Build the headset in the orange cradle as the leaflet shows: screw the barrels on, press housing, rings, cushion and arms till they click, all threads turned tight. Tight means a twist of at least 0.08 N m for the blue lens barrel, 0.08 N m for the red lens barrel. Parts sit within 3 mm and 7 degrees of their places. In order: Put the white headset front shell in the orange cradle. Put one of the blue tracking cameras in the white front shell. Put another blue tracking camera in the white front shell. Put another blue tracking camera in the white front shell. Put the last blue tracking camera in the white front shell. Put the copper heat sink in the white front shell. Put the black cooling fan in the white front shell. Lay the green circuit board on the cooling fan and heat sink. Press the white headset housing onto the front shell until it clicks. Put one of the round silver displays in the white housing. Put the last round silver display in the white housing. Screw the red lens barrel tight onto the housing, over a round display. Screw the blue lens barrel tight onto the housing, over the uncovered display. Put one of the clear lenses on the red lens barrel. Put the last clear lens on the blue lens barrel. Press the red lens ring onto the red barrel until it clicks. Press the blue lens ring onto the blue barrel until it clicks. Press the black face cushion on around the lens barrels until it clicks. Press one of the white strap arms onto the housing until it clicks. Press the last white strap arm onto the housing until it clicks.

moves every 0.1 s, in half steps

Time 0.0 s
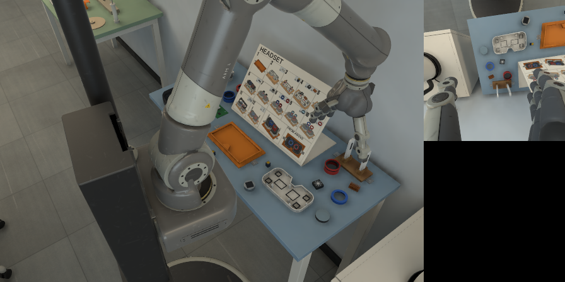C545 R583685436500600500458500591152t500408676i530590678m500590678r470590678e509558402

hold
B500500502
B500500506
B500500512
B500500519
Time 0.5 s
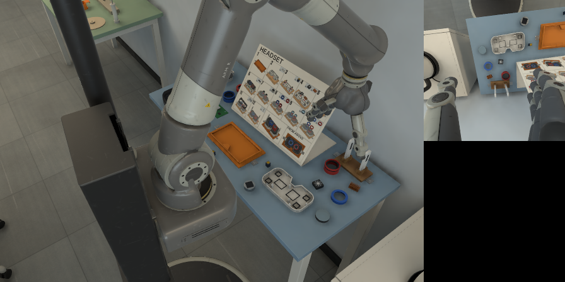C545 R581685439500600500456500590152t500408676i530590678m500590678r470590678e509558403

B500500525
R499500502 B500500530
B500500536
B500500541
B500500546
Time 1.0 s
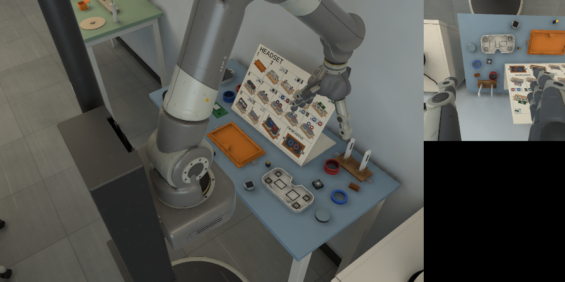C545 R572685455500600500444500583152t500408676i530590678m500590678r470590678e506558409

B500500551
B500500556
B500500560
R497500501 B500500565
B500500568
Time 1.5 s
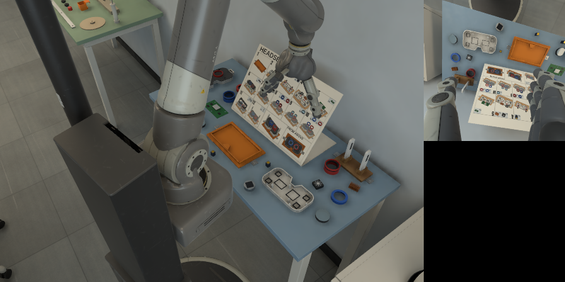C545 R551685478500600500427500568152t500408676i530590678m500590678r470590678e498558418

B500500571
B500500574
B500500577
B500500579
B500500581
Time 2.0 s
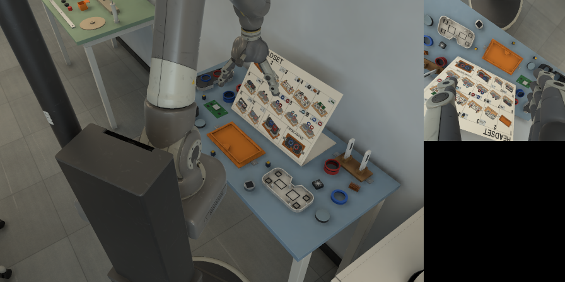C545 R518685499500600500410500544152t500408676i530590678m500590678r470590678e485558426

B500500582
B500500583
B500500583
B500500583
B500500583
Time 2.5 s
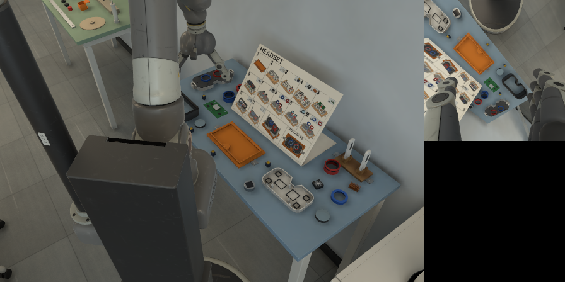C545 R477685511500600500401500513152t500408676i530590678m500590678r470590678e469558431

B500500582
B500500581
B500500578
B500500576
B500500574
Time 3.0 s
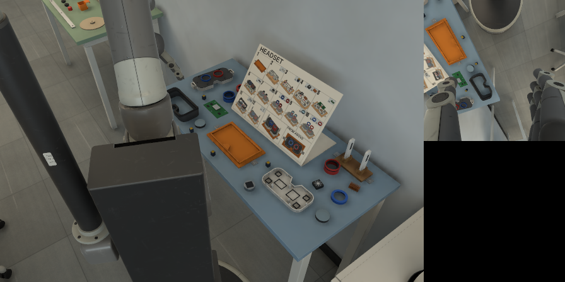C545 R440685510500600500401500485152t500408676i530590678m500590678r470590678e452558430

B500500571
B500500567
B500500563
B500500559
B500500555
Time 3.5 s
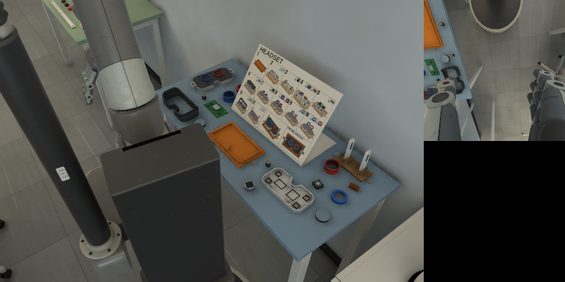C545 R407685500500600500408500460152t500408676i530590678m500590678r470590678e440558426

B500500550
R502500501 B500500545
B500500539
B500500534
B500500529
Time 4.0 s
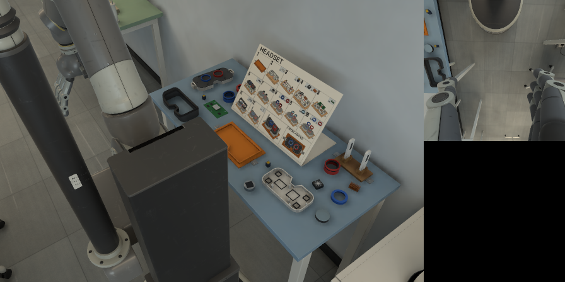C545 R387685488500600500417500445152t500408676i530590678m500590678r470590678e432558421

B500500523
B500500517
R503500503 B500500511
hold
B505500500
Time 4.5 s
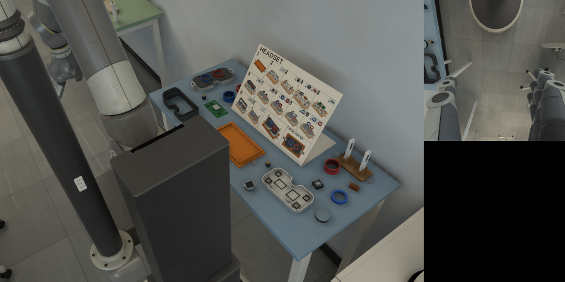C545 R382685484500600500419500441152t500408676i530590678m500590678r470590678e430558420

B516500499
B528500500
R496502505 B540500500
B549500500
B556500500
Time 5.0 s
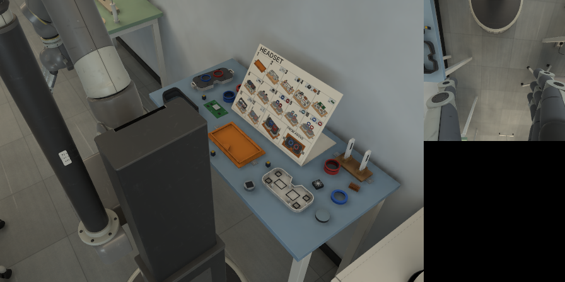C545 R370685501500600500419500441152t500408676i530590678m500590678r470590678e419558434

B560500500
B562500500
B560500500
B555500500
B548500500
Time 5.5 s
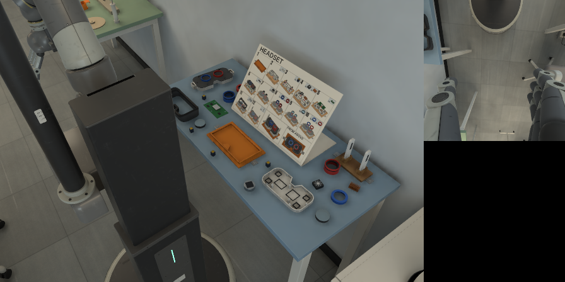C545 R350685528500600500419500441152t500408676i530590678m500590678r470590678e400558460

B540500500
B529500500
B516500500
B504500498
B499500494
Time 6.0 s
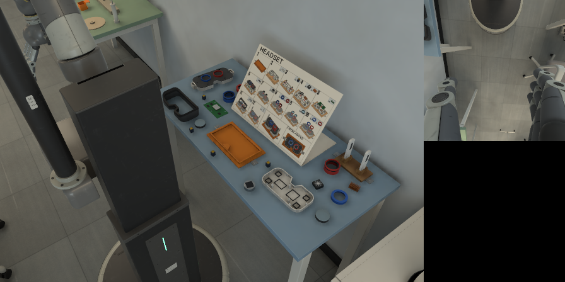C545 R344685536500600500419500441152t500408676i530590678m500590678r470590678e392558471

B499500488
B500500480
B500500473
B500500466
R503500499 B500500460
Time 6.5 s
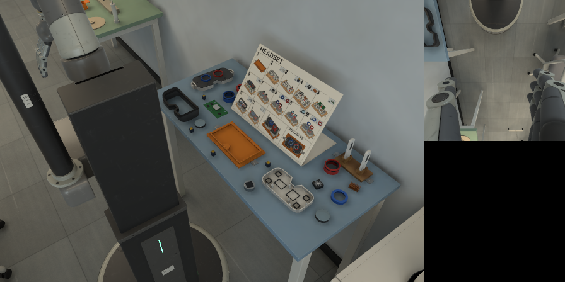C545 R356685543500600500414500449152t500408676i530590678m500590678r470590678e396558474

R502500501 B500500454
B500500448
R502500501 B500500443
R502500501 B500500438
B500500434
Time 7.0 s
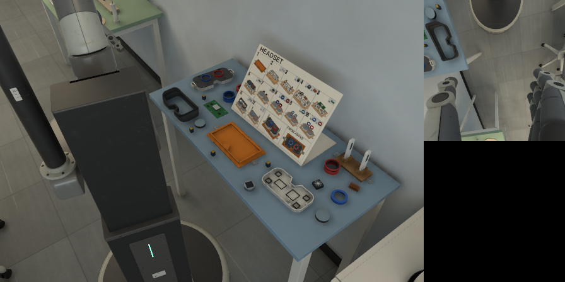C545 R382685556500600500405500469152t500408676i530590678m500590678r470590678e406558479

B500500430
B500500426
B500500424
B500500421
B500500419
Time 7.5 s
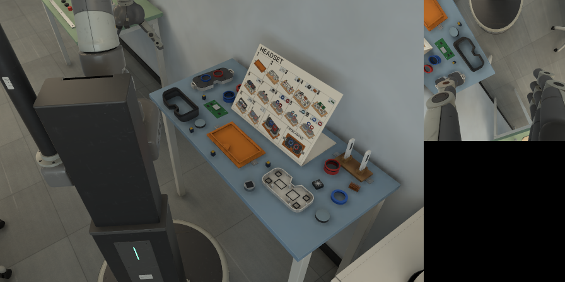C545 R421685563500600500400500498152t500408676i530590678m500590678r470590678e420558482

R503500499 B500500418
B500500419
B500500418
B500500419
B500500420
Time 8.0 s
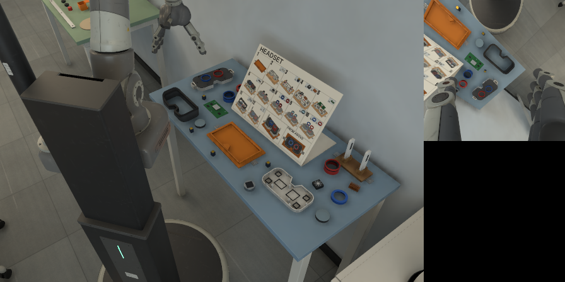C545 R459685558500600500404500527152t500408676i530590678m500590678r470590678e437558481

B500500422
B500500425
B500500428
B500500432
B500500436
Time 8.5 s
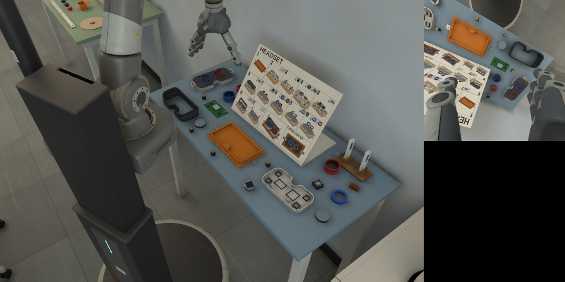C545 R494685543500600500415500553152t500408676i530590678m500590678r470590678e451558475

B500500440
R499500502 B500500445
B500500451
B500500457
B500500463
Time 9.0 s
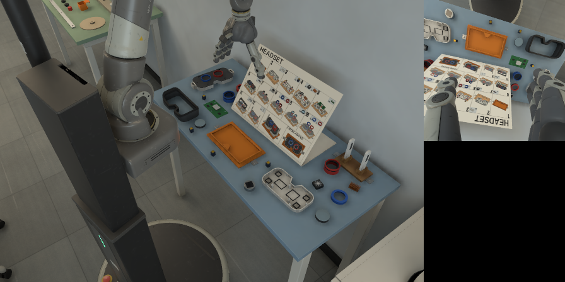C545 R516685527500600500428500569152t500408676i530590678m500590678r470590678e460558469

R498498499 B500500470
B500500477
R497500501 B500500483
B500500490
R499500502
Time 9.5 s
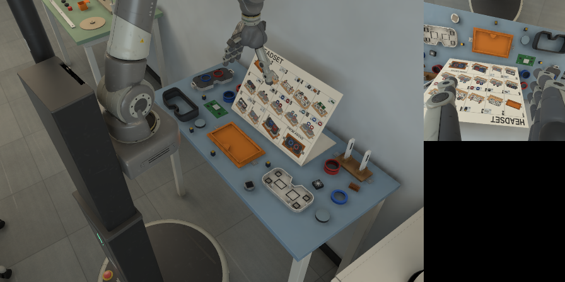C545 R523685519500600500434500575152t500408676i530590678m500590678r470590678e463558466

hold
hold
hold
R506504487500508500500t500501500i500499500m500499500r500499500
R511512472500518500500t500510500i500490500m500490500r500490500
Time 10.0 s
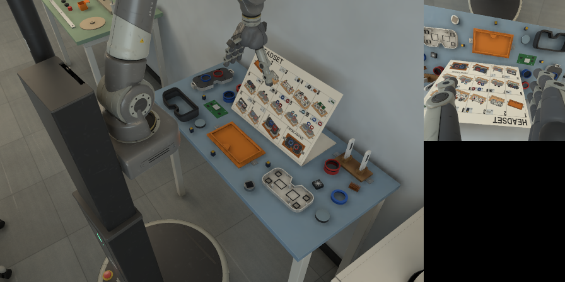C545 R524685519500600500436500577152t500408676i530590678m500590678r470590678e463558466

R520528452500530500500t500512500i500488500m500488500r500488500
R526546435500540500500t500510499i500489499m500489499r500489499
R528556429502544501500t500508499i500490499m500490499r500490499
R530558426502546501500t500507500i500489500m500489500r500489500
R531558424500548500500t500506500i500490500m500490500r500490500
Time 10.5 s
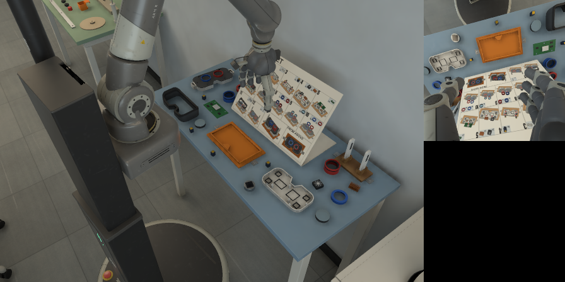C545 R531700499499600501473499596122t500424676i530570678m500570678r470570678e469560466

R531558424500548500500t500507500i500495500m500495500r500495500
R531558424501546498500t500508499i500497500m500497500r500497500
R531556424501546498500t500499500i500498500m500498500r500498500
R531558424500548500500t500508501i500492500m500492500r500492500
R531558424498548499500t500503500i500499500m500499500r500499500
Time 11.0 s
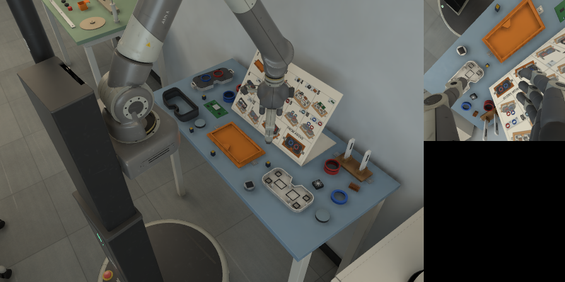C545 R540716478499600501520499598107t500431677i530562678m500562678r470562678e482566466

R531558424499546497500t500510500i500496500m500496500r500496500
R530558426501546498500t500501499i500503500m500503500r500503500
R531558424501548498500
R531558424501548498500
R531556424501546498500e557544482
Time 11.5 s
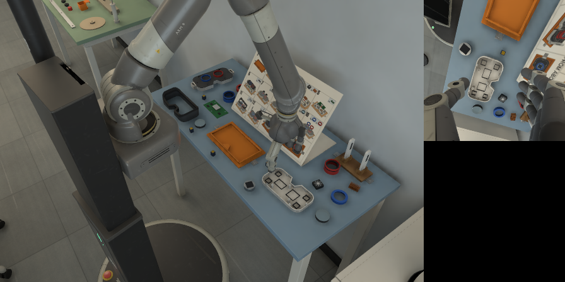C545 R548733457500600501561499579107t500434676i530564678m500564678r470564678e498576463

R529558427501544498500e555546481
R524562443500536500500e555548477
R517562457500526500500
R508546477499514497500
R503528493
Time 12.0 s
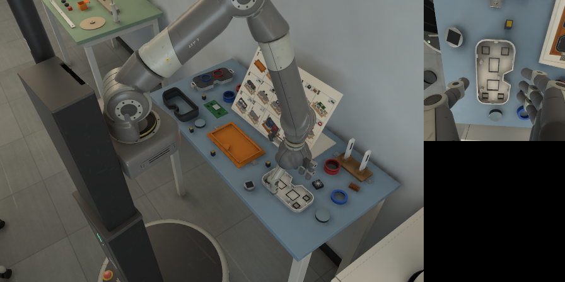C545 R553748444501600501580499560107t500434676i530564678m500564678r470564678e512589457

R500512500
R499506502500500500500
hold
hold
R500500500
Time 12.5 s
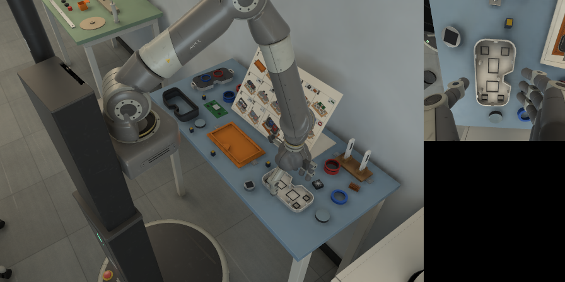C545 R553749444501600501580499560107t500434676i530564678m500564678r470564678e513590457

hold
hold
hold
R499500502
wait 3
R498514499
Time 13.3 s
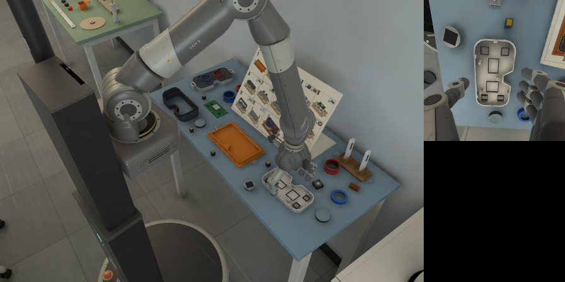C545 R553750445501600501580499560107t500434676i530564678m500564678r470564678e513590457

R498528499
R500532500
R500528500t500505500i500496500m500496500r500496500
R501516498t500513500i500488500m500488500r500488500
R500506500t500512500i500488500m500488500r500488500
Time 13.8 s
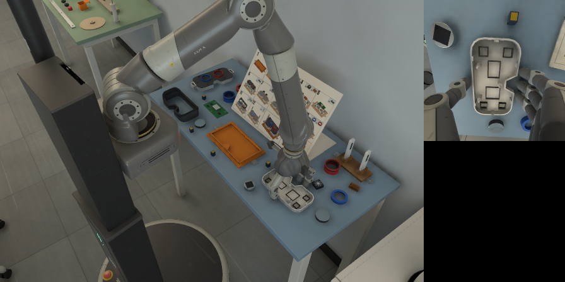C545 R553756444501600501580499560093t500440676i530557678m500557678r470557678e517596456

R500502500t500502500i500500501m500500501r500500501
R500502500t500504500i500501500m500502500r500501500
Rt500508500i500498500m500501500r500497500
Rt500509500m500497500
Rt500511500i500493500m500495500r500493500
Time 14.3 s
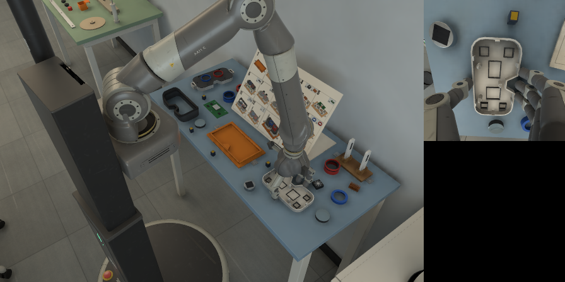C545 R553757444501600501580499560089t500443676i530558678m500555678r470558678e517596455

Ri500492500m500495500r500492500
R499498502t500511500m500496500r500491500
R499480502i500491500m500497500
R497458503501506498500
R489444515501526498500
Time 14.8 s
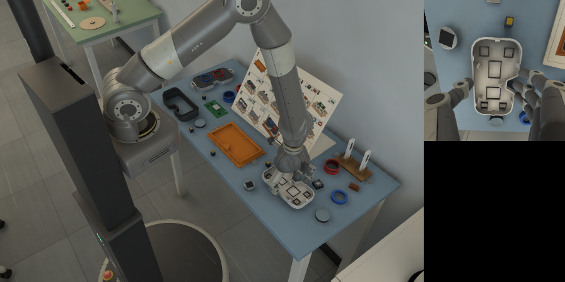C545 R552751445502600501583498556084t500443676i530558678m500550678r470558678e514592456

R478444529500546500500
R471462539499556502500
R471482539499562502500
R471494539500564500500
R469498539500564500500e472502562
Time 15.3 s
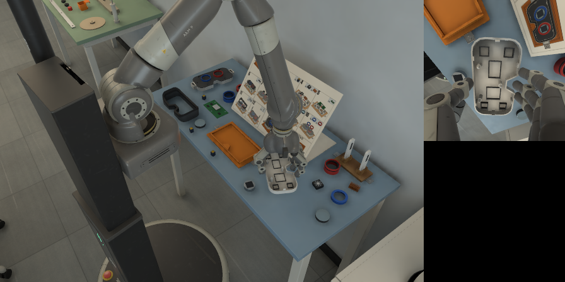C545 R545743456502600500600498502083t500443676i530558678m500550678r470558678e504585470

R468498540499564502500
R468498540499562502500
R470500541500562500500
R469500539500562500500
R468498540500562500500
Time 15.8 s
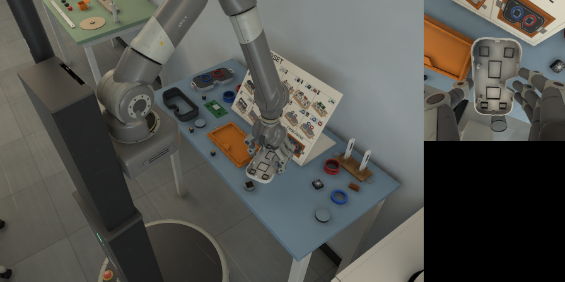C545 R536743467501600499582499443083t500443676i530558678m500550678r470558678e495586487

R467498542500562500500
R468498540500562500500
R471498539500564500500
R471500539500564500500
R469500539500562500500
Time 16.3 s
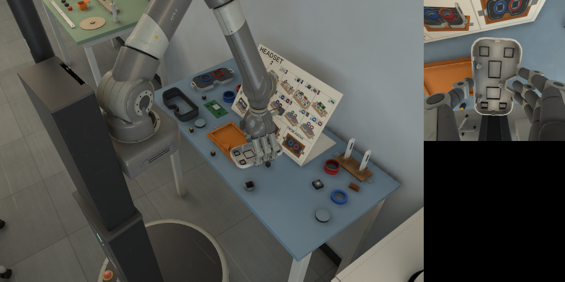C545 R528743478501600499534498406083t500443676i530558678m500550678r470558678e483588501

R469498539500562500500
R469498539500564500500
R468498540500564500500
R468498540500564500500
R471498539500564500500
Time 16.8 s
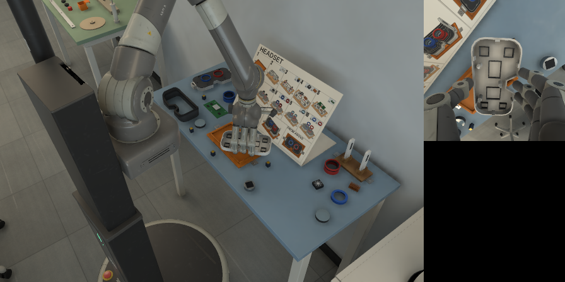C545 R519742489500600498472498404083t500443676i530558678m500550678r470558678e468592513

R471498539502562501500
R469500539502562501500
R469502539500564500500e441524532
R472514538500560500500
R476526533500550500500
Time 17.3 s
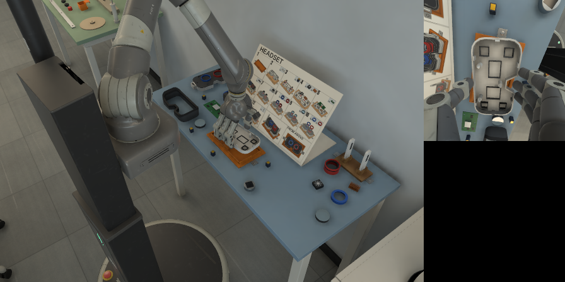C545 R511743499499600499426499433083t500443676i530558678m500550678r470558678e453598522

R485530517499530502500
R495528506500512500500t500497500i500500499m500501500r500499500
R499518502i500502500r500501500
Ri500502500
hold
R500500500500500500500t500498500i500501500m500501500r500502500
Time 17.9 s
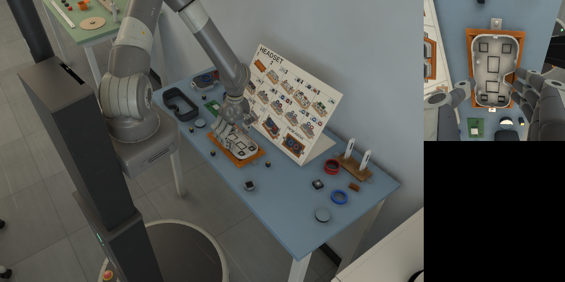C545 R509749502499600499417499444080t500447676i530551678m500551678r470551678e452603525

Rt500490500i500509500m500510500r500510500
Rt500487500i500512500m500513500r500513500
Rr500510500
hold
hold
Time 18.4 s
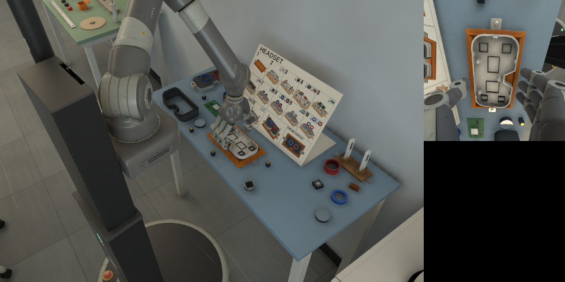C545 R509749502499600499417499444104t500435676i530563678m500563678r470563678e452603525

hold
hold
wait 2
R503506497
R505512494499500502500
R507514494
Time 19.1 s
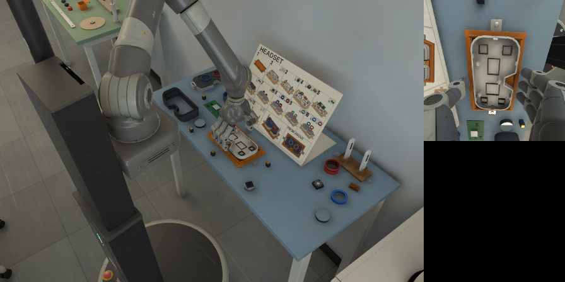C545 R510751501498600499417498444105t500435676i530563678m500563678r470563678e453605525

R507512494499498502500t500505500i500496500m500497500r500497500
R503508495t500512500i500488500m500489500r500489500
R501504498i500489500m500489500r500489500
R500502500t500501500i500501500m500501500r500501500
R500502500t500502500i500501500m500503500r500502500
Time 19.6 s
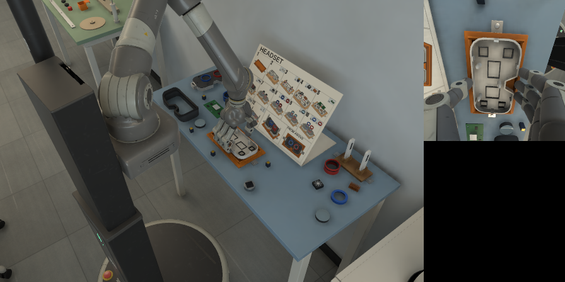C545 R511753501498600498418497443092t500441676i530557678m500557679r470558678e455606526

Rt500506500i500498500m500502500r500499500
Rt500507500
Rt500509500i500494500m500496500r500495500
Rm500496500
Ri500493500m500496500r500494500
R499500502t500509500m500497500
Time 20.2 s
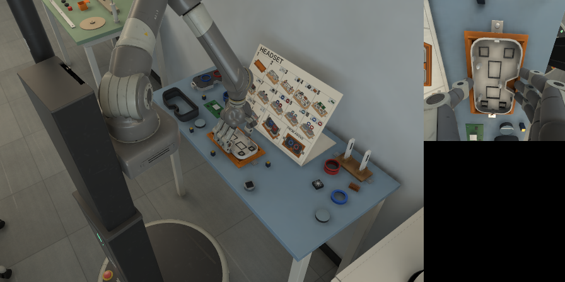C545 R511753501498600498418498443087t500443676i530557678m500554678r470557678e455606526

R497498505i500493500r500494500
R497500507t500509499
R497502505i500492500m500499500r500493500
Rt500509499i500492500m500498500r500493500
Rt500504500i500493500m500499500r500495500
hold
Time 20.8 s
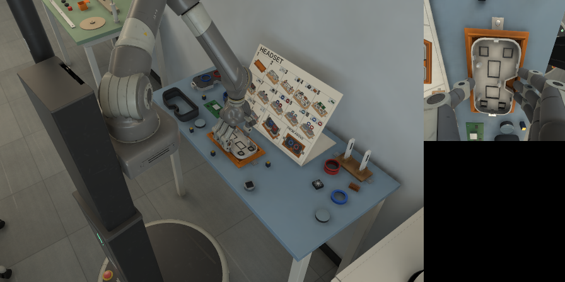C545 R510752502498600499418498443082t500446676i530555678m500551678r470556678e454606526

Rt500505500i500494500
hold
Rt500502500i500497500m500502500r500498500
Rt500495500i500503500m500507500r500503500
Rt500490500i500507500m500510500r500507500
Rt500490500i500507500m500509500r500507500
Rt500492500
Rt500496500i500502500r500502500
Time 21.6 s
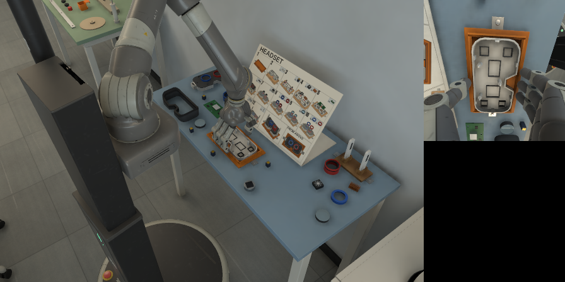C545 R510753502498600498418497443102t500436676i530562678m500562679r470562678e454607526

Rt500499500
hold
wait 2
R498488499
R498476499
R500476500
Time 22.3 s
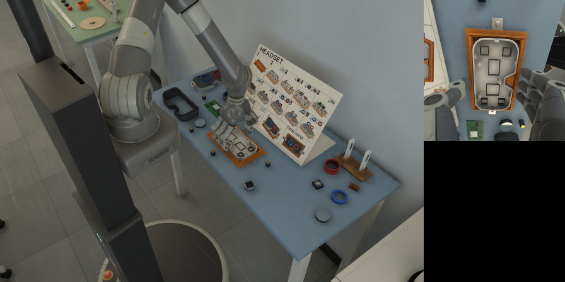C545 R510750502498600498418498443103t500436676i530563678m500562679r470563678e453604525

R500484500
R500492500
hold
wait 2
Rt500498501i500503500m500502500r500503500
Rt500491502i500520499m500509501r500519499
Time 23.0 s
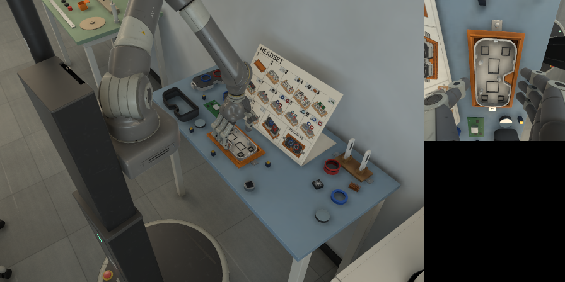C545 R510748502498600498418497443104t500435676i530563678m500563679r470563678e452603524

Rt500482502i500537494m500518501r500537494
Rt500478501i500549484m500523500r500549484
Rt500480498i500542480m500519498r500542480
Rr500525484
Ri500511492r500511491
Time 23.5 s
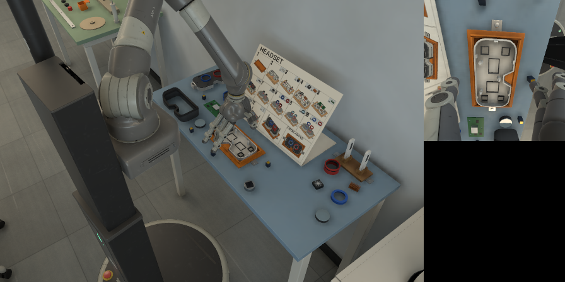C545 R510748502498600498418497443152t500410677i530622660m500589678r470621660e452603524

Rm500501500r500504497
hold
R497496507500496500500t500508500m500491500
R490488522499484502500t500512500m500488500
R480486544497468501500t500511500m500489500
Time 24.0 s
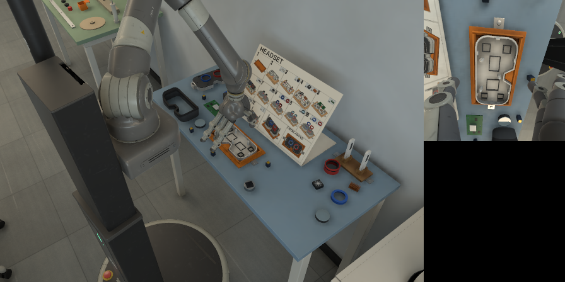C545 R509747504497600498421497439144t500414677i530623658m500582679r470625657e450601524

R469490567497450501500t500509499m500489499
R462494584497438501500t500508500m500489500
R459494589497434501500t500507500m500489500
R456494592499432502500t500507500m500488500
R456492592497432501500t500507499m500488500
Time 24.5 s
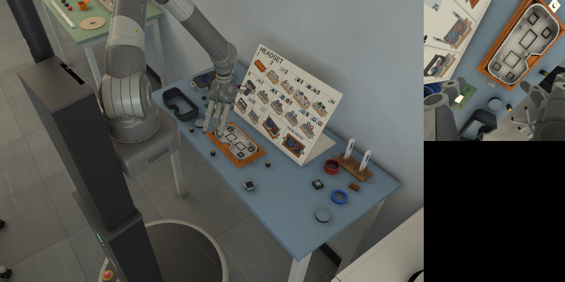C545 R499745526499600494468494405115t500426676i530623658m500565678r470625657e437599524

R457492593497432501500t500507499m500488500
R457494593497430501500t500508500m500488500
R456494592497430501500t500509500m500488500
R456494592498432499500t500509500m500488500
R457494593498432499500t500510500m500488500
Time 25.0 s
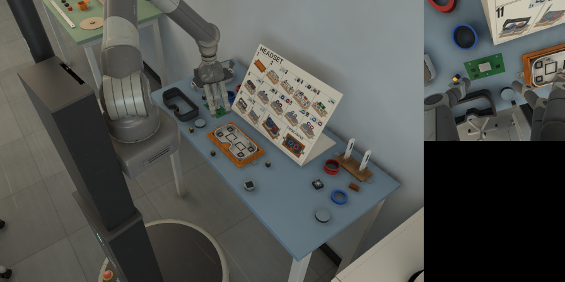C545 R487743552504600491535491407085t500438676i530623658m500547678r470625657e427600524

R458494591498432499500t500510500m500488500
R460502583498438499500t500510500m500488500
R465516572500446500500t500509500m500488500
R477528549501462498500t500511500m500488500
R493530521501484498500t500512500m500495500
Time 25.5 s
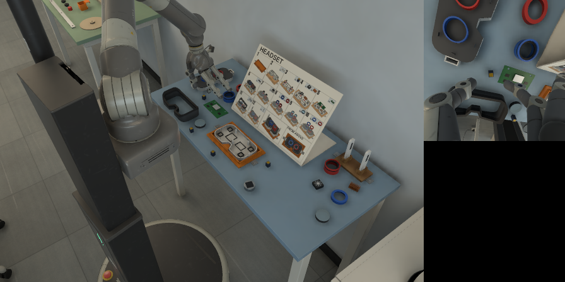C545 R477745573509599492578488439054t500451676i530623658m500528678r470625657e424607527

R497522503502498501500t500512500m500495500
R500508500t500512500m500496500
Rt500512500
Rt500513500
Rt500503499i500501499m500495499
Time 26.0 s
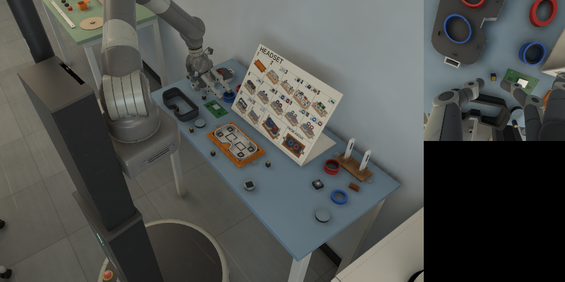C545 R477748574509599493579489440033t500467676i530623658m500523678r470625657e424608528

Rt500510497i500498501m500483494r500497503
Rt500502499i500501499m500498499r500499500
R501508498500498500500t500509498i500500499m500493497r500498502
R503522497500496500500t500498501i500505495m500508503r500502498
R503530497t500501501m500508502
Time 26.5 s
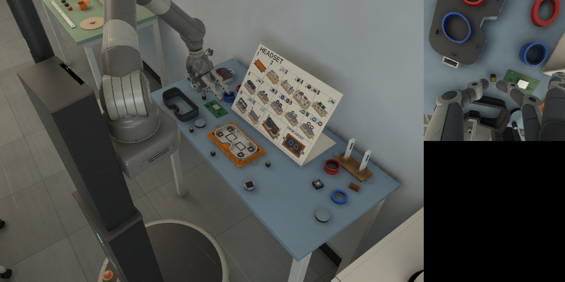C545 R477750574509599493580489441014t500476674i530619662m500514675r470624658e425610529

R501530498i500508493
R500522500t500503501i500506495m500498501
R500512500t500504501m500497501
Rt500504500m500496500
R501502498t500505500m500495500
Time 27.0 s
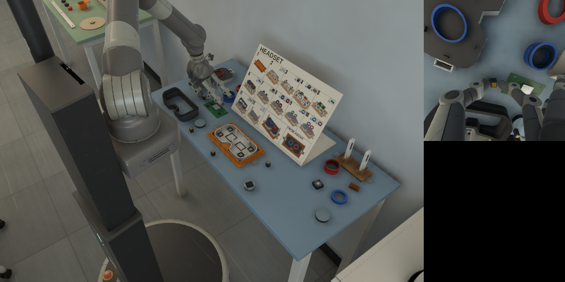C545 R477756574509599493580489441016t500478676i530624657m500518678r470621660e426613530

Rt500505500m500495500
Rt500505500m500495500
Rt500501499m500498499
R500500500t500503498i500498502m500493497r500501499
Rt500505497i500493506m500490495r500496503
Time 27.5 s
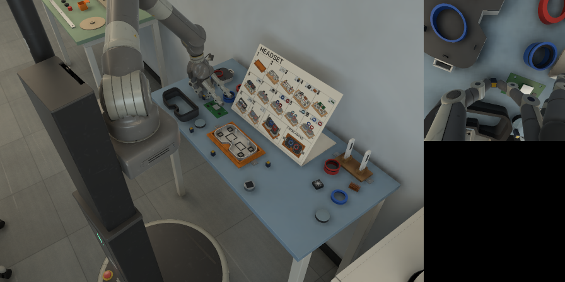C545 R478756574509599493580489441011t500481676i530624657m500515678r470621660e426613530

R500490500i500490508m500491496r500493506
R501470498t500506498i500491507r500493506
R508458482i500492506m500492497r500495504e493466486
R520458452500504500500i500492505r500495503e500454480
R531468428500508500500i500492505r500497502
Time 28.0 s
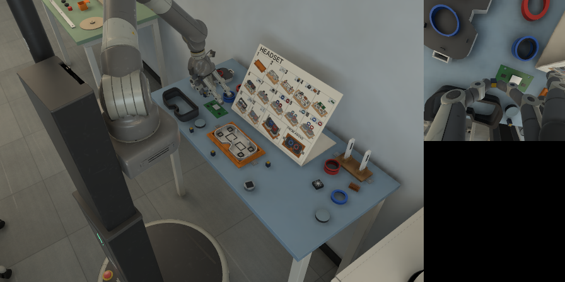C545 R480747566509599494579489439009t500481675i530609669m500514677r470609670e426606527

R537482414500510500500i500492505r500498501
R541490406500510500500i500492505r500495503
R541492406499510502500
R539494406497510501500
R541494406498512499500i500498501r500497502
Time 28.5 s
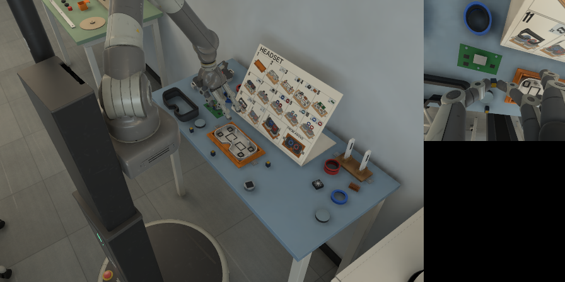C545 R490745543508599493573489433009t500481675i530601674m500514677r470604672e436594521

R541492406500512500500
R539492406500510500500
R540494404498510499500
R541494406498510499500i500499500r500501499
R540492408500510500500
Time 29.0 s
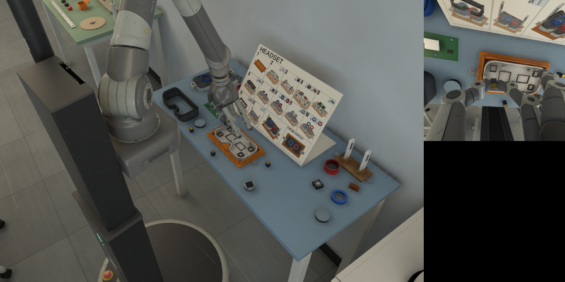C545 R501743517508599492566489425009t500481675i530599675m500514677r470602674e452586513

R541492406499510502500i500498500r500500499
R540492404497512501500i500497501r500498501
R539494406498512499500i500497501r500496502
R537502416498510499500r500495502
R532518426500508500500
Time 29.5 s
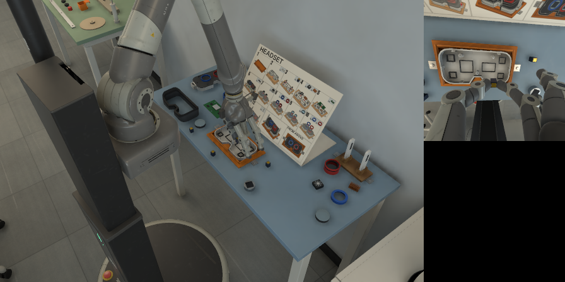C545 R513742489507599491557489419009t500481675i530595676m500514677r470598675e472581501

R522528448r500497501
R511528476r500497501
R502520496
R499510502
hold
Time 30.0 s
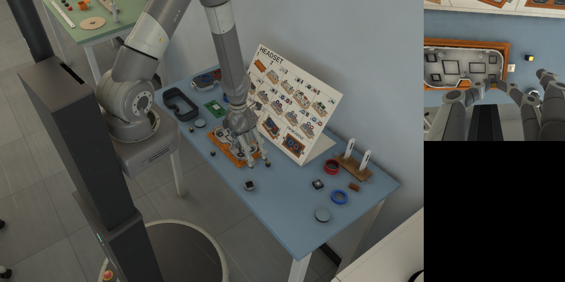C545 R515748484507599491556489418009t500481675i530595676m500514677r470595676e484584496

hold
R498500499
hold
R500500500
hold
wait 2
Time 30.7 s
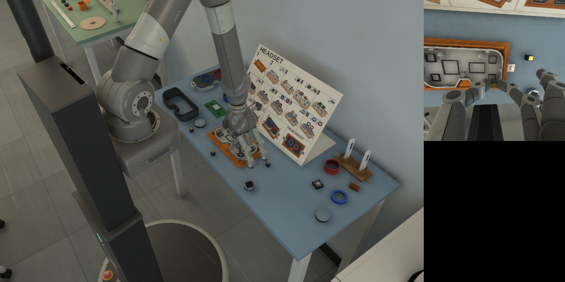C545 R515748484507599491556489418009t500481675i530595676m500514677r470595676e484584496

R499506502
R501510503
R502514501
R500516500
R500514500
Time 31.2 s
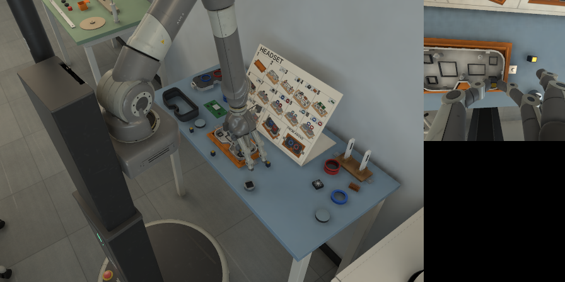C545 R515751484506599491556489418009t500481675i530595676m500514677r470595676e487586496

R500510500
R500506500
hold
hold
R500502500t500505498m500494498
Rt500502499m500498499
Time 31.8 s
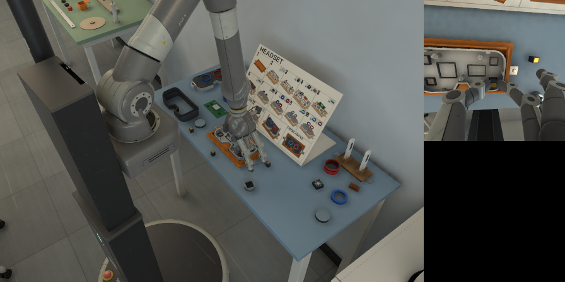C545 R515752484507599491556489418009t500481675i530595676m500514677r470595676e489587495

R500500500t500499500m500501500
R500498500t500498500m500502500
Rt500498500
hold
Rt500499500
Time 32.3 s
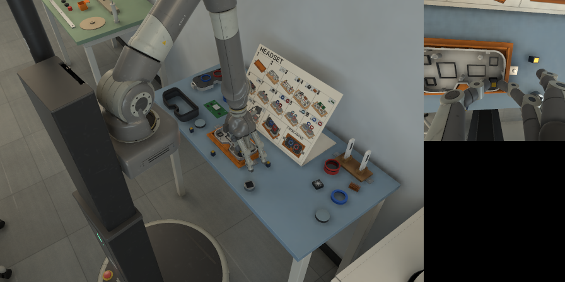C545 R515752484507599491556489418014t500479675i530595676m500516678r470595676e489587495

Ri500511494m500502500r500511494
R500496500i500517491m500503500r500520489
R500482500i500517490r500520488
R493466501500498500500t500497500i500515490m500505500r500514490
R465462504500492500500i500513490r500511492
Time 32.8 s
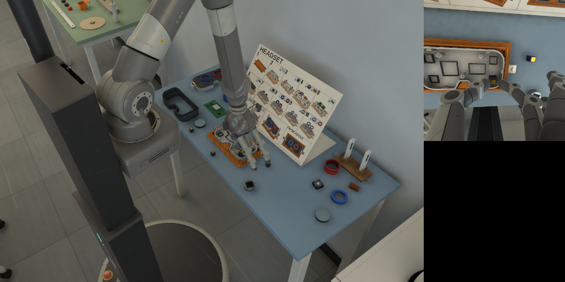C545 R514748485507599491557489418018t500478676i530614665m500520678r470615664e485584496

R435466508500486500500i500510492
R416474510500480500500i500506495r500506496
R409486511497478501500
R418504511497482501500i500502499r500501499
R436520510500486500500r500501499
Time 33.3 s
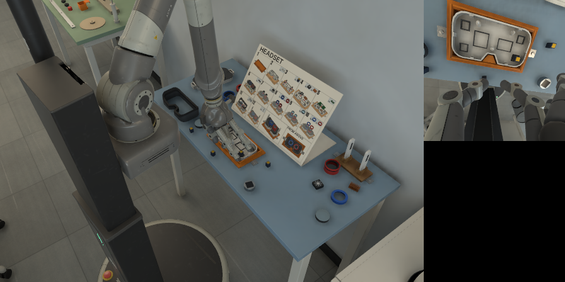C545 R493743488508599492570488429023t500476676i530624657m500523678r470623659e475576494

R465526504502492501500r500502498
R489524499
R497516501
Rr500503497
hold
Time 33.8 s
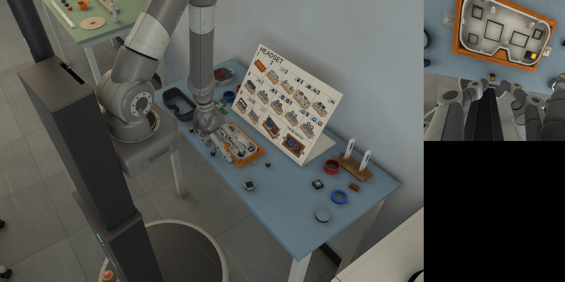C545 R488748488508599492572489432023t500476676i530625657m500523678r470622659e483580493

hold
R501514503500496500500
R500528504
R501532503499498502500
R500526500t500503500m500497500r500502498
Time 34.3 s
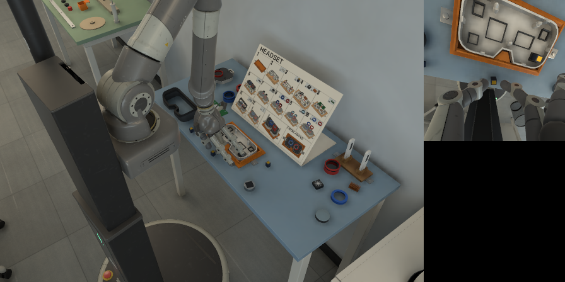C545 R488753489508599492574489433023t500476676i530625657m500523678r470622659e488585494

R500516500t500504500m500496500
R500506500t500504500
R500502500t500504500m500496500r500503497
R500502500t500504500m500496500
Rt500504500m500496500
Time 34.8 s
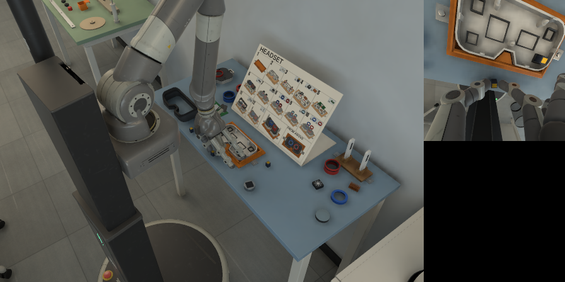C545 R488756489508599492574489434013t500481675i530625657m500517678r470621660e491588494

Rt500504500m500496500
Rt500501500m500497499
Rt500503498i500497503m500493497r500501499
R500498500t500505498i500492507m500491496r500496504
R500482500500496500500t500506498m500491497r500493506
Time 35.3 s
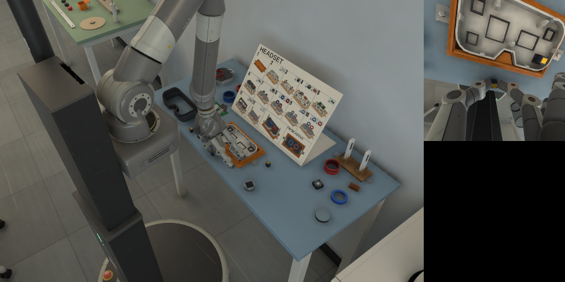C545 R488755489508599492574489434010t500482675i530620661m500515677r470618663e491588494

R499464502500488500500i500491507r500492506
R500460509500466500500i500491507r500492506
R504466515500442500500i500492505r500494504
R507476519500430500500i500494504r500496503
R509486519500426500500i500496503
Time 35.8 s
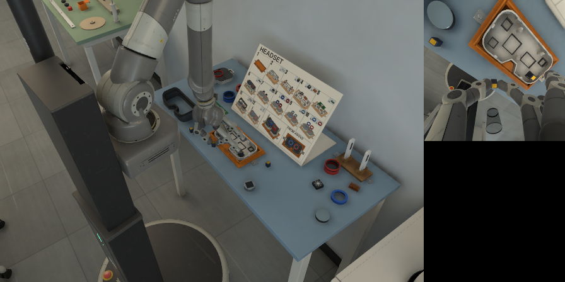C545 R489746493510599497596489475009t500483676i530608670m500515678r470609670e480579493

R508490521500426500500i500494504r500498501
R506492520500426500500i500496502r500499500
R506494520500426500500i500499500
R507494519500426500500i500499500r500497502
R507494519500428500500i500496502r500494503
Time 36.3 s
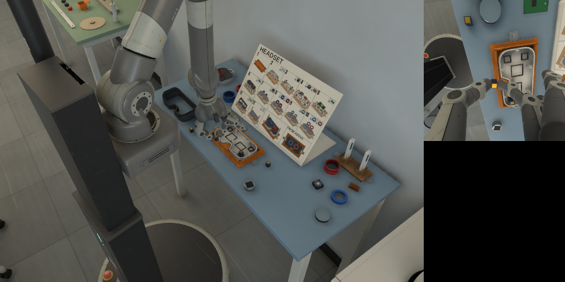C545 R491744499510599505588489546009t500483676i530604672m500515678r470606671e479577491

R506494520500428500500
R508494521500426500500i500495502
R509494519500426500500r500496502
R509494519502426501500i500496501r500495502
R508494521502426501500i500496502
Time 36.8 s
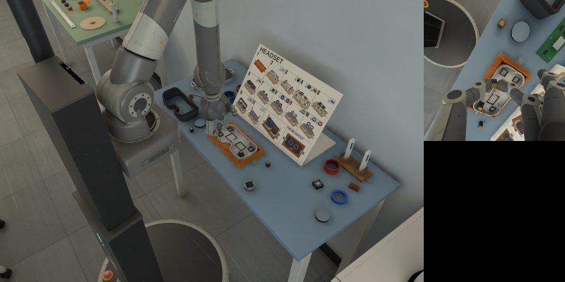C545 R493743504505599510542489590009t500483676i530597675m500515678r470598675e483576486

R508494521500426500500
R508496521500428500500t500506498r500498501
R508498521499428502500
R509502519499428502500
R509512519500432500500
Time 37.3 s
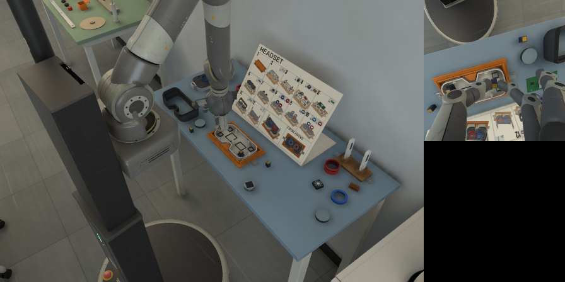C545 R495742510496599510465490593009t500483676i530594677m500516678r470594676e491577480

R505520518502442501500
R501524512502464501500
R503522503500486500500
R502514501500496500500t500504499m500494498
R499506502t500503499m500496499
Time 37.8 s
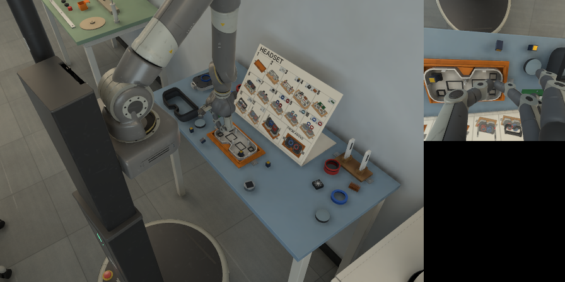C545 R496748512494599509444489582000t500487674i530594677m500508675r470594677e497583480

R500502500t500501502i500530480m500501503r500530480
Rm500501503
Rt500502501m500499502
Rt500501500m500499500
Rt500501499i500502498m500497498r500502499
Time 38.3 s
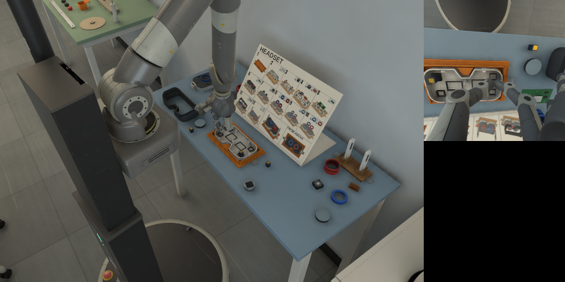C545 R496748512494599509444489582000t500488676i530624657m500509678r470624657e497583481

Rt500498499i500501500m500502499r500501500
Rt500492500i500501500m500509500
Rt500488500m500513500
Rm500511501
hold
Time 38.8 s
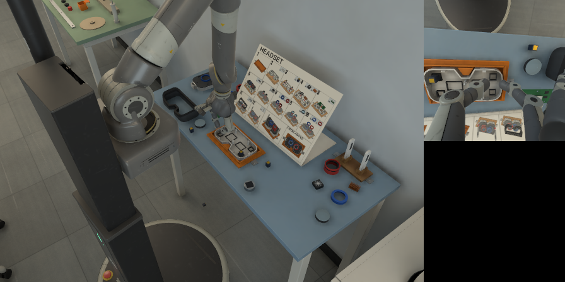C545 R496748512494599509444489582018t500478676i530625657m500520678r470625657e497583481

hold
Rm500501500
hold
hold
hold
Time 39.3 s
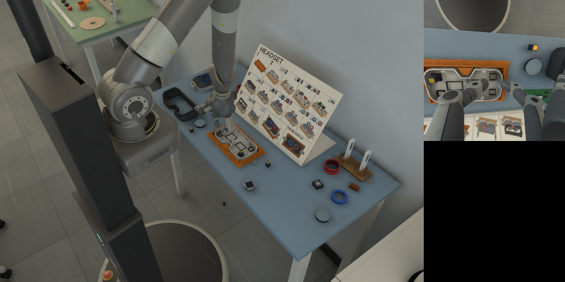C545 R496748512494599509444489582023t500476676i530625657m500522678r470624657e497583481

hold
R498484499
R490468498497500501500
R464470492492500507500
R437480484485500513500
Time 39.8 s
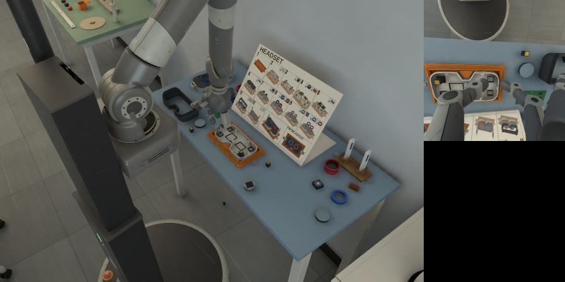C545 R492743512492599506444490582023t500476676i530625657m500522678r470624657e495580477

R421486481481498518500
R414488480480498519500
R413488480480500519500
R411488479480500519500
R411490479479498521500
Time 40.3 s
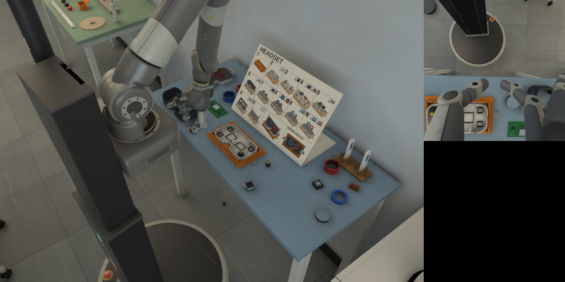C545 R466738505474596486444497583023t500476676i530625657m500522678r470624657e495580478

R411490479479498521500
R421492481483498518500
R433498483484498515500
R457508489491500511500
R482514496495500506500
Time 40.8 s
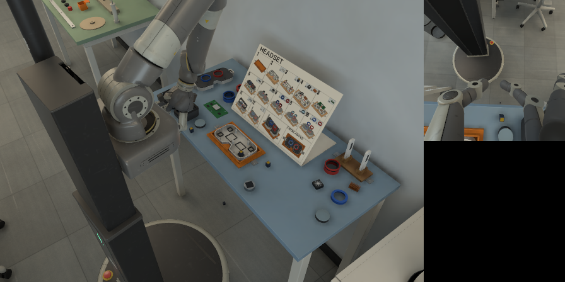C545 R448738501462589474443500582023t500476676i530625657m500522678r470624657e497586484

R495512497
hold
hold
hold
B496500500
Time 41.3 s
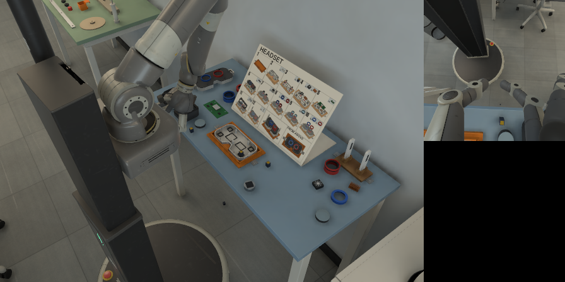C545 R448739501461588473443500582023t500476676i530625657m500522678r470624657e498588486

B485500500
B470500500
B457500500
B449500500
B446500500
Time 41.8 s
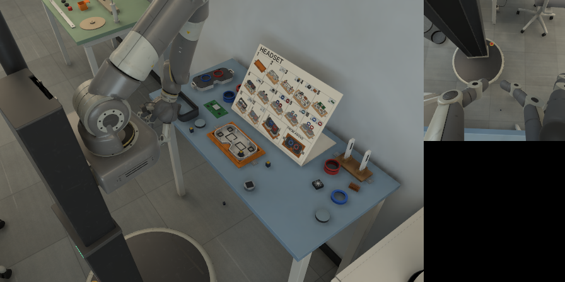C545 R432739487461588473443500582023t500476676i530625657m500522678r470624657e485588474

B447500501
B454500501
B466500500
B480500500
hold
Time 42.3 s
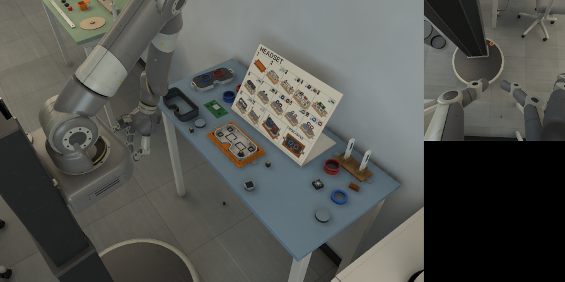C545 R417739474462588473443500582023t500476676i530625657m500522678r470624657e468588460

hold
hold
hold
hold
hold
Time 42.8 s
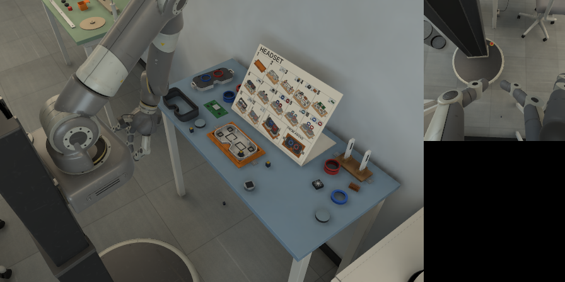C545 R418739474461588473443500582023t500476676i530625657m500522678r470624657e468588460

R501510512505502494500t500499500m500501500
R502520525511504485500
R502528534514506480500
R504534539515508476500t500499500e438490553
R506534540515508476500e422490559
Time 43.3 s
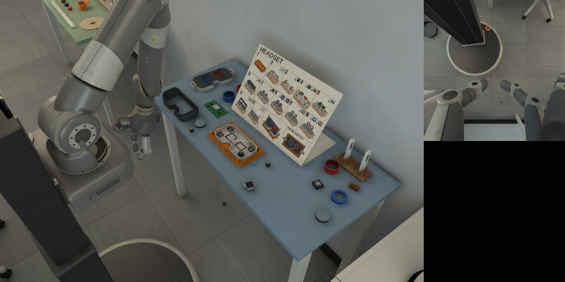C545 R419746482473595483447500585025t500475676i530625657m500523678r470624657e459587468

R504528535514506478500e413490559
R501524531512504479500e409492555
R502522529511504481500e401496553
R505522528511506481500
R503522528511506481500
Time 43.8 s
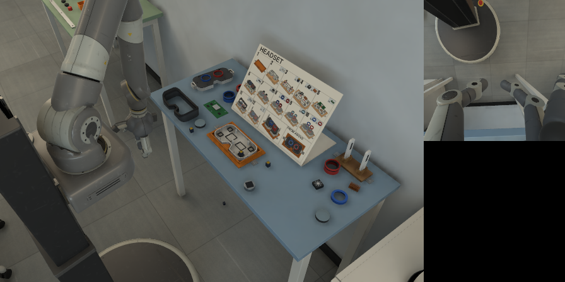C545 R421754491492600495453500588025t500474676i530625657m500523678r470624657e435586484

R502524529511504481500
R504524530511504481500
R504524530512506479500
R502524529510506478500e381532529
R503528532511504476500
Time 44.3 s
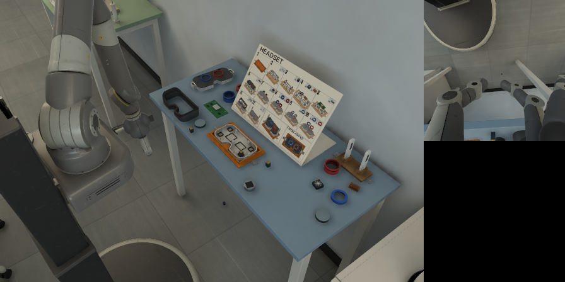C545 R422761500510599504458500591025t500474676i530625657m500523678r470624657e406593494

R505534537512506475500
R502534538512506475500e364562508
R501526531510504478500e390554500
R502518519508504484500e418540496
R502508510504502491500
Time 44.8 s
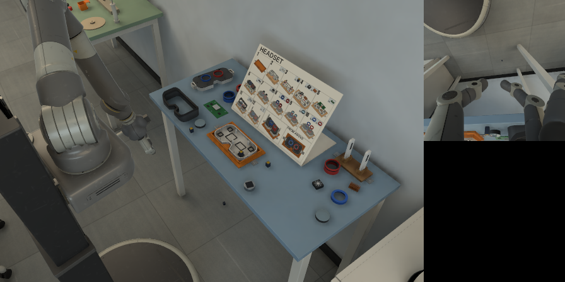C545 R423768508528595511462500593025t500474676i530625657m500523678r470624657e378606497

hold
hold
hold
hold
hold
R501504498
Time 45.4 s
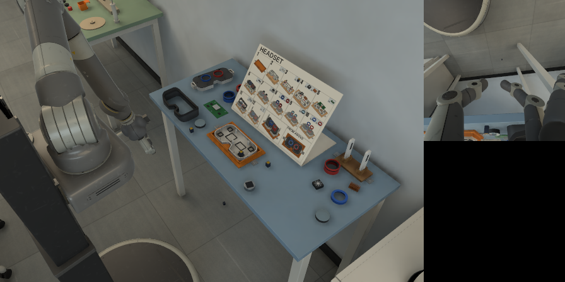C545 R423768508528595512462500593025t500474676i530625657m500523678r470624657e375607496

R501510498e499512502
R500516500e498518499
R500522500e499522497
R500528500e501528498
R500534500e500534500
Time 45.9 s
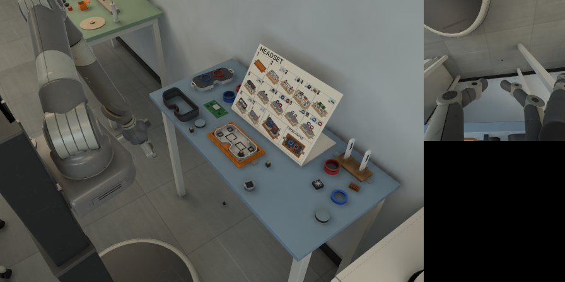C545 R423774508528595512462500592025t500474676i530625657m500523678r470624657e375613496

R500540500e499540502
R500546500e500546504
R500548500e500548504
R500544500e499544502
R500538500e500538500
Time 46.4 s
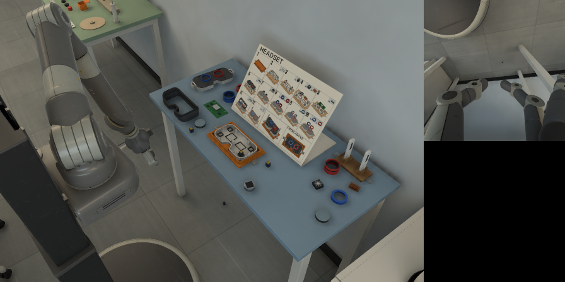C545 R423787508528595512462500592025t500474676i530625657m500523678r470624657e375625497

R501536498e501536498
R501540498e500540500
R500538500e500538500
R500536500e500536500
R500536500e500536500
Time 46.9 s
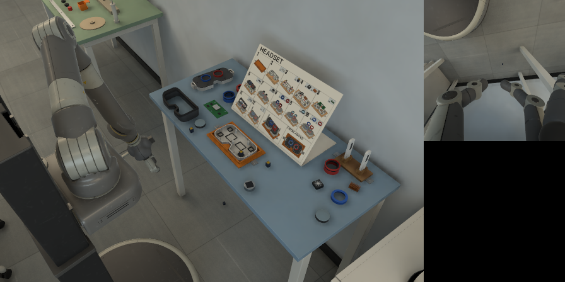C545 R423798508528595512462500593025t500474676i530625657m500523678r470624657e375636497

R500536500e500536500
R500536500e500536500
R500536500e502536501
R500534500e501534498
R500538500e501538498
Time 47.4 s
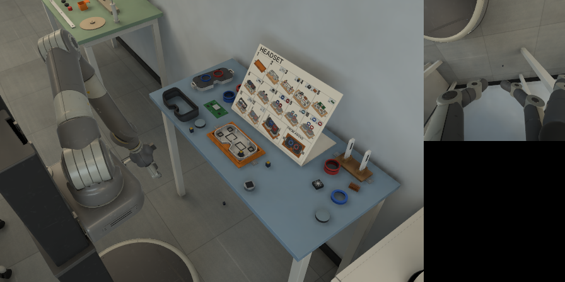C545 R423808508528595512462500592025t500474676i530625657m500523678r470624657e375646497

R501542498e500542500
R500542500e500542500
R500542500e500542500
R500540500e500540500
R500538500e500538500
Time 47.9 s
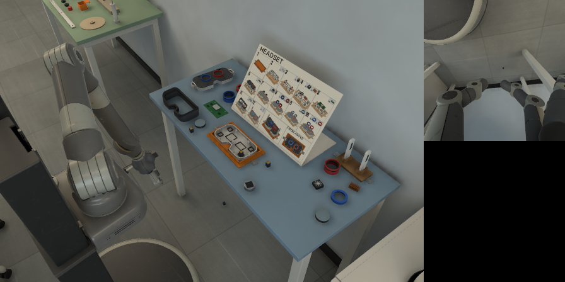C545 R423820508529595512462500593025t500474676i530625657m500523678r470624657e375658497

R500538500e500538500
R500538500e500538500
R500538500e500538500
R501538498e500538500
R501538498e500538500
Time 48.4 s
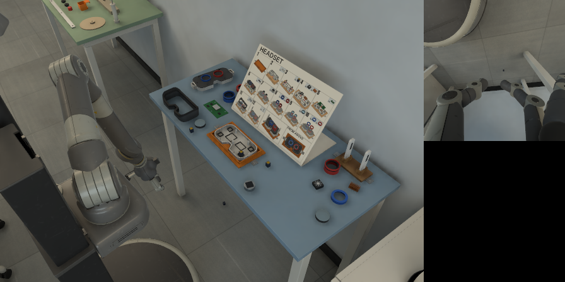C545 R423830508528595512462500593025t500474676i530625657m500523678r470624657e375669497

R500536500e501536498
R500538500e501538498
R500542500e500542500
R500542500e500542500
R500544500e500544500
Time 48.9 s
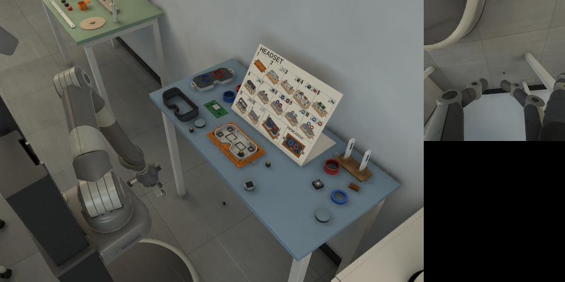C545 R423842508528595512462500593025t500474676i530625657m500523678r470624657e375680497

R500544500e501546503
R500538500e502538501
R500534500e501536498
R500538500e501538498
R500544500e500544500
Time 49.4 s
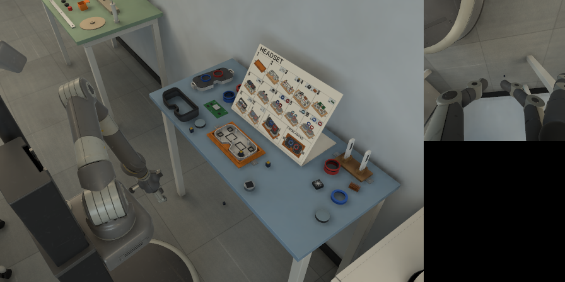C545 R423853508528595512462500593025t500474676i530625657m500523678r470624657e375691497

R500546500e499546502
R500540500e500540500
R500538500e500538500
R501536498e500536500
R500532500e501532498
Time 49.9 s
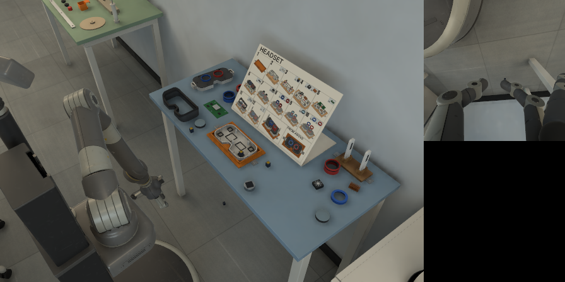C545 R423864508528595512462500592025t500474676i530625657m500523678r470624657e375703497

R500526500e501526494
R500518500e500520496
R500512500e501512498
hold
R500504500
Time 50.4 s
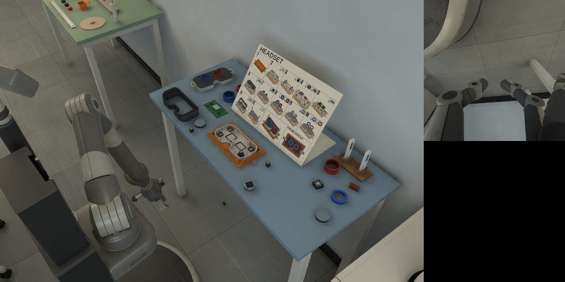C545 R423868508528595512462500593025t500474676i530625657m500523678r470624657e375707496

hold
hold
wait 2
R500508500e500508500
R500518500e500520500
R501528498e500528500
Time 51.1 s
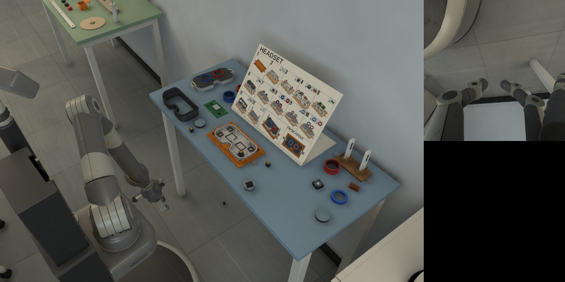C545 R423870508528595512462500592025t500474676i530625657m500523678r470624657e375709496

R500538500e500538500
R500546500e499548502
R500554500e499554506
R500548500e500548504
R500540500e500540500
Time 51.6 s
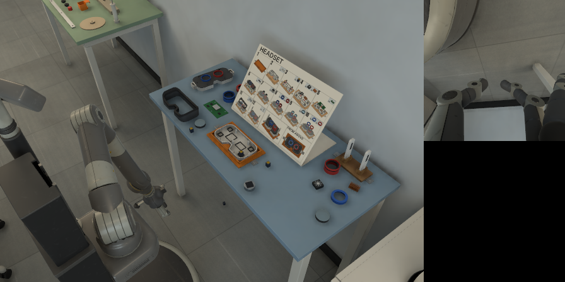C545 R423883508529595512462500593025t500474676i530625657m500523678r470624657e375722497

R500538500e500538500
R501538498e500538500
R500536500e501536498
R500540500e500540500
R500540500e500540500
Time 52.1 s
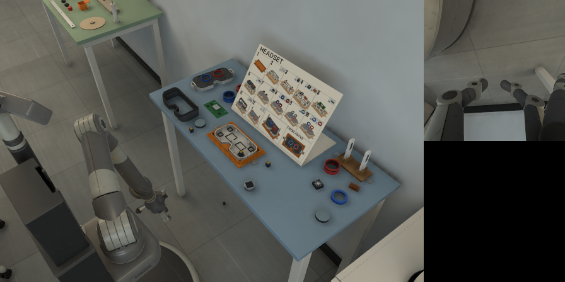C545 R423892508528595512462500592025t500474676i530625657m500523678r470624657e375733497

R500540500e500540500
R500540500e500540500
R500540500e500540500
R500538500e500538500
R500536500e500536500
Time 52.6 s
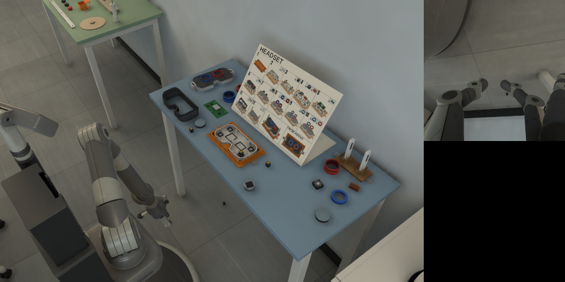C545 R423905508528595512462500593025t500474676i530625657m500523678r470624657e375744497

R500534500e501534498
R500540500e500540500
R501540498e500542500
R500536500e501536498
R500528500e503528495
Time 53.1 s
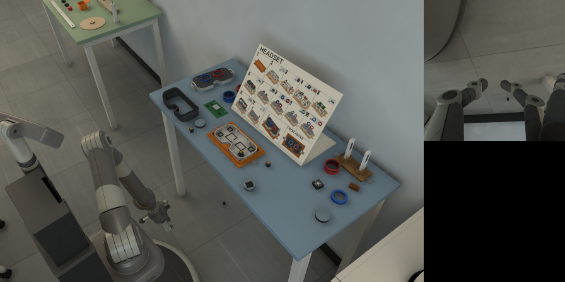C545 R423915508529595512462500593025t500474676i530625657m500523678r470624657e375755497

R500520500e502520496
Re501508498
hold
hold
R515510511
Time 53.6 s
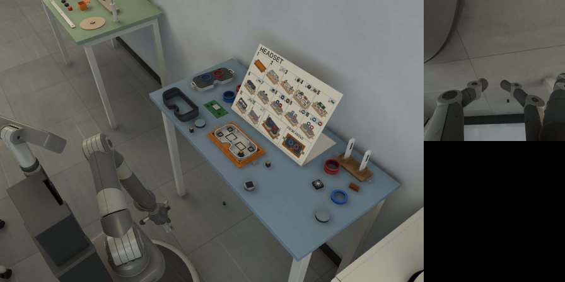C545 R423918508528595512462500593025t500474676i530625657m500523678r470624657e375757496

R531520528503500499500
R549532542503498497500
R563540555505498498500
R571544561505498498500
R574542565507498499500
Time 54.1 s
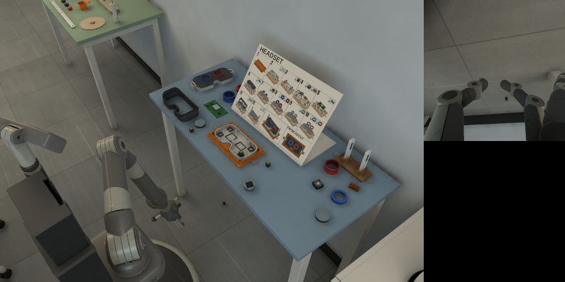C545 R437927521530594515461498592025t500474676i530625657m500523678r470624657e386768504

R576538566507498499500
R576536566507498499500
R575532567507498499500
R577530568505498498500
R578526569505498498500
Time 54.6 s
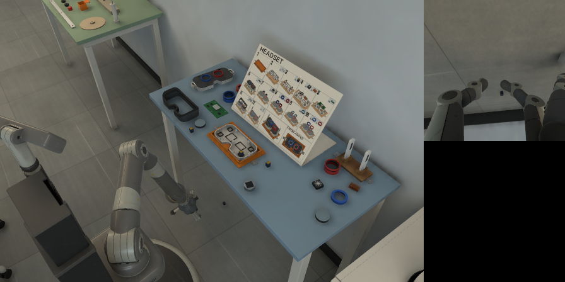C545 R459937539531593520459494591025t500474676i530625657m500523678r470624657e406780509

R577522568507498499500
R578520569507498499500
R578518569506498496500
R574518565505498498500
R564520558507498499500
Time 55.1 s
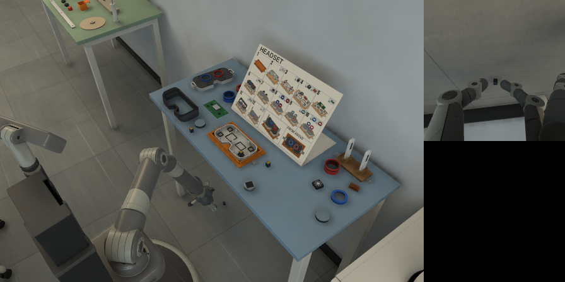C545 R480943558532591524458491590025t500474676i530625657m500523678r470624657e425792509

R543522535
R519520515
R508514506
hold
R500502500
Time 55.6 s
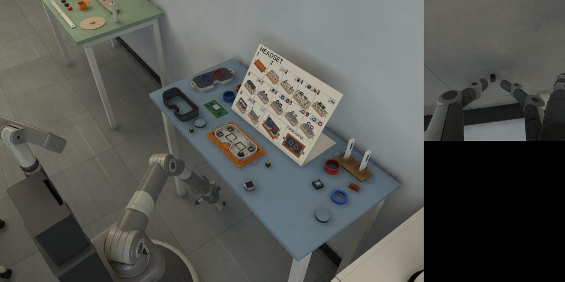C545 R487947564533591527457489590025t500474676i530625657m500523678r470624657e431799507

hold
hold
hold
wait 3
R508508506500506500500
R515516511500510500500
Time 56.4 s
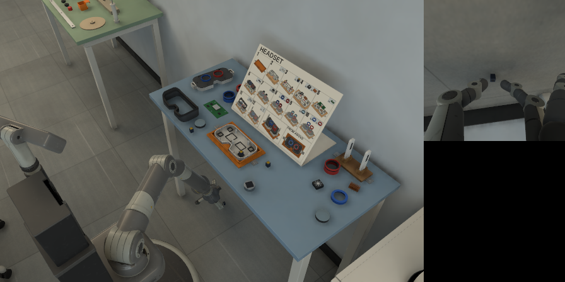C545 R488949564534591526460489591025t500474676i530625657m500523678r470624657e431801507

R518522513500510500500
R519520511500508500500
R516520508
R511516505
R505508503
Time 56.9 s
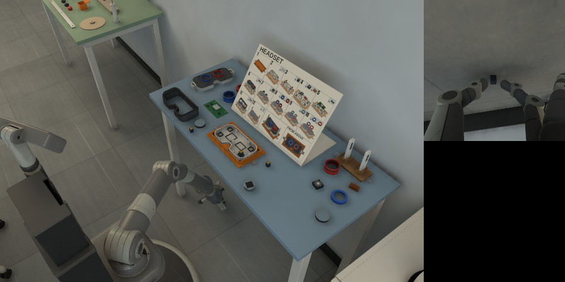C545 R493954567535591524464489593025t500474676i530625657m500523678r470624657e434809506

R502502501
hold
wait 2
R500502500
R500504500
R500506500
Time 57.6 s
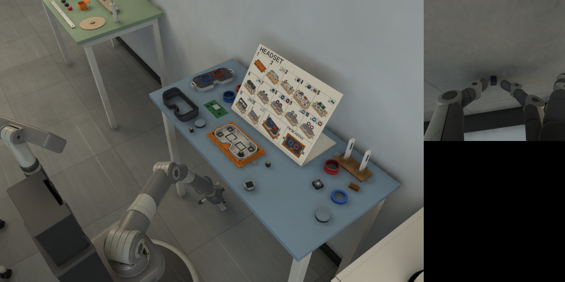C545 R493955567535591524464489593025t500474676i530625657m500523678r470624657e434810506

R500504500
R500506500
R500506500
R501506498
R500506500
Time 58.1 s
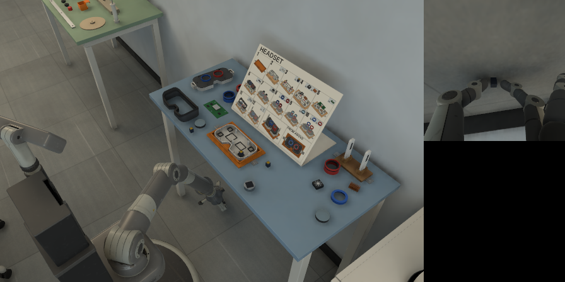C545 R493956567535591524464489593025t500474676i530625657m500523678r470624657e434812506

R500506500
R500508500
R500500500
Rt500499501
hold
hold
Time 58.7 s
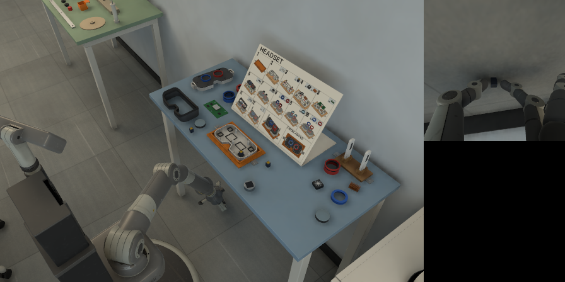C545 R493956567535591524464489593025t500474676i530625657m500523678r470624657e434812506

hold
hold
R501500503498502499500
R503500503495504497500t500504500m500495500
R501502503t500505500
R500502500498500499500t500505500m500495500
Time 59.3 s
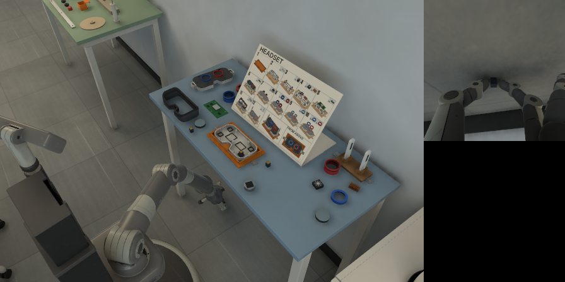C545 R493956567536591521466492594019t500477676i530625657m500519678r470624657e433814506

R500502500t500505500m500494500
Rt500505500m500494500
Rt500505500m500494500
Rt500501500m500499500
Rt500503498i500499501m500495497r500499501
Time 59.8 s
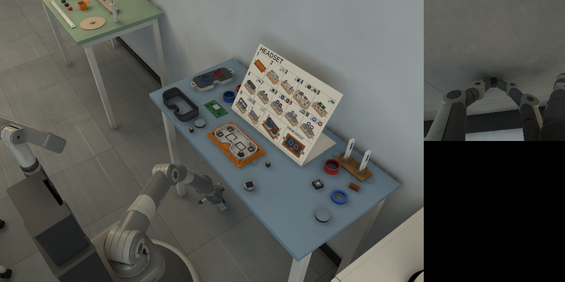C545 R493956567536591521466492594011t500480676i530625657m500515679r470624657e433814506

Rt500505498i500495505m500492496r500495504
Ri500491507r500492507
R500496500i500491507r500492506
R499488502i500492506r500492506
R494480499t500504499i500492505m500495499
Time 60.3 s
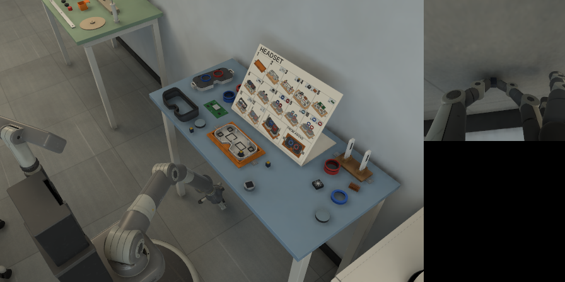C545 R493955567536591521465492594010t500481676i530614666m500514678r470614666e433813506

R488472497t500503499i500494504m500496499r500495503
R485466493r500497502
R483464494m500495498r500498501
R485472495
R490480498i500501499
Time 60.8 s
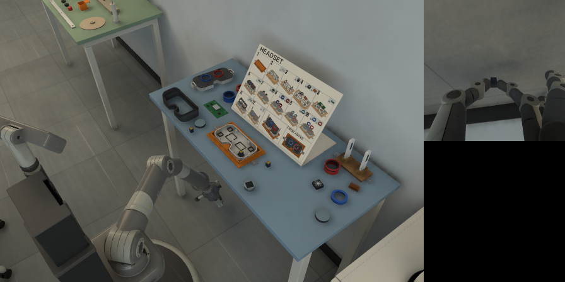C545 R489946566536591521465492593010t500481676i530609669m500514678r470610668e429802508

R495488497
hold
hold
hold
R485496489
R469490472499500502500
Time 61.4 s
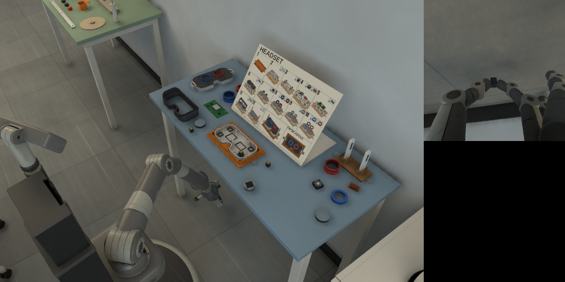C545 R487945564536591521465492594010t500481676i530610668m500514678r470610668e427800508

R450482455498498504500
R436480442
R426476435498498504500
R426476431498498504500t500504499m500494498
R428476432498498504500i500498502r500498501
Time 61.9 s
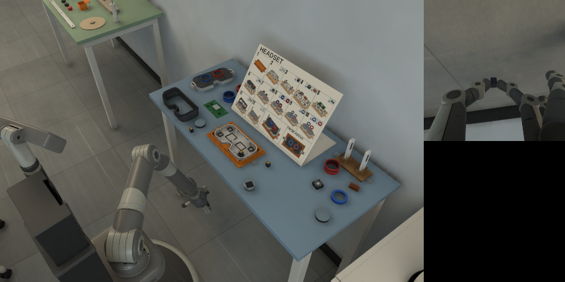C545 R469939549533592521464491593010t500481676i530610668m500514678r470610668e414785510

R425476433496498505500t500505498i500496503m500493497r500496503
R425472433496498505500t500506498i500493504m500492497r500494504
R426466435498498504500m500491497r500492504
R430458437498498504500i500494503r500494503
R433450440496498505500i500493504r500495503
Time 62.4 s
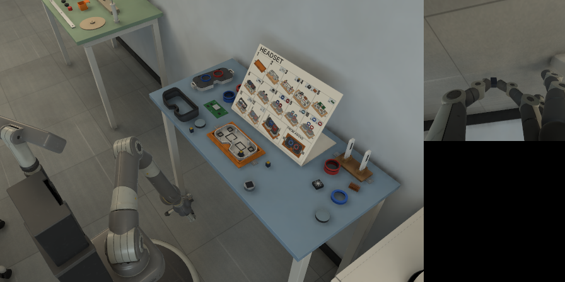C545 R450931532529593521462491592009t500481676i530603672m500514678r470602673e398771507

R437442445496498505500i500493503r500495503
R442434449497498505500
R447426452497498507500
R452420456495500506500
R458414463496500505500i500499501
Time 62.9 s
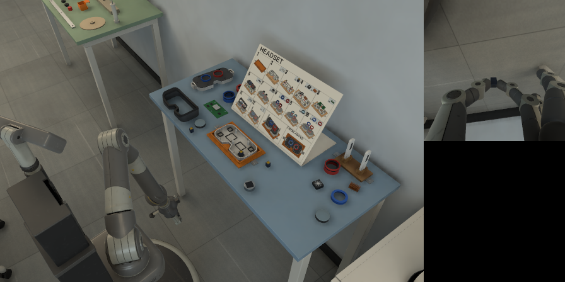C545 R433910516524595519461491592009t500481676i530595675m500514678r470596676e391749496

R460412466496498505500
R468416470496498505500
R473422477497500505500
R481444485
R489466491497500501500
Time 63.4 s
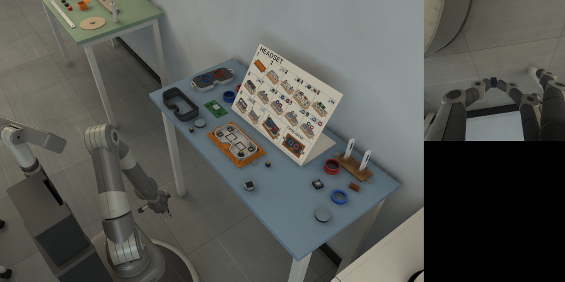C545 R424889508520596518460491591009t500481676i530595676m500514678r470596676e390727479

R495484496497500501500
Rt500505498i500501500m500492497
Rt500503499i500505498m500495498r500503498
Ri500509495m500496498r500508496
Ri500510494r500510494
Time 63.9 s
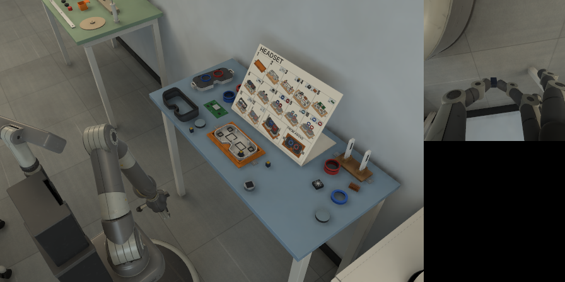C545 R423887508519597517460492591010t500481676i530598675m500514678r470598675e391725476

R500496500i500509495r500509495
R500490500e502490501
R500484500i500504498r500504497e501484503
R499478502e501478503
R500472500e499472502
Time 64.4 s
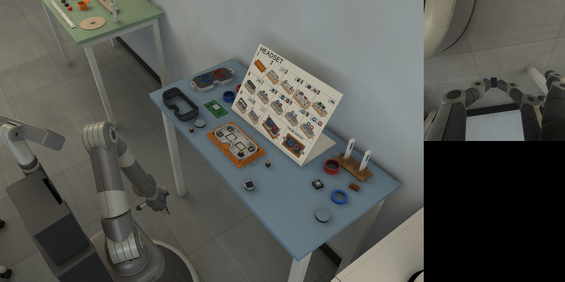C545 R423884508519597517460492591010t500481676i530609669m500515678r470608669e391722476

R500466500e499466502
R500462500e500462500
R500456500e500456496
R500450500e502452490
R500452500e502454492
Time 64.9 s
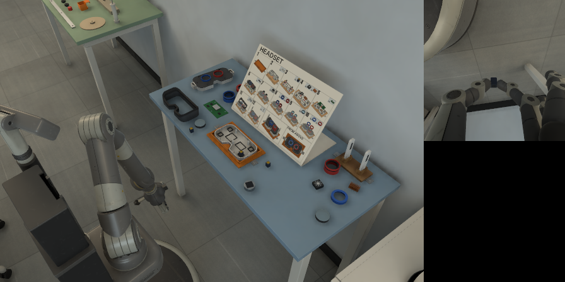C545 R423872508519597517460492591010t500481676i530609669m500515678r470609668e391710475

R502456501e499458497
R500462500e499462502
R500462500e499462502
R501462498e499462502
R500460500e500460500
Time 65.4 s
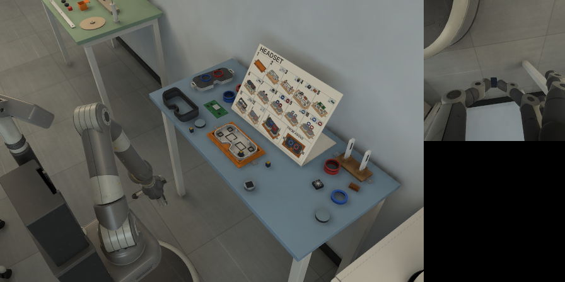C545 R423860508519597517460492591010t500481676i530609669m500515678r470609668e391699475

R500462500e499462502
R500460500e500460500
R500460500e500460500
R500458500e500460500
R500460500e499460502
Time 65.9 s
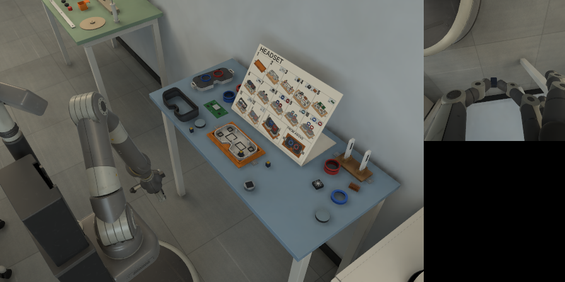C545 R423849508519597517460492591010t500481676i530609669m500515678r470609668e391687475

R500458500e500458500
R500460500e500460500
R501462498e500462500
R500462500e500462500
R500460500e500460500
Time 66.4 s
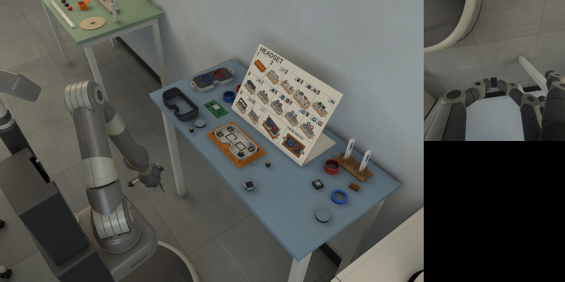C545 R423838508519597517460492591010t500481676i530609669m500515678r470609668e391676475

R500460500e499462502
R500460500e500460500
R500460500e500460500
R500460500e500460500
R500462500e499462502
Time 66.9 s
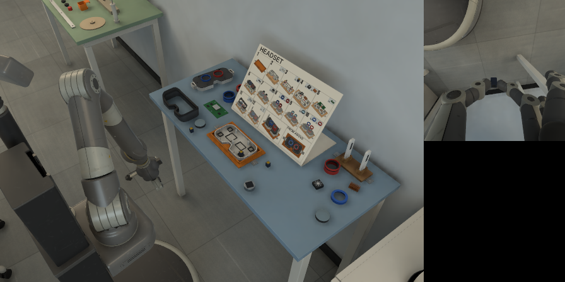C545 R423827508519597517460492591010t500481676i530609669m500515678r470609668e391665475

R500460500e500460500
R500460500e500460500
R501460498e500460500
R500462500e499462502
R500460500e499462502
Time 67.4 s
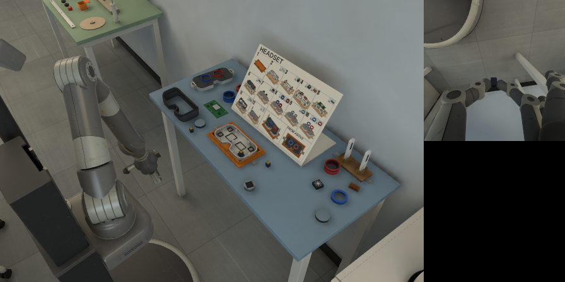C545 R423816508519597517460492591010t500481676i530609669m500515678r470609668e391654475

R500458500e501458498
R500460500e500460500
R500460500e499462502
R500460500e499460502
R500458500e501458498
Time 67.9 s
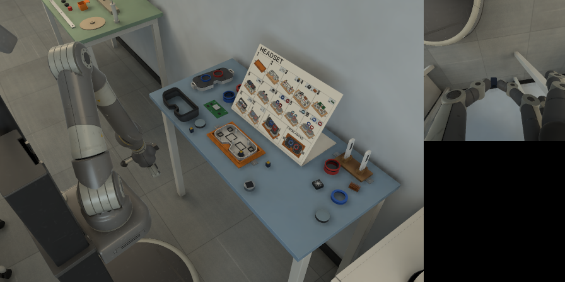C545 R423804508519597517460492591010t500481676i530609669m500515678r470609668e391642475

R500460500e501460498
R500460500e500462500
R501462498e499462502
R501462498e499462502
R500464500e500464504
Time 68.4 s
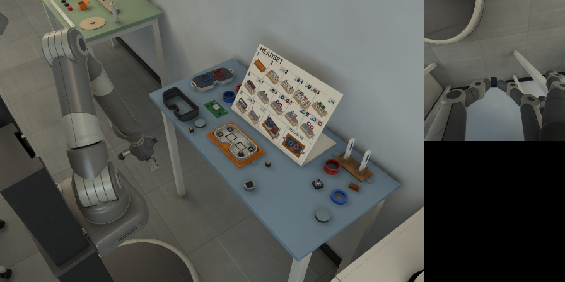C545 R423793508519597517460492591010t500481676i530609669m500515678r470609668e391631475

R502468501e499468511
R502476501e498474510
R500482500e498482504
R500488500e501490498
R500494500
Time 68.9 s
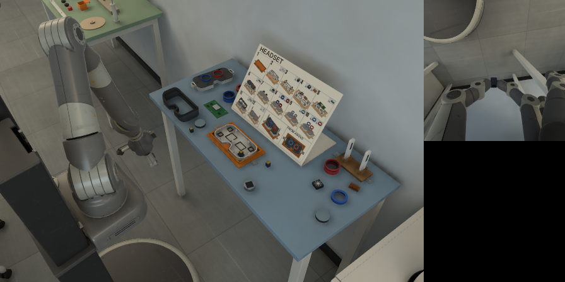C545 R423787508519597517460492591010t500481676i530609669m500515678r470609668e391625477

hold
hold
hold
R500494500e500494500
R500484500e500484500
R500472500e500472500
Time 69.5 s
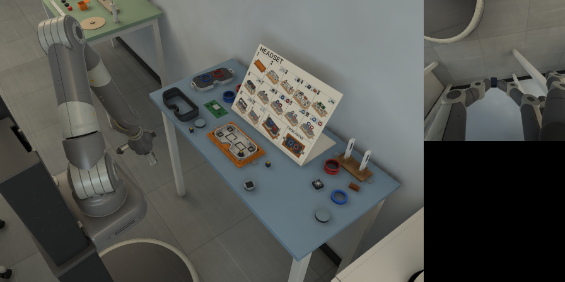C545 R423785508519597517460492591010t500481676i530609669m500515678r470609668e391623476

R500464500e500464500
R500456500e500456496
R500450500e502452490
R500450500e502452492
R501458498e501458498
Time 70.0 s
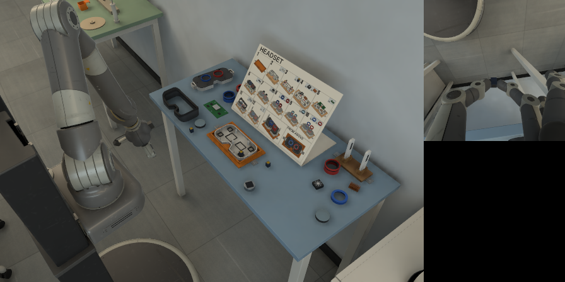C545 R423774508519597517460491591010t500481676i530609669m500515678r470609668e391611475

R501462498e500462500
R500462500e499464502
R500460500e499460502
R500460500e499460502
R500458500e500458500
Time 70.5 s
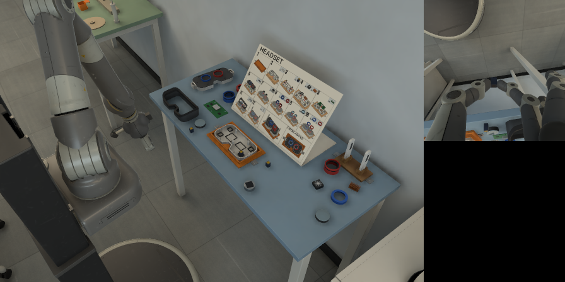C545 R423763508519597517460492591010t500481676i530609669m500515678r470609668e391600475

R500458500e500458500
R500458500e500458500
R500460500e500460500
R500460500e500460500
R501460498e500460500
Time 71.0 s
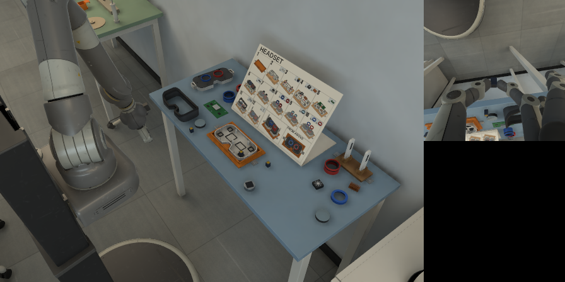C545 R423750508519597517460492591010t500481676i530609669m500515678r470609668e391589475

R501460498e500460500
R500460500e500460500
R500460500e499462502
R500464500e497464505
R500472500e497470512
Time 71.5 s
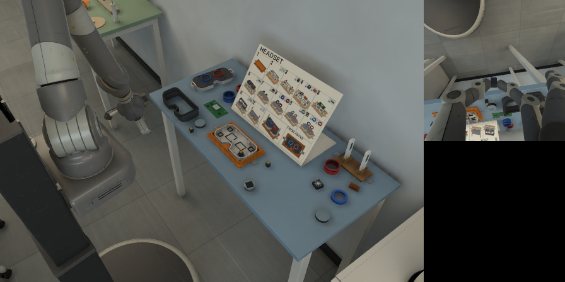C545 R423740508519597517460492591010t500481676i530609669m500515678r470609668e391578475

R500480500e500480509
Re501490503
hold
hold
hold
hold
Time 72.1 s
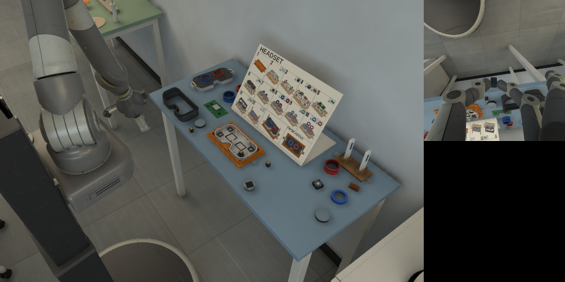C545 R423737508519597517460492591010t500481676i530609669m500515678r470609668e391575477

B507500500
B521500500
B535500500
B546500500
B553500500
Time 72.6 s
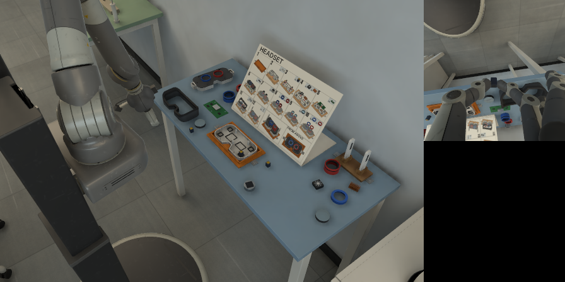C545 R433737517519597517460492591010t500481676i530609669m500515678r470609668e401575486

B555500500
B551500500
B544500500
B533500500
B518500500
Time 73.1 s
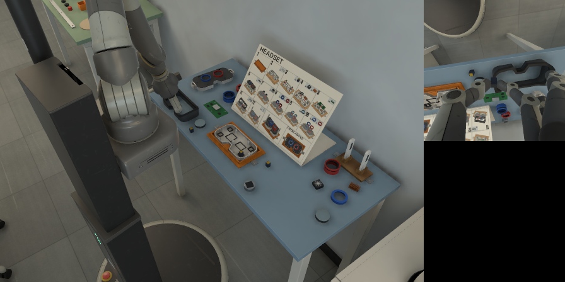C545 R452737534519597517460492591010t500481676i530609669m500515678r470609668e421575503

hold
hold
hold
hold
R514494489498500504500
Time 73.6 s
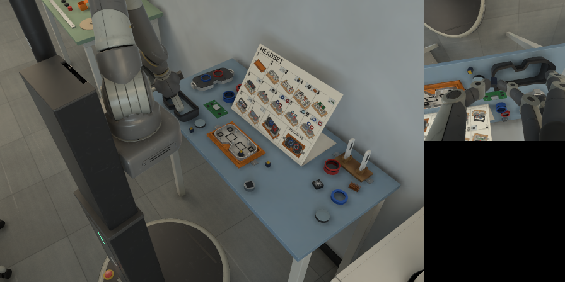C545 R454737535519597517460492591010t500481676i530609669m500515678r470609668e422575504

R524486476497500505500
R537490468498500508500
R542500462496500509500
R544504463495498511500t500505498i500498501m500494498r500498501
R542504462495498511500i500496502m500493498r500496503
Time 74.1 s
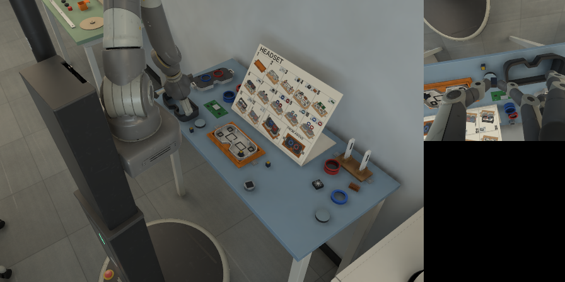C545 R462736527513598515460492591010t500481676i530609669m500515678r470609668e441571501

R542504462495500511500t500506498i500495503m500492498r500495503
R541504464495500511500i500493504m500491497r500494504
R540504466498500510500i500492504r500492504
R541504464498500510500r500493504
R541504464496500509500i500494503r500493503
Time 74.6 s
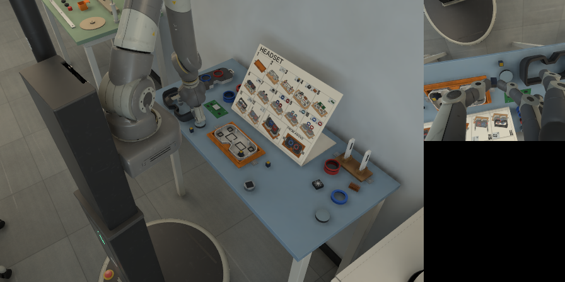C545 R474737516502599511460491591009t500482676i530599674m500514678r470600674e466571493

R540502466496500509500
R540502466495500511500
R542504462495500511500
R545504459495500511500
R544504461495500511500e566514438
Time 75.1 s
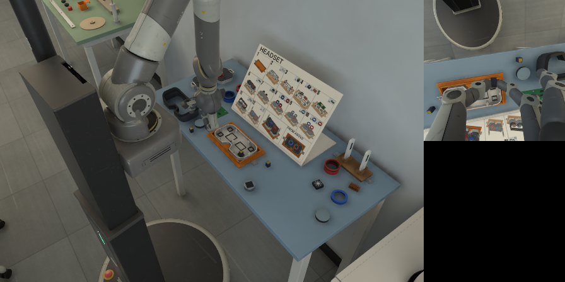C545 R485738505493600506460491591009t500482676i530595676m500514678r470595676e487573478

R548504458497500512500e559514439
R558506445495500515500e560518433
R573506437492500516500
R577506432492500518500
R578506430492498518500
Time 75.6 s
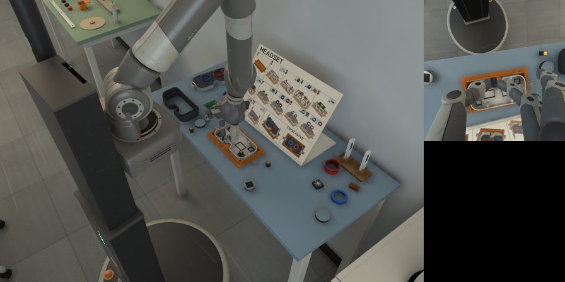C545 R502739490479598501461491592009t500482676i530595676m500514678r470595676e504579458

R578508430492498518500
R578508430492500518500
R578508430492500518500
R578508430490498517500
R578508430490498517500
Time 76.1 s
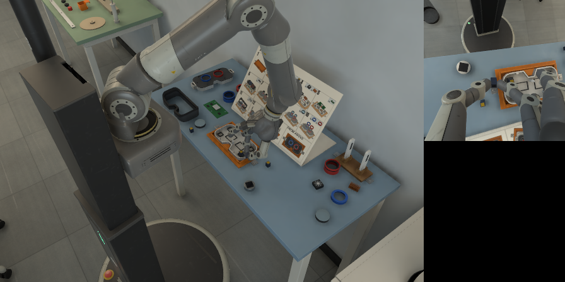C545 R522741472463593495462490592009t500482676i530595676m500514678r470595676e516590443

R577508432490500517500
R577510432490500517500
R578514430490498517500
R577516432490498517500
R575520433491500516500
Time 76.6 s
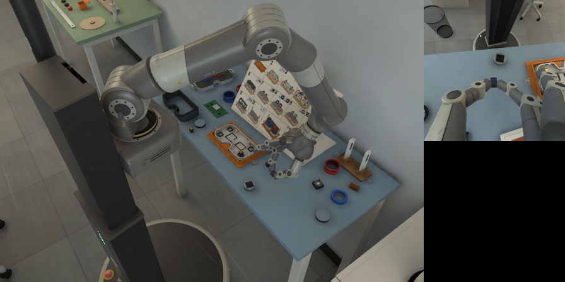C545 R543744452448584487462491592009t500482676i530595676m500514678r470595676e526608439

R568528439492498514500
R556534451492498512500
R532534473495498506500
R511528490
R500516500
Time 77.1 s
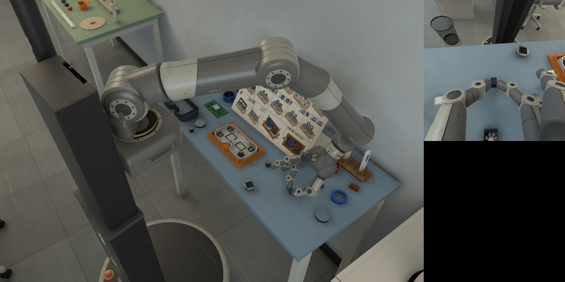C545 R557751439438577482463491592009t500482676i530595676m500514678r470595676e532627439

R499504502498500499500t500504499i500502499m500493498r500502499
Rt500502499i500507496m500495498r500507497
R500500500i500510495r500510495
Rt500503499i500510495r500510495
Ri500508496r500508496
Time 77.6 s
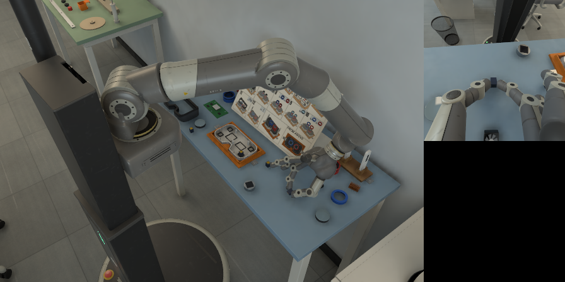C545 R557753439439577482463492592010t500481676i530604672m500514678r470604671e532628439

R500502500
R500512500
R500520500i500502498r500501499
R499518502
R500512500
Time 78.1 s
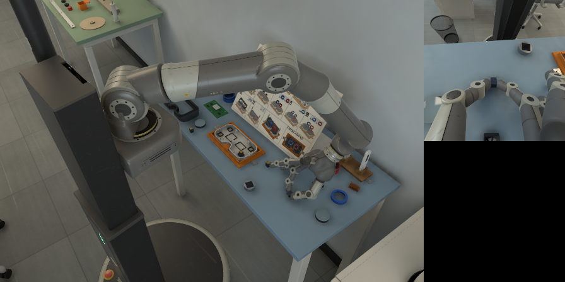C545 R557756439438577482463492592010t500481676i530609669m500514678r470609669e533630439

hold
hold
hold
Rm500496499r500501500
Rt500502499m500498499
R500502500t500499500m500501500r500499500
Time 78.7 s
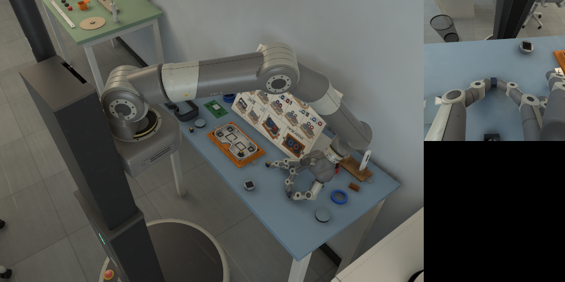C545 R557757439439577482463492592010t500481676i530610668m500515678r470611668e533631439

R500500500t500498500m500501500
R502496501t500497500m500502500
R508486506t500496500m500504500
R516476509t500494500i500505497m500508500r500506497
R518474508t500496500i500509493r500510493
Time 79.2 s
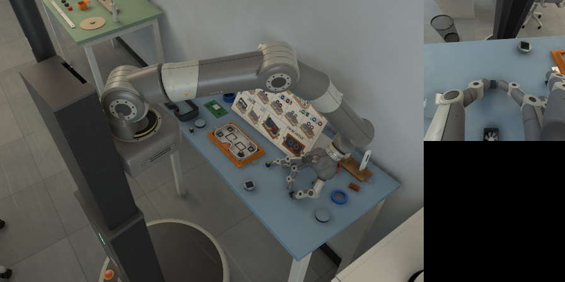C545 R559754440439577482463492592020t500477676i530611667m500520679r470611667e533630440

R515480507i500511492r500510493
R509488504i500509493r500509493
Ri500506495r500506495
Rr500504497
Rm500500499
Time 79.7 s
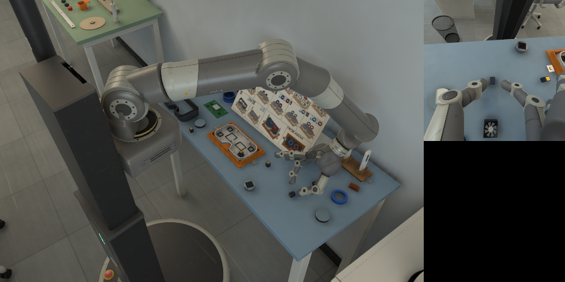C545 R561751441439577482463492592026t500474676i530623658m500524679r470623658e533629441

Ri500501499
hold
R498498499501500498500t500501500m500499500
R495492497506500487500t500504499i500499502m500495499r500499501
R490488493511500476500t500501500i500501500m500499500r500500499
R483486490515500467500e468404439
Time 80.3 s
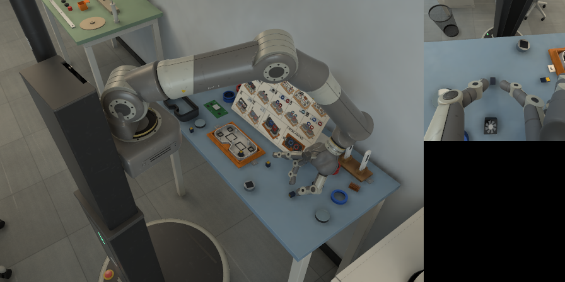C545 R560750440449585486462492592022t500476676i530625657m500521677r470623659e531620437

R480490491518500460500r500501499e458400428
R482492492520500456500r500503497
R480494491520500456500r500503497
R480494491520500456500r500504496
R480496491521500455500r500503497
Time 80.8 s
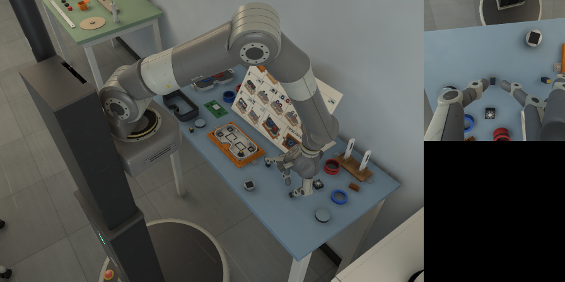C545 R555748438487599502458493591023t500476676i530623658m500522678r470620661e518596421

R481496489520502456500r500503497
R480496491519502458500
R480498491518500460500r500503497
R482500492518500460500r500503497
R483502490519500458500r500503497e482506448
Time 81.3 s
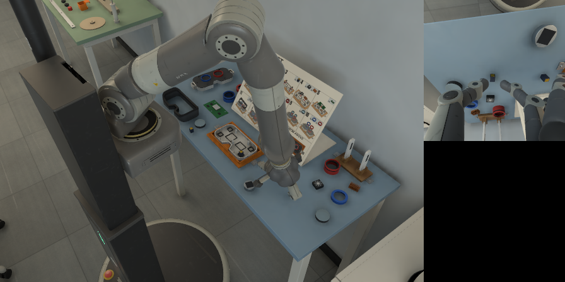C545 R550747436526595519457494590023t500476676i530623658m500522678r470618663e508587411

R483504490519500458500r500503497e483528417
R487506490517500464500r500503497e487540413
R497512497511500476500e498540442
R504516502503500488500r500505496e506530472
R505512503r500506495e506518487
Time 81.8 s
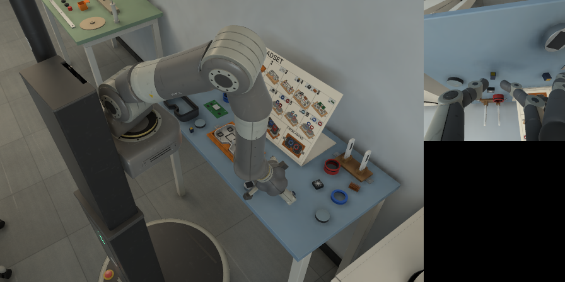C545 R549749435547584527456495590023t500476676i530623658m500522678r470616664e506595396

Rr500505496e503506495
Rr500505496
Rr500505496
Rr500505496
hold
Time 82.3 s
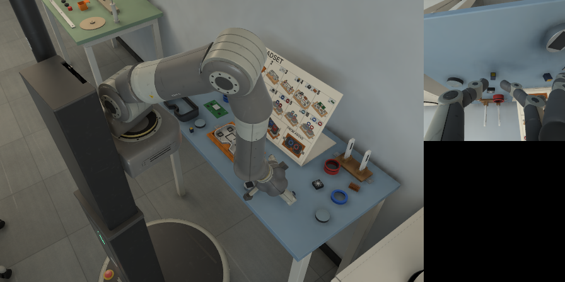C545 R549750435547584527456496590023t500476676i530623658m500522678r470624658e506596395

R504506500
R514520504r500502498
R518530508
R517532510502502501500
R514524508t500505500m500496500r500502498
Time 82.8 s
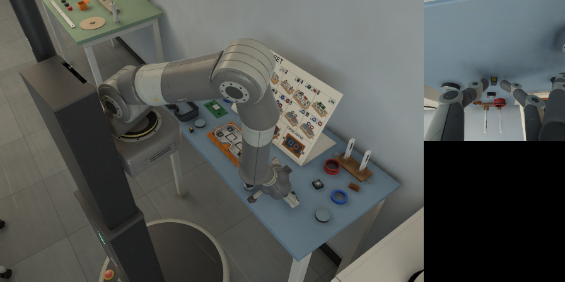C545 R553756437547584528457495590023t500476676i530623658m500522678r470623659e510601396

R507510503
R502504501m500496500
Rt500505500m500496500
R498506504m500496500
Rt500504500m500496500
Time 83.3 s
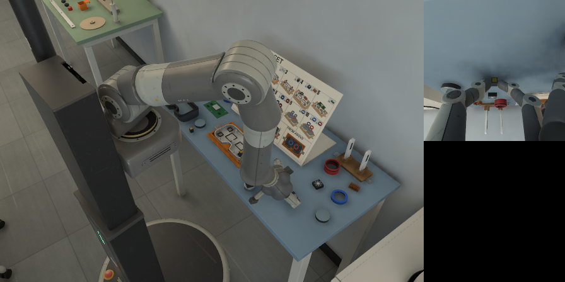C545 R554757437548584527457496590011t500481676i530623658m500516678r470622659e511603396

Rt500504500m500499500
Rt500502499i500501499m500497499r500502498
Rt500504498i500497503m500494497r500498502
R499498506501498503500i500494505r500495504
R500484504498498508500t500505499i500493506m500494498r500494505
R505474504492500516500t500504499i500494505m500496499r500495504
R508478506487500529500t500503499
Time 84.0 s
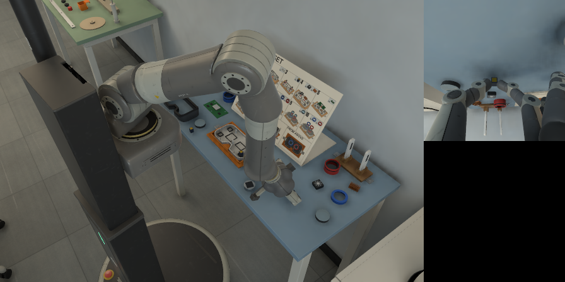C545 R554755437544586526457495590009t500482675i530617663m500515677r470615665e511597401

R513486506482500540500t500503499
R515492505480500544500m500494498
R515494507480500544500t500504499i500499501r500499501
R515494507480500544500i500498501r500498501
R516496508479500545500e535524573
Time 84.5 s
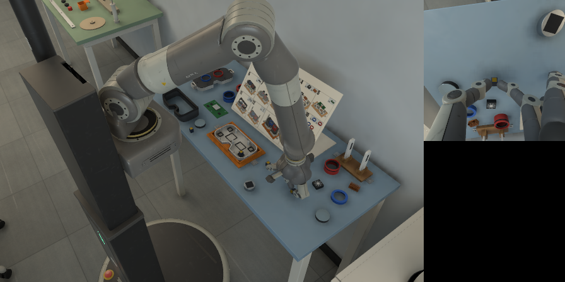C545 R557752439506599509458494591009t500483676i530613667m500516678r470613667e515593420

R516498508478502547500e540540576
R516500509479500545500i500496503r500503498
R514500508478500543500i500494504
R515502507478500543500i500496503
R515506505480500544500e542596576
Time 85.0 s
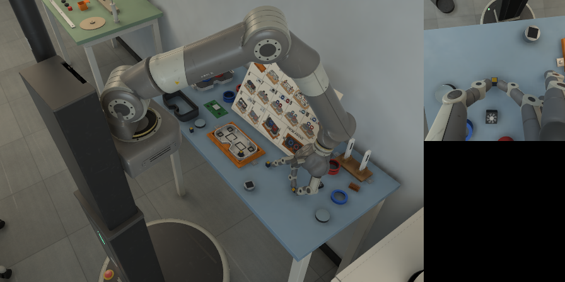C545 R560752440465593491461494592009t500483676i530608670m500516678r470611668e526608437

R513510506481500542500e536606580
R509514509484500530500i500501499e526594554
R505520504489500519500e516574532
R501518498t500503499m500495499e511546514
R500514500498500504500i500499500m500496499r500501499
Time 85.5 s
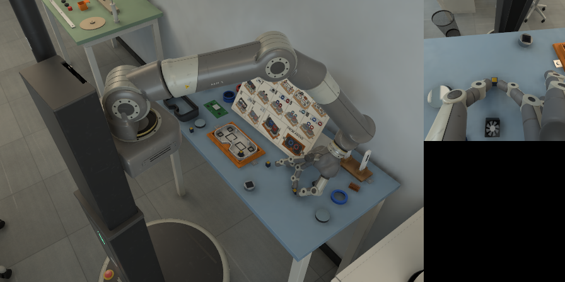C545 R562755441443580481463495593009t500483676i530609669m500516678r470612667e532629449

Rt500502499i500500499r500502498
Rr500503497
Ri500502499r500505496
Ri500502499
Rm500497499r500505496
Rt500501500i500499500m500499500r500501499
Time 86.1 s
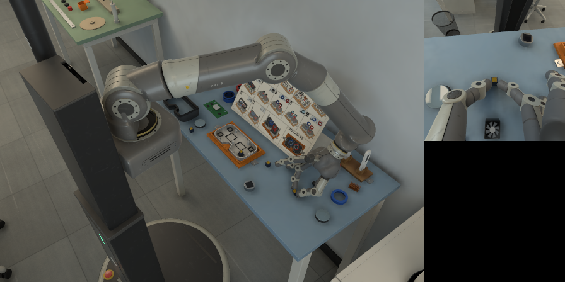C545 R562756441443580481463495593010t500483676i530610668m500516678r470610669e533630450

Rt500499500m500501500r500499500
Rt500498500m500502500
Rt500496500m500503500r500503498
Rt500495500m500504500
Rt500494500i500508495m500506500r500512492
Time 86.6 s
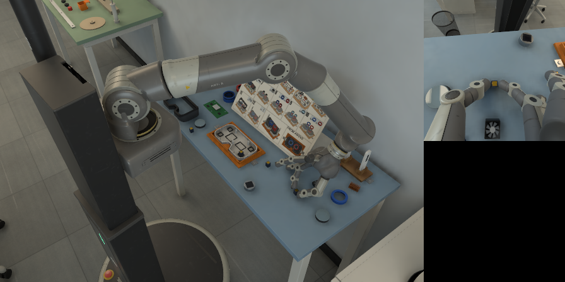C545 R562756441443580481463495593018t500478676i530609668m500520678r470607671e532630450

Rt500495500i500510493r500508494
Ri500510493r500512491
Ri500509494m500501500r500508493
R500498500i500507495
R505490503r500507494
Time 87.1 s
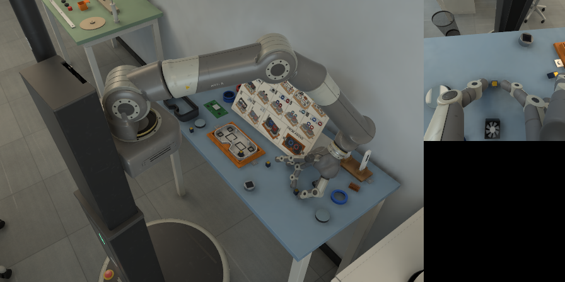C545 R562756441443580481463495593026t500474676i530624658m500524678r470618662e532630450

R513480506r500507494
R518474508
R520472509
R516478508
R509484504i500500499r500501499
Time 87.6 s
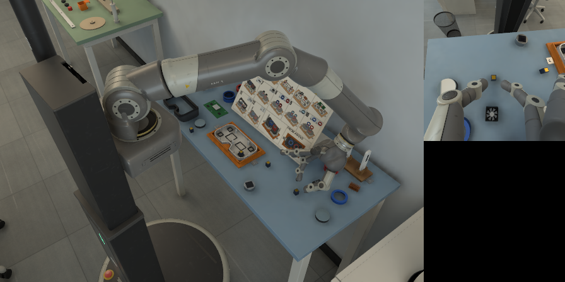C545 R567749443443580481463495593026t500474676i530624657m500524678r470624657e532629450

R505492503
R502498501i500501499
Ri500503497
Ri500503497
Ri500505496
hold
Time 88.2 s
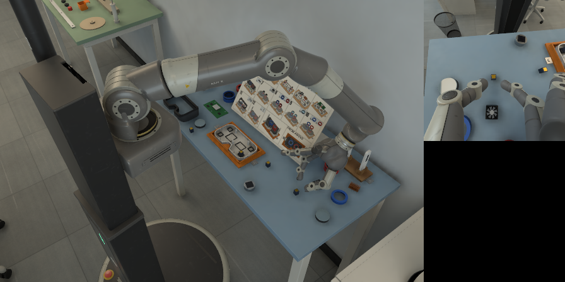C545 R567748443443580481463495593026t500474676i530621660m500524678r470625657e532629451

R498498499501500498500t500501500i500504496m500498500
R495492497505498489500i500503497m500499500
R489486495510498478500i500503497
R484486492515498467500i500503497
R481490493518498462500
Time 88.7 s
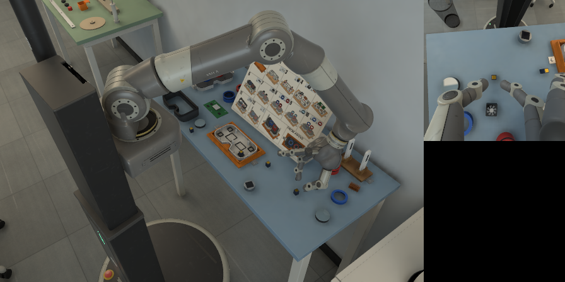C545 R565747442456589486461495592024t500475676i530622660m500523678r470625657e528613447

R481492493518498460500
R482494492518496460500
R480496491519496458500i500503497
R482500492519498463500
R489506495514498475500
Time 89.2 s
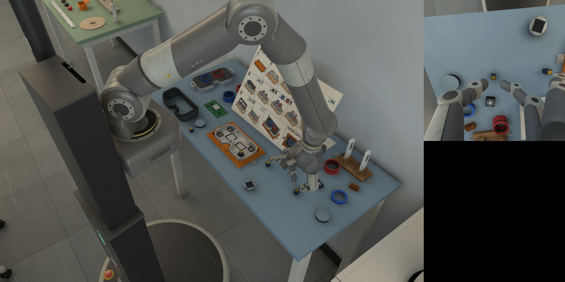C545 R561746441492600501457495590024t500475676i530620661m500523678r470625657e517592434

R496512498506498487500i500503497
R500510500503500495500
Ri500503497
R498500499i500503497
Ri500503497
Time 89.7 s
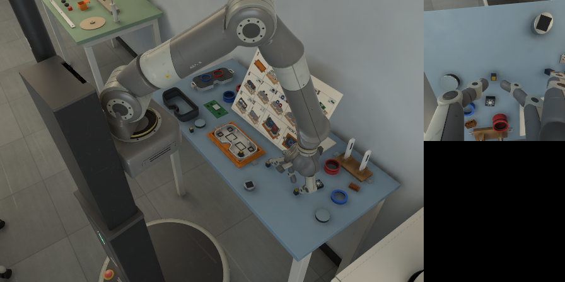C545 R560748440498600504456495590024t500475676i530617664m500523678r470625657e516591431

hold
hold
R500514500
R500528500500502500500i500506495
R502534501
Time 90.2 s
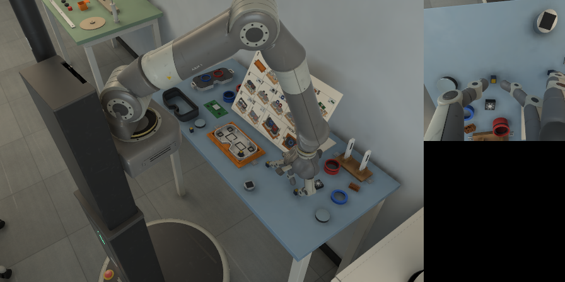C545 R560752440498600504457495590024t500475676i530617664m500523678r470625657e518594431

R502528501t500504500i500509492m500495500
R498516499t500505500
R500506500t500505500m500494500
R500502500t500505500m500494500
R500502500t500505500m500494500
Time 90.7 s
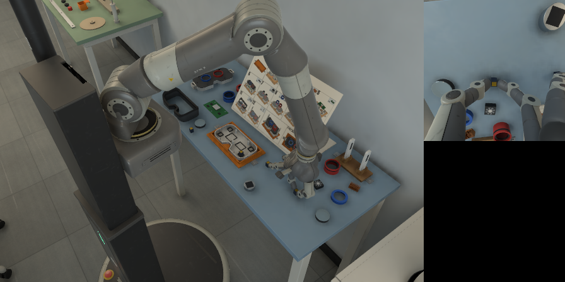C545 R560755440498600504457495590013t500480676i530621661m500516678r470625657e520597431

Rt500505500i500504496m500498500
Rt500502499i500503497m500495498r500499501
Rt500504498i500500499m500491496r500495504
Rt500505497i500496503m500489495r500493506
R497498501t500506498i500494505m500489496r500492506
R497482503i500495504r500492506
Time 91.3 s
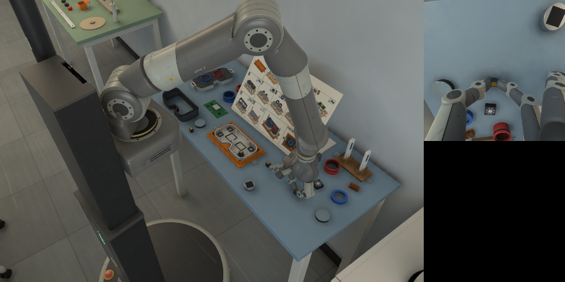C545 R560755440498600504457495590009t500482676i530613667m500515678r470618662e520597431

R491466509i500496502r500492506
R472462531500498500500i500497502r500492505
R450466556500496500500i500497502r500492505
R437472570500496500500i500494503r500492505
R433478575500496500500i500496502r500492504
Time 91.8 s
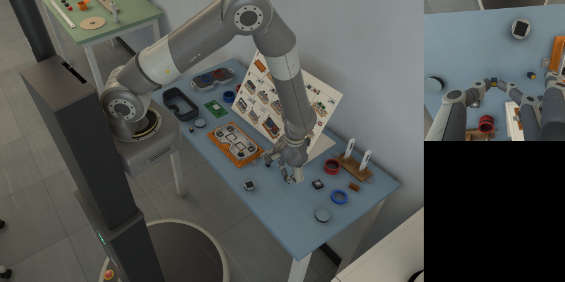C545 R550746452498600504455496589009t500482676i530607671m500514678r470606670e513587438

R433484575500494500500i500497502r500492504
R431486574i500495503r500493504
R431486574501496503500
R433486575501494503500i500498501r500495503
R433486575i500499500
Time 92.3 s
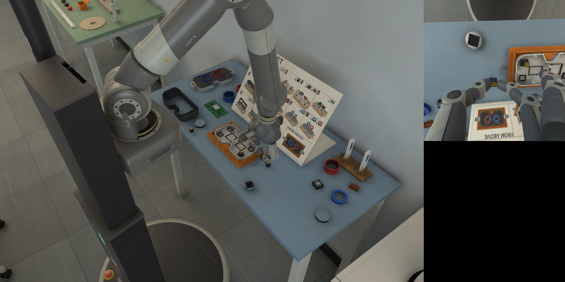C545 R531742473498600504451495587009t500482676i530600674m500514678r470597675e505579454

R433486575500496500500
R431486574500494500500
R433488575502494501500t500507497i500497501
R433486575501496503500
R431486574499496502500i500496501e447486562
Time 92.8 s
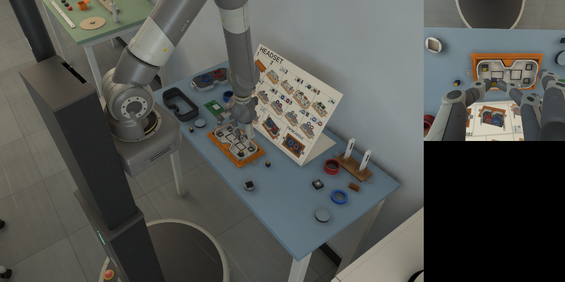C545 R513738494497600504447495585009t500482676i530597675m500514678r470594676e494574471

R431492574500494500500
R434504573
R446526559502496501500
R462546544
R479544526
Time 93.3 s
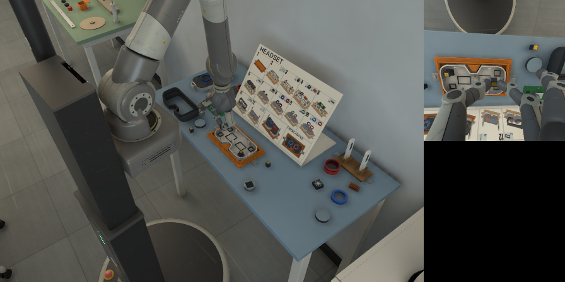C545 R497743511497600504444495583009t500482675i530595676m500515678r470594676e486578488

R491530509
R497514501500498500500
R500506500
hold
R501500498
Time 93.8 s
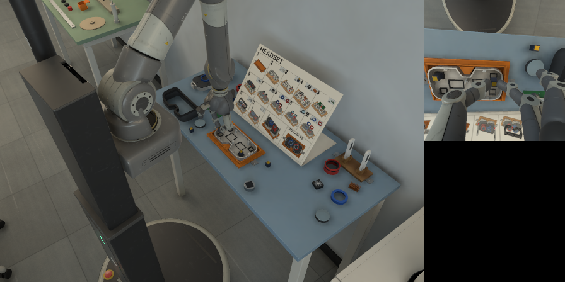C545 R496747513497600504443495582009t500482675i530595676m500515678r470594676e487581492

R501500498
hold
hold
hold
hold
R497504501
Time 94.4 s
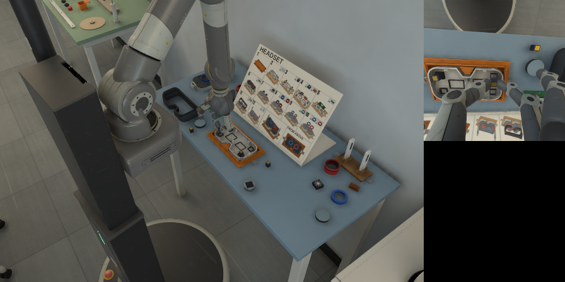C545 R496747513497600504443495582009t500482675i530595676m500515678r470594676e487581492

R497510501500502500500
R499514502
R500516500
R499514497
R500512500
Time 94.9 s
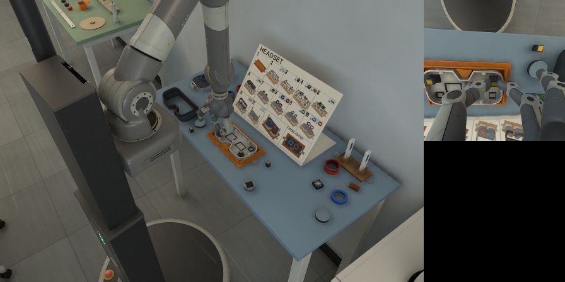C545 R495751513497600504444495583009t500482675i530595676m500515678r470594676e489585494

R500506500
hold
hold
R500500500t500503499m500495498
R500502500t500499500m500499500
Rt500498500m500501500
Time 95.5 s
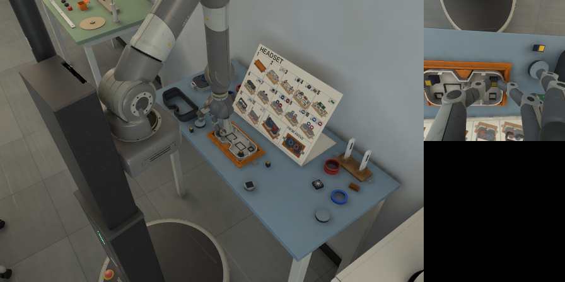C545 R495752513497600504444495583010t500482676i530595676m500515678r470594676e489585495

R500498500t500497500m500503500
Rt500497500m500503500
Ri500502499m500503500r500502499
Rt500499500i500513494r500514493
Ri500517491r500517491
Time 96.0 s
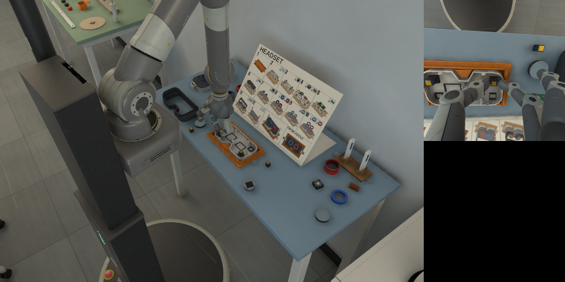C545 R495752513497600504444495583017t500478676i530596675m500519679r470596676e489585494

R500496500i500519488r500516490
R500480500i500513491r500513491
R493462501t500497500i500510493m500504500r500511492
R461462508500502500500i500507494r500509493
R425470520500504500500i500505496r500506495
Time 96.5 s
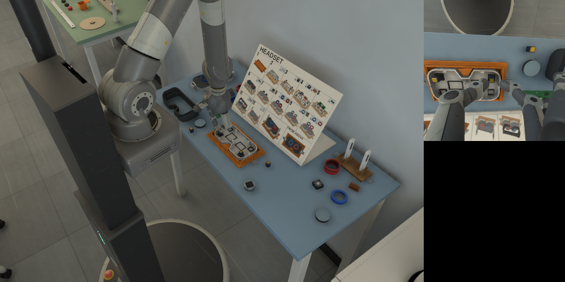C545 R492745514497600504445495583022t500476676i530620661m500522679r470621661e484579492

R404478526500506500500i500504497
R400486527500506500500r500502498
R410502523500506500500i500501499r500501499
R425516519
R455526512499502502500
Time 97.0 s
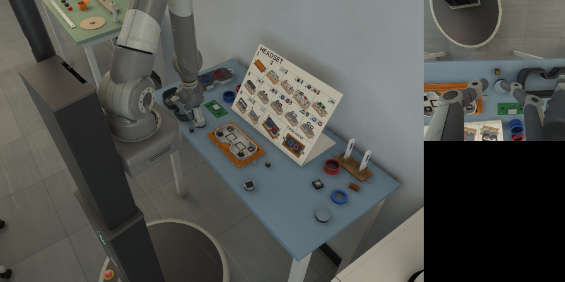C545 R467744520498600504449495586024t500475676i530624657m500523679r470624657e465577502

R485526504
R500518500
hold
hold
hold
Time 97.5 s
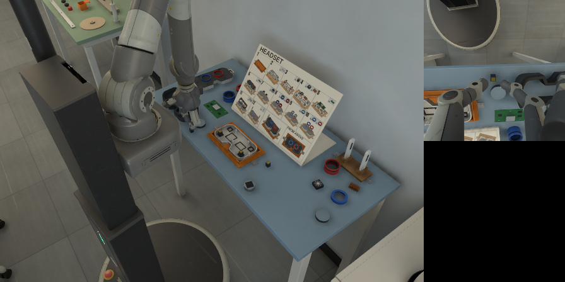C545 R465748521497600504449495586024t500475676i530625657m500523679r470624657e466581505

hold
R500516500
R500530500
R502532501
R500528500t500504500m500494499
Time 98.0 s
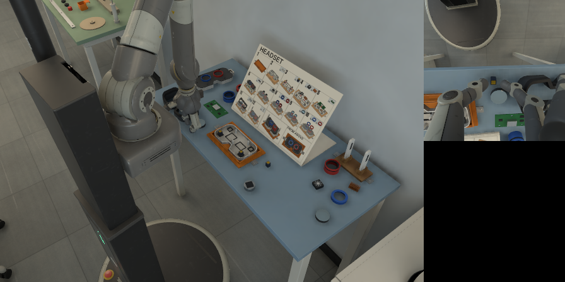C545 R465753521497600504449495586024t500475676i530625657m500523679r470624657e468585509

R500516500t500505500
R500506500t500505500m500494500
Rt500505500m500495500
R501502498t500505500m500495500
R500502500t500505500m500494500
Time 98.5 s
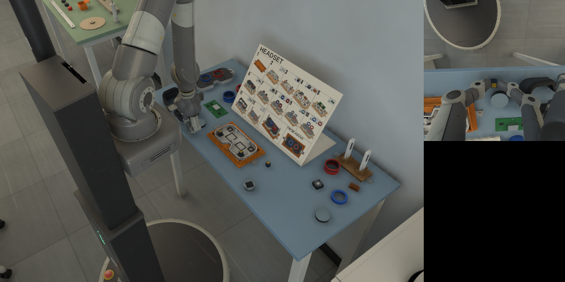C545 R465755521497600504449495586011t500481676i530625657m500516678r470624657e469588510

Rt500502499i500499501m500496498r500499500
Rt500504498i500494505m500492496r500496503
Rt500505497i500493506m500490495r500493506
R500496500t500506498i500492506m500489496r500492506
R501478498i500492506r500492506
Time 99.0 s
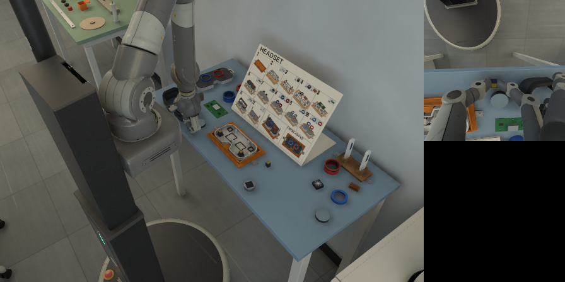C545 R465755521497600504449495586009t500482676i530618662m500515678r470618662e469587510

R506458496i500492506r500492506
R528444487i500492505r500492505
R552440473500498500500i500492505r500492505
R576460460i500492505r500492505
R591484451498498499500i500492505r500492505
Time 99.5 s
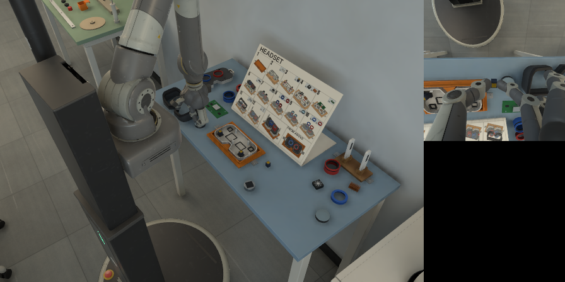C545 R476742516498600505448495585009t500482676i530606671m500514678r470606670e473576496

R597496452498496499500i500492505r500492504
R599496453i500493503r500492504
R598496450500498500500
R598496450500498500500e555504444
R595496451500498500500i500498501r500498501
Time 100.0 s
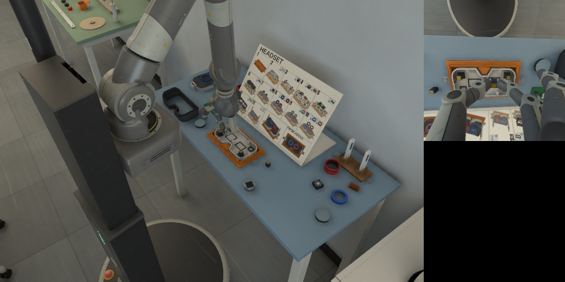C545 R500741503497600504446495584009t500482676i530596675m500515678r470596676e490576480

R594498453500498500500
R586512456498498499500
R574526464498498499500
R544530481
R517526492501500498500
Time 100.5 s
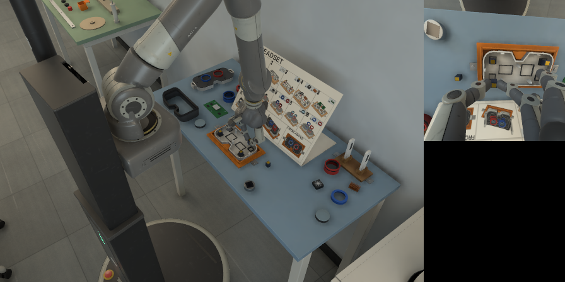C545 R523745491496600504444495583009t500482676i530595676m500514678r470595676e503582469

R501516498
R498508499
R500502500
hold
hold
hold
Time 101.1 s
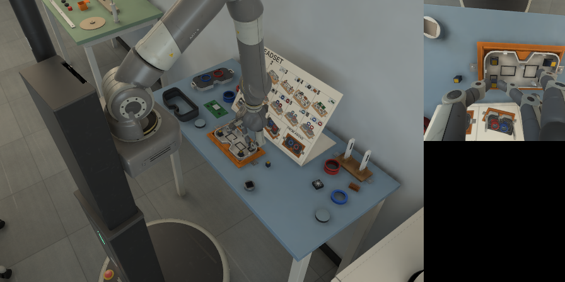C545 R524748491497600504444495583009t500482676i530595676m500515678r470595676e505583470

hold
hold
hold
R499504502500496500500
R501510503500494500500
R502514501500496500500
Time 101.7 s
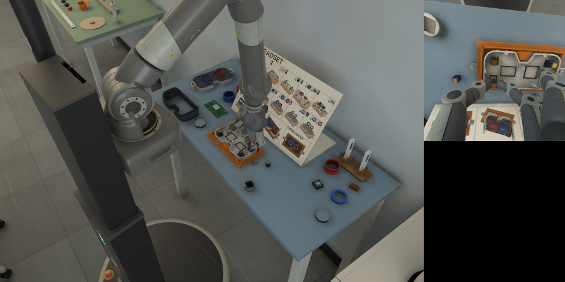C545 R524749491497600504442495581009t500482676i530595676m500515678r470595676e505584470

R500516500
R500514500
R500510500
hold
hold
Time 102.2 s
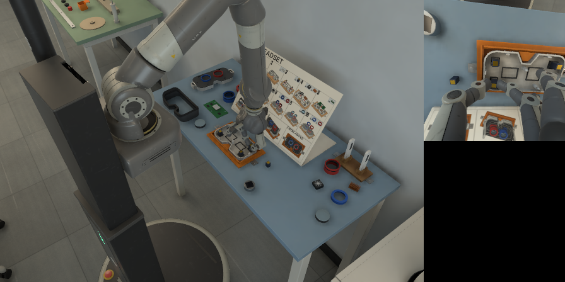C545 R524751491497600504442495581009t500482676i530595676m500514678r470595676e507587471

R498494499
R498484499500498500500
R500482500
R500484500
R500492500
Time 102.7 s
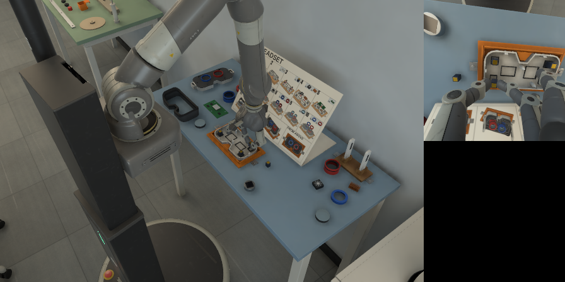C545 R524748491498600504441495580009t500482676i530595676m500514678r470595676e505584470

R500496500
Rm500491497
R500498500
hold
hold
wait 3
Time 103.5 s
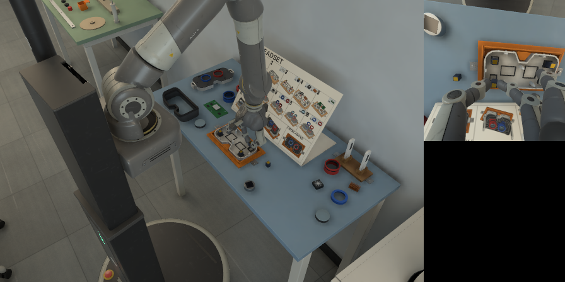C545 R524747491497600504441495580009t500482676i530595676m500515678r470595676e505583469

R500504500496498498500
R501510498495498496500
R500514500
R500514500498500499500
R500514500
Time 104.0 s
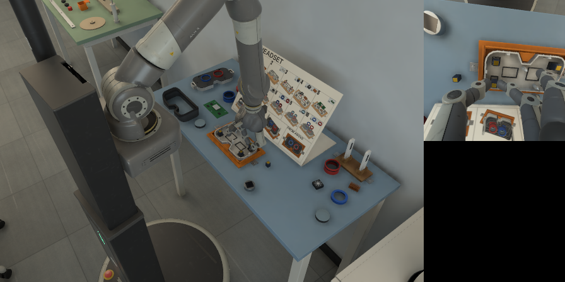C545 R524750491499600502440498580009t500482676i530595676m500515678r470595676e504585474

R498512499
R500506500
R500502500
hold
hold
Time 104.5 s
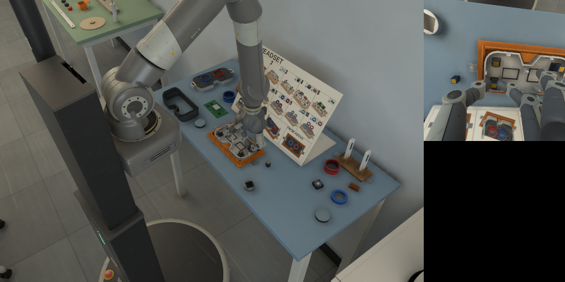C545 R524752491499600501440498580009t500482676i530595676m500515678r470595676e505587475

Rt500503499m500495498
R500504500t500501500m500499500
Rt500498500m500501500
R500500500t500496500m500502500
Rt500495500m500502499
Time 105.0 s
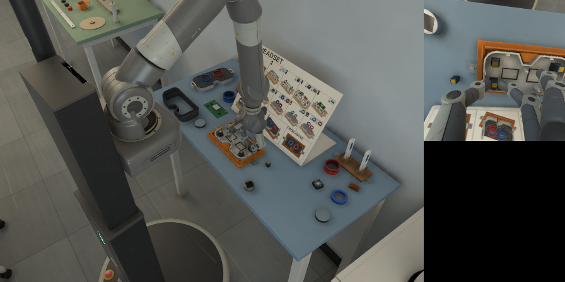C545 R524752491499600501440498580012t500481676i530595676m500517679r470595676e505587475

hold
R501500498
Rt500496501m500501500
hold
Rt500495501
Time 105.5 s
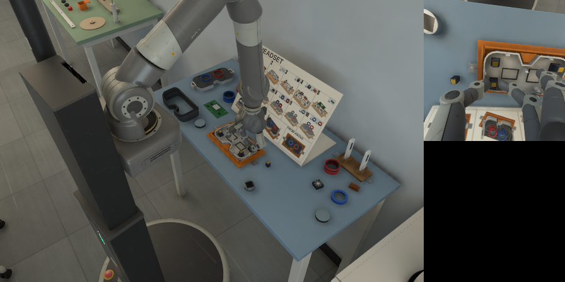C545 R524752491499600501440498580015t500480675i530595676m500519678r470595676e505587475

R501498498
R501480498t500495502
R503460499500506500500t500492502i500507497m500504500r500507497
R505446494500532500500t500497500i500517491r500517491
R509444489500560500500t500500499i500519489r500522486
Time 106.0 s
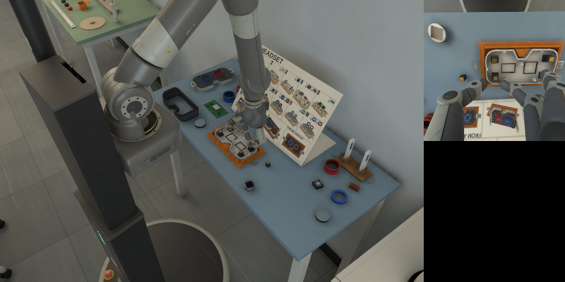C545 R525742490500600502455498589025t500474676i530606671m500522678r470606671e501580472

R512456483500576500500i500516489r500519487
R513472482499584502500t500501500i500513490r500513490
R514482484502584501500i500510492r500507494e480488511
R514486484502584501500i500507494r500504496e481490513
R515488483500584500500e483494512
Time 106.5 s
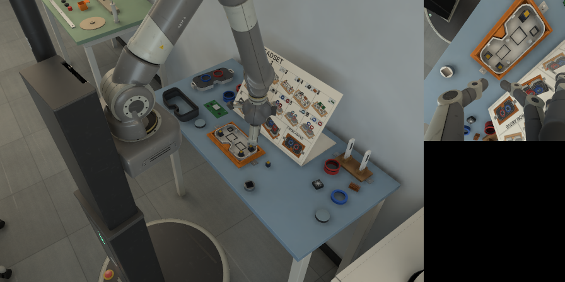C545 R528736486501600503526497597024t500475676i530623659m500523678r470623658e493574472

R515490483500584500500e486496516
R513492482500584500500i500501499
R515494483500582500500
R514496484500582500500
R512498483501584498500
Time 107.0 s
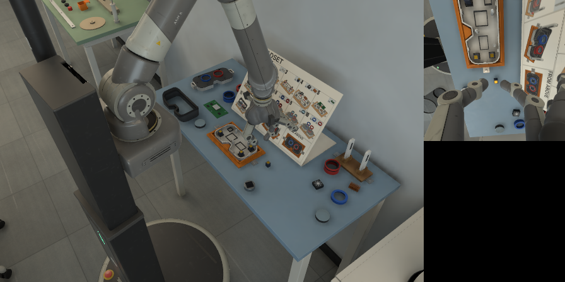C545 R532734480503600501592497539024t500475676i530624657m500523678r470624657e490574477

R513500482499584497500
R515500483498584499500
R514504484500584500500
R512508483500582500500
R515514483499582497500
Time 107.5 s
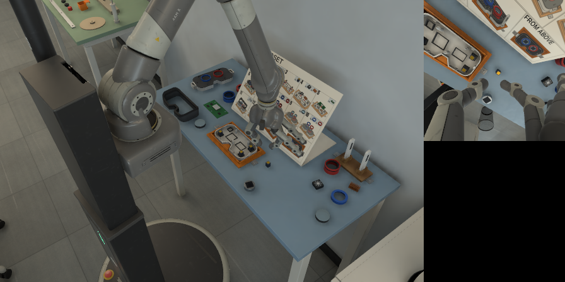C545 R536735475503600498591497458024t500475676i530624657m500523678r470624657e488578486

R514524484499582497500
R513542486498572499500e518548541
R510554487500556500500e528554535
R505548494501530498500e527540517
R501532498501510498500e521522503
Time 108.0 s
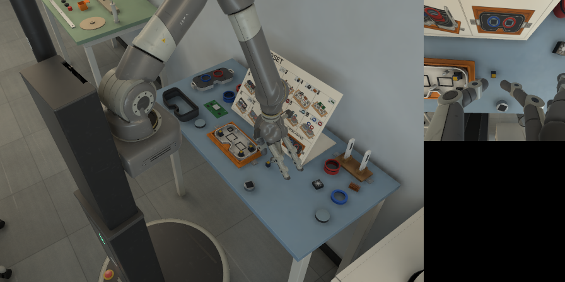C545 R539746472502600496558496419024t500475676i530624657m500523678r470624657e494590495

R500516500e512510497
Re506502496
R500500500
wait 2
R500500500
R500502500
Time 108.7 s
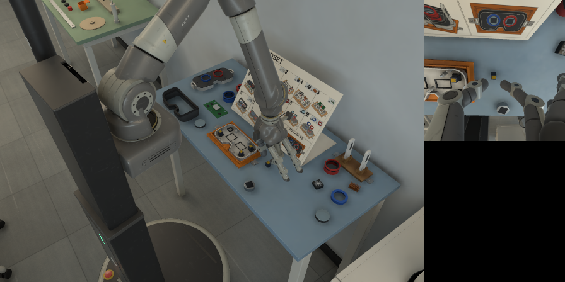C545 R539748472503600497558496419024t500475676i530624657m500523678r470624657e495591495

R500514500500502500500
R500528500
R500532500498502499500
R500528500t500504500m500496500
R499518502500500500500t500505500m500495500
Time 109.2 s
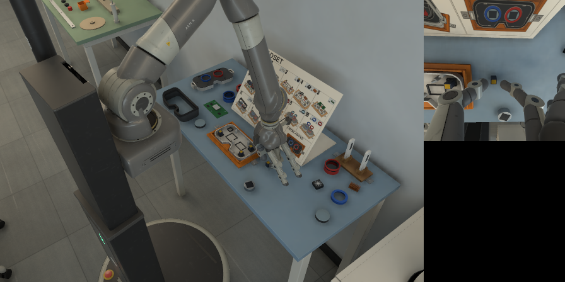C545 R539754472503600496557495418023t500476676i530624657m500522678r470624657e499596495

Rt500505500m500495500
R501502498t500505500m500495500
Rt500505500m500495500
Rt500505500m500495500
Rt500501499m500497499
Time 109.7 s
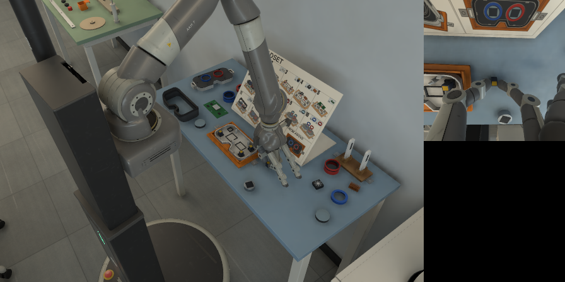C545 R539755472503600496557495418011t500482676i530624657m500516679r470624657e500597495

Rt500503498i500497503m500493497r500497503
R500502500t500506497i500493506m500490495r500493505
R500498500i500493506m500491496r500492506
R499480502t500507498i500492506m500491497r500492506
R496460505i500492506r500492505
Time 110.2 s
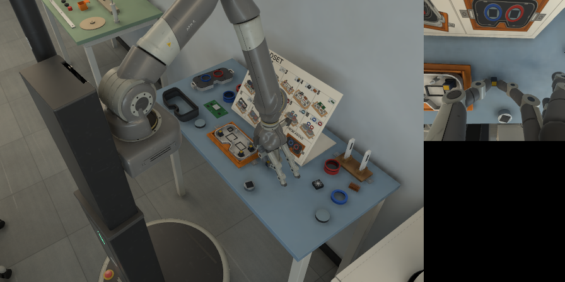C545 R539754472503600496557495418009t500482676i530617663m500515678r470616663e499595495

R485442517i500492506r500492505
R472434538t500506498i500492505m500490496r500492505
R457448560i500492505r500494504
R443472575i500492505r500494504
R438484582499500502500i500492505r500494504
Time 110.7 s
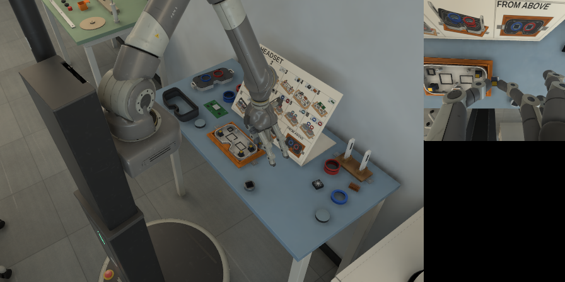C545 R530740485503600496557495418009t500483676i530605671m500515678r470605670e480585502

R439488584i500492504r500494503
R437488584i500495502r500494504
R437490584i500497501r500494503
R439492584i500497501r500495503
R442502579
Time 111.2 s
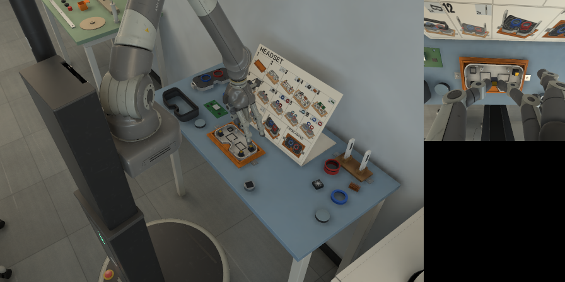C545 R513737508503600496557495418009t500483676i530597675m500515678r470597675e458584511

R454528562
R469552543
R486548522
R497530507
R498516499
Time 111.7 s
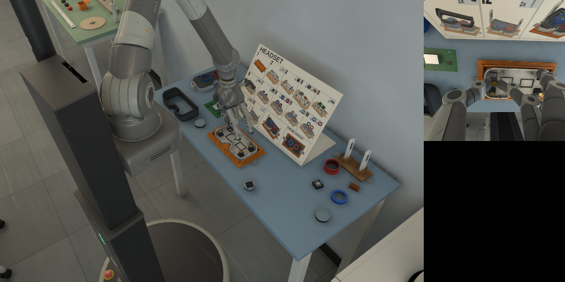C545 R505747519503600496557495418009t500483676i530595676m500515678r470595676e455591518

hold
R502502501
R500500500
hold
hold
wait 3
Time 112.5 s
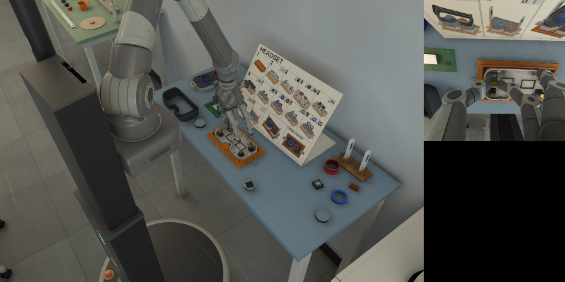C545 R505748519503600496557495418009t500483676i530595676m500515678r470595676e456592518

R500504500499502497500
R501510503495504496500
R499514502
R499516502
R502514501
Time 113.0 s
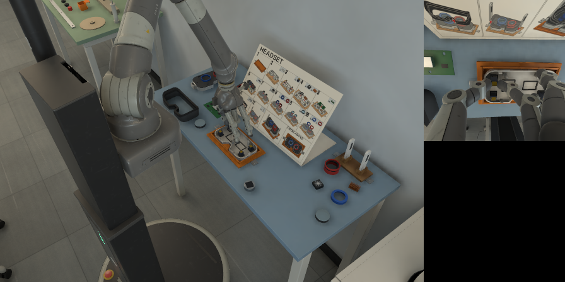C545 R505750519504600494555493417009t500483676i530595676m500515678r470595676e454595521

R503512499
hold
hold
hold
R498502499t500503499m500495498
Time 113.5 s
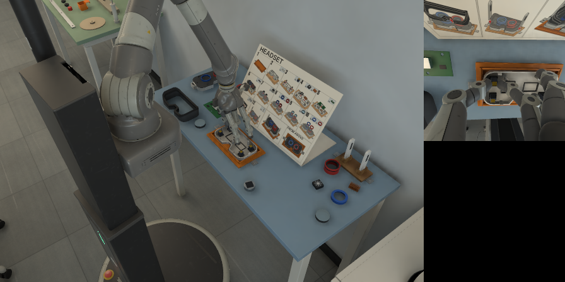C545 R505752519504600494555493417009t500483675i530595676m500515678r470595676e455596521

R498504499t500501500m500499500
R500502500t500498500m500501500
Rt500496500m500502499
Rm500502499
hold
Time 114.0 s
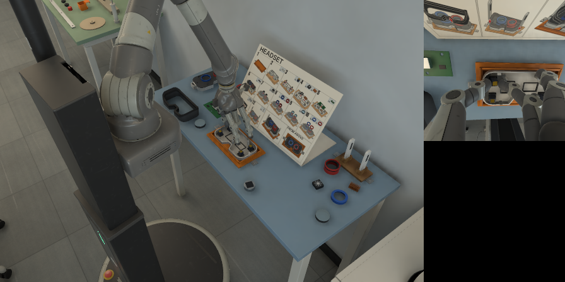C545 R505752519504600494555493417013t500482675i530595676m500518678r470595676e455596521

Rt500497501
Rt500496501
R500496500
R500480500t500495501
R503462497t500491501i500505497m500504500r500505497
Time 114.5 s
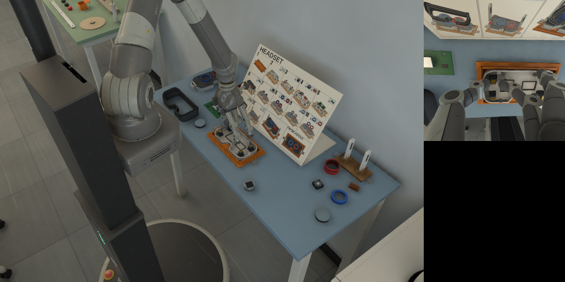C545 R505749519504600494555493417018t500478675i530595676m500519678r470595676e454595521

R523454478500498500500t500486500i500516492m500513500r500516491
R545456459500496500500i500517491r500520488
R568472443502494501500i500519488r500519488e551480471
R577490434501492503500t500497500i500514490m500504500r500514490e572494472
R580496431501492503500i500511491r500509493
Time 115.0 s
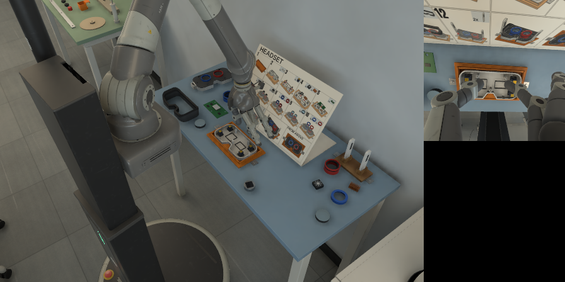C545 R519741507504600495559494420043t500466675i530618663m500532678r470619662e464588513

R580496431502494501500r500506495
R579496428500494500500i500503497
R578496430500492500500i500502498
R578498430500492500500
R578498430500492500500
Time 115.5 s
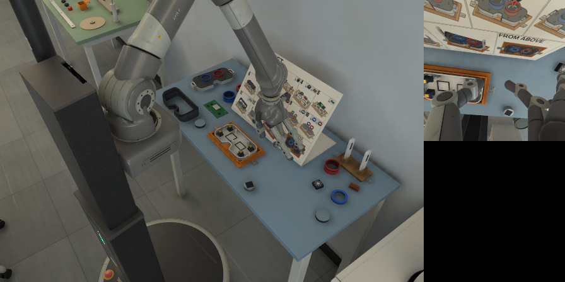C545 R543740485503600496566495425043t500465676i530624657m500532678r470624657e484589502

R578496430502494501500
R580494431502494501500
R580496431500492500500
R579496433500492500500
R582496436501492498500e552526462
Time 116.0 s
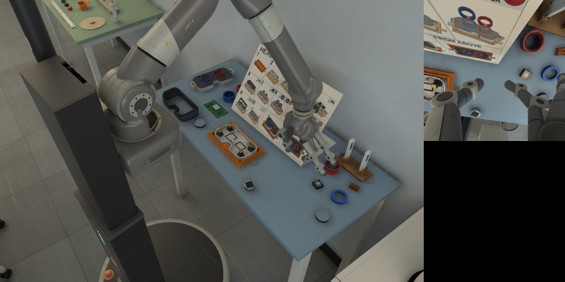C545 R563739468502600497571497429043t500465676i530624657m500532678r470624657e501594490

R586496438503494499500e552532464
R589496444502494501500e552538462
R593498450500492500500
R596496458500492500500
R597496465500492500500
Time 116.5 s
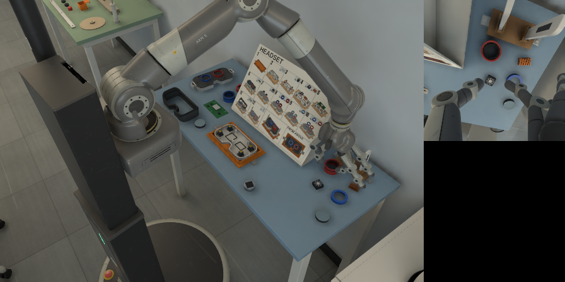C545 R591738452501600498576498435043t500465676i530624657m500532678r470624657e516606480

R598500468501492498500
R597506472501494498500
R579530477501496498500
R556552484501496498500
R529550494
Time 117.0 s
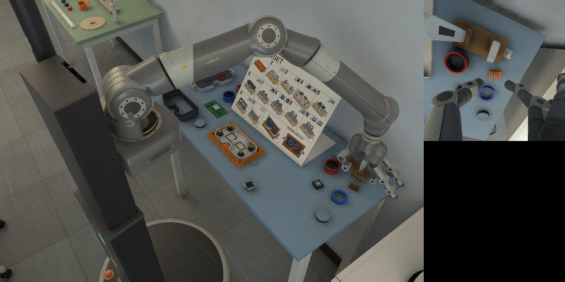C545 R612746445500600499580499440043t500465676i530625657m500532678r470624657e528626468

R509534500
R499516502
R497506501501500498500
hold
hold
hold
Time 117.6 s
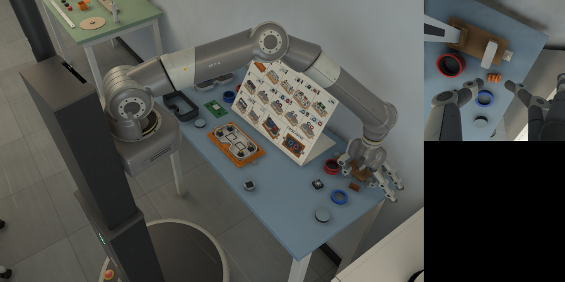C545 R612749446501600499580499440043t500465676i530625657m500532678r470624657e529629467

hold
hold
R502514501
R502528501
R500534500
R501530498t500504500m500496500
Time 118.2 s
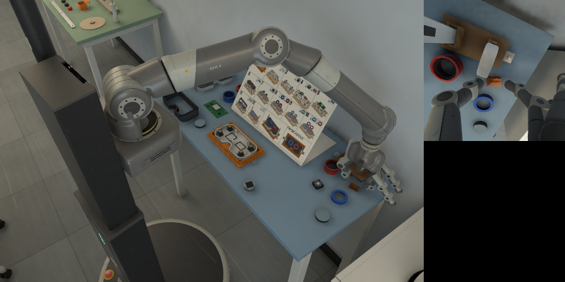C545 R612754446501600499580499440043t500465676i530625657m500532678r470624657e530633466

R498518499t500511500m500489500
R500506500t500508500m500492500
R500502500t500503500i500498502m500496499r500498502
Rt500503499i500493506m500495498r500493506
Rt500504499i500493506m500493498
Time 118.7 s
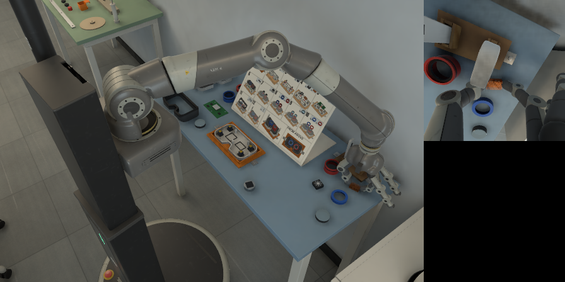C545 R612757446501600499580499440031t500472676i530622659m500526678r470622659e530635466

R500502500i500492506r500493506
Ri500492506r500493505
Ri500492506
R500500500i500492505
R496484500i500493504r500495503
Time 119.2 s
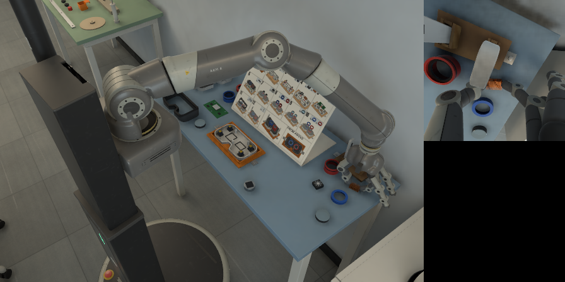C545 R612757446501600499580499440030t500472676i530610668m500525678r470612667e530635466

R488468501t500504499i500495503r500494504
R462460507500502500500i500497502
R429464511500506500500r500496502
R410472518500508500500e461420546
R402482521499508502500
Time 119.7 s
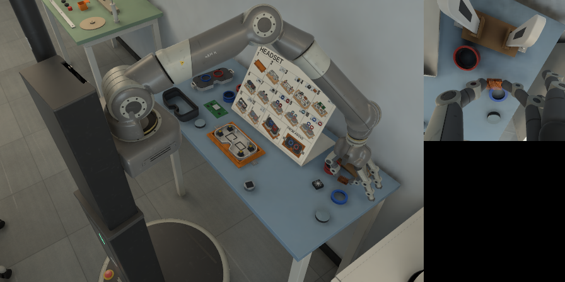C545 R598748448502600500577498437030t500472676i530604671m500525678r470605671e524617473

R402490526499508502500i500499500r500499501
R403492530499510502500
R403492535499510502500
R406492541501508503500
R410494547501508503500
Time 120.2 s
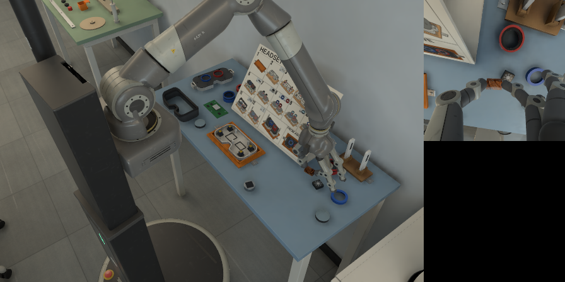C545 R571746457502600499572498430030t500472676i530603672m500525678r470604672e512601482

R414494553499510502500
R416492558499510502500
R416492558499508502500
R417494556499508502500
R418492559501508503500e443476538
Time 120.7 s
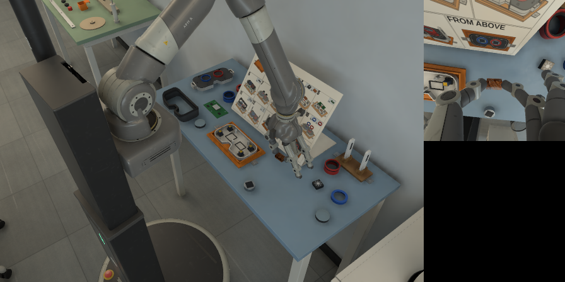C545 R548744473502600499565498424030t500472676i530603672m500525678r470604672e498591492

R417492561501508503500
R418492559500508500500
R418496559500508500500
R420502558499508502500
R427512553499508502500
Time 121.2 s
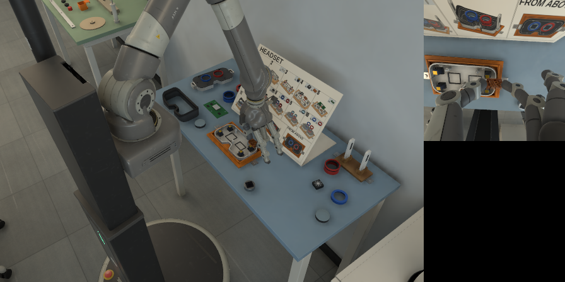C545 R525743489501600499559498419030t500472676i530603672m500525678r470604672e481585501

R437520546499508502500
R461522526
R486520511502500501500
R497514501
R501506498
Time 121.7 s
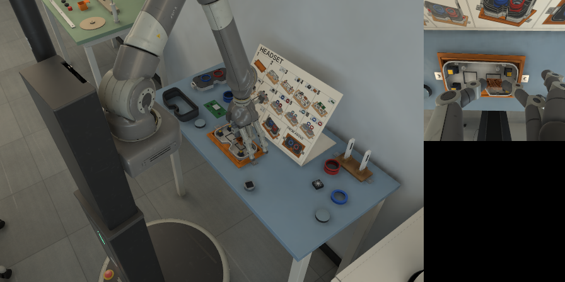C545 R516748496501600499556499417030t500472676i530603672m500525678r470604672e479587505

R500502500
hold
hold
hold
hold
hold
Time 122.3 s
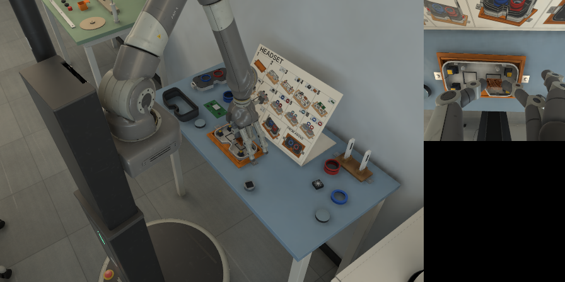C545 R516748496501600499556499417030t500472676i530603672m500525678r470604672e479587505

R500500500
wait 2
R499504502
R497510501500498500500
R497516501
R499520502
R500518500
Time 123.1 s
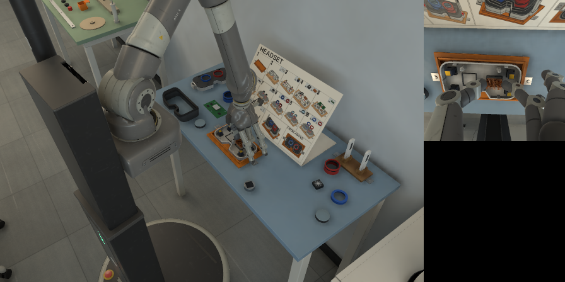C545 R516752496501600499557499418030t500472676i530603672m500525678r470604672e482590505

R500514500
R500506500
hold
hold
R500502500t500504499m500496499
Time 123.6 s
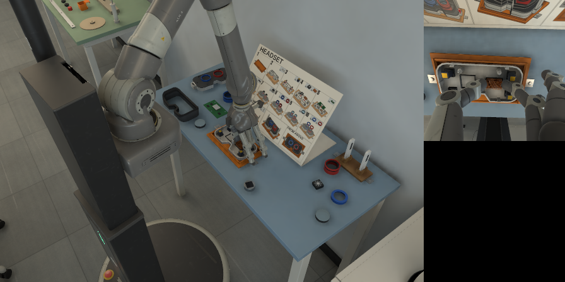C545 R516753496501600499557499418030t500472676i530603672m500525678r470604672e484591505

Rt500501500m500499500
Rt500499500m500501500
R501498498t500498500m500502500
Rt500497500m500502500
hold
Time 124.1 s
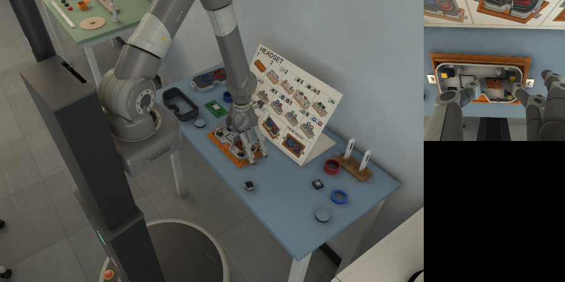C545 R516754496501600499557499418034t500470676i530603672m500528678r470604672e484591505

Ri500504498r500504498
Ri500512493m500501500r500512492
R500496500i500514491m500501500r500514490
R500480500i500514490m500501500r500512491
R503464497500502500500t500499500i500510492m500502500r500510492
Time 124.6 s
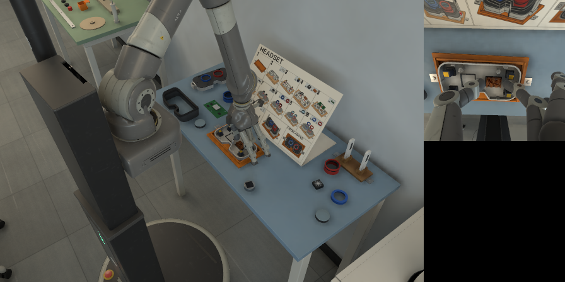C545 R516751496501600499556499417037t500469676i530619662m500529678r470619662e482590505

R520454485500516500500
R544456467500534500500t500499500i500504497r500504496
R564474452500550500500
R576492445499558502500
R580498440499562502500r500501499
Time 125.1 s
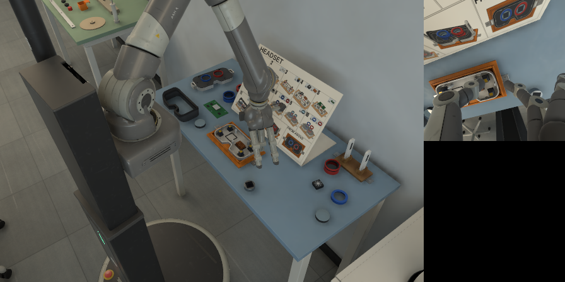C545 R529743486500600499524499403039t500468676i530625657m500530678r470624657e482588504

R580498440500562500500
R580498440501562498500
R580500440501562498500
R580500440500562500500
R580498440500562500500
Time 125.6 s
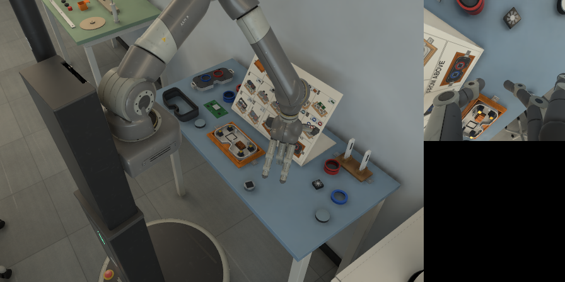C545 R553743468499600500457499410039t500468676i530625657m500530678r470624657e495600503

R580498440499562497500
R580498440499562497500
R580498440501562498500
R580502442501560498500
R567516449500552500500
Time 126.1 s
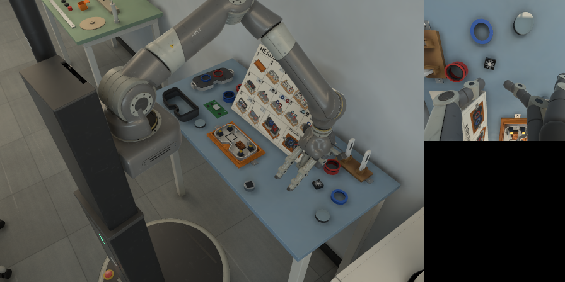C545 R573742452499600500417499445039t500468676i530625657m500530678r470624657e509615498

R552528462501540498500e536560484
R530530478499522497500e521544492
R510526493499508497500
R500514500
R498506499
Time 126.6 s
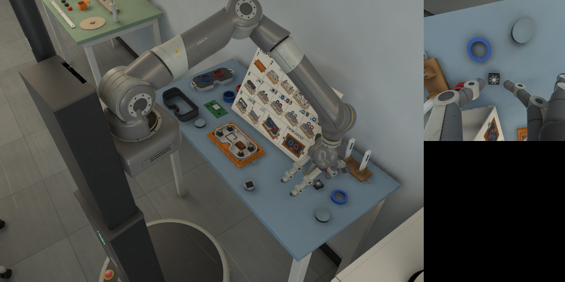C545 R581749447499600500407499463039t500468676i530625657m500530678r470624657e514625495

hold
hold
R499500502
hold
hold
hold
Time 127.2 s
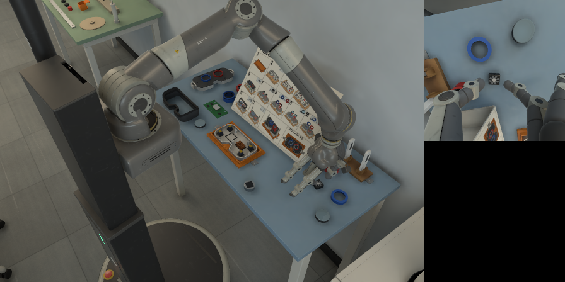C545 R581749447500600500407500463039t500468676i530625657m500530678r470624657e514625495

R500514500
R499530502500498500500
R499534502
R502528501t500505500m500496500
R500518500t500512500m500488500
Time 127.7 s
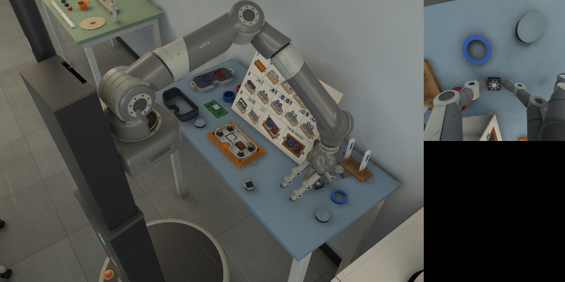C545 R581756447500600500408500462038t500468676i530625657m500530678r470624657e516629495

Rt500503499i500499501m500495499r500498502
R500502500t500502500i500500499m500498500r500501500
Rt500502499i500499500m500497499r500500501
R500502500t500505499i500497503m500493498r500494505
Ri500497503
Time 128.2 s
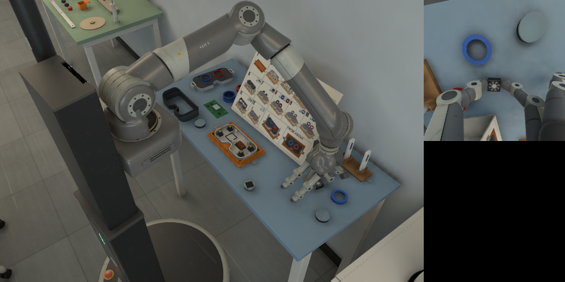C545 R581757447500600500408500462026t500474676i530620662m500524678r470619662e516630495

Ri500497503r500494505
Ri500496503r500499501
R498498499i500496503r500501500
R495484502i500497502
R490468508i500496503
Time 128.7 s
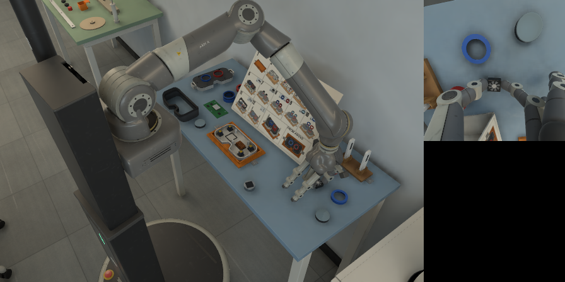C545 R580756447500600500408500462026t500474676i530615665m500523678r470614666e516629495

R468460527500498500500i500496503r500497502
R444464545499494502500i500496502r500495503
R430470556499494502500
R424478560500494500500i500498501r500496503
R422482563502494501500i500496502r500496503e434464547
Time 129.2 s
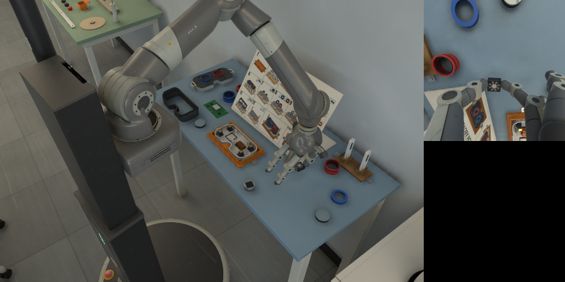C545 R563746462501600500410501457026t500474676i530609669m500523678r470609669e503616505

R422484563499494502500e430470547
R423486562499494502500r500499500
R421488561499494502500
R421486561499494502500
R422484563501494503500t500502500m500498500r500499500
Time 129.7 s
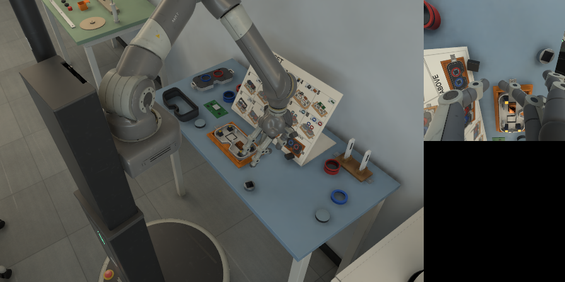C545 R541742479500600500412500452017t500477675i530605671m500518676r470607670e482606516

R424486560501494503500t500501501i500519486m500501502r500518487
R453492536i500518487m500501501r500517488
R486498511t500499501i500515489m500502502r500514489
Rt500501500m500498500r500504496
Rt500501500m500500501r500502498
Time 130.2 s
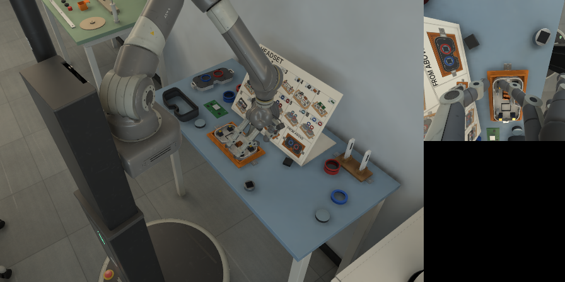C545 R533741486500600500413500451018t500478676i530624657m500519678r470623658e472602519

Rt500503499i500499501m500497499r500501500
Rt500499500i500501500m500502500r500501499
Rt500490500m500511500
Rt500488500m500513500r500501499
Rr500503498
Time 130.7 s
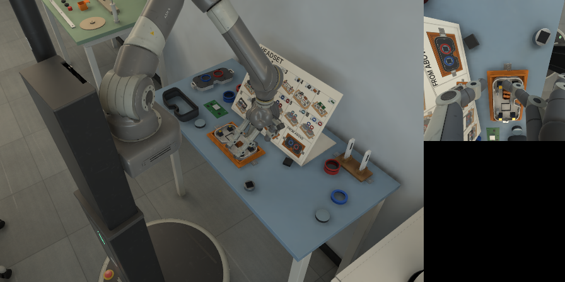C545 R533741486499600500413500451034t500471676i530624657m500528678r470622659e472602519

Rt500495500m500504500r500505496
Rr500502498
hold
hold
R504494495496488498500t500499500m500501500r500502498
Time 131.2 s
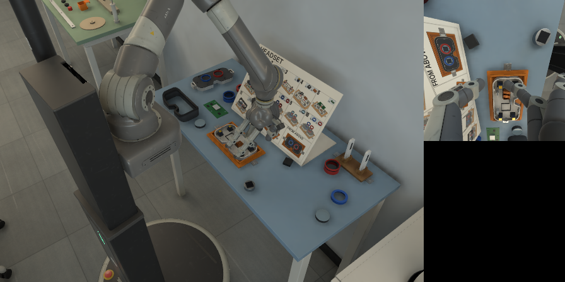C545 R534741486500600500414499449039t500468676i530624658m500530678r470623659e472602519

R509490491494472495500
R513494486491454491500
R515500481490438489500
R519502478491434487500
R520504476491434487500e524466467
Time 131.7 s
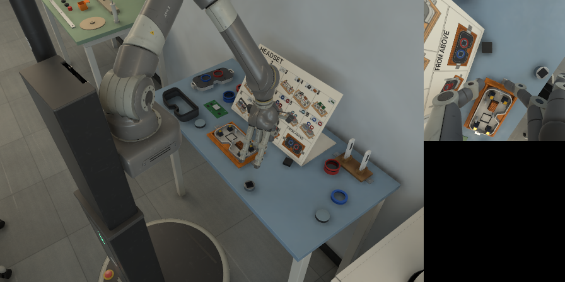C545 R538740481510599494445500416041t500467676i530624658m500531678r470623659e472598516

R516502479492444488500e527462460
R512500483494458489500
R509500489498464490500
R508502488498466490500
R510502487500466491500e522488477
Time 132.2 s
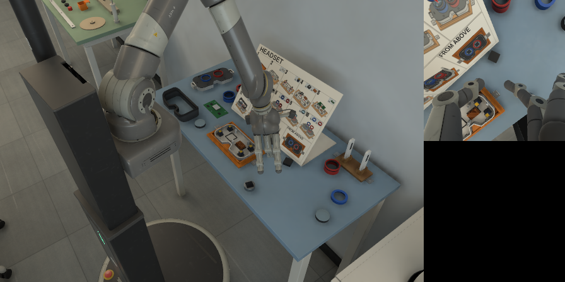C545 R542740477522597496486499401041t500467676i530624658m500531678r470623659e479590507

R508502486500466491500e515500491
R510502487500466491500
R510502487502466492500
R510502487502464490500
R512500483503458488500
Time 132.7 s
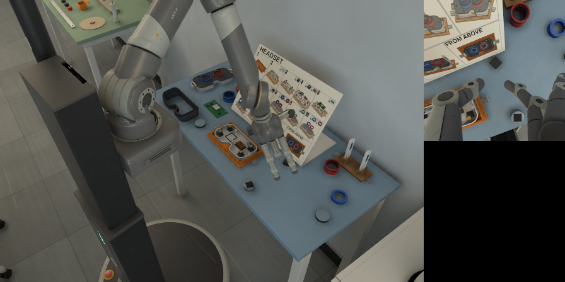C545 R545741473531595507524499403041t500467676i530624658m500531678r470623659e482594509

R515500481504454486500
R516502479504450486500
R519506478506444487500
R519508478509440489500
R523514480511442490500
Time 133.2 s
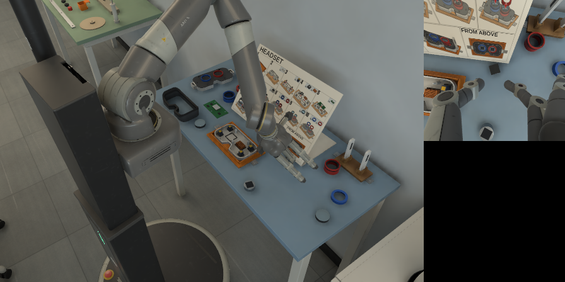C545 R549742468533591526565498424041t500467676i530624658m500531678r470623659e495603505

R526528488513444491500
R523534497510456493500
R515528505506478496500
R505518509
R502510505
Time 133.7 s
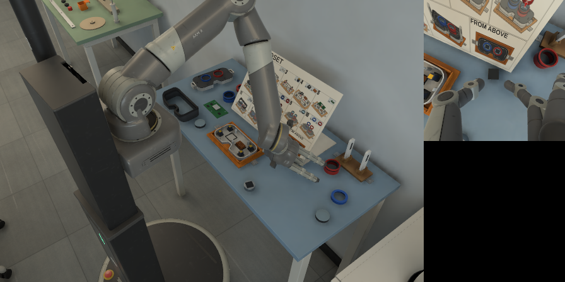C545 R554749468527586542585499448041t500467676i530624658m500531678r470623659e509612495

hold
hold
hold
hold
R503514508
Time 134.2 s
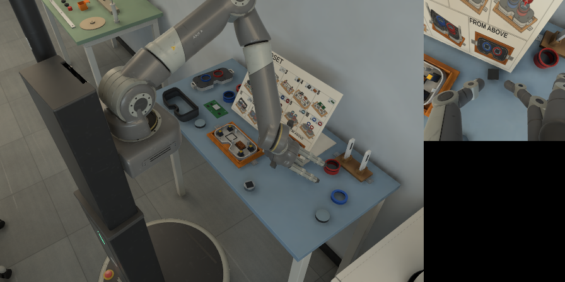C545 R554750468528586542585499447041t500467676i530624658m500531678r470623659e510612495

R507530514
R510534518
R509528515t500504500m500496500r500502498
R505516509t500512500m500488500
R501508503
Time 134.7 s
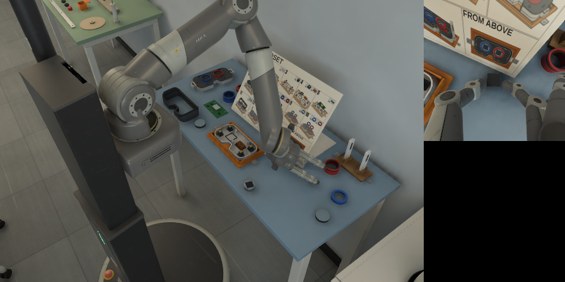C545 R556756472527586542585499447033t500470676i530624658m500527678r470622659e511619497

Rt500502499i500500499m500497499r500502498
R500502500t500502499i500497503m500495498r500499501
Ri500494505r500496503
Rt500505499i500495504m500493498r500495504
Ri500495504m500494499r500495504
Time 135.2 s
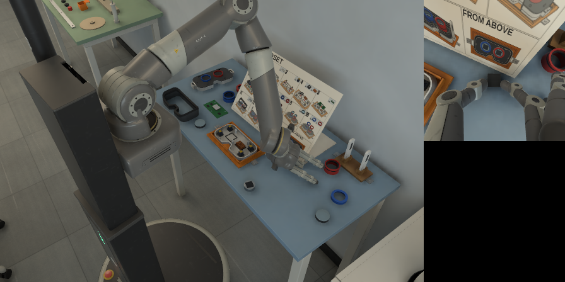C545 R556757472527586542585499447025t500474675i530617663m500523678r470617663e511619497

Ri500495504r500494505
R500498500i500495503
R495486491i500498501r500498501
R491472485497502503500i500499501
R489468480487512509500i500495503r500501499
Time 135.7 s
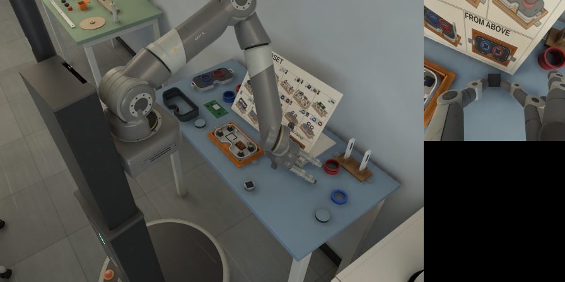C545 R555754470527587541585499447025t500475675i530613666m500523678r470612667e510616497

R489474480477522516500i500496503r500497502
R493482481473526521500i500499500r500495503
R497490483471528524500i500499500
R501492483470528526500e458510544
R500492485473526525500i500496502r500497502e462532549
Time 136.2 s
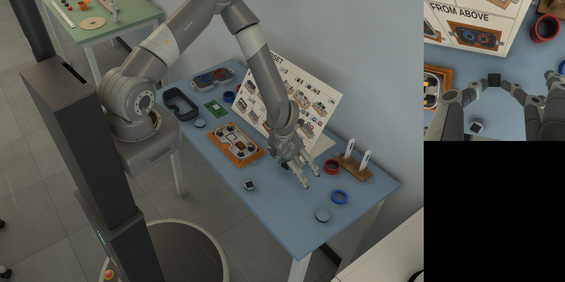C545 R553749464513599511568500426025t500475675i530608669m500523678r470608670e498612508

R500494487474528528500e475540541
R499494484475530530500e489544528
R500494480476528533500e503550517
R501496478478528534500
R501494478480530535500
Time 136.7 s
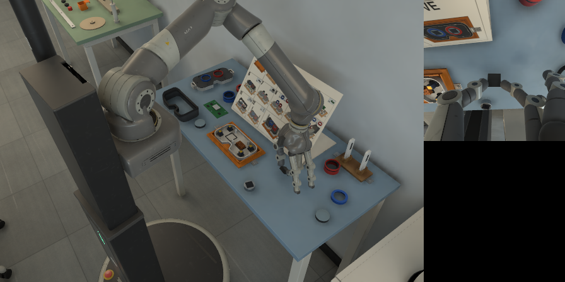C545 R552747459486599492547499412025t500475675i530605671m500523678r470605671e496624514

R501494478483530536500
R501496478487530538500
R501498478489530539500
R499500478491530540500
R500502476492528541500
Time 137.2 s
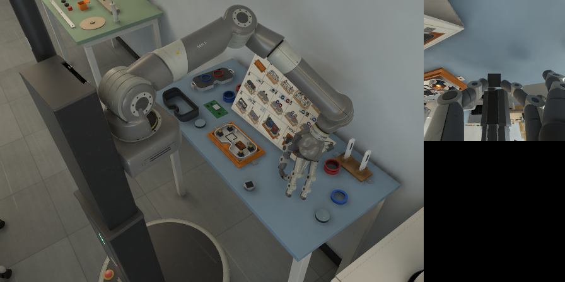C545 R551746452446584489518498402025t500475675i530605671m500523678r470605671e512636502

R500510476496528538500
R499518478499528535500
R498526486501520527500
R499530493502510514500
R498522499502504505500
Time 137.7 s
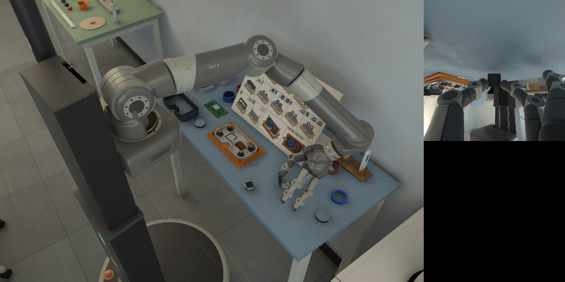C545 R551751448427568499500499400025t500475675i530605671m500523678r470605671e525650483

hold
hold
R501506498
R503514499
R500514500
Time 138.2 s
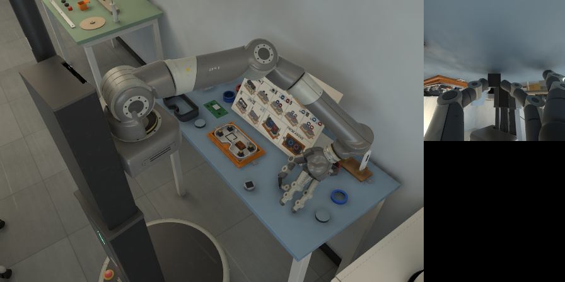C545 R551754448427568499500499400025t500475675i530605671m500523678r470605671e525652481

R500508500
R500504500
hold
hold
R498502499t500503499m500495498
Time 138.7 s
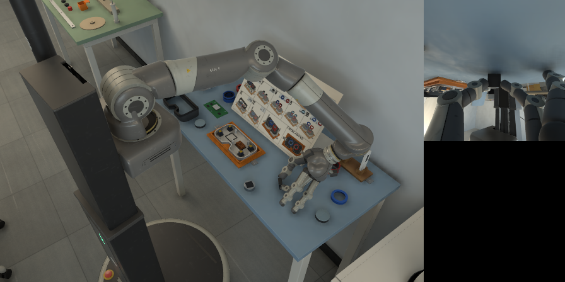C545 R551754448427568499500499400025t500475675i530605671m500523678r470605671e526653481

Rt500501500m500498500
Rt500499500m500501500
R500500500t500498500m500503500
R500498500t500497500m500504500
R500496500501500498500t500496500m500505500
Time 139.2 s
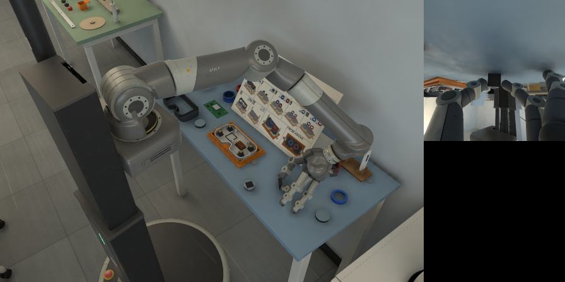C545 R551754448427568499500499400029t500473676i530605671m500526678r470605671e525653481

R498496499499500488500t500494500i500509494m500506500r500509494e487486529
R496496500499500478500i500513491r500514490
R490494502501500465500i500513491r500515489
R488492501499498455500t500498500i500510493r500511492
R488490501497498450500i500507495r500506495e431452592
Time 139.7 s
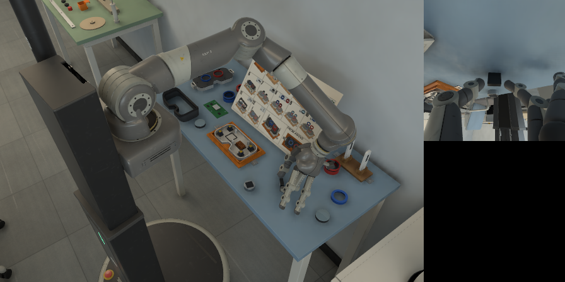C545 R550754448447585499500499400041t500467676i530620661m500531678r470621660e517643496

R488492503496500446500i500504496r500503497
R486494502497500444500i500502498r500502498
R487494500497500444500r500505496
R489496499497500448500e432462552
R488498501498500453500i500505496r500502498
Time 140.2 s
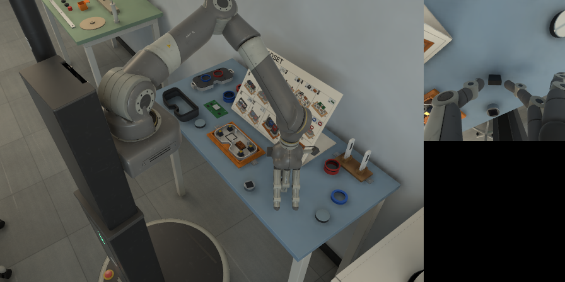C545 R548752449500600497499497400042t500466676i530621660m500531678r470625657e498631515

R487500500499500455500
R487502500498500457500i500503497e433534551
R488504501498502457500e410586567
R490504502499500455500e402612561
R492504503499500455500
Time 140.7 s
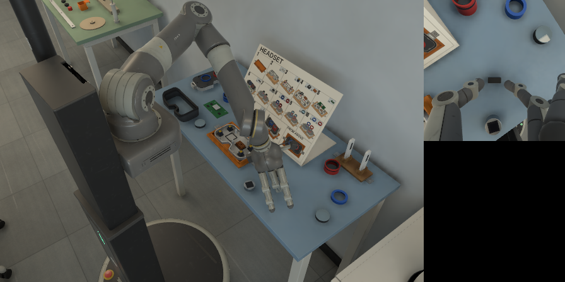C545 R545752448540592495497496400042t500466676i530625657m500531678r470624657e477644529

R493506501499500455500
R493506501500500462500
R495504502501500474500
R497504501500500487500
R500504500501498494500
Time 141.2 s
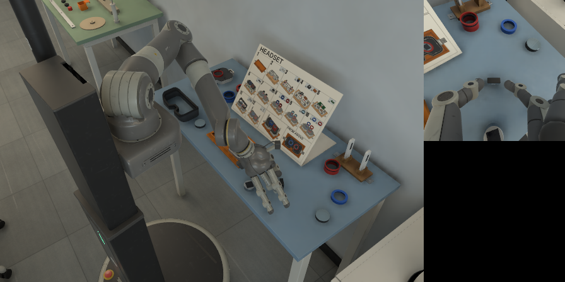C545 R545752448561579494495496400042t500466676i530625656m500531678r470624657e459663534

hold
hold
R499500502500500500500
hold
hold
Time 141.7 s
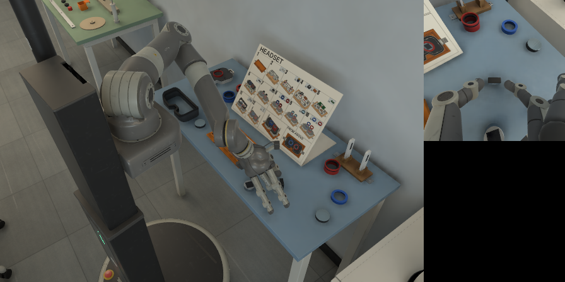C545 R544753449561579494496496400042t500466676i530625656m500531678r470624657e458664534

R504504500
R509512500500498500500t500501500m500499500
R509512500t500509500m500491500
R505506498t500512500m500488500
R503502499t500505500m500496500
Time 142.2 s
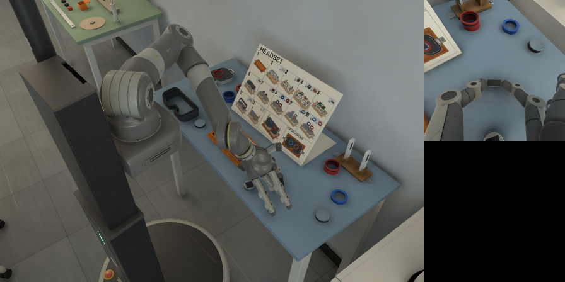C545 R546755448561579495497496400027t500474676i530625656m500524679r470624657e459666534

R502502501t500504499i500497503m500495498r500498502
Ri500493506m500494497r500493506
Rt500504499i500493506m500492498
Ri500492506r500493506
Ri500492506r500493505
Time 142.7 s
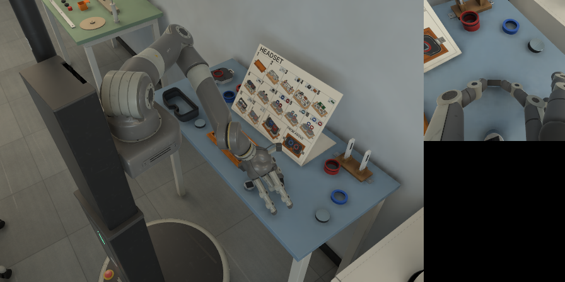C545 R546755448561579495497496400026t500474676i530616664m500523678r470617664e460666533

Ri500492506
R504498502499500506500i500492505m500494498
R506496501499500517500r500495503
R511496501500500529500i500496502r500494503
R513494500500500538500i500496502r500494503
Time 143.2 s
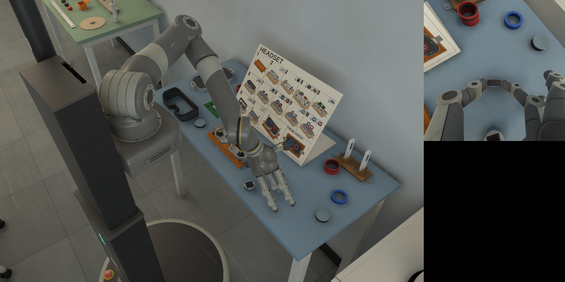C545 R547754449548587495497496400026t500474676i530607670m500523678r470607670e468657532

R516494499500500544500r500495503
R518496499500500544500e593400455
R518496499500498544500
R518496499500498544500
R520498500500500544500e560492460
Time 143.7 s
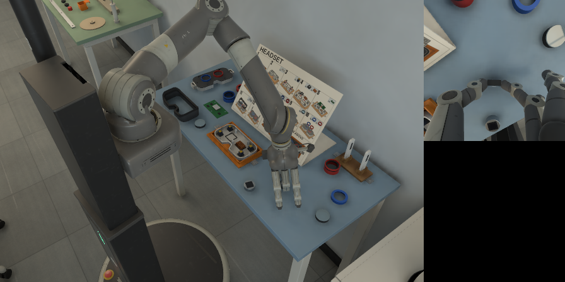C545 R551754449514599495500495400026t500474676i530604671m500523678r470604672e491635521

R520502500499500546500e553528467
R518506499499500550500e566530451
R519508498500500553500e578528435
R517508497498500552500
R513510500499500546500
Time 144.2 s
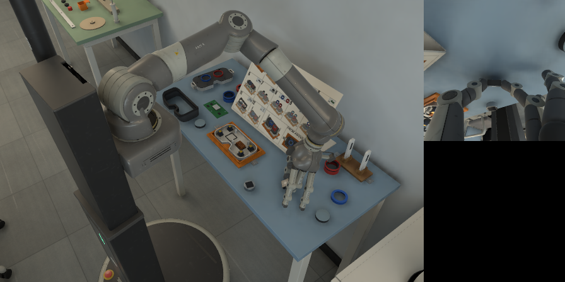C545 R555755449464593494502494400026t500474676i530604671m500523678r470603672e508642507

R511508501501500531500
R507506499502500519500
hold
hold
hold
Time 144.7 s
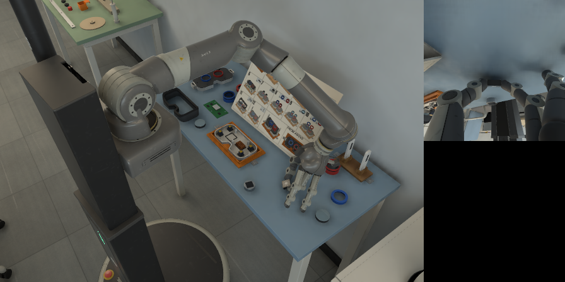C545 R556756449453588495503496400026t500474676i530604671m500523678r470603672e516647498

R500500500500500500500
R500500500t500503499m500496499
Rt500501500m500499500
R500498500t500499500m500501500
R500496500t500497500m500502500
Rt500496500m500503500
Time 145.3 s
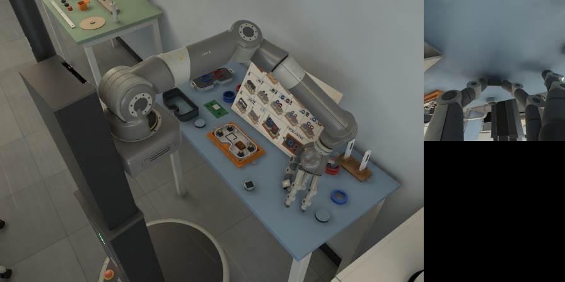C545 R556756448453588495503495400030t500472676i530604671m500525678r470603672e516646498

R500496500t500494500i500503499m500505500r500503498
Ri500511493m500506500r500512493
Rt500496500i500514490r500515490
Ri500514490r500514490
Ri500510492r500506495
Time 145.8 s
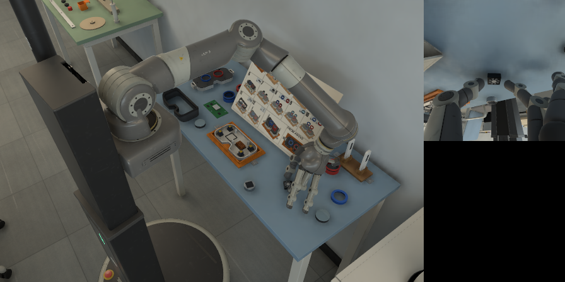C545 R556755448453588495503495400041t500467676i530618662m500531678r470617664e515646498

Ri500506495r500508493
R500494500i500503497
R500476500
R499452502t500501500m500499500
R498426499
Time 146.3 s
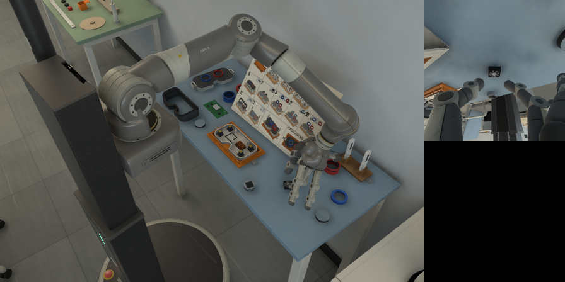C545 R556748449453588495503496400041t500466676i530624657m500531678r470624657e515642499

R498418499500490500500i500501500
R499438502502464496500e466452531
R497466505502438492500
R496482505502422490500
R497490503505416489500
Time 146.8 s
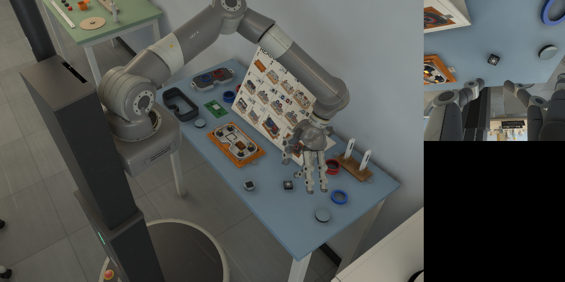C545 R556735449467592477551496414040t500467676i530625657m500531678r470625657e504628508

R496494500509416491500
R495496502509418491500e450448523
R495496502510418492500
R496494500511416494500
R496494498512416497500
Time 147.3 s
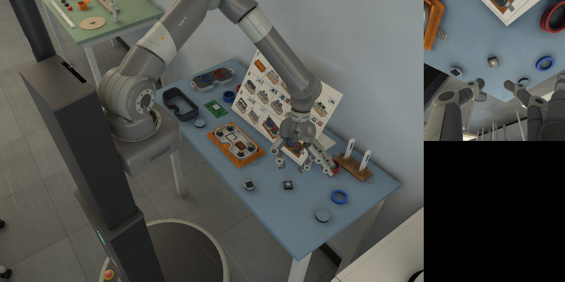C545 R555734449493596472595498469040t500467676i530625657m500531678r470625657e493609511

R497496497512418499500
R497496497513418501500e511414424
R498496499513418501500
R499496497514418504500
R499496497512416508500
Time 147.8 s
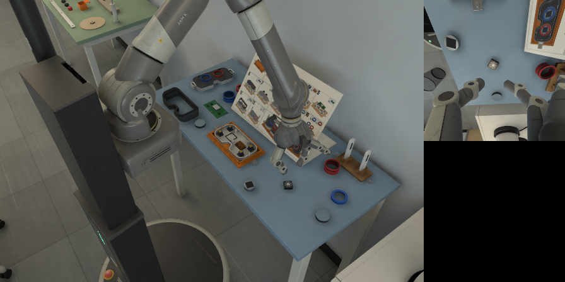C545 R555733449510599488584498555040t500467676i530625657m500531678r470625657e496586487

R501496498509416509500
R501496498508418510500e523476416
R501498498508418512500
R501504498505420513500
R503516499503428512500
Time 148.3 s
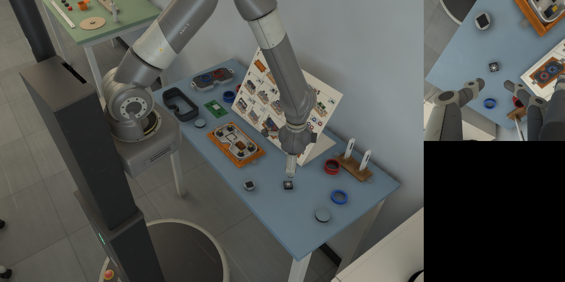C545 R555733449505600499526500597040t500467676i530625657m500531678r470625657e503580465

R502534501502442510500
R500558500500470504500
R501572498499492502500
R500558500
R500532500
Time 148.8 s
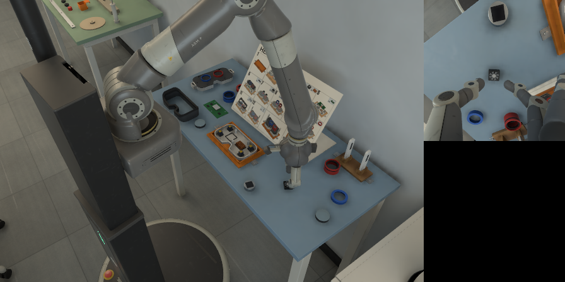C545 R555749449499600500499500600040t500467676i530625657m500531678r470625657e513590460

R498512499
R497504501
hold
hold
hold
R500478500
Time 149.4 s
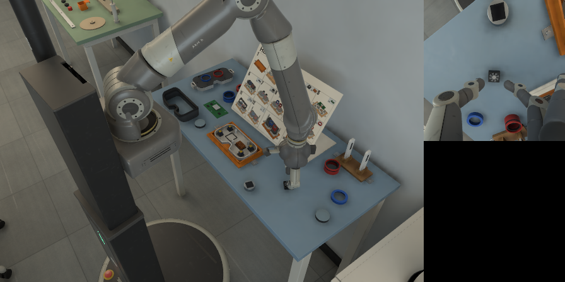C545 R555750449500600500499500600040t500467676i530625657m500531678r470625657e514591460

R500454500500502500500e473468512
R500432500500508500500e459456517
R498428499500520500500e454456519
R498454499500548500500e470476528
R501486498500576500500e488500536
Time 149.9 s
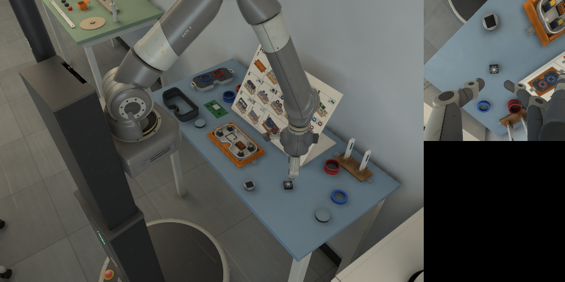C545 R555735449501600501511499599040t500467676i530625657m500531678r470625657e505581464

R500504500499588502500e499514541
R498508499499588502500
R498508499500586500500
R498510499500586500500e500524544
R499514497500586500500e501530547
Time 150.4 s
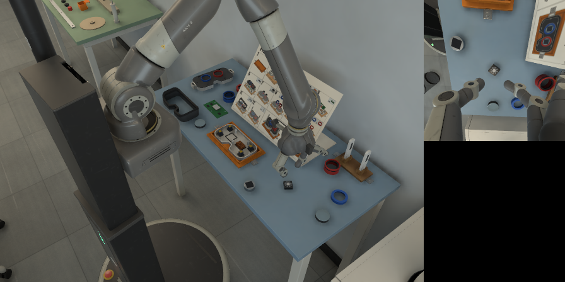C545 R555736448500600500586500550040t500467676i530625657m500531678r470625657e504586475

R500520500500582500500
R500538500500564500500
R500554500500540500500
R499550497500520500500
R499534497
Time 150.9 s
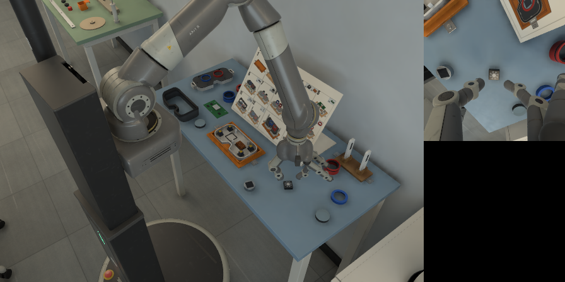C545 R555747448500600500600500500040t500467676i530625657m500531678r470625657e509597482

R499518502
hold
R500500500
hold
hold
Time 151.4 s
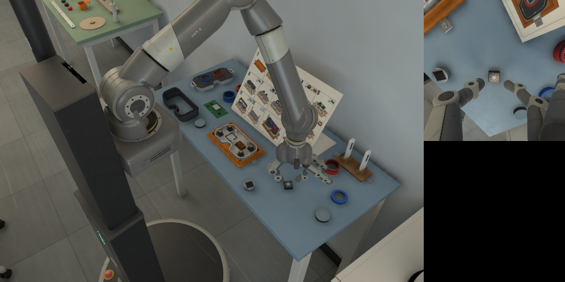C545 R555749448500600500600500501040t500467676i530625657m500531678r470625657e510598482

hold
R501516498
R500530496
R501534498
R500530500501498498500t500505500m500496500
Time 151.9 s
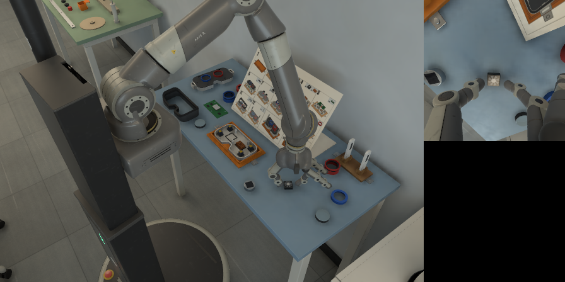C545 R555756448500600500600500501040t500467676i530625657m500531678r470625657e513602481

R498518499t500512500m500488500
R500506500t500504499i500498501m500495499r500498502
R502504501t500503500i500500499m500498500r500500499e498504508
Rt500502499i500500499m500497499r500499500e498504508
Rt500505499i500497503m500492498r500497502
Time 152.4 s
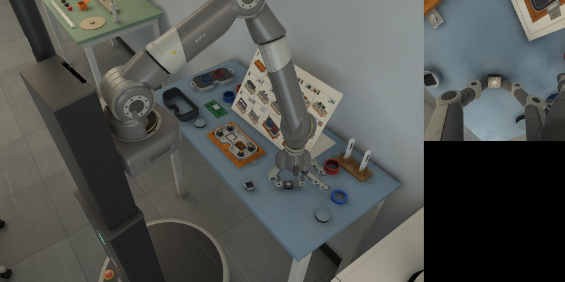C545 R555757447500600500600500502027t500473676i530624657m500524678r470620661e514604481

R500504500m500493498r500497503
Ri500494505r500498502
Ri500492506r500498501
R502500501i500492506r500497502
R501484503i500492505
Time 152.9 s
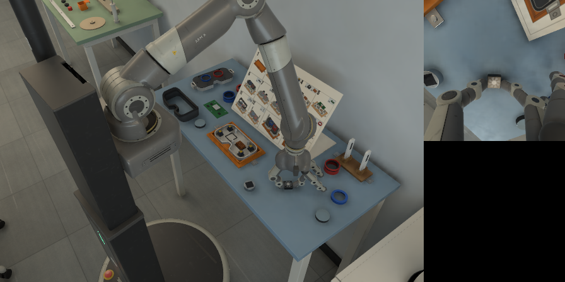C545 R555757447500600500600500502026t500474676i530615664m500523678r470612667e514604481

R495464506500494500500i500493505
R482444520500478500500i500493504r500503498
R470434537500462500500
R461450550500452500500
R457472555500446500500
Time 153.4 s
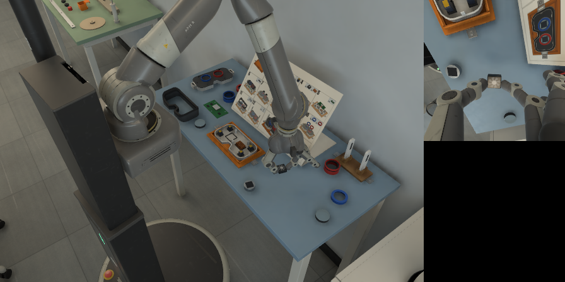C545 R547743457501600501595499532026t500474676i530606670m500523678r470613667e504590481

R454486556499442502500
R454492556499442502500
R454494556500442500500
R456492557500444500500
R456492557499444502500e468482516
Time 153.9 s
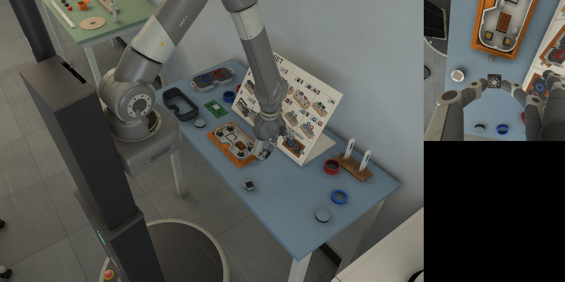C545 R535740473501600501562499578026t500474676i530605670m500523678r470614666e496582482

R456492557499444502500e468484516
R454492558500444500500e471484511
R454492556500442500500e471484511
R454494556500444500500e472486513
R456494557500444500500e472488513
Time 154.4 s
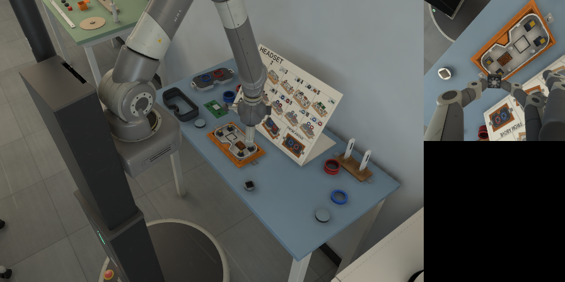C545 R523738489500600500512500599026t500474676i530605670m500523678r470614666e487577486

R456492557500444500500e472490513
R456492557502442501500e469490514
R454500558502442501500e475496517
R457510555500446500500e484506521
R461532550500452500500e503520528
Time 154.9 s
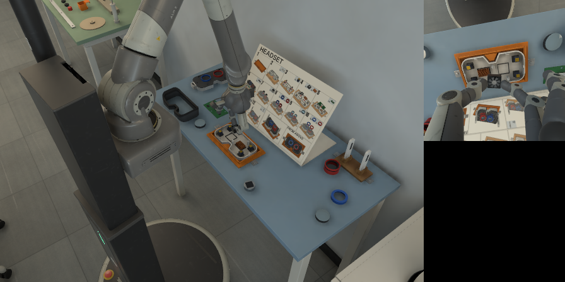C545 R511739505500600501458500591026t500474676i530605670m500523678r470614666e480576491

R468548540500458500500e519536531
R482544525500476500500e523532522
R494528508502492501500
R499514502
R500506500
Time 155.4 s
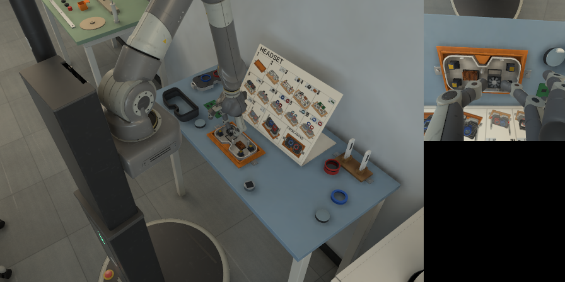C545 R507748509500600501444499583026t500474676i530605670m500523678r470614666e485583496

R500502500500500500500
hold
hold
hold
hold
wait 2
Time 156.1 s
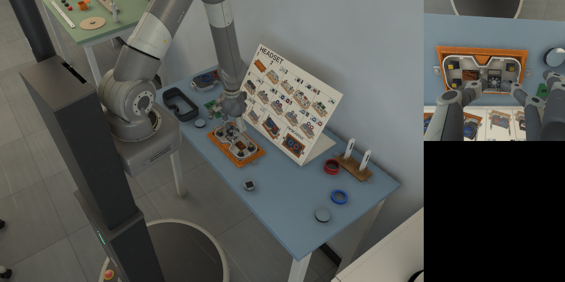C545 R507748509500600501444499583026t500474676i530605670m500523678r470614666e485583496

R500506500
R498512499
R498518499
R500520500
R500518500
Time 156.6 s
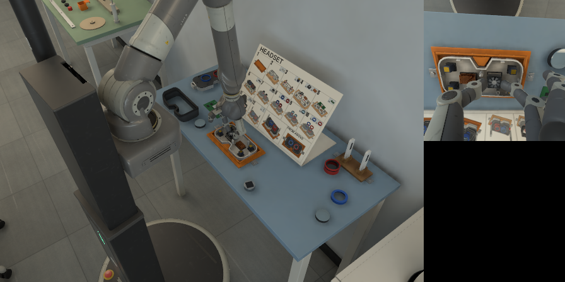C545 R507752509500600500444499583026t500474676i530605670m500523678r470614666e488586497

R499512502
R500506500
R500502500
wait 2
R500500500t500503499i500500501m500496499
R500502500t500501500i500500501m500499500
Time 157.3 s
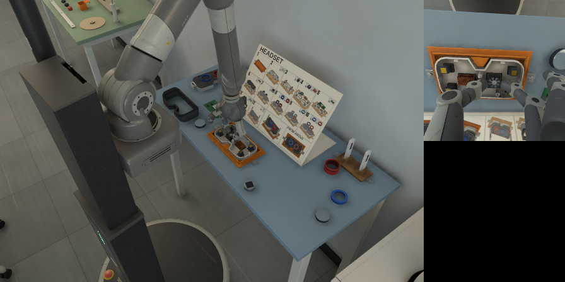C545 R507754509500600501444499583026t500474676i530606670m500523678r470614666e489588497

R500500500t500499500i500499500m500501500
Rt500498500i500499500m500502500
Rt500497500m500502500
hold
Ri500505497m500502500r500503498
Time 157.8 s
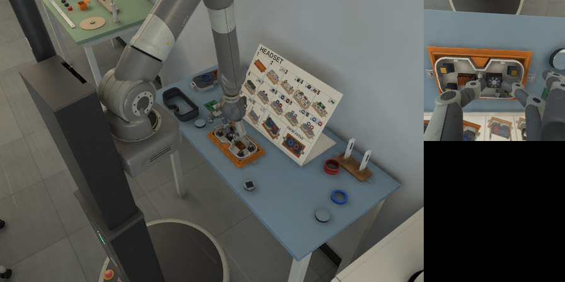C545 R507754509500600501444499583031t500471676i530605671m500526678r470614666e489588497

Ri500512493r500507495
R501496498i500515490r500506495
R501482498i500512491r500506495
R500468500i500508494r500506495
R497466501i500505496r500505496
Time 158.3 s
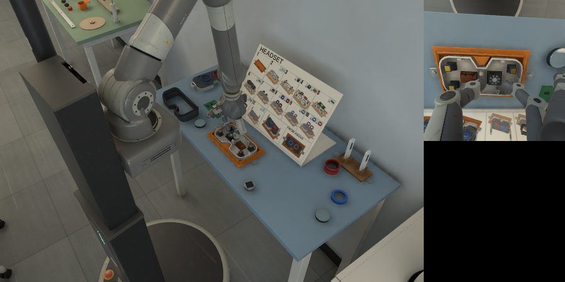C545 R507751509500600501444499583033t500470676i530620661m500527678r470620661e487585496

R498472499r500503497
R501486498i500501499
Rr500502498
Rr500504496
R499500502i500503498
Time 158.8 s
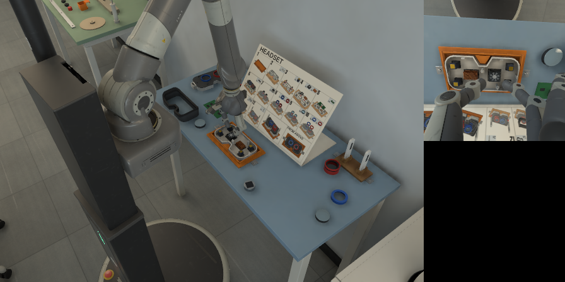C545 R507746509500600501444499583033t500470676i530622659m500527678r470622660e484582495

Rm500501500
Rt500491503m500509503
Rt500470506m500529505
Rt500451504m500547503
Rt500448498i500500501m500547498
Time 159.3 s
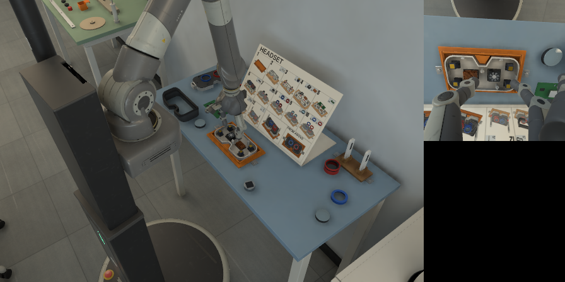C545 R507746509500600501444499583068t500454681i530625656m500546683r470622659e484582495

Rt500464495m500536495r500503497
Rt500480494m500519495
Rt500489495
Rt500494497r500505496
R499498502t500501499m500497500r500503497
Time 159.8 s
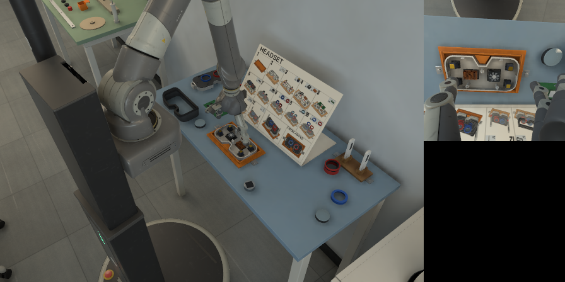C545 R507746509500600501444499583152t500408676i530625657m500590678r470622659e484582495

R498488510t500511500m500488500
R494478523t500512500r500501499
R484482550502500501500t500510499m500490499
R476494572t500508499m500490499e460506534
R472498586503500503500t500507500m500489500e457512542
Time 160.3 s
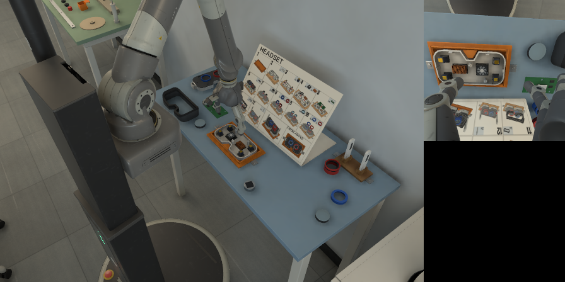C545 R504743520499600502444498583128t500422676i530625657m500574678r470625657e476581499

R469498591t500506500m500488500e457514540
R469496591504500502500t500507500m500488500e462514535
R467498591505502503500t500507500m500488500e464516534
R469502591t500508500m500488500e469520534
R471510588504500502500t500508499m500488500e476528533
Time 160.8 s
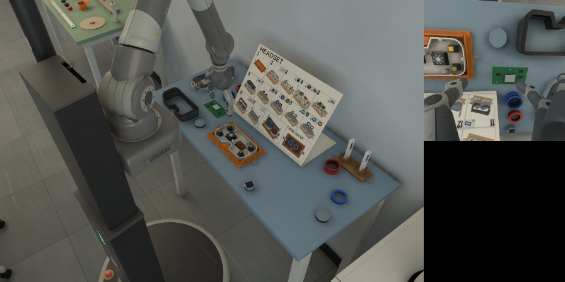C545 R495742546497600504445495583100t500432676i530625657m500555678r470625657e465585510

R478532567t500509499m500488495e491538533
R486550544504500502500t500509500m500488490e506546534
R494546522t500510500m500487483
R497530505t500510500m500490487
R499514497t500510499m500496492
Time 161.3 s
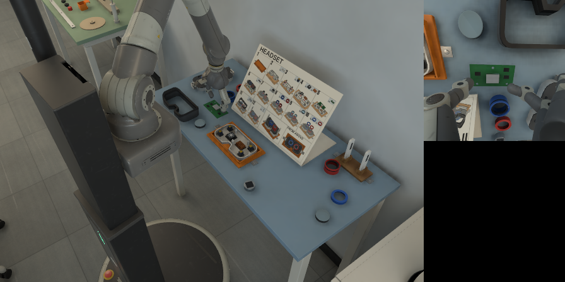C545 R491752557496600506445493583066t500445676i530625657m500534662r470625657e465595518

R501504498t500512492m500498498
Rt500512488
Rt500513484
Rt500510492m500496499r500499501
Rt500507501i500495504m500488496r500495504
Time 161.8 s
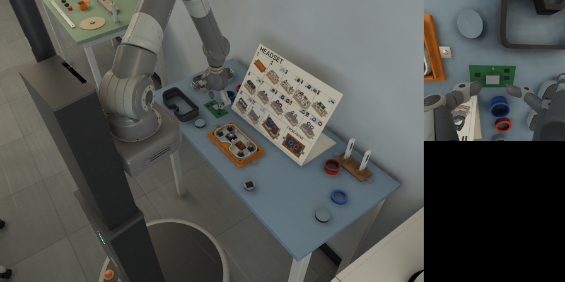C545 R491753557496600506445492583044t500464661i530625657m500532660r470625657e466596518

Rt500497503i500500499m500501500r500499500
R500504500t500499496i500501499r500501499
R500516500
R501526498t500501496
R501530498
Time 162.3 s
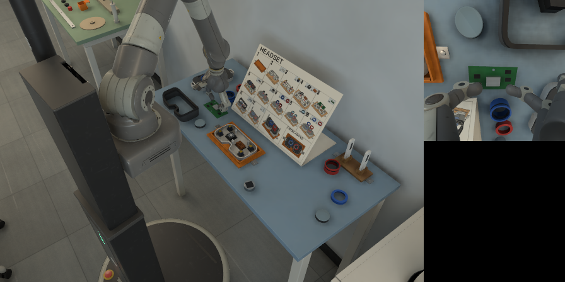C545 R491755557496600506445492583044t500465658i530625656m500532660r470625657e467598519

R498528499t500502500m500496500
R497518501t500510500m500488500
R500508500t500513500
Rt500502500i500499501m500499500
Rt500502499i500495505m500498499r500495504
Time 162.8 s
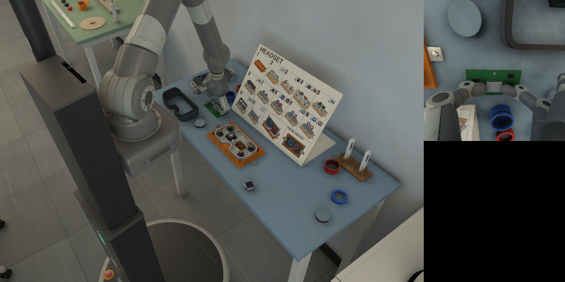C545 R491761557496600506445492583026t500474658i530625657m500524660r470625657e469601520

Rt500501499i500493506m500497498r500493506
R500502500t500503498i500493506r500492506
Rt500502500i500504497m500498501r500504497
Rt500501500i500505495m500499500r500505496
R500498500t500502499i500499500m500496499r500499501
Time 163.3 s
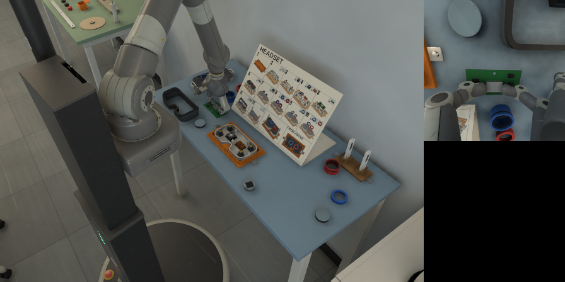C545 R491761557496600507445492583025t500474658i530622659m500523659r470623659e469601520

R501484498t500502499i500492506r500493506
R502464496t500503499m500495498r500492506
R507444481i500492506r500492506
R516436461i500492505r500493505
R527452437i500492505m500495498r500492505
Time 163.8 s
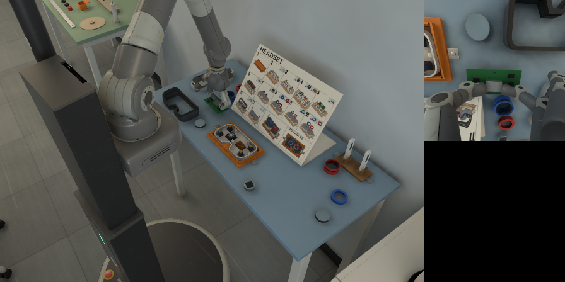C545 R493750552496600507445492583024t500474658i530611667m500522659r470612667e468591514

R535474419i500492505r500492505
R538486412i500493504r500493504e541472453
R537490409500498500500i500493504r500494503e544476452
R537492409i500493504r500495503
R539492410r500495502
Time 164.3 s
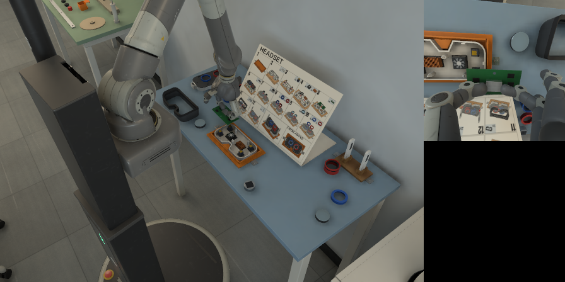C545 R503745528496600507444492582024t500474658i530600673m500522659r470602673e480583500

R539490410
R536492411497500501500
R531508424r500499501
R526526439
R516530465
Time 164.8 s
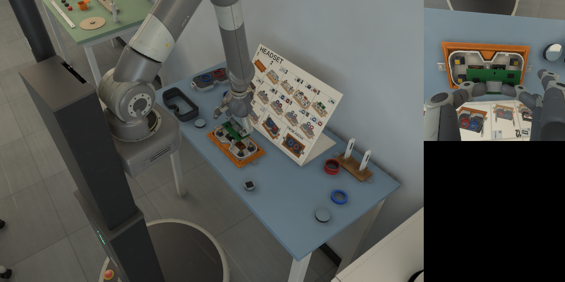C545 R511745507496600506444492583024t500474658i530598675m500522659r470598675e493582485

R505524489
R499514497
R500506500
hold
hold
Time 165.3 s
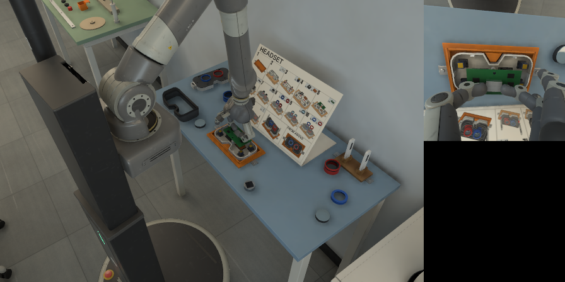C545 R513750504496600506444493583024t500474658i530598675m500522659r470598675e497585485

hold
R500500500
hold
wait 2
R500504500498498499500
R502508501497498497500
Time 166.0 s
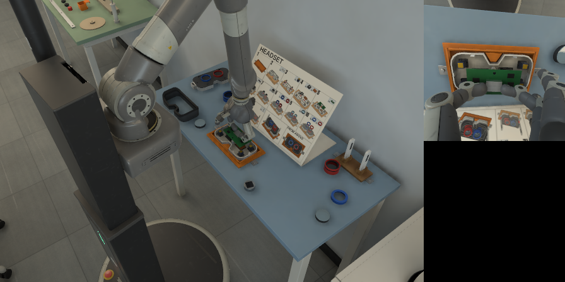C545 R513750504496600506444493582024t500474658i530598675m500522659r470598675e497585486

R502512501497500497500
R500514500
R500514500
R500510500
R500506500
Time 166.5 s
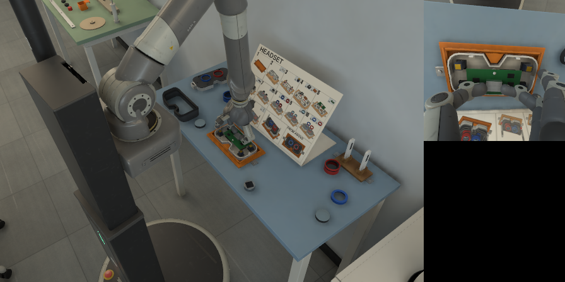C545 R513754504497600504443495582024t500474658i530598675m500522659r470598675e497588489

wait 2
Rt500502500m500497499
Rt500500501m500499500
Rt500498500m500502500
Rt500497500m500503500
Rt500495500m500505500
Ri500503498m500505500r500503498
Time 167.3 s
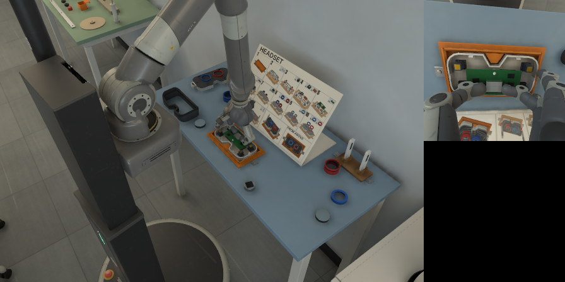C545 R513754505497600504443495582030t500472658i530598675m500525659r470598675e498588489

Rt500497500i500515492r500515491
Ri500519488r500516490
R500496500i500518488r500518488
R500482500i500513490r500513490
R500468500i500509493r500510492
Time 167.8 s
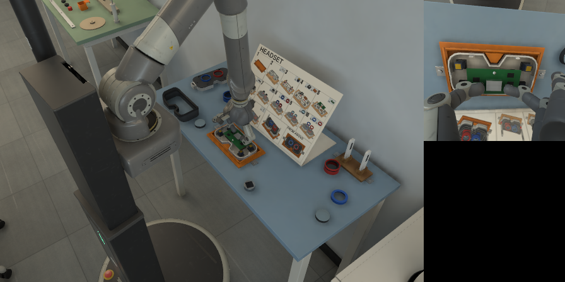C545 R513752505498600504443495582036t500469658i530619661m500528660r470618662e497587488

R500466500r500506495
R500472500i500502498
R498486499
R500496500r500501499
Ri500501499
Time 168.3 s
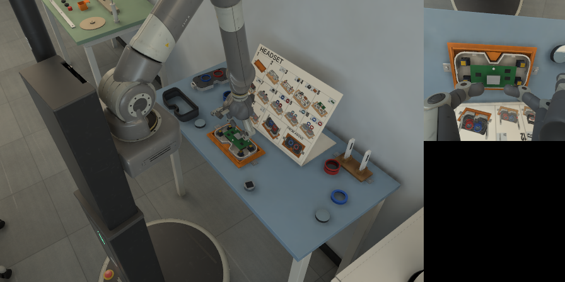C545 R513746505498600504443495582036t500469658i530624657m500528660r470624657e492582487

hold
Rt500500501m500501501
Rt500493508i500496504m500507507r500496504
Rt500476518i500485512m500527518r500485512
Rt500456519i500475517m500547518r500474518
Rt500452511i500477515m500551510r500474516
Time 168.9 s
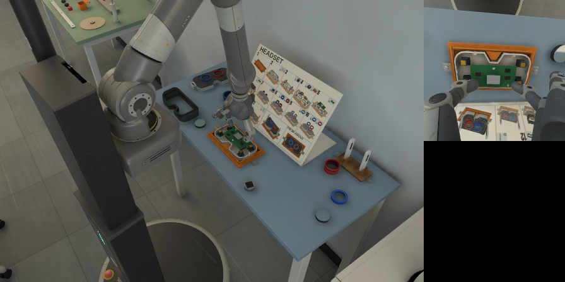C545 R513746505497600504443495582085t500447675i530611668m500556678r470611668e492582487

Ri500480510m500534501r500480511
Rt500481498r500489505
Rt500489498m500504499
Rt500493498
R500496500t500502499i500495501m500497500r500495500
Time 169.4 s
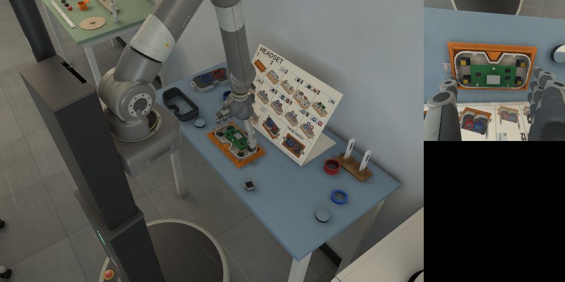C545 R513746505497600504443495582152t500409677i530591678m500590679r470591678e492582487

R498482504t500511499i500487500m500489499r500488499e477488507
R495468515t500510499i500488500r500489499e461480513
R487472547498500499500t500509499i500490499m500490499r500490499e452486528
R481484575498502499500t500508500i500489500m500489500r500488500e448498546
R476494590498504499500t500507500i500489500m500488500r500488500e445510558
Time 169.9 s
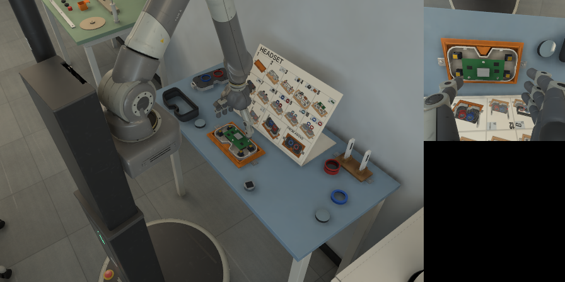C545 R511741514498600504444496583129t500422676i530574678m500574678r470574678e482579493

R474498596t500506500i500488500m500488500r500488500e446516561
R473500598498502499500t500507499i500489500m500488500r500488500e447522557
R475502598498504499500t500507499i500488500m500488500r500488500e450524552
R475502597t500508499i500495500m500495500r500495500e451526550
R474500596500502500500t500509500i500495500m500495500r500495500
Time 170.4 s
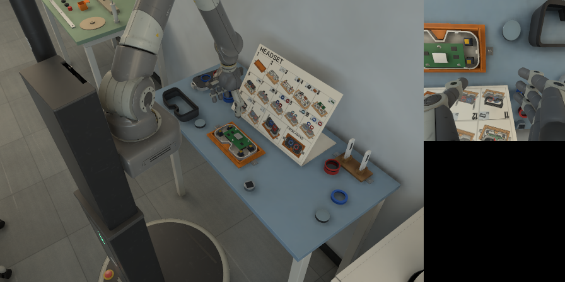C545 R504741541498600502447497585101t500432676i530557678m500557678r470556678e468585509

R473500598500502500500t500510500i500496500
R475502597501504498500t500504500i500499500m500499500r500499500
R475502597t500506500i500495500m500495500r500495500
R475502598500502500500t500502500i500499500m500499500r500499500
R475500598498502499500t500505500e460546539
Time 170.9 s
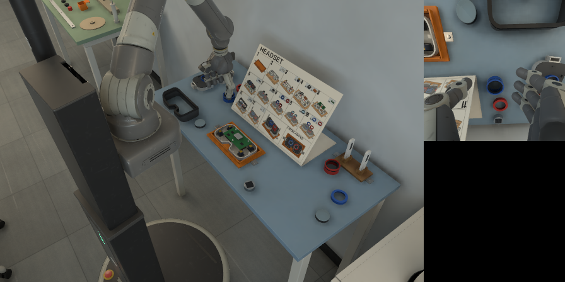C545 R497741569499600501449498586089t500441676i530553678m500553678r470552678e457595520

R473502598501504498500t500508500i500496500m500496500r500497500e461548537
R474502596501504498500t500517499i500491500m500491500r500492500e470550532
R475500597t500501500i500501500m500501500r500501500e477556531
R475500597500502500500r500504500
R474504594
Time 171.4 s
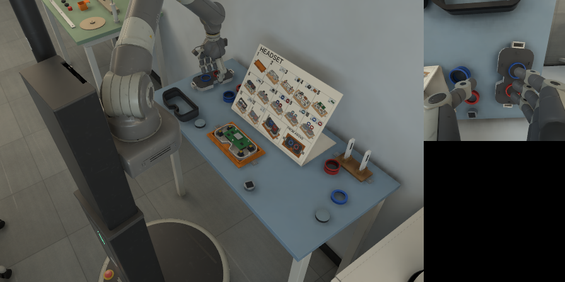C545 R490741593500600500451500587076t500450676i530550678m500550678r470550678e449611530

R478518580501502498500
R484530563
R492532536
R499528513
R502516501
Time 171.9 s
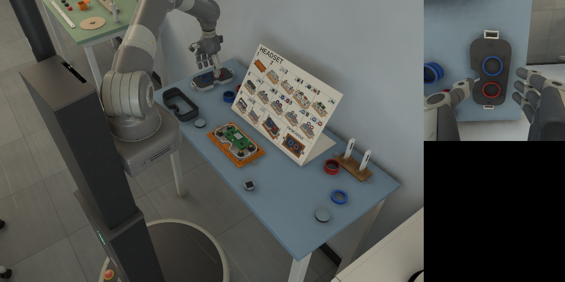C545 R486748610500600499453501588085t500445676i530553678m500553678r470553678e449627535

R503504499502502501500
hold
hold
hold
R500514500
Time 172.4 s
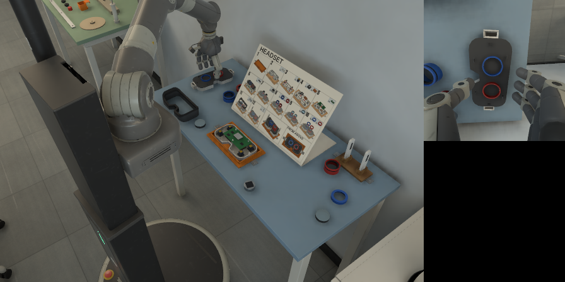C545 R486749610500600500454500589085t500445676i530553678m500553678r470553678e449627535

R500530500
R501534498
R500528500t500504500i500496500m500496500r500496500
R500516500t500512500i500488500m500488500r500488500
R500506500t500512500i500488500m500488500r500488500
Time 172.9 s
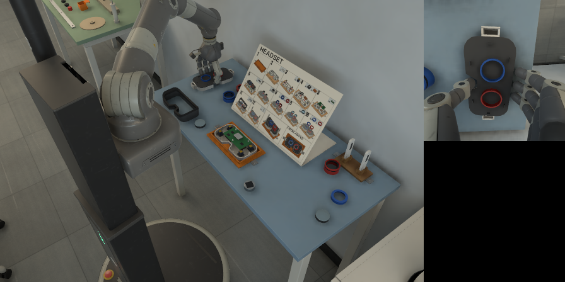C545 R486756610500600500453500588077t500448676i530549678m500549678r470549678e450632536

R500502500t500504500i500499500m500498500r500498500
Rt500511498i500497499m500497499r500496499
Rt500520496i500492499m500492499r500491499
Rt500525495i500488498m500488498r500487498
hold
Rt500525495i500485498m500485498r500485498
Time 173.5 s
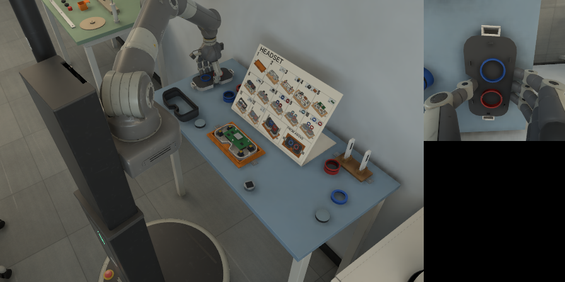C545 R486756610500600500453500589068t500454675i530545678m500545678r470545678e450632536

R500498500500502500500
R499480497
R499460488500504500500
R494444464500512500500e475430486
R489440438500520500500
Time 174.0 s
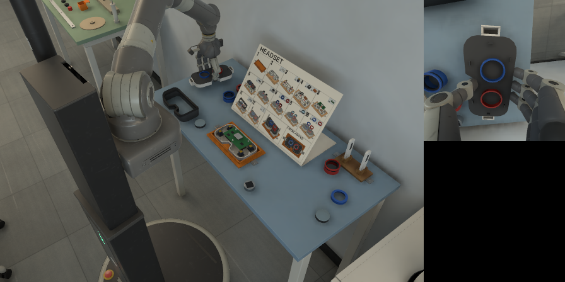C545 R485747605500600501460499592068t500454675i530545678m500545678r470545678e448623534

R486452416500526500500
R485468403498532499500
R485484398497534501500
R483492398497534501500
R482494395497534501500e473446472
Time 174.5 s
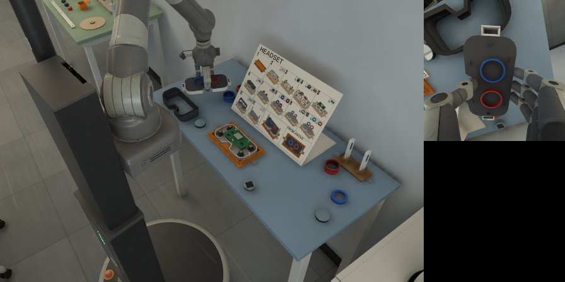C545 R480741578500600501490499599068t500454675i530545678m500545678r470545678e441600525

R481492397497534501500
R483492398498534499500
R487494395498534499500
R495494396497536501500
R503494398497538501500
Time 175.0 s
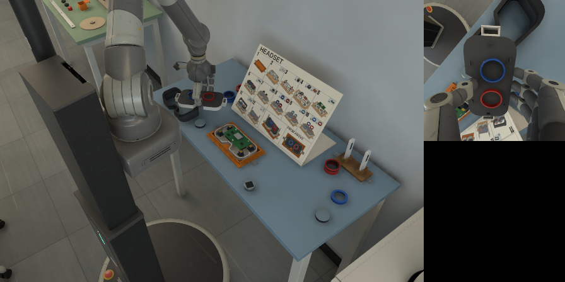C545 R477739549500600501525499597068t500454675i530545678m500545678r470545678e438586516

R519492401497538501500
R536490402497538501500e530474474
R552492410499538502500e539482478
R562494418499536502500e548488482
R572492425498536499500
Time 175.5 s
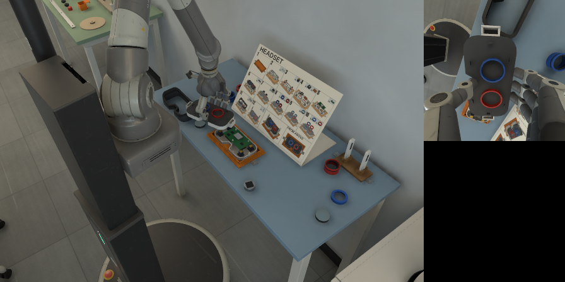C545 R490737524500600501558499582068t500454675i530545678m500545678r470545678e448579509

R577492432498534499500
R578500435500534500500
R578514437500532500500
R568532443498528499500
R554542454498522499500
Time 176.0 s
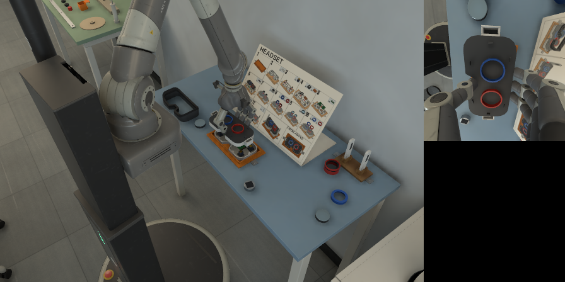C545 R508740508500600500578500562068t500454675i530545678m500545678r470545678e466581506

R530538474500514500500e548532506
R511528490
R503514497
R500504500
R500502500
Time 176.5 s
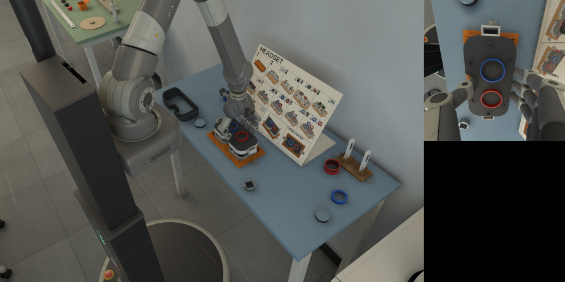C545 R513747504500600500582500557068t500454675i530545678m500545678r470545678e474586507

hold
hold
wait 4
R499502497500502500500
R498506495
R498512495500502500500
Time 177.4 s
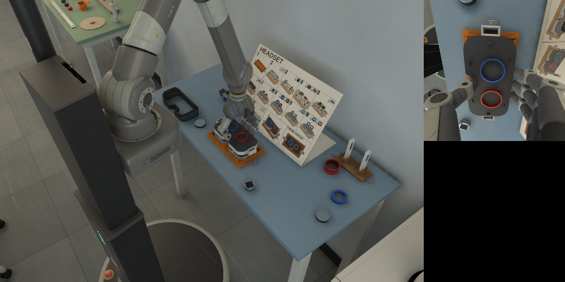C545 R513747504500600500582500557068t500454675i530545678m500545678r470545678e475587506

R499514497
R499512502
R499510502
R500506500
hold
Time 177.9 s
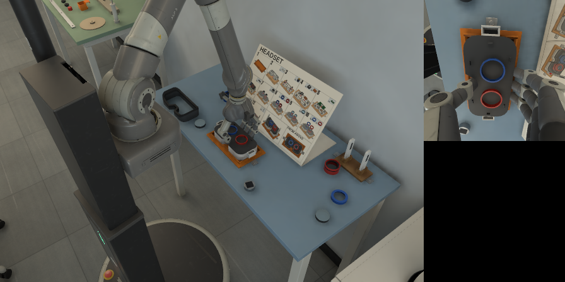C545 R512750503500600500583500556068t500454675i530545678m500545678r470545678e478589507

hold
R500510500t500527494m500485498r500485498
R500516500t500528494i500485498m500484498r500484498
R500522500
R500528500m500485498
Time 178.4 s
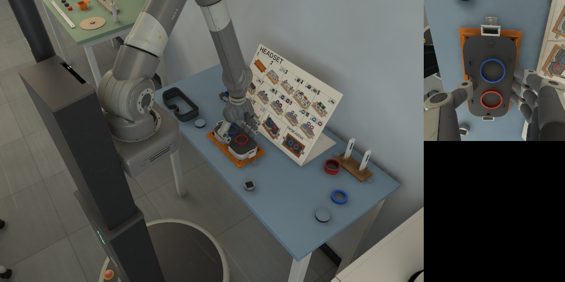C545 R512751503501600501583499556067t500454675i530545678m500545677r470545677e479589506

hold
R500526500
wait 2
R500518500t500515498i500492500m500492500r500492500
R498510499t500500501i500499500m500499500r500499500
R498504499t500499500i500501500m500501500r500501500
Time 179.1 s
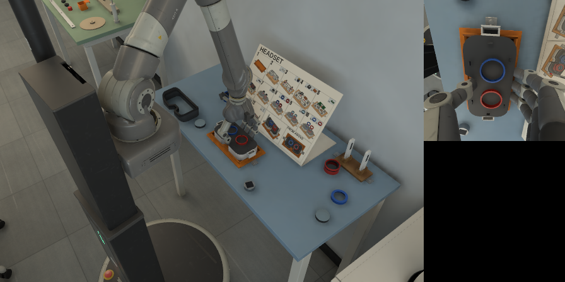C545 R512751503501600501583499556069t500453675i530545678m500545678r470545678e478589506

R498502499t500498500i500503500m500503500r500503500
R498500499t500497500i500504500m500504500r500504500
Rt500494500i500506500m500506500r500506500
Rt500494500
Rt500496500
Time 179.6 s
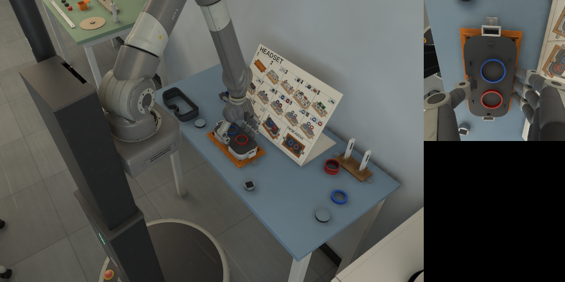C545 R512751503500600500583500556079t500448676i530551678m500551678r470551678e478589506

R500498500
R500482500
R500468500
R500466500
R501474498
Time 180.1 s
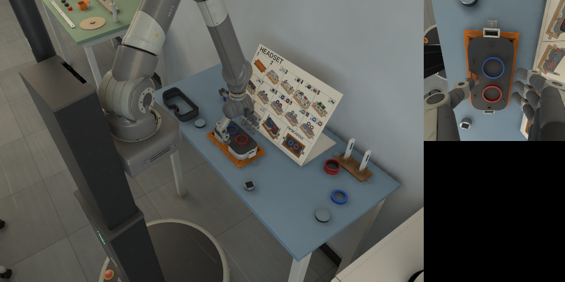C545 R512745503500600500583499556083t500446676i530552678m500552677r470552678e474585505

R502486501
R500496500
hold
hold
Rt500498501i500504501m500502501r500504501
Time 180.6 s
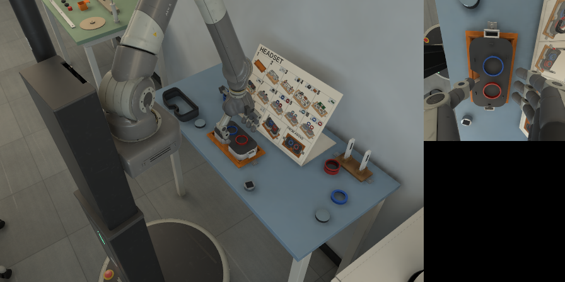C545 R512743503500600500583500556083t500446676i530552678m500553678r470553678e472584505

Rt500488503i500519501m500511503r500519501
Rt500475504i500544496m500524503r500544496
Rt500471501i500553488m500527501r500553488
Rt500476498i500545483m500526497r500545483
hold
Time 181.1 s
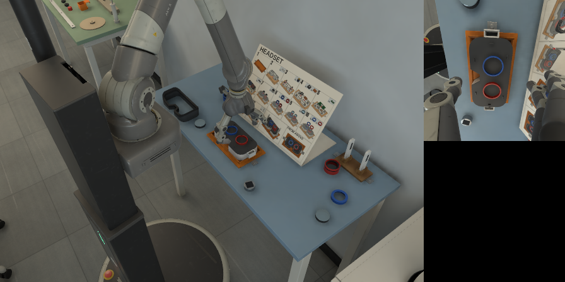C545 R512744503500600500583500556147t500415678i530612666m500586679r470613666e472584505

Rt500491498i500514490m500508498r500513491
Rt500494498i500510492r500509492
hold
R496492505500496500500t500507499m500491500
R489476515498490499500t500511499i500501499m500487500r500502499
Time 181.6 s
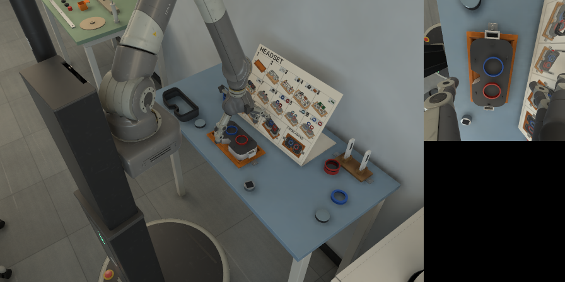C545 R512742504500600500581500558148t500413676i530625657m500585678r470624657e471583505

R478464534497476497500t500511500m500489500
R463462558495458496500t500509500m500489500
R456466577494448495500t500508500m500488500e407490521
R456472590493444492500t500507500m500489500
R463480595495444491500t500506500m500489500
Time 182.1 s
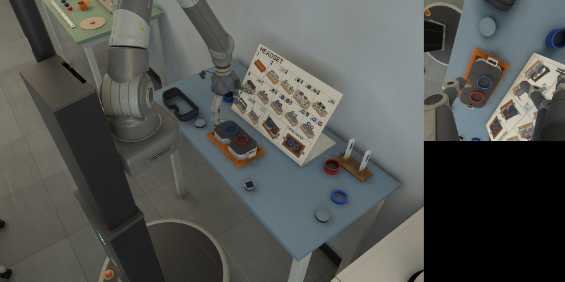C545 R503733521506600497553499585119t500426676i530625657m500568678r470625657e450579508

R474488596497450492500t500506500m500489500
R487496595498456495500t500507500m500488500
R496502599498462495500t500508499m500488500
R506508602501470494500t500509499m500488500
R515512602503474495500t500509500m500488500e492544536
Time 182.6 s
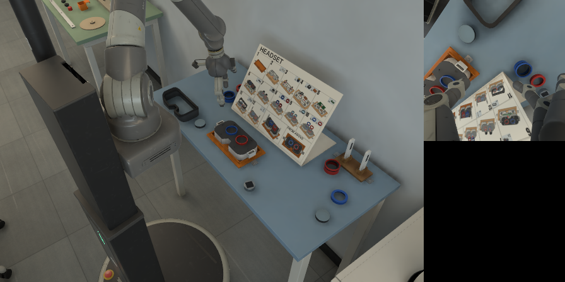C545 R500733551513599499513500599088t500437676i530625657m500549678r470625657e441586516

R522516600502476496500t500509500m500488500
R525518599502476496500t500510500m500490500
R529518599502476496500t500510500m500495500
R535518597503476497500t500509500m500496500
R542520592503474497500t500511500m500498500
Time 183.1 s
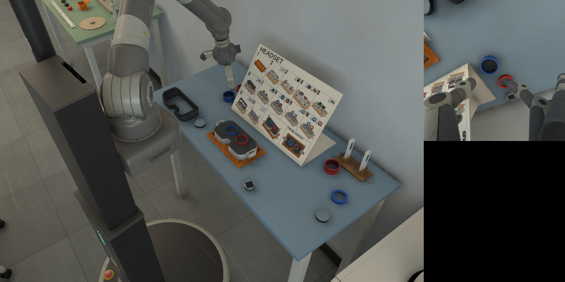C545 R507737576516599502491500600066t500448676i530625657m500538678r470625657e444601526

R549520584503472497500t500512500e541558525
R559522573505468498500t500502500i500499501m500495499
R572526559504464500500t500510498i500495504m500482495r500497503
R584526543504460500500t500501500i500499500m500499500r500500499
R588524525504458500500t500511498i500497502m500492498r500498501
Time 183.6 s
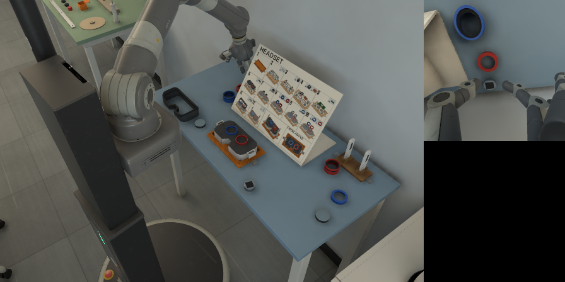C545 R525744595515599508459499591043t500460675i530621659m500527676r470623659e462617530

R573520509503466499500t500501500i500503497m500510502r500502498
R546520501502480501500i500503498
R522514501t500498501
R509506500503498499500
hold
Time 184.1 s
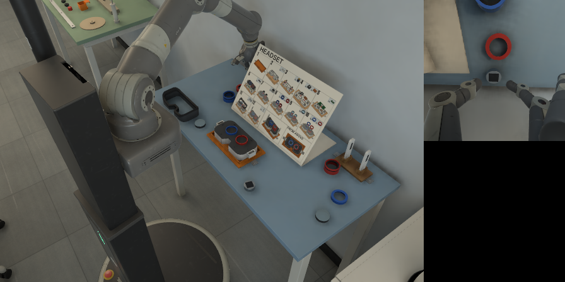C545 R536749597513598511444498583051t500461676i530625657m500536678r470625656e473624528

R501500498
hold
hold
R502514501
R504528502
R506534501
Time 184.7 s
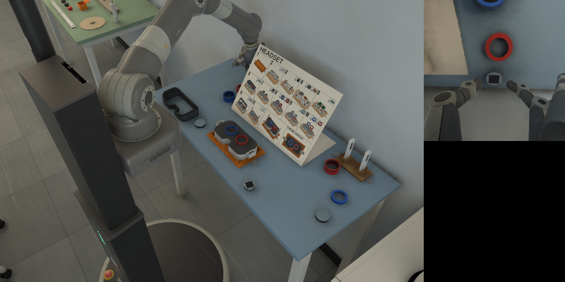C545 R536752597513598511444498583052t500461676i530625657m500536678r470625656e474627528

R507528503t500504500m500496500
R504516502t500512500m500489500
R502506501t500512500m500489500
Rt500502500i500499501m500498500r500499501
R498502499500498500500t500504499i500495504m500494499r500494505
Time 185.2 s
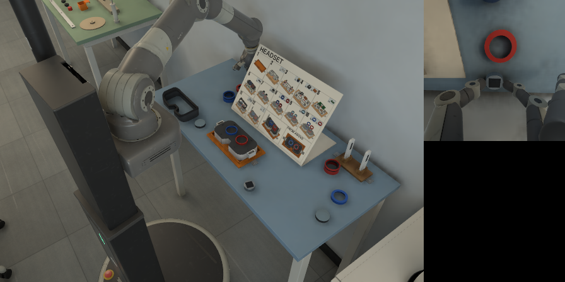C545 R537756597514598511444498583035t500470676i530625657m500529678r470625657e475630529

Ri500493506m500492498r500493506
R500502500t500505499i500493506r500492506
Rt500505499i500492506r500492506
Ri500492506r500492506
R500498500i500492506r500492505
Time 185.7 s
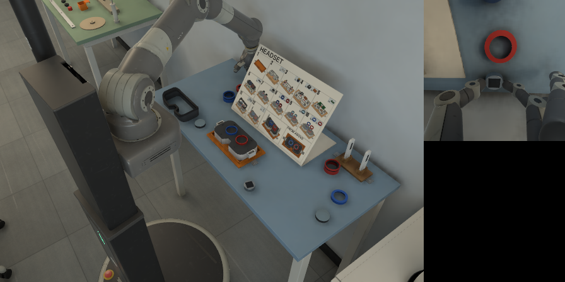C545 R537756597513598511443498582034t500470676i530615665m500527678r470615665e475630529

R496482500i500492505r500492505
R487464505r500492505e479472502
R466448517i500496502r500493504
R441446523i500495502r500494503
R421456510i500495503r500496502
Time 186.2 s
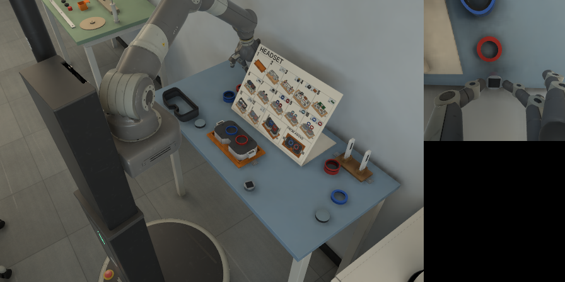C545 R532748600513598512443498582034t500470676i530605671m500527678r470603672e468622529

R410472485
R411488459
R416498444
R416500437e448442483
R416498437e448448483
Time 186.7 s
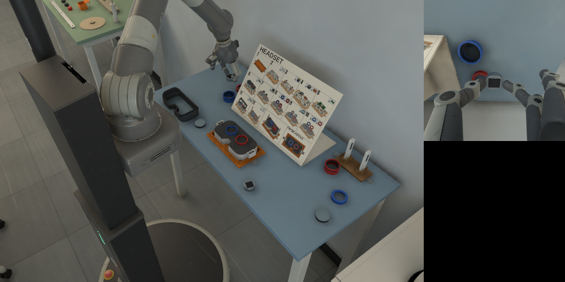C545 R508743591514598512443498582034t500470676i530601674m500527678r470600674e453604526

R417498436e452452480
R419500436
R424500430
R434496423
R454492413
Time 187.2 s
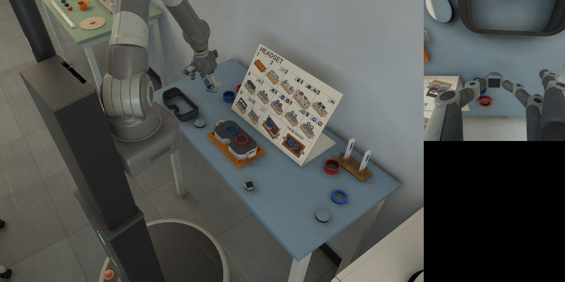C545 R485742573514598512443498582034t500470676i530601674m500527678r470600674e443591519

R478486404
R504482401
R525480402
R543480407
R553480412
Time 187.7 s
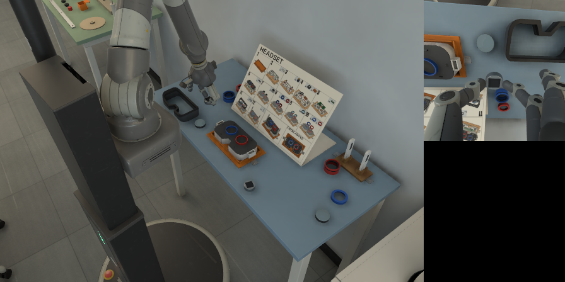C545 R486737544514598512443498582034t500470676i530601674m500527678r470600674e452578507

R555480413
R553482412
R551490413
R551502413
R547518421
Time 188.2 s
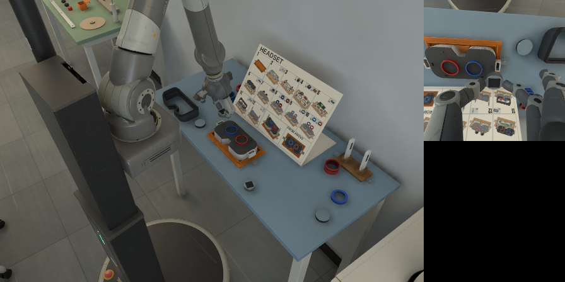C545 R499734522513598512443498582034t500470676i530601674m500527678r470600674e471571491

R540532437
R524534463
R509526484
R502514496
R503506499
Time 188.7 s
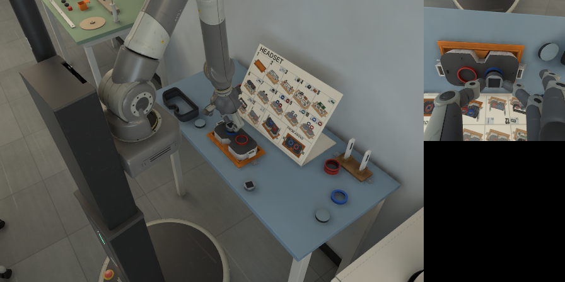C545 R506741510513598512443498582034t500470676i530601674m500527678r470600674e483576488

hold
hold
hold
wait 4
R500506500
R500514500
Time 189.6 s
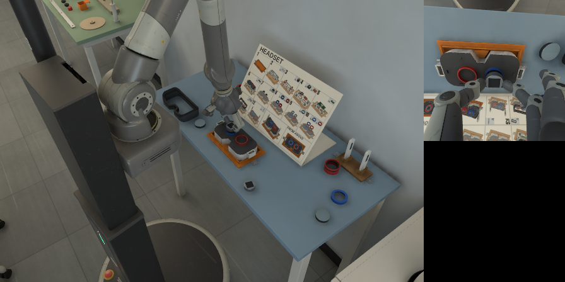C545 R506742510513598511443498582034t500470676i530601674m500527678r470600674e484577488

R502516501
R502514501e517512501
hold
hold
hold
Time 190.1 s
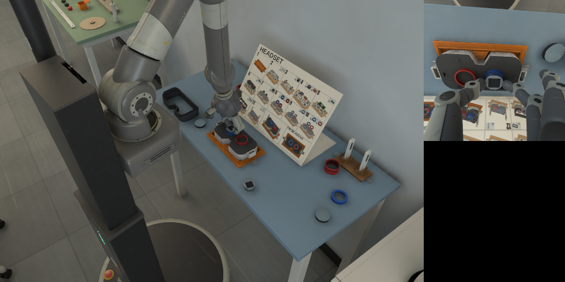C545 R507745510513598511443498582034t500470676i530601674m500527678r470600674e487579489

hold
R500502500t500503499m500496499
Rt500499500m500499500
Rt500498500m500502500
R500498500t500497500m500503500
Rt500496500m500504500
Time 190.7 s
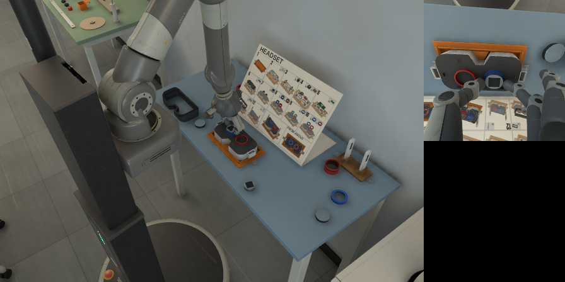C545 R507745510513598511443498582039t500467676i530601674m500530678r470600674e487579489

Rt500497500i500506497r500506497
Ri500514491r500514492
Ri500515490m500501500r500518488
R500496500i500513490m500501500r500516489
R500480500i500511491r500511491
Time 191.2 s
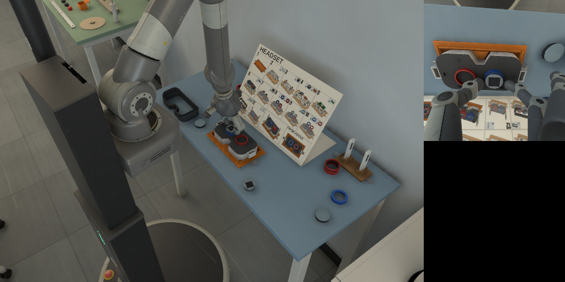C545 R507744510513598511443498582044t500465676i530617663m500532678r470620661e487579489

R501462494500504500500t500496500i500508493m500504500r500506495
R506458468499520502500r500502498
R512466440497540505500i500503498r500503497
R521486417497554507500
R525504403497562507500r500505496
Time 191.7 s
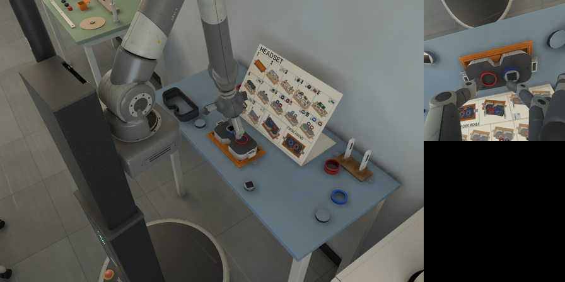C545 R510736495512599506474498597051t500462676i530625657m500536678r470620661e482571481

R526510400498564508500r500503497
R525512402498566508500r500503497
R524512399500566509500r500505496
R524512401500564509500r500503497
R524512399502564510500
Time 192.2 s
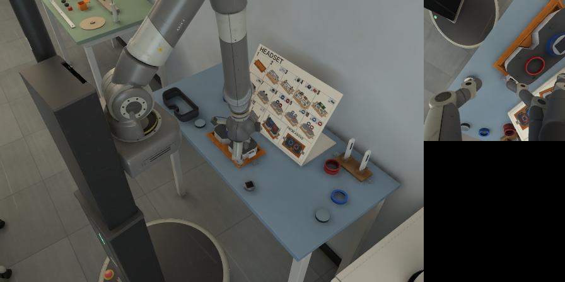C545 R516739470506600500531498595051t500461676i530625657m500536678r470621661e494573465

R525514402503562508500r500505496
R522524413502554505500r500505496
R516536431502544505500
R509536462501526503500r500503497
R503528488
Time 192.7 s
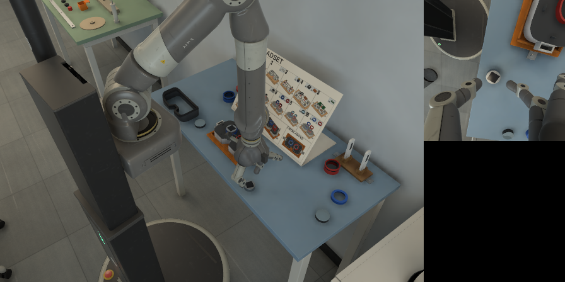C545 R521747449501600502570498571051t500461676i530625657m500536678r470624658e506579447

R501514498
R499506502
hold
hold
hold
R500512500
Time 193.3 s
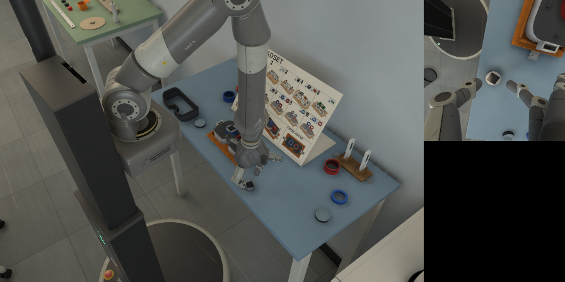C545 R521749449501600501570498571051t500461676i530625657m500536678r470624657e508581446

R501526498
R501532498
R500528500t500504500m500496500
R500516500t500512500m500488500
R500506500t500512500m500488500
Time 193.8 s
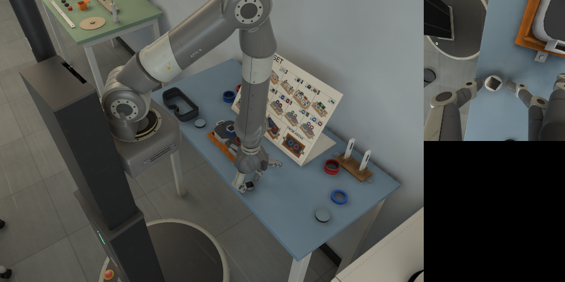C545 R521756449501600501570498571044t500465676i530625657m500532678r470624657e514588443

R500502500t500503499i500499500m500496499r500499501
R500502500t500504498i500496504m500493497r500493506
R500502500i500493506
Rt500506499i500492506m500492498r500492506
Ri500492506m500493499r500492506
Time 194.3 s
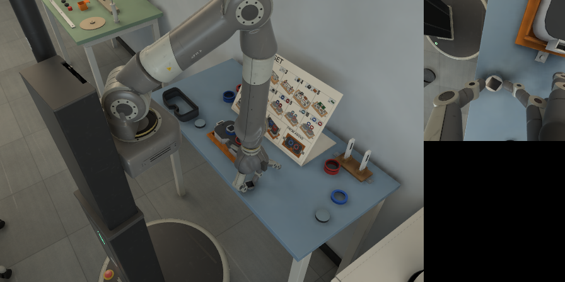C545 R521756449501600501570498571034t500469675i530618663m500527677r470618663e514588443

Ri500492506r500492506
R500496500i500492505r500492505
R499480502i500492505r500492505
R499458506i500494504m500492498r500493504
R496438522500496500500i500493504r500493504
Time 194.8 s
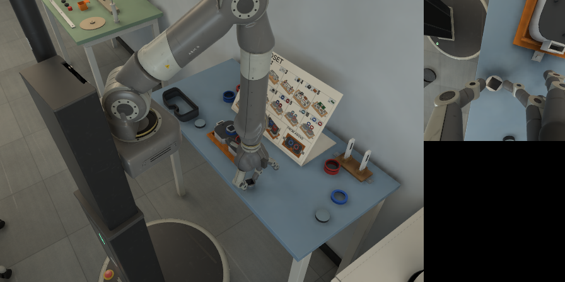C545 R521751449502600501570498571034t500470676i530606671m500528678r470606671e510584445

R493428543500492500500
R492440571500486500500i500497501
R491456592500482500500i500498501r500498501
R490468603499480502500
R489470605499478502500
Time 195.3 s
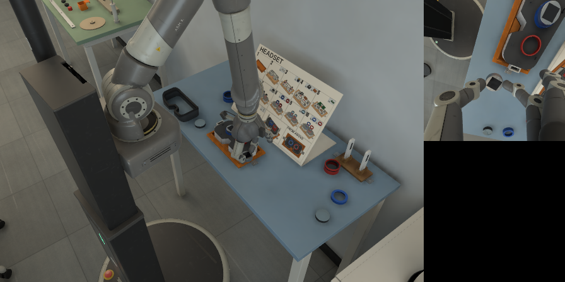C545 R519737467502600502561497579034t500470676i530601673m500528678r470601674e492572466

R487472604500478500500
R489478601500480500500
R491508586500482500500
R493538567500486500500
R498544539502492501500
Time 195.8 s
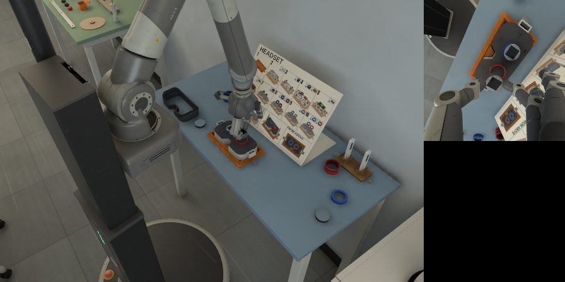C545 R516736495501600501544498590034t500470676i530600674m500528678r470600674e484574484

R499534513
R500518500
R499508497
R500502500
hold
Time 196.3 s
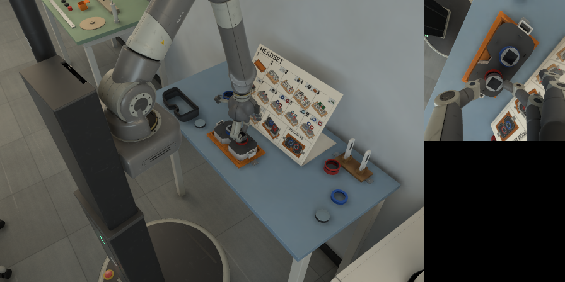C545 R516741496501600502543498590034t500470676i530600674m500528678r470600674e488577485

R501500498
hold
hold
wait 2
R499506497
R499512497500502500500
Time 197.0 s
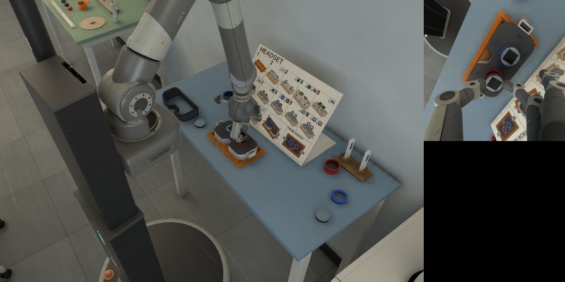C545 R516742496501600502543498590034t500470676i530600674m500528678r470600674e489578485

R501516498
R500514500
R499508502
R500502500
hold
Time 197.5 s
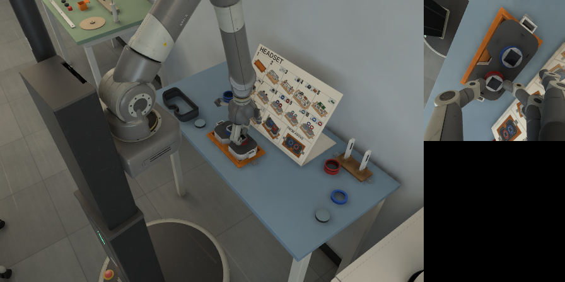C545 R516745496501600502544498590034t500470676i530600674m500528678r470600674e491580485

hold
R500502500t500503499m500494498
Rt500501500m500498500
Rt500499500m500501500
R500498500t500498500m500502500
Rt500497500m500503500
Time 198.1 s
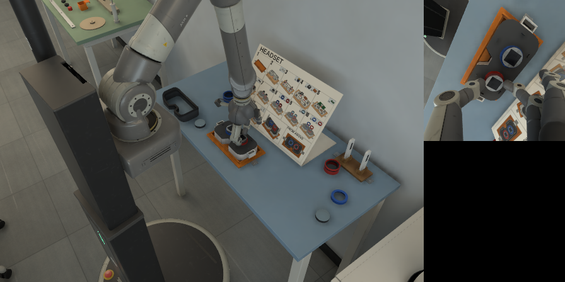C545 R516745496501600502544498590036t500469676i530600674m500529678r470600674e492580485

Rt500496500m500504500
Ri500509495r500509495
Ri500516490r500516490
R500496500i500516489r500516490
R501480498i500515489r500514489
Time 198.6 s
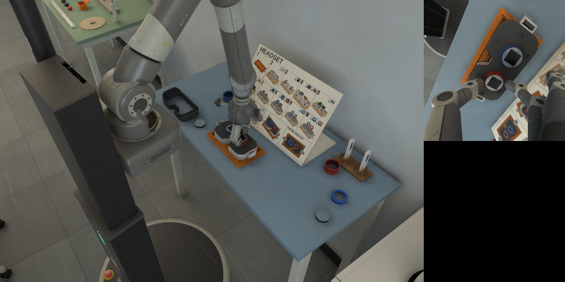C545 R516745496501600502544498590045t500465676i530613666m500533678r470614666e491580485

R505466494500506500500t500496500i500510492m500504500r500510492
R525462474500530500500t500489500i500507495m500511500
R547464451498554499500r500504497
R562474436497568501500
R567482432499576502500
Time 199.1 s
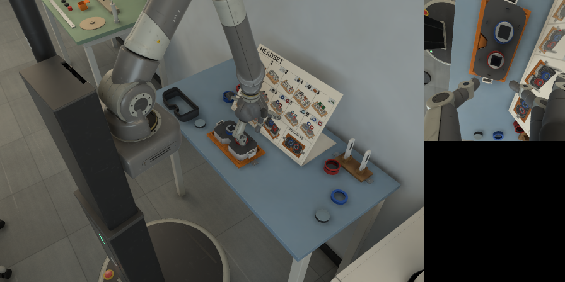C545 R525735486502600501573498568064t500456676i530623658m500543678r470625657e487574481

R569488431500578500500i500502498
R573490432498576499500i500502498
R575494438498570499500
R578500446498566499500
R583504452496562500500i500503497
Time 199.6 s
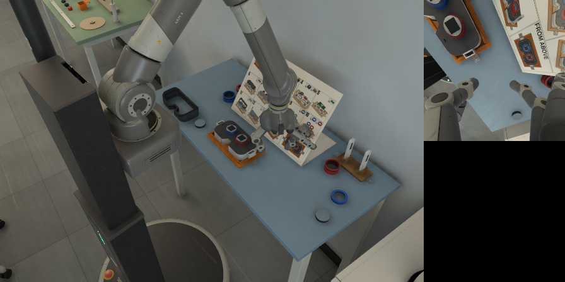C545 R546733468502600499600498503066t500454676i530622659m500544678r470625657e494580482

R587508459496556500500e538556533
R590514467496552500500e541564530
R595516471496552500500e546572524
R596518474497550501500e548574515
R596518478498548499500
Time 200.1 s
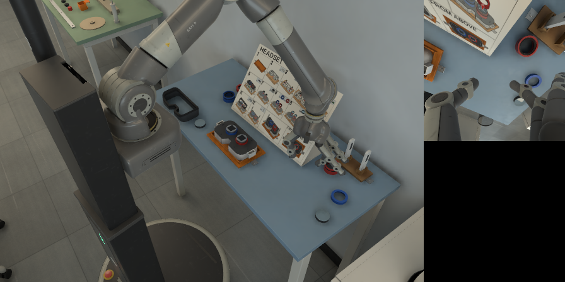C545 R571737458498600495588500452066t500454676i530622659m500544678r470625657e507599489

R595520484496548498500
R595522489497550501500
R591524502497550501500
R582526518497550501500
R549522542500542500500
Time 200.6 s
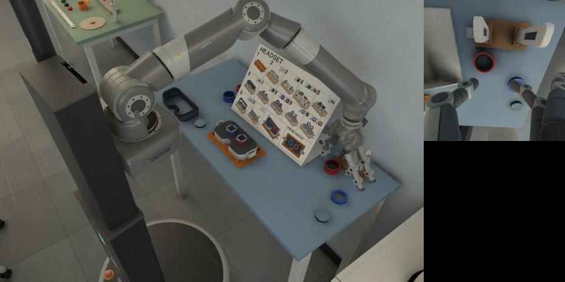C545 R596743458492600494554499416066t500454676i530622659m500544678r470625657e520625487

R515516558501530498500
R498510547501516498500
R491510524501504498500
R495508506
R498504504501500498500
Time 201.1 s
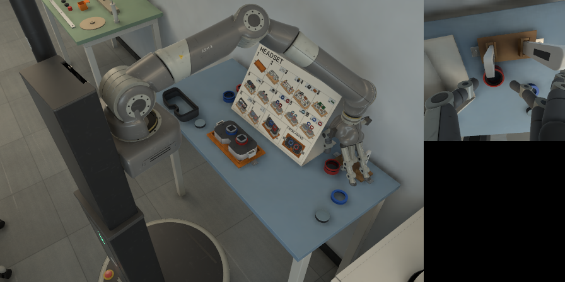C545 R597747467492600495541499409066t500454676i530622659m500544678r470625657e519630490

R499500502
hold
hold
hold
R498514499
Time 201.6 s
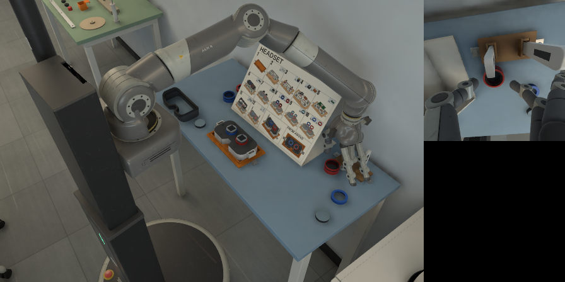C545 R597747467492600496541499409066t500454676i530622659m500544678r470625657e519629490

R496528498
R496534498
R498528499t500504500i500502498m500496500
R498518499t500512500m500488500
Rt500508500m500492500
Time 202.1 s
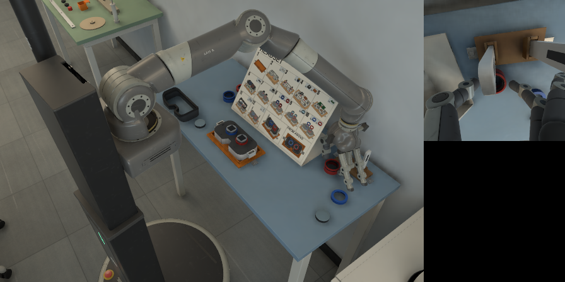C545 R597754467492600495541499409063t500456676i530622660m500542678r470625657e520634490

R500502500t500504499i500502498m500494499r500499501
R500502500t500507498i500499501m500490497r500496503
Rt500509498i500495504m500486496r500492507
Rt500509498i500492506m500487497r500493506
Rt500509498i500492506r500492506
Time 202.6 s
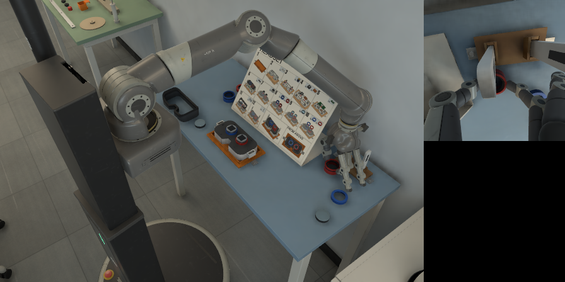C545 R597754467492600496541499409048t500462675i530618663m500534677r470619662e520634490

Ri500492506r500492506
R500496500i500492505r500493505
R503480497i500495503r500492505
R508462488e498484499
R514452460i500495502r500495503
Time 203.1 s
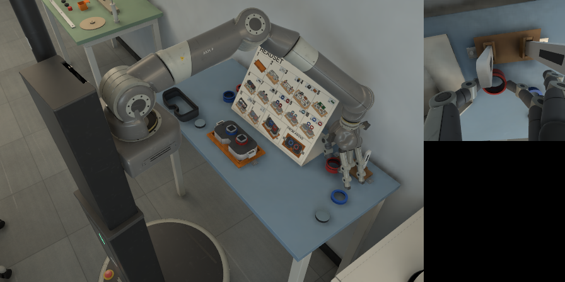C545 R597750466493600495541499409048t500463675i530606671m500534677r470606671e520632490

R511452433i500495503r500495503
R487462419i500494503r500495503
R455472420i500494503
R424482434500494500500
R407490453500484500500
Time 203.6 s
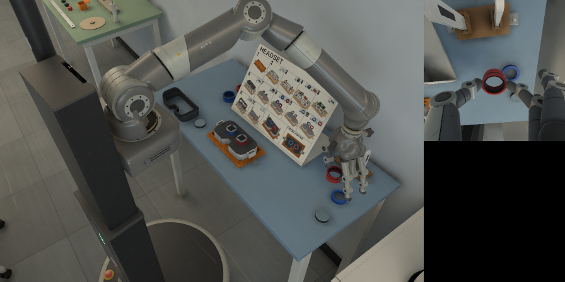C545 R589741446493600496543499410048t500463675i530598675m500534677r470601674e519618484

R401492476497470501500i500497501
R402490497497454501500e457434518
R415488518499444502500e456438515
R428486528499442502500
R439488538499440502500
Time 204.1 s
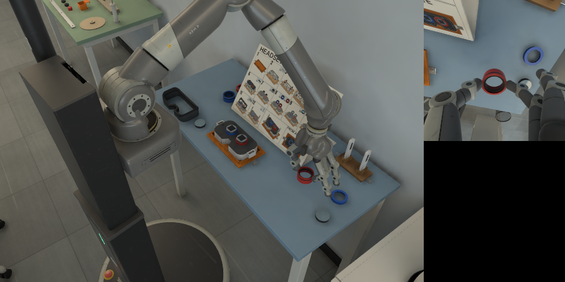C545 R565738446496600493577498437048t500463675i530595676m500534677r470601674e508599487

R445488547499440502500
R449488549499440502500
R450488552499440502500
R451488550499440502500
R451488548499440502500
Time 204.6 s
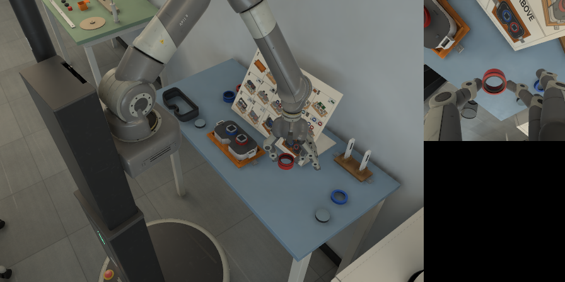C545 R551735460501600491600499491048t500463675i530595676m500534677r470601674e496586487

R453488549499440502500
R453488549500442500500
R451488548500442500500
R451488548499440502500
R451488550499440502500
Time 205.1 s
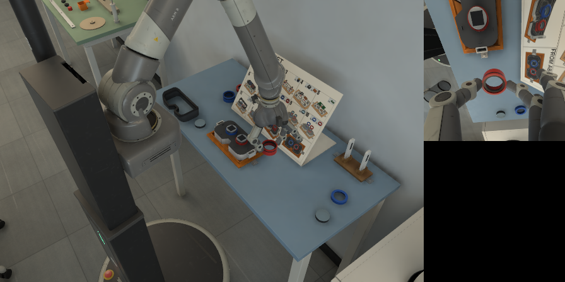C545 R537731473505600493588499548048t500463675i530595676m500534677r470601674e486576485

R451488550502442501500
R451490548502442501500
R452492546499440502500
R453502549499440502500
R453512549500442500500
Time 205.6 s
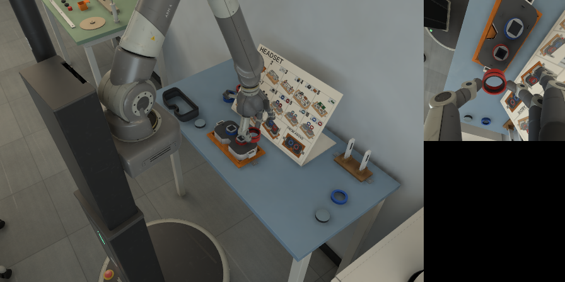C545 R524729487508600496546499589048t500463675i530595676m500534677r470601674e479570482

R455524545502444501500
R460532539502450501500
R476532524500470500500
R488526512500488500500
R496516505502496501500
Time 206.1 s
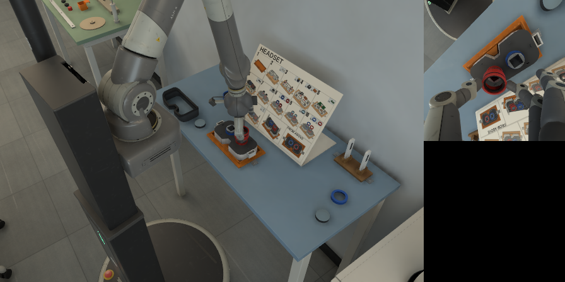C545 R515737496509600499511500599048t500463675i530595676m500534677r470601674e482574486

R500506500
R501502498
hold
R500500500500498500500
hold
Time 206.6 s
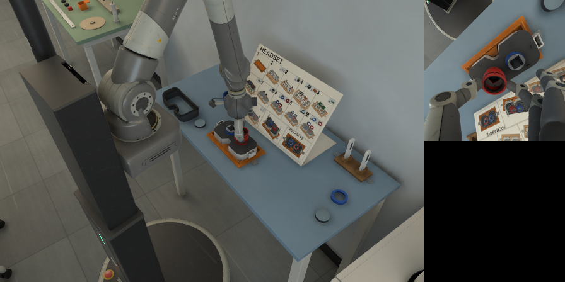C545 R515738496508600500510499599048t500463675i530595676m500534677r470601674e483574485

hold
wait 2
R502506501
R503512499
R501518498
R500520500
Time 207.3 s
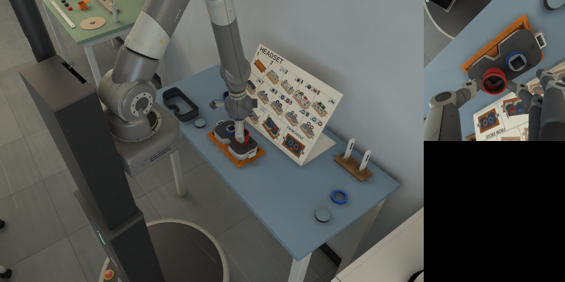C545 R516740496508600500510499600048t500463675i530595676m500534677r470601674e485576486

R500518500
R500512500501500498500
R498506499
R500502500
hold
hold
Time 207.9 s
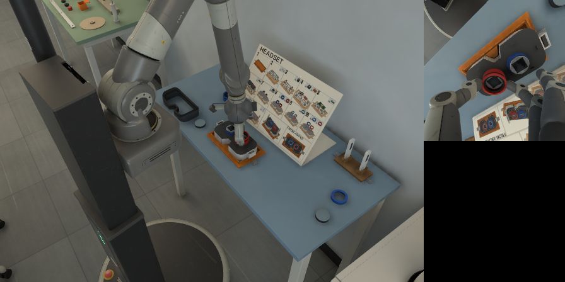C545 R516743496509600500510499600048t500463675i530595676m500534677r470601674e487578487

R500502500500528500500
R502502501500558500500
R501502503500580500500
R501502503500594500500e461514550
R501502503500598500500
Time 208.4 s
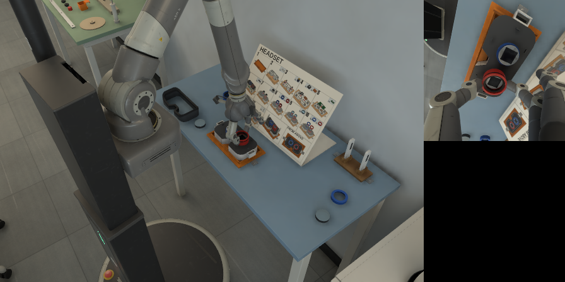C545 R516743496508600495563499578048t500463675i530595676m500534677r470601674e481580495

R501502503500598500500
R502502501500600500500
R502502501500600500500
R502502501500600500500
R502502501500600500500e468534547
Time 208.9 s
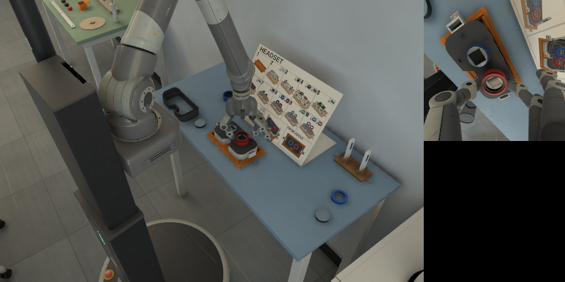C545 R516744496501600491600499493048t500463675i530595676m500534677r470601674e472586508

R502502501500598500500
R502502501500598500500
R502502501500600500500
R502502501500600500500
R502502501500598500500
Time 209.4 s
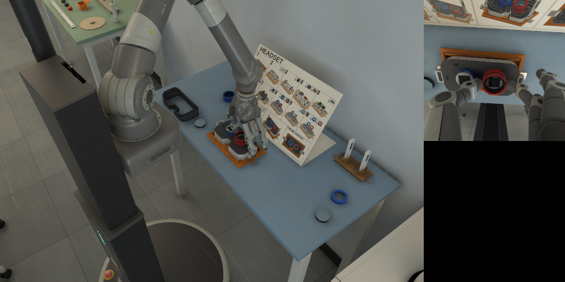C545 R516744496493600494551499414048t500463675i530595676m500535678r470601674e466594517

R502502501500598500500
R501502498500600500500
R500502500501596498500
R500502500503580499500e488522517
R500502500502560501500
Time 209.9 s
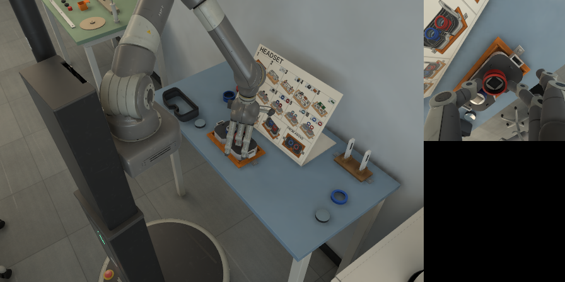C545 R516744496492600502466499406049t500463675i530595676m500535678r470601674e463601522

R499502502500534500500
hold
hold
R496500505t500505499m500490498
Rt500502500m500496500
R496498505t500499500m500501500
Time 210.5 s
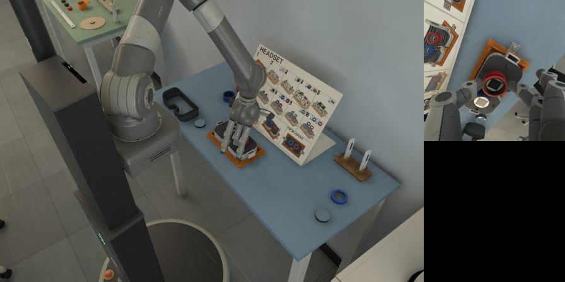C545 R517744495493600503453499412048t500464675i530595676m500536678r470601674e462602523

Rt500498500m500502500
Rt500496500m500502500
Rm500501500
hold
hold
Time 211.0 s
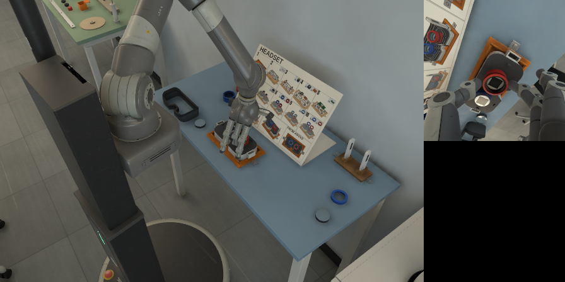C545 R516744496492600503452499412056t500460675i530595676m500540678r470601674e462602523

R497478501m500500499
R495458506500494500500t500496500i500505497m500504499r500504497
R480450528500468500500t500494500i500516491m500504500r500513492
R464454554500440500500i500520488r500518488
R456466572500424500500i500519488r500515490
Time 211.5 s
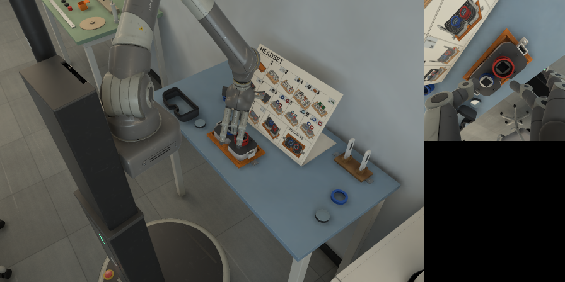C545 R511733505492600501482500402065t500455675i530611667m500543678r470615665e453592519

R453478579498416499500i500514490r500510492
R452486581498414499500r500507494
R451492583500414500500t500499501i500506495
R452494581499416502500r500505496
R453494582500416500500
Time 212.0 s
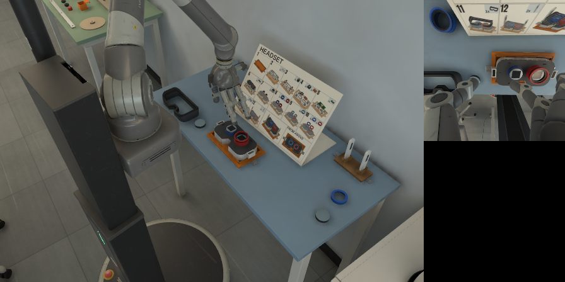C545 R498730527495600494561498421066t500454676i530624657m500543678r470623658e440586516

R453494582502416501500
R453494582502416501500
R455496583502416501500e476502500
R458498582502416501500
R465500581502416501500
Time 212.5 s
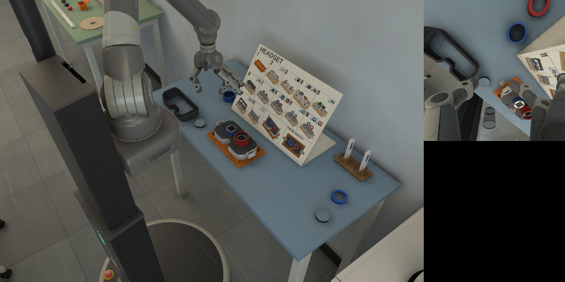C545 R485729551500600493600499492066t500454676i530624657m500543678r470625657e433586516

R479504579503418499500
R505516575504424500500
R531528567505434503500
R560538552505450503500
R580544537507464503500
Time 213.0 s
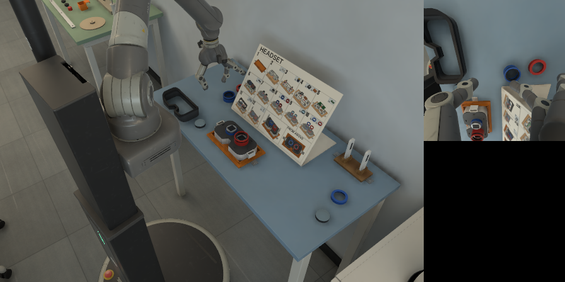C545 R493736569503600497585499553066t500454676i530624657m500543678r470625657e443593521

R582548527507474503500
R573550518507482503500
R546542510505490503500
R521530503
R505516498
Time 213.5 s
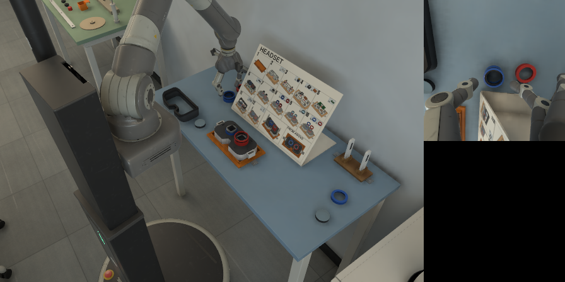C545 R506746573501600500577499564066t500454676i530624657m500543678r470625657e459604525

hold
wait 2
R500500500
hold
R500502500
R500514500
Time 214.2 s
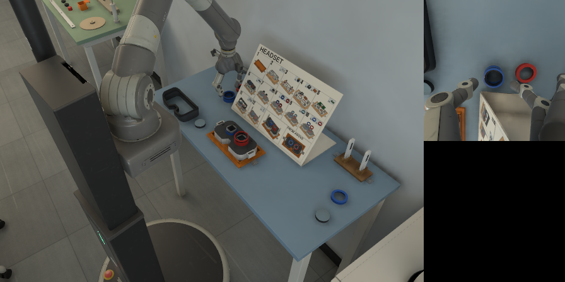C545 R506747572501600501577499563066t500454676i530624657m500543678r470625657e460604525

R500528500
R501532498
R501528498t500504500m500496500
R500516500t500512500m500488500
R500506500t500512500m500488500
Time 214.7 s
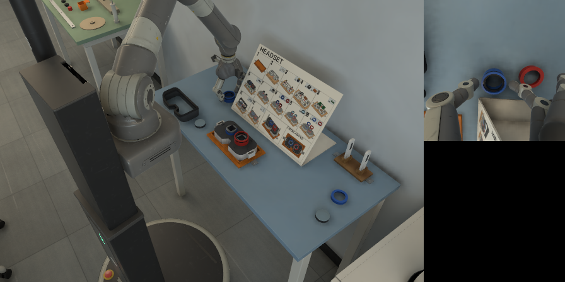C545 R506754572501600501577499563059t500457676i530624657m500539678r470625657e461609527

R500502500t500503499m500497499r500499500
R500502500t500505498i500496503m500493498r500497503
Rt500507498i500493506m500488497r500493506
Rt500508498i500492506m500487497r500492506
Rt500509498i500492506m500487497r500492506
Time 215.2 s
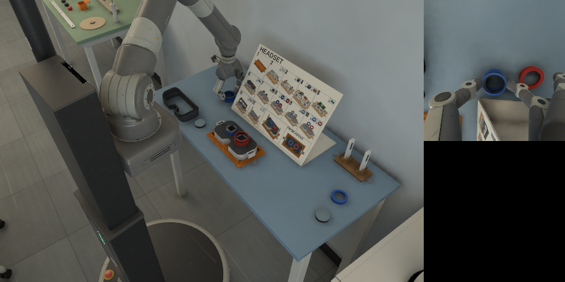C545 R506755573501600501577499563049t500462675i530618662m500534677r470618663e461609527

Ri500492506r500492506
R500498500i500492505r500492505
R498484499i500492505r500492505
R490468498i500492505r500492505e480478495
R467468489i500492505r500492505
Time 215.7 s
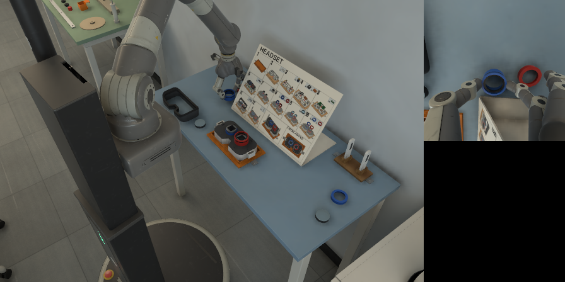C545 R505751572501600501578499563048t500462675i530606670m500534677r470606670e460606526

R441476480498498499500i500492504r500492505
R425482468498496499500i500491504r500493503
R421484451500490500500
R440480430499482502500i500496502r500497501
R466474416499474502500r500497501
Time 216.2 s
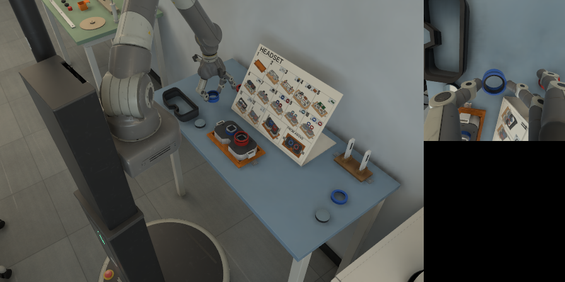C545 R487745561501600501572498569048t500463675i530595675m500534677r470597675e451593520

R497470411500468500500
R519468410497464501500
R534466412497462501500
R544466414497462501500
R546466415497462501500
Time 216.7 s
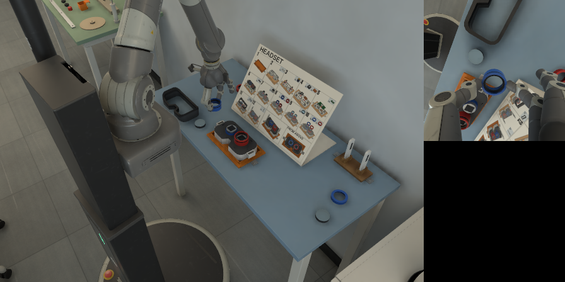C545 R492736536501600501544498590048t500463675i530595676m500534677r470594676e461578504

R545468417499462502500
R547472416499464502500
R547480418498466499500
R541508431498472499500
R533536447497478501500
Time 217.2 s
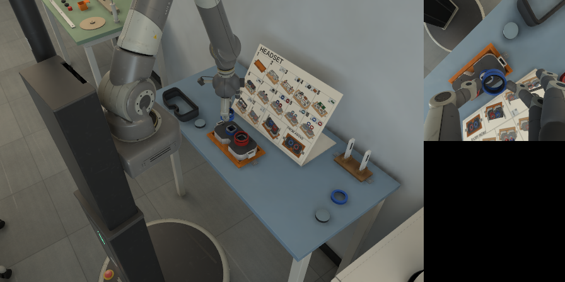C545 R504731514501600502511498599048t500463675i530595676m500534677r470594676e474571488

R520540472
R507528490500498500500
R501514498
R500506500
hold
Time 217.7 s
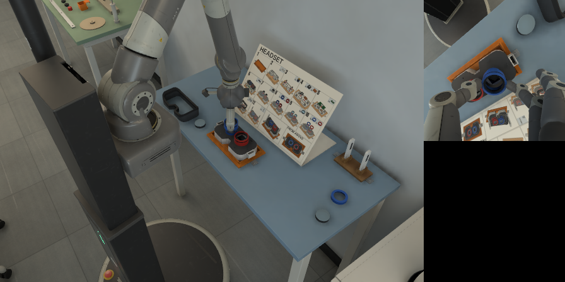C545 R506738510500600501506499600048t500463675i530595676m500534677r470594676e481575489

hold
R498500499
hold
hold
R500500500500498500500
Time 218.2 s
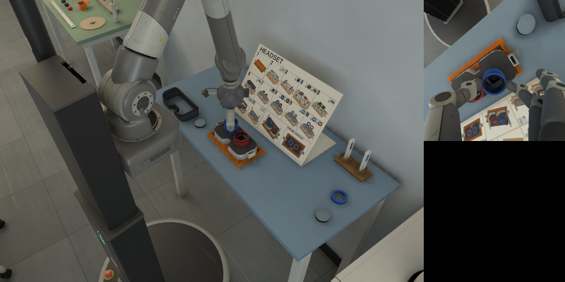C545 R506738510500600501507499600048t500463675i530595676m500534677r470594676e481575489

hold
hold
R503506499
R503512499
R501516498
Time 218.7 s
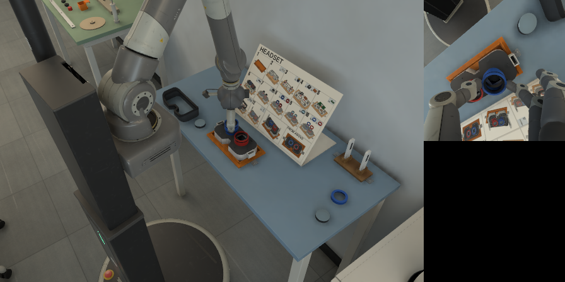C545 R507740510500600501506499600048t500463675i530595676m500534677r470594676e483576489

R498518499
R500518500
R500514500
R500508500
hold
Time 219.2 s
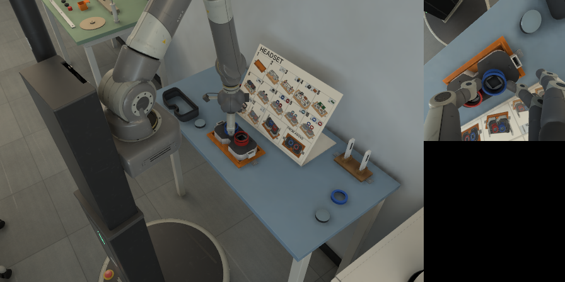C545 R507743510500600501506499600048t500462675i530595676m500534677r470594676e485579491

hold
R500502500500526500500
R500502500500554500500
R500502500500574500500
R500502500500586500500
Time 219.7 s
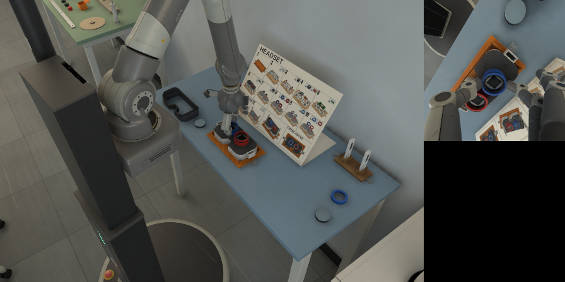C545 R507744510500600501532499595048t500462675i530595676m500534677r470594676e483579493

R500502500500592500500e472504527
R500502500500592500500
R500502500500592500500
R500502500500592500500
R500502500500592500500
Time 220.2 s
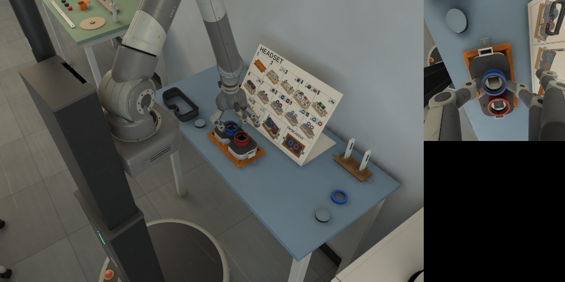C545 R507744510501600500596499527048t500462675i530595676m500534677r470594676e476581500

R499502502500588500500
R499502502500574500500
R500502500500556500500t500506499m500490498
R500500500500530500500t500502500m500497500
Rt500499500m500501500
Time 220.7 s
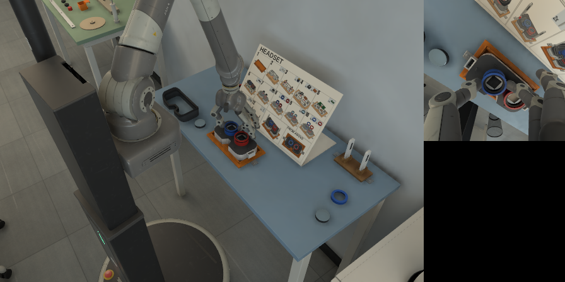C545 R507744509501600500594499467049t500462675i530595676m500534677r470594676e470583506

R501498503t500498500m500502500
Rt500497500m500503500
R500498500
R500498500500496500500t500498500i500502499m500502500r500502499
R500498500500474500500i500513493m500502500r500513493
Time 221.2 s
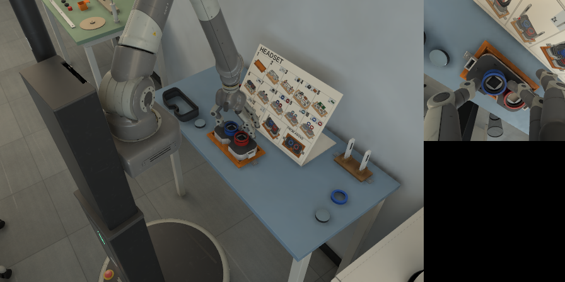C545 R507743510501600500595499467055t500459675i530595676m500537677r470594676e469582505

R500498500500450500500i500520489r500517491
R501500498500428500500i500518490r500521487
R501500498500414500500i500514491r500517489
R500500500500410500500i500511491r500512491
R500500500500410500500i500508493m500501500r500507494
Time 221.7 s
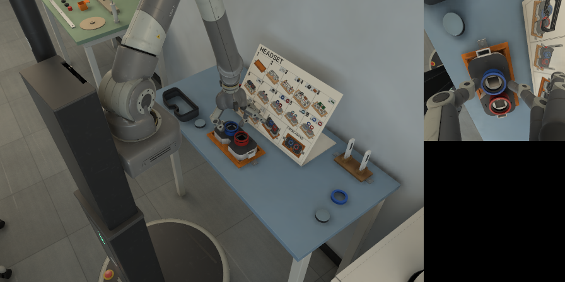C545 R507743510501600500593499537057t500459675i530619662m500539677r470622660e476580499

R500500500500410500500m500501501
R500500500500412500500r500505496
R500500500500412500500r500505496
R500500500499414502500i500501499
R500498500499428502500
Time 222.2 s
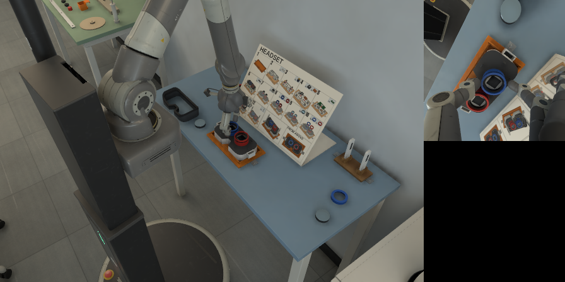C545 R507743510501600501538499592058t500459675i530624657m500540678r470623659e483579493

R500500500500448500500t500504501m500495500
R500500500500472500500
R500502500t500505500m500494499
Rt500499500m500494500
R500502500t500503499i500499501m500495499r500499500
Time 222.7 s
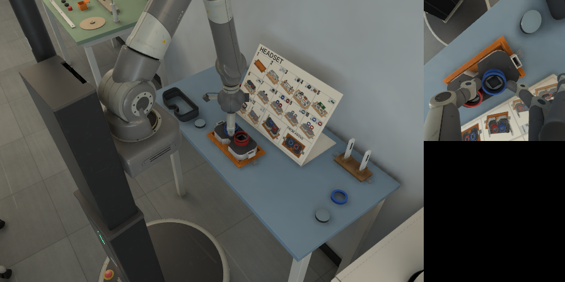C545 R507743510500600501506499600051t500461676i530625657m500535678r470625657e485579491

R500504500t500507498i500495504m500491498r500496503
R501504498500504500500t500511498i500493506m500487497r500493506
R501502498500526500500i500492506r500492506
R500502500500552500500i500492506m500487497r500492506e486502516
R500502500500572500500i500492506r500492506
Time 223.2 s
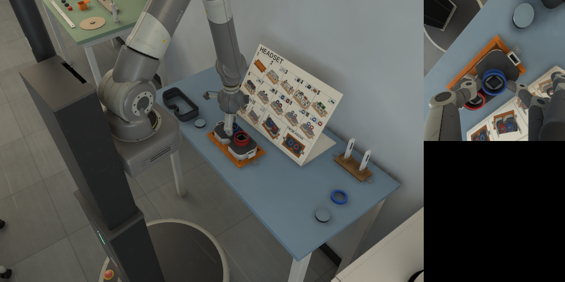C545 R507744510500600501520499598049t500462676i530617663m500534678r470616664e484580493

R500504500500584500500i500492505r500492505
R500504500500590500500i500492505r500492505
R500502500500592500500i500492505r500492505
R500502500500592500500i500492505r500492505
R500502500500592500500i500492504r500492505
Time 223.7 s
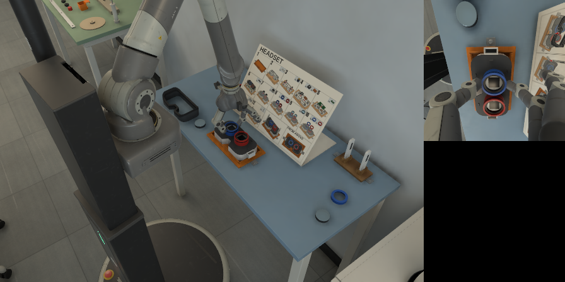C545 R507744510500600500590499543049t500462676i530604672m500534678r470603672e478581498

R500502500500590500500i500491504r500493504e465510532
R499502502500588500500
R499502502499574497500
R501502498498556499500
R501500498500530500500
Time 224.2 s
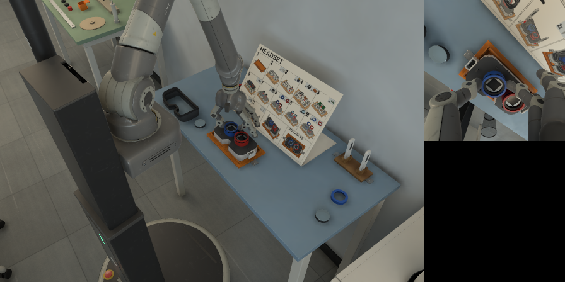C545 R507744510501600500596499471048t500463676i530595675m500534678r470597676e469583506

hold
R498500495500502500500
hold
Rt500506499m500490498
Rt500502500m500496500
R498498495t500499500m500501500
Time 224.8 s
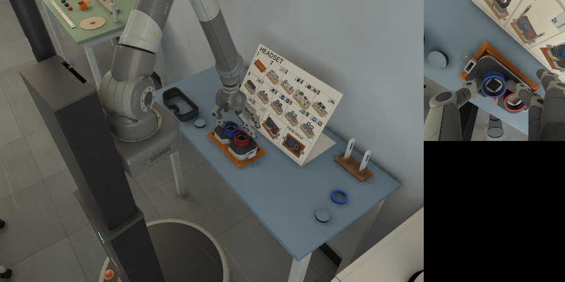C545 R507744510501600500594499467049t500462676i530595675m500535678r470597676e469583506

Rt500498500m500502500
R499498497t500497500m500503500
Rt500496500m500503500
Ri500502499r500502499
Rt500498500i500513494r500513493
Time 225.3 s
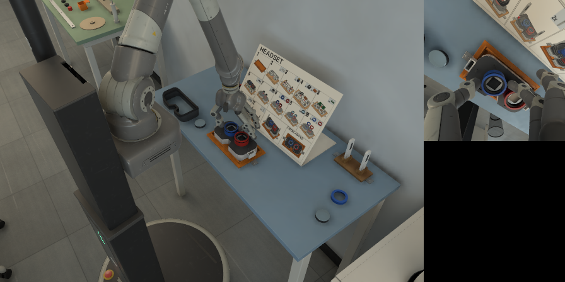C545 R507744510501600500594499467057t500458676i530596675m500539678r470598675e469583506

Ri500516491m500501500r500520488
R500496500i500520488r500519487
R500480500i500517488r500514489
R502460496t500501500r500508493
R513444482i500507494r500509492
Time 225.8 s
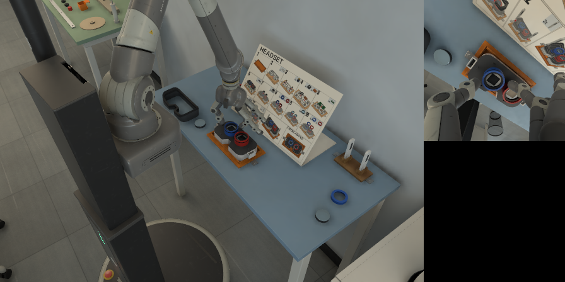C545 R507737509501600500594499467058t500458676i530621660m500539678r470619662e465580505

R527438464r500508493
R546462442r500505496
R558494426r500504496
R564510419r500501499
R564510417
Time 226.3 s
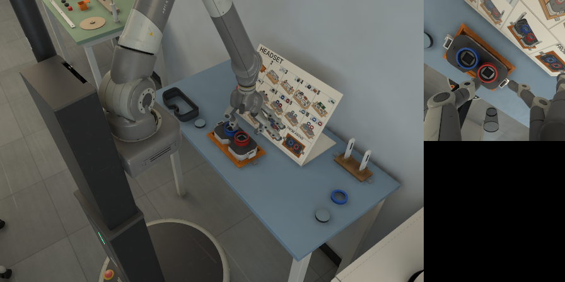C545 R522732491501600500594499467057t500459676i530624657m500539678r470625657e473575495

R563510416
R564512419499502497500
R564512419
R562510418
R564510419e554522468
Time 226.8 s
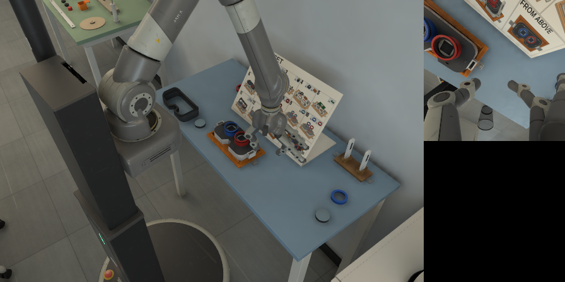C545 R539735467501600500594499466057t500459676i530624657m500539678r470625657e491579483

R564510419
R564510419
R564510419
R562510418
R564510419499502497500
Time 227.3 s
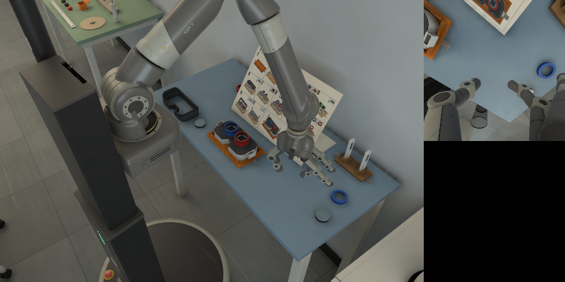C545 R557738445501600500594498466057t500459676i530624657m500539678r470625657e506586472

R564510419
R562510418
R562510418
R562512423
R555524433
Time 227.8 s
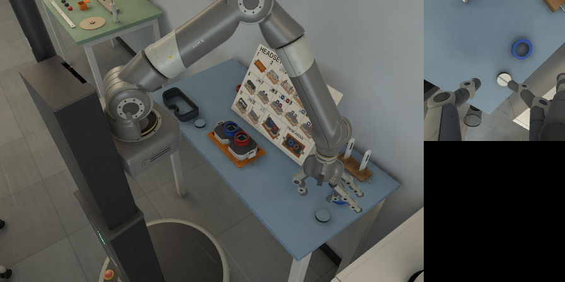C545 R574742422502600499594498465057t500459676i530624657m500539678r470625657e518596460

R543536445499502497500e536550470
R523536469
R509528491
R500514500
R499506502
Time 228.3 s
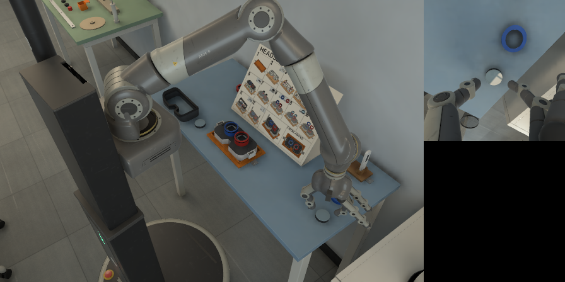C545 R578749416502600499593497465057t500459676i530624657m500539678r470625657e524605455

hold
hold
hold
R500514500
R503528499
R503534499
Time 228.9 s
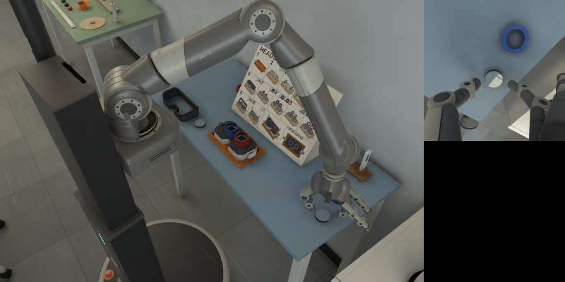C545 R578752416503600499594497465057t500459676i530624657m500539678r470625657e525607454

R500530500t500504500m500495500
R499516502t500512500m500488500
R500506500t500509500m500492500
Rt500504499i500498502m500495499r500498502
R498502499t500504499i500494505m500494498r500494505
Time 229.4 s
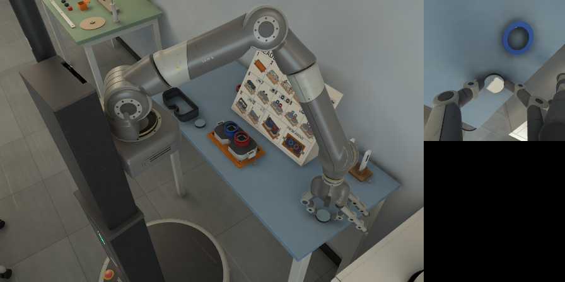C545 R579757417503600499593497465041t500466676i530624658m500531678r470625657e526610453

Rt500505499i500493506m500493498r500493506
Ri500492506r500493506
Ri500492506r500492506
Ri500492506r500495504
R500498500i500492505
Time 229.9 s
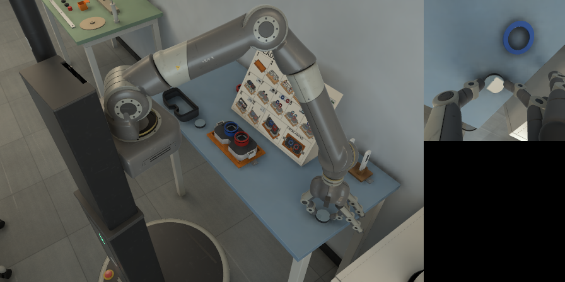C545 R578757417503600499593497465039t500467676i530612667m500530678r470614666e526610453

R498482504r500498502
R492464512i500496502r500499500
R471456535
R451456559500502500500
R441462576
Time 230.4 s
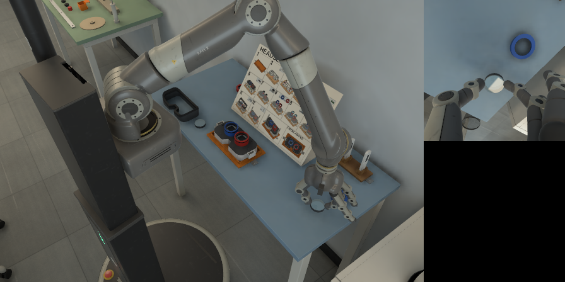C545 R572748424503600499593496464039t500467676i530606670m500530678r470608670e520600459

R436468581501502503500
R436474581501504503500
R435474580
R434474582499502502500e445462556
R436476581499502502500e444466556
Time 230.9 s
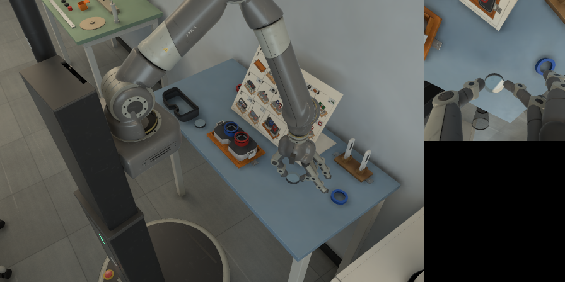C545 R555740447503600499592497462039t500467676i530606670m500530678r470607671e506587472

R436476581501502503500e442468550
R435476580501504503500
R435476580
R436476581500502500500
R436476581500502500500
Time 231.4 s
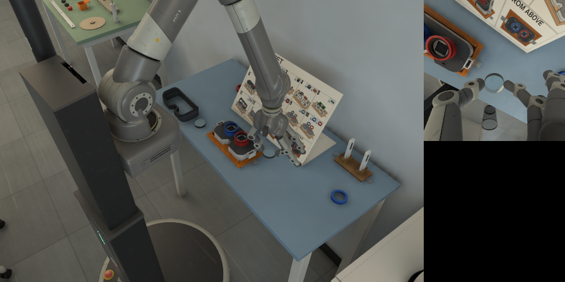C545 R539734467503600499591497459039t500467676i530606670m500530678r470607671e488578485

R435476580499502502500
R435480580499502502500
R437488579
R444514569501502503500
R457538555
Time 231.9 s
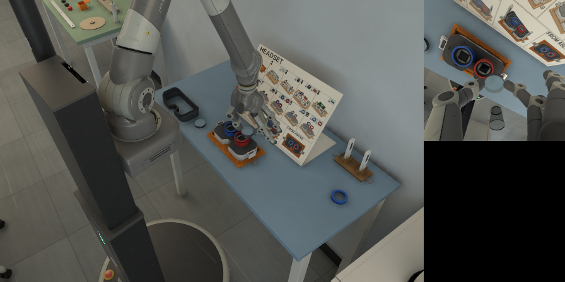C545 R519730491503600498590497457039t500467676i530606670m500530678r470607671e470574495

R476540533502502501500
R490530513
R497516501
R501506498
hold
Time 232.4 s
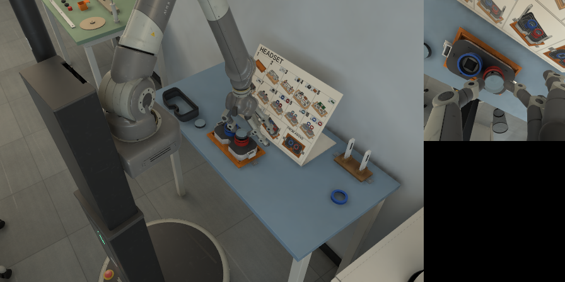C545 R516737496502600499590497456039t500467676i530606670m500530678r470607671e473578498

R500500500
hold
hold
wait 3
R499506502
R498512504
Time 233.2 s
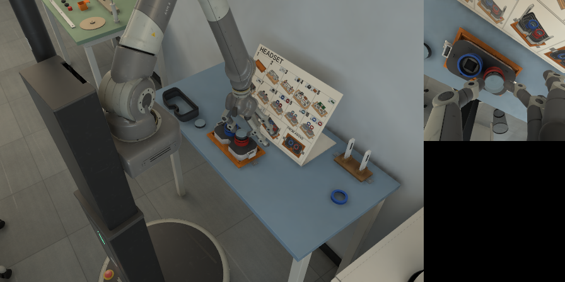C545 R516738496502600499590498456039t500467676i530606670m500530678r470607671e474578498

R501514503
R500512500
hold
R500502500
hold
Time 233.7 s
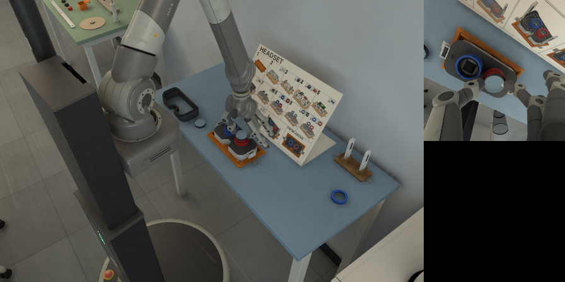C545 R516740496502600499590498456039t500467676i530606670m500530678r470607671e476580499

hold
R500502500t500503499m500496499r500505496
Rt500501500m500499500r500502499
Rt500499500m500501500r500501500
R500498500t500498500m500502500
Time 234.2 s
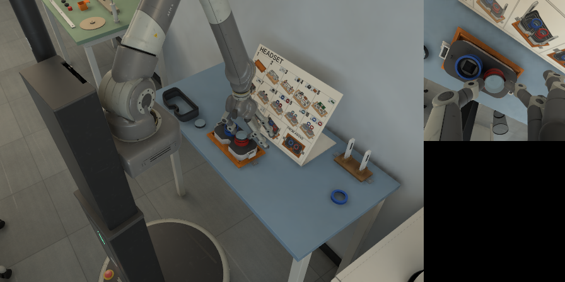C545 R516741496502600499590498456041t500467676i530606670m500532678r470607671e476580499

Rt500496500m500503500
Rt500496500m500503500r500499501
Ri500506496m500503500r500506496
Rt500498500i500512492r500511492
R500498500i500514490r500509493
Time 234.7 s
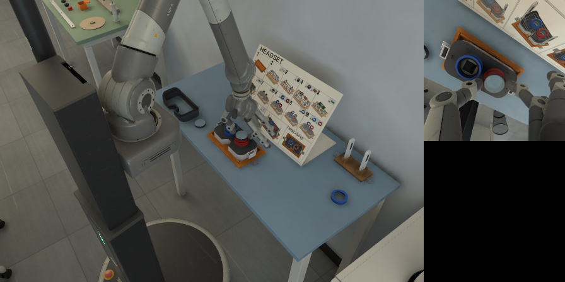C545 R516740496502600499590498456049t500463676i530614665m500535678r470614666e476580499

R500482500t500499500i500510493r500508494
R497464503500498500500t500496500i500507495m500504500r500508493
R477458516500486500500i500504496r500507494
R458464534498474499500i500502498
R442484550498464499500t500498500
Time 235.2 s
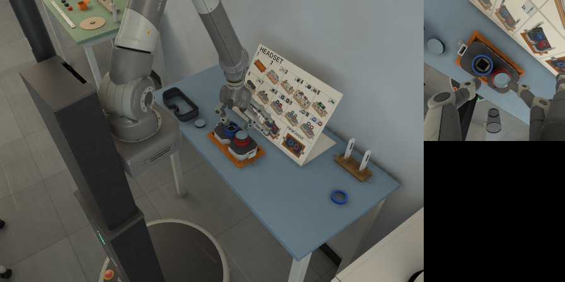C545 R510732501503600499595497469056t500459676i530623658m500539678r470624658e466574497

R429504560499458502500i500502499r500501499e452496518
R425514562499456502500r500501499e459504523
R425516562500454500500
R427514563500454500500
R427512563500456500500
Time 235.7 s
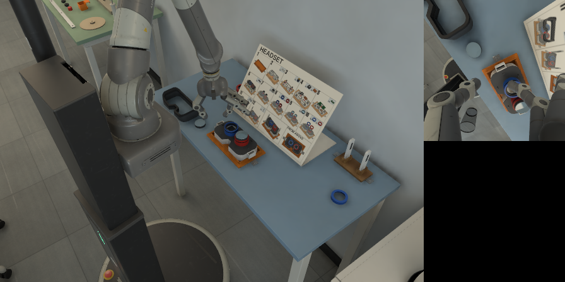C545 R489735519503600500599497513057t500459676i530625657m500539678r470624657e454574503

R425518562502458501500
R429526558502458501500
R450544543500468500500
R468556527500480500500
R485548513
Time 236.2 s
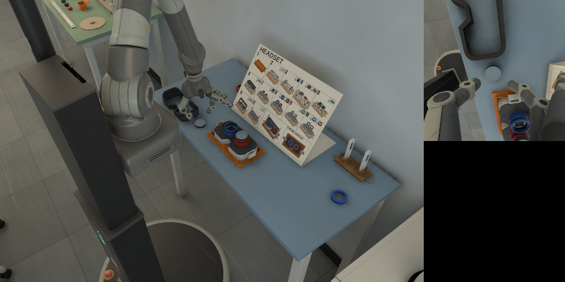C545 R475746531503600500591497541057t500459676i530625657m500539678r470625657e449582511

R497530503502498501500
R500514500
hold
hold
hold
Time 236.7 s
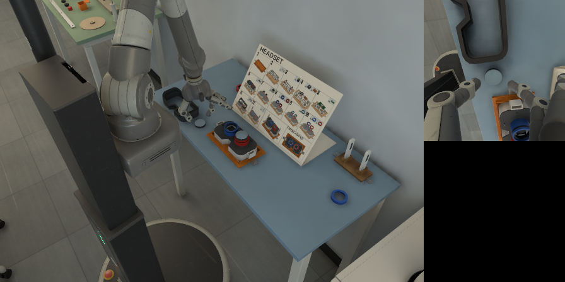C545 R474749532503600501591497542057t500459676i530625657m500539678r470625657e452585513

R500516500
R501530503
R501534503
R500528500t500504500m500496500
R500516500502500501500t500512500m500488500
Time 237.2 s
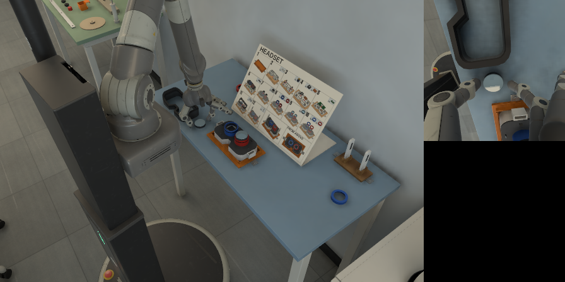C545 R474756532503600501591497541056t500459676i530625657m500539678r470625657e457590517

R500506500t500512500m500488500
R500502500t500503499i500499501m500497499r500499501
R500502500t500504499i500495504m500495499r500493506
Rt500503499i500493506
Rt500504500i500493506m500493499r500492506
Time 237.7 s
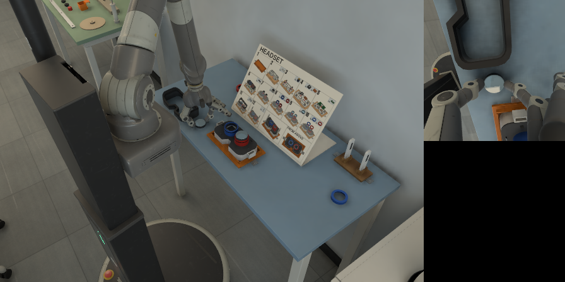C545 R474757532502600501591497541040t500467675i530621661m500530678r470620661e459591517

Ri500492506r500492506
Rr500492506
R502500501t500504499i500495503r500492505
R500482500i500495503
R500460500i500494504r500496502
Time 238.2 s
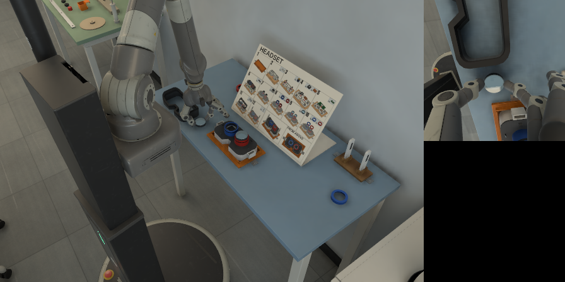C545 R474754532502600501591497541040t500467676i530610668m500530678r470607670e458589516

R503434497
R511416490
R529414480498502499500
R548424467497504501500i500498501r500499501
R567446454499506502500
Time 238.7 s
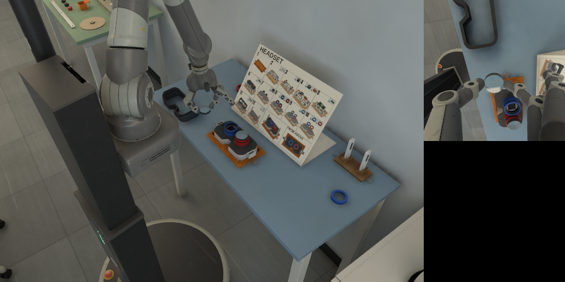C545 R482733526502600502592497540040t500467676i530606671m500530678r470606670e449574503

R580470445500508500500e535480468
R584486442498508499500e545494479
R581498443498506499500e556502484
R574516450498506499500
R560530460
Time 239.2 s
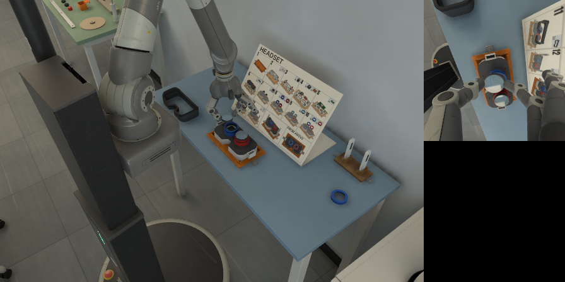C545 R504733511502600501594498534040t500467676i530605671m500530678r470606671e463572497

R534532478500502500500
R510526492
R499514497
R500506500
hold
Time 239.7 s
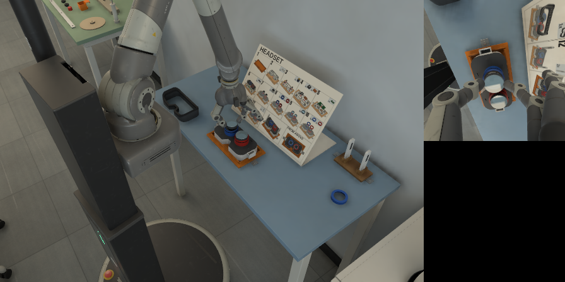C545 R507738509502600501594498533040t500467676i530605671m500530678r470606671e471576497

hold
hold
hold
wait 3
R497506501
R496510500
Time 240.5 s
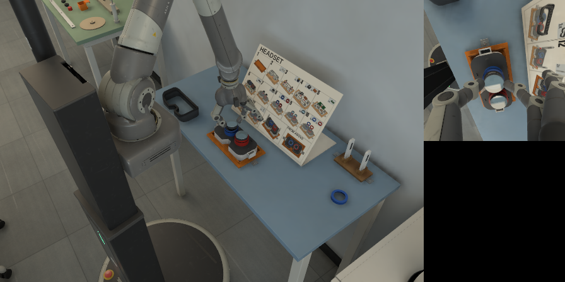C545 R507738509502600501594497533040t500467676i530605671m500530678r470606671e472576498

R497512501
R500512500
R500508500
hold
hold
R500500500t500503499m500496499
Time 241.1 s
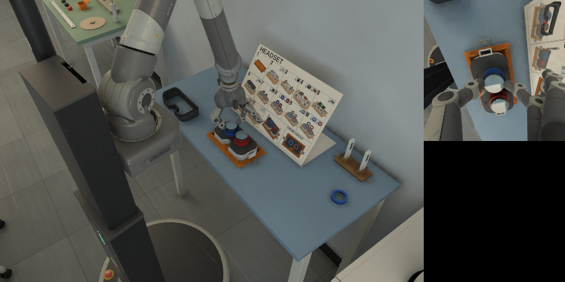C545 R506741510502600501594497533040t500467676i530605671m500530678r470606671e474578498

R500502500t500501500m500498500
Rt500499500m500501500
R500498500t500498500m500502500
Rt500496500m500504500
Rt500496500m500504500
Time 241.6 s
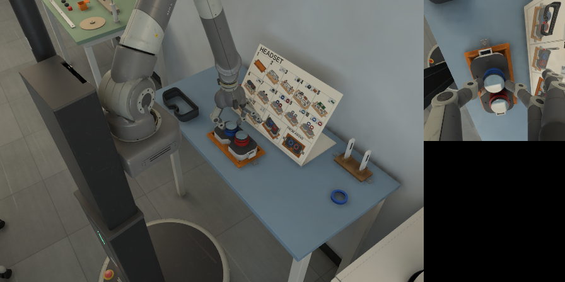C545 R506741510502600501594497533043t500466676i530605671m500532678r470606671e474578498

Ri500506497r500505497
Ri500512492r500512492
R500496500i500514490r500514490
R500482500i500511492r500512491
R497464507500494500500t500496500i500508493m500504500r500508494
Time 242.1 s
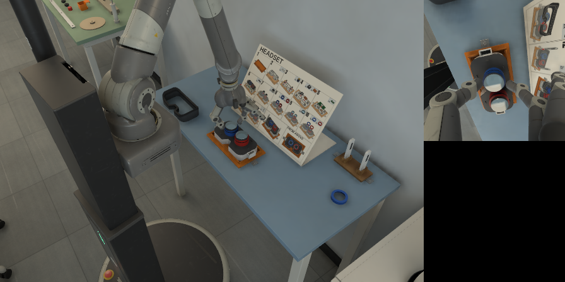C545 R506740510502600501594497533050t500462676i530617663m500535678r470618663e472577498

R482460534498472499500t500492500i500505496m500509500
R466466564496448498500t500492500i500504496m500508500r500502498
R459476585496436498500i500503497
R458486591496432498500i500505496r500503497
R466494592496434498500i500503497
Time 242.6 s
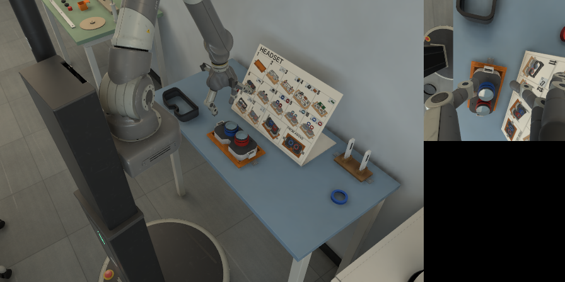C545 R498731527503600500568498573066t500454676i530620661m500544678r470622659e458574501

R476500595498438499500
R489506596500446500500i500504496r500504496
R500514595500454500500i500503497
R511518595500460500500
R519522597500462500500e516552542
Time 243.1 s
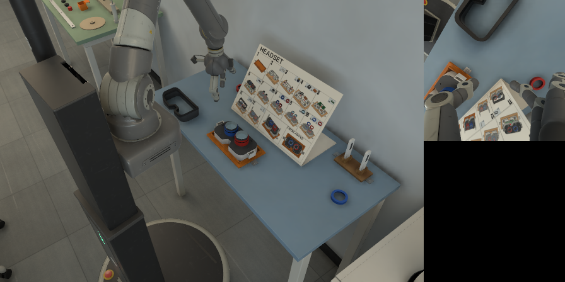C545 R496733554504600500524499597066t500454676i530620662m500544678r470622659e457583510

R526526596501464503500i500503497e523558541
R527526594501466503500e529562538
R533526592502468501500i500503497
R538528590502466501500i500503497
R543530584502464501500i500503497
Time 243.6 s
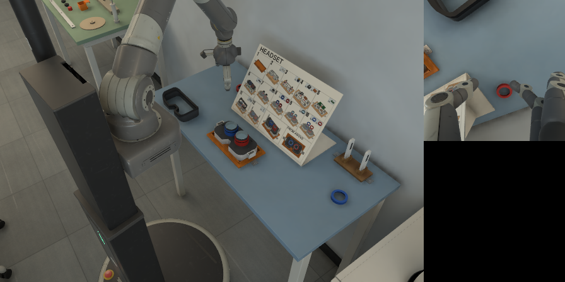C545 R504741580502600500490500599066t500454676i530617664m500544678r470622659e465601521

R554532569502462501500
R564528538501464503500i500505496
R568524509501468503500
R552520493504480502500
R524516491504492502500i500505496
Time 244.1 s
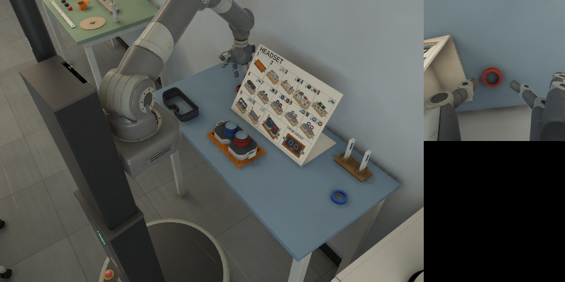C545 R520748589499600499460500592066t500454676i530620661m500544678r470622659e479618523

R507508494503498499500i500505496
R501504498
hold
R501500498500500500500
Ri500502498
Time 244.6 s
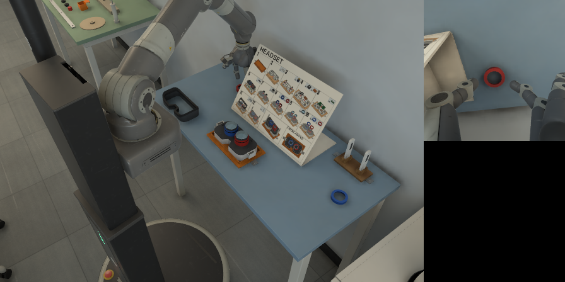C545 R521750588500600500459500591066t500454676i530623659m500544678r470622659e480618523

hold
R500502500
R501514503
R501528503i500503497
R500532500
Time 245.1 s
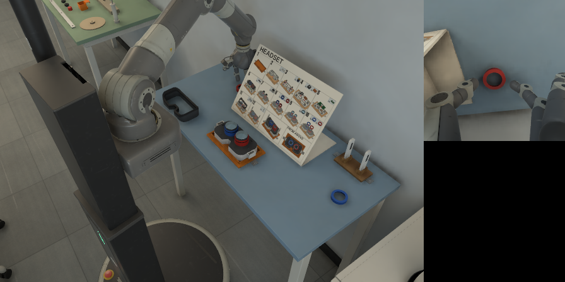C545 R521754589500600500459500591066t500454676i530623659m500544678r470622659e480621524

R500528500t500504500i500502498m500496500r500503497
R500518500t500512500m500488500
Rt500512500m500488500
R500502500t500503499i500502498m500496499r500502498
Rt500504499i500499501m500494498r500499501
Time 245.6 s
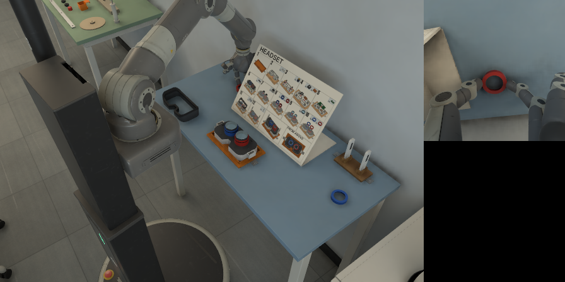C545 R521757589500600500459500591050t500462676i530622660m500536678r470621660e481624524

Ri500496503r500497503
Rt500505499i500495504m500493499r500496503
Ri500496503r500496503
Ri500494504r500496503
R500498500i500495504r500495504
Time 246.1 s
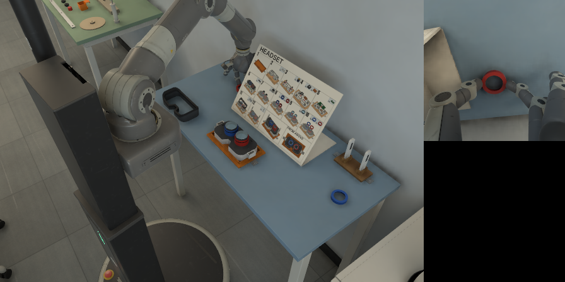C545 R521757588500600500459500591049t500462675i530614666m500535678r470615665e481624524

R497482503t500504500i500494504m500494499r500495503
R490462508r500498502
R468448523i500499500
R443448529i500498501r500498501
R422458511i500497502r500499500
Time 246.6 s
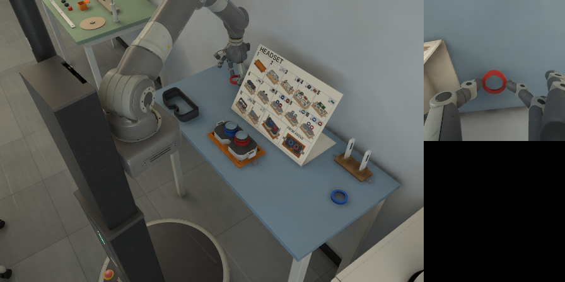C545 R512746593500600501459499591049t500462676i530609669m500535678r470610668e476617524

R414474482e444440498
R413488455i500497502r500497502
R417496440r500495503
R421498433
R425496428
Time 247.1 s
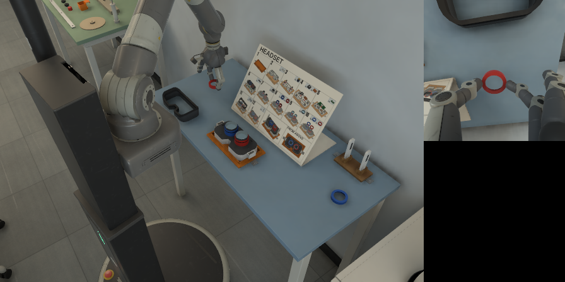C545 R488743579500600501459499591049t500462676i530606671m500535678r470606671e463600521

R443492419497504501500
R463488408497506501500
R492482402497508501500
R513480400497510501500
R533478405499512502500
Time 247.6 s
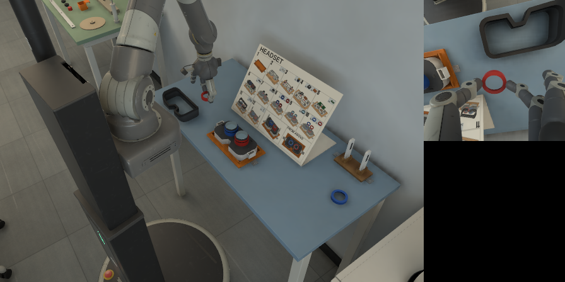C545 R484739553500600501466500594049t500462676i530606671m500535678r470606671e460585511

R545476411500512500500
R552476411498512499500
R553478412497512501500
R553478414497512501500
R552478411497512501500
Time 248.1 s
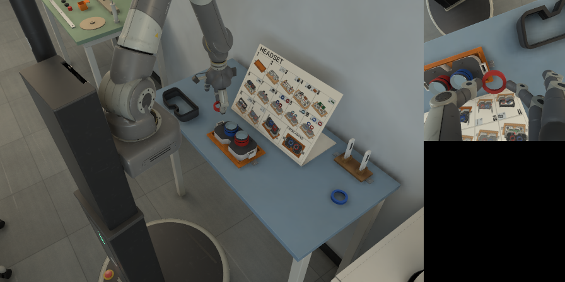C545 R498733528500600500477500597049t500462676i530606671m500535678r470606671e470575497

R550476411500512500500e521474450
R552478411500512500500e521476450
R553488412498512499500
R553500414498514499500
R545518422497512501500
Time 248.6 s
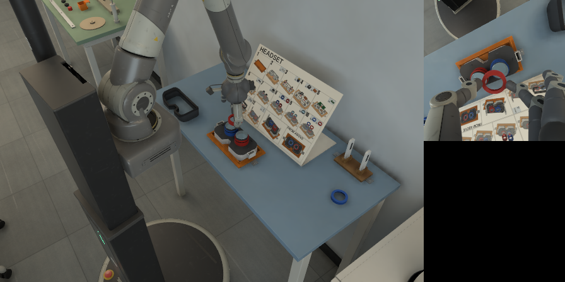C545 R512730504500600501489499599049t500462676i530606671m500535678r470606671e478569483

R537530433498508499500
R524532458500506500500
R509524484
R502514496
R500506500
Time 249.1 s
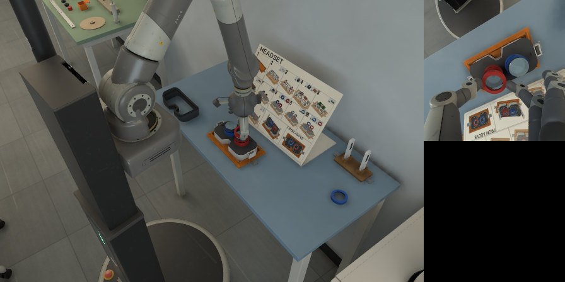C545 R516736496500600500492500600049t500462676i530606671m500535678r470606671e487574480

hold
hold
R500500500
hold
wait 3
R501508498497500501500
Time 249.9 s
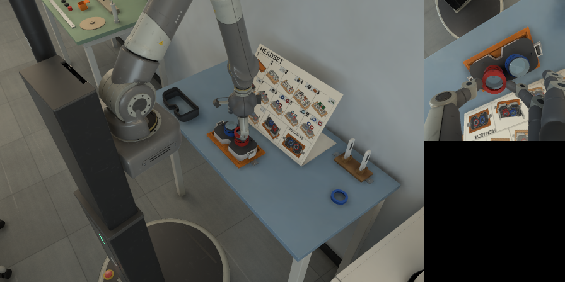C545 R516736496500600500492500600049t500462676i530606671m500535678r470606671e487574480

R501514498495500502500
R502516501
R502514501
hold
R500502500
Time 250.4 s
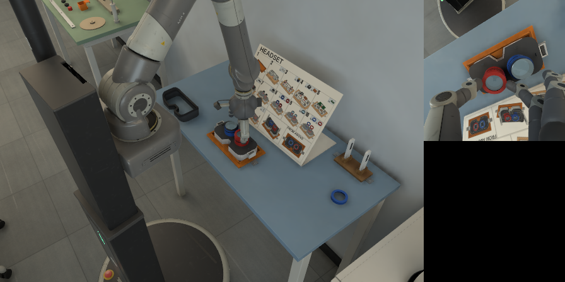C545 R516740496499600498492502600049t500462676i530606671m500535678r470606671e489577483

hold
hold
R500506500t500507498i500501499m500491498r500501499
R500512500t500516496i500502499m500479495r500502499
R500516500t500525492i500499500m500465488r500499500
R500518500t500528491i500496502m500461485r500495503
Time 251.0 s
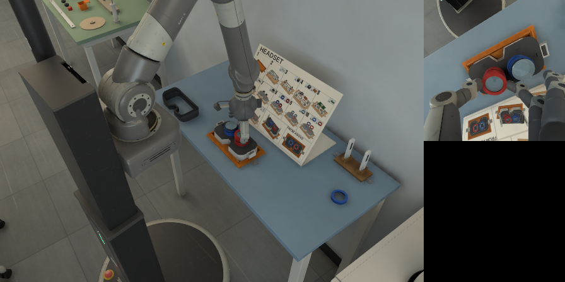C545 R516741496499600498493502600046t500464675i530605671m500534677r470605671e490578483

R500520500i500495503m500461485r500492504
R500522500i500493503m500460485r500492504
R500520500i500494503r500494503
Ri500495502m500461486r500496502
Ri500496502
hold
Rt500520495i500499501m500470491
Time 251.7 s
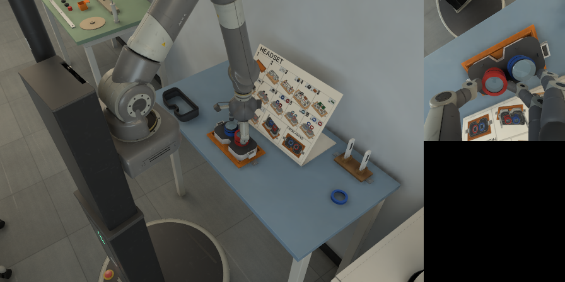C545 R516742496499600498493501600046t500464675i530596676m500533676r470596676e491578483

R500512500t500507499i500501499m500489498
R500506500t500499500i500502499m500500501r500501500
R500502500t500498500m500501500
R500500500t500497500m500502500
Rt500496500m500503500r500499500
R500500500t500495500i500513493m500505500r500513492
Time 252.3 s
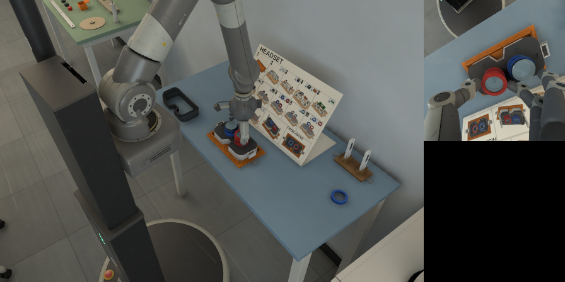C545 R516742496499600498493502600053t500460675i530597675m500537677r470597676e490578483

Ri500519489m500505501r500517490
Ri500519488r500520488
R500496500i500514489r500516489
R500480500t500499501i500509492r500511492
R503464497t500497500i500506495m500503500r500506495
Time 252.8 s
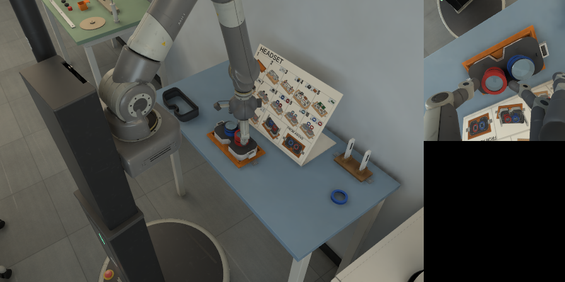C545 R516740496499600498492502600061t500456675i530620660m500541678r470621660e489577483

R518454480500502500500t500497500i500504497r500503497
R539452458t500498500
R556468440500504500500r500502498
R567486432500506500500r500504496
R570494429500506500500
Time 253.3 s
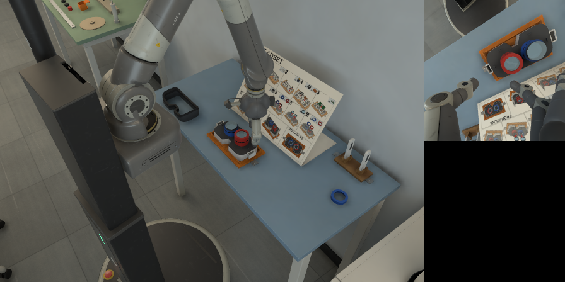C545 R528730484499600498495501600066t500454676i530624657m500544678r470622660e489571471

R571494427500504500500e532508460
R569492426500504500500
R569492426500506500500
R569494426500506500500
R571494427501504498500
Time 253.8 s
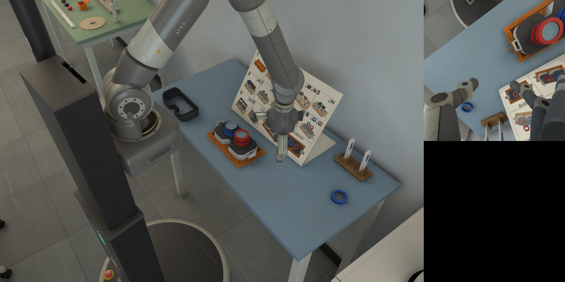C545 R547728463499600499500501600066t500454676i530624657m500544678r470622659e498574458

R572492430501504498500
R572492430500506500500
R578492437499506497500
R583494444499506497500
R587494454501506498500e536536484
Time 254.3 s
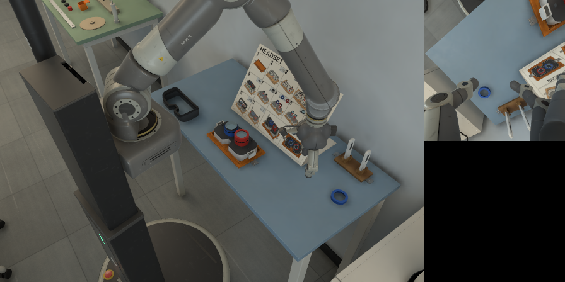C545 R568726444499600500505500600066t500454676i530624657m500544678r470622659e507580448

R592496463501504498500
R593504470501504498500
R591518474501504498500
R575548481499504497500
R552574487
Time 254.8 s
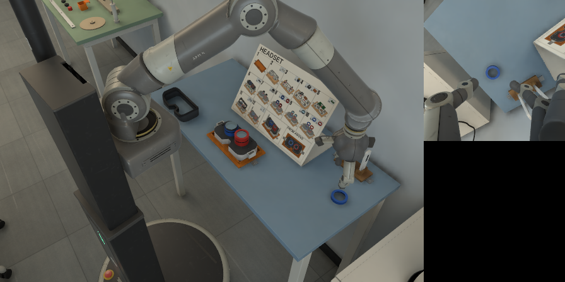C545 R591728436500600501509500600066t500454676i530624657m500544678r470622659e519595444

R525584494
R507580499501502498500
R500558500
R499536502
R499516502
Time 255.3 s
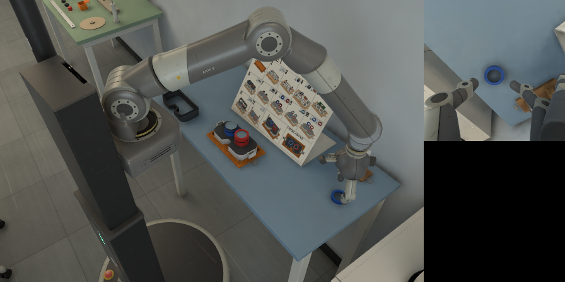C545 R596749435500600500510500599066t500454676i530624657m500544678r470622659e527609443

hold
hold
R499516502
R499532502
R497536501
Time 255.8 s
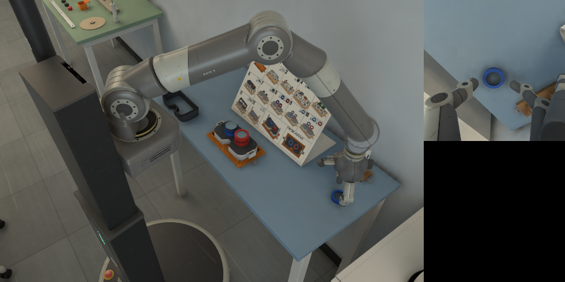C545 R596753435500600500510500599066t500454676i530624657m500544678r470622659e528612443

R498530499t500504500m500496500r500503497
R500516500t500512500m500488500
R500506500
R502502501t500502500m500498500r500503497
R500502500t500503499i500495504m500495499r500499500
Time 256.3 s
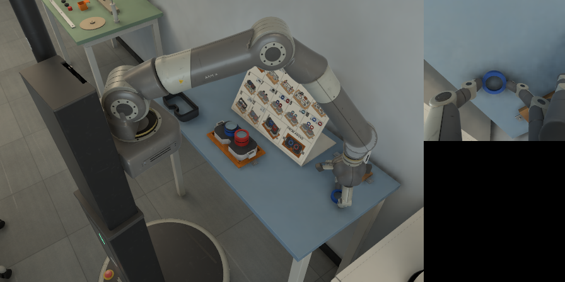C545 R596757435500600500510500599050t500462676i530624657m500536678r470621660e529615442

Ri500493506r500497502
Rt500504499i500493506m500494499r500497503
Ri500492506r500499501
Ri500492506
R500498500r500499501
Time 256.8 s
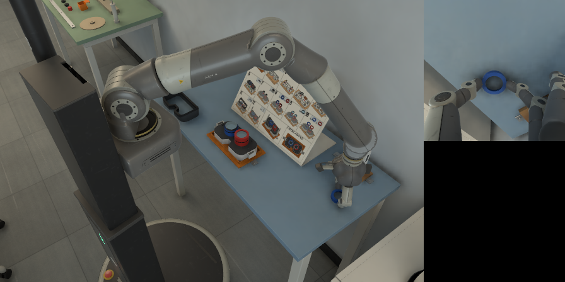C545 R596757435500600500510500599049t500462675i530614666m500535678r470616665e529615442

R497482501i500494504
R490462502
R468446507
R443440514i500497501
R425446520
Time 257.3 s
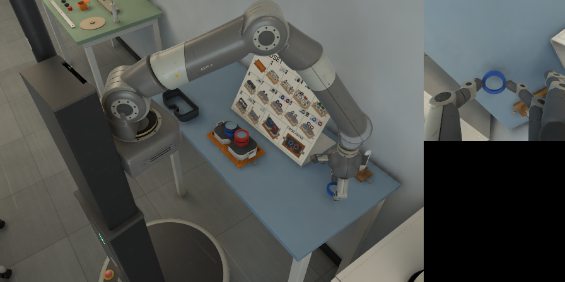C545 R589746437501600500510500599049t500462675i530607670m500535678r470615666e523603443

R410460523499502502500e457428522
R404476522e459438523
R403484524499502502500
R401488525
R401486525501502503500
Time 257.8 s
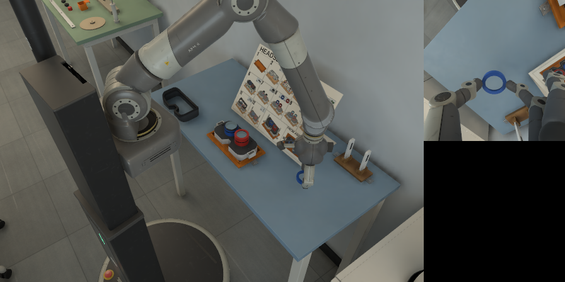C545 R566739443501600500512500599049t500462675i530606670m500535678r470615666e511585448

R402486526
R404486526499502502500
R404486531
R407486539500502500500
R414486548
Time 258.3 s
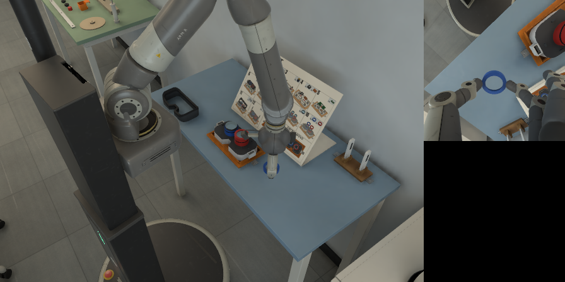C545 R536735452501600500514500599049t500462675i530606670m500535678r470615666e499574453

R422484559501502503500
R434484573501502503500
R445484582499502502500
R453484588499502502500
R462484593e449490563
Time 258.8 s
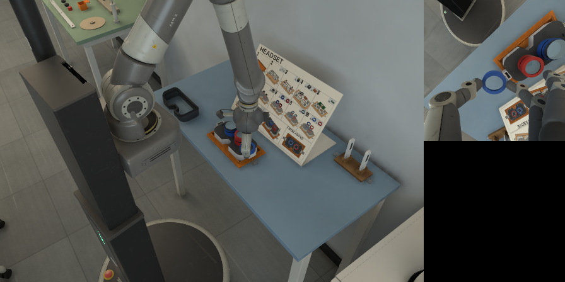C545 R519730473501600500516500599049t500462675i530606670m500535678r470615666e487568466

R467484595502502501500
R469484596
R467494595500502500500
R468508593499502502500
R473526582
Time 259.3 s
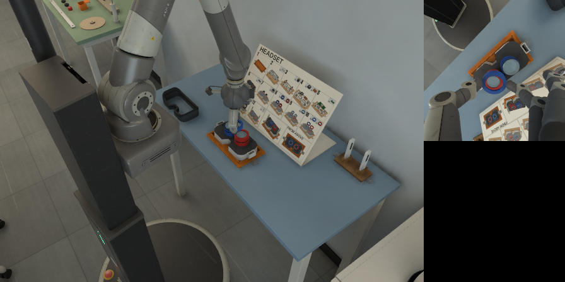C545 R510728497501600500518500598049t500462675i530606670m500535678r470615666e475568483

R478538567502502501500
R487534538
R496524514
R501514503
R500506500
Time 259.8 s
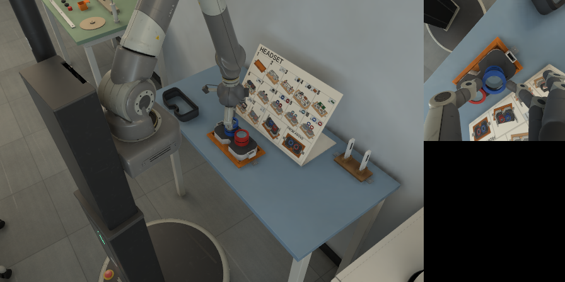C545 R507736509500600500519500598049t500462675i530606670m500535678r470615666e477575491

R500502500
hold
hold
R500500500
hold
hold
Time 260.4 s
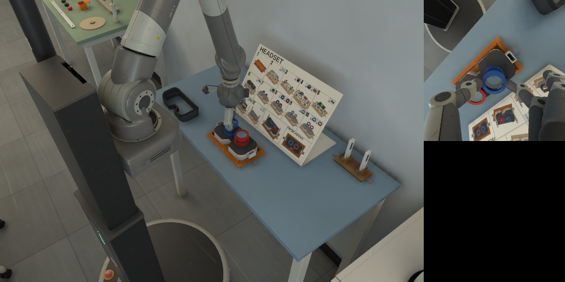C545 R506737510500600500519500598049t500462675i530606670m500535678r470615666e477575491

hold
R500506500
R500512500
R500514500
R501514498
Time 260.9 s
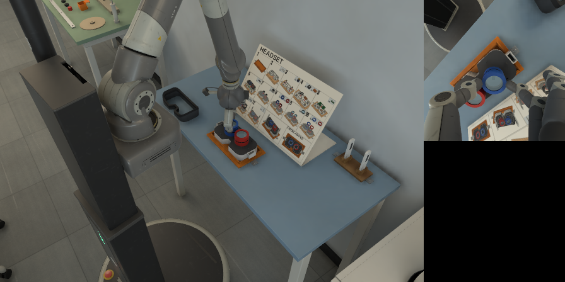C545 R506739510500600500519500598049t500462675i530606670m500535678r470615666e479576492

hold
R500502500
hold
hold
R500506500t500510498i500502500m500485496
R500512500t500519496i500501500m500471491
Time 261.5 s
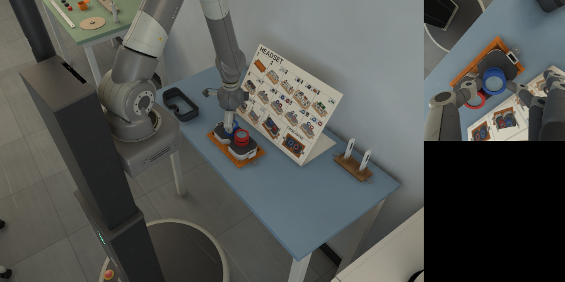C545 R506740509500600500519500598048t500463675i530607670m500534677r470615666e480577492

R500516500t500527492i500496502m500461485r500498502
R500518500i500495503m500461485r500496503
R500520500t500527492i500493504r500495503
R500522500i500493504r500496502
R500520500i500495502m500462486r500498501
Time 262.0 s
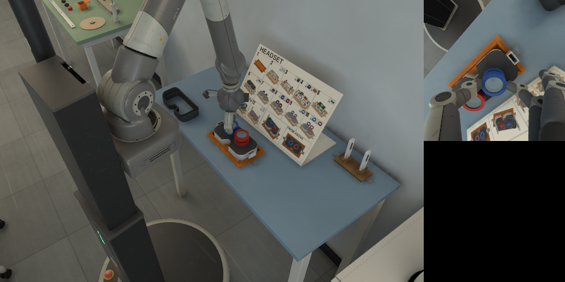C545 R507742510500600500519499598046t500464675i530599675m500533676r470608670e481578493

Ri500497501r500494504
Ri500497501r500492504
Rr500495503
Rt500520494m500471491r500499500
R498512499t500507498i500501500m500489498r500503498
R498506499t500499500m500500501r500503498
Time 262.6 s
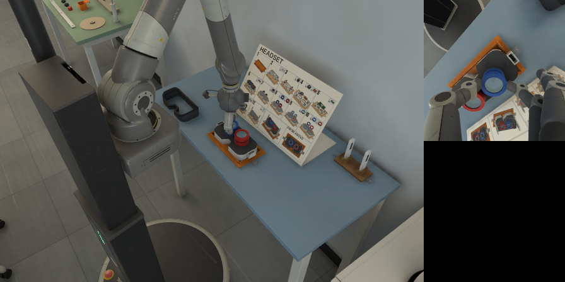C545 R507742510500600501519499598047t500463675i530596676m500533676r470603673e481578493

R498502499t500498500m500502500r500503499
R498500499t500497500m500503500
Rt500496500m500503500
R500500500
Ri500505497m500502500r500503498
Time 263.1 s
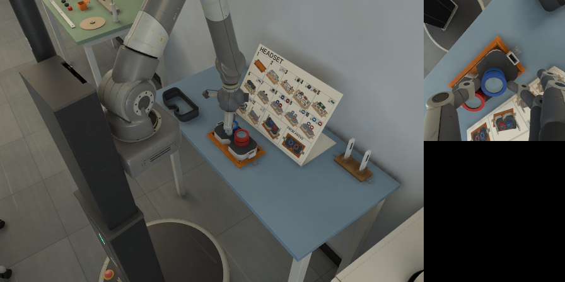C545 R506742510500600500519500598056t500458675i530597676m500537677r470606671e481578493

Rt500498501i500515491m500503501r500509493
R500498500i500519488m500503501r500514490
R500488500i500518488m500503501r500513490
R499478497i500513491r500510492
R499478497i500509493
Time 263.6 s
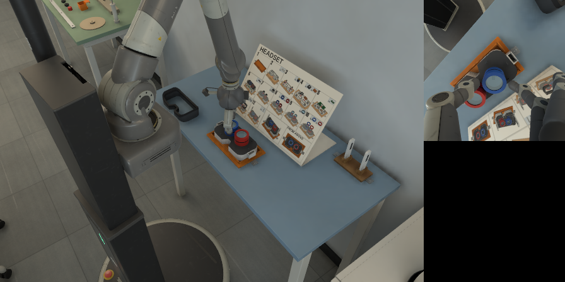C545 R506738509500600500519500598061t500456676i530621660m500541678r470622659e479576492

R502482501r500503497
R501490503r500502498
Ri500503497
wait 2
Rt500497501i500502498m500503501r500499501
Rt500486504i500495504m500515503r500491507
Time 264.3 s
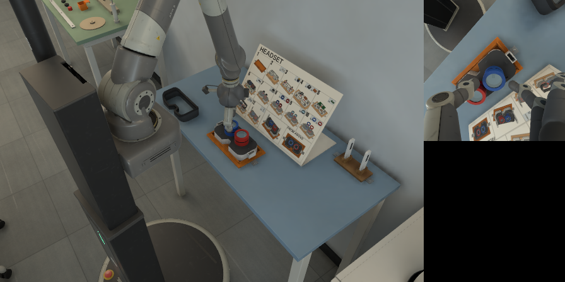C545 R506737510500600500519500598062t500456676i530622660m500541678r470624657e477575491

Rt500468504i500482512m500529504r500479515
Rt500457500i500480513m500541500r500472518
Rt500464496i500478511m500530498r500475514
Rt500477495m500518497
Rt500491497m500509498
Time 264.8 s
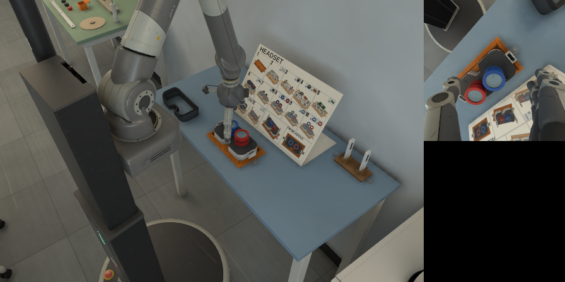C545 R506737510500600500519500598151t500411677i530591679m500585680r470593677e477575491

hold
Rm500503499
R493498506500502500500t500507499i500492500m500492499r500491500
R481494518500508500500t500511500i500488500m500488500r500488500
R464496536500516500500t500511500i500488500m500489500r500489500
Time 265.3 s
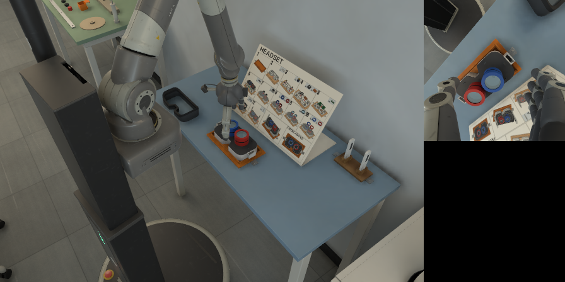C545 R505736511500600500520500598149t500412677i530585678m500584679r470585679e475574492

R441502557500524500500t500509499i500489499m500489499r500490499
R428508570498530499500t500507500i500489500m500489500r500489500e426512556
R424510575498530499500t500507500i500488500m500489500r500489500e419516557
R422510574500530500500t500507500i500488500m500488500r500489500e420516549
R422508574502532501500t500507499i500488500m500489500r500489500
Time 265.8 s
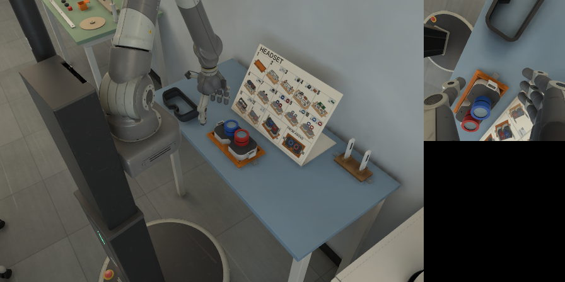C545 R486738530500600499547500588115t500427677i530564678m500565678r470565678e456577506

R424508575502532501500t500508499i500489500m500489500r500489500
R423510577500532500500t500509499i500495500m500495500r500496500
R423510577500532500500t500509500i500496500m500495500r500496500
R424508575500532500500t500510500r500496500
R429516569500530500500t500501500m500498500r500498500
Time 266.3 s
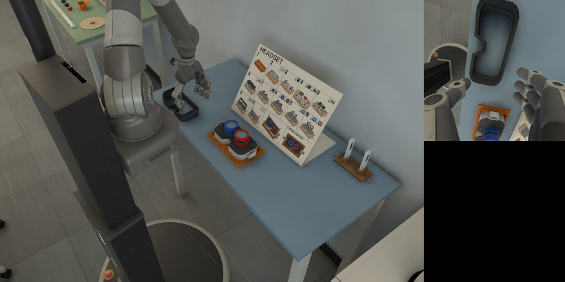C545 R464740552500600499573501569092t500438676i530554678m500554678r470555678e433585515

R437528561503524499500t500510500i500492500m500493500r500493500
R456536544503516499500t500504500i500499500m500499500r500499500
R482534520502508501500t500505500
R498524504
R503510499t500501500
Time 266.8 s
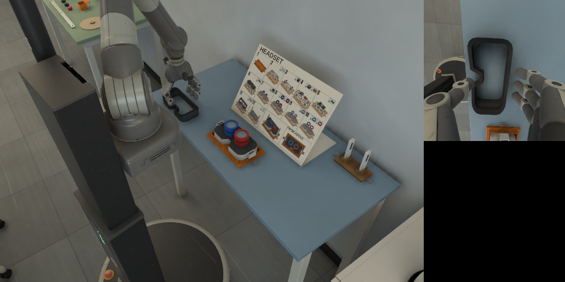C545 R454749561500600499582500558084t500444676i530552678m500552678r470553678e425594521

Rm500501500
hold
hold
hold
hold
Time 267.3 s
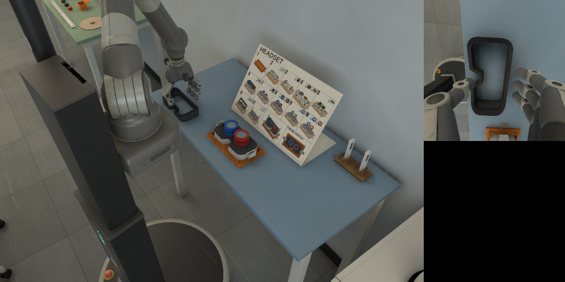C545 R455749561500600500581500558085t500444676i530553678m500553678r470553678e426594521

R500514500
R500528500e496524514
R500532500e497526516
R500526500t500504500i500496500m500496500r500496500e503520512
R501516498t500512500i500488500m500488500r500488500e506510507
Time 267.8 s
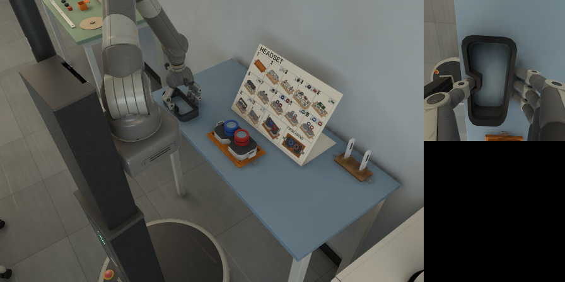C545 R455756561500600500581500558081t500446676i530551678m500551678r470551678e426599524

Rt500512500i500488500e504504502
R500502500t500512500i500488500m500488500r500488500
R500502500t500501500i500499500m500499500r500500499
Rt500504499m500499499r500499499
R498502499t500507499i500499499m500498499r500498499
Rt500509498i500496499m500496499
Rt500508499r500496500
Rt500508499i500495500m500494500r500495500
Ri500495500r500495500
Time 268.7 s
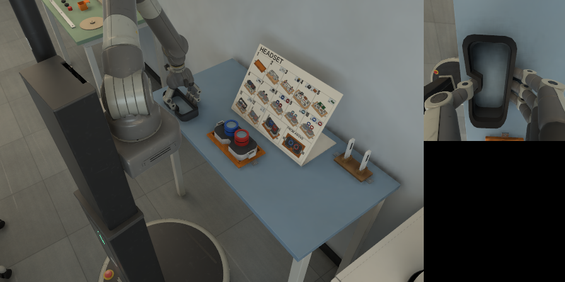C545 R454756561500600500581500558065t500454675i530543678m500543678r470543678e426600524

Rt500508500i500495500r500495500
Rt500508499
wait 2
R501480498t500509499i500495499m500494499r500495499
R503456497
R512430488
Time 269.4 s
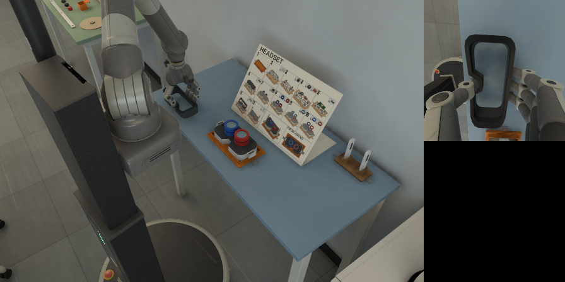C545 R455750561500600500581500558059t500457676i530540678m500540678r470540678e425596522

R524418476
R543426458
R560442442498502499500
R573462432t500508499i500495500m500495500r500495500
R575476429
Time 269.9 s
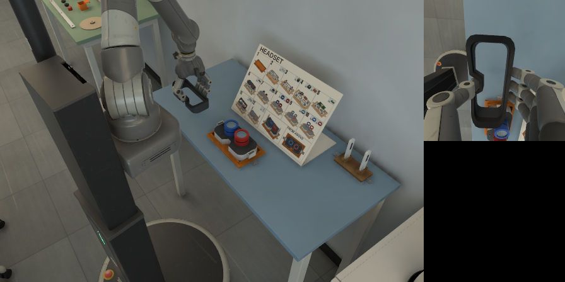C545 R470733546501600500582499557057t500458676i530539678m500539678r470539678e432580510

R576480425
R576480425
R575482427
R575482427
R575480427e546482471
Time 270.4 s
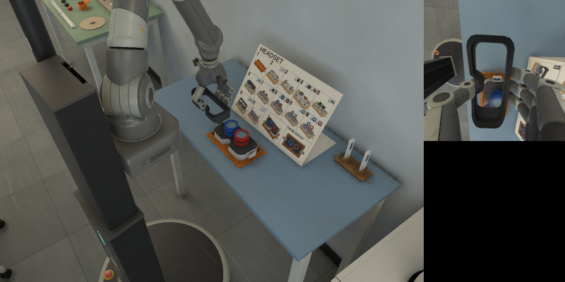C545 R489729527500600500582500558056t500459676i530539678m500538678r470538678e449572501

R575482427e544484472
R574484426t500508499i500494499m500494499r500495499e549488470
R575490429500502500500e550492472
R566516438e559510487
R549540450
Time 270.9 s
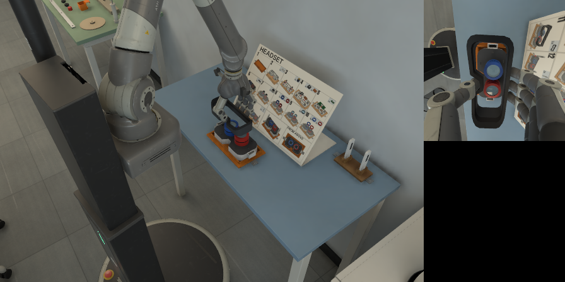C545 R510728506500600500582500557055t500459676i530537678m500537678r470538678e464570494

R529542471
R511530490
R501516498
R500506500
hold
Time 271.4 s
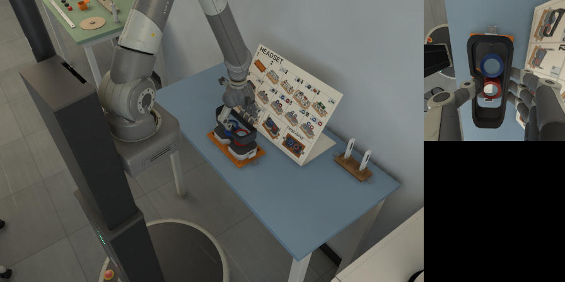C545 R513734504500600500582500557055t500459676i530537678m500537678r470537678e472575495

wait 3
R500500500
hold
hold
R500506500
R502516501499500502500
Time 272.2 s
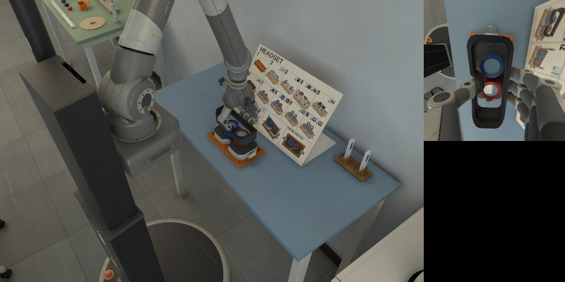C545 R513735504500600500582500557055t500459676i530537678m500537678r470537678e473575495

R503528499
R500536500
R498538499
R498538499
R500532500
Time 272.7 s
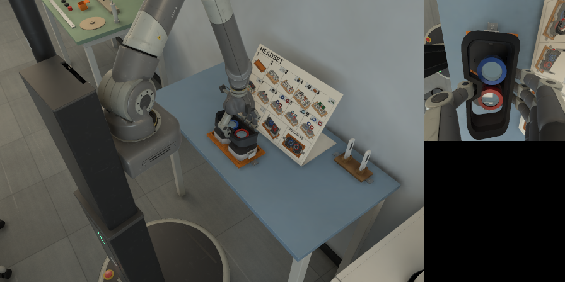C545 R513744504499600499582502557062t500454676i530540678m500540678r470540678e479581498

R503518499t500513498i500494499m500494499r500494499
R500508500
hold
hold
R500502500t500511499i500495500m500495500r500495500
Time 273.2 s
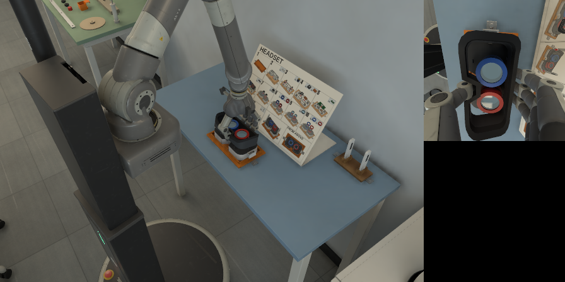C545 R513745504499600500582501557065t500453676i530541678m500541678r470541678e482582497

Rt500504500i500498500m500498500r500498500
Rt500499500i500500499m500500499r500500499
Rt500498500i500501500m500501500r500501500
Rt500498500i500502500m500502500r500502500
Rt500497500i500503500m500503500r500504500
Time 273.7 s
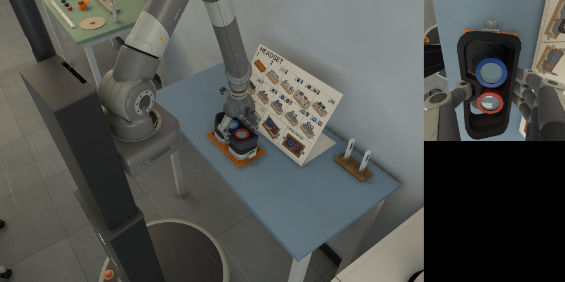C545 R513746504499600500582500557071t500449676i530544678m500544678r470544679e482583497

Rt500495500i500507500m500508500r500507500
hold
Rt500499500i500504500m500504500
Rt500502500i500501500
R500496500501500498500
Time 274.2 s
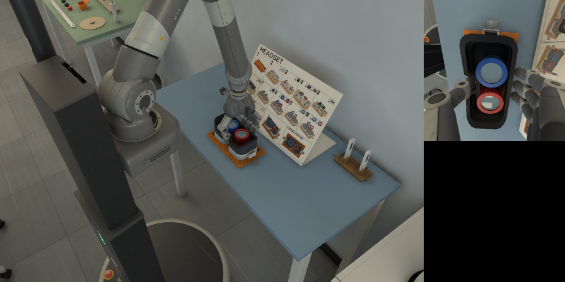C545 R513746504500600500582500557080t500446676i530550678m500550678r470550679e482583498

R498484499505500494500
R496470498508502486500
R497466497509502484500
R499472497508500488500
R500486500505498494500
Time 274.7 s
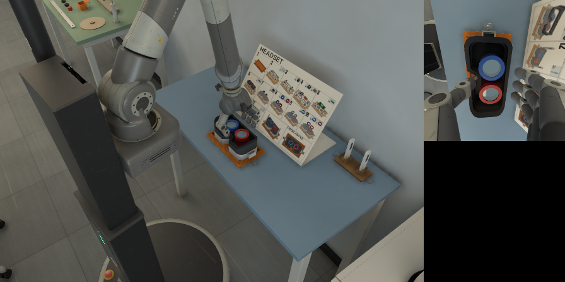C545 R513738503511599507582487556079t500447676i530550678m500550678r470550679e482575487

hold
hold
R500500500t500504500i500496500m500496500r500496500
Rt500511500i500488500m500488500r500488500
Rt500512500i500488500m500488500
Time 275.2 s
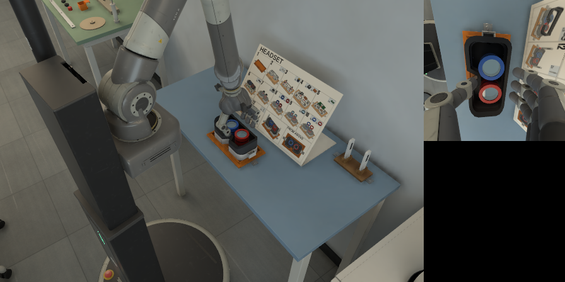C545 R512738503511599507582487556072t500451677i530546678m500546678r470546679e483574485

Rt500512500i500488500m500488500r500488500
Rt500502499i500499499m500499499r500498499
Rt500509498i500495499m500495499r500494499
Rt500504500i500496500m500496500
Rt500505500r500495500
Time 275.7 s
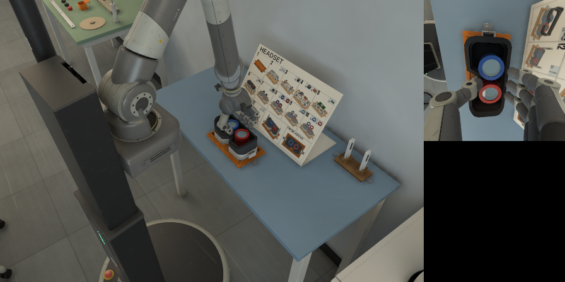C545 R513738503511599507582487556047t500464676i530534678m500535678r470534678e483574485

Ri500500501m500499500r500499500
Rt500513497i500494499m500494499r500494499
R500502500t500502500i500498500m500498500r500499500
R500508500t500507498i500495499m500496499r500496499
R500514500t500496501i500501500m500501500r500501500
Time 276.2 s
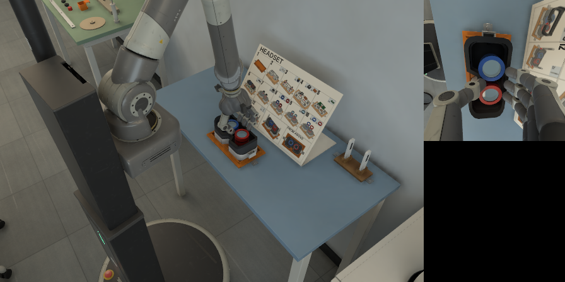C545 R512740503511599507582487556036t500471675i530530678m500530677r470530677e484575485

R500516500t500496501
R500518500t500494502m500501501r500502501
R500520500t500493502m500501501
Rt500492503i500501501
Rt500491503i500502501r500502501
Rt500490503
R500516500t500489503i500502501m500502501
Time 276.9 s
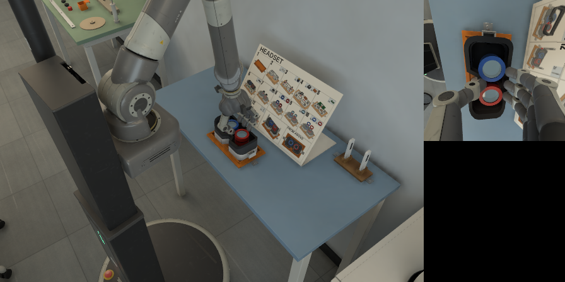C545 R512740503511599507582487556036t500471674i530531677m500531677r470530677e486576485

R500500500t500488504r500503502
R500484500t500487504
R498474499t500489503r500501500
R500472500t500499500i500499500m500499500r500499499
R500484500t500505499
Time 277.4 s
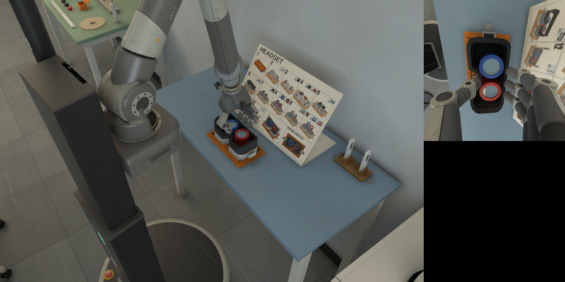C545 R512736503511599507582487556050t500459678i530532678m500532678r470533679e479572485

Rt500507498
R500500500
hold
Rt500501500i500501500m500501500
Rt500492503i500513503m500509502r500512503
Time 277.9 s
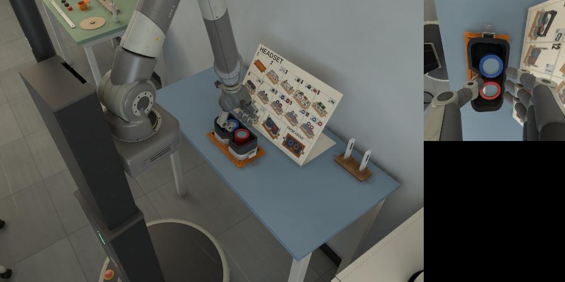C545 R512735503511599507582487556042t500466676i530531678m500531678r470532678e479572485

Rt500473506i500545502m500527505r500538504
Rt500455503i500565494m500543503r500574490
Rt500451497i500572479m500543498r500568483
Rt500467495i500543483m500533494r500551477
Rt500482496i500522487r500524484
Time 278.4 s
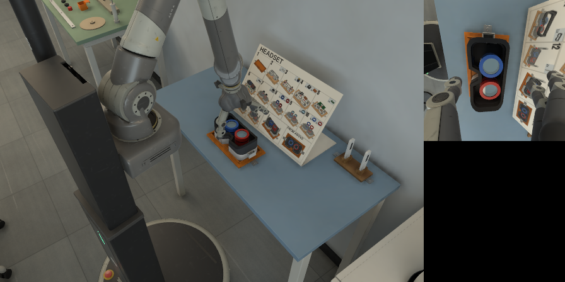C545 R512735503511599507582487556148t500414678i530614666m500585679r470616664e479572485

Rt500490497i500513490r500513490
Rt500495498
R503498499500502500500t500502499m500495500
R512490492502508501500t500511499m500487500
R526480481502518501500m500488500
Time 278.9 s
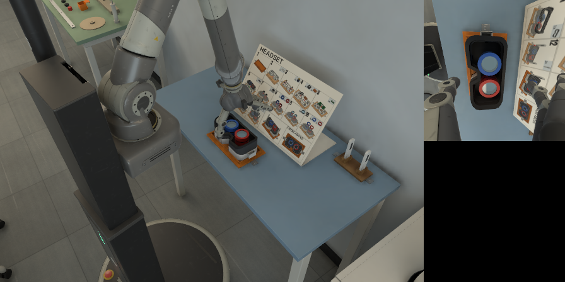C545 R514733502511599507584487552141t500416677i530624657m500580678r470625657e478571485

R548474467503530503500t500510499m500489500
R566472458505540504500t500508499m500488500e502494490
R577474452507546503500t500508500m500488500e511498490
R581476449507550503500t500507500m500488500e516504490
R581478447507550503500t500507500m500488500e519508491
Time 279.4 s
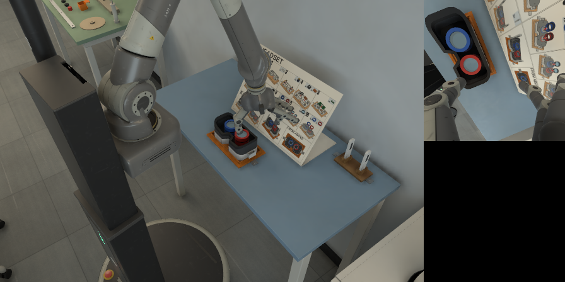C545 R534726489510599509599488512112t500427676i530624657m500562678r470625657e479570482

R584478451508548502500t500507500m500488500
R586482456506544501500t500508500m500488500
R585486458506540501500t500509500m500488500
R587488463507538499500t500510500m500488500
R590490467505536498500t500510500m500488500
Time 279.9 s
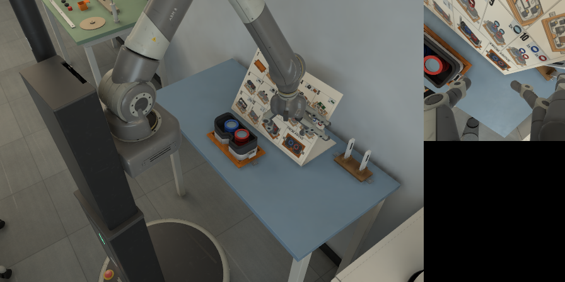C545 R558722478513599511595490471082t500439676i530624657m500544678r470625657e488575481

R593494470505532498500t500510500m500488500
R593496475505530498500t500510500m500488500
R595496475505530498500t500509500m500488500
R598498479505530498500t500511500m500488500
R598500483503530497500t500512500m500495500e543554511
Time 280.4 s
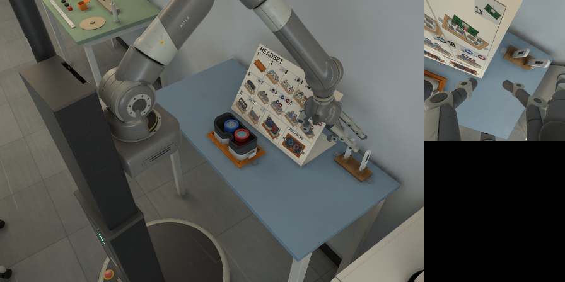C545 R585721470517598511582492444050t500453676i530624657m500526678r470625657e500586483

R598502483503530497500t500512500m500495500e543556511
R595502489504530495500t500512500e543558507
R592504496504532495500t500513500e539560507
R575512519504534495500t500513499e527558519
R552518539505532494500t500504499m500494499r500499501e511548529
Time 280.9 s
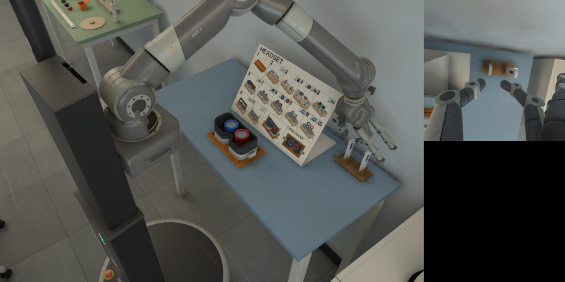C545 R609723471521597508561494421029t500470676i530624657m500523678r470625657e511603486

R525518536503520495500t500510496i500495504m500482493r500496503
R504514520502508496500t500502499i500500499m500498499r500499500
R500508509502504496500t500509498i500497503m500492497r500498502
R498506504t500501502i500503497m500510504r500503497
hold
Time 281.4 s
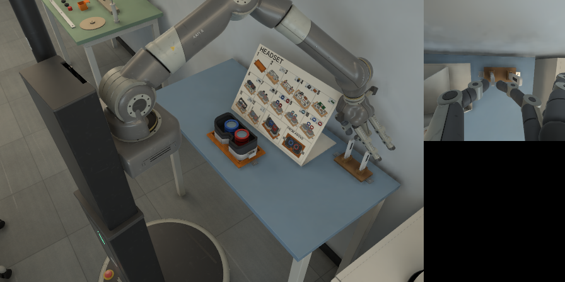C545 R610726475524597508554493416016t500477675i530623659m500516677r470623658e511608490

Ri500501499
R500500500r500503497
Ri500503497r500503497
Ri500504496m500501500r500503497
hold
Ri500503497r500503497
Rr500506494
hold
Ri500503497
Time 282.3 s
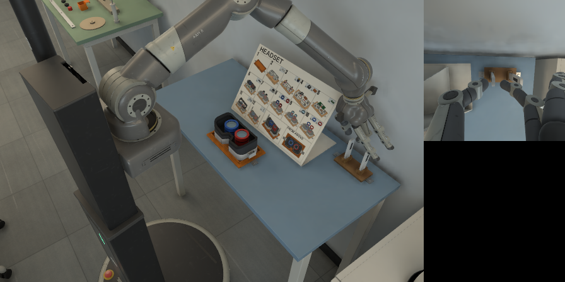C545 R611726475524597508554493416023t500475676i530620661m500522678r470619662e511608490

R500502500
R500514500i500503497
R501526498i500503497
R501532498i500503497
R500528500t500505500i500507494m500495500
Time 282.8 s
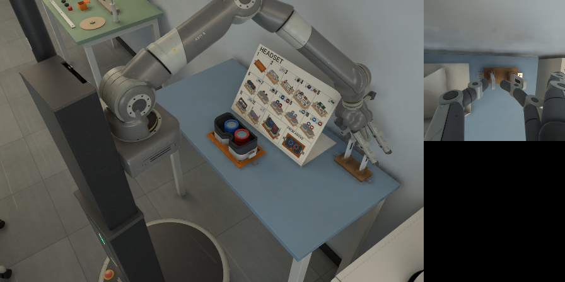C545 R611731475524597508555493416023t500475676i530618663m500522678r470619662e513611490

R499518502
Rt500506500m500494500
Rt500506500m500494500
R499502497t500505500m500494500
Rt500506500m500494500
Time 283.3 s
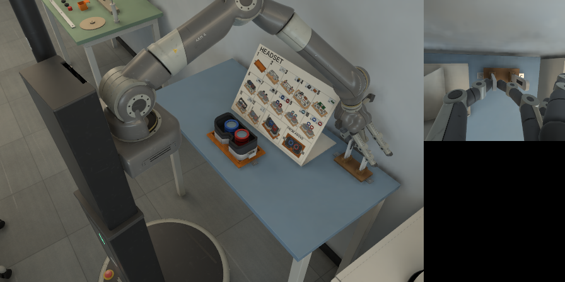C545 R611734475524597508554493416006t500484676i530625657m500514679r470619662e514612489

R500500500t500505500m500494500
Rt500504498i500499500m500493497
Rt500512494i500496503m500480490r500503498
Rm500480490r500501499
Rt500504499i500500501m500494498r500500501
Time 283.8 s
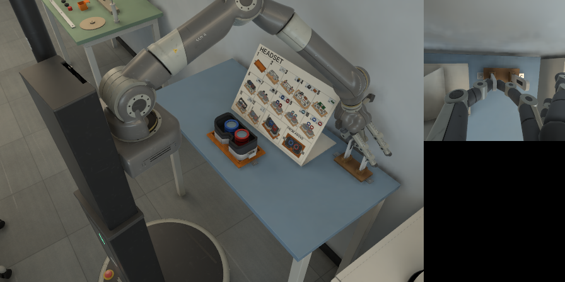C545 R611734475524597508554493416002t500486676i530622659m500511678r470620661e514612489

Rt500498501m500502501r500499501
Rt500497501i500501499m500504501
Rt500496500i500502498m500504500
Rt500495500m500505500
Rt500491500m500509500r500503497
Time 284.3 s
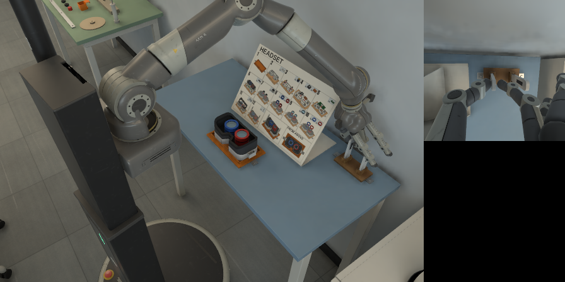C545 R611734475524597508554493416013t500481676i530624657m500517679r470619662e514612489

Rt500493500r500505496
Rm500504499
hold
Rt500500499r500505496
hold
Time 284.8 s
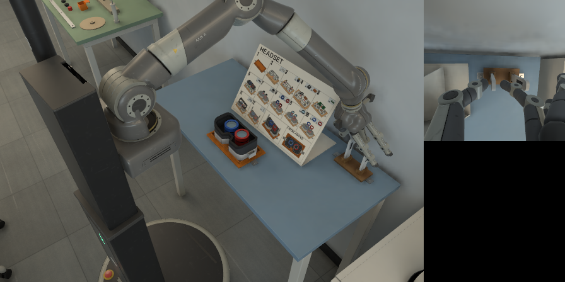C545 R611734475524597508554493416024t500475676i530624657m500522678r470622659e514612489

hold
hold
R500484500
R500466500
R500464500
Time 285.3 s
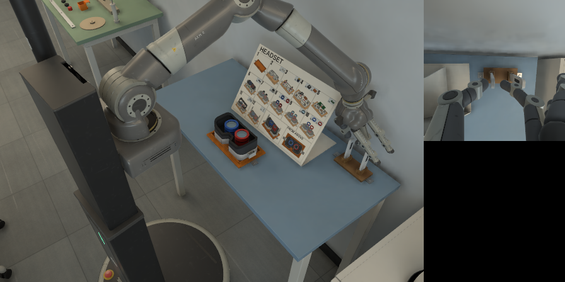C545 R611729475524597508554493416023t500475676i530624657m500522678r470625657e513610489

R499474502
R499486502
R500494500
hold
hold
hold
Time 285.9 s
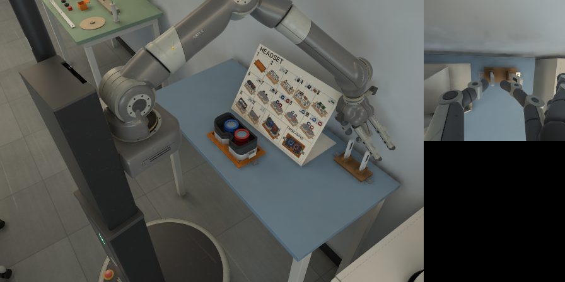C545 R611726475524597508554493416023t500475676i530624657m500522678r470625657e512608489

R500514500500498500500
R498528499
R498534499
R499528502t500504500m500496500
R500516500m500495500
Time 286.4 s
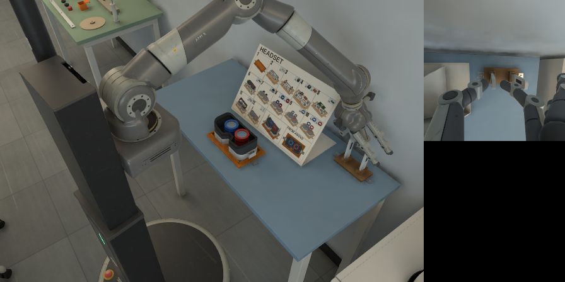C545 R610732475524597508555493417022t500476676i530624657m500522678r470625657e513611489

Rt500504500m500495500
R500502500t500504500m500495500
R500502500t500504500m500495500
Rt500504500m500495500
Rt500504500m500495500
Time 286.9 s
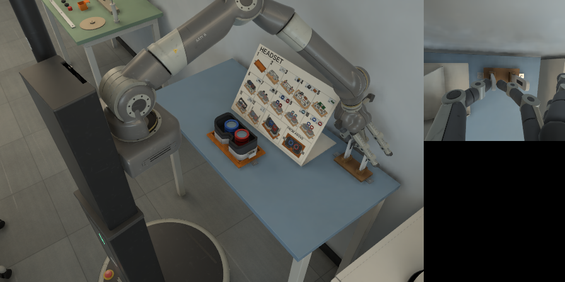C545 R611734475524597508555493417008t500482676i530624657m500514678r470625657e514612489

Rt500504500m500495500
Rt500501500m500498500
Rt500507497i500497502m500487494r500497503
Rt500516493i500493506m500475487r500494505
Rt500522489i500492506m500466480r500493506
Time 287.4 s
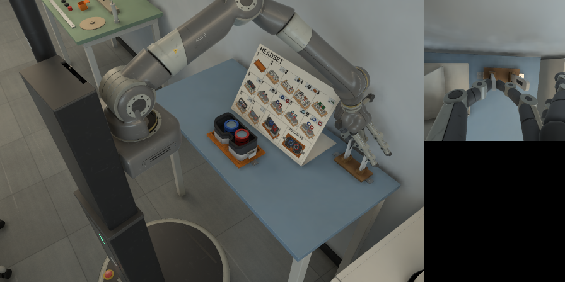C545 R610734475524597508555493417002t500485675i530620661m500510678r470621660e514612489

Ri500492506r500492506
Rt500522489i500492506r500492506
Ri500492505m500467481r500492506
Ri500492505r500492505
R499498502i500492505r500492505
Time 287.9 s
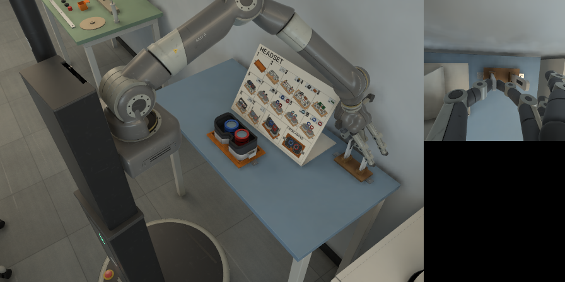C545 R611734475524597508555493417001t500486675i530609668m500510677r470610668e514612489

R499482502i500492504r500492505
R497462497i500492504r500492505
R487452481i500493504r500493504
R473454463
R456468447i500496503e480452486
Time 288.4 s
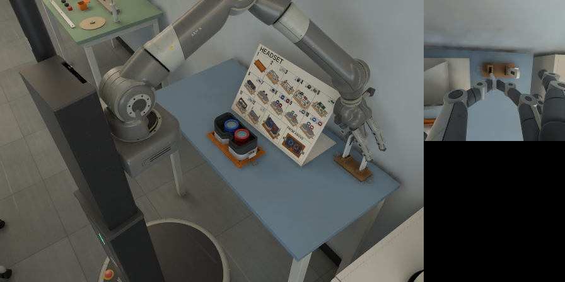C545 R606723470525597508555493417001t500486675i530598675m500510677r470599675e510604487

R442482438
R427490444
R414490456
R405488476
R401486496
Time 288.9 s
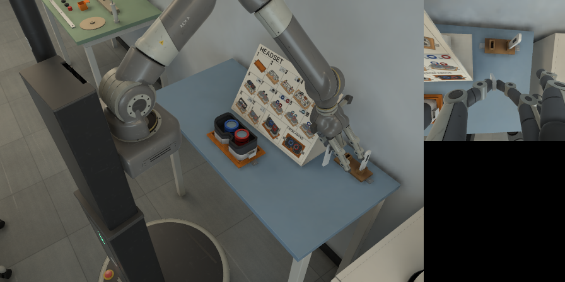C545 R583720458525597508555493417001t500486675i530596676m500510677r470599675e502587482

R403486515
R405484529
R406484536
R407484539e431460512
R407482539e428462509
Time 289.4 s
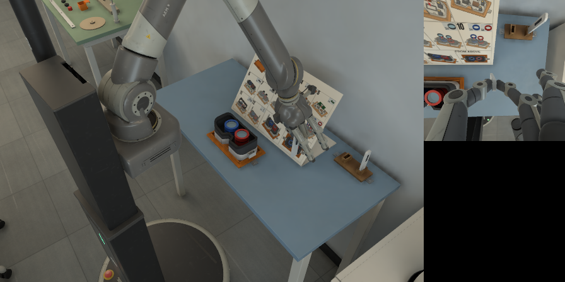C545 R557715467525597508555493417001t500486675i530596676m500510677r470599675e483572482

R409482540e428460500
R408484537499502502500e428464493
R407488539
R407494539
R413500537
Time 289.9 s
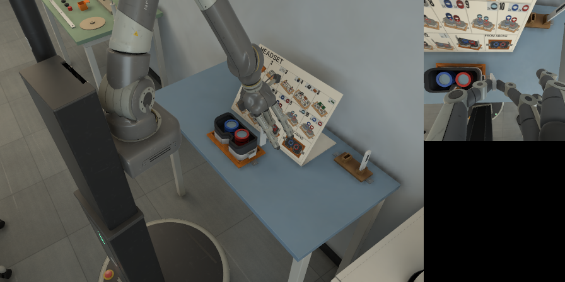C545 R533712476525597508554493416001t500486675i530596676m500510677r470599675e463562479

R443518524
R473538512
R489546506
R494538504
R496526500
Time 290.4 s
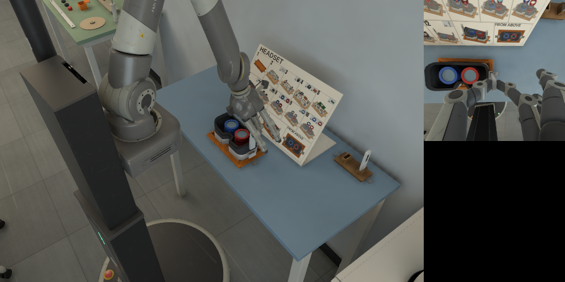C545 R524721480524597507554493416001t500486675i530596676m500510677r470599675e467563478

R498514499
R500506500
hold
hold
R500500500
hold
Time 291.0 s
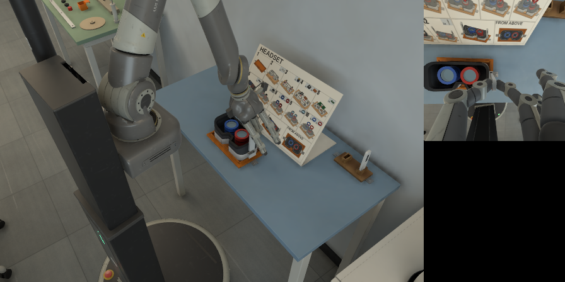C545 R524723480524597508554493416001t500486675i530596676m500510677r470599675e469565481

hold
R500500500
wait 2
R499504502498500499500
R497508503496500498500
R497514501
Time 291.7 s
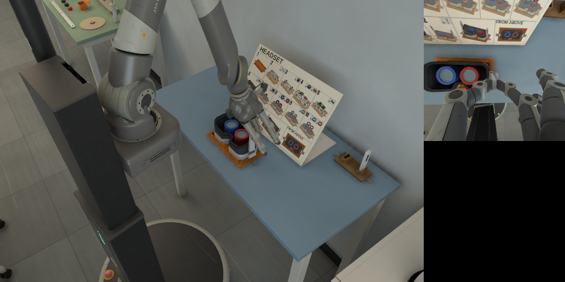C545 R524723481524597507554492416001t500486675i530596676m500510677r470599675e469566483

R498516499498500499500
R502514501
R502512501
hold
hold
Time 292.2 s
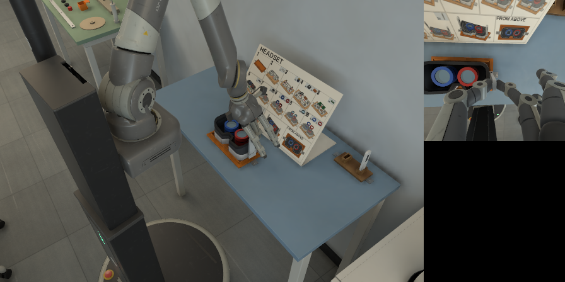C545 R524727481525597505554491417001t500486675i530596676m500510677r470599675e469569489

hold
R498506499t500523488i500499500m500465479r500499500
R500514500m500464478
R500516500t500524488r500498500
R500514500m500463478r500497501
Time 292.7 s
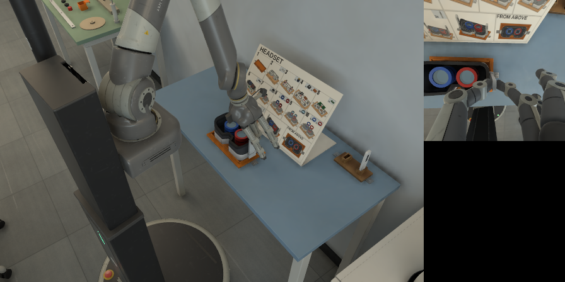C545 R524729481525597505554491417001t500486675i530594676m500510677r470597675e470572493

R500514500
R500518500
hold
R500516500
hold
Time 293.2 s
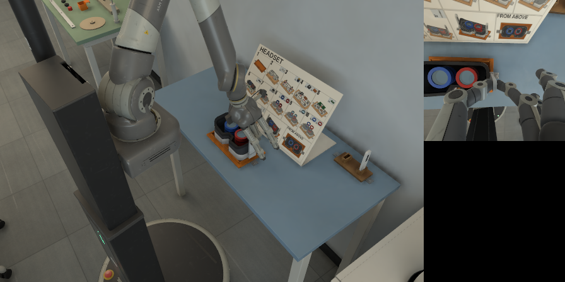C545 R524730481526597506554491417001t500487674i530594676m500510677r470595676e470573495

hold
R500510500t500512495m500480491
R500506500t500499500m500499500
R500502500t500499500m500501500
R500500500t500498500m500502500
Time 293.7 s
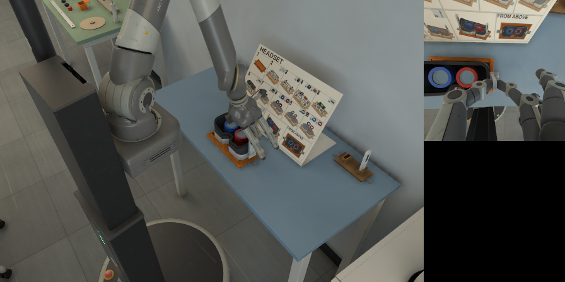C545 R524730481525597506554491417004t500485674i530594676m500512678r470595676e470573494

Rt500497500m500503500
Rt500494500i500509496m500507500r500509496
Rt500492501i500519490m500507500r500519490
Rt500494501i500519489r500519489
R500496500t500498501i500515490r500514490
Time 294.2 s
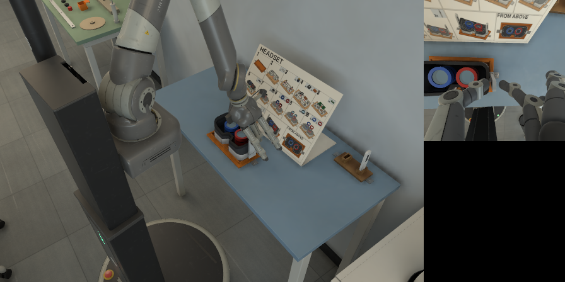C545 R524730481525597505554491417019t500477675i530612667m500520678r470613667e470573494

R500482500i500511491r500510492
R501470498t500498500i500509492m500502500r500510492e501462441
R505468498t500498500i500507494e506460430
R513470495e503470440
R519470498r500501499e499478455
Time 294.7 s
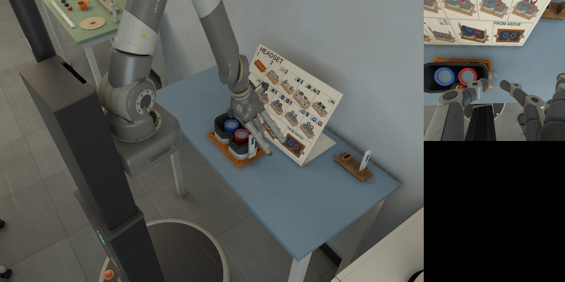C545 R526722480525597506554491417023t500475676i530625657m500522678r470624657e470565480

R536478494e503492484
R560490488
R580498484r500502498
R592498481
R598498479502498501500
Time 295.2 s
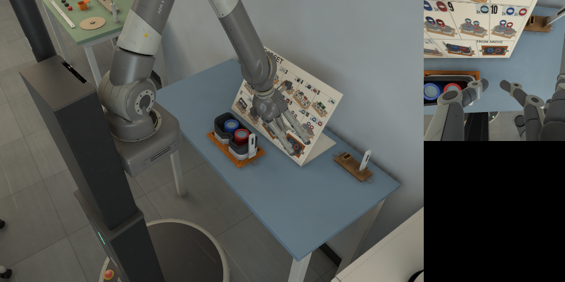C545 R546720476524597506555491417023t500475676i530625657m500522678r470623659e475568482

R600498480
R600498480
R599498482
R599498482
R600498480
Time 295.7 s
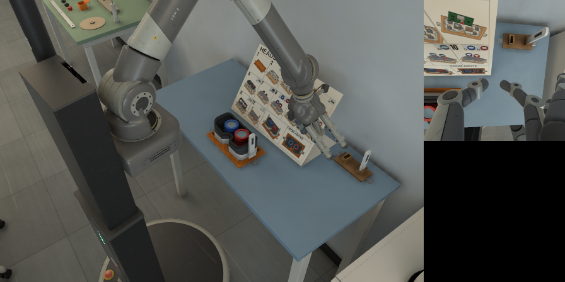C545 R574719470524597506555492417023t500475676i530625657m500522678r470623659e490580486

R600498480
R600498480
R599498482503500499500
R600498480
R600500480
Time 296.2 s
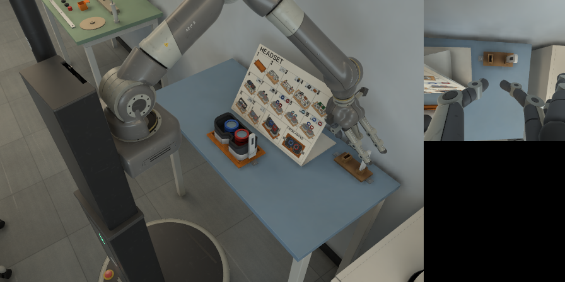C545 R601719464523597507555493417023t500475676i530625657m500522678r470623659e506594484

R599500482
R589510484
R573524485e544564481
R546530490e530550487
R519526498e516526494
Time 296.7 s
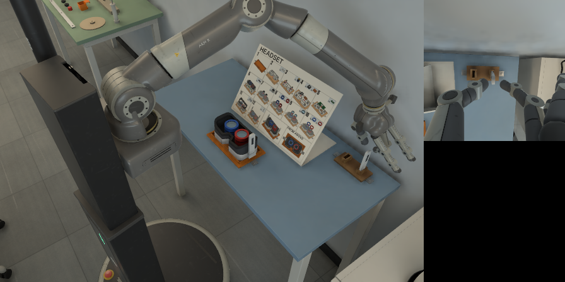C545 R620724461522597507555493417023t500475676i530625657m500522678r470623659e519611478

R504516502
R499508502
hold
hold
R500500500
hold
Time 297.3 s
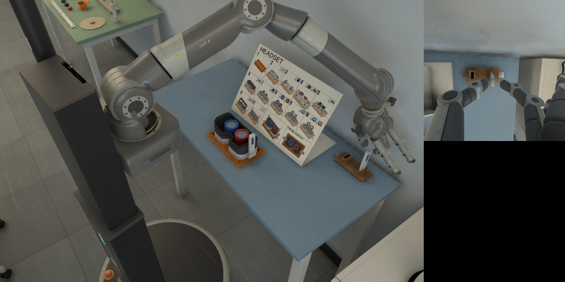C545 R621726461524597508555493417023t500475676i530625657m500522678r470623659e520612478

hold
hold
hold
R500514500
R500528500500502500500
R498532499
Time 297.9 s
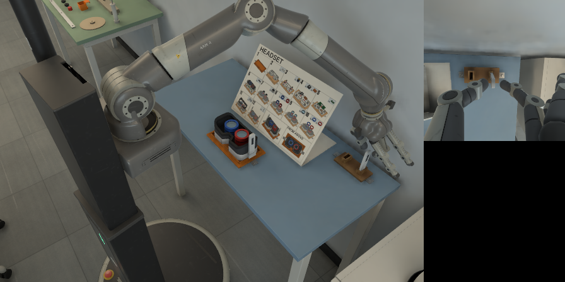C545 R621730461524597507555493417023t500475676i530625657m500522678r470623659e521614478

R498528499t500504500m500496500r500502498
R500518500
Rt500504500m500496500
R500502500t500504500m500496500
Rt500504500m500496500
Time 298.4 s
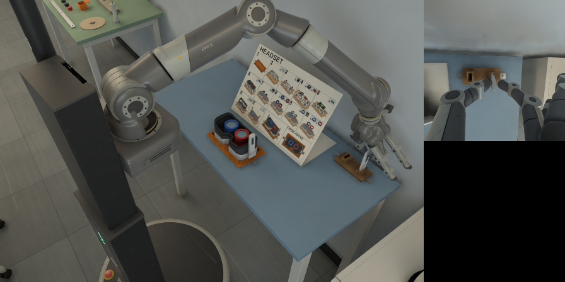C545 R621734461524597507555493417013t500480676i530625657m500517678r470622659e522617478

Rt500504500m500496500
Rt500504500m500495500
Rt500504500m500495500
Rt500504500m500495500
Rt500504498i500499501m500493497r500502498
Rt500512494i500495505m500481490r500499501
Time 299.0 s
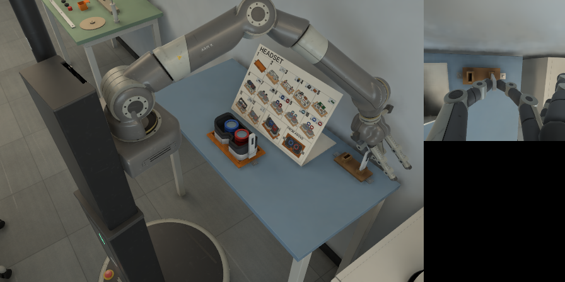C545 R621734461524597507555493417004t500484676i530624657m500512678r470622659e522617478

Rt500520490i500493506m500469482r500495504
Rt500521489i500492507m500468481r500492506
Rt500521490i500491507m500468482r500491507
Ri500493505r500492506
Ri500494504r500492505
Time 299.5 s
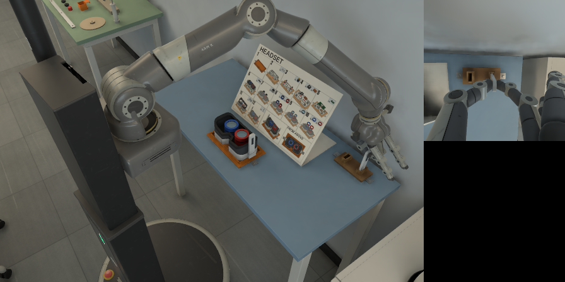C545 R621734461524597507555493417001t500486675i530612667m500510677r470612667e522617478

R500496500i500496503
R500480500i500495503r500495503
R498460499r500494504
R493436501i500498501r500493504
R482422505i500497501r500496502
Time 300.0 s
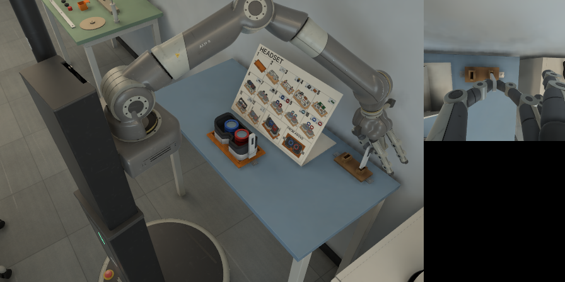C545 R620725461524597507554493416001t500486675i530605672m500511677r470602674e519611478

R469414510
R454414514i500496502r500499500
R436428519i500494503r500498501
R418446524e433432526
R408466528r500497501e428436527
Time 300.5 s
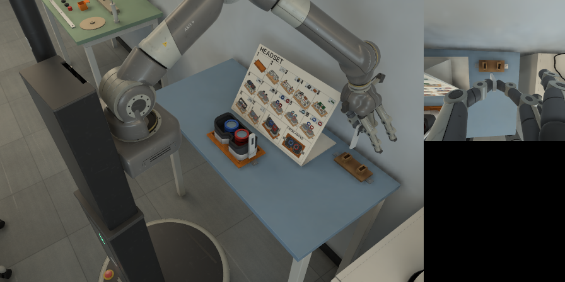C545 R605705465525597508554492416001t500486675i530598675m500511677r470599675e504591483

R401482529i500497501e429440520
R399490528e429446516
R399494528i500498501r500498501e427450510
R398494530e427452506
R398492530e427454502
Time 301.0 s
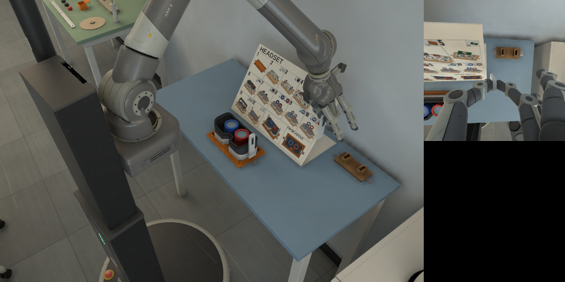C545 R581701472525597507554492416001t500486675i530595676m500511677r470595676e483575486

R400492531e426458499
R399494533e423462495
R402492536e424466494
R403492539e423470491
R407492543e425474492
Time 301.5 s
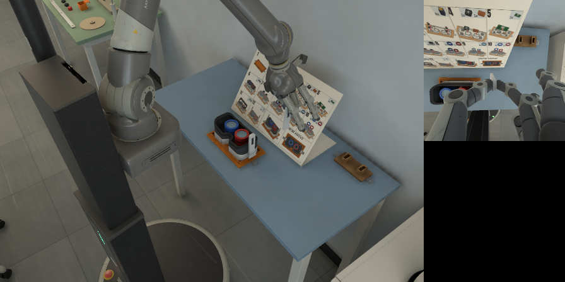C545 R553698482525597508554493416001t500486675i530595676m500511677r470594677e461564484

R412492548e431476484
R414492553e438474467
R414492557e446476460
R415490560e452478460
R416490563e458482463
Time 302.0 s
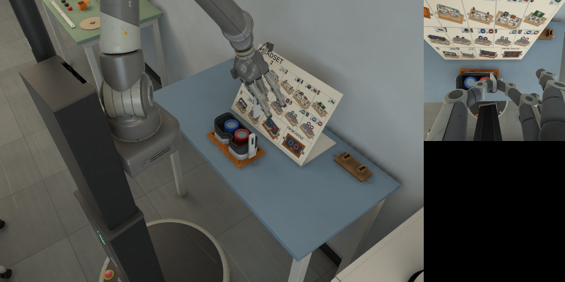C545 R526696498525597507555492417001t500486675i530595676m500511677r470594677e444557475

R418492564e465486466
R421494563e471490471
R421504563
R424520560
R438542549
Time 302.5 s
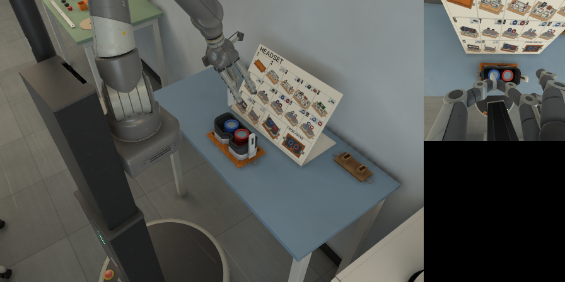C545 R506696514525597507555492417001t500486675i530595676m500511677r470594677e434556473

R456556535
R470558522
R480554515
R487552509
R491552505
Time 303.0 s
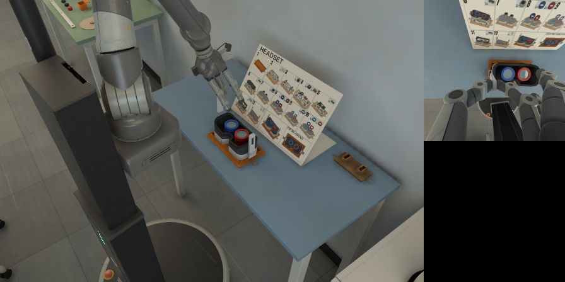C545 R496712523525597507554492416001t500486675i530595676m500511677r470594677e434562488

R497546501
R500538500
R500528500
R501518498
R500510500
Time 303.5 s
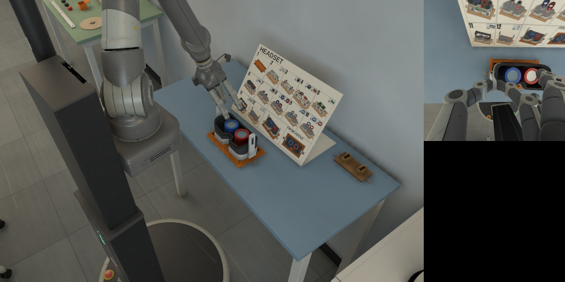C545 R495722523524597507554492416001t500486675i530595676m500511677r470594677e441567495

R500506500
R500502500
hold
hold
hold
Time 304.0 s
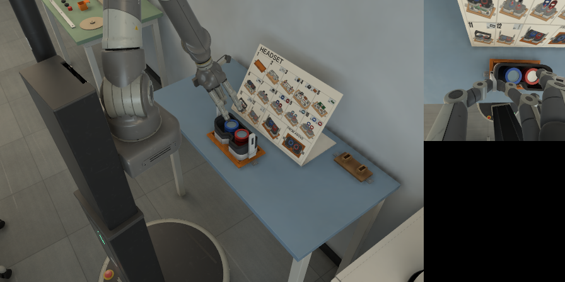C545 R495723523524597507555493416001t500486675i530595676m500511677r470594677e442567495

hold
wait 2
R501506498498500499500
R503510499496500498500
R502514501496500498500
R500516500
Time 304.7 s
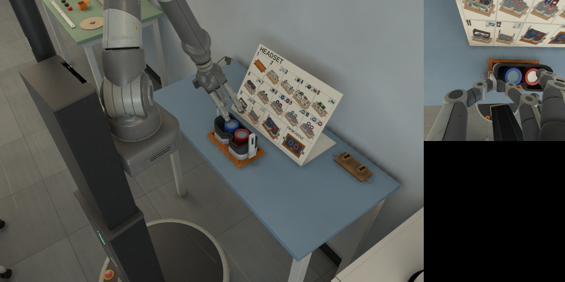C545 R496725523525597505555490417001t500486675i530595676m500511677r470594677e441569498

R500514500
R501510498
R500506500
hold
R500500500
hold
Rt500522489m500466480
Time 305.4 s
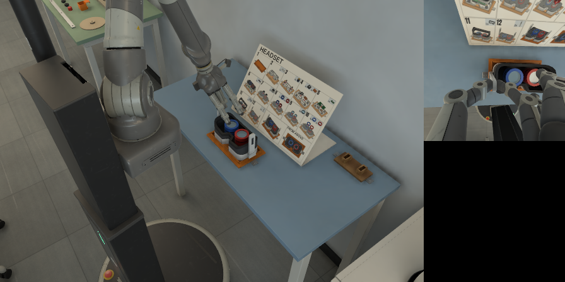C545 R496727523525597505554490417001t500486675i530595676m500511677r470594677e443570500

R500506500t500523489m500465479
R500512500m500464479
R500516500
R500516500m500464478
R499514497
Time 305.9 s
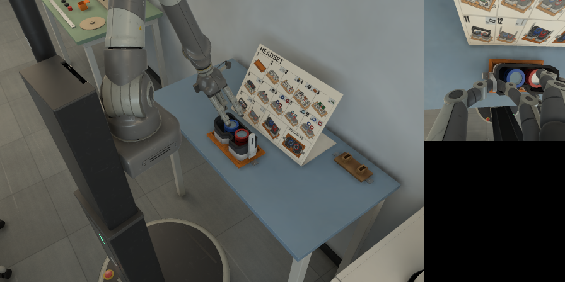C545 R496730523525597505554491417001t500487674i530595676m500511677r470594677e445572501

R499518497
hold
hold
R501510498t500517492m500472485
R501506498t500506498m500490496
R501504498t500499500m500501500
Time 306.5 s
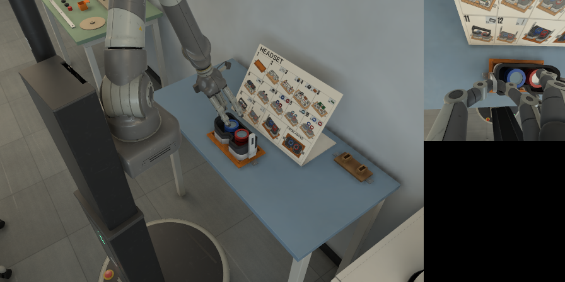C545 R496730523525597506554491417001t500487674i530595676m500511677r470594677e445572501

R501500498t500498500m500501500
Rt500497500m500502500
Rt500496500m500503500
Rt500493500i500514492m500507500r500515492
Rt500493501i500520488r500522487
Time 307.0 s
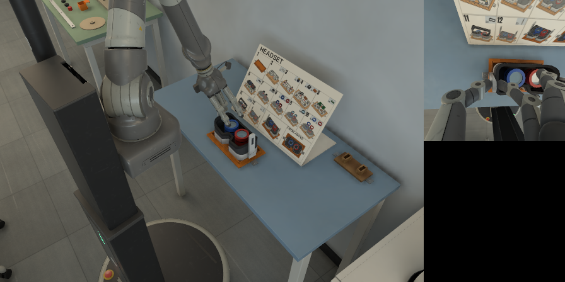C545 R496730523525597505554491417009t500482675i530595676m500515677r470595676e445572501

R500496500t500494501i500520487m500505501r500522486
R498482499t500488501i500515490m500511501r500515489
R498464499t500481501i500510492m500519501r500510492
R491440500t500475500i500507494m500525500e450468460
R480424504m500519500e442460440
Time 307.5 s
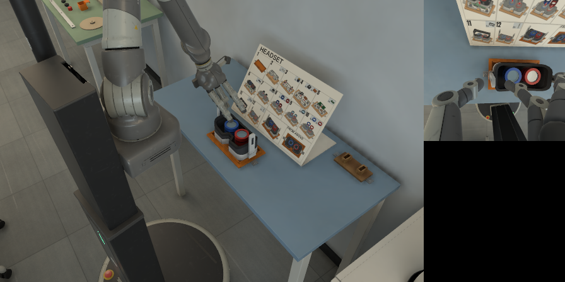C545 R495722523525597506555491417051t500462676i530621659m500537679r470623659e439567496

R459430508r500502498e440462435
R440442510i500502499e444470439
R432454513m500502500e453474443
R432462513e462480448
R447472509e472488461
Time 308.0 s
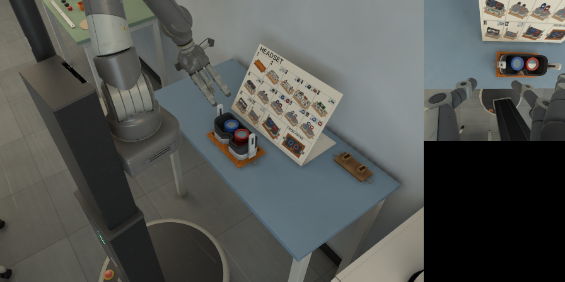C545 R480706526525597506555491417074t500450676i530625657m500548678r470625657e425558478

R466484506e482494476
R483492503e492498490
R495498502e497498497
Re501500503
hold
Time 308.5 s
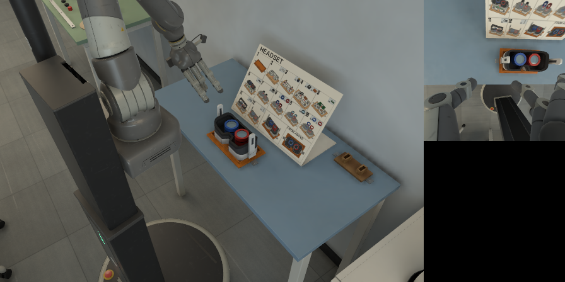C545 R475704526525597505554490417074t500450676i530625657m500548678r470625657e423558475

hold
hold
hold
hold
hold
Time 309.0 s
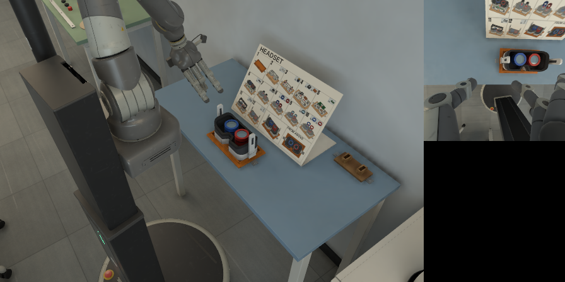C545 R475704526525597505554491417074t500450676i530625657m500548678r470625657e423558475

hold
hold
hold
hold
hold
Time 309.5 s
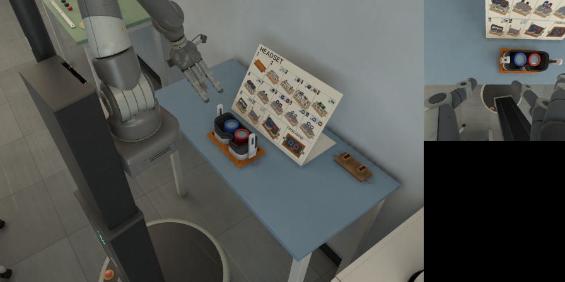C545 R475704526525597505554491417074t500450676i530625657m500548678r470625657e423558475

done
